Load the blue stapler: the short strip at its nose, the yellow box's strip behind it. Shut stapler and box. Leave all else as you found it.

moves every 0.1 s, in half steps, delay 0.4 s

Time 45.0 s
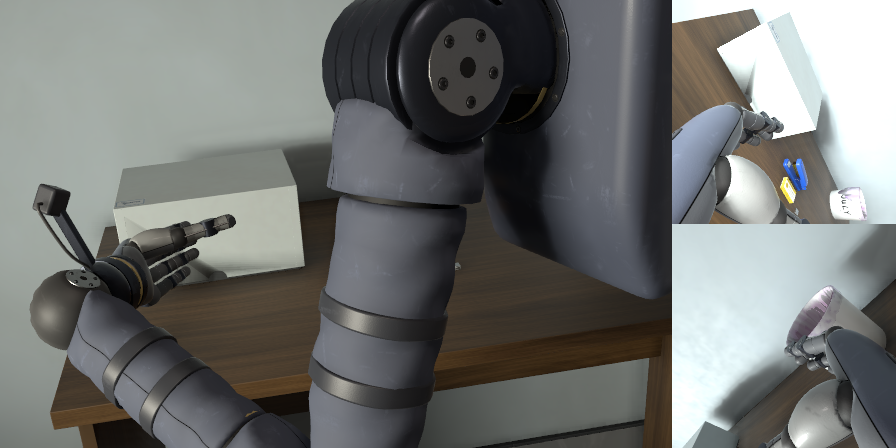C522 R607593551401494511511504599096t515488623i521606624m504606625r487607622l472604602e632604445 L452583462577493563557463426096t515512623i521394624m504394625r487393622l472396602e491606368

hold
Lm500502500
Li498500500m500519499r500511501l500502501
Li496500500m500544485r500542494l502524507
Li495500500m502556462r502564467l506554496
Lm502543456r503552448l507562468
Li498500500m502519468r502524454l504539454
Lr501504475l502513462
Lm500501494l500499483
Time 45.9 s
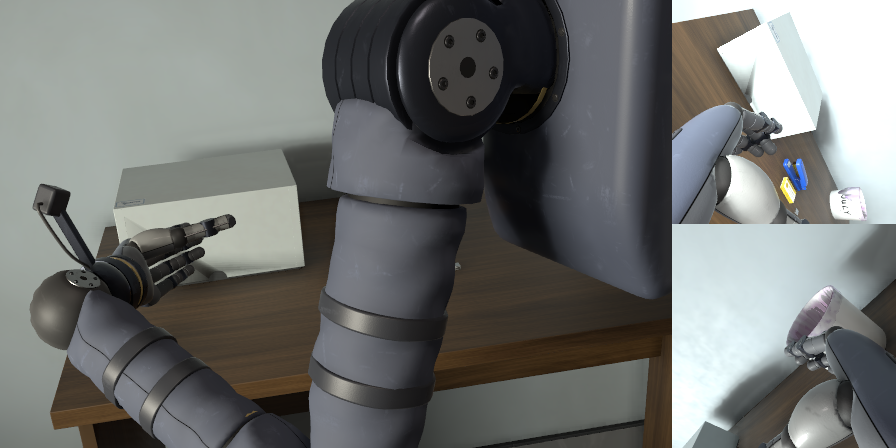C522 R607593551401494511511504599096t515488623i521606624m504606625r487607622l472604602e632604445 L452583462577493563557463426086t515512623i518395624m504426618r487421621l473409608e491606368

Lm500500495r500500498
Rm500498500 Lr500500498
Ri498500500m500481499r500489501l500498501 Ll501500499
Ri496500500m500456485r500458494l502476507
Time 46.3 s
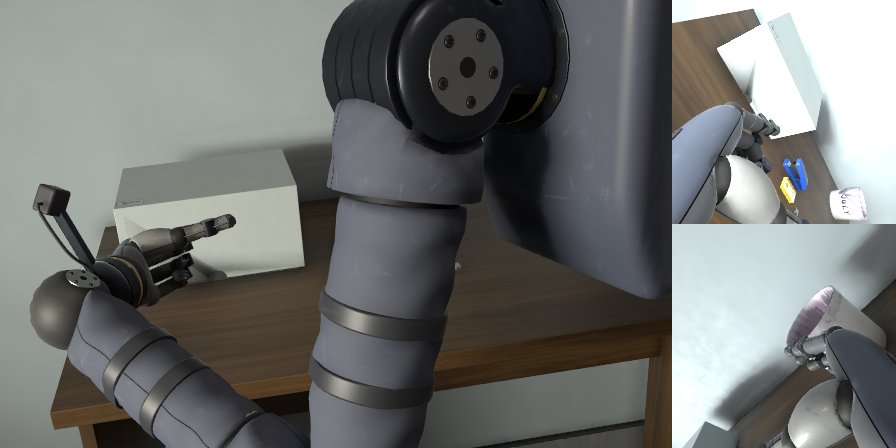C522 R607593551401494511511504599096t515488623i521606624m504606625r487607622l472604602e632604445 L452583462577493563557463426071t515512623i516395624m506456579r490460569l478461563e491606368

Ri495500500m502444462r502436467l506446496
Rm502457456r503448447l507438468
Ri498500500m502481468r502476454l504461454
Rr501496475l502487462
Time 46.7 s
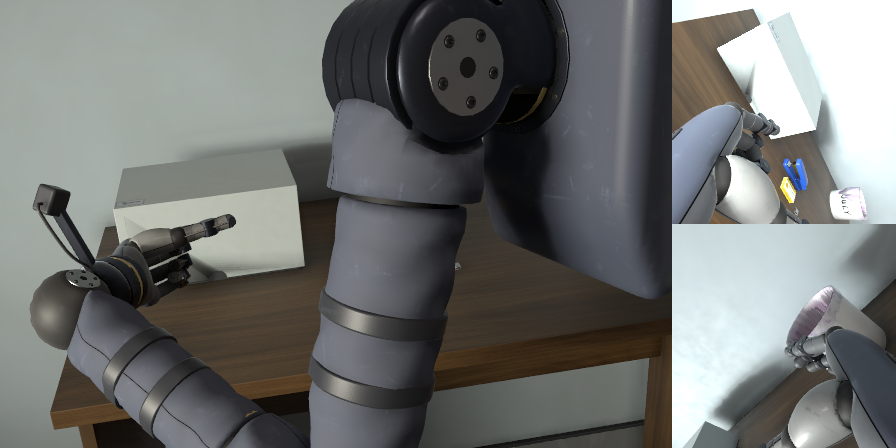C522 R607593551401494511511504599096t515488623i520606624m504595625r487600622l472603603e632604445 L452583462577493563557463426072t515512623i516395624m506456574r490460566l479461560e491606368

Rm500499494r500500493l500501483
Rt500501500i499499500m500500495r500500497l501500495 Lt500499500i500501500
R493500499501500497500t500509501i499491501l501500498 L503500503499502503500t500491501i499509501
R482500499501498493500t500512501i500489501 L506502510499504509500t500489501i499511501
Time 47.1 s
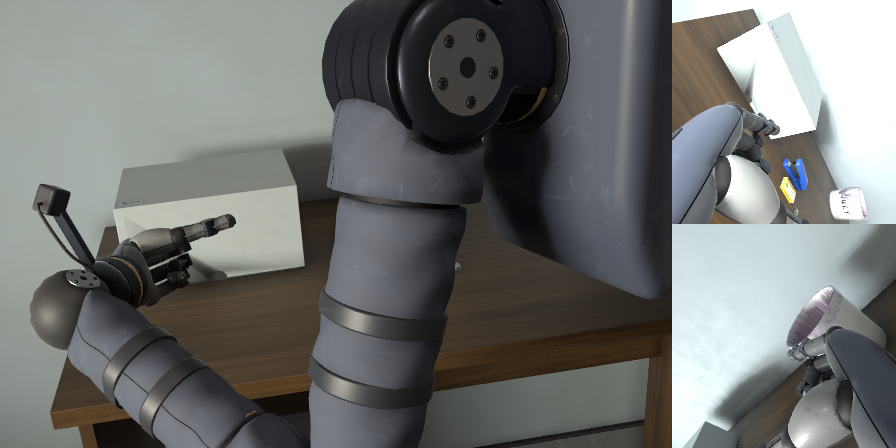C522 R607593551401494511511504599071t515488623i516604624m506544580r490540571l478538570e632604445 L452583462577493563557463426072t515512623i516395624m506456574r490460566l479461560e491606368

R471500497501496487500t500515501i500485501r500500499l500500499 L511502517500508515500t500486500i500515497
R462498496499496483500t500513500i500487500 L515504522499512520500t500488494i500514490
R448500495500496478500t500513500i500487500 L520506528496514523500t500487487i501515483
R434500492501494476500t500514500i500488500 L525506535497514525500t501488484i501511486
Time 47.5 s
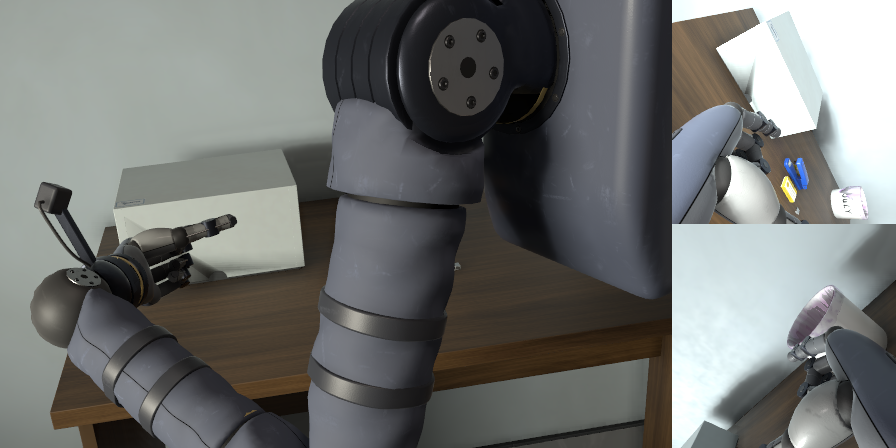C522 R606593551401496511510503599064t515493624i515599625m506544575r490540567l479539560e632605445 L453584462578494562557464426064t515507624i515400625m506456574r490460566l479461560e490606368

R425500492502494478500t500513500i500489500 L532508541497514525500t501489487i502510492
R421502491502494480500t500512499i501489499m500500499r500500499l500500499 L533510545497512525500t501487493i501510498
R419502492501496480500t499500500i500497500m501500500r500501500l501500500 L533510545498512522500i501511500
R416502491501496480500t500501500i500499500 L535512544498512522500t501490499i500505500
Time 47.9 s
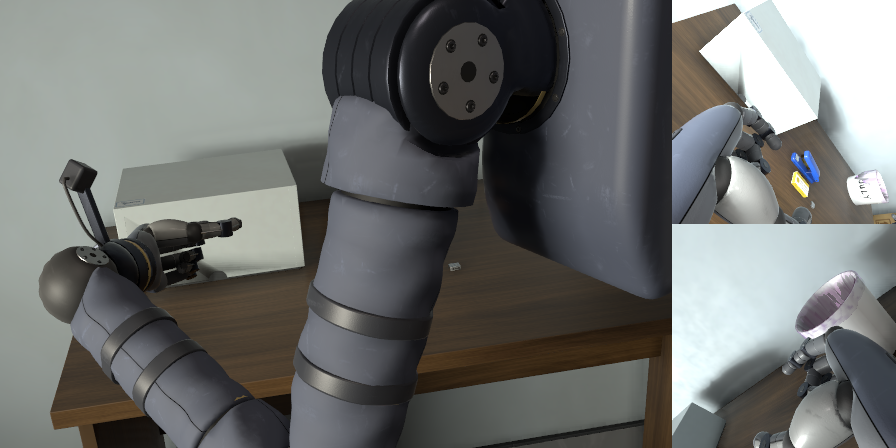C522 R596594550401510507507502600039t515509624i515583625m506544574r490540566l479539560e633604444 L457585468583508555555472421036t515490616i516421612m506456574r490460566l479461560e486605371

R416504491501496480500t501512498i501486498m500500499r500500499l500500499 L535512544498512520500t500496500i500501500
R416504491501496482500t500502500i499500500m499500500r500500501l500500501 L536512546498512520500t500498499i501506497m500500499r500500499l500500499
R416506491501496482500t501510498i501491498m499500499r500500499l500500499 L536514546498510520500t499504500i500502500m501500500r500499500
R416506491501496482500t499494501i499508501m500500501r500500501l500500501 L535514544499510520500t500499500m500500501e500502537
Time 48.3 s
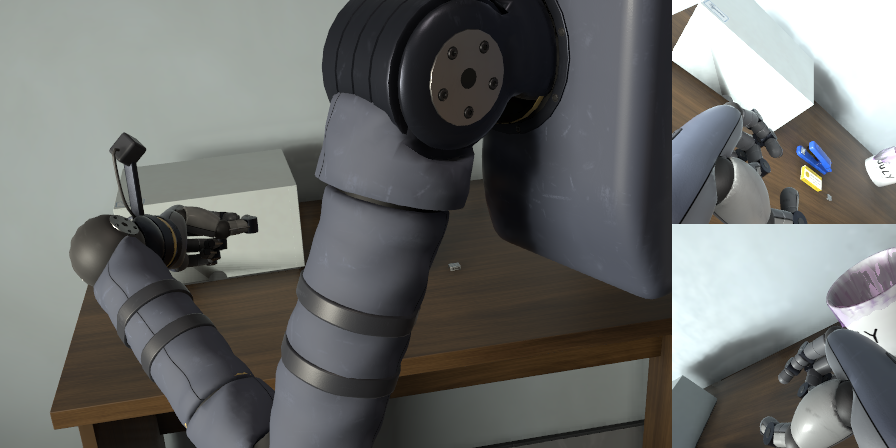C522 R579595548403525503503500600024t515520624i516573625m506544574r490540566l479539559e633604444 L464588477586523546551480416017t517476606i517433608m506456574r490460566l479461560e482605376

R418506490499496483500t500495501e465510525 L535514544499510520500t501495499i501504499m500500499r500500499
R418506490499496483500e476506531 L538516545497510519500t502486495i502512494m500500497r500500497l500500498
R416510491501494482500e468506533 L538516545497510519500t500499500i500501500m500499500r500501500l500500501
R416510491501494482500e468504537 L536516546499510520500i499495502m500500502r500500501l500500501
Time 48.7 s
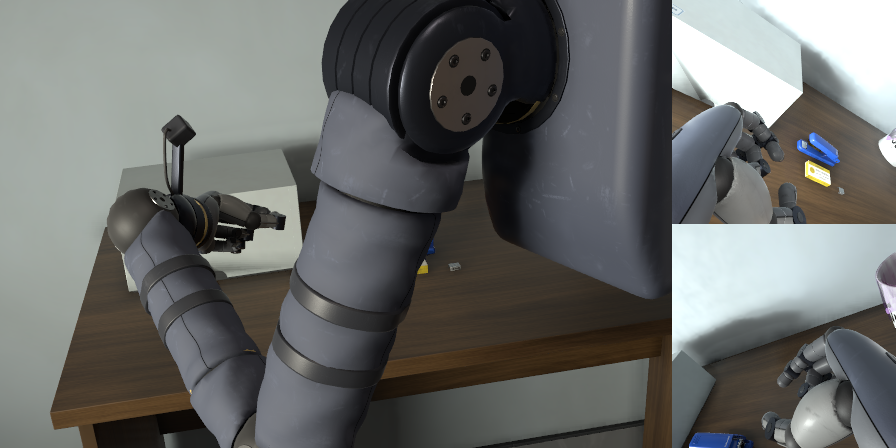C522 R560597545408538500500499600013t515527623i516566624m506544573r490540566l479539559e629606448 L472592487585537538546486412013t516475606i518436607m506457574r490460566l479461559e479604383

R416510491501496482500e468502537 L535518544499510520500t500506503m500500502
R418512490501496480500e470500543 L537520543498512520500
R416512491501496480500e463498546 L537520543498512520500
R416514491501496480500e462496550 L535522544498512522500
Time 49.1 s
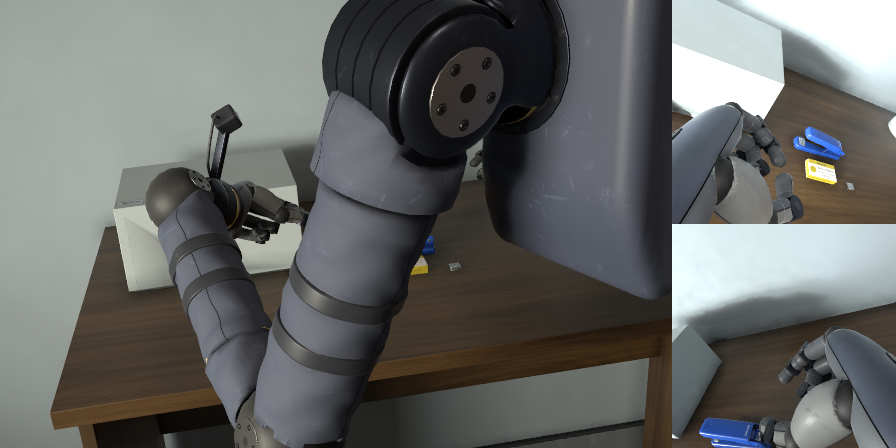C522 R542599543413550497496498600023t515521624i515573625m506544574r490540566l478539560e622607454 L480596496581550531540491409003t518467604i519441605m506456573r490460565l479461559e479604391

R418516490501494480500e460494549 L535524544499512524500
R423518491502494478500e461488553 L537526543499514524500e480484536
R430520492502494478500e460486549 L532526536497514525500e474480530
R441520494501496480500e464486543 L525526529496512523500e484484528
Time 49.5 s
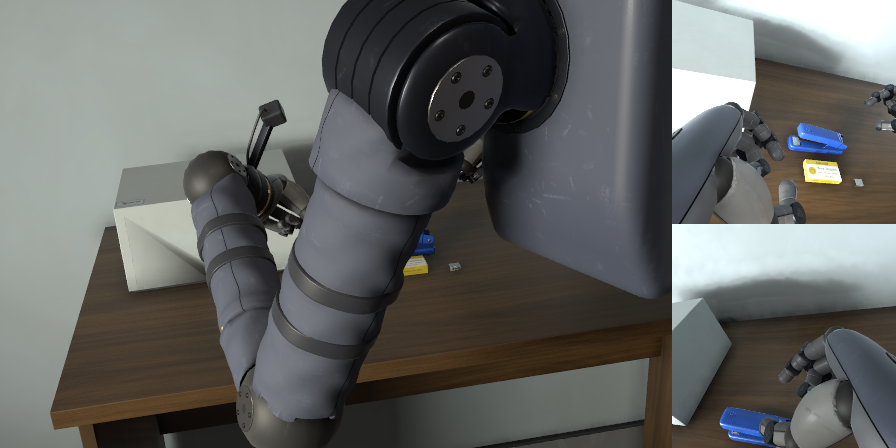C522 R524602541422562495493499600023t515520624i515573625m506544574r490540566l478539560e614608463 L488600506575562523533495406010t518471606i518435607m506457574r490460566l478461560e479603400

R455518495501496482500e475486540 L520524522499510520500
R471518497502496484500e482486535 L516520517501508517500
R480520498500496489500e486492519 L512520513499506513500e495494513
R483524496500498494500e492494512 L508526510499504507500e483490505
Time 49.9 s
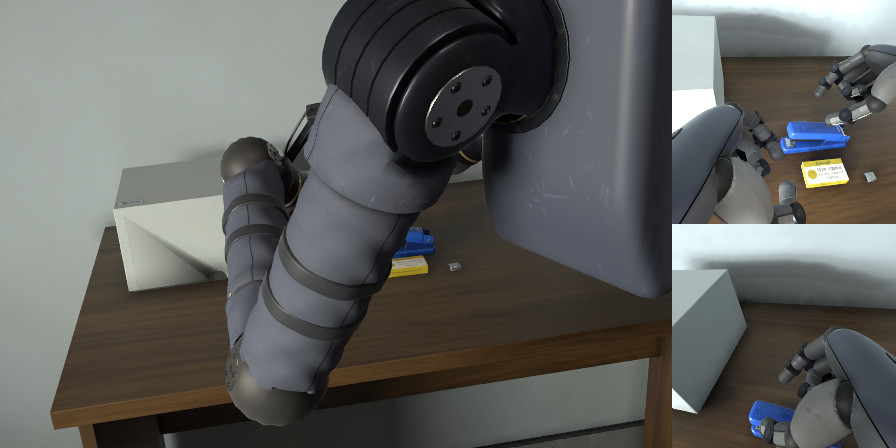C522 R508607539433574493488499599023t515520624i515573625m506544574r490540566l478539560e605605474 L494607514564576514523498403010t518471606i518435607m506457574r490460566l478461560e475600408

R488520496e499496509 L504522505499502503500e482492499
R496510500
R500500500500500500500
hold
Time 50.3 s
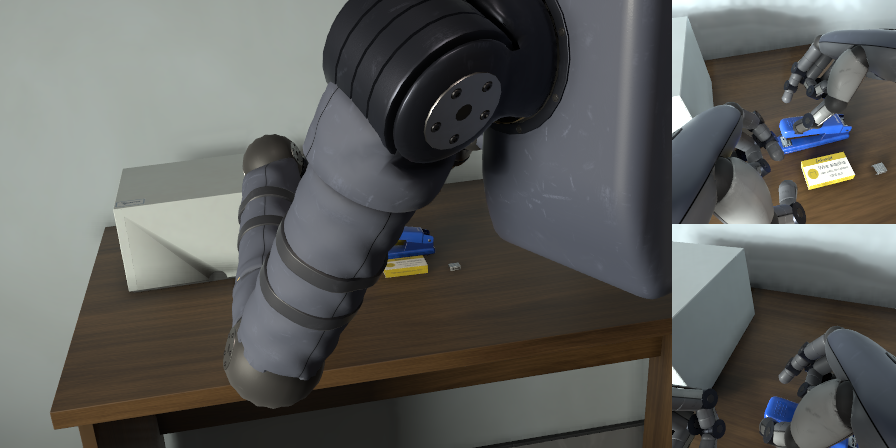C522 R502612538441580491485500599023t515520624i515573625m506544574r490540566l478539560e601603481 L497612518556582510517500401010t518471606i518435607m506457574r490460566l478461560e475598413

hold
R503506501
R505514502500498500500
R510518504500496500500
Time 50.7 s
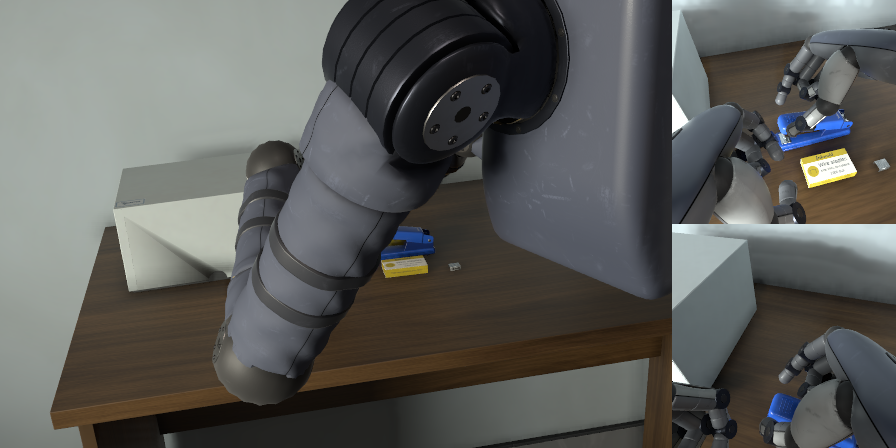C522 R501614538442581492486500599023t515520624i515573625m506544574r490540566l478539560e601602482 L498614518555583509517500401010t518471606i518435607m506457574r490460566l478461560e472597413

R513520505
R509518505500498500500
R505518502
R503512501
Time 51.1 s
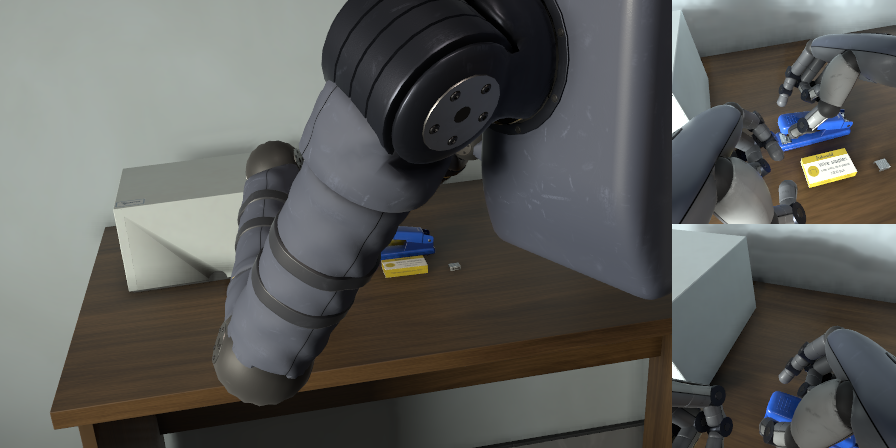C522 R502615538442581491484500599023t515520624i515573625m506544574r490540566l478539560e601603482 L498614518555583509517500401010t518471606i518435607m506457574r490460566l478461560e472597412

hold
hold
Rt500506500i500496500
hold
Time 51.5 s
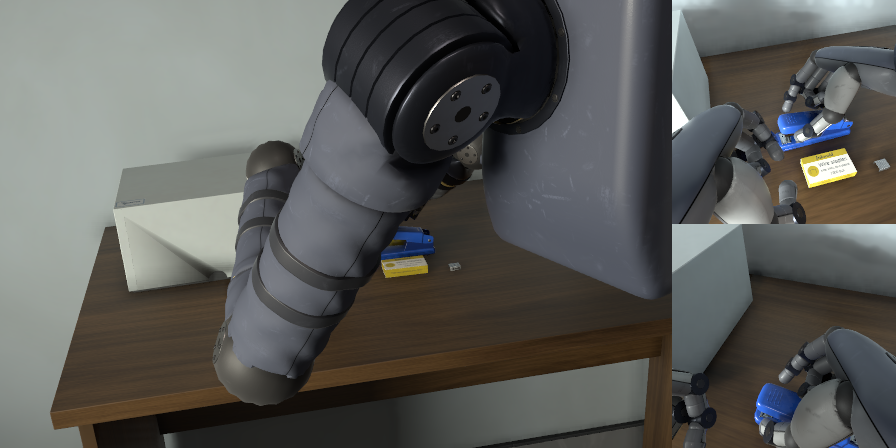C522 R504620539442581490483500599023t515520624i515573625m506544574r490540566l478539560e604603481 L498614518555583509517500401010t518471606i518435607m506457574r490460566l478461560e472597412

Rt500506500i500496500
Rt500505500i500496500
Rt500505500i500496500
Rt499500500i500496500
Rt500501500i500499500
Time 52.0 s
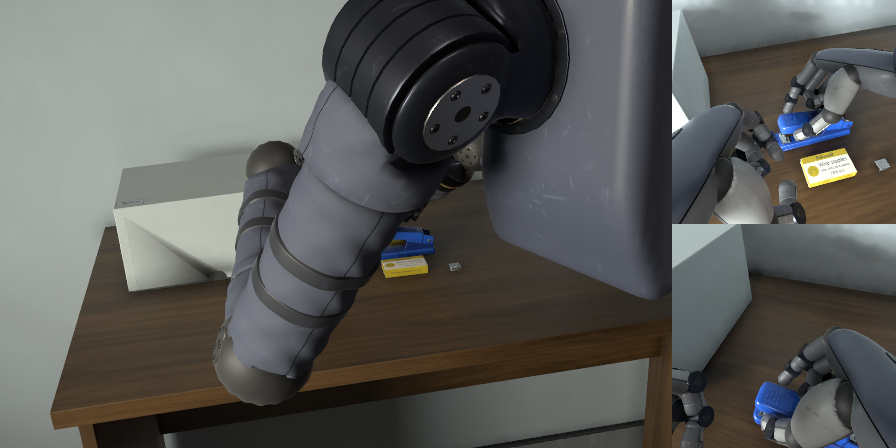C522 R504620539442581490483500599017t515525625i515570625m506544574r490540566l478539560e604603481 L498614518555583509517500401010t518471606i518435607m506457574r490460566l478461560e472597412

Rt500507498i500494498m500500499r500500499l501500499
Rt501514496i501490497m500500497r500500497l501500497
Rt502516495i502487496
Rt501514496m500500497r500500497l501500497
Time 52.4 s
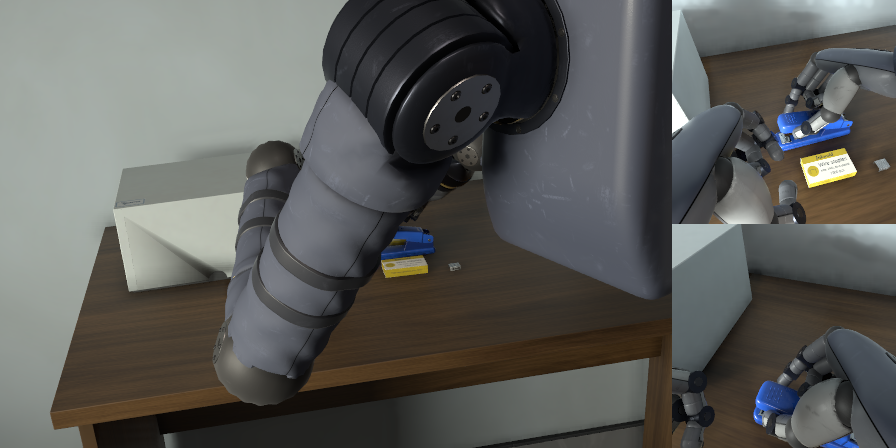C522 R504620539442581490483500599014t515527625i515567626m506544574r490540566l478539560e604603481 L498614518555583509517500401010t518471606i518435607m506457574r490460566l478461560e472597412

Rm500500497r500500497l501500497
Rm500500497
Rm500500497r500500497l500500498
Rm500500497r500500497l500500498
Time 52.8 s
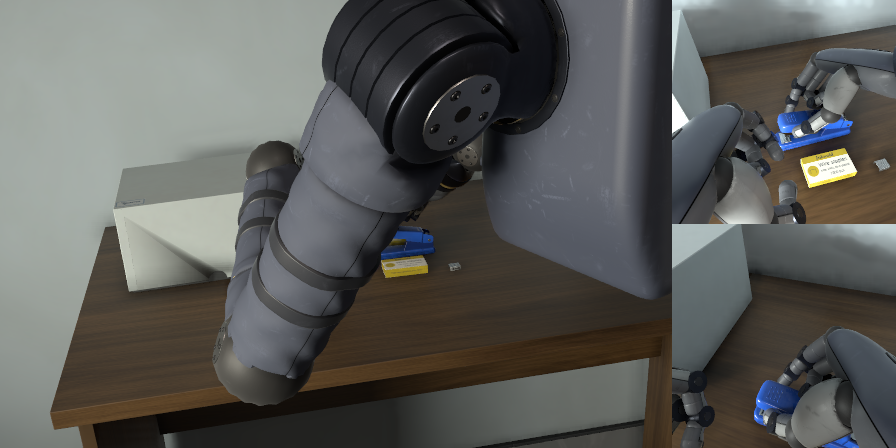C522 R504620539442581490483500599011t515529624i515566625m506544572r490540564l479539557e604603481 L498614518555583509517500401010t518471606i518435607m506457574r490460566l478461560e472597412

L503496501
R503500501m500500497r500501497l500501498 L512482513
R508500503 L521466526
R519500509m500500497 L530458546e491472551
R525500514 L532464562e479456560
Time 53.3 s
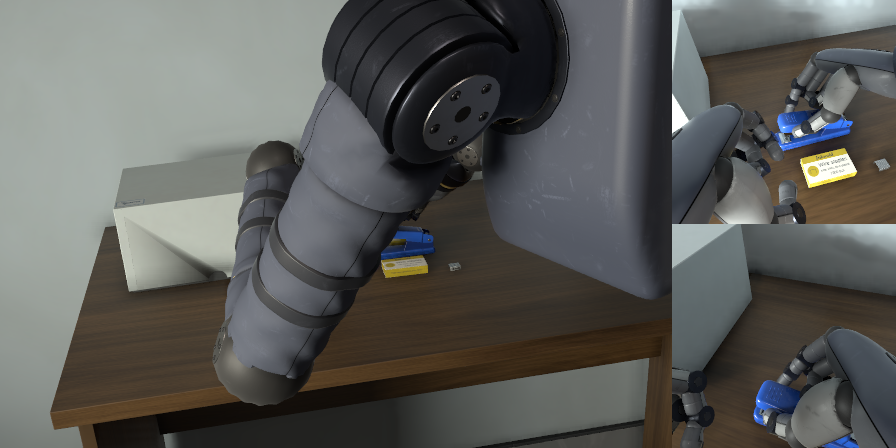C522 R504620539442581490483500599011t515529624i516566625m507544568r490540560l479539554e604603481 L498614518555583509517500401010t518471606i518435607m506457574r490460566l478461560e472597412

R525500514m500501498r499501499l500501499 L529492570500498500500e491458562
R522498511 L521524567
R514498507 L498550553
Rr500502499l500501499 L478562537503498501500
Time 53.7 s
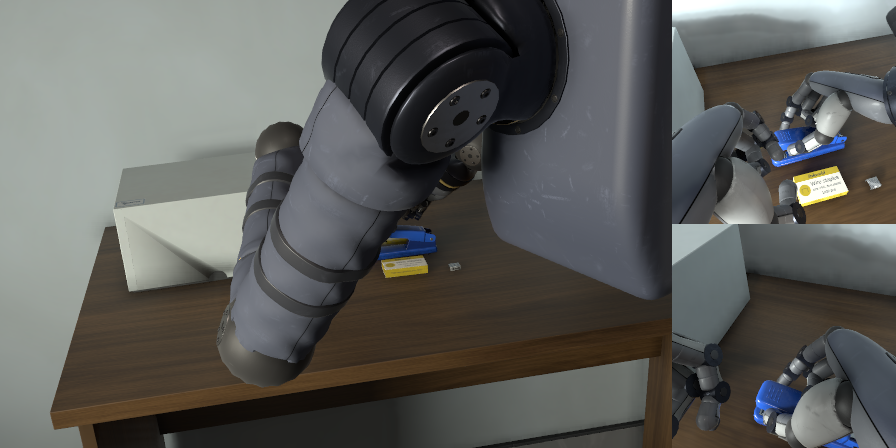C522 R505620540442581490483500599011t515529624i516566625m507544564r490541557l479540552e606603482 L502608524556583509517500401010t518471606i518435607m506457574r490460566l478461560e472594419

L478566520
L487560510
L497550503
R500500500 L501540502
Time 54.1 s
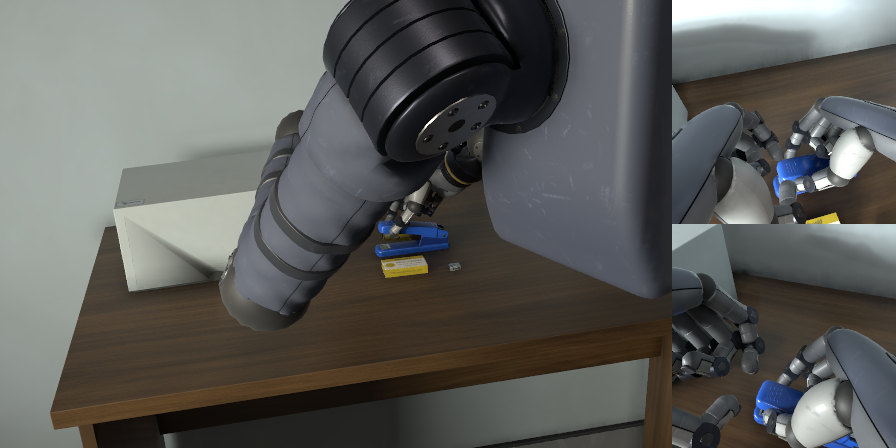C522 R510620543442581490483500599011t515529624i516566625m507545563r490541556l478541551e609602482 L505612538556583509517499401010t518471606i518435607m506457574r490460566l478461560e473587431

L500522500
hold
L500500500
hold
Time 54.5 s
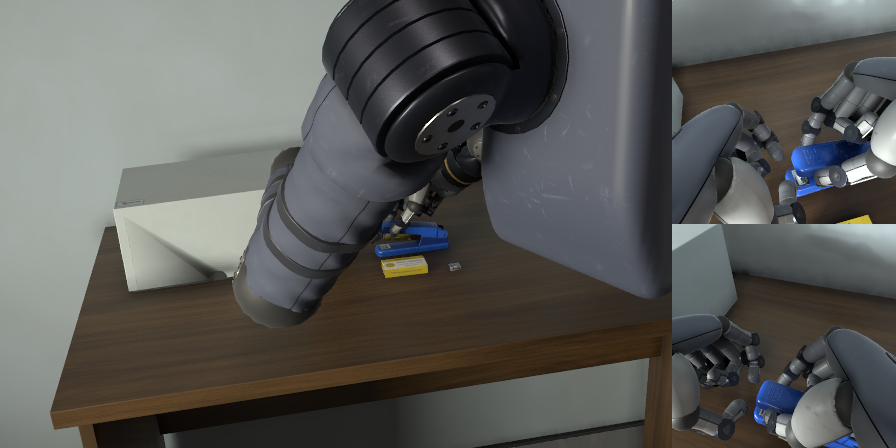C522 R510620543442581490483500599011t515529624i516566625m507545563r490543556l478542551e609602482 L502624541555583510518500402010t518471606i518435607m506457574r490460566l478461560e476588432

hold
L510502503
L518506506500502500500
L519508505
L515506505
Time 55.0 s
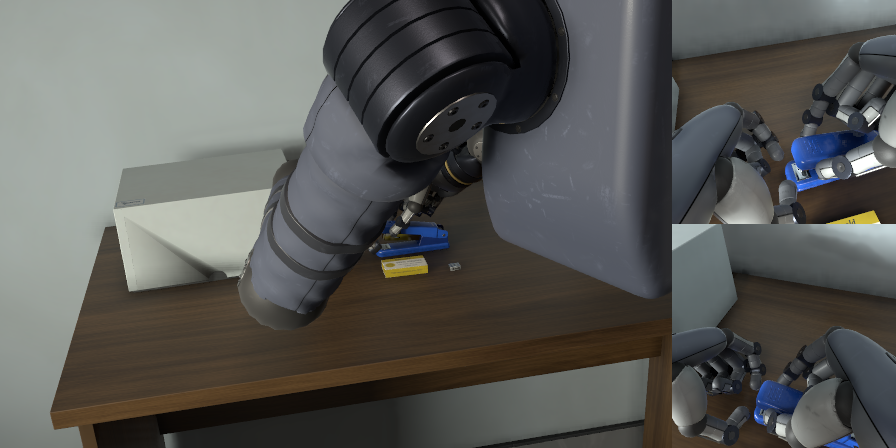C522 R510620543442581490483500599011t515529624i516566625m507545563r490543556l478542551e609602482 L502627541555583510518500402010t518471606i518435607m506457574r490460566l478461560e477588432

L509510501
L502512499
L500510500
Lt499500500
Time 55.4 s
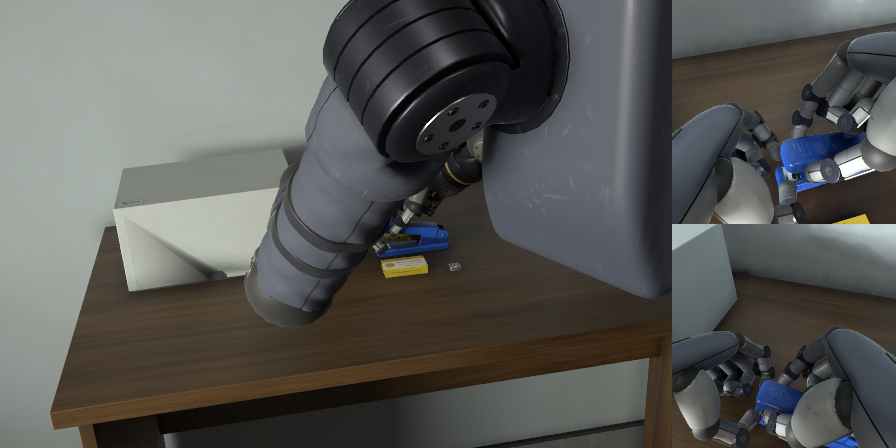C522 R510620543442581490483500599011t515529624i516566625m507545563r490543556l478542551e609602482 L505628542555583510517500401010t518471606i518435607m506457574r490460566l478461560e479588433

hold
Lt499500501i500499501
R500498500
R502494499t502514496
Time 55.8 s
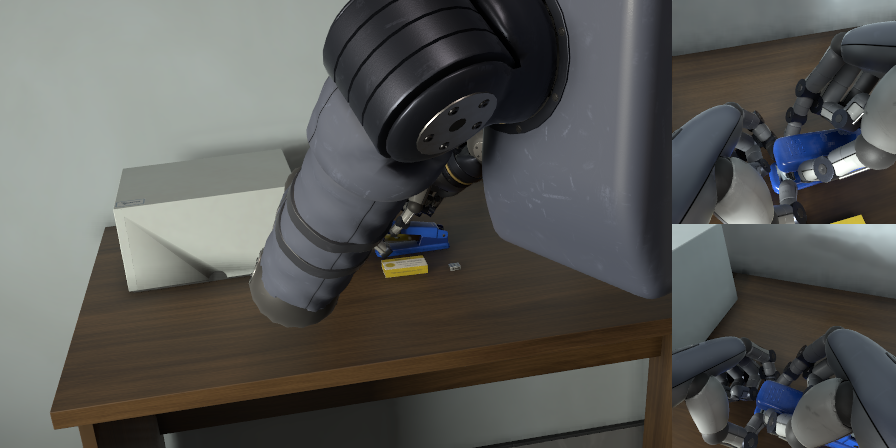C522 R510620542442581490483500599011t515529624i516566625m507545563r490543556l478542551e609602482 L506630542555583510517501401010t518471606i518435607m506457574r490460566l478461560e480589434

R504488500500502500500 Lt498500501
R507480501 Li499499502
R510472503
R516466502 L499506498
R523464504
R533462506
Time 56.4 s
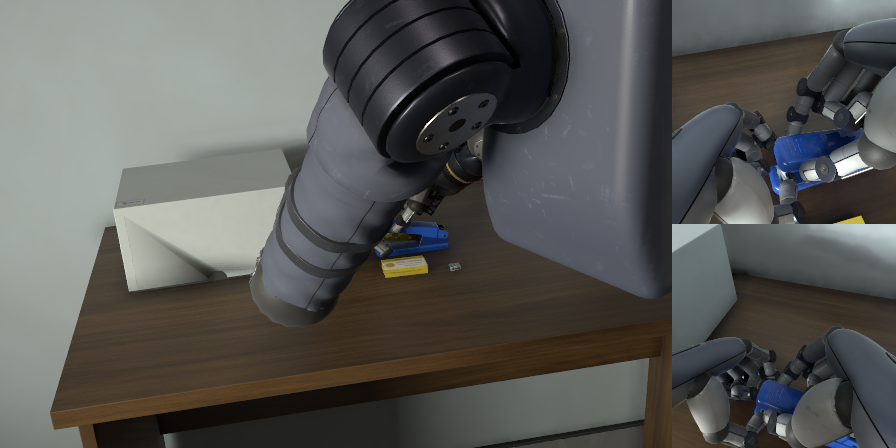C522 R510619542442581491484500599011t515529624i516567625m507545563r490543556l478542551e609602482 L506630542555583510517501401010t518471606i518435607m506457574r490460566l478461560e480589434

R542462507
R553468508e547484515
R560476510499500498500 Li499498500
R565486512498500496500
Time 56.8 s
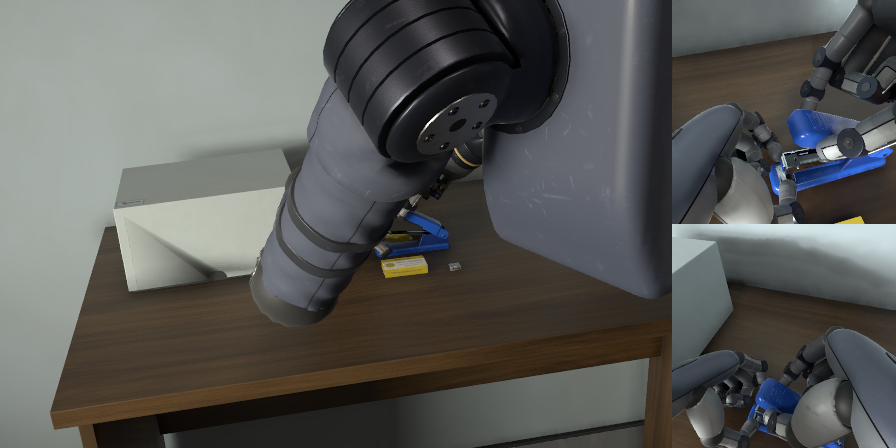C522 R514612543442581491484500599011t515529624i516566625m507545563r490543556l478542551e612601484 L506630542555583510517501401010t518471607i517435608m506457574r490460566l478461560e480589434

R565498512500500496500 Lt498501500
R565512512500500496500
R563522511500500496500
R556532510500498494500
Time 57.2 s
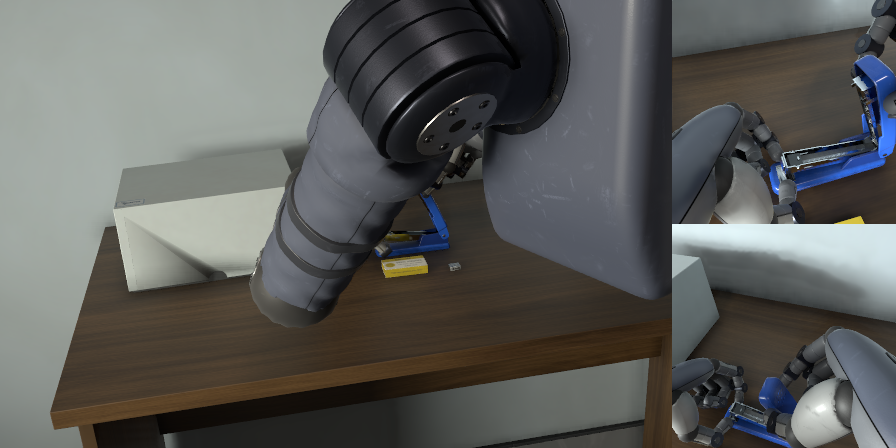C522 R525605545442581491484500599011t516529624i516566625m507545563r490543556l478542551e621598487 L506630542555583510517501401010t517471607i517435608m506457574r490460566l478461560e480589434

R545540510 Li500500501
R535544507500500496500 Lt499502501
R528544504
R519540503
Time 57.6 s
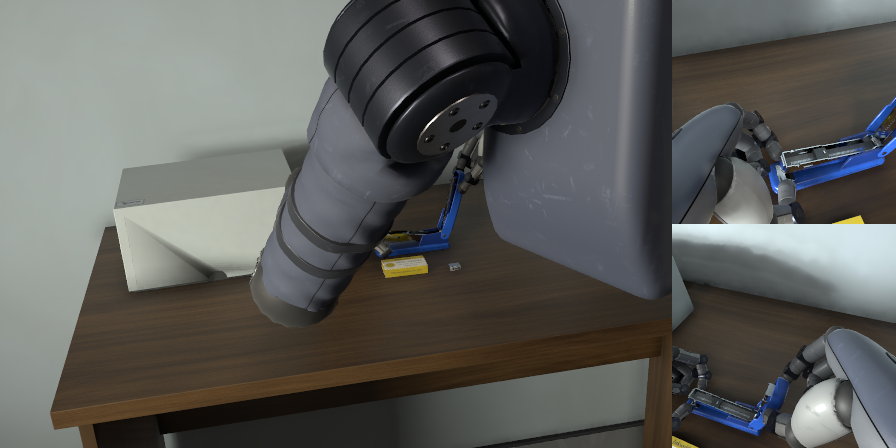C522 R539606547444583491484500599011t516529624i516566625m507545563r490543556l478542551e633595485 L506630542555583510517501401010t517471606i517434608m506457574r490460566l478461560e480589434

R510534503
R505528502501500497500
R503520501
R500514500
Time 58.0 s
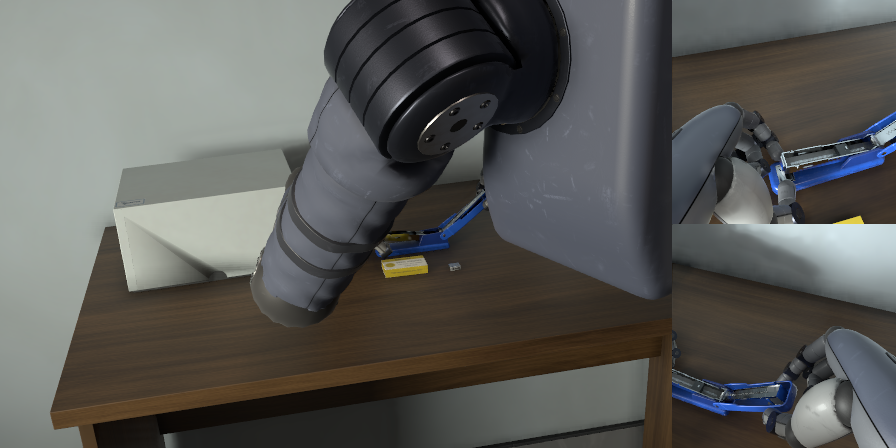C522 R548615548447584491484500599011t516529624i516566625m507545563r490543556l478542551e640593481 L506630542555583510517501401010t517471606i518435608m506457574r490460566l478461560e480589434

R500510500 Lt500501502
hold
R498502501
Li499500500
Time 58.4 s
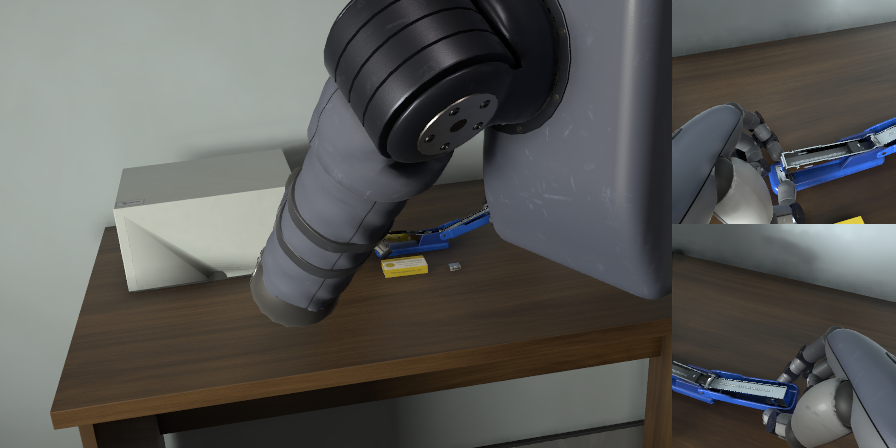C522 R550621549448585492484500599011t516529624i516566625m507545563r490543556l478542551e641594479 L506630542555583510517501401010t517471606i518435608m506457574r490460566l478461560e480589434

hold
R498502501t502510498i501491498
Rt500503499i500497499 Lt499502501
Rt500499500i500501500
Rt500498500i500502500
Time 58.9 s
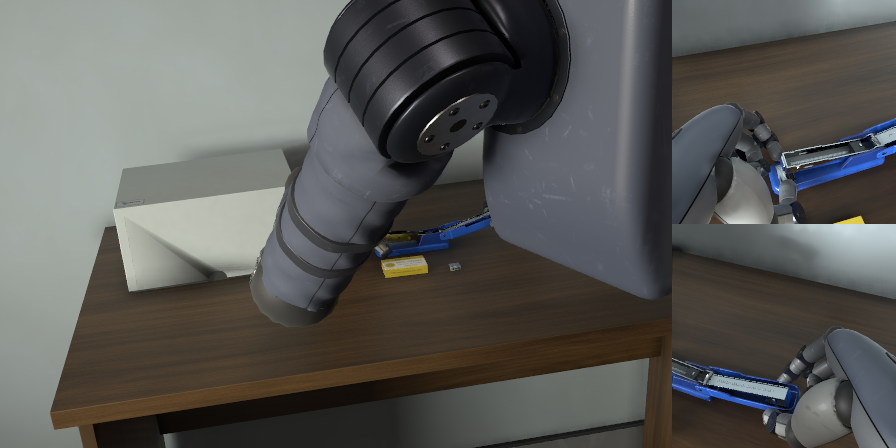C522 R550622549448585492484500599011t516529624i516566625m507545563r490543556l478542551e641594478 L506630542555583510517501401010t518471607i517435608m506457574r490460566l478461560e480589434

Rt500497500i500503500
Rt500497500i500503500
Lt499502500
Rt500496500i500501500m500499505r500498504l500498504
R500494500m500499506r500499504l500499503
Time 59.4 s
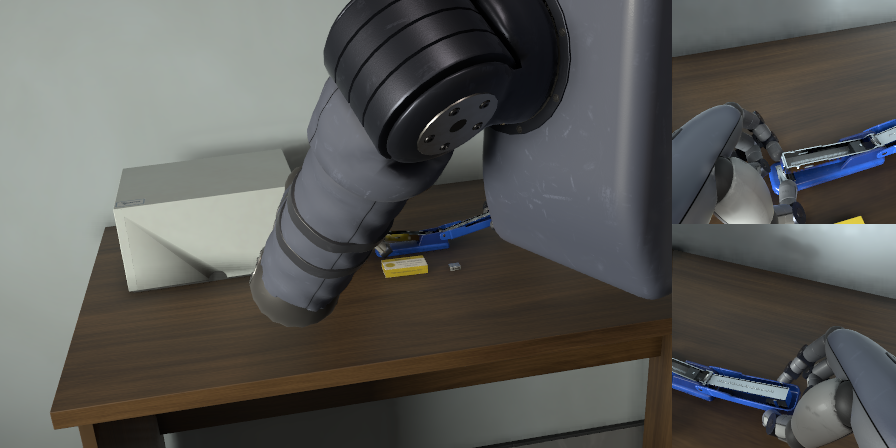C522 R550622549448585492484500599014t515527624i515568625m507545563r490543556l478542551e641594478 L506630542555583510517501401010t518471607i517435608m506457574r490460566l478461560e480589434

R497472499501498497500i500501500m500500506r500498507l501498506
R496450495503492497500m500500506l501499502 L498498496
R500448489504486494500m500500506r500500504l500500502 L494464496498500501500
R503456481506482489500t500505500i500496500r500500504l500499504 L492426497499500503500t499500500
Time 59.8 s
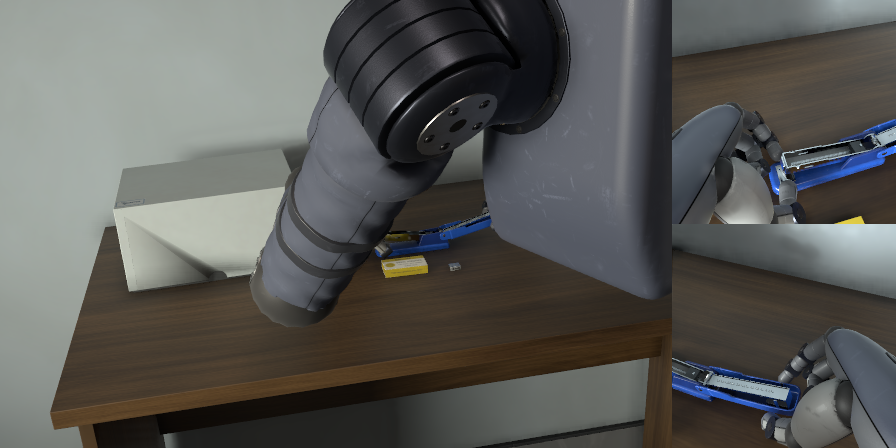C522 R550622549448585492484500599018t515524624i515571625m507544563r490543556l478541551e641594478 L506630543555583510517501401011t518472606i517435608m506457574r490460566l478461560e480589434

R507464469508476488500t500511500i500490500 L498404490497500510500t500499500
R511470459510472487500i500490500r500499502 L507410475496500517500i500500499
R516480448509470485500t500503500i500498500l501500500 L521432461496500521500t501499500
R520488442510470483500t501507498i501494498m500500498r500500498l501501498 L533460450496500523500
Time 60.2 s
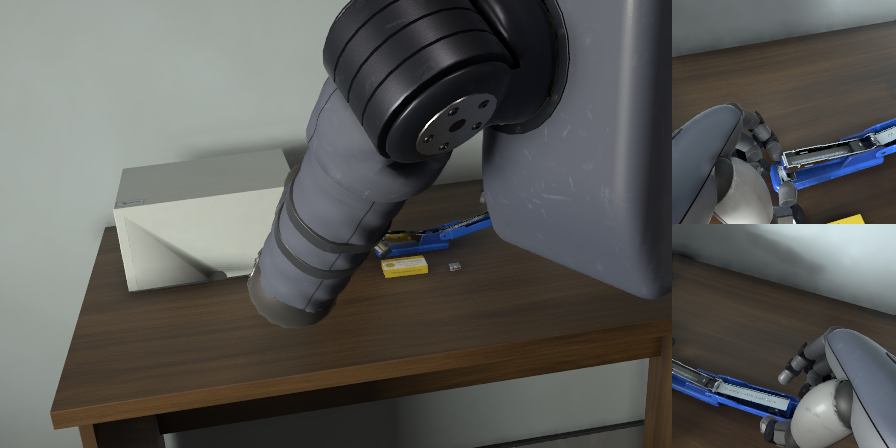C522 R549614548451586491478498598021t515522624i515572625m507544572r490541563l478540556e643591482 L506627542555583510517500401012t517473607i517435608m506457574r490460566l478461560e479589433

R521496441511468485500t500499500i500499500m499500500r499500500l501500500 L543482446496502523500
R522502443511468485500t500505499i500494499m500500499r500500499l500501500 L548496448494502522500e501506491
R520508449510468483500t500508498i501492498m500500497r500500497l500500498 L550504458494500522500i500500501
R520514455510468483500t500500501i500500501m500500501r500500501l500500501 L547506468495500524500
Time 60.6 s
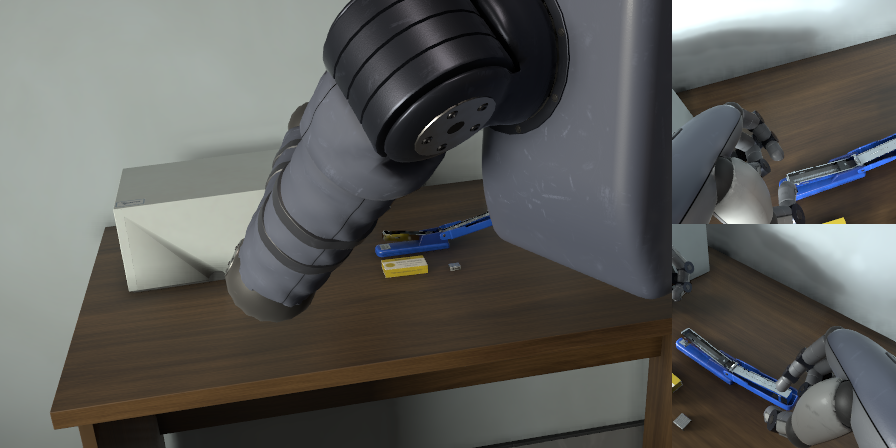C522 R552608539462592488459495591007t515532624i515563625m507544574r490540566l478539560e650584485 L507609537545589508518500402011t517472607i517435607m506457574r490460566l478461560e474586433

R519520462511470485500t500501500i500501500r500500501l500500501 L548514474496502523500
R518524469511470485500t500504499i500497499m500500499r500500499l500500499 L546526481496502521500
R514528477509468485500t500497501i500502501m500500501r500500501l500500501 L543542489496500521500
R511530485509470485500 L535550496496500521500
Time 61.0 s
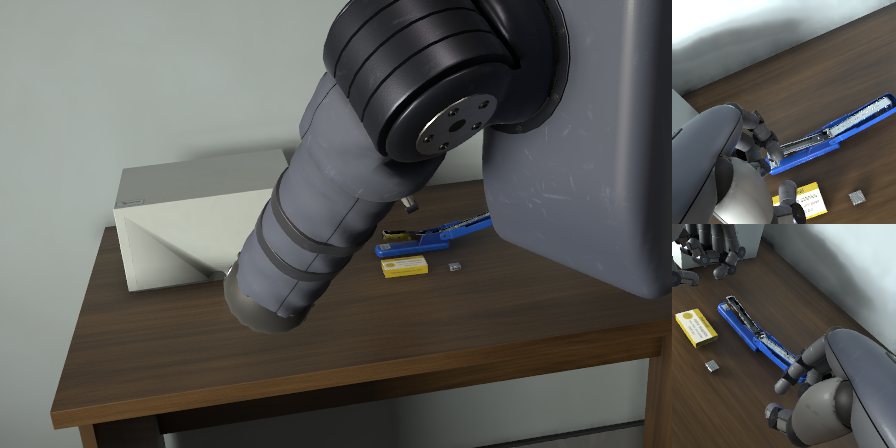C522 R558608527477597490438494578000t515536623i516558624m506544572r490540565l479539558e659576485 L516607526529595505518500402011t517472607i517435607m506457574r490460566l478461560e474588430

R508526494509474485500i499505502 L527550502497500519500
R504522500508480488500 L520546507498500516500
R500518506504488494500 L513544512498500512500e517496515
R499516509501494497500 L507538517e504490516
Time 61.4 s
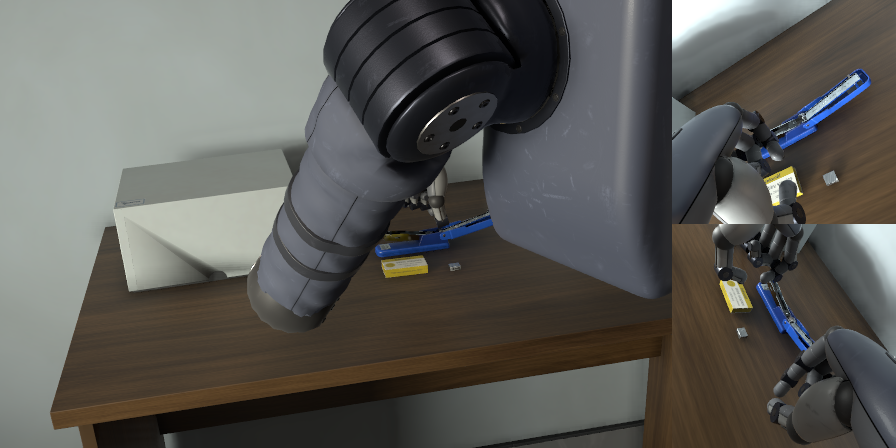C522 R562613520490599494421496561000t516539623i516556624m506544572r490540564l478539558e663569486 L525613522513599502517500402011t518471606i518435608m506457574r490460566l478461560e480590433

R500510506 L503520512
L502504504500500500500
L499500498
R500498500
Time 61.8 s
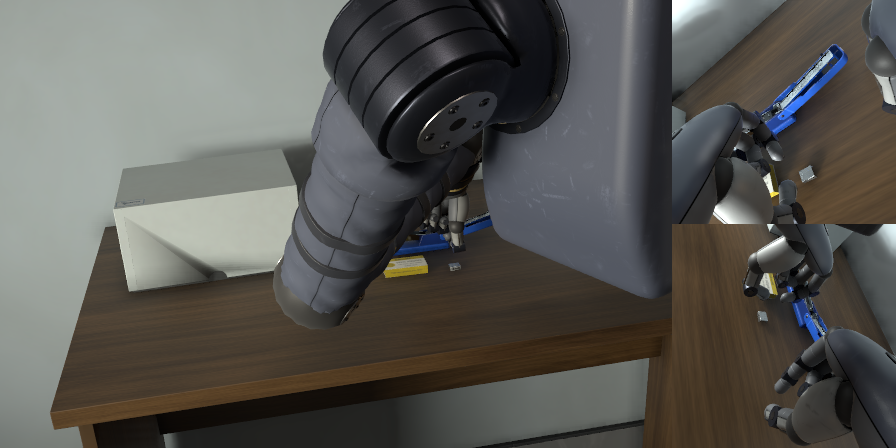C522 R564618520499600499412500548004t515533625i516561626m506544574r490540566l478539560e663568488 L530623523501600500517500402011t518471606i518435608m506457574r490460566l478461560e485590435

hold
hold
hold
hold
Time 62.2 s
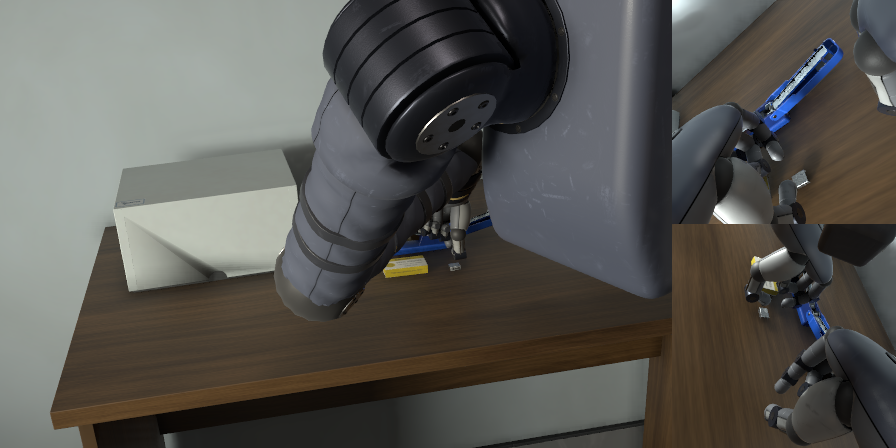C522 R564620521500600499412500547004t515533625i515561626m506544574r490540566l478539560e662568488 L530626525500600500517500402011t518471606i518435608m506457574r490460566l478461560e486589436

L502512499500504500500
L502524499500506500500
L501526497
L499520498
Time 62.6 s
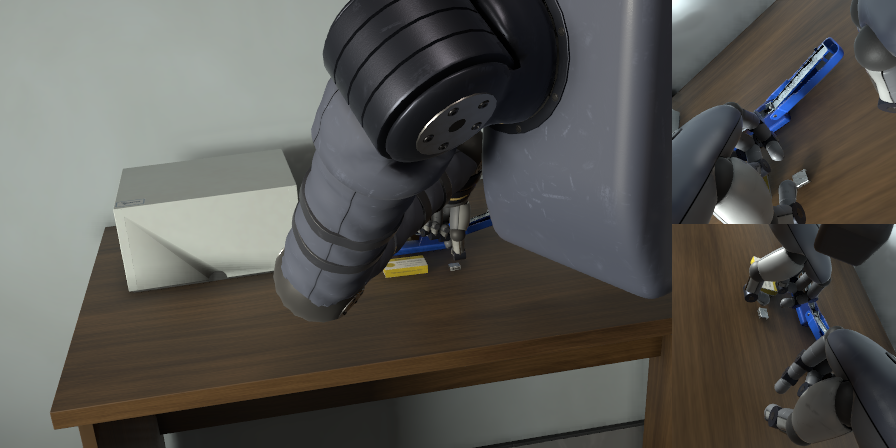C522 R564620521499600499412500547004t515533625i515561626m506544574r490540566l478539560e662568488 L530626525500600500517500402011t518471606i518435608m506457574r490460566l478461560e486589436

L500512500
L500508500
hold
hold
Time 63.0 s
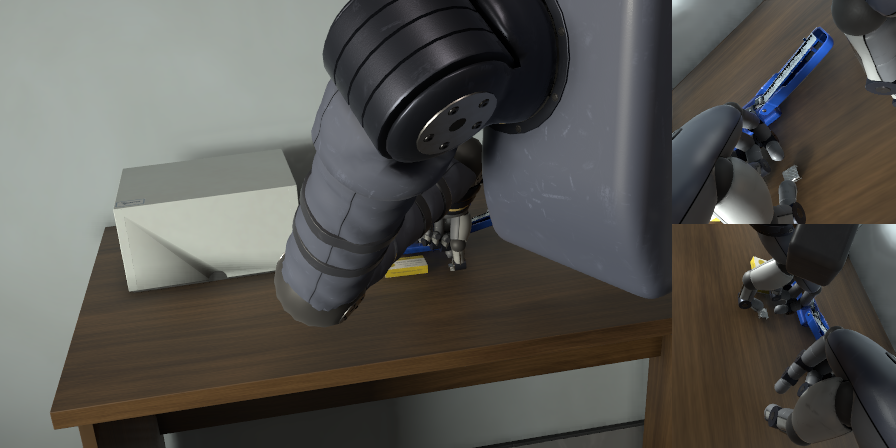C522 R564620521499600499412500547004t515533625i515561626m506544574r490540566l478539560e662568488 L530631525500600500515500401011t518471606i518435608m506457574r490460566l478461560e486590435

Lt500496500i501505500
Lt500495500
Li501506500
Li500506500
Li500505500
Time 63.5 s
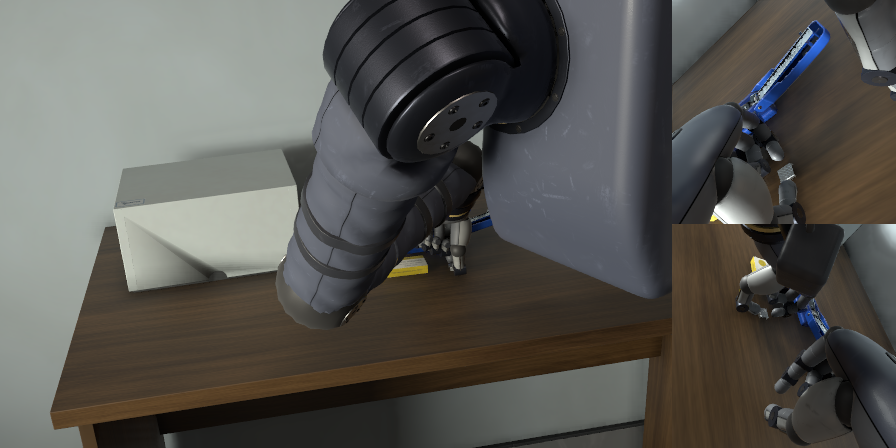C522 R564620521499600499412500547004t515533625i515561626m506544574r490540566l478539560e662568488 L530632525500600500515500401011t518471606i518435608m506457574r490460566l478461560e486590435

Lt500499500i500506500
Lt500501499i500501499
Lt500499499i500502498m500500498r500500498l500500498
Lm500500497r500500497
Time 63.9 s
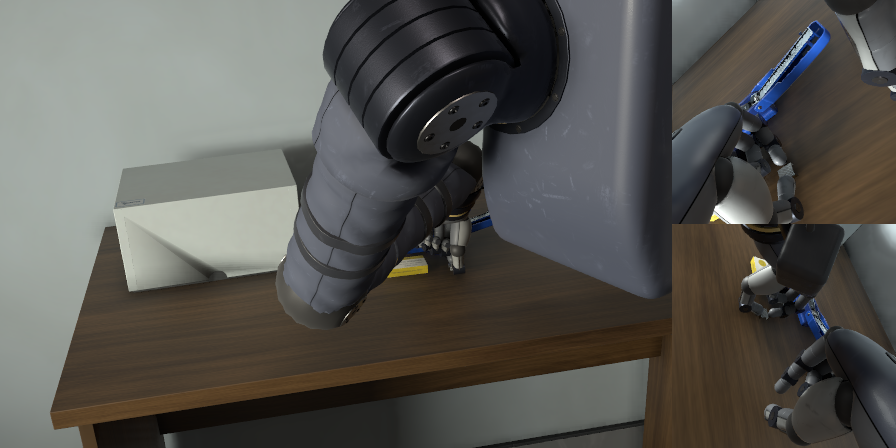C522 R564620521499600499412500547004t515533625i515561626m506544574r490540566l478539560e662568488 L530632525500600500515500401003t518467607i519441608m506457574r490460566l478461560e486590435

Lt501497499i501503499m500500497l501500497
Lt500498499m500500497r500500497
Lm500500497r500499498l501499498
Li500504498
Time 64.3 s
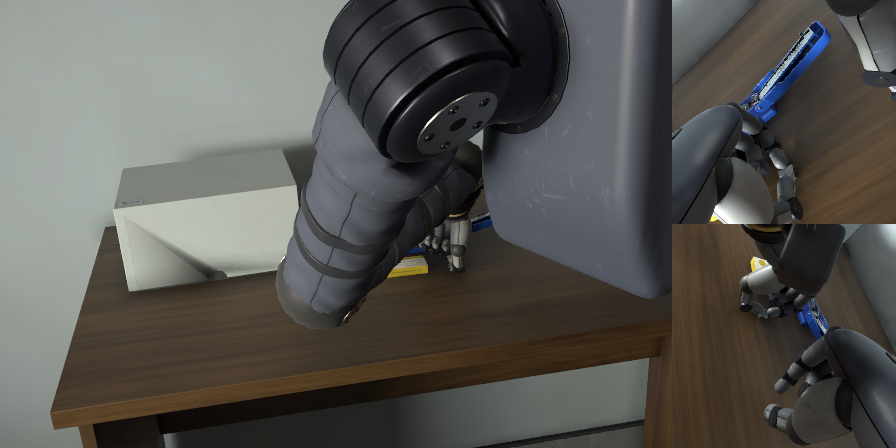C522 R564620521499600499412500547004t515533625i515561626m506544574r490540566l478539560e662568488 L530632525500600500515500401002t517468606i518444608m506457574r490460566l478461559e486590435

L500498500
L498490501
L497480503
L490470508499500503500
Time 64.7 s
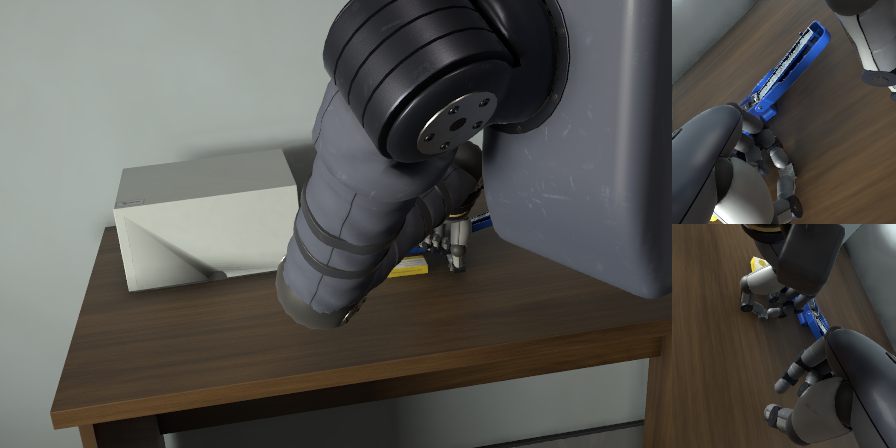C522 R564620521499600499412500547004t515533625i515561626m506544574r490540566l478539560e662568488 L530632525500600500515500401001t518467606i519443609m507456570r490460562l479461556e486590435

L485466515500500504500e489480520
L471464525500500506500e474462532
L460464534499498507500e470454536
R498500501 L448466543499498507500
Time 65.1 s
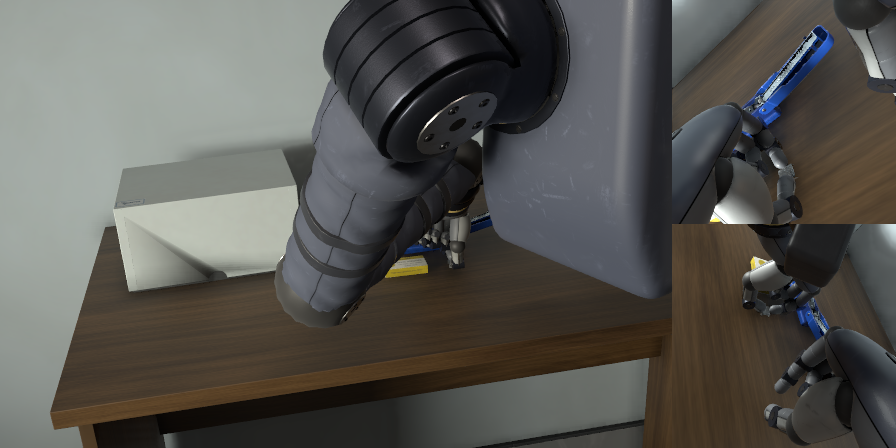C522 R564620521499600499412500547004t515533625i515561626m506544574r490540566l478539560e662568488 L530630525500600500515500401001t518467607i518443609m507457568r490459561l479460556e486590435

L442472548499500507500
L445482546499500509500e482454529
L454494541499500509500e482454529
L463506530499500507500e488464522
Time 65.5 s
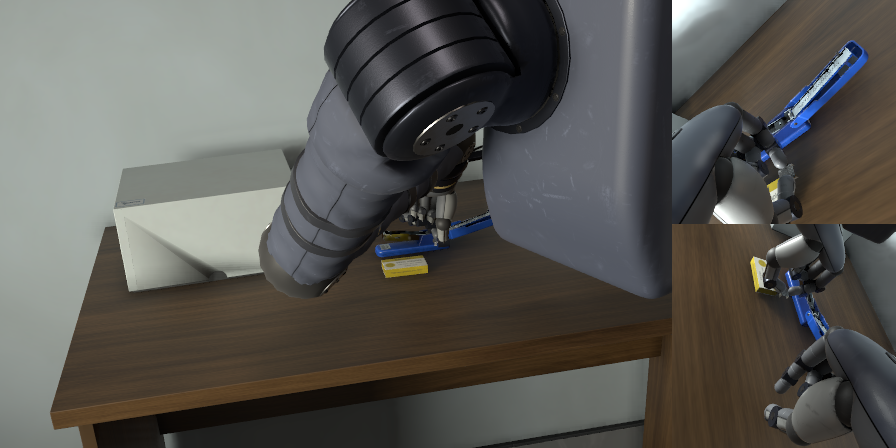C522 R564620521499600499412500547004t515533625i515561626m506544574r490540566l478539560e662568488 L524622530496600499515500401001t518467607i518443609m507457568r490459561l479460556e481583441

L474514521500500504500e493474516
L487510512e497484508
hold
hold
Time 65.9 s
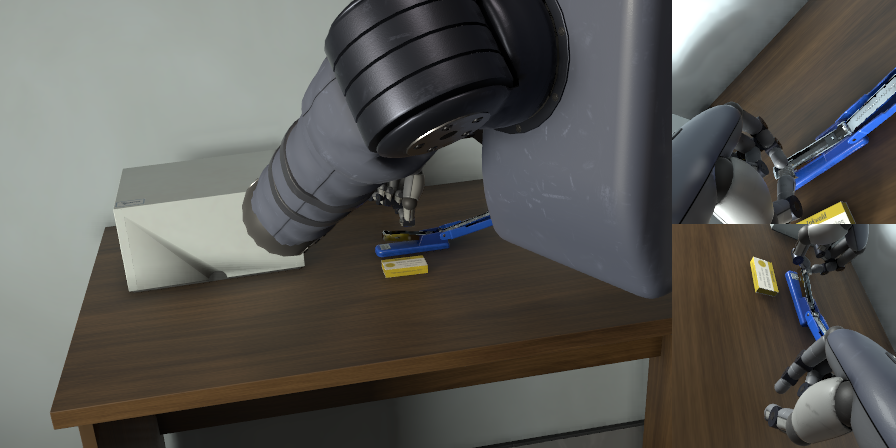C522 R564620521499600499412500547004t515533625i515561626m506544574r490540566l478539560e662568488 L512618540489599498516500401001t518467607i518443609m507457568r490459561l479460556e478574448

hold
L498502501492500497500e499486509
L499506503486502493500e499472518
L500506504484504492500e500466522
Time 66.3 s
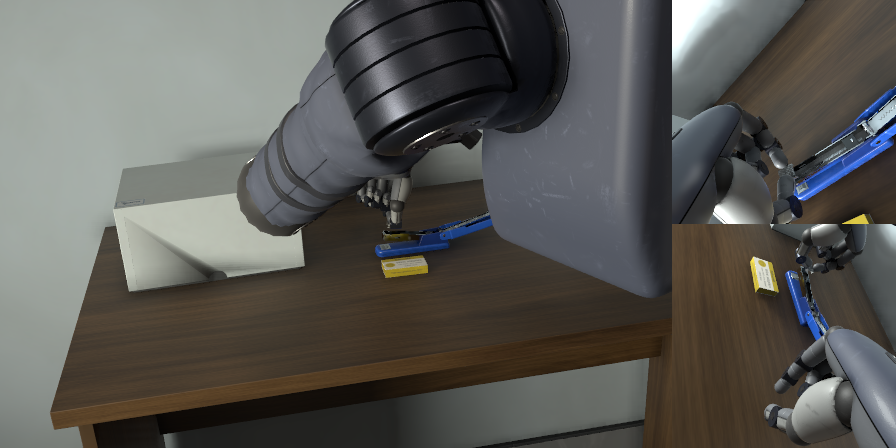C522 R564620521499600499412500547004t515533625i515561626m506544574r490540566l478539560e662568488 L508620543487599498515500401001t518467607i518443609m507457568r490459561l479460556e477570450

L499506503484504493500e502466521
L498504501490502496500
L498506501e500488504
L497506499e496490502
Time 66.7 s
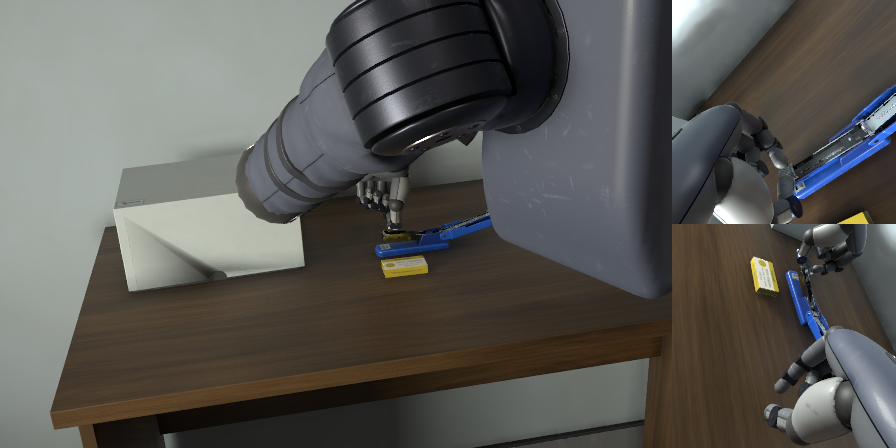C522 R564620521499600499412500547004t515533625i515561626m506544574r490540566l478539560e662568488 L509621543491599491514493401001t518467607i518443609m507457568r490459561l479460556e477567452

L497504499e494490502
hold
hold
L501500502
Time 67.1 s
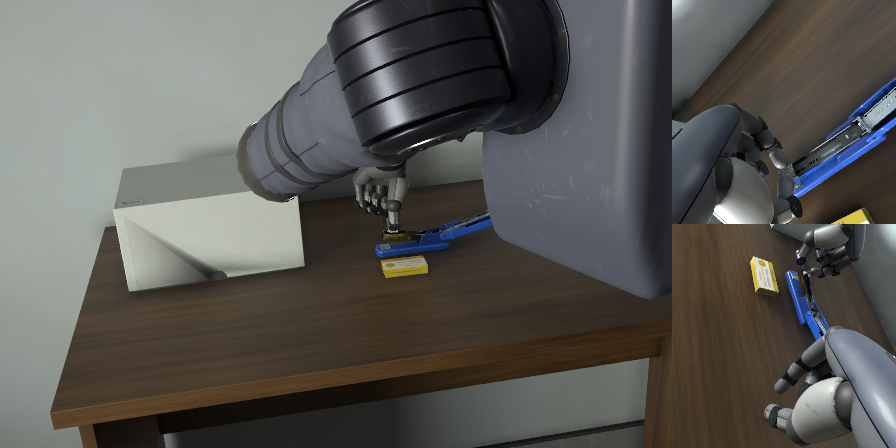C522 R564620521499600499412500547004t515533625i515561626m506544574r490540566l478539560e662568488 L508623543493599485513486402001t518467607i518443609m507457568r490459561l479460556e477562455

hold
L499500503
L499500503
hold
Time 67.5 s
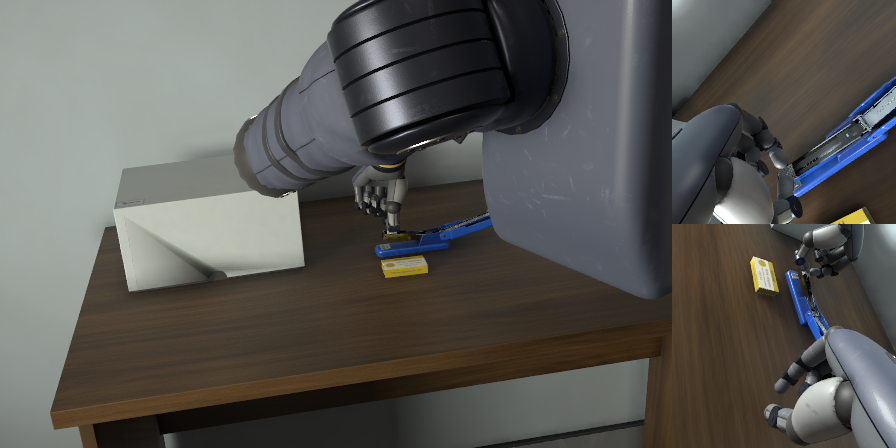C522 R564620521499600499412500547004t515533625i515561626m506544574r490540566l478539560e662569488 L508623543493599485513486402001t518467607i518443609m507457568r490459561l479460556e476561455

L501500502
hold
L500502500
hold
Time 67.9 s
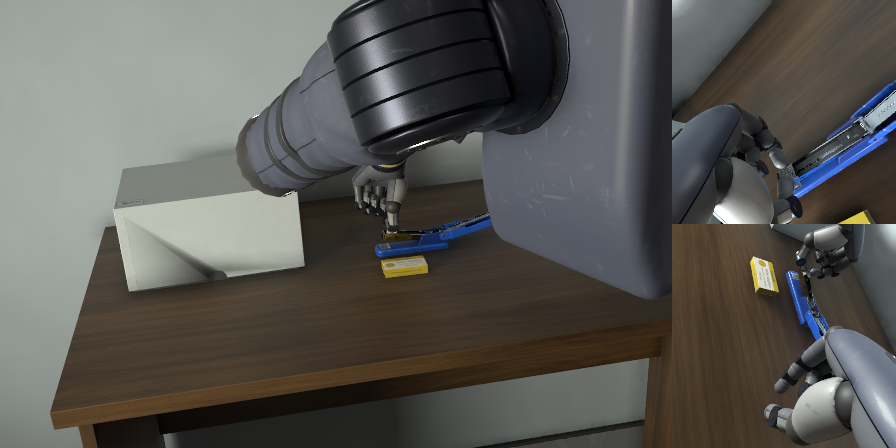C522 R564620521499600499412500547004t515533625i515561626m506544574r490540566l478539560e662569488 L508623543493599485513486402001t518467607i518443609m507457568r490459561l479460556e477561455

Li501503499r500500499
Lt500499500i500501500
Lt500501500i500499500r500500501
Lt500503500i499498500r500500501
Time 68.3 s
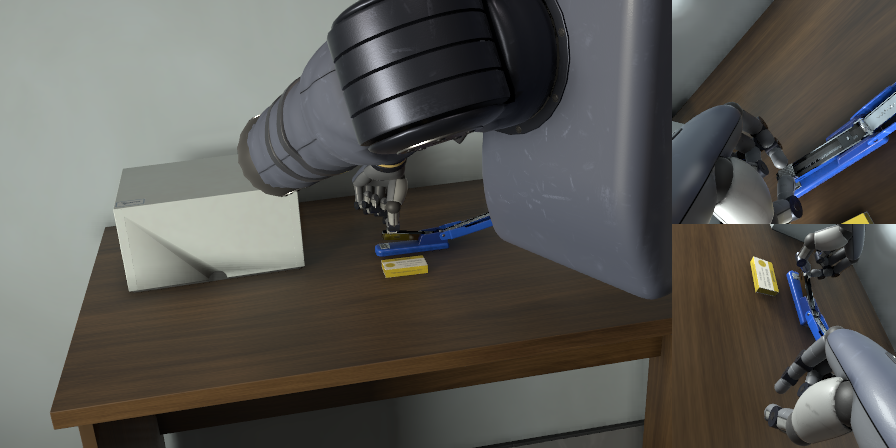C522 R564620521499600499412500547004t515533625i515561626m506544574r490540566l478539560e662569488 L508623544493599485513486402001t518467607i518443609m507457568r490459561l479460556e477561456

Lt500504500i499496499
Lt500506501i499492499m500500502r500500501l500500502
Lt500502500m500501503r500500502l500501502
Lm500500505l500501503
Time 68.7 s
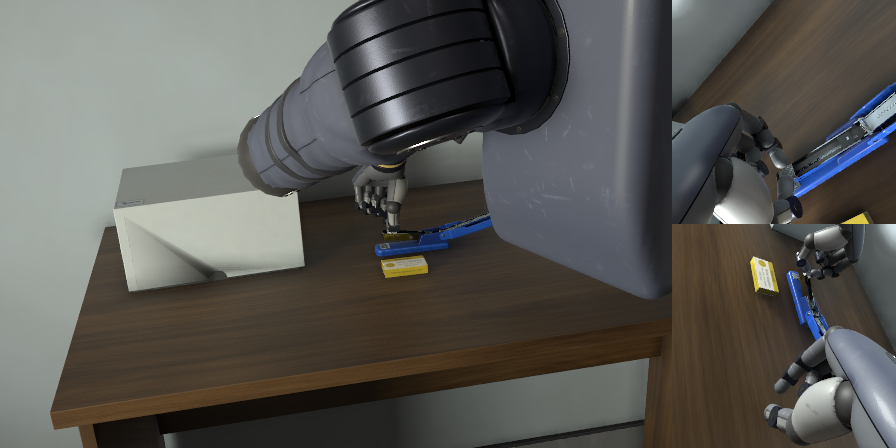C522 R564620521499600499412500547004t515533625i515561626m506544574r490540566l478539560e662569488 L508623544493599485513486402002t518467607i518443609m507457568r490459561l479460555e477561455

Lr500500502
Lr500500502
Ll500500501
hold
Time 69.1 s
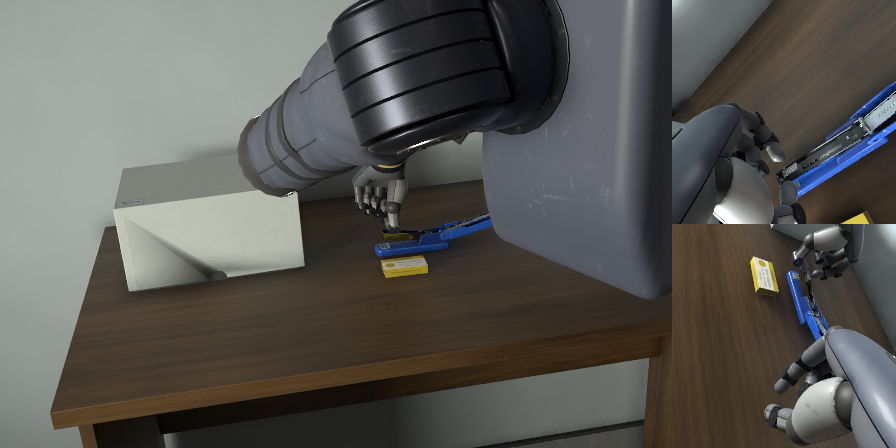C522 R564620521499600499412500547004t515533625i515561626m506544574r490540566l478539560e662569488 L508624544493599485513486402010t518472607i518435608m507457571r490459563l479460557e477561455

hold
Rt500499500i500502500
Rt499489502i499513502
Rt500477502i499524502
Rt500463500i499536500
Rt501468498i500529498 Lm500500501
Rt501478497i501520496
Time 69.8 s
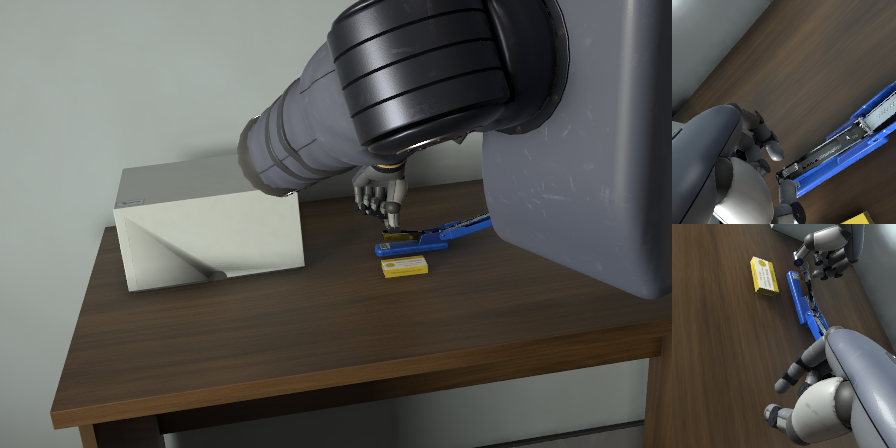C522 R564620521499600499412500547004t515533625i515561626m506544574r490540566l478539560e662569488 L508624544493599485513486402010t518471607i517434608m507457574r491459565l479461559e477561455

Rt500488497i501510497
hold
hold
hold
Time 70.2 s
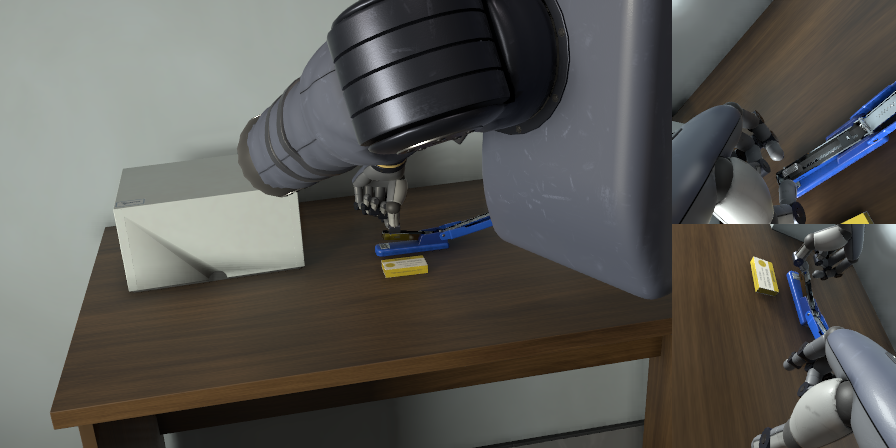C522 R564620521499600499412500547055t515500626i514596627m506544574r490540566l478539560e662569488 L508624544493599485513486402010t518471607i517434608m507457574r491459565l479461559e477561455

hold
hold
hold
R494490502500496500500t500505501i500489502 L497490497502498499500
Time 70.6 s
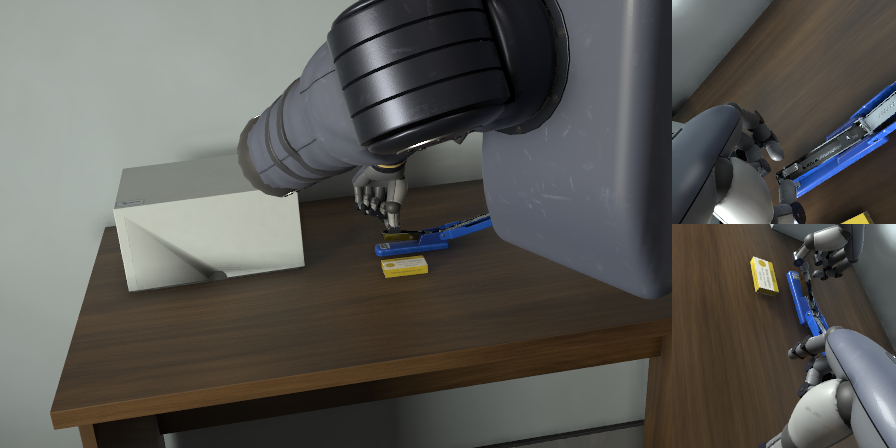C522 R564620521499600499412500547072t515488623i515606624m506544574r490540566l478539560e662569488 L508624544493599485513486402010t518471607i517434608m507457574r491459565l479461559e477561455

R485482506499492503500t500512501i500482498 L495480493503498497500e476486495
R475480512497486503500t500513501i500484497 L493480488504496494500
R466484516495482504500t500512498i500487488 L489482483506494493500
R455488521495482504500t500511493i501488485 L486486477505492491500
R446488526496482506500t500513485i501489488 L485486474505492491500
R440490529496480506500t500511485i501490494 L484488472506492493500
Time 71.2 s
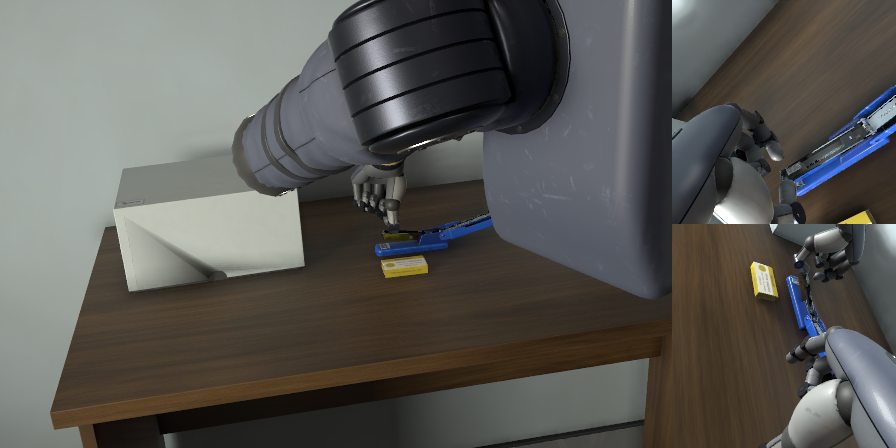C522 R562618522499600498411500545062t515493624i515595625m506544574r490540566l478539560e661568490 L508621543494599486513487402010t518471607i517434608m507457574r491459565l479461559e475560455

R438492528498482505500t501511488i501491498 L484492472506494493500
R438494528497484503500t501511495i501494499 L484496472503494492500
R438496528495484504500t501510498i501494499 L486496471503494492500
R439500530496484506500i500499500 L486496471504494494500
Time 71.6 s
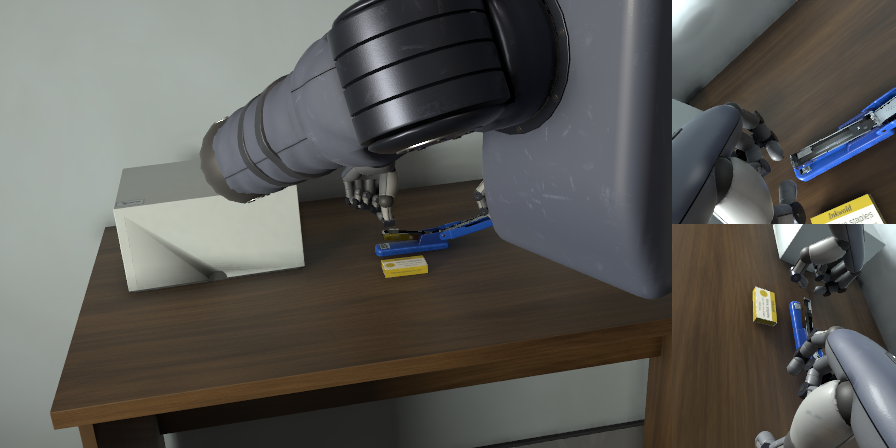C522 R552615526496600495405498532036t516510618i516577609m506544574r490540566l478539560e653573496 L505618539500600491518491402010t518471607i517434608m507457574r491459565l479461559e467560450

R439502530498484505500t500498499i500497499m500500499r500500499l501500499 L484498472504494494500
R438502528498484505500t500496500i500497500m500500501r500500499l501500500 L483500470506494493500
R438502528498484505500t500501500m500500501r500500499 L484502472506494493500e472504468
R442506526498484505500m500500501r500500501 L484504472504494494500
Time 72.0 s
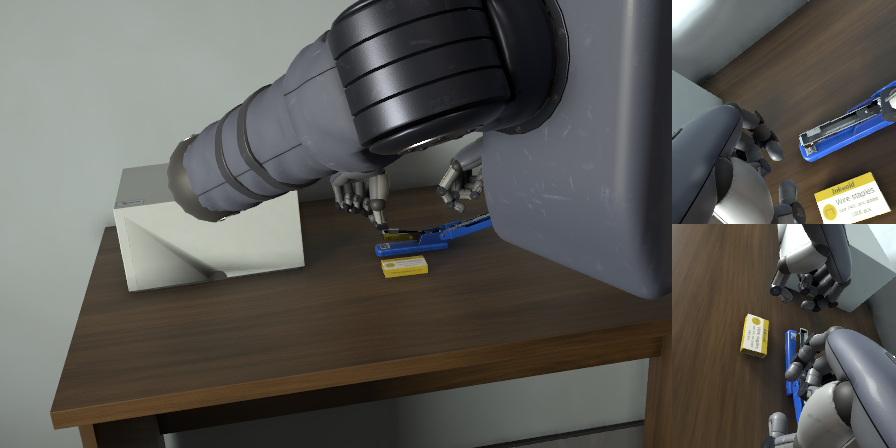C522 R539614532494599491402496519018t517523607i517568607m506544574r490540566l478539560e638578503 L502617532506600495522494403010t518471607i517434608m507457574r491459565l479461559e460563443

R444508527498484505500t500504500 L487504473503494492500
R452510524497484503500 L490504476505492491500
R458510519497484503500t500503499i500497499m500500499r500500499l500500499 L490504480506494493500
R469510515497486503500t501503500i500500501r500500499l500500499 L491506484504494494500
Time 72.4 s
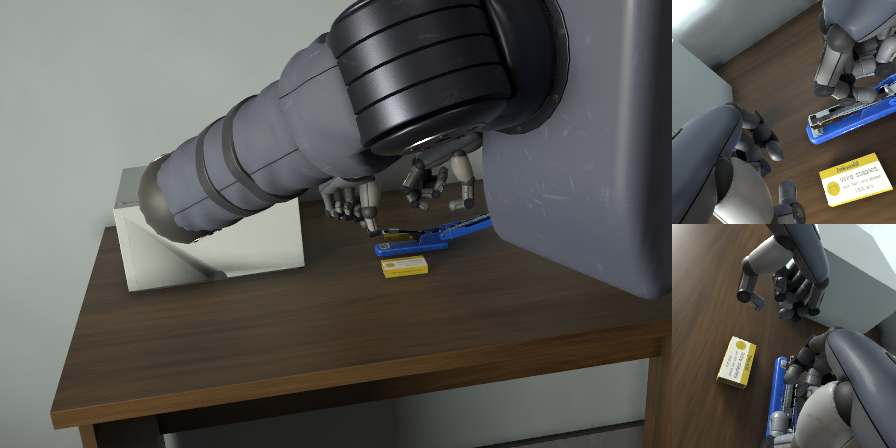C522 R525614538492599487401492507017t517523606i518565607m506543575r490540566l479539560e622580508 L499616526511599500527497404010t518471607i517434608m507457574r491459565l479461559e454564436

R479512511498488505500t500502500i500498500 L494504490503496497500
R484514509500492504500t501501501i500501501 L495506493503496497500
R489514505499494503500i500501500m500500501l500500501 L498508494
R494510500
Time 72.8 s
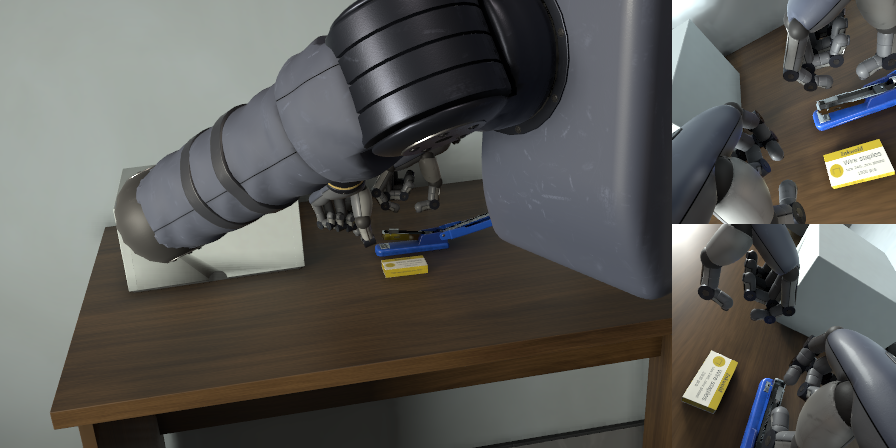C522 R514616543491598483401489494012t517527606i518564607m506543575r490540566l479539560e607579512 L497617521516599504532499405010t518471607i517434608m507457574r491459565l479461559e450567429

hold
hold
hold
hold
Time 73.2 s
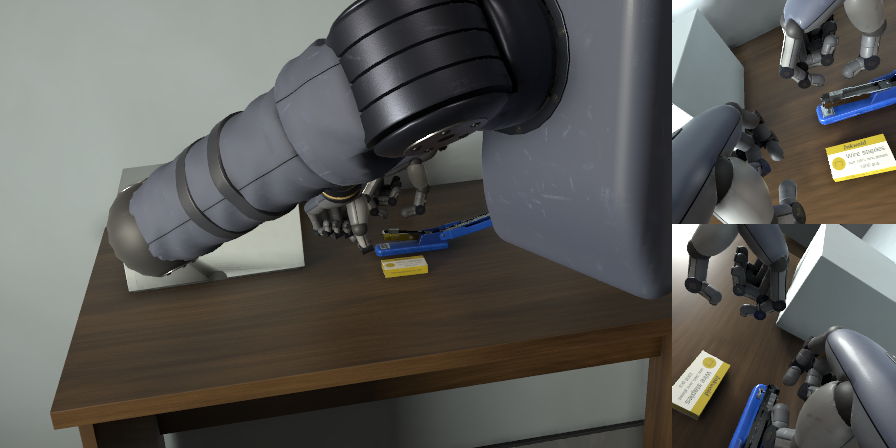C522 R510619545489598481402487487009t518529607i518564608m506543574r490540566l479539559e601579512 L496619520519598507534500406010t518471607i517434608m507457574r491459565l479461559e449568426

R502510499
R504522498500498500500
R504520498
R500512500
R500508500
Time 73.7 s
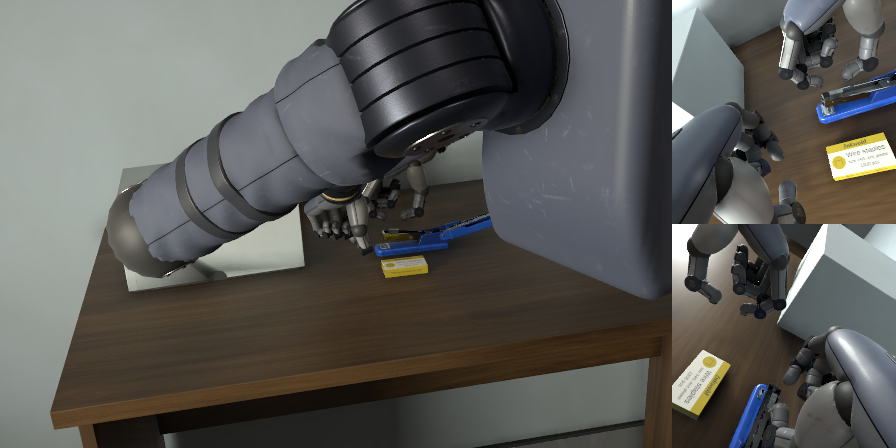C522 R510620545489598481402486487010t518529607i518565608m506543575r490540566l479539560e600579512 L496619519519598507534500406010t518471607i517434608m507457574r491459565l479461559e449568426

R499506498
hold
hold
hold
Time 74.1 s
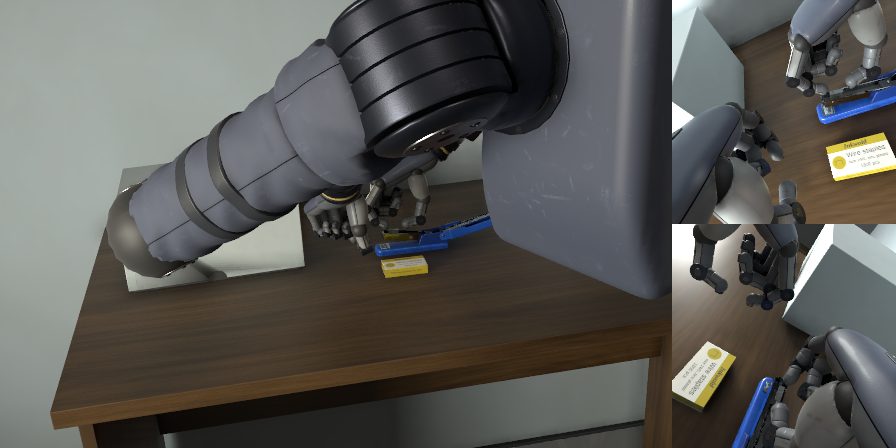C522 R510624545489598481402486486010t518529607i518565608m506543575r490540566l479539560e600580511 L496619520519598507534500406010t518471607i517434608m507457574r491459565l479461559e449568426

R500500500
Rt499504500i500496500
Rt500505500i501495500
R500500500i501495500
Ri501495500
Rt500497499i500499499
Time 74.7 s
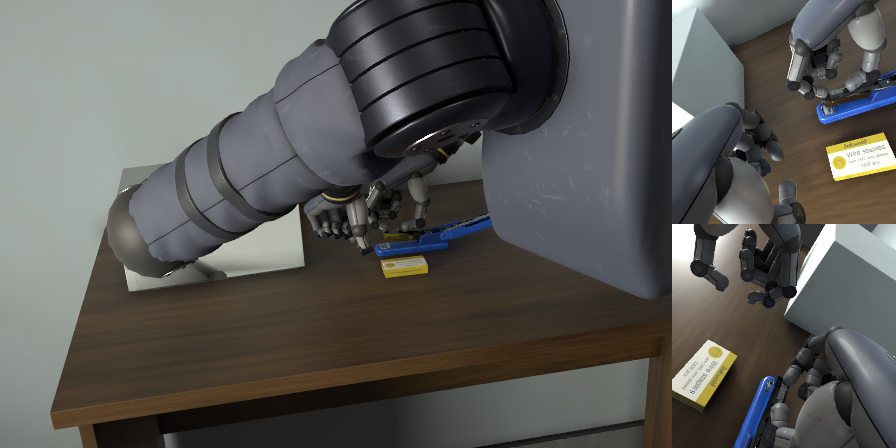C522 R510624545489598481402486486010t518529607i518565608m506543575r490540566l479539560e600580511 L496619520519598507534500406010t518471607i517434608m507457574r491459565l479461559e449568426

Rt500499498i500498498m500500498r500500499l500500498
Rm500500497r500500497
Rt500502499i500498499m500500497l501500497
Ri500498500m500500497r500500497
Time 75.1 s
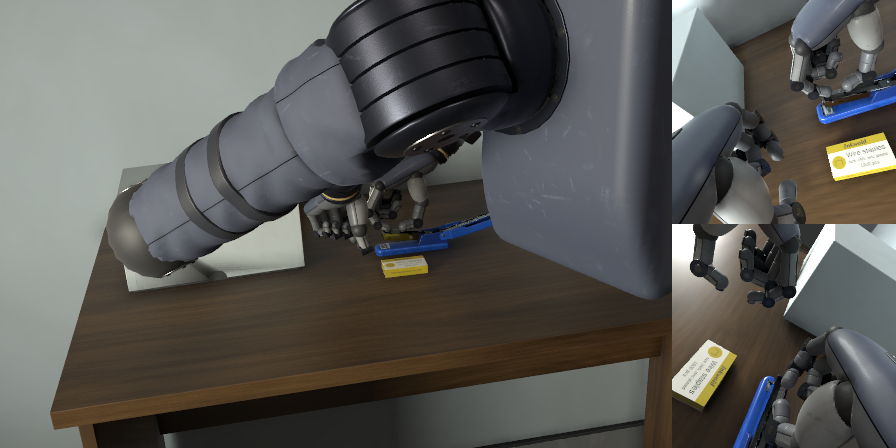C522 R510624545489598481402486486003t518533607i519560609m506543575r490540566l479539560e600580511 L496619520519598507534500406010t518471607i517434608m507457574r491459565l479461559e449568426

Rm500500497r500501498l501501498
Rm500500497l500501498
Rr500501499
hold
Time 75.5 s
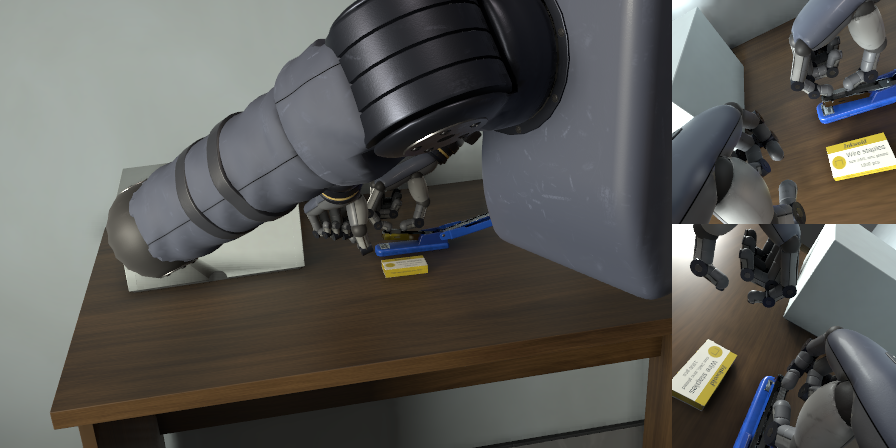C522 R510624545489598481402486486004t518532606i518559607m506543572r490540563l479539557e600580511 L496619520519598507534500406010t518471607i517434608m507457574r491459565l479461559e449568426

R500500500
R500496500
R500490500
R503486501
R503484501
R502484499
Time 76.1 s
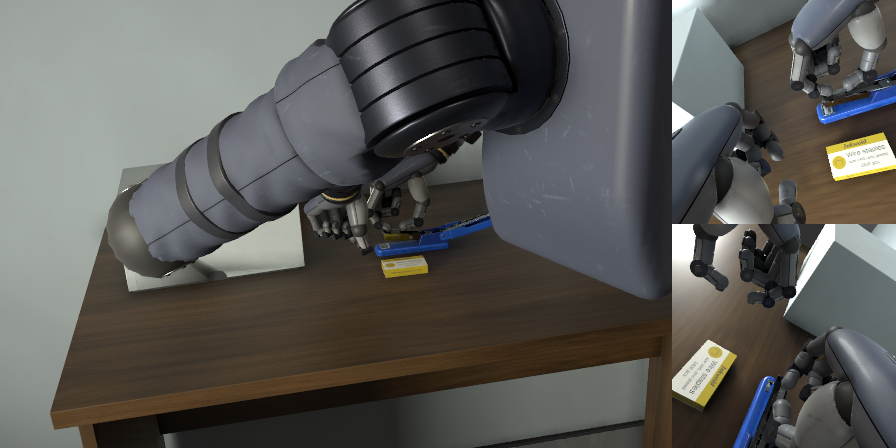C522 R510624545489598481402486486004t518533606i518559608m507543568r490541561l479540555e600580511 L496619519519598507534500406010t518471607i517434608m507457574r491459565l479461559e449568426

R502486499
hold
hold
hold
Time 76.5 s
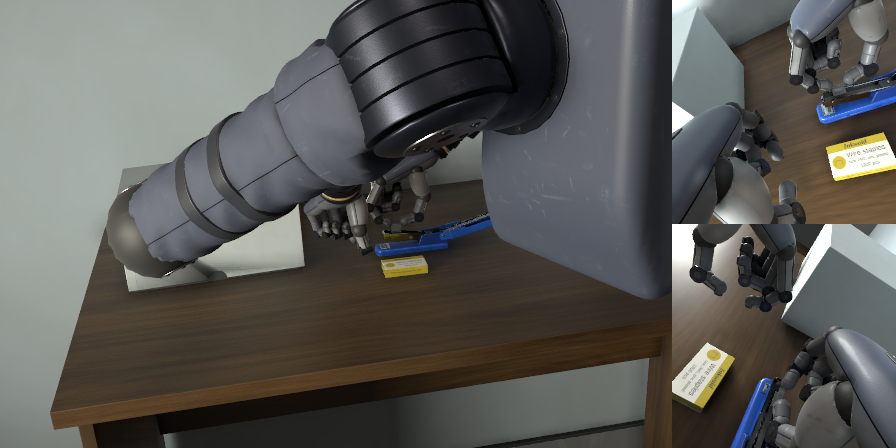C522 R511622545489598481402486486003t518533606i518559608m507543568r490541561l479540555e601580512 L496619520519598507534500406010t518471607i517434608m507457574r491459565l479461559e449568426

hold
hold
R499500498
hold
hold
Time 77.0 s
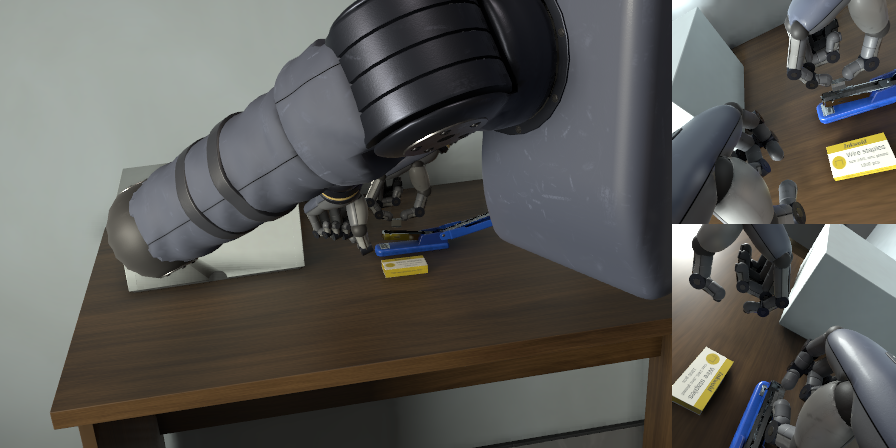C522 R511620545489598481402486486003t518533606i518559608m507543568r490541561l479540555e601579512 L496619520519598507534500406010t518471607i517434608m507457574r491459565l479461559e449568426

hold
R506492493511502500500
R510486487523504499500
R516486481532504498500
R521490476534504499500
R524494473534504499500
R526498470534506499500
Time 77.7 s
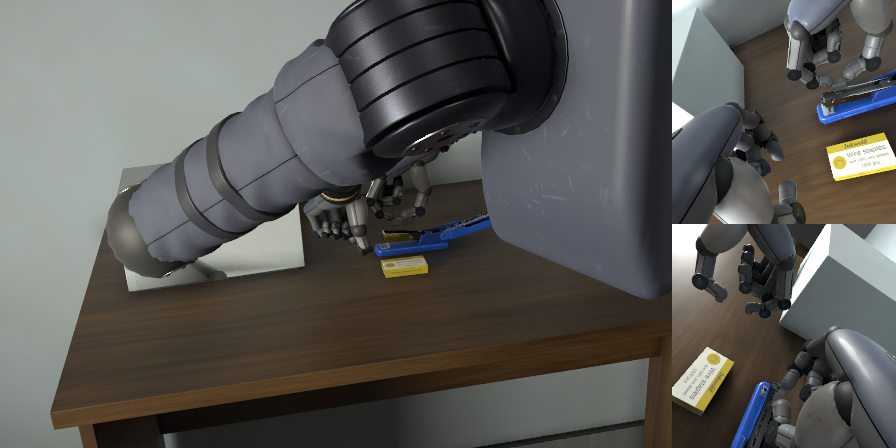C522 R511619544489599487402488487003t518533606i518559608m507543568r490541561l479540555e603580512 L495619520519598506534500406010t518471607i517434608m507457574r491459565l479461559e449568426

R528500467534506499500
R529502466534504499500
R531506466537504500500
R531510466537504500500
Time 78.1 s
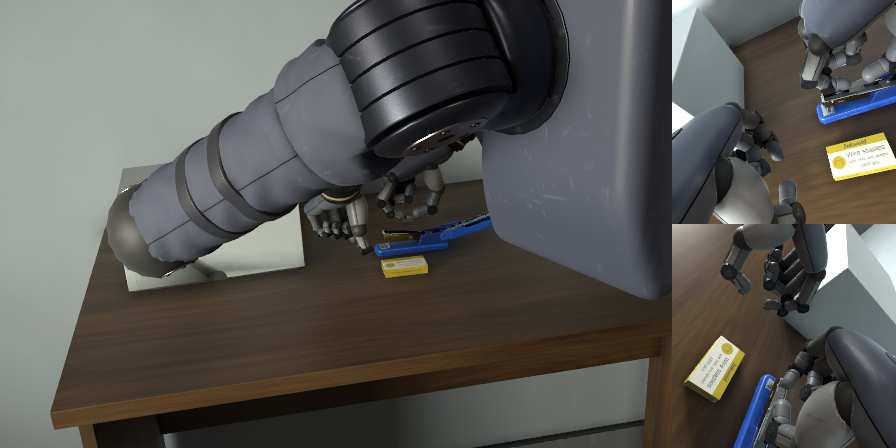C522 R516617540490599512401492487003t518533606i518559608m507543568r490541561l479540555e615581509 L496619520519598507534500406010t518471607i517434608m507457574r491459565l479461559e449568426

R531514466536506498500
R529516466536506498500
R526518470536504498500
R525520472536504498500
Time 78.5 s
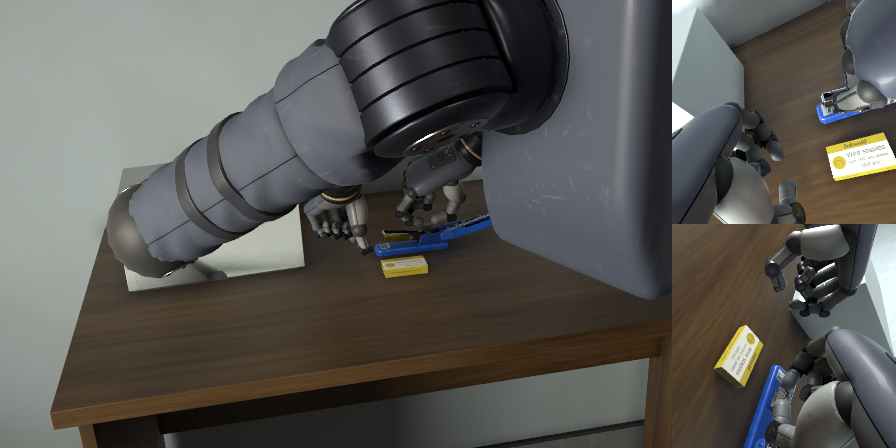C522 R523618533491592539401495489003t518533606i518559608m507543568r490541561l479540555e626584503 L496619520519598507534500406010t518471607i517434608m507457574r491459565l479461559e449568426

R521522476534506499500i501497498r500500499
R516524481532506500500
R512526487528504499500t499500500
R509528490521502498500
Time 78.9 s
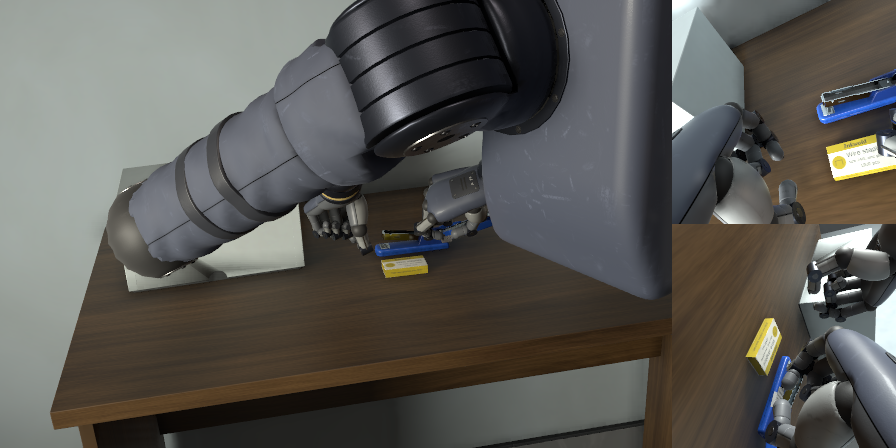C522 R529621527494578562400498492003t518533606i518559608m507543568r490541561l479540555e634589493 L496619519519598507534500406010t518471607i517434608m507457574r491459565l479461559e449568426

R505524496513502499500
R502518499
R500512500
R500512500
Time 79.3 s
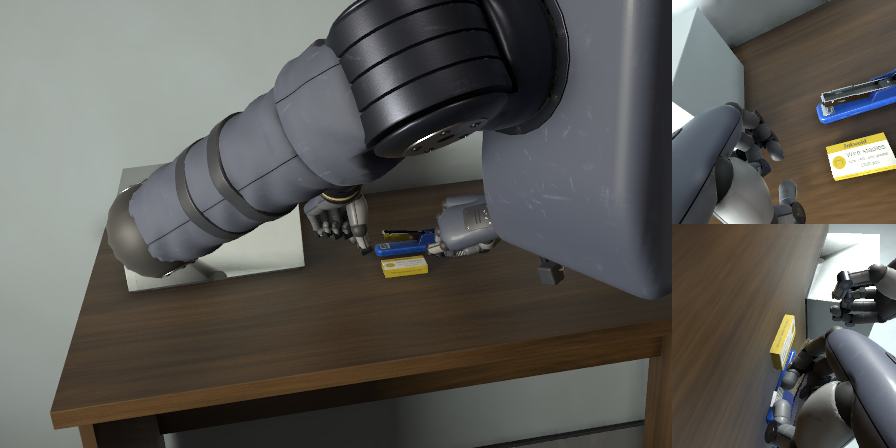C522 R533626524496563578400500495004t518533606i519559607m506543568r490541560l479540555e637595481 L496619519519598507534500406010t518471607i517434608m507457574r491459565l479461559e449568426

hold
hold
Rt500502499
hold
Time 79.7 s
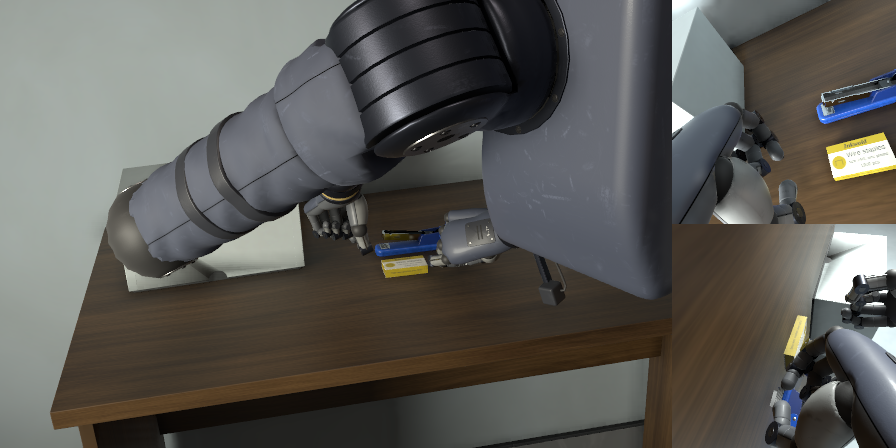C522 R533629524497560580400500496004t517532607i519558607m506543568r490541560l479540555e637597477 L496619520519598507534500406010t518471607i517434608m507457574r491459565l479461559e449568426

hold
Rt500501500i500499500
Rt500499500i500499500
Rt500498500i500501500
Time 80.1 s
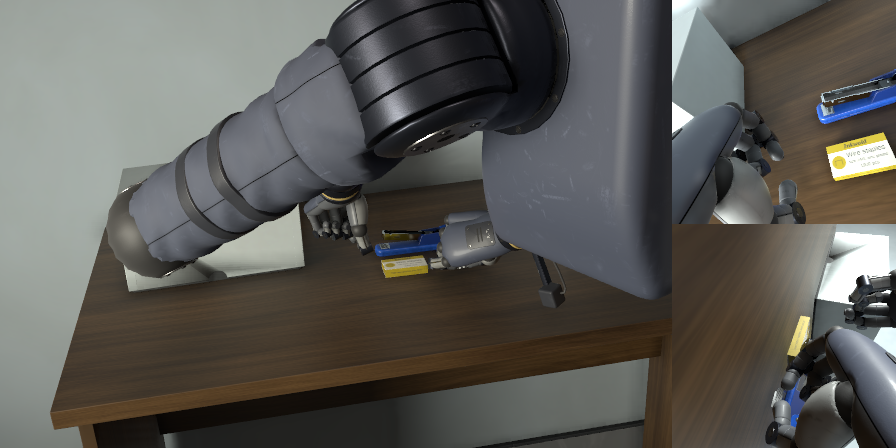C522 R533630524497560580400500496004t517532607i519558607m506543568r490541560l479540555e637597477 L496619520519598507534500406010t518471607i517434608m507457574r491459565l479461559e449568426

Rt500496500i500503500
Rt500496500i499506500m500500501r500500501l500500501
Ri499506501m500500503r500500502l500500502
Rm500500504r500499503l500499503
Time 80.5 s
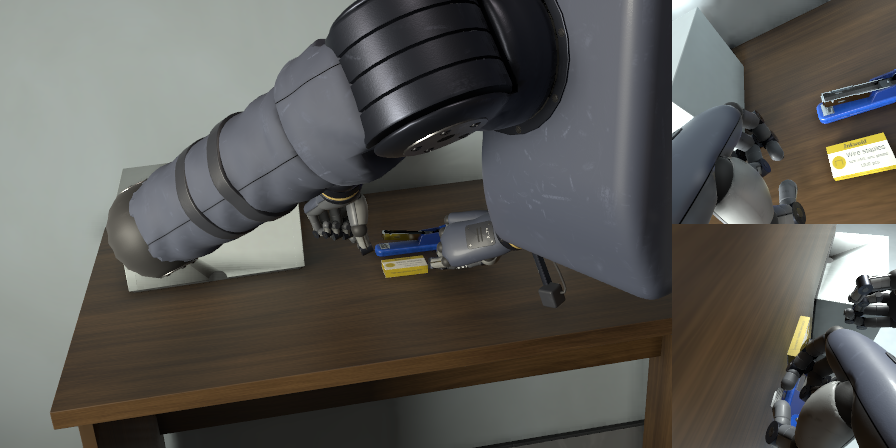C522 R533630524497560580400500496004t517532607i519558607m506543568r490541560l479540555e637597477 L496619520519598507534500406010t518471607i517434608m507457574r491459565l479461559e449568426

Rm500500504r500499503
R500494500m500500503r500500502l500499502
R500486500r500500502
R502478499496502500500l501500501
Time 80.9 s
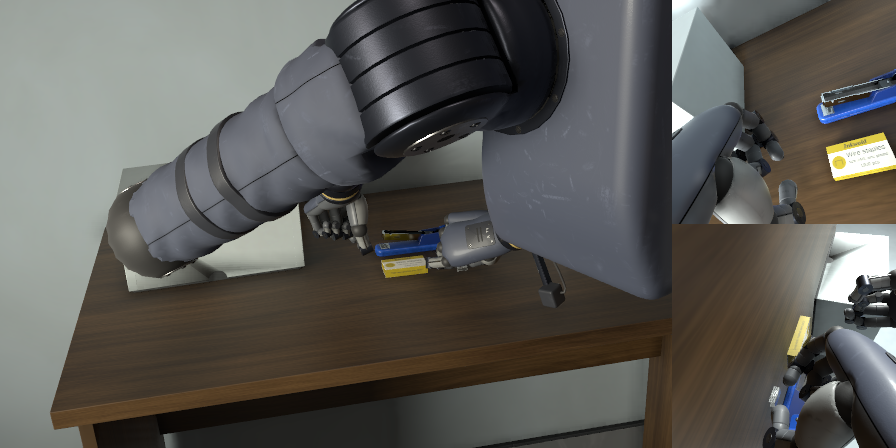C522 R533630524497560580400500496011t517528607i518564608m506543570r490541562l478540556e637597477 L496619520519598507534500406010t518471607i517434608m507457574r491459565l479461559e449568426

R506472500490506502500r500500502
R513470499483510505500 L502498499
R520474501474514506500 L506494500500502500500
R528478499469516508500 L516492502499506503500
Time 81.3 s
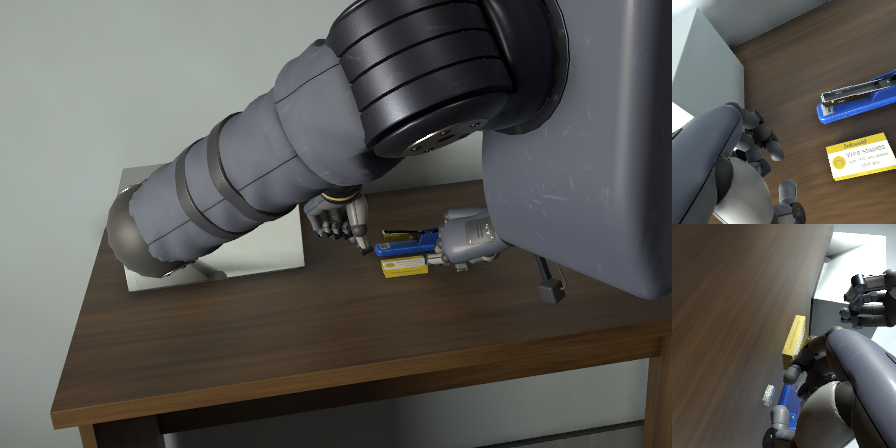C522 R533628524497560580400500496011t517528607i518565608m506543574r490540565l478539559e637596477 L496619520519598507534500406010t518471607i517434608m507457574r491459565l479461559e449568426

R534482499467518509500 L530492505500510506500
R540486497466520507500 L544494506499514509500
R544488497468518507500e531474511 L554496506499516509500
R547490498468518507500 L561502507499514507500
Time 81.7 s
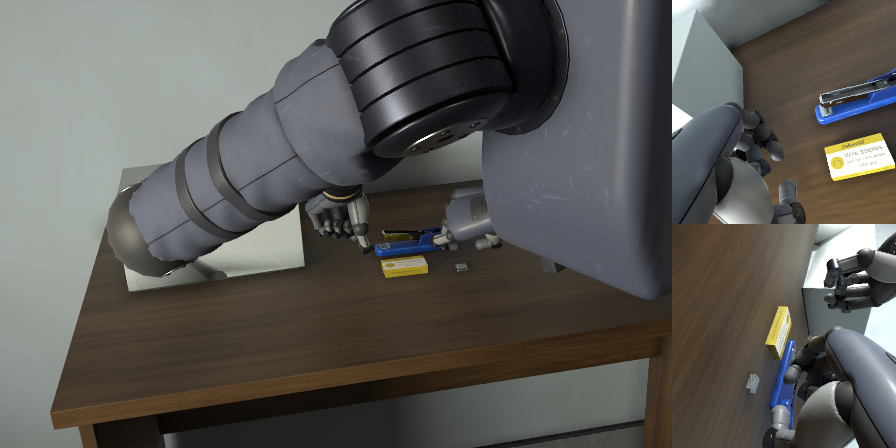C522 R536622523501572570400496505011t517528607i518565608m506543574r490540566l479539559e639595480 L496618519518598506533500406010t518471607i517434608m507457574r491459565l479461559e449568426

R549492497466518507500 L566506508497514508500
R546494496467518509500 L570508508497514510500e538498541
R547498498469520508500 L570510508499514509500e540498540
R543498500468518507500 L566512508499514509500
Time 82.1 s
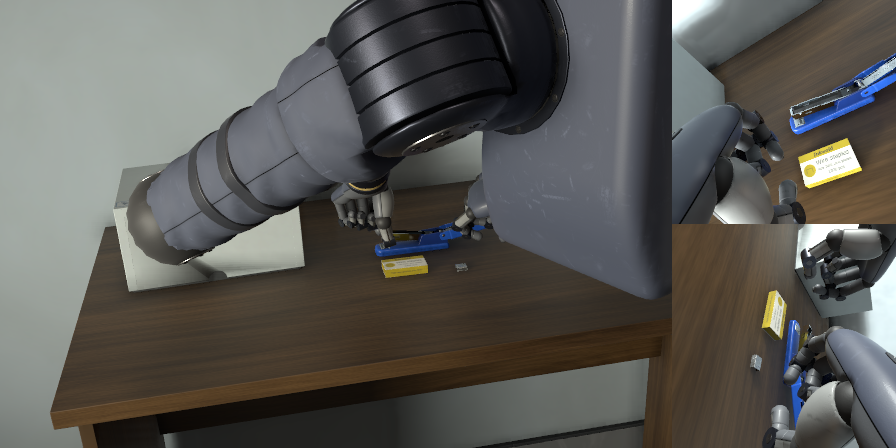C522 R546620522504587549402493520011t517528607i518565608m506543574r490540566l479539559e644590482 L506617521513599504523501403010t518471607i517434608m507457574r491459565l479461559e452568432

R537498500468518507500 L559516506499514507500
R530500500471516508500 L550518505499514507500
R523502499474514506500 L536518504500512506500
R515502500480512504500 L525516503500508504500
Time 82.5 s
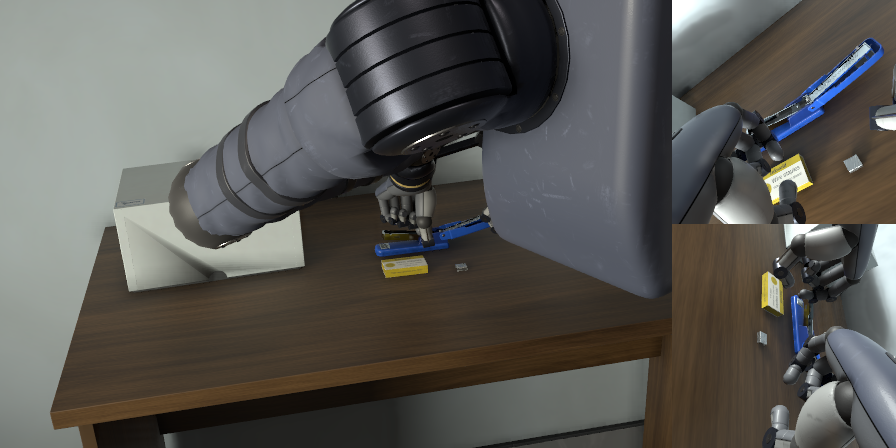C522 R556620521504596526407494535011t517528607i518565608m506543574r490540566l479539559e653583482 L521619523507600501513501401010t518471607i517434608m507457574r491459565l479461559e461568440

R509500501484508504500 L518520501500506504500
R507500501490506502500 L511518500
L504508500500502500500
hold
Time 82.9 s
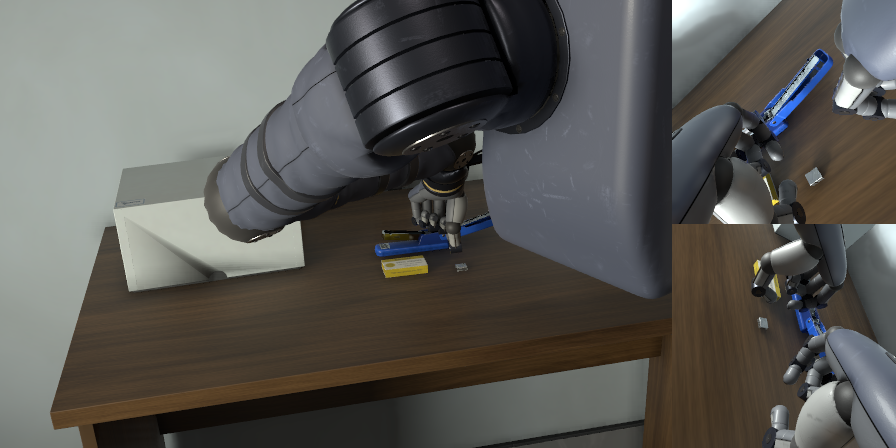C522 R562620520501600505412498547011t517528607i518565608m506543574r490540566l479539559e659577482 L531623524501600500503500400010t518471607i517434608m507457574r491459565l479461559e469569445

hold
hold
L499512498500486500500
L501524497500474500500
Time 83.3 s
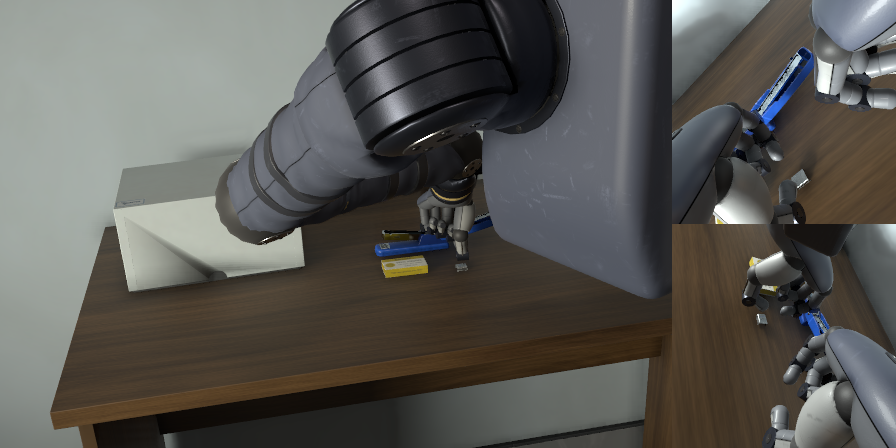C522 R563620520499600499413500550011t517528607i518565608m506543574r490540566l479539559e660576483 L533626524500600500501500400010t518471607i517434608m507457574r491459565l479461559e471570446

L501526497500482500500
L502520499e507504501
L500514500
L498508501
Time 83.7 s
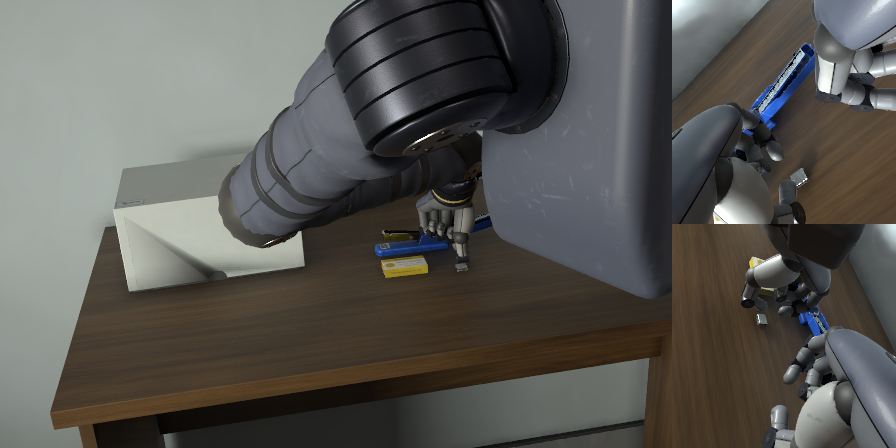C522 R563620520500600499413500550011t517528607i518565608m506543574r490540566l479539559e660576483 L532628524500600500508500400010t518471607i517434608m507457574r491459565l479461559e472571446

hold
hold
Lt500496500i501504500
Lt500495500i501505500
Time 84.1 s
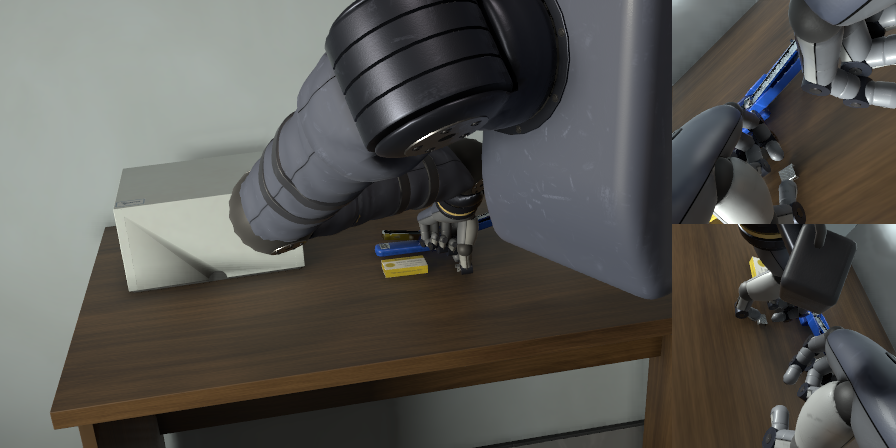C522 R563620520500600499413500550011t517528607i518565608m506543574r490540566l479539559e660576483 L533632524500600500513500401010t518471607i517434608m507457574r491459565l479461559e475573446

hold
Li500505500
Li500505500
Lt500499500i501505500
Lt500498500i501505500
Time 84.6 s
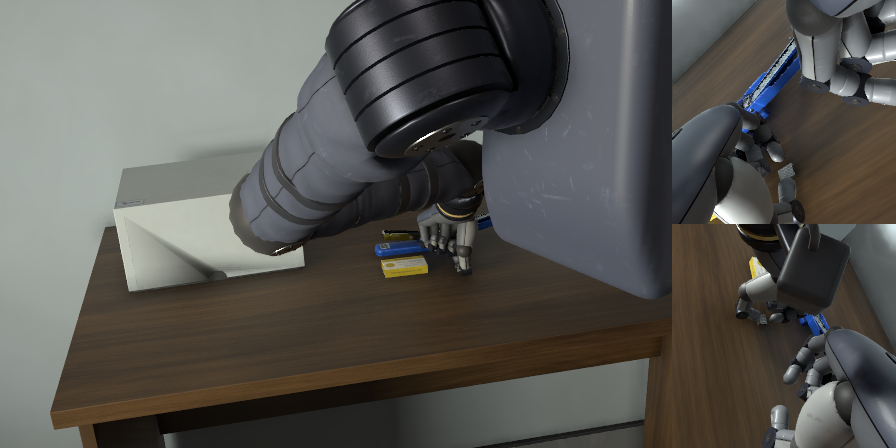C522 R563620520500600499413500550011t517528607i518565608m506543574r490540566l479539559e660576483 L533632524500600500513500401006t518468607i518437608m507457574r491459565l479461559e475574446

Lt500500499i500501499m500500499
Lt500499498i500502498m500500497r500500498l500500498
Lt500498498i500503498r499500497
Lt500497499m500500497l501500497
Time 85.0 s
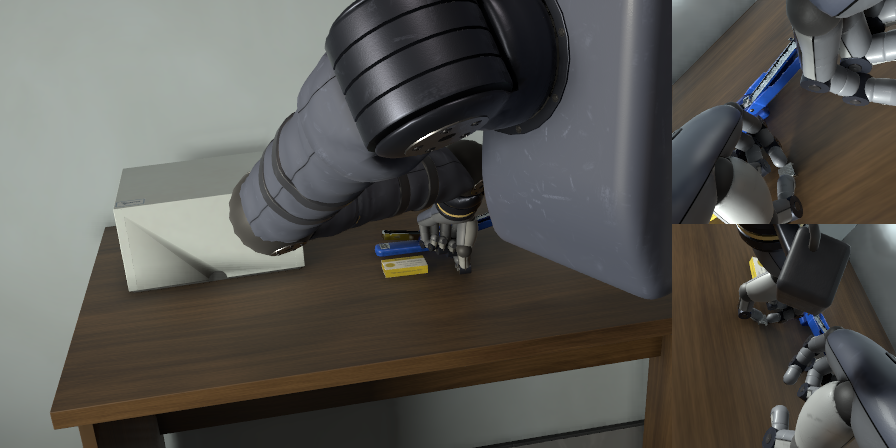C522 R563620520500600499413500550011t517528607i518565608m506543574r490540566l479539559e660576483 L533632524500600500513500401001t518466607i518442608m507457574r491459565l479461559e475574446

Lm500500497r500500497
Ll500499498
L500498500m500500498
L498490501
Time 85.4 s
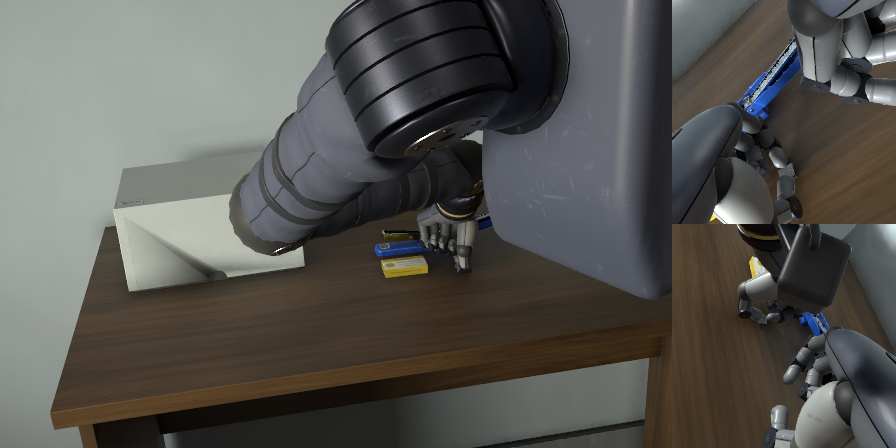C522 R563620520500600499413500550011t517528607i518565608m506543574r490540566l479539559e660576483 L532632524500600500513500401002t518467606i518443608m507457572r490459564l478461558e475574446

L495478504501500502500
L489470509
L483466516500500504500
L468462526499500507500
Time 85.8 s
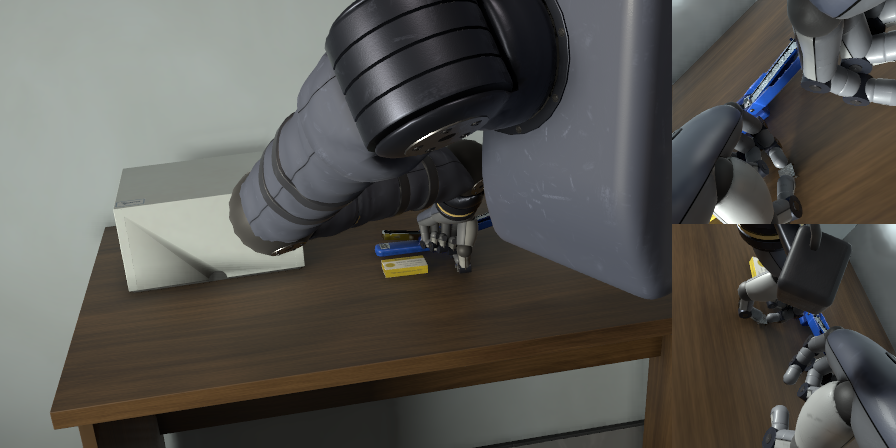C522 R563620520500600499413500550011t517528607i518565608m506543574r490540566l479539559e660576483 L533632524500600500513500401001t518467607i518443608m507457569r490459561l478460555e475574446

L455462538499500507500
L442468548499500507500
L437474552499500507500e492464516
L440484548499500509500e496468517
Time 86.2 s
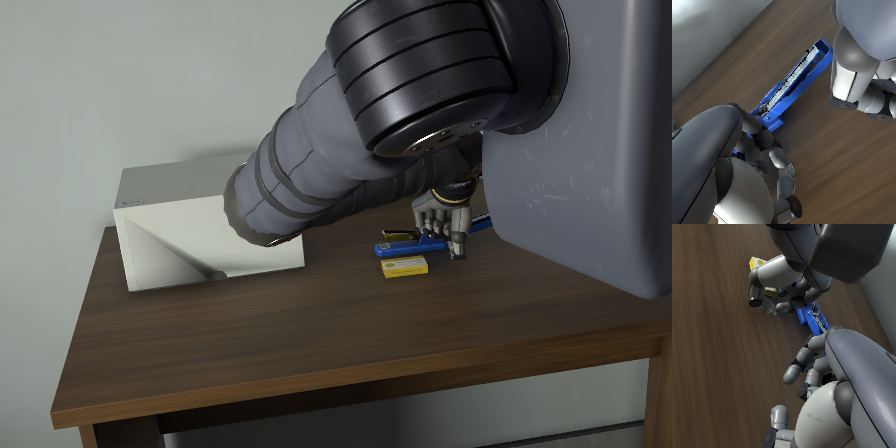C522 R563620520500600499413500550011t517528607i518565608m506543574r490540566l479539559e660576483 L530626526498600500513500401001t518467607i518443608m507457569r490459561l478460555e473571447

L450494542501500508500
L464506532500500506500
L472514522500500504500
L485512511
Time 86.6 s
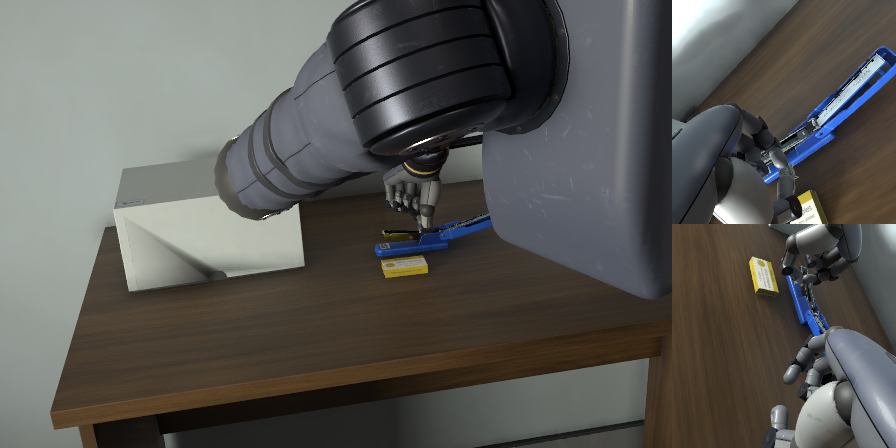C522 R563620520500600499413500550011t517528607i518565608m506543574r490540566l479539559e660576483 L518619535493600499513499401001t518467607i518443608m507457569r490459561l478460555e471564451

L494504502501500502500
L500500500
hold
hold
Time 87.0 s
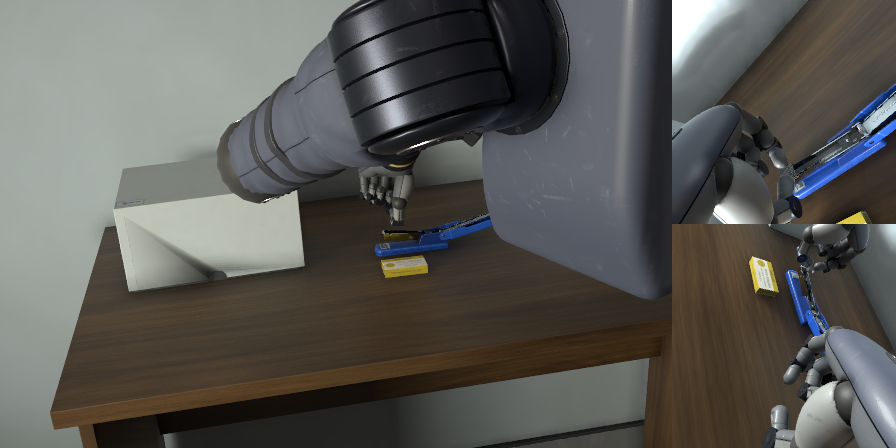C522 R563620520500600499413500550011t517528607i518565608m506543574r490540566l479539559e660576483 L509620543488599498513500401001t518467607i518443608m507457569r490459561l478460555e472561453

L500504500494498496500
L498506501487498490500
L496506502484498487500
L497504503485498489500
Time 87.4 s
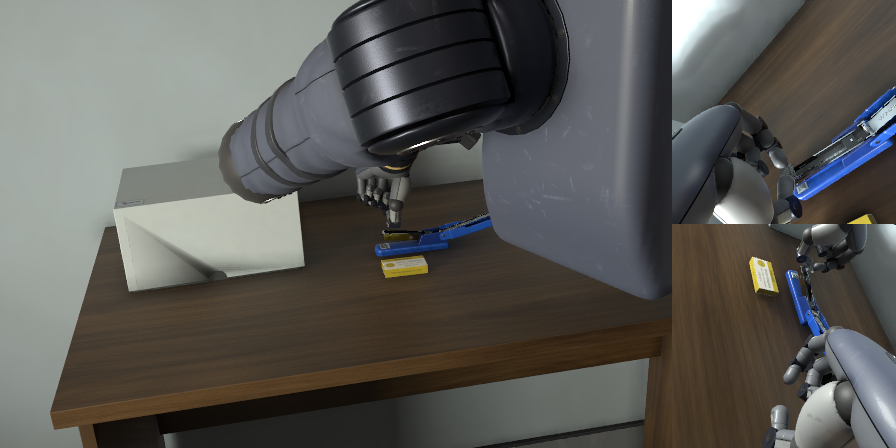C522 R563620520500600499413500550011t517528607i518565608m506543574r490540566l479539559e660576483 L508620543487599498513500401001t518467607i518443608m507457569r490459561l478460555e473561453

L498506501491500493500
L498506501
L497506499
L500504500
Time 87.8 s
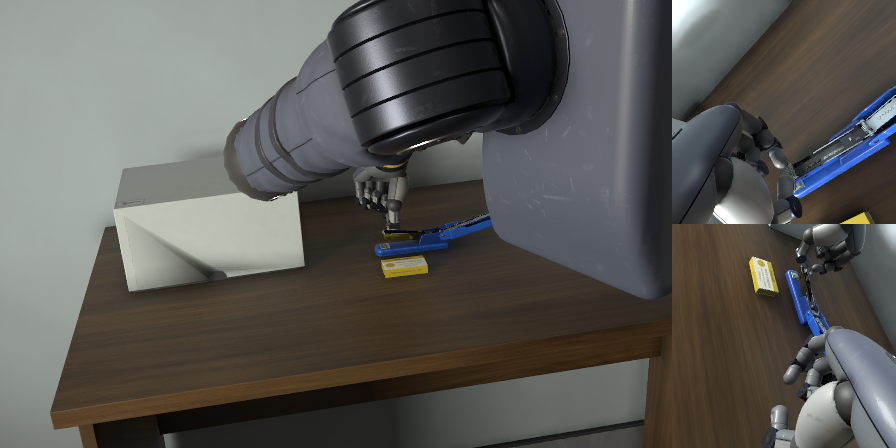C522 R563620520500600499413500550011t517528607i518565608m506543574r490540566l479539559e660576483 L508621543493599491514492401001t518467607i518443608m507457569r490459561l478460555e474561454

hold
hold
hold
L501502502491494504500
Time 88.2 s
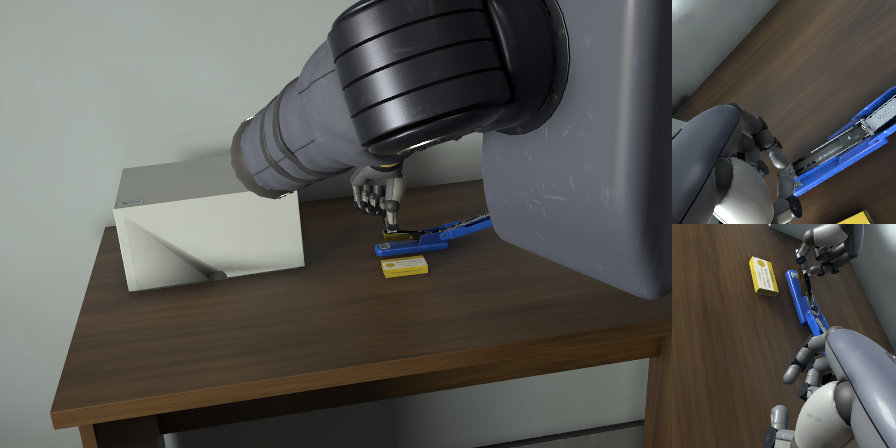C522 R563620520500600499413500550011t517528607i518565608m506543574r490540566l479539559e660576483 L508623543496599486513487402001t518467607i518443608m507457569r490459561l478460555e476561455

L501502502483492505500
L503500503486494503500
hold
hold
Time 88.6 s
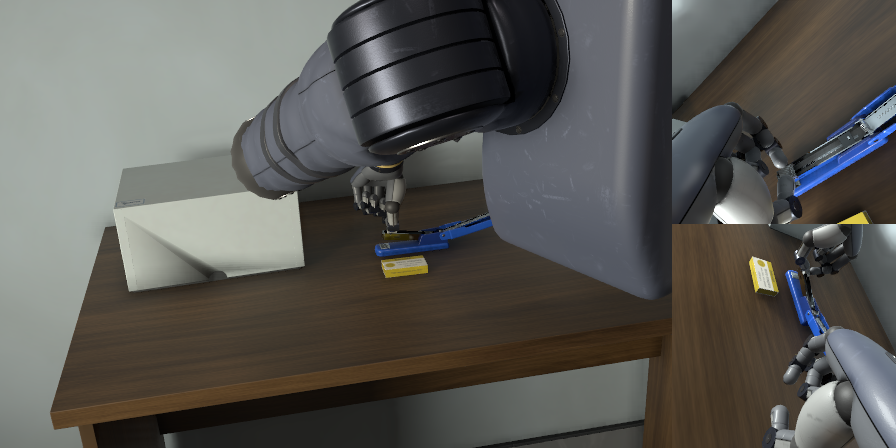C522 R563620520500600499413500550011t517528607i518565608m506543574r490540566l479539559e660576483 L508623543496599486514486402001t518467607i518443608m507457569r490459561l478460555e476561455

hold
L499500503
hold
hold
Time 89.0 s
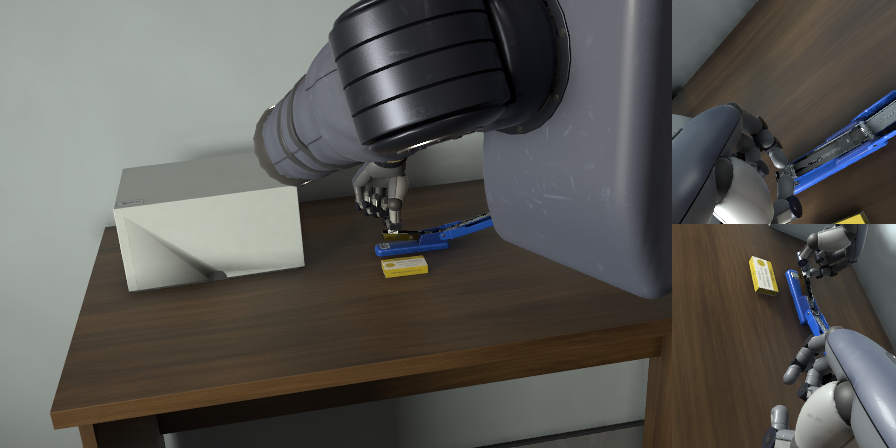C522 R563620520500600499413500550011t517528607i518565608m506543574r490540566l479539559e660576483 L508623543494597478518479404001t517467607i518443608m507457569r490459561l478460555e481559458

hold
L497500499507502501500
L499500498514502503500
L501500497516502502500
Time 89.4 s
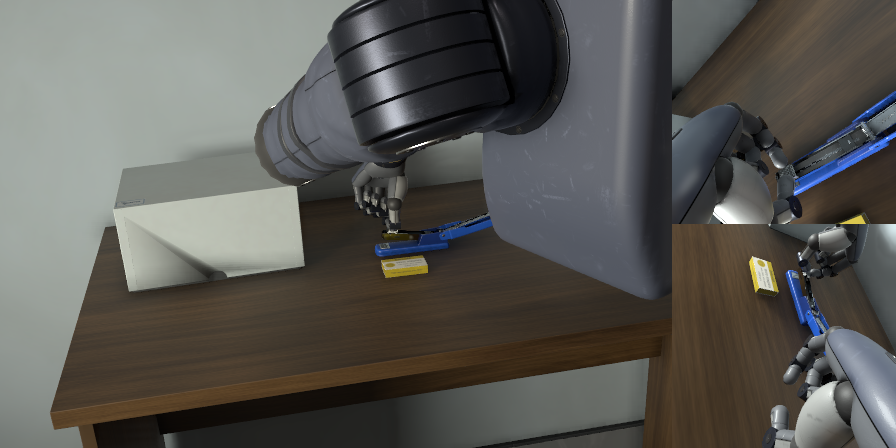C522 R563620520500600499413500550011t517528607i518565608m506543574r490540566l479539559e660576483 L508623544494597478518479404001t517467607i518443608m507457569r490459561l478460555e482559458

L501500497516502502500
L501500497513502501500e478502489
L499502498512502502500
L500500500507502501500
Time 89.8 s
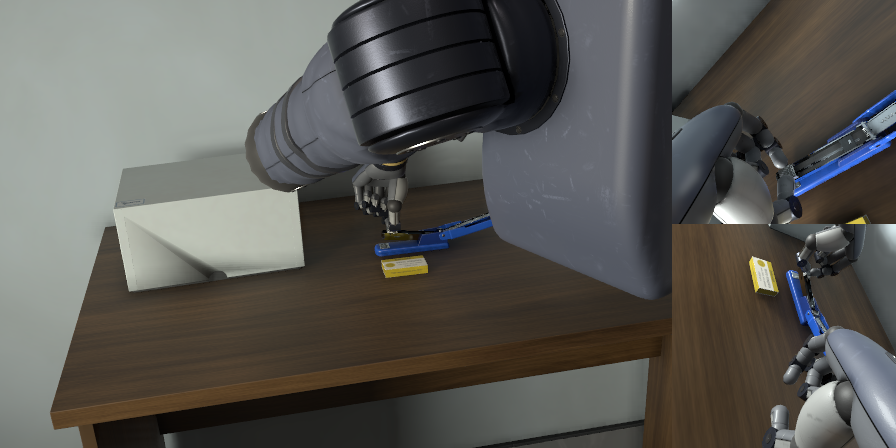C522 R563620520500600499413500550011t517528607i518565608m506543574r490540566l479539559e660576483 L508623544493598484517486403001t517467607i518443608m507457569r490459561l478460555e479560457

hold
hold
hold
hold
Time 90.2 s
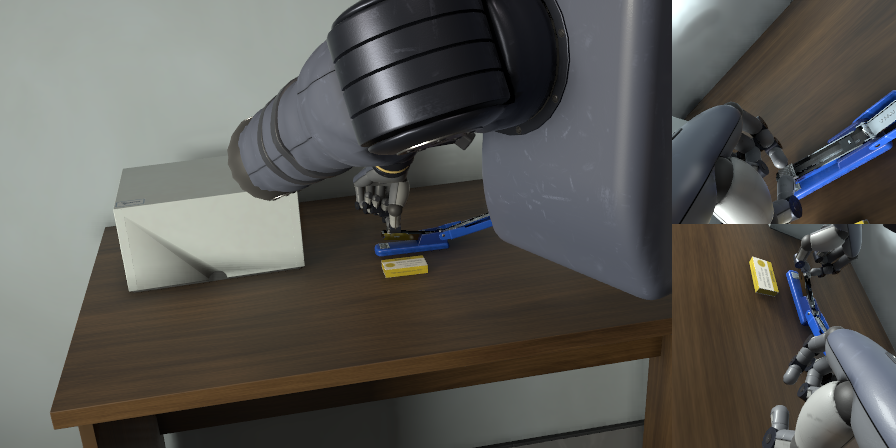C522 R563620520500600499413500550011t517528607i518565608m506543574r490540566l479539559e660576483 L508624544491599494516495401001t517467607i518443608m507457569r490459561l478460555e475561454

L499502498
hold
Lt501498499
Lt500499500i500501500
Lt500501500i500499500
Lt500502500i500498500
Lt500504500i500496500
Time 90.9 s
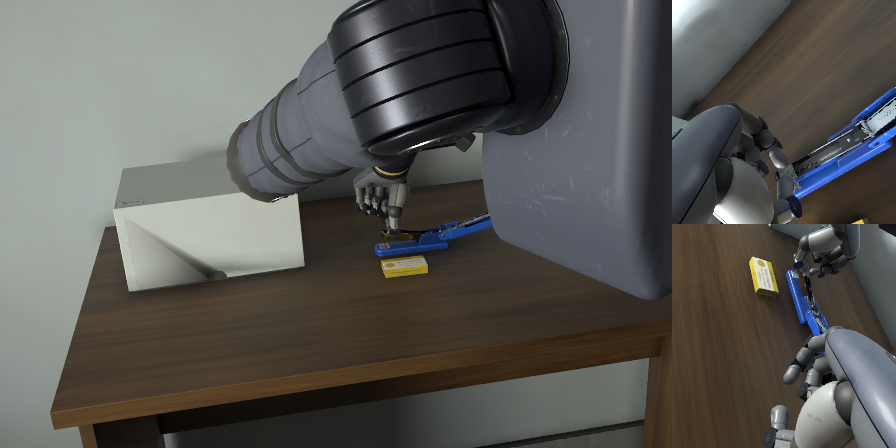C522 R563620520500600499413500550011t517528607i518565608m506543574r490540566l479539559e660576483 L508624544491599494516496401001t517467607i518443608m507457569r490459561l478460555e474562454

Lt500505501i499492500m500500502r500500502l500500501
Lt500503500m500500504l500500502
Lm500500504r500501503
Lt500500499m499500503r500500502l500500502
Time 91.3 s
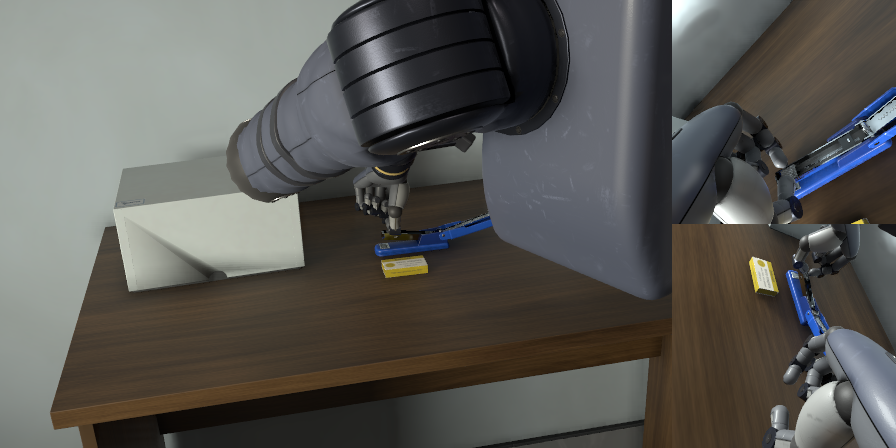C522 R563620520500600499413500550011t517528607i518565608m506543574r490540566l479539559e660576483 L508624544491599494516496401003t518467607i518442608m507457569r490459561l478460555e474562454

Lm499500502r500500502
Lr500500502
Ll501501502
hold
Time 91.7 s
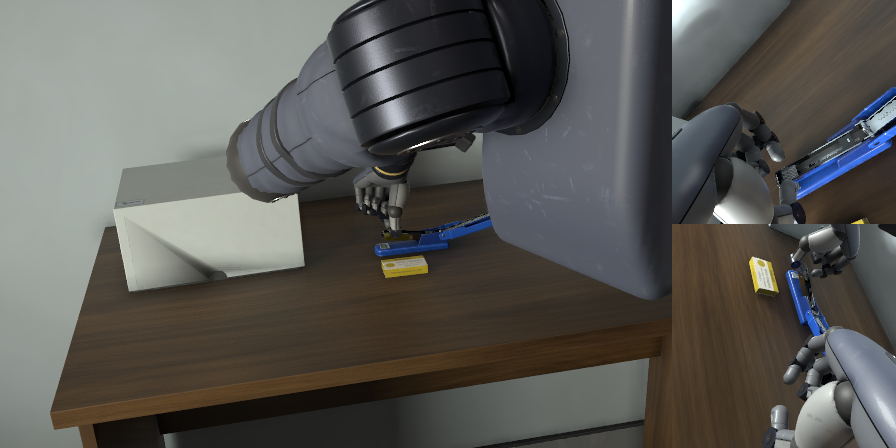C522 R563620520500600499413500550011t517528607i518565608m506543574r490540566l479539559e660576483 L508624544491599494516496401010t518471607i518435608m507457572r490460563l478460557e474562454

hold
Rt501498504i499504506
Rt501487514i497517515
Rt501475517i497531516
Rt499466512i499534508
Rt499472504
Rt497484499i501510499
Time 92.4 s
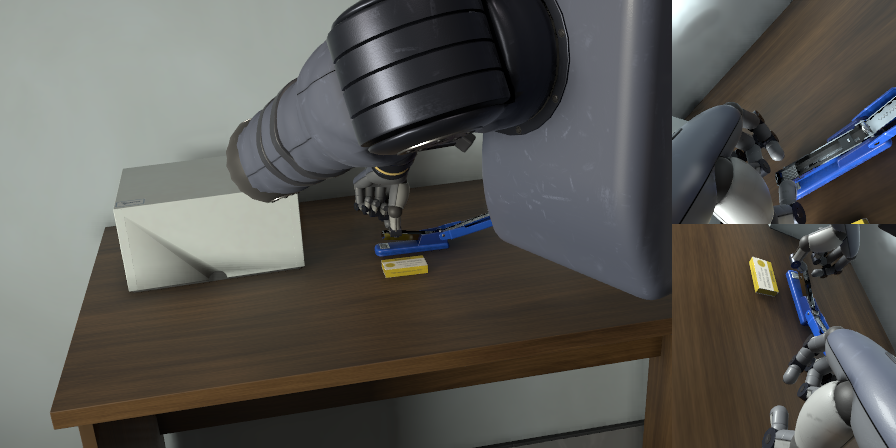C522 R563620520500600499413500550014t518527609i517568612m506543574r490540566l479539559e660576483 L508624544491599494516496401010t518471606i517434608m506457574r490460566l479461560e474562454

Rt498494498
Ri500501500
hold
hold
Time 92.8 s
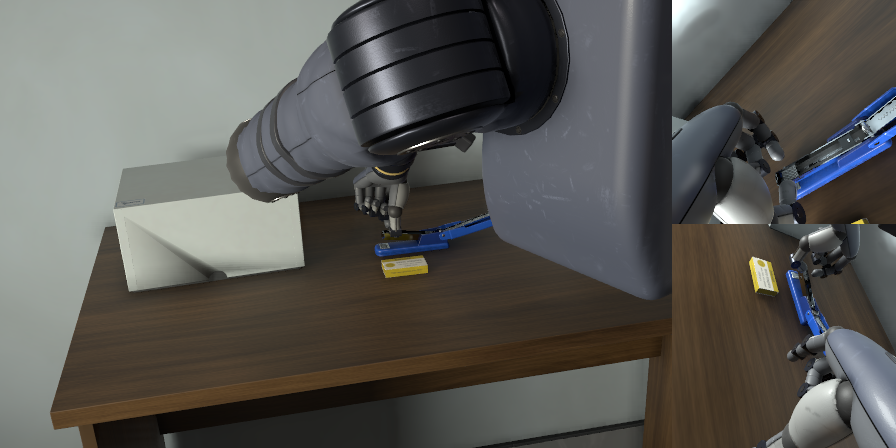C522 R563620520500600499413500550068t517491624i515604624m506543574r490540566l479539559e660576483 L508624544491599494516496401010t518471606i517434608m506457574r490460566l479461560e474562454

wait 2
R496498500502498499500t500513502i500489502 L499492498501498497500
R491498499506496498500t500518502i500483502 L498488494502496495500
R485498500507494497500t500517501i500484501 L496488491503494492500
R480498499509494496500t500512500i500489500 L495492489505492491500
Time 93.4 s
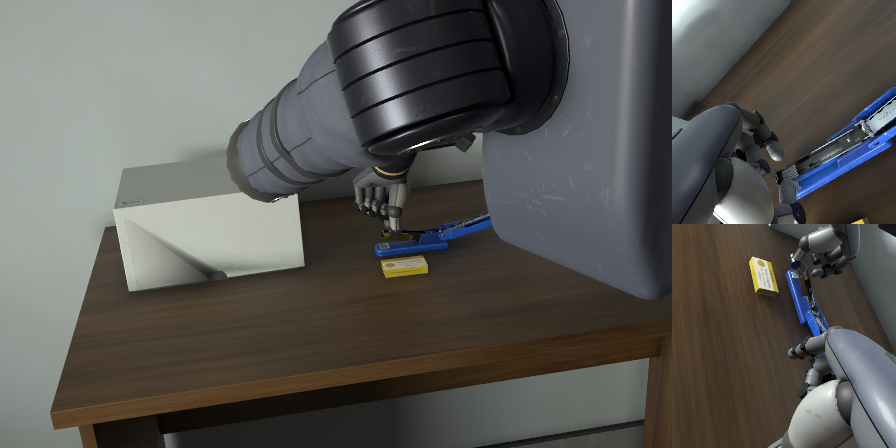C522 R563620520500600499413500550072t515488623i515606624m506543574r490540566l479539559e660576483 L508624544491599494516496401010t518471606i517434608m506457574r490460566l479461560e474562454

R473496502512492497500t500513500i500489500 L494494485506490489500
R467496503514490497500t500516500i500488500 L492496481505490487500
R460496503515490494500i500489500 L493498477505488487500
R454496504515490494500t500510500i500488500 L492500475507488486500
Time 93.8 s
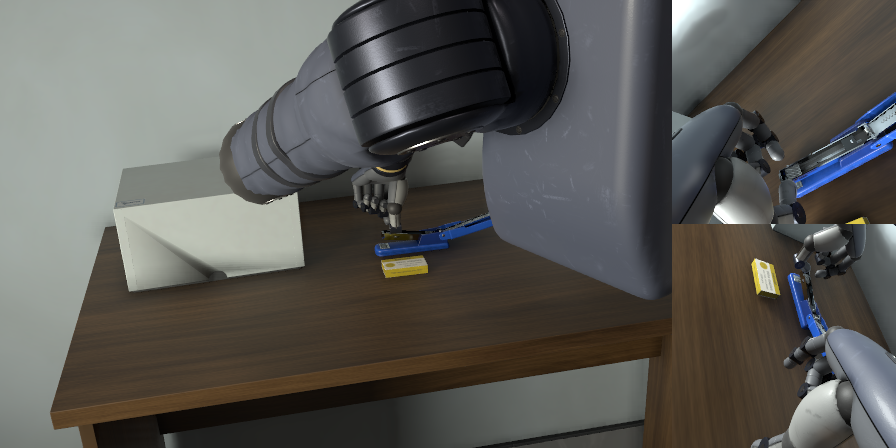C522 R561619520501600502412500547048t515504625i515590626m506543574r490540566l479539559e658577484 L508622543495600496518497402010t518471606i517434608m506457574r490460566l479461560e472562452

R450496503513490495500t500508500i500487500 L491500473507488484500
R448496504514490497500t500508500i500487500 L490504471505488485500
R446496505516490496500t500509500i500494500 L492506469505488487500
R446496505515490494500t500504500i500495500 L492508469507488486500
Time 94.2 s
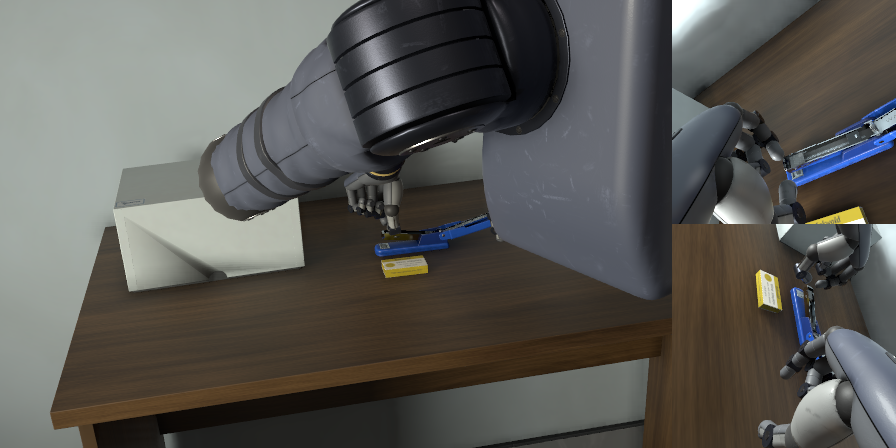C522 R554619521504599512409498541025t515520625i515577626m506543574r490540566l479539559e651583486 L507621539504600500526499403010t518471606i517434608m506457574r490460566l479461560e467565447

R446498505515490494500t500504500 L492510469507488486500
R448500504516490496500t500502499i501494499r500500499 L490512470505488485500
R450500503514490497500t500502500i500499500r499500500 L490512471505488485500
R454502504514490497500 L494512474505490487500
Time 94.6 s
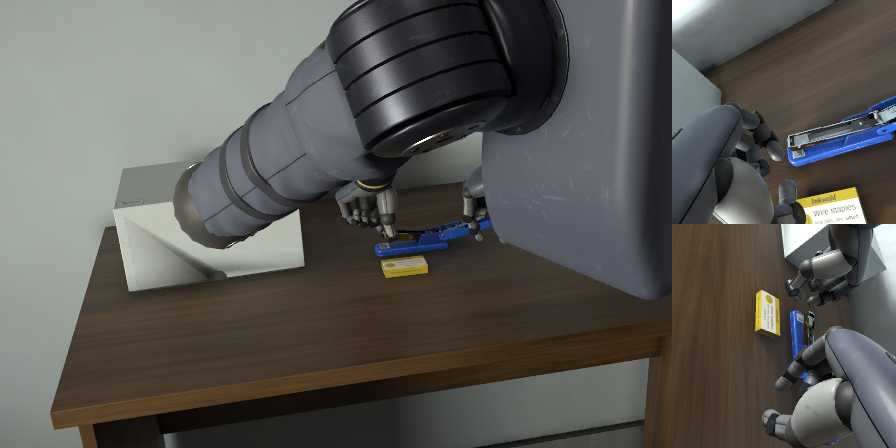C522 R543618522506597523406498534009t515529625i515563626m507543574r490540566l479539559e640589489 L506622533514599506535501406010t518471606i517434608m506457574r490460566l479461560e461569440

R463504504514490497500 L495514478506490489500e489514468
R469506504511492495500i500501500 L494512481506490489500
R475508502509494496500 L496512484504492490500
R478506500510494498500 L497512488503492490500
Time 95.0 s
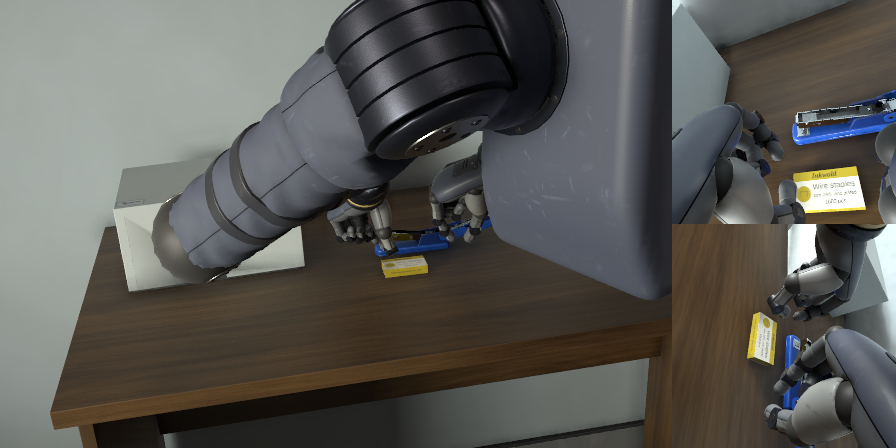C522 R532618524508594534404498526003t515533624i516558625m507543574r490540566l479539559e628593492 L504624527524596513543501410010t518471606i517434608m506457574r490460566l479461560e457574431

R485508500510494498500 L496510491503492492500
R489508500507494497500 L497508493504494494500
R494510500506496498500 L498510494502496495500
R494512500 L500512496502498495500
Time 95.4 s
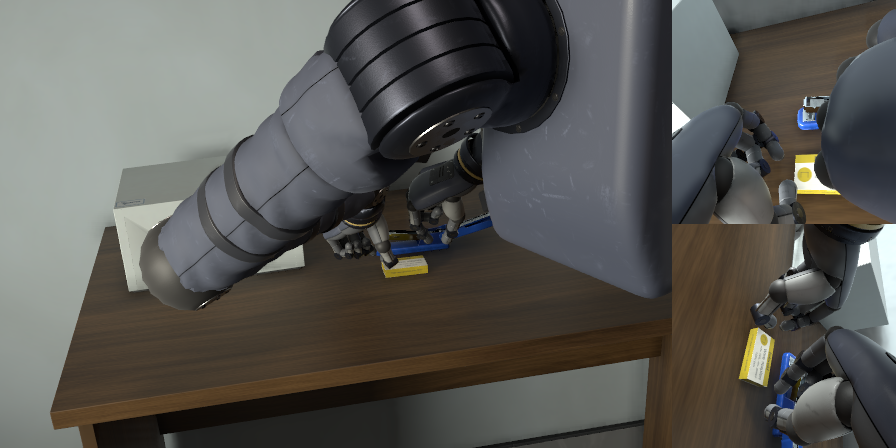C522 R524619525508590543402499520004t515533625i516560626m507543574r490540566l479539559e621594493 L503626523531593518549501413010t518471606i517434608m506457574r490460566l479461560e455578425

R496510500 L499508498
hold
hold
L502500499
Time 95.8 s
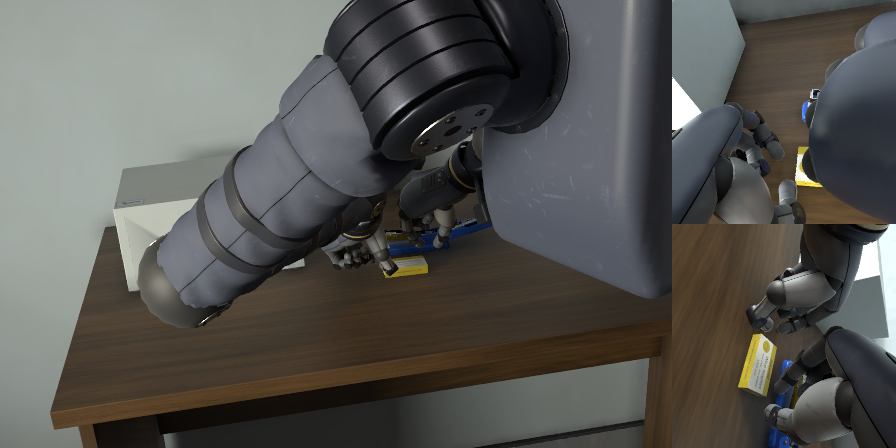C522 R522621525508587548401500516004t515533625i516560626m507543574r490540566l479539559e619594493 L503629521535591522553500416010t518471606i517434608m506457574r490460566l479461560e455580421

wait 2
R501510497500498500500 L506508498
R503520497 L509516496500498500500
R501520497 L510516498
R500516500 L507508501
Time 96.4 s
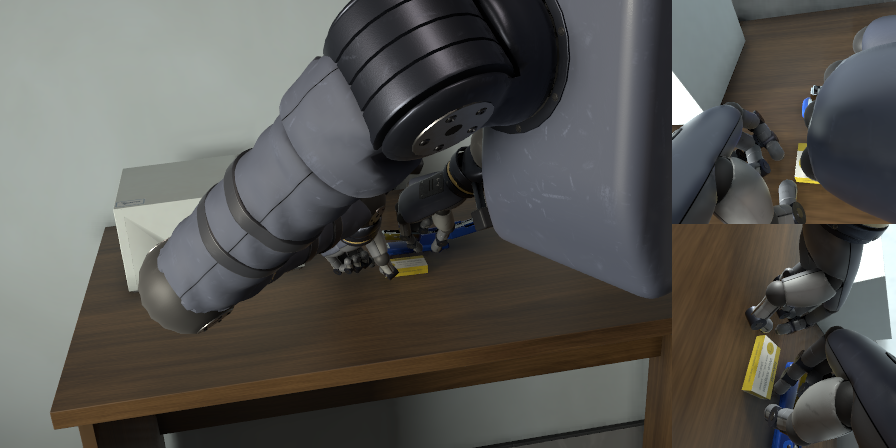C522 R521622525508587549401500516004t515533625i516560626m507543574r490540566l479539559e619595492 L503630521536590523554500416010t518471606i517434608m506457574r490460566l479461560e456581420

R500508500 L509504501
L513502501
L514502503
Ri500502500 L512500504i500501499
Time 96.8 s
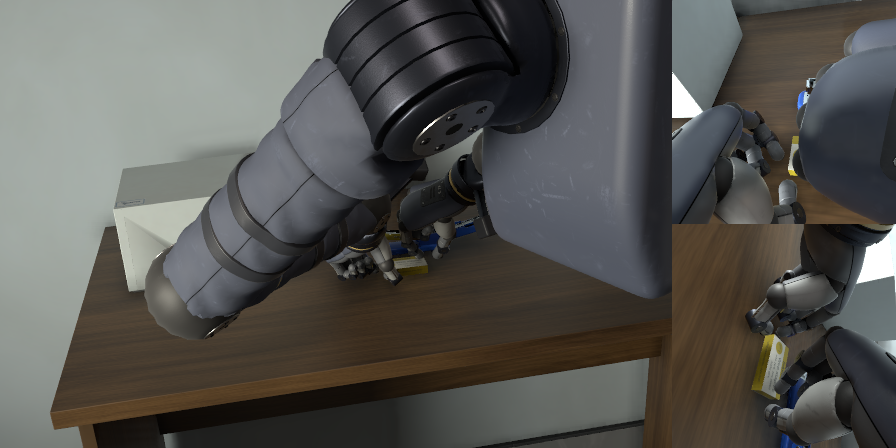C522 R521625525508587549401500515004t515533625i516560626m507543574r490540566l479539559e620595491 L504632521536590523554500416010t518471606i517434608m506457574r490460566l479461560e457582420

L511500500
L506500500
L493500499
Ri499504501 L480498499
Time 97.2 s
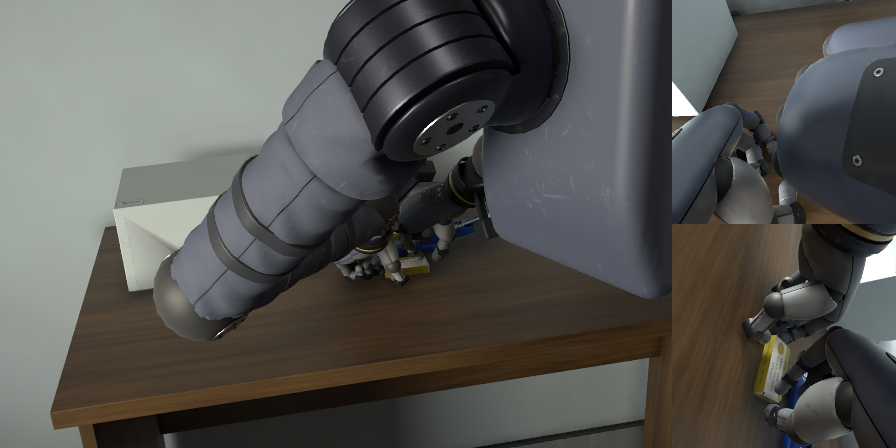C522 R521625525507587549401500515003t515533625i516559625m507543574r490540566l479539559e620595491 L506633521536591523555500416011t518471606i517434608m506457574r490460566l479461560e459583421

Ri499504501 L478492498e482486499
L485488500
R500506500i499505502 L496482500
L507476501500502500500
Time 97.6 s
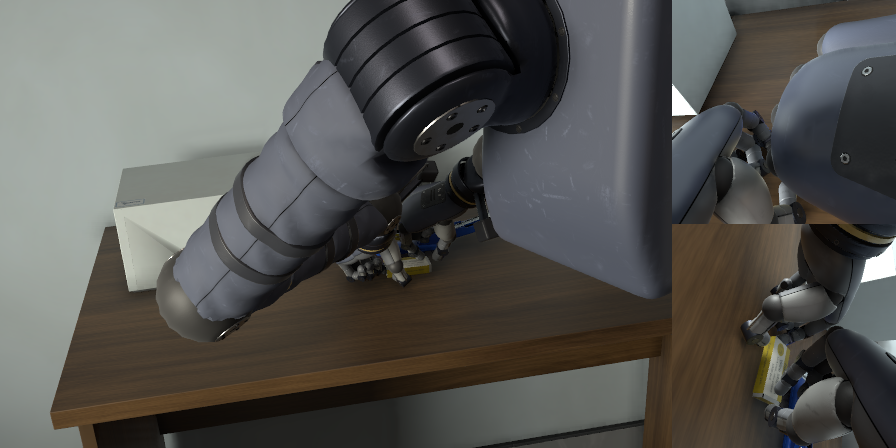C522 R521625525507587549401500515003t515533625i516559625m507543574r490540566l479539559e620595491 L507633521536590523555500416010t518471606i517434608m506457574r490460566l479461560e459584421

L517482499500514494500
Ri499506501 L525492498499526487500
L523502499498528486500
L518508501499524487500
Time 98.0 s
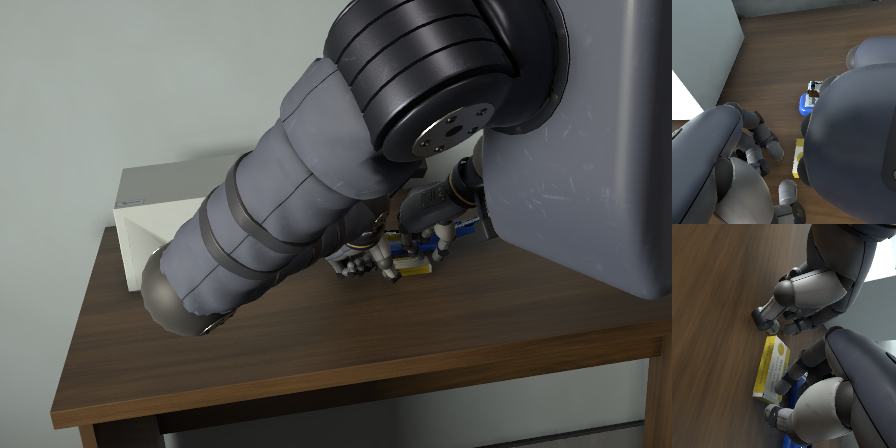C522 R521625525507587549401500515003t515533625i516559625m507543574r490540566l479539559e620596491 L504630520536590523555500416010t518471606i517435608m506457574r490460566l479461560e456581420

L511514500499514492500
Ri499505501 L502516499
Ri499505501
Li500500501
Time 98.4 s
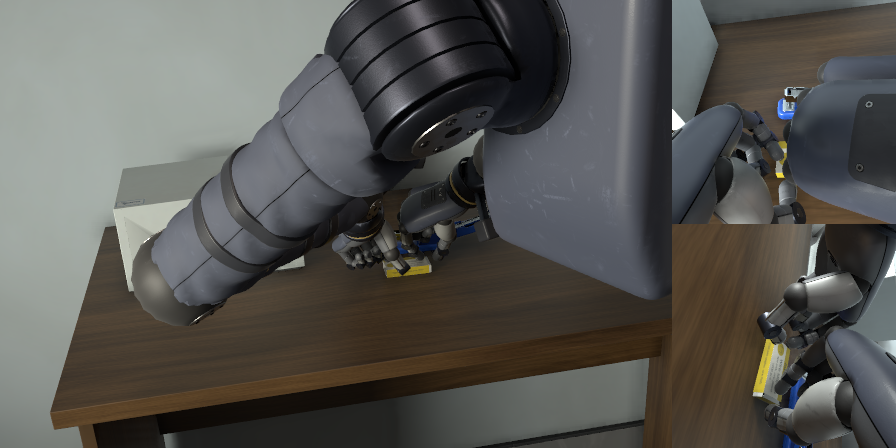C522 R521625525507587549401500515004t515533625i516560625m507543574r490540566l479539559e620596491 L509628520545588517541496409010t518471606i517435608m506457574r490460566l479461560e454579421

L500508500
hold
R503506501
R513500501 Li499499502
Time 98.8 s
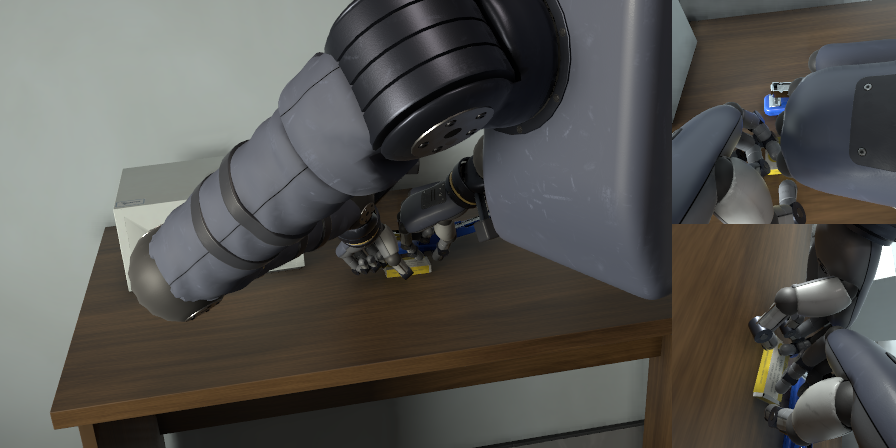C522 R521625525507587549401499515004t515533625i515561625m507543574r490540566l479539559e620596491 L510629520549586514535495407010t518471606i518436607m506457574r490460566l479461560e453578421

R525496503
R519500505 Li499498502
R507508501i501497500
Ri501496499
Ri501496499 L499508498i499498502
Ri501495499 Li499498502
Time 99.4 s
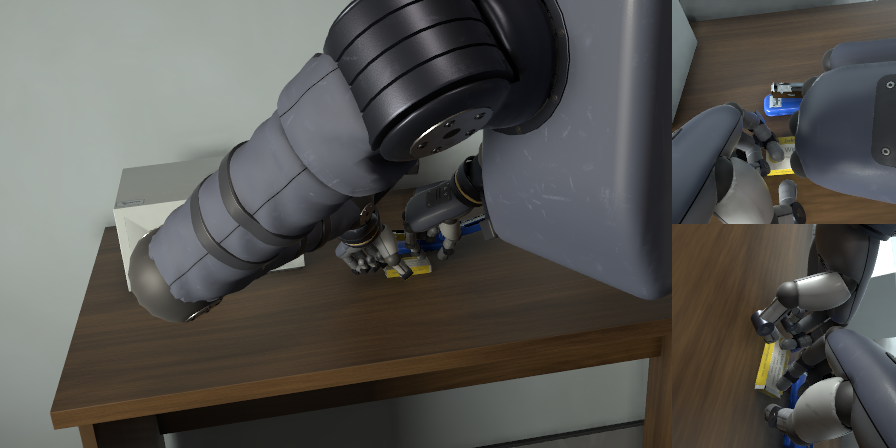C522 R524625525508587549401500515006t515533625i515565626m507543574r490540566l479539559e623595491 L510629520549586514535495407010t518471606i518436607m506457574r490460566l479461560e454578421

hold
Ri501495499 Li499497502
R504506500
R507506501 Li499497502
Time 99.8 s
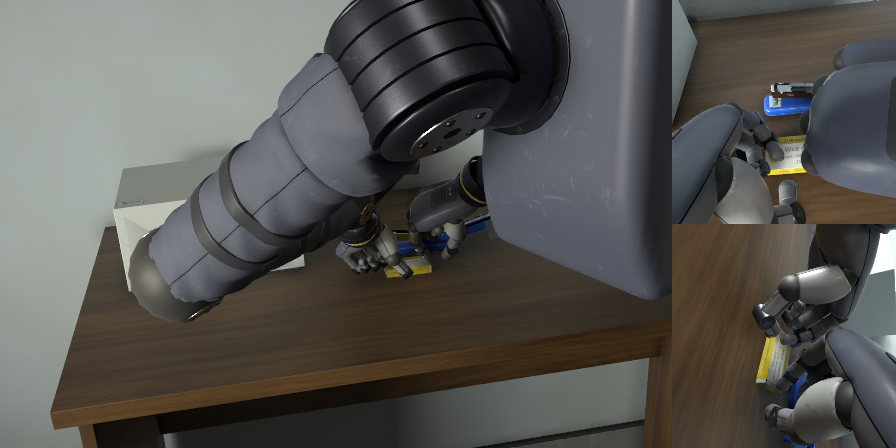C522 R525625525507587549401499515005t515533625i515563626m507543574r490540566l479539559e624595491 L510629520549586514535495406010t518471606i518436607m506457574r490460566l479461560e454578421

Ri500499500
R504504500i500501500 Li499497503
R509504501
R516504502
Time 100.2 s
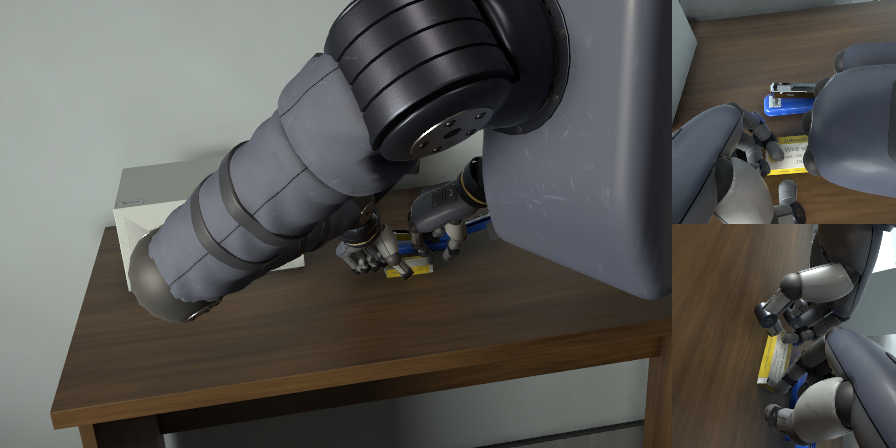C522 R525626525507587549401500515003t515533625i516559625m507543574r490540566l479539559e624595491 L510629520549586514535495406010t518471606i518435607m506457574r490460566l479461560e454578421

R523504504i500501500
R526504505
R528504504
R528504504i500501501 Li499496502
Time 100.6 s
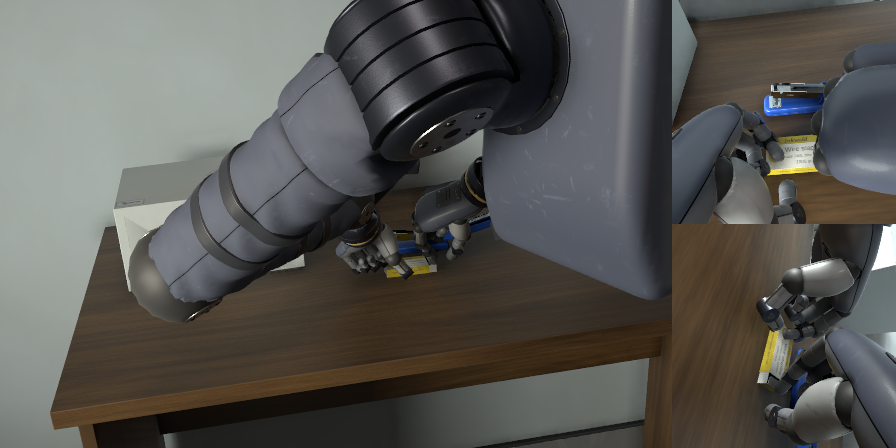C522 R527626525507587549401500515004t515533625i516560625m507543574r490540566l479539559e625594491 L510629520549586514535495406010t518471606i518435608m506457574r490460566l479461560e453578421

R528504504
R528504504
R521506504
R512506504
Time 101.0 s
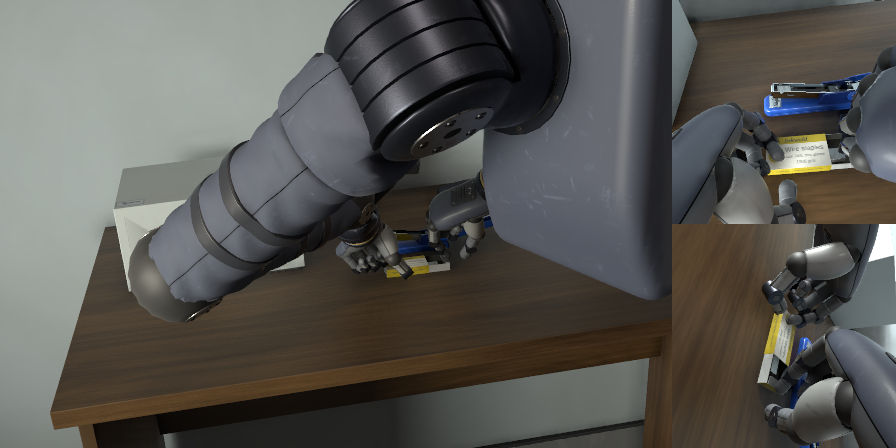C522 R533626526507587549401500515004t515533625i516560625m507543574r490540566l479539559e631592491 L510629520549586514535495406010t518471606i518435608m506457574r490460566l479461560e453578421

hold
R502504504
R499496503
R496488502 L498506501
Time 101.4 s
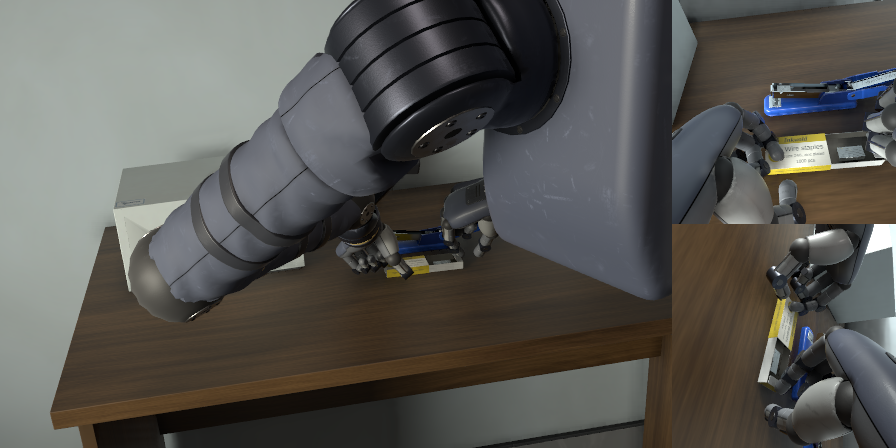C522 R537626526507587549401499515004t515533625i515560626m507543574r490540566l479539559e636590490 L511629520549586514535495406010t518471606i518435608m506457574r490460566l479461560e453578421

R493484503489494500500 L494494500497500508500
R488486503478490500500 L485480500497500514500i499496501
R483490505474486500500 L478472500496500517500i500500499
R477492503472484501500 L470470501496502517500i501503498e482468514
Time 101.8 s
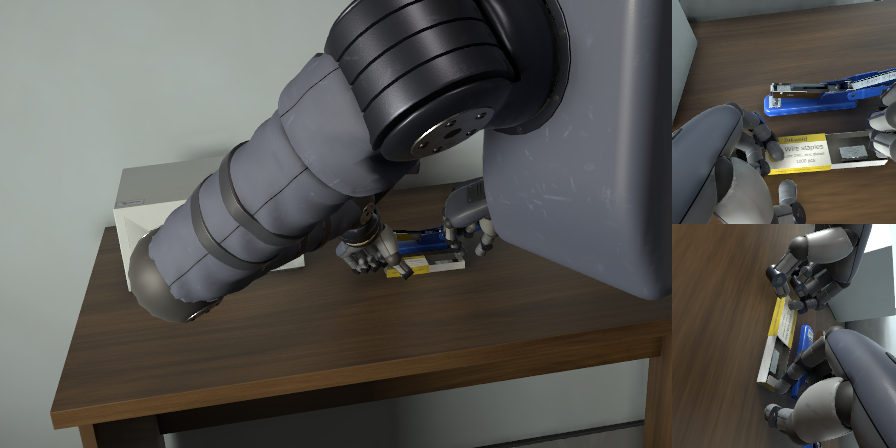C522 R538625526508587549401500515004t515533625i516561626m507543574r490540566l479539559e637589491 L510629520549586514535495406010t518471606i518435608m506457574r490460566l479461560e453578421

R475494502470484501500 L466472501497502519500e482466514
R475496502468484502500 L463476500495502519500
R475498502468484502500 L466480501495502519500
R477500503470486501500 L470482501497502519500
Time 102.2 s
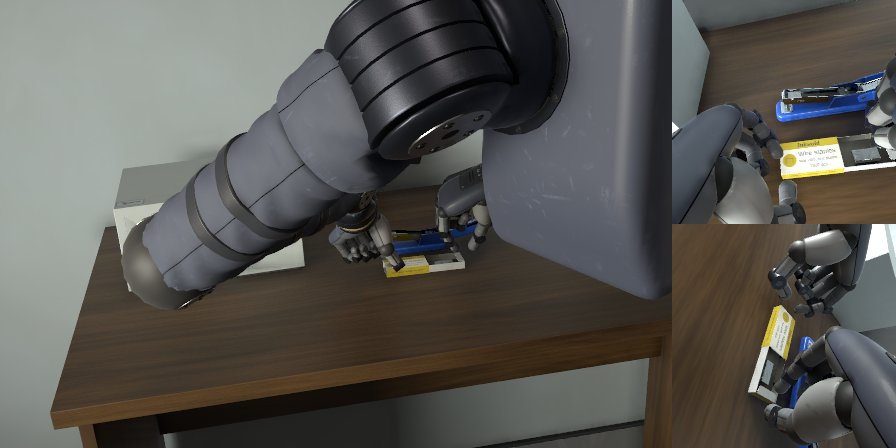C522 R534623527504593535400502507004t515533625i516561626m507543574r490540566l479539559e635586496 L506625520540591512535497407012t518471606i517432609m506457574r490460566l479461560e452576423

R482502503474486500500 L478488500496502517500
R487502501478488500500 L485492500497502514500
R494502500487494501500 L494496500499500507500
R498500501
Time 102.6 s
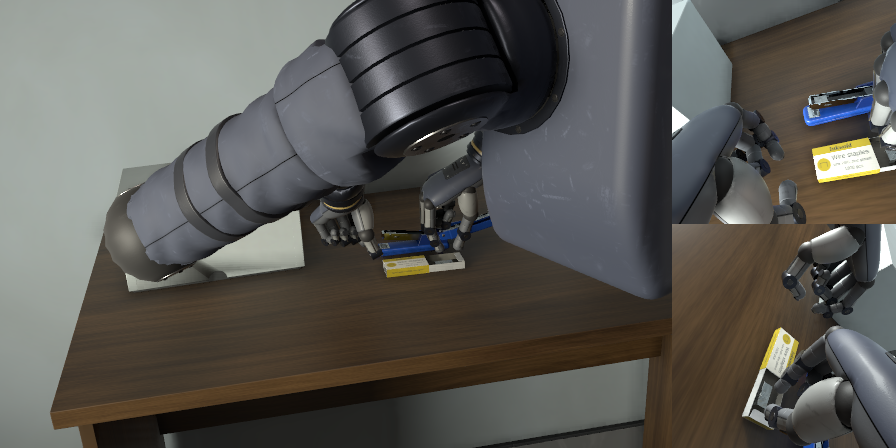C522 R529622526501599513400501495004t515533625i516561626m507543574r490540566l479539559e629583503 L498620520527596509534499406011t518472606i518434608m506457574r490460566l479461560e448569425

hold
R500500500500500500500
R500500500
R500502500
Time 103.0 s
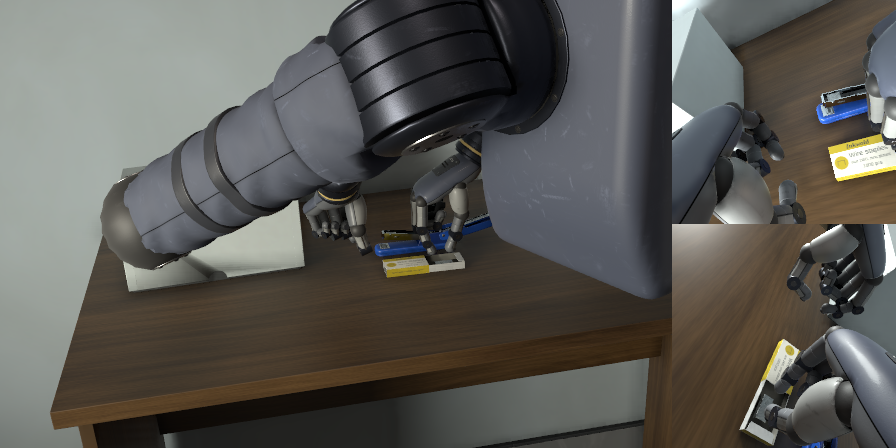C522 R526623526500600500401500488004t515533625i516561626m507543574r490540566l479539559e624582506 L495619520519598507534500406011t518472606i518434608m506457574r490460566l479461560e448566426

R504510500
R507520501500498500500
R505520502
R501516502
R499510498
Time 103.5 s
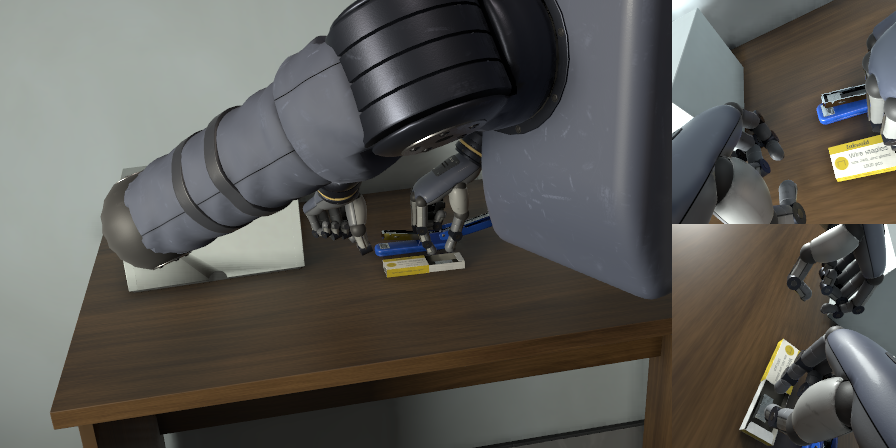C522 R526623526500600500401500488004t515533625i516561626m507543574r490540566l479539559e624582506 L495619520519598507534500406011t518472606i518434608m506457574r490460566l479461560e448566427

R499508498
hold
hold
Rt500505500i500494500
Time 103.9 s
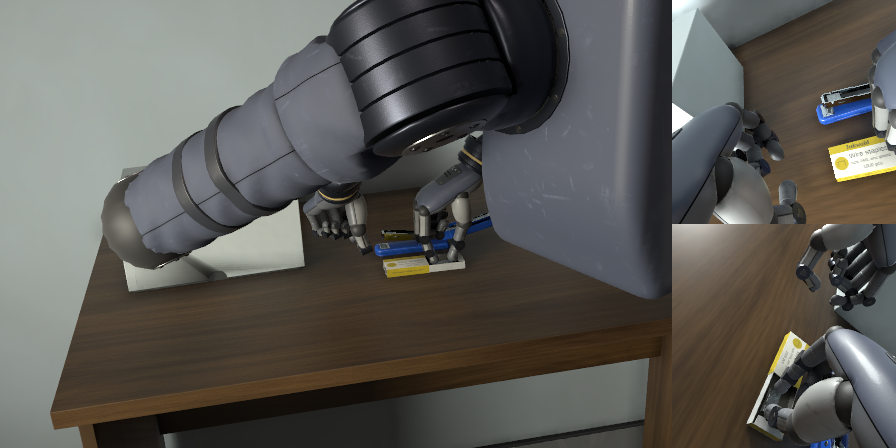C522 R527627526500600500401500487004t515533625i516561626m507543574r490540566l479539559e625583505 L495619520519598507534500406011t518472606i518434608m506457574r490460566l479461560e448566427

hold
Rt500506500i501493500
Rt500503499i501494499
Rt500507498i501493498m500500498r500500498l500500499
Ri501494497m500500497r500500497l500500498
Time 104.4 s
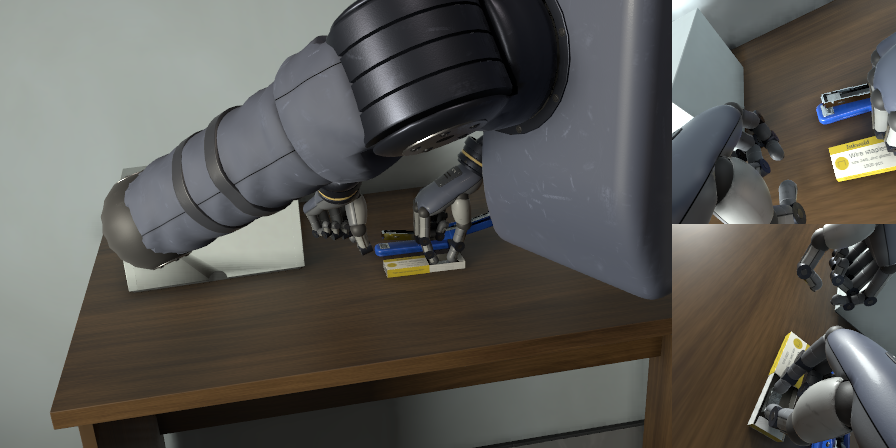C522 R527627526500600500401500487003t515534625i516560626m507543574r490540566l479539559e624583505 L495619520519598507534500406011t518472606i518434608m506457574r490460566l479461560e448566427

Rm500500497l500500497
Rm500500497r500500497
hold
Rm500500497r500501498l501501498
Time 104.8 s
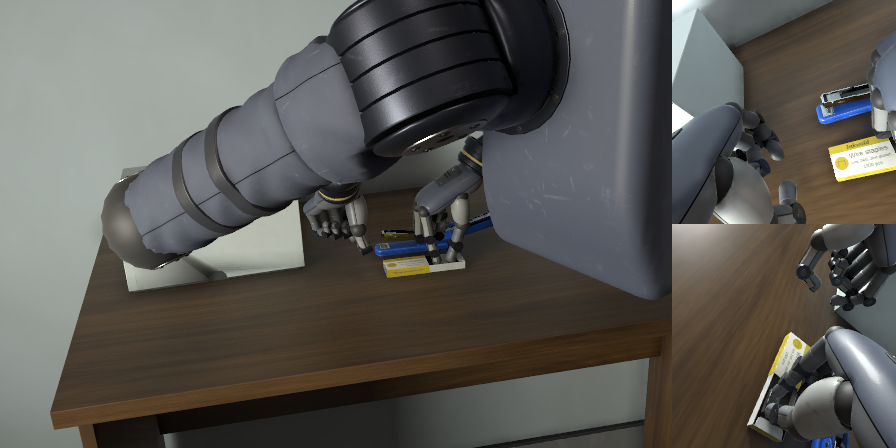C522 R527627526500600500401500487000t515534625i516556627m507543574r490540566l479539559e625583505 L495619520519598507534500406011t518472606i518434608m506457574r490460566l479461560e448566427

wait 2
R500502500
R500496500
R500488500
R501480502
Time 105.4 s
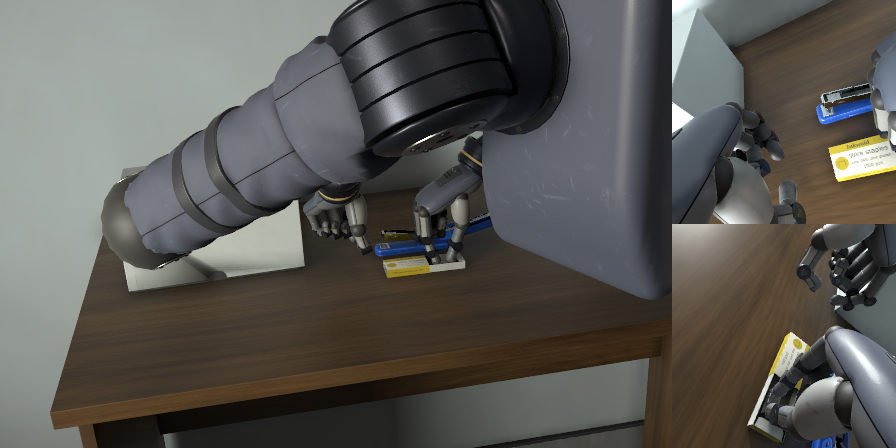C522 R527627526500600500401500487001t515534625i516557626m507544568r490541561l479540555e624583505 L495619520519598507534500406011t518472606i518434608m506457574r490460566l479461560e448566427

R500478500
R500480500
hold
R500496500
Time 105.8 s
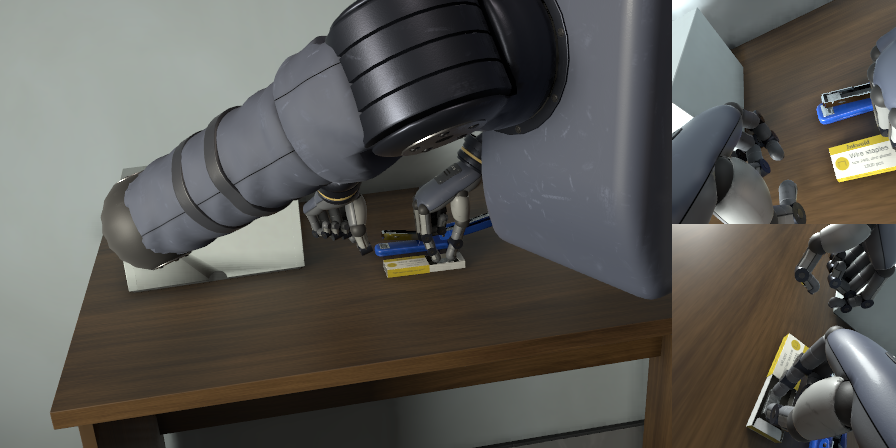C522 R527625526500600500401500487001t514534625i516557626m507544568r490541561l479540555e625583505 L495619520519598507534500406011t518472606i518434608m506457574r490460566l479461560e448566427

hold
hold
R488498498
R477498496
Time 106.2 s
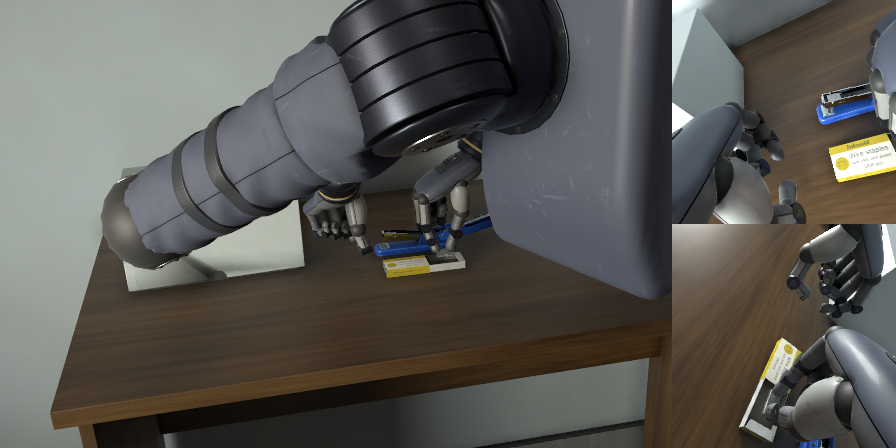C522 R527622526500600500401500487001t514534625i516557626m507544568r490541561l479540555e625582506 L495619520519598507534500406011t518472606i518434608m506457574r490460566l479461560e448566427

R465498495
R456498494500502500500
R456500494
R458500493500502500500
R468504496
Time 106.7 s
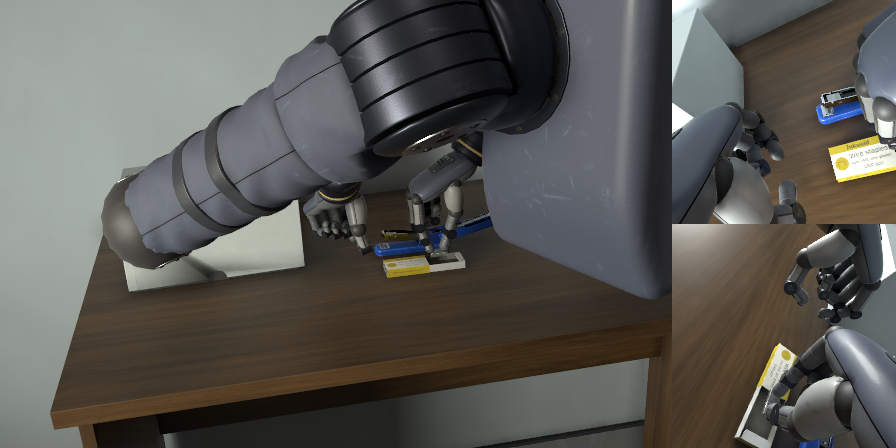C522 R524622526500600500401500487001t514534625i516557626m507544568r490541561l479540555e622582506 L495619520519598507534500406011t518472606i518434608m506457574r490460566l479461560e448566427

R480508498
R491510499
R497508499
hold
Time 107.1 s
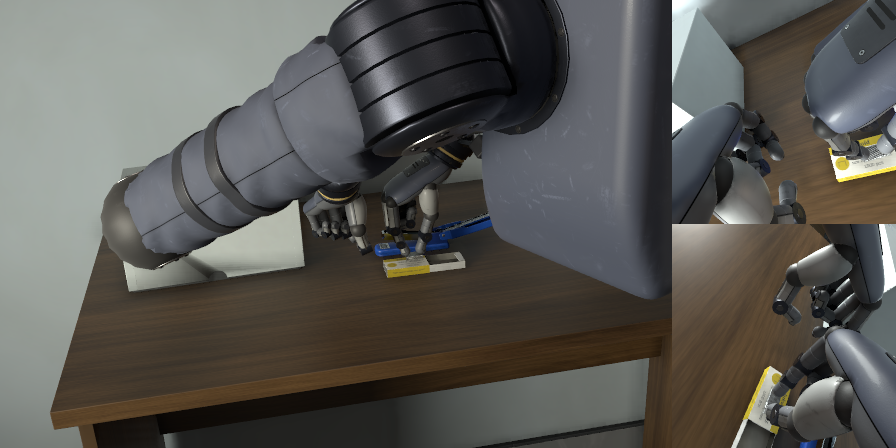C522 R515622524500600500401500488001t514534625i516557626m507544568r490541561l479540555e614584507 L495619520519598507534500406011t518472606i518434608m506457574r490460566l479461560e448566427

R500502500t501507498r500501499
Rt501504499i500497499m500500501r500501500l500500501
Rt501498499i500503499m500500502r500500502l500499502
Rt501494499i499508499r500501503l501498503
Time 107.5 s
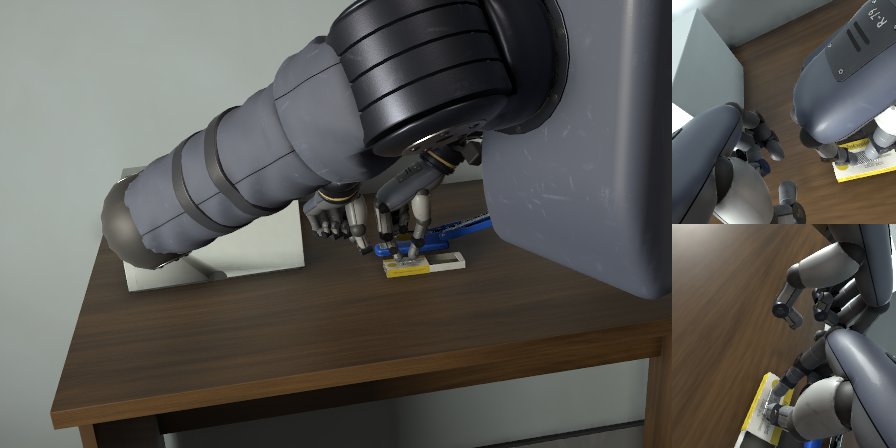C522 R513624524500600500401500488001t514534625i516557626m507544568r490541561l479540555e611585507 L495619520519598507534500406011t518472606i518434608m506457574r490460566l479461560e448566427

Rt501494499i499508499m500500502r500501503l501498503
Rt500495500i499507500m500500502r500500502l500500502
Rm500500502
Ri500501500m500500502r500499501l500501501
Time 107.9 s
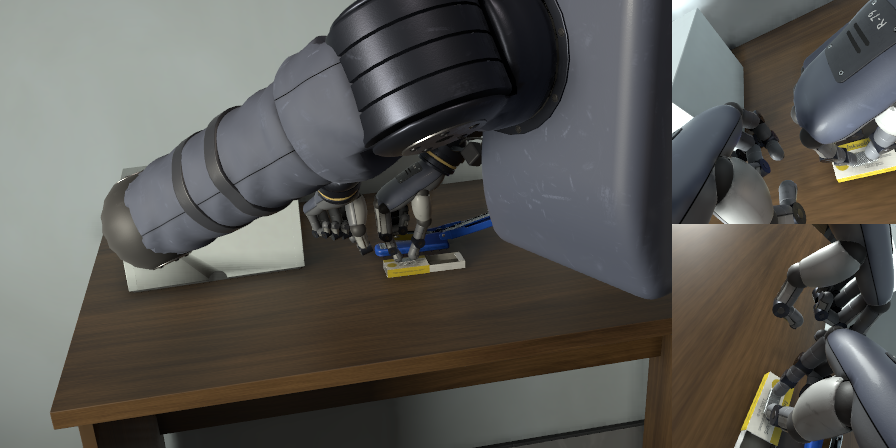C522 R513624524500600500401500488002t514534625i516558625m507544569r490541562l479540556e611585507 L495619520519598507534500406011t518472606i518434608m506457574r490460566l479461560e448566427

Rm499500502r500499501
Rm499500502
Ri500500501
Rm500500501r500500501
hold
R502498499500502500500t500496500i500504500
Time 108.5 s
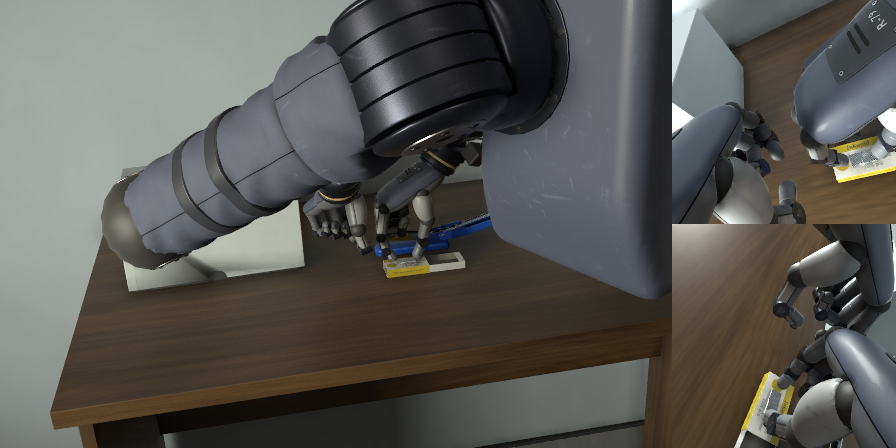C522 R513624524500600500401500488012t515528624i515566625m506544573r490540565l479539559e611585506 L495619520519598507534500406011t518472606i518434608m506457574r490460566l479461560e448566427

R505488502498508501500t500492500i500507500
R509478505495514504500t500493500
R515476509492522507500
R520480511490530508500
R523482514489534509500
R527484517489534509500 L502500499
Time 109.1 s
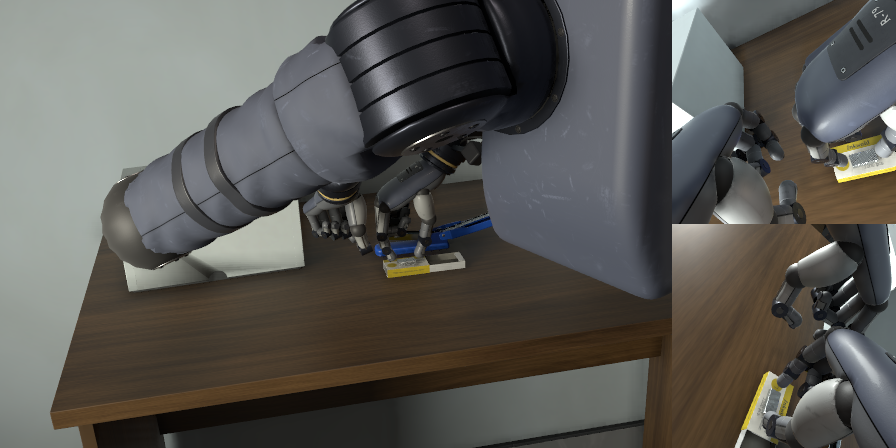C522 R513623525500600500400500491017t515525624i515569626m506544574r490540566l479539559e612585506 L495619520519598507534500406011t518472606i518434608m506457574r490460566l479461560e448566427

R532488519489534509500 L504500500500502504500
R534488520489536509500 L510500503498506505500
R537490522488536507500 L512498504498508505500
R538490523490534508500 L515498505500508506500
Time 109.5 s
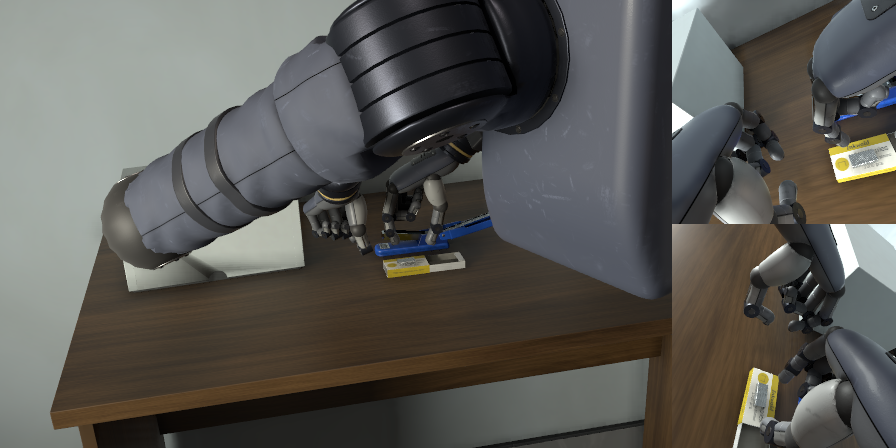C522 R517618527493600493401494512023t515521624i515573626m506544574r490540566l479539559e618585504 L495619520519598507534500406011t518472606i518434608m506457574r490460566l479461560e448566427

R540492525490534508500 L517500504500506506500
R542494524489534509500 L519500505498506505500
R543494526489534509500 L521500504498506505500
R543496526489534509500 L522500506498506505500
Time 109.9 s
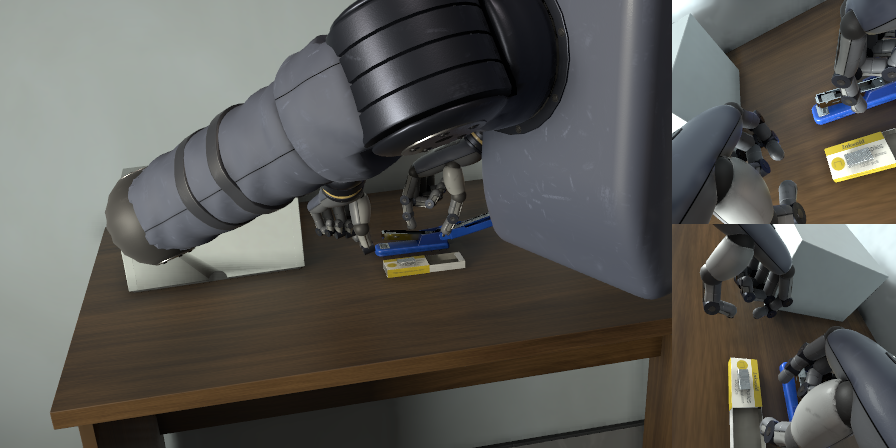C522 R524615531484598487408490539023t515521624i515573626m506544574r490540566l479539559e627586500 L497619520517598505530500405011t518472606i518434608m506457574r490460566l479461560e449566428

R540496525490534508500 L520500507499506507500
R540498523490534506500 L522500506500506506500
R540498523488536507500 L522502506500506504500
R537498522489536509500 L522504506498508505500
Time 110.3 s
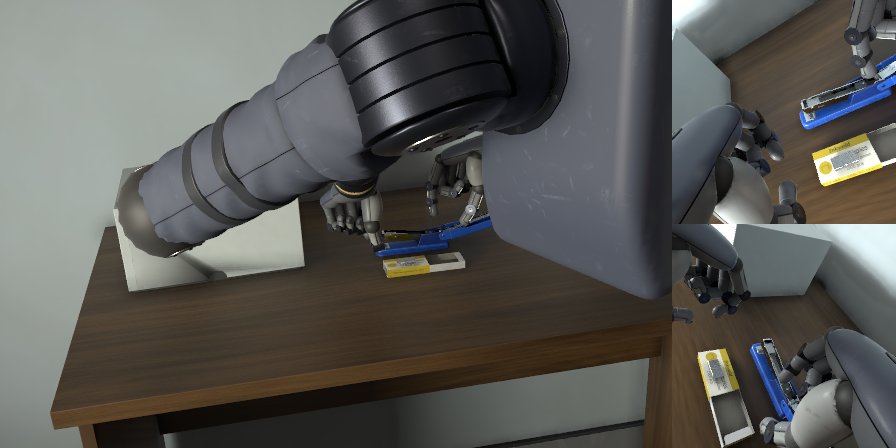C522 R532614537474595485422488562023t515521624i515573626m506544574r490540566l479539559e635587495 L501619521513599504526500403011t518472606i518434608m506457574r490460566l479461560e451566432

R534500520490534508500 L522504506499508507500e513492521
R534500519490534508500 L519504505499506507500
R530500516489534509500 L517504504500506504500
R525500514489532509500 L517506504500506504500
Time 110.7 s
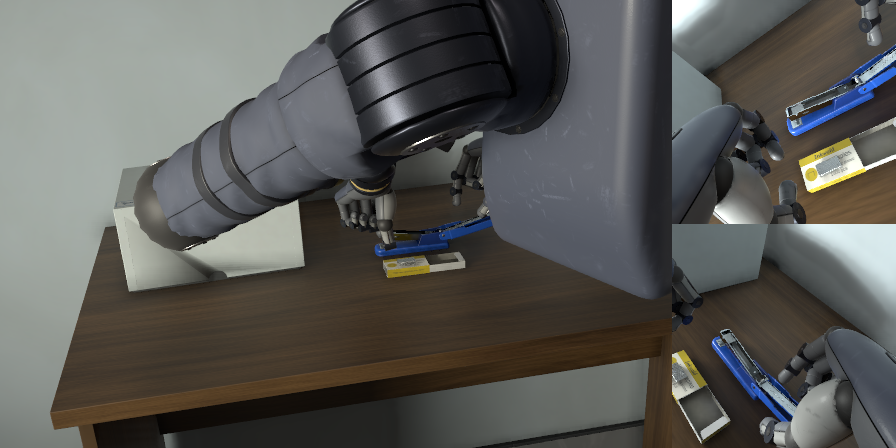C522 R541613542464592485442490581023t515521624i515573626m506544574r490540566l479539559e641588490 L505619523508600503521501402011t518472606i518434608m506457574r490460566l479461560e454566435

R517500510490530506500 L512506504500506504500
R513502505493526505500 L508506503500504504500
R510500504495518504500 L507510501499504503500
R508500503494514502500 L507512501499504503500
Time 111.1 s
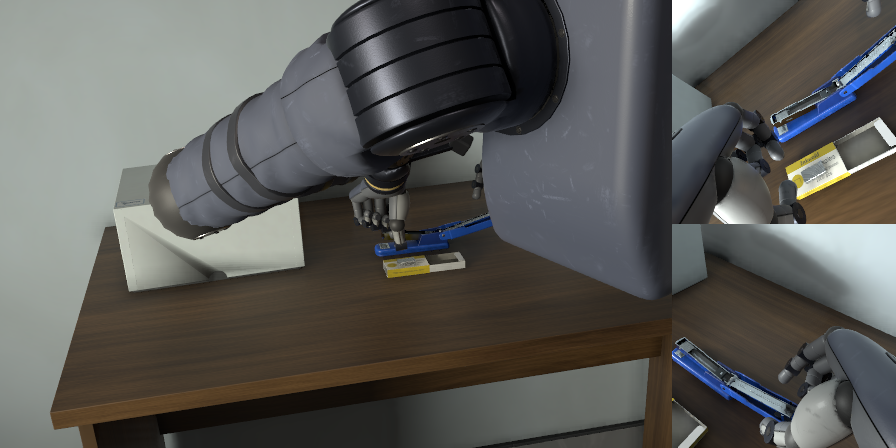C522 R548612546454588489466494594023t515521624i515573626m506544574r490540566l479539559e643591483 L510620524504600501516500401011t518472606i518434608m506457574r490460566l479461560e457565439

L504508500
R500502500500502500500
R500500500
hold
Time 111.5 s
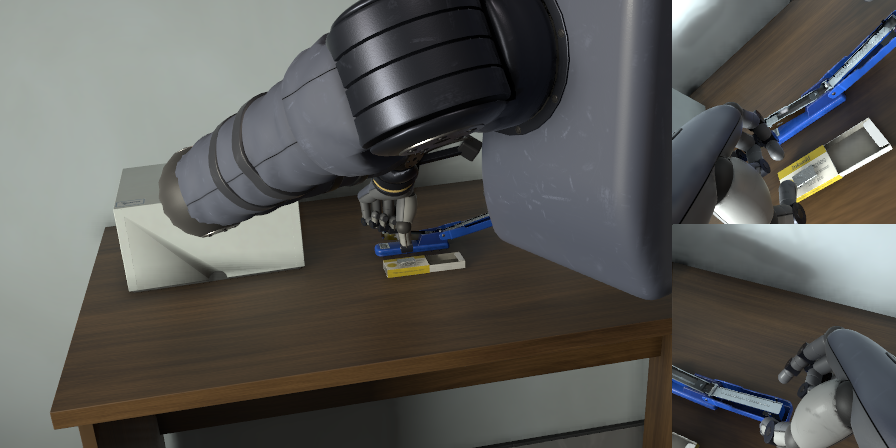C522 R551612548448585493484499599023t515521624i515573626m506544574r490540566l479539559e641594479 L512622525501600500512500401011t518472606i518434608m506457574r490460566l479461560e459565441

L500502500
L501512502500494500500
L501522502500488500500
L501524502
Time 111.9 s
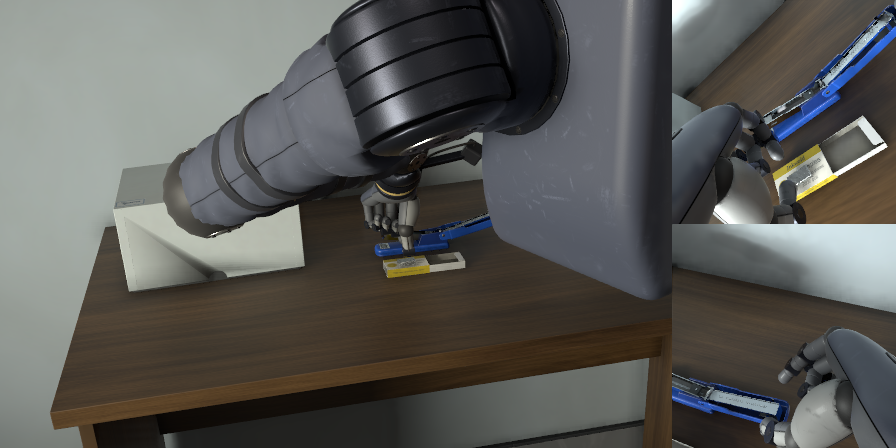C522 R552613549447585494488500599023t515521624i515573626m506544574r490540566l479539559e640595478 L512623525500600500511500401011t518472606i518434608m506457574r490460566l479461560e459565441

L501520502
L500514500
L499508498
hold
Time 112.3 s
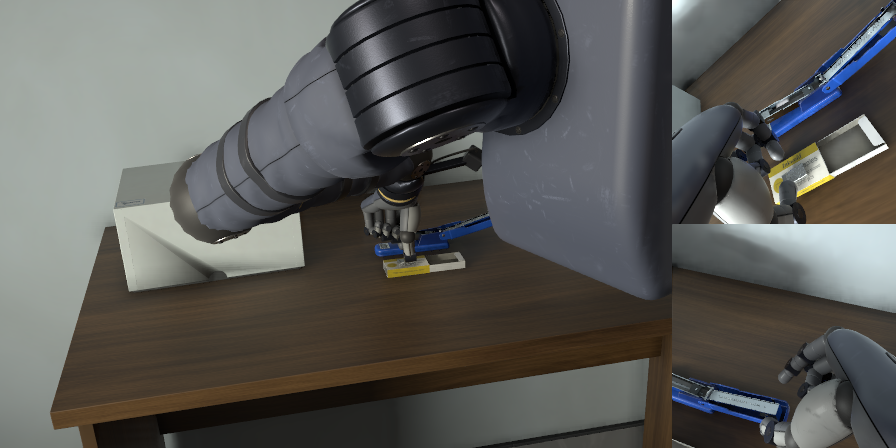C522 R552613549448585494488500599023t515521624i515573626m506544574r490540566l479539559e640595478 L512626525500600500517500401011t518472606i518434608m506457574r490460566l479461560e461567441

hold
L500500500t500497500i500504500
Lt500496500i500505500
Li500505500
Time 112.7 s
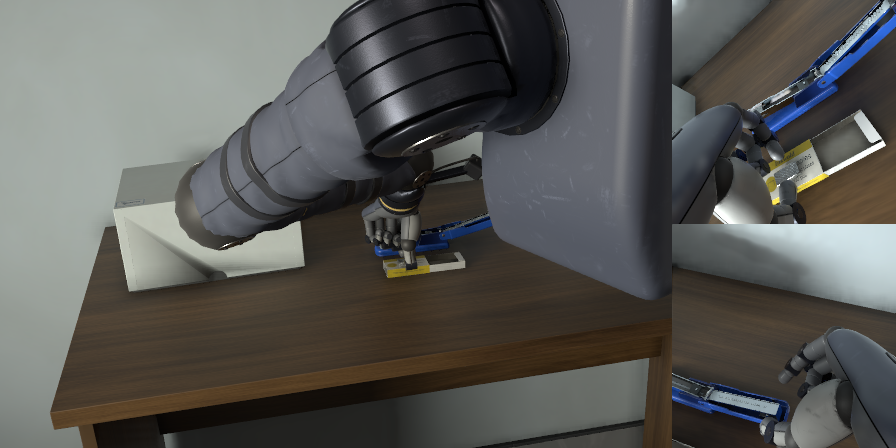C522 R552612549448585494488500599023t515521624i515573626m506544574r490540566l479539559e640595478 L512629525500600500517500401011t518472606i518434608m506457574r490460566l479461560e462569441

Lt500497500i501505500
Li501505500
Lt500498500i501505500
Lt500498500i500505500
Lt500501499i500501499
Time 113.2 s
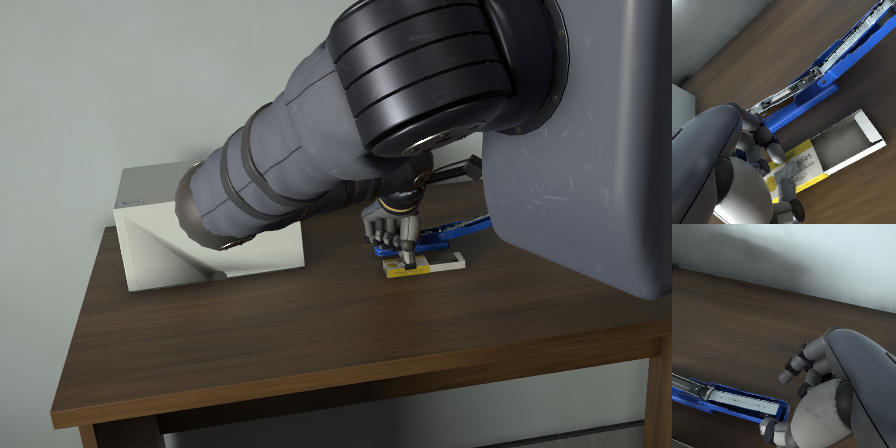C522 R552613549448585494488500599023t515521624i515573626m506544574r490540566l479539559e640595478 L512629525500600500517500401006t518468606i518438608m506457574r490460566l479461560e462569441

Lt500499499i500502498m500500499r500500499l500500499
Lm500500497r500500497l500500497
Lt500497499i500503499
Lt500498499m500500497r500500497
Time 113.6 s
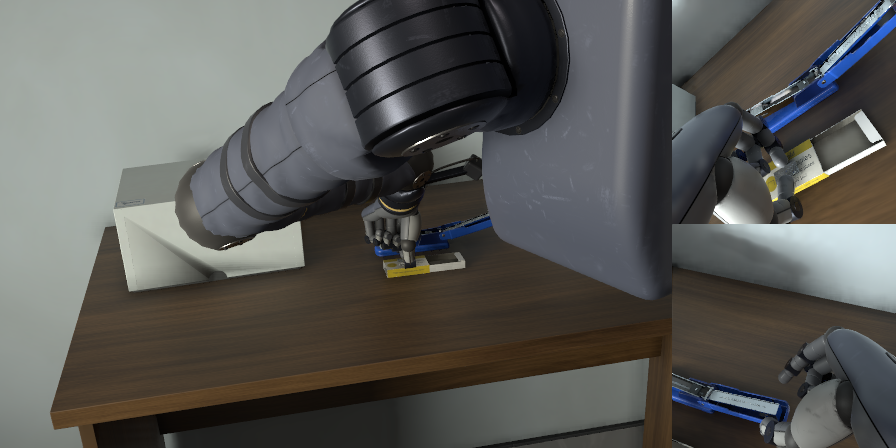C522 R552612549448585494488500599023t515521624i515573626m506544574r490540566l479539559e640595478 L512629525500600500517500401001t518466607i519443609m506457574r490460566l479461560e462569441

Lm500500497r500499498l500499498
hold
Lr499499499
L500500500
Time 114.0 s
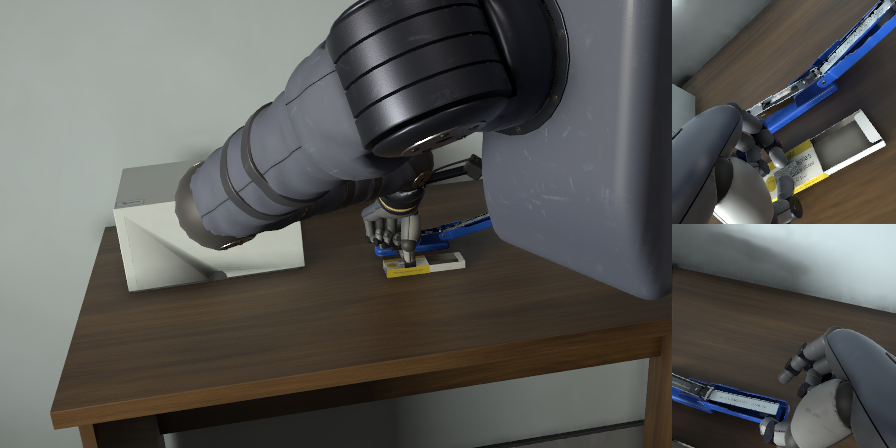C522 R552612549448585494488500599023t515521624i515573626m506544574r490540566l479539559e640595478 L512629525500600500517500401001t518467606i518443608m506457571r491460563l479461557e462569441

L501490502
L500480506499500503500
L503474514500502504500
L505472524500502506500e512476525
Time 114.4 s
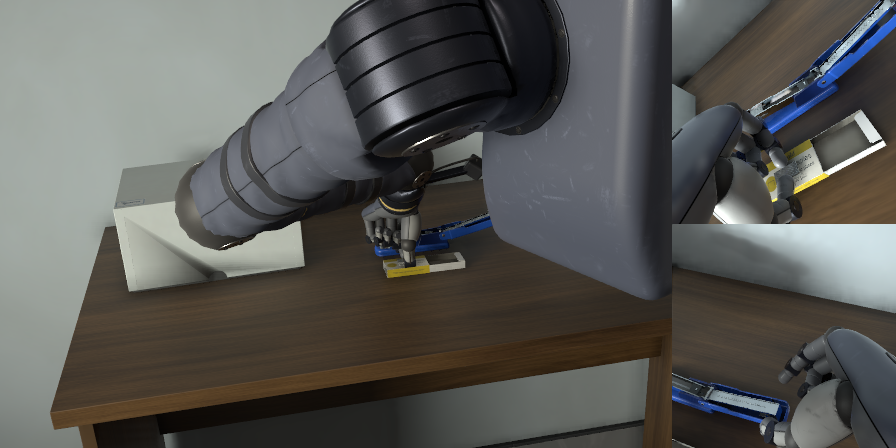C522 R552612549448585494488500599023t515521624i515573626m506544574r490540566l479539559e640595478 L512629525500600500517500401001t518467607i518443608m506457568r490459561l478460556e462569441

L510470539499502507500
L512472551497504508500
L513480557499504509500
L512490556500502511500
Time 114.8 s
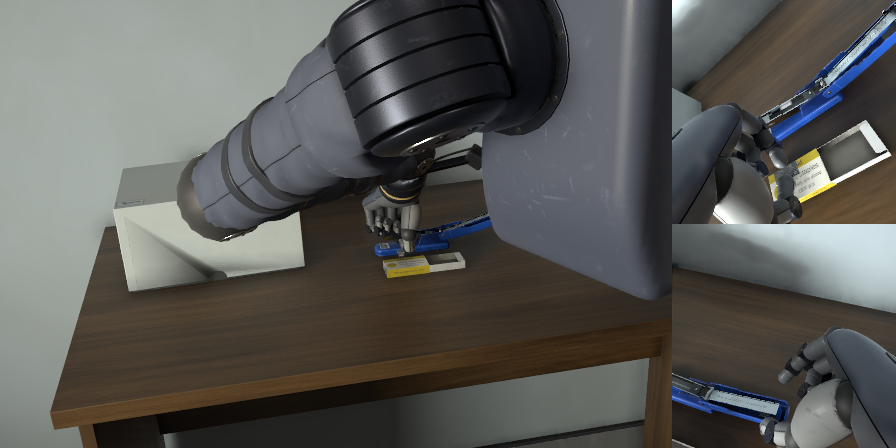C522 R552612549448585494488500599023t515521624i515573626m506544574r490540566l479539559e640595478 L513625527498600500516500401001t518467607i518443608m506457568r490459561l478460555e463567443

L509504544499502509500
L507512532499504507500
L503510518
L502502506503500501500
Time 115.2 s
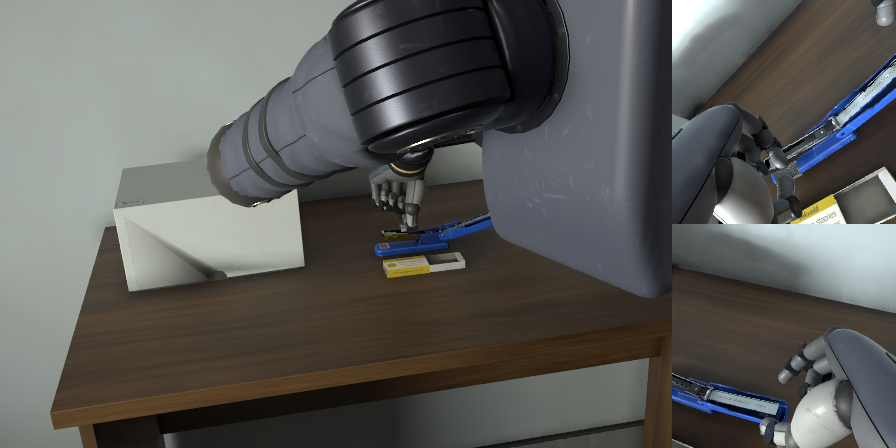C522 R552613549448585494488500599023t515521624i515573626m506544574r490540566l479539559e640594478 L515620538492600499514500401001t518467607i518443608m506457568r490459561l478460555e470562451

L500500500503500501500
hold
L500500500498500501500
L498502501488498498500
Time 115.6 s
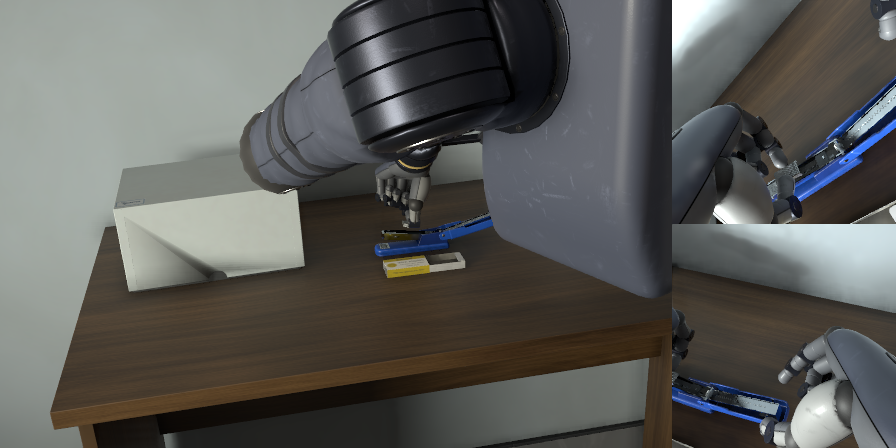C522 R552613549448585494488500599023t515521624i515573626m506544574r490540566l479539559e640594478 L516621544487599498512499401001t518467607i518443608m506457568r490459561l478460555e478560456

L497504503478496494500
L500506504474496494500
L499506503476496495500
L500508500485498495500
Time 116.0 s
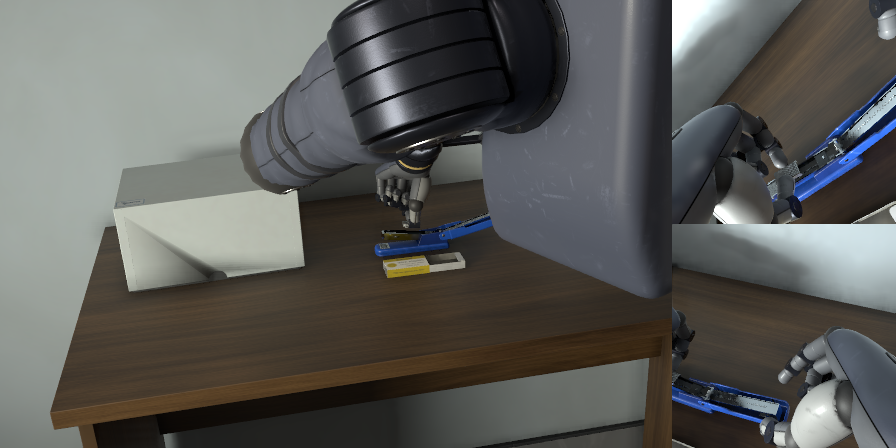C522 R552612549448585494488500599023t515521624i515573626m506544574r490540566l479539559e640594478 L516622544487599497512498401001t518467607i518443608m506457568r490459561l478460555e478560456

L499508498
L499508498
L498506501
hold
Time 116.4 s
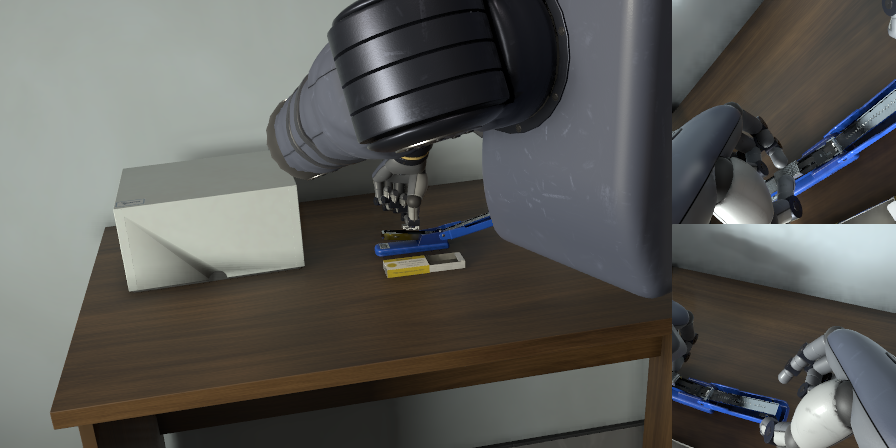C522 R552613549448585494488500599023t515521624i515573626m506544574r490540566l479539559e640594478 L516623544492597479515480403001t518466607i518443608m506457568r490459561l478460555e485558460

L500500500
L498500501
hold
L501500502
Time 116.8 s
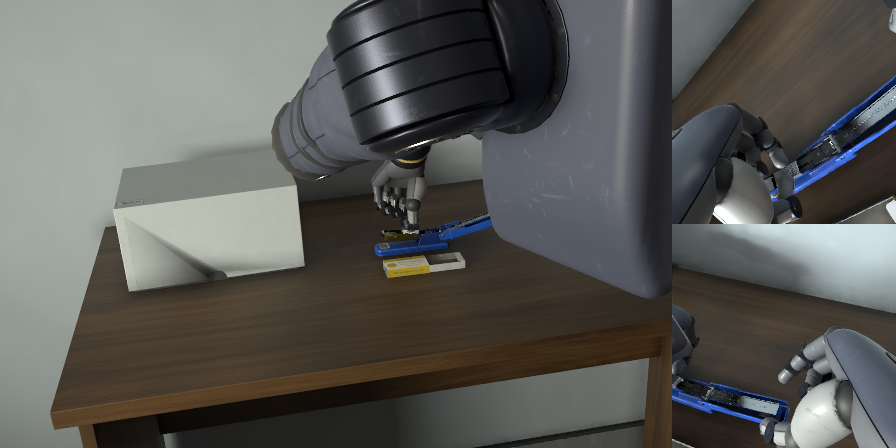C522 R552612549448585494488500599023t515521624i515573626m506544574r490540566l479539559e640594478 L516624544492597478514479403001t518466607i518443608m506457568r490459561l478460555e486559460

L502500504
hold
hold
R500500500
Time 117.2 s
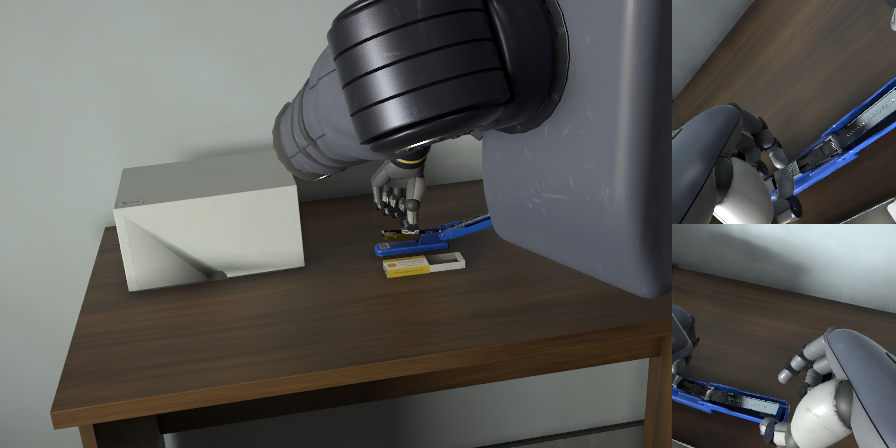C522 R552613549448585494488500599023t515521624i515573626m506544574r490540566l479539559e640594478 L515625544492597478514479403001t518466607i518443608m506457568r490459561l478460555e487559460

hold
L497498499501500502500
L497500499512500504500
L498500496525502503500e456510483
L500502496524504501500
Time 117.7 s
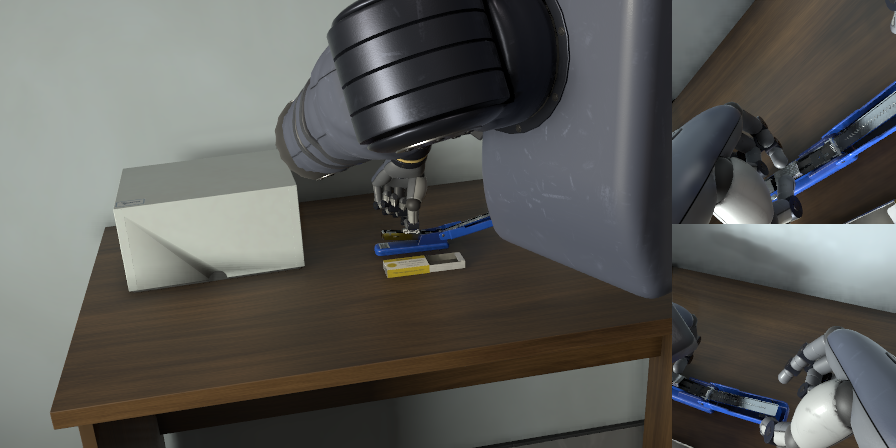C522 R552613549448585494488500599023t515521624i515573626m506544574r490540566l479539559e640594478 L516625545492597478514479403001t518467607i518443608m506457568r490459561l478460555e487558460

L500500496518504501500
L503502497513502501500
L502502499512502502500
hold
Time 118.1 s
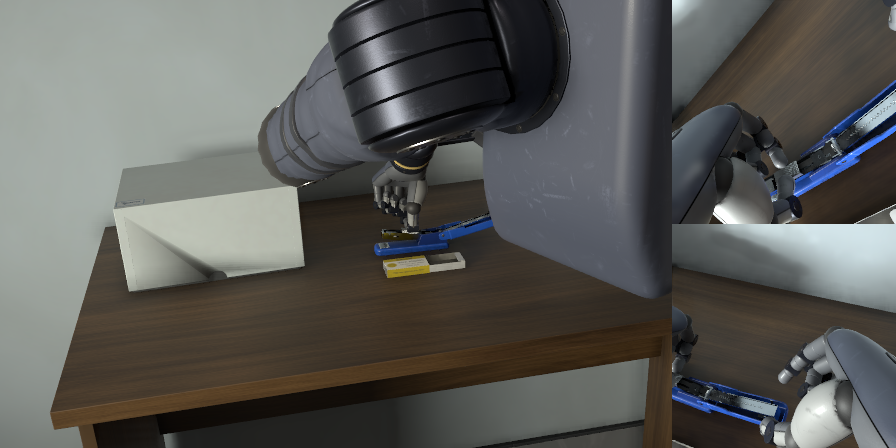C522 R552613549448585494488500599023t515521624i515573626m506544574r490540566l479539559e640594478 L515625545490599490514491401001t518466607i518443608m506457568r490459561l478460555e483560458

L499500498502500499500
L499500498
hold
hold
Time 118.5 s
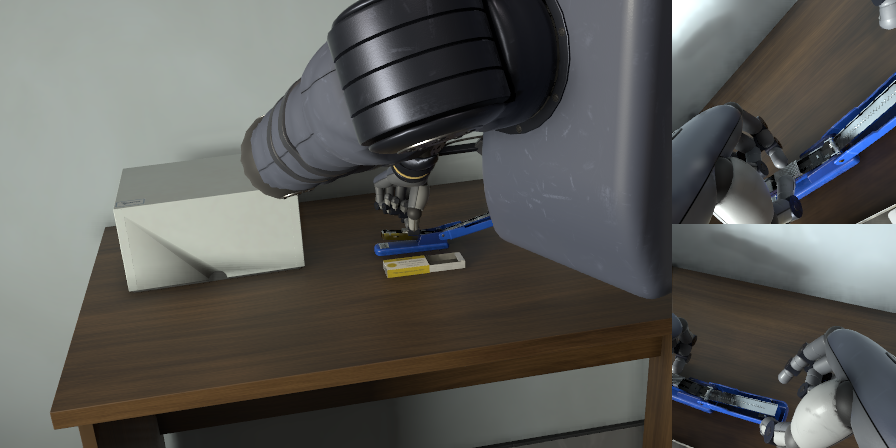C522 R552613549448585494488500599023t515521624i515573626m506544574r490540566l479539559e640594478 L515625545489599500512501401001t518466607i518443608m506457568r490459561l478460555e478562455

hold
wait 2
Li501502499
Lt500499500i500501500
Lt500501500i500499500
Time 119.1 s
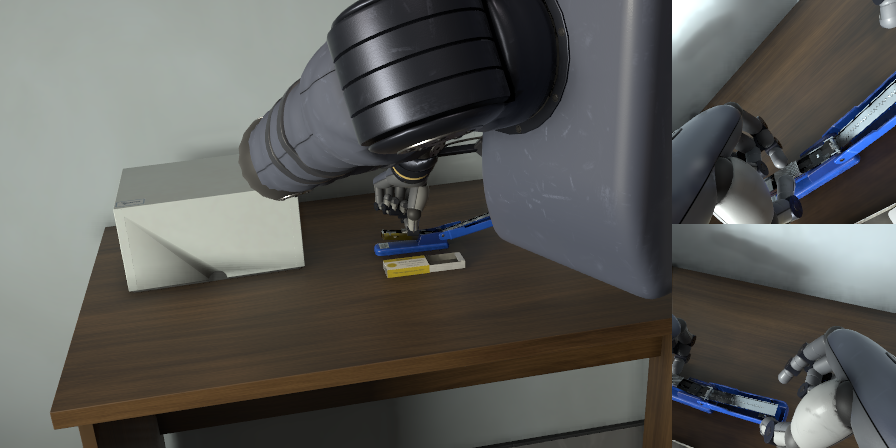C522 R552613549448585494488500599023t515521624i515573626m506544574r490540566l479539559e640594478 L515625545489599500512501401001t518466607i518443608m506457568r490459561l478460555e478562455

Lt500503500i499498500
Lt500504500i499496499
Lt500505501i499492500m500500502r500500502l500500501
Lt500503500l500501502
Lt500501500i500496500m500499503l501501503
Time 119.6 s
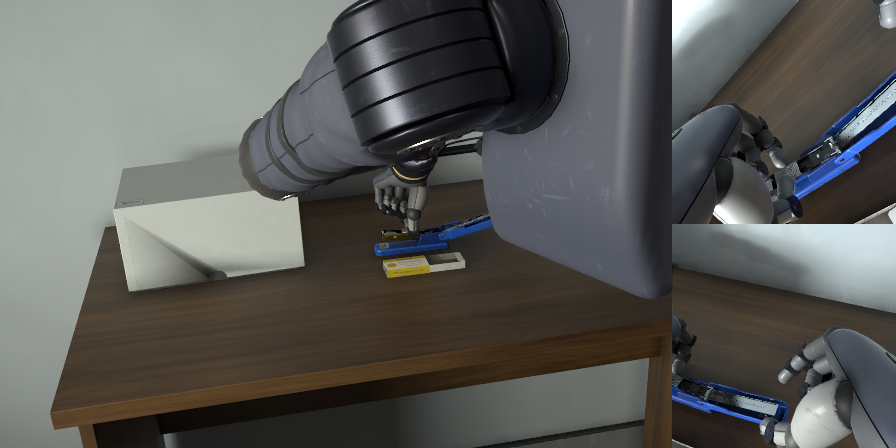C522 R552613549448585494488500599023t515521624i515573626m506544574r490540566l479539559e640594478 L515625545489599500512501401002t518467607i518443609m506457568r490459561l478460555e478562455

Lm500500504r500500502
Lr500500502
Lr500500502l500500501
Ll500500501
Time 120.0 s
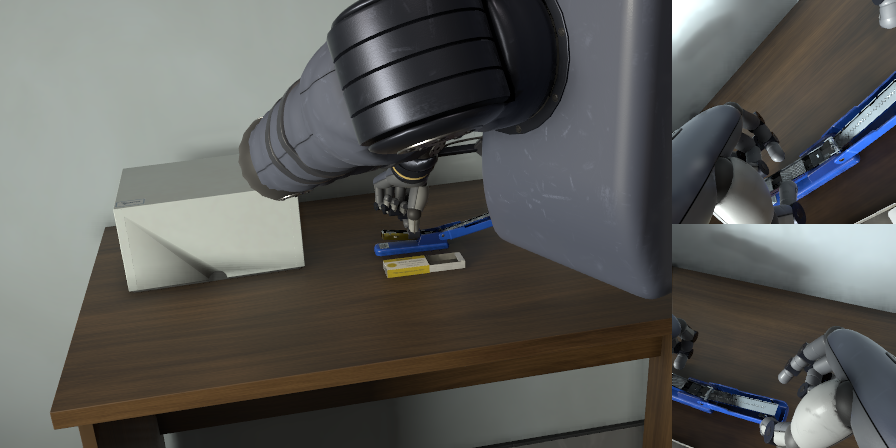C522 R552613549448585494488500599023t515521624i515573626m506544574r490540566l479539559e640595478 L515625545489599500512501401011t518472607i517435608m506457570r490459563l478460557e478562455

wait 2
L496496500501500493500
R499502498 L491492499502500484500
R497502499 L484492498502500473500
R496504500 L479494496504500468500
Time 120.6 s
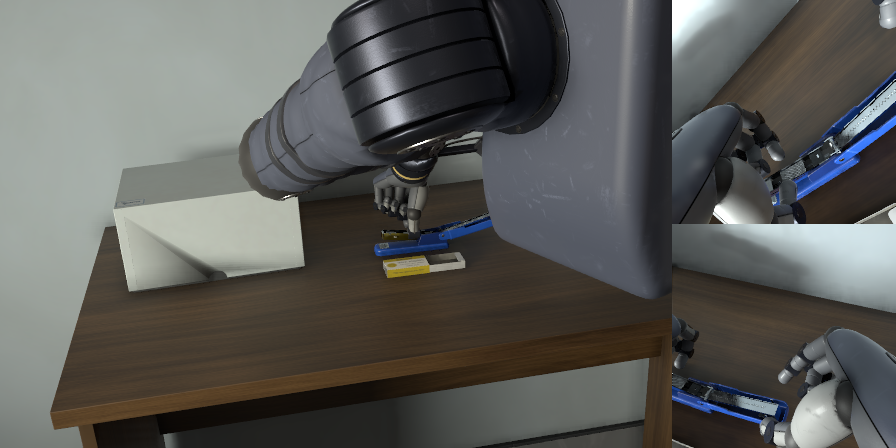C522 R552613549448585494488500599023t515521624i515573626m506544574r490540566l479539559e640594478 L515625545489599500512501401010t518471607i518435608m506457574r490459565l479461559e478562455

R496504500 L474496495503500466500
R496506500 L474498495503500464500
R497506499 L472500496503500464500
R497506499 L472504496504500464500e471512471
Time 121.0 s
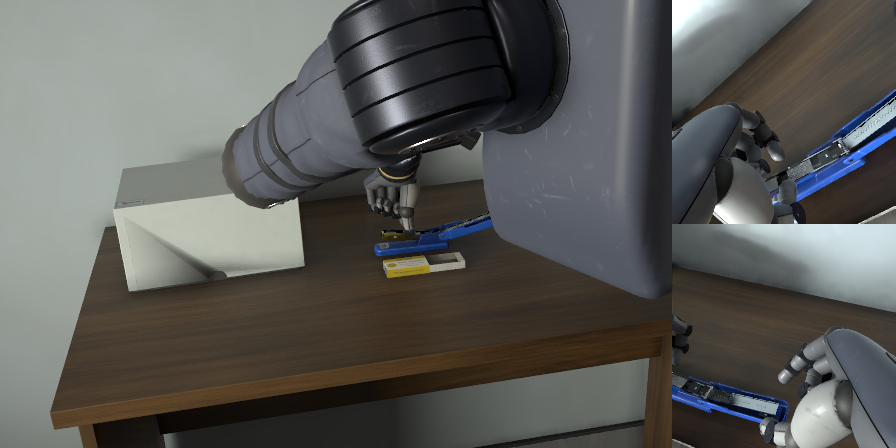C522 R551613549448585494488500599023t515521624i515573626m506544574r490540566l479539559e640595478 L514624545504600501512501401010t518471607i518435608m506457574r490459565l479461559e473563452

R495508498500502500500 L472506496504500464500
R496508500 L475506497503500466500
R497508499 L481508497502500469500
R499506498 L487508499502500473500
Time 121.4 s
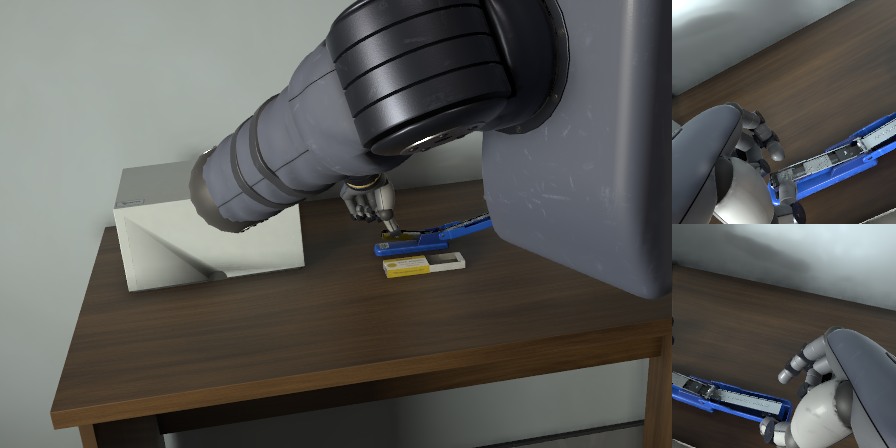C522 R551614549448585494488500599023t515521624i515573626m506544574r490540566l479539559e640595478 L509623544530595504512500401010t518471607i518435608m506457574r490459565l479461559e465566445

L494506500502500484500
R500502500
hold
hold
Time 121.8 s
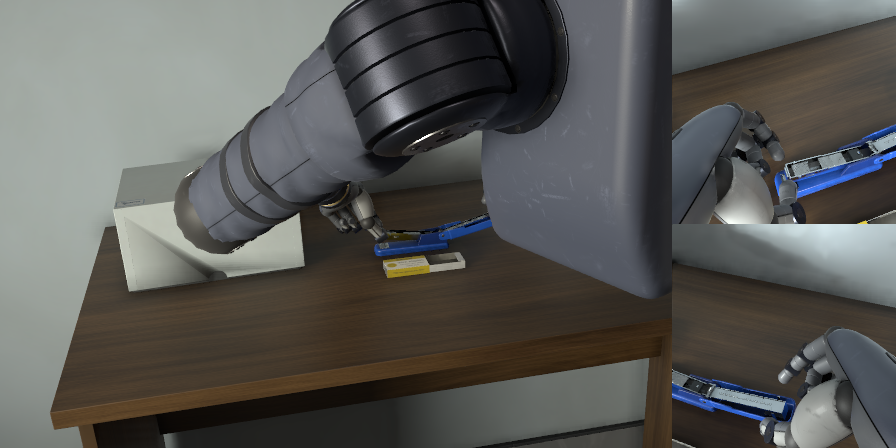C522 R550616548448585494489500599023t515521624i515573626m506544574r490540566l479539559e639596477 L505624543552585506512500401010t518471607i518435608m506457574r490459565l479461559e462570440

R500514500 L506510498
R500528500 L508520499
R500528500 L506522500
R500518500 L503516501
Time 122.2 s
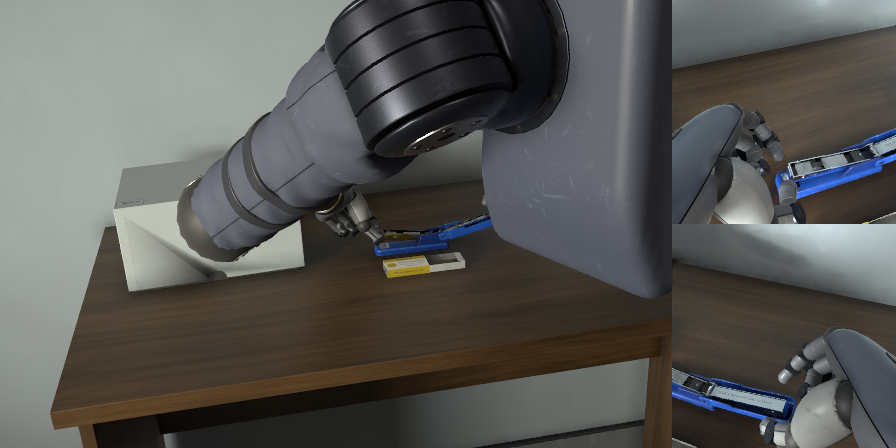C522 R550616548448585494489500599023t515521624i515573626m506544574r490540566l479539559e638596477 L505625543556583507512500401010t518471607i518435608m506457574r490459565l479461559e463571439

R500508500 L502514499
L502514499
hold
R500500500 L499508498i499500500
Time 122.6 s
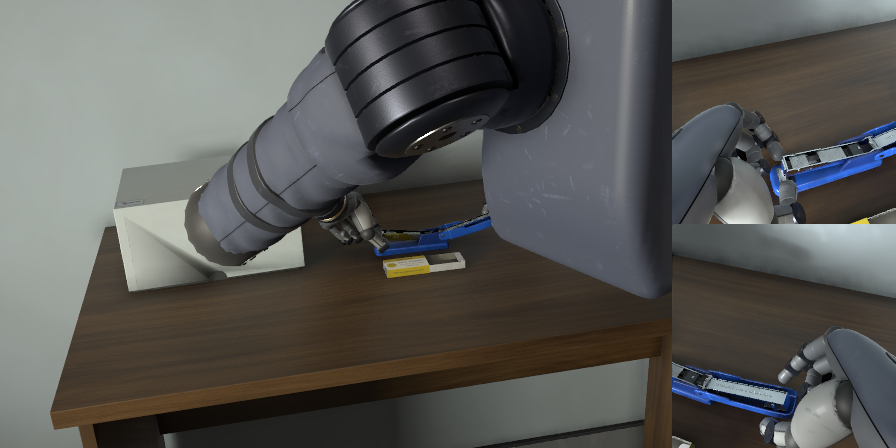C522 R550621548448585494489500599023t515521624i515573626m506544574r490540566l479539559e638597475 L506628543556583507512500401010t518471607i518435608m506457574r490459565l479461559e464573439

Rt500505500i499494500 Lt499500500
Rt500506500
Rt500506500i500493500
Rt500505500i500492499
Rt500504500i501492500 Lt498500500i499499501
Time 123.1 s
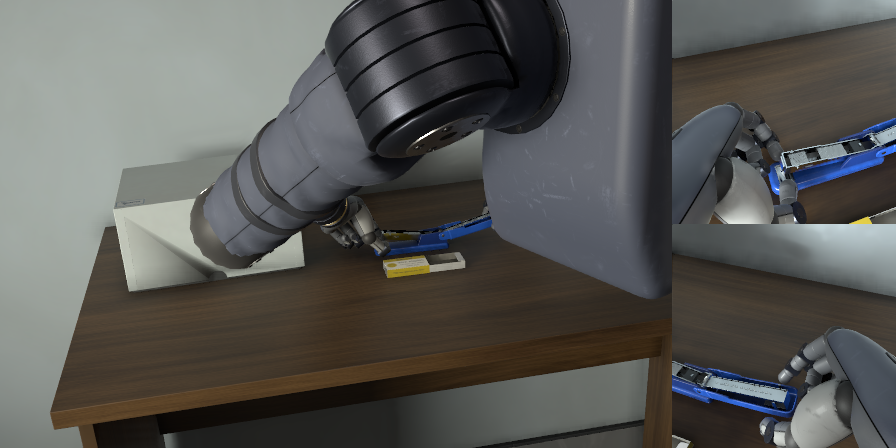C522 R550622548448585494489500599023t515521624i515573626m506544574r490540566l479539559e638597475 L506630543556583507512500401010t518471606i518435607m506457574r490459565l479461559e466574440

Rt500502499i500495499
Rt501509497i502490497m500500498r500500498l500500499
Rt502516495i503485494m500500497r500500497l500500497 Lt498500501
Rt502519495i503483494l501500497
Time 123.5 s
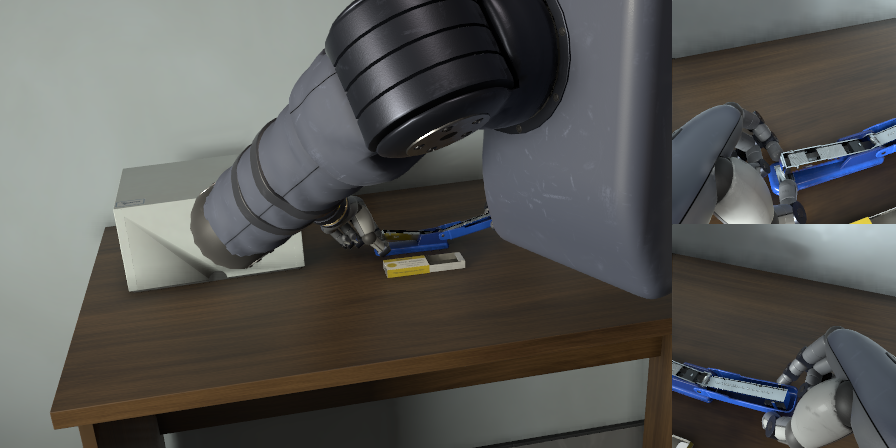C522 R550622548448585494489500599014t515526625i515566626m506543574r490540566l479539559e638597475 L506630543556583507512500401010t518471606i518435607m506457574r490459565l479461559e466574440

Rm500500497r500500497
Rm500500497r500500497l501501498
Rm500500497l500500498 Lt498501501i499499502
Rm500500497r500500497l500500498
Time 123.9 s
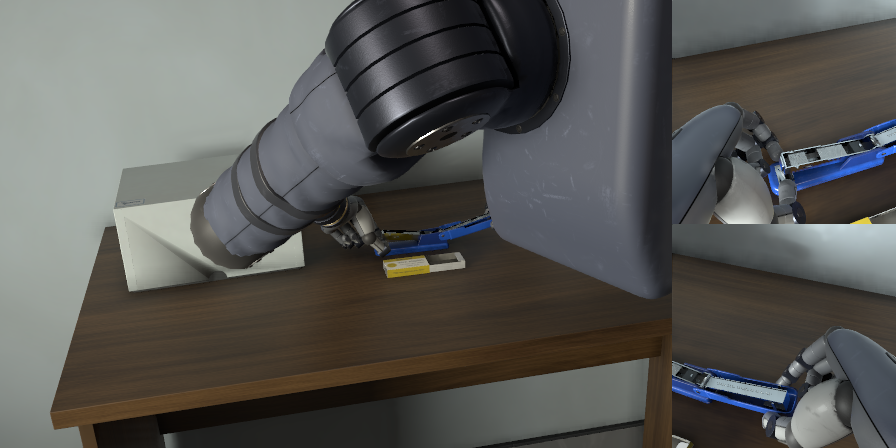C522 R550622548448585494489500599012t515527624i516564625m506544573r490540565l479539558e638597475 L506630544556583507512500401010t518471606i518435607m506457574r490459565l479461559e466574440

Rm500500497l500500498
R498494501m500500497r500501497l500501498 L499508498i499498501
R496486500
R494478500m500500497r500501498l500501498
R489470500501500502500
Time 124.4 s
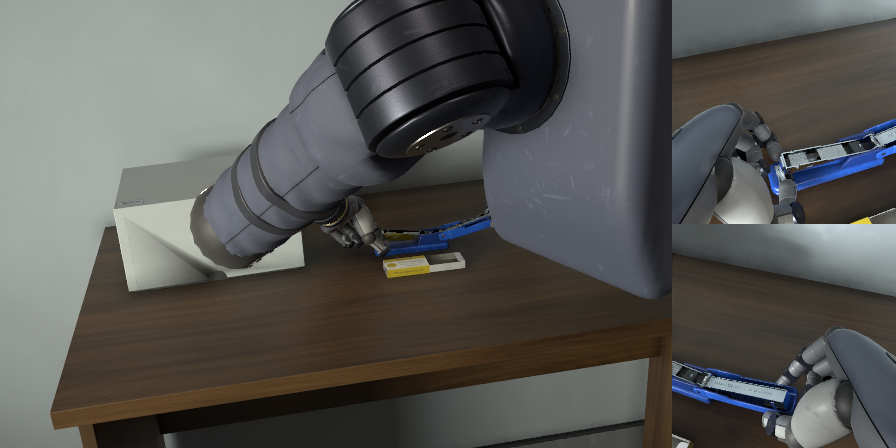C522 R550622548448585494489500599012t515527624i516564625m506544568r490540561l479539555e638597475 L506630544556583507512500401009t518471606i518435608m506457574r490459565l479461559e466574440

R482460499499500503500m500501498r499501498l500501499
R473454498499500503500
R462454498500500504500
R453458496500500504500 Lt498502501
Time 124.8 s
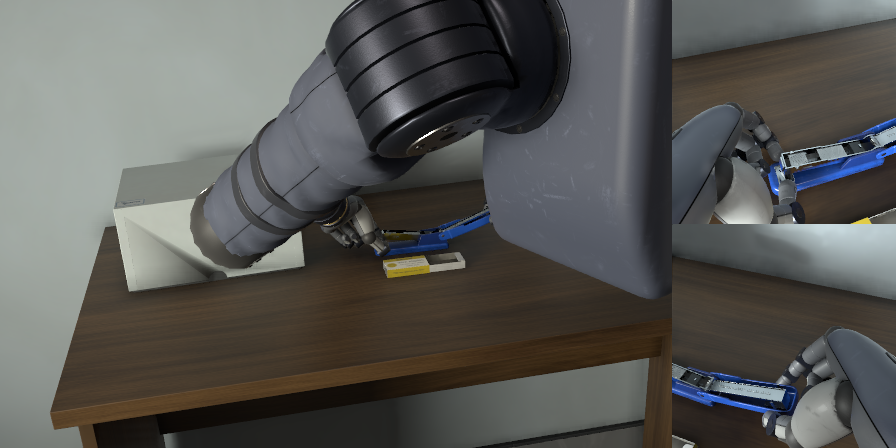C522 R549619548448585494489500599012t515527624i515564625m506544565r490541558l479540552e638597476 L506630544556583507512500401010t517471606i517435608m506457574r490459565l479461559e466574440

R444466495500500504500
R437474494500498504500
R432488493498498505500 Lt499502501
R433500495500500504500
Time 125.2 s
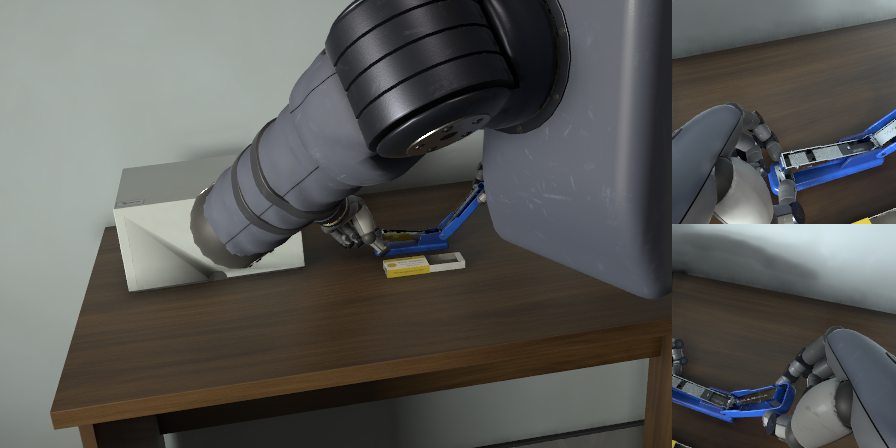C522 R544610548446584494489500599011t515528624i515564625m506545563r490542556l478541551e633597479 L506630544556583507512500401009t517471606i517435608m506457574r490459565l479461559e466574440

R437510494
R441520494
R448528495
R455534495
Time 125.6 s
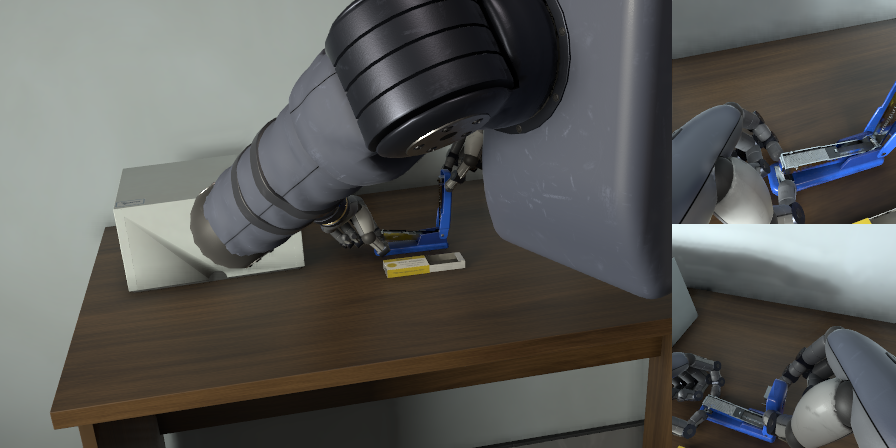C522 R530604546443582493488500599011t515528624i515564625m506545563r490542556l478541551e622599483 L506630544556583507512500401010t517471606i517435608m506457574r490459565l479461559e466574440

R464536496
R472534496
R482530499
R487526499
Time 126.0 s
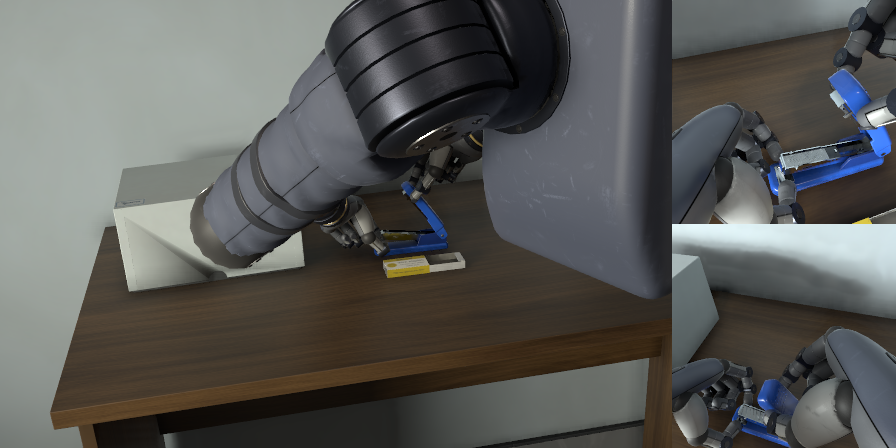C522 R518608545442581493488500599011t515529624i515564625m506545563r490542556l478541551e611601483 L506630544556583507512500401010t517471606i517435608m506457574r490459565l479461559e466574440

R491522499
R494520500
R496518500 Lt500501501
R496516500
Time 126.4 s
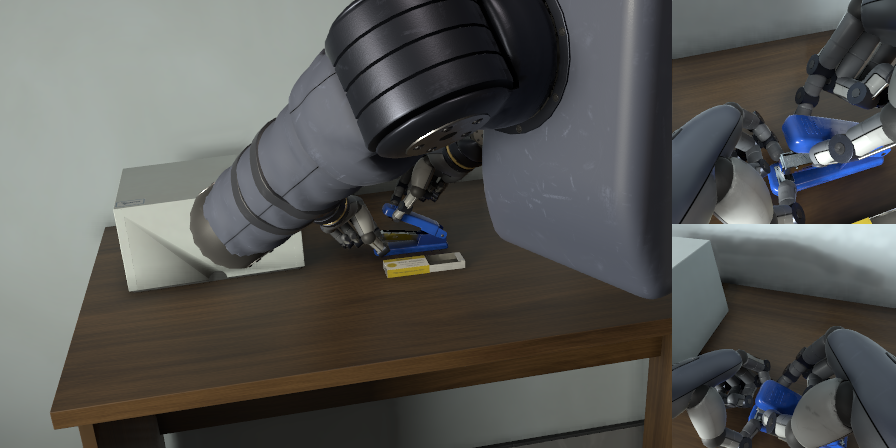C522 R511615544442581493488500599012t515528624i515565625m506545563r490542556l478541551e606603481 L506630544556583507512500401010t517471606i517435608m506457574r490459565l479461559e465574440

R498512501
R500506500499500503500
R498506501
hold
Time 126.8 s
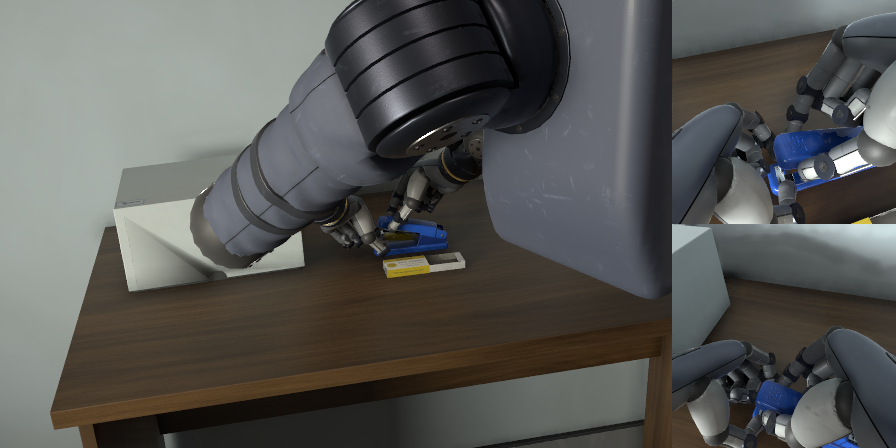C522 R510619544442581493488500599012t516528624i515565625m506545563r490542556l478541551e605603479 L506630544556583507512500401010t517471606i517435608m506457574r490459565l479461559e466574440

R500500500
R500496500
hold
hold
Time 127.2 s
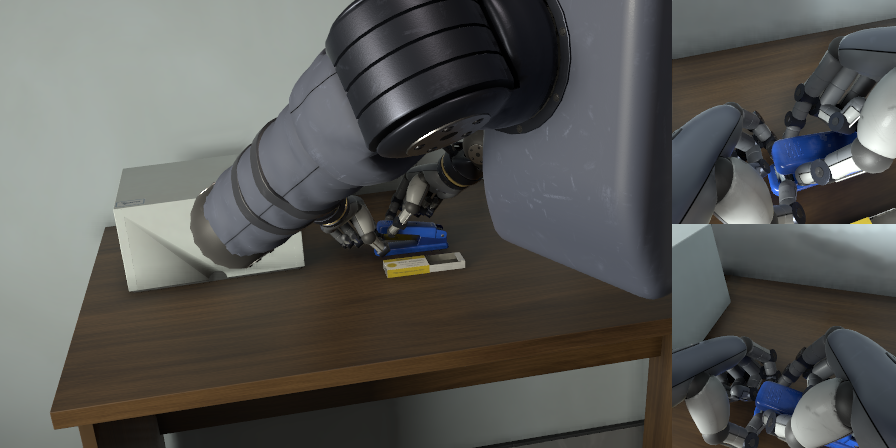C522 R509620544441581493488500599012t516528624i515565625m506545563r490542556l478541551e605604479 L506630544556583507512500401010t517471606i517435608m506457574r490459565l479461559e466574440

R500500500500500500500t500512497i502486496r500501500
Rt500504499i501495499
Rt500499500i500501500r500499500
Rt500498500i500502500r500499500
Rt500497500i500503500
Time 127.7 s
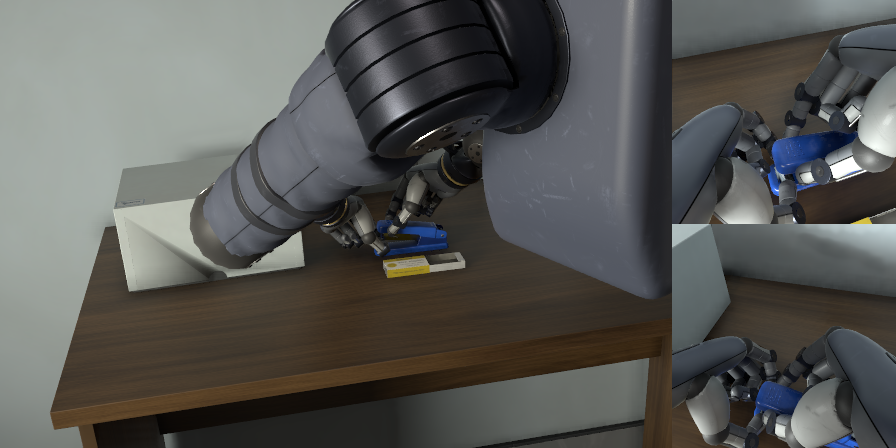C522 R509620544442581493489500599012t515528624i515565626m506545563r490542556l478541551e605604479 L506630544556583507512500401010t518471606i517435608m506457574r490459565l479461559e466574440

Rt500496500i500504500
Rt500494500i500507500m500499505r500499504l500499501
Ri500505500m500498507l501498506 Li499498501
Rt500497500m500498508r500499507
Rm500500506l500499503
Rm500501504r500500504l500500502 L499506498
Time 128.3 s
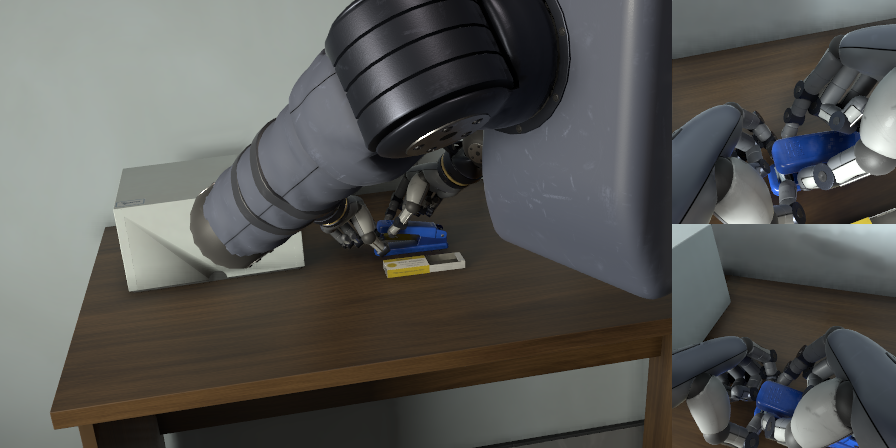C522 R509620544441581493488500599018t515524624i515570626m506545563r490541557l478541551e605604479 L506630544556583507512500401010t518471606i517435608m506457574r490459565l479461559e466574440

Rm500501503l500500502 L499500498
Rr500500502 L497496497
L488494498
Rl501500501 L480492498t500500499i500500499
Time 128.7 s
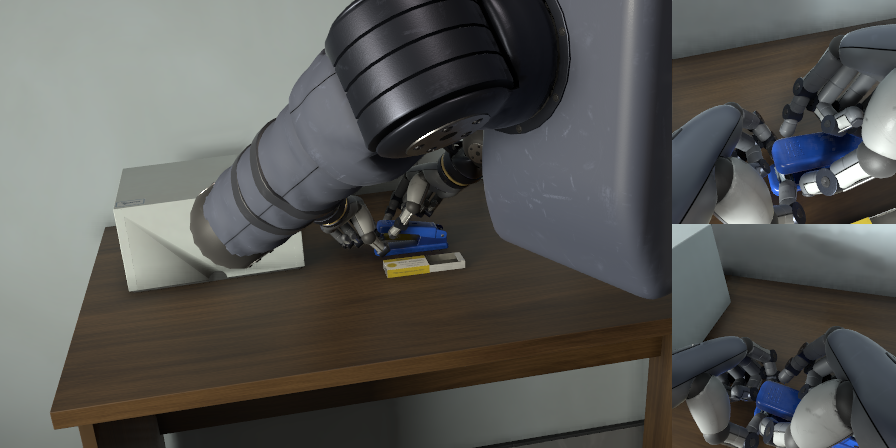C522 R509620544441581493488500599023t515520624i515574626m506543572r490540564l478539557e605604479 L506630544556583507512500401010t518471606i517435608m506457574r490459565l479461559e466574440

L480490498t500499499i500501499
R500496500 L484486498i500502499
R502476499 L491474499
R506452498e504492520 L497460499500498500500i500501500
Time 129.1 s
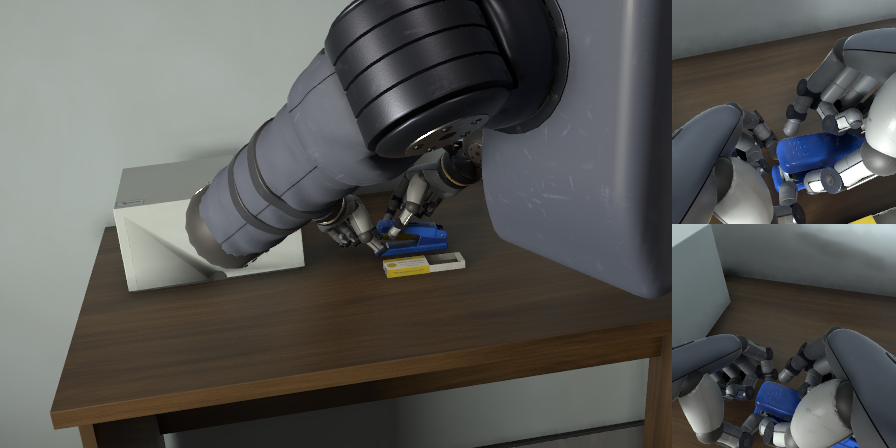C522 R509620544441581493488500599024t515520624i515574626m506544574r490540566l478539559e605604479 L504629543556583507512500401012t517472607i517433609m506457574r490459565l479461559e465573439

R516432491501496497500 L503442492499494503500e467470494
R528424484500494496500 L510432483497492503500e461466488
R544430471500492496500 L516430472496490502500e460472482
R559444460500490496500 L522440459496488502500
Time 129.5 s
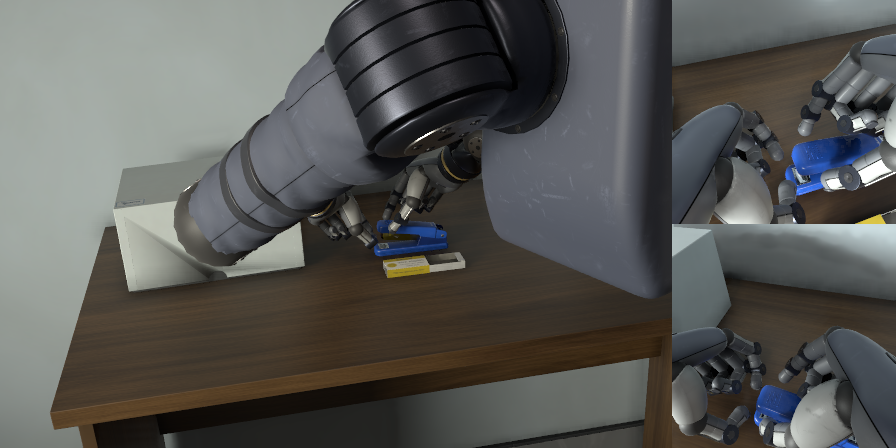C522 R510616544441581493489500599024t515520624i515574626m506544574r490540566l479539559e605603479 L501624543556583507512500401010t517471606i517434608m506457574r490459565l479461559e462572438

R570472454501490493500 L524460449497486503500
R575502452501490493500 L524482447496486502500
R572530453500490494500 L520510449496488502500
R562550457500490496500 L517530452494490502500
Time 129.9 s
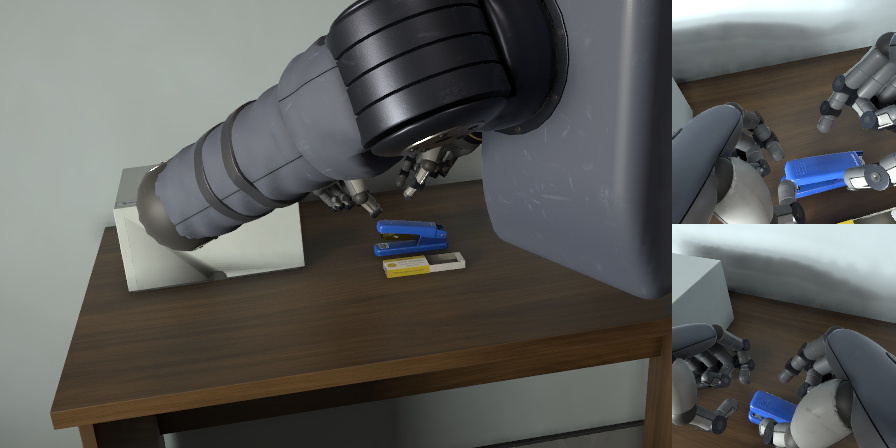C522 R517601539444582491484500599024t515520624i515574626m506544574r490540566l479539559e610601484 L504610538554584509519498402010t517471606i517434608m506457574r490459565l479461559e454566435

R551566466500492496500 L516546459494490502500
R541572474500494496500 L513556469496490502500
R529568482500494496500 L509558479498492501500
R519562488 L505552485498494501500e512522487
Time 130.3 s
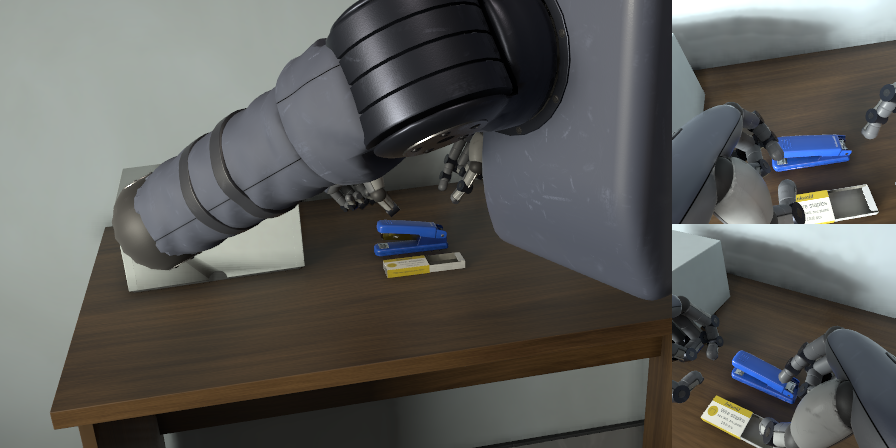C522 R533603529449585488477499597024t515520624i515574626m506544574r490540566l479539559e626600479 L509609527551585513529497404010t517471606i517434608m506457574r490459565l479461559e450568428

R510552492499498498500 L501546491e510514492
R505542496 L500540496e508514494
R501524497 L499524498
hold
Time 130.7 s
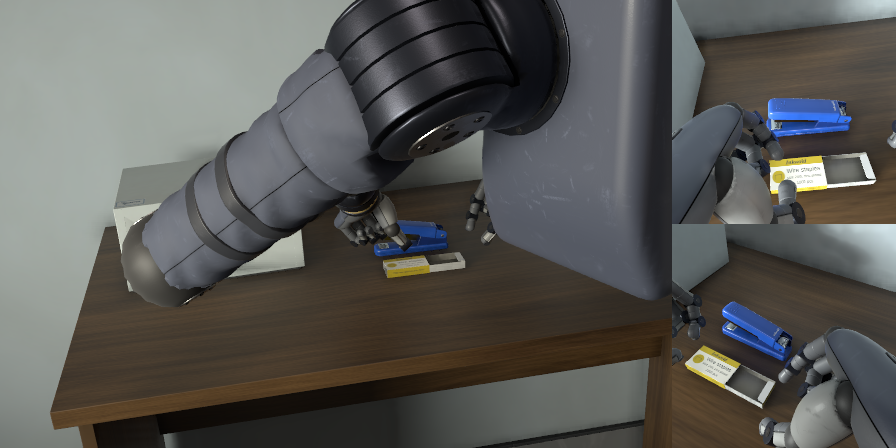C522 R541618524452587486472500596024t515520624i515574626m506544574r490540566l479539559e639599469 L511620521549586514536495407010t517471606i517434608m506457574r490459565l479461559e452575423

R500500500 L500500500
hold
hold
R496506502500498500500 L500506500
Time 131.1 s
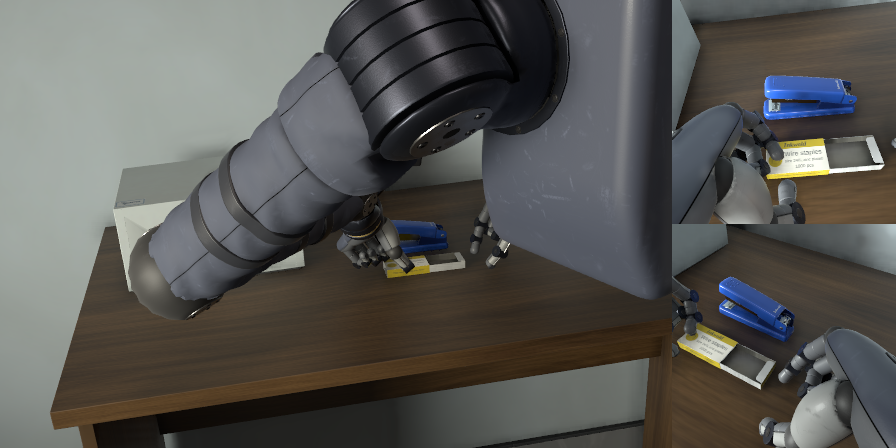C522 R542626523452587486472500596024t515520624i515574626m506544574r490540566l479539559e641599465 L511627520549586514537494407010t517471606i517434608m506457574r490459565l479461559e453578422

R490510502 L503514501500498500500
R487508501 L502518499
R487504499 L500514500
R477502496 L499510498
R466500497
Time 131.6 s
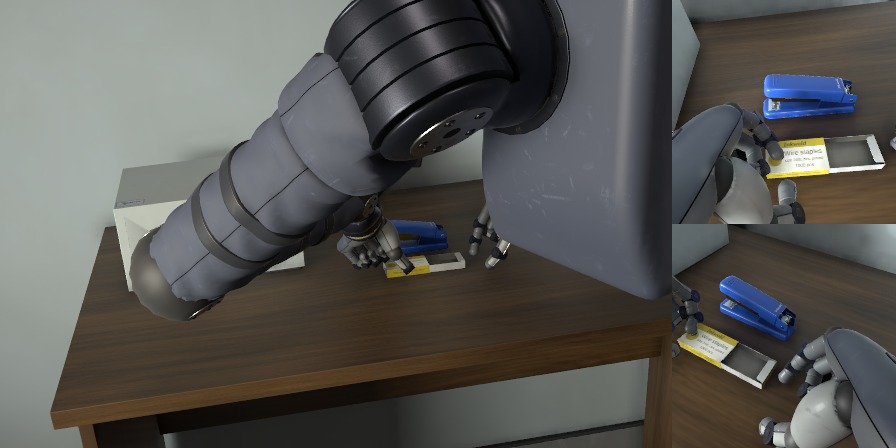C522 R542626523453587485471500596024t515520624i515574626m506544574r490540566l479539559e641599465 L511628520548586514537494407010t517471606i517434608m506457574r490459565l479461559e454578422

R462500496
R462500496 L499508498498500501500
R462500496
R462500496 Li499499502
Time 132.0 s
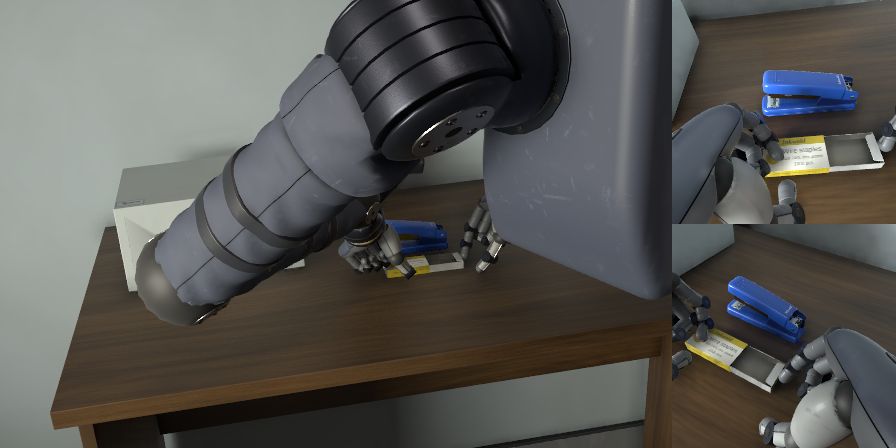C522 R537627522452587485471500596024t515520624i515574626m506544574r490540566l479539559e637600466 L511629520548586515537495407010t517471606i518435607m506457574r490459565l479461559e455579421

R471500497
R482500499 Li499498502
R491500499 Li499498502
R493500499
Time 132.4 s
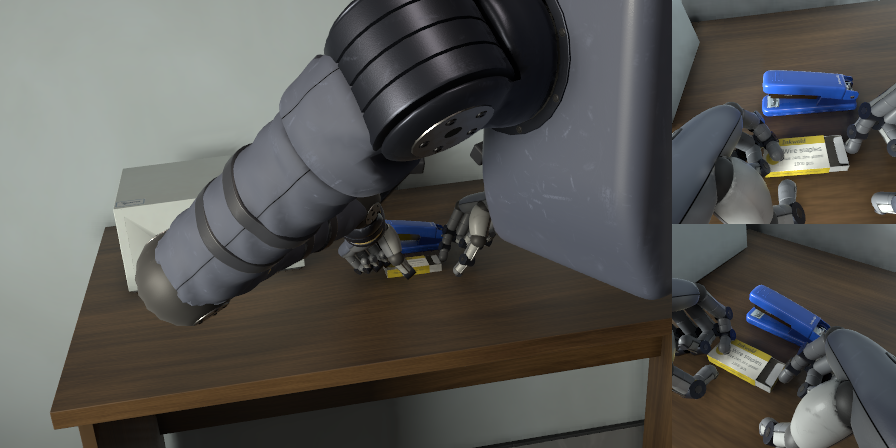C522 R529627521453587485471500596024t515520624i515574626m506544574r490540566l479539559e629604466 L511630520548586515537496407009t517471606i518436607m506457574r490459565l479461559e455579421

R496500500 Li499498502
hold
R507498501 Li499497502
R514496503i500499499
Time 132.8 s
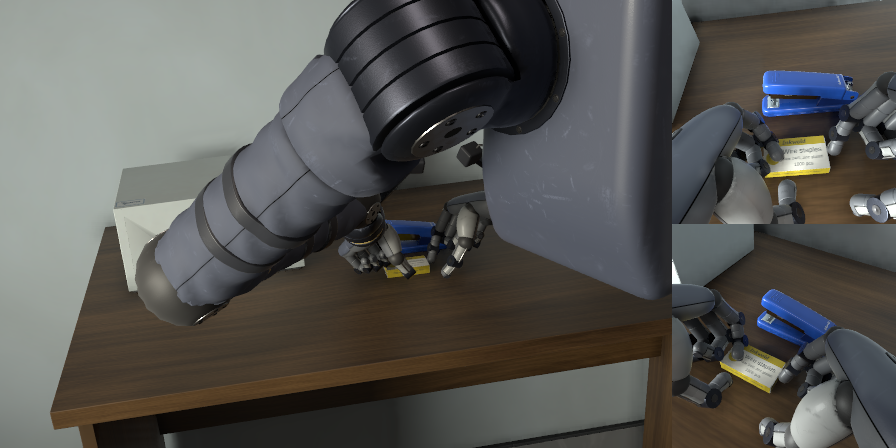C522 R525627521453587485471500596024t515520624i515574626m506544574r490540566l479539559e625605466 L511629520548586515537496407009t517471606i518436607m506457574r490459565l479461559e455579422

R512498502
hold
hold
Li499497503
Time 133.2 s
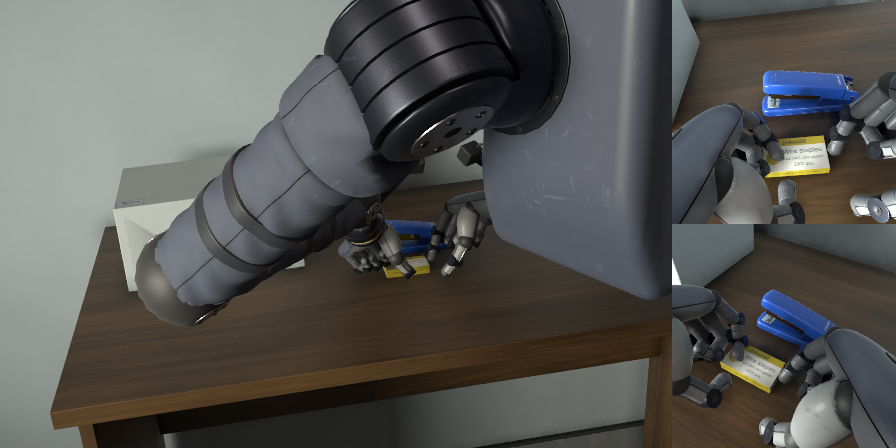C522 R526627521452587485471500596024t515520624i515574626m506544574r490540566l479539559e625605466 L511629520548586515537496407009t517471606i518436607m506457574r490459565l479461559e455579421

R501498502i500501501 L499508498
R500488500 L498496496
R501476497 L498484494
R505468491 L496470491
R510462487t500496500i500504500 L496460484t500504500i500498498
R513458479t500488500i500512500 L493456477t499512502i499490498
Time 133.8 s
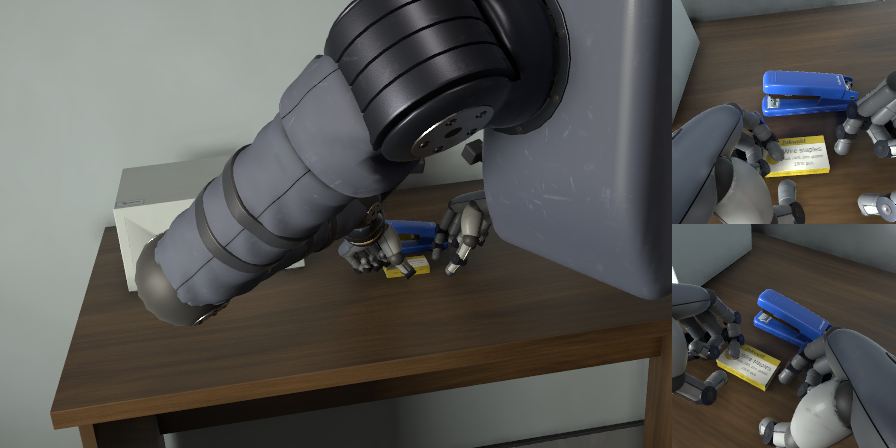C522 R527626521452587485471500596023t515520624i515573625m506544574r490540566l479539559e626604466 L511629520548586515537496407010t517471606i518435608m506457574r490459565l479461559e455579421

R516456476t500487500i500512500 L489456474t497516507i498483508e474478485
R517460473 L489460472t497517512i498483511e473478483
R515466474 L490466470
R515470474e515496500 L490470471
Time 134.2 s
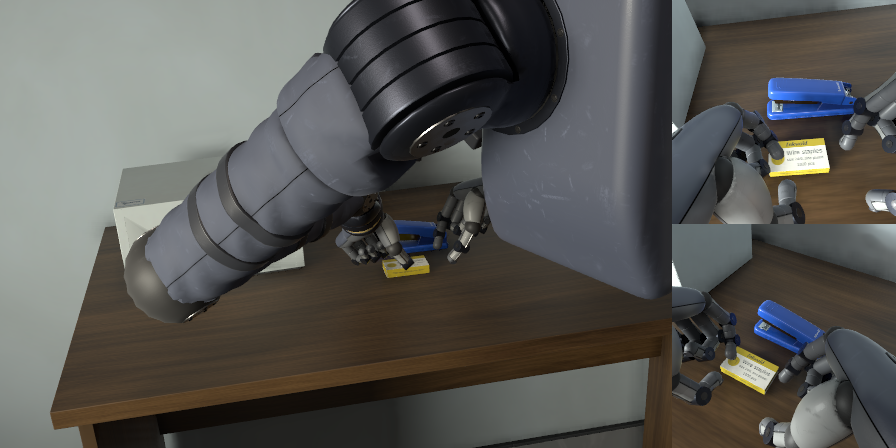C522 R528620519452587485471500596025t515520624i515574626m506544574r490540566l479539559e627604467 L510624518548587515538495407012t517472606i517432610m506457574r490459565l479461559e452578420

R514474477 L491474473
R513478479 L491478478t500501501
R513482479 L492480480t501501501
R511484480 L492484480
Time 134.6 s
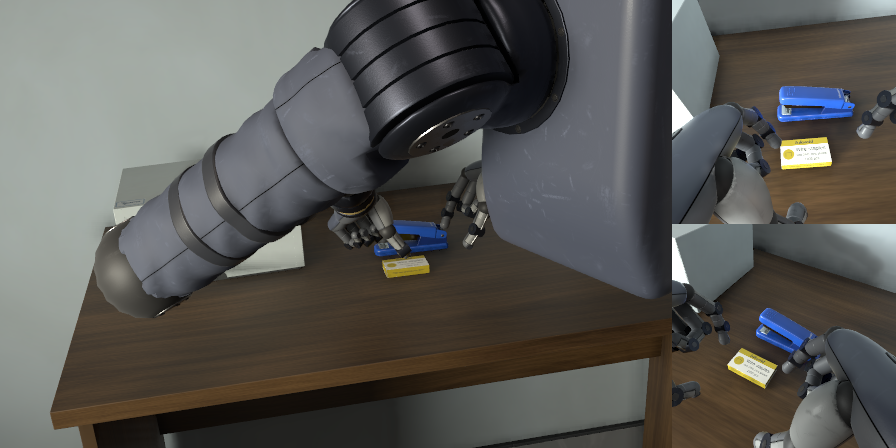C522 R532611514452587486471500596043t515507624i515586626m506544574r490540566l479539559e629603466 L508615512548587515538495408040t514490617i515413619m506457574r490459565l479461559e447574416

R509486485 L495486483
R505492491 L498492490
hold
hold
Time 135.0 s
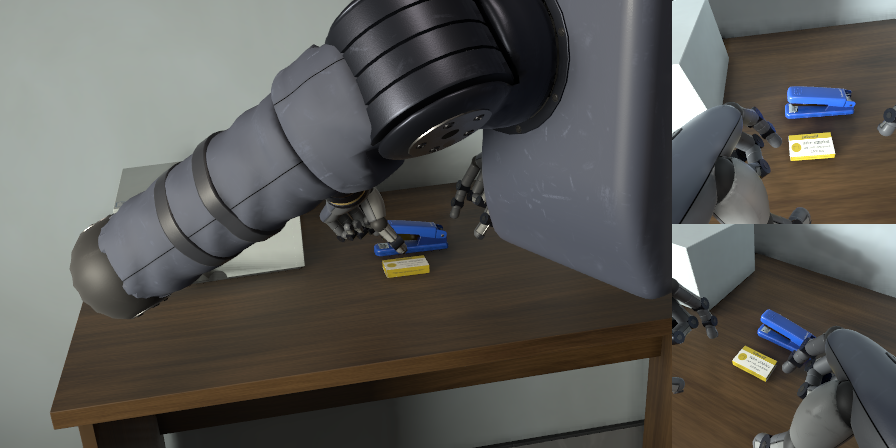C522 R535606509452587485471500596044t515506624i515586626m506544574r490540566l479539559e632603465 L506610507548587515538495407042t514493619i515413620m506457574r490459565l479461559e444571412

hold
hold
hold
hold
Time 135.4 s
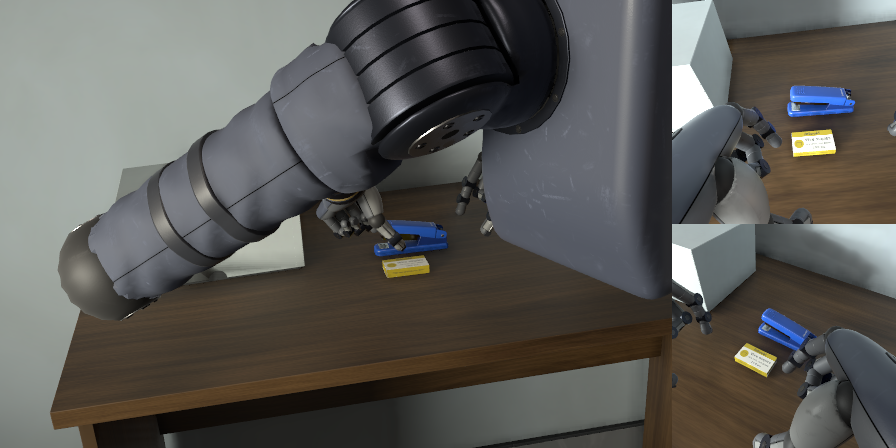C522 R536604507453587485471500596044t515506624i515586626m506544574r490540566l479539559e632603465 L505608504548587515537495407043t515493620i515413620m506457574r490459565l479461559e442570410

hold
hold
hold
hold
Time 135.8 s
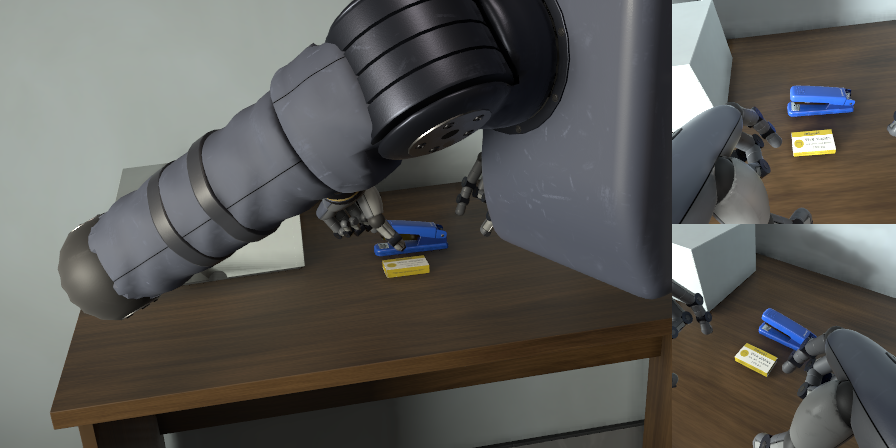C522 R536604507453587485471500596044t515506624i515586626m506544574r490540566l479539559e632603465 L505608504548587514537495407043t515493620i515413620m506457574r490459565l479461559e442570410

hold
hold
hold
hold
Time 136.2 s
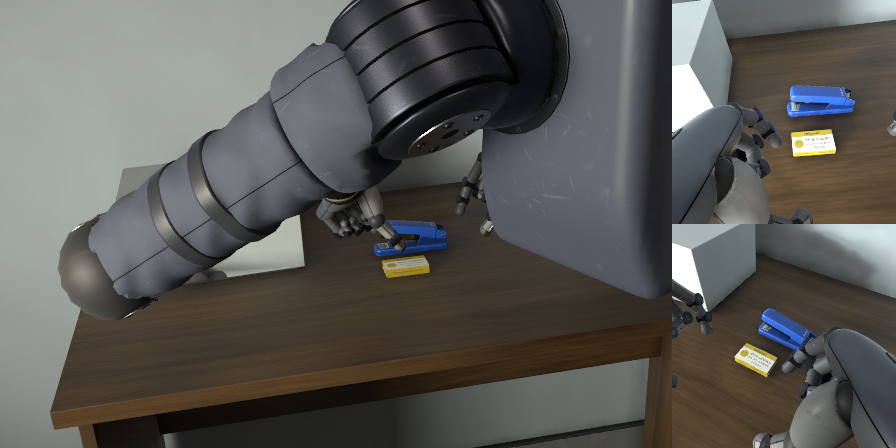C522 R536604507453587485471500596044t515506624i515586626m506544574r490540566l479539559e632603465 L505608504548587514537495407043t515493620i515413620m506457574r490459565l479461559e442570410

done
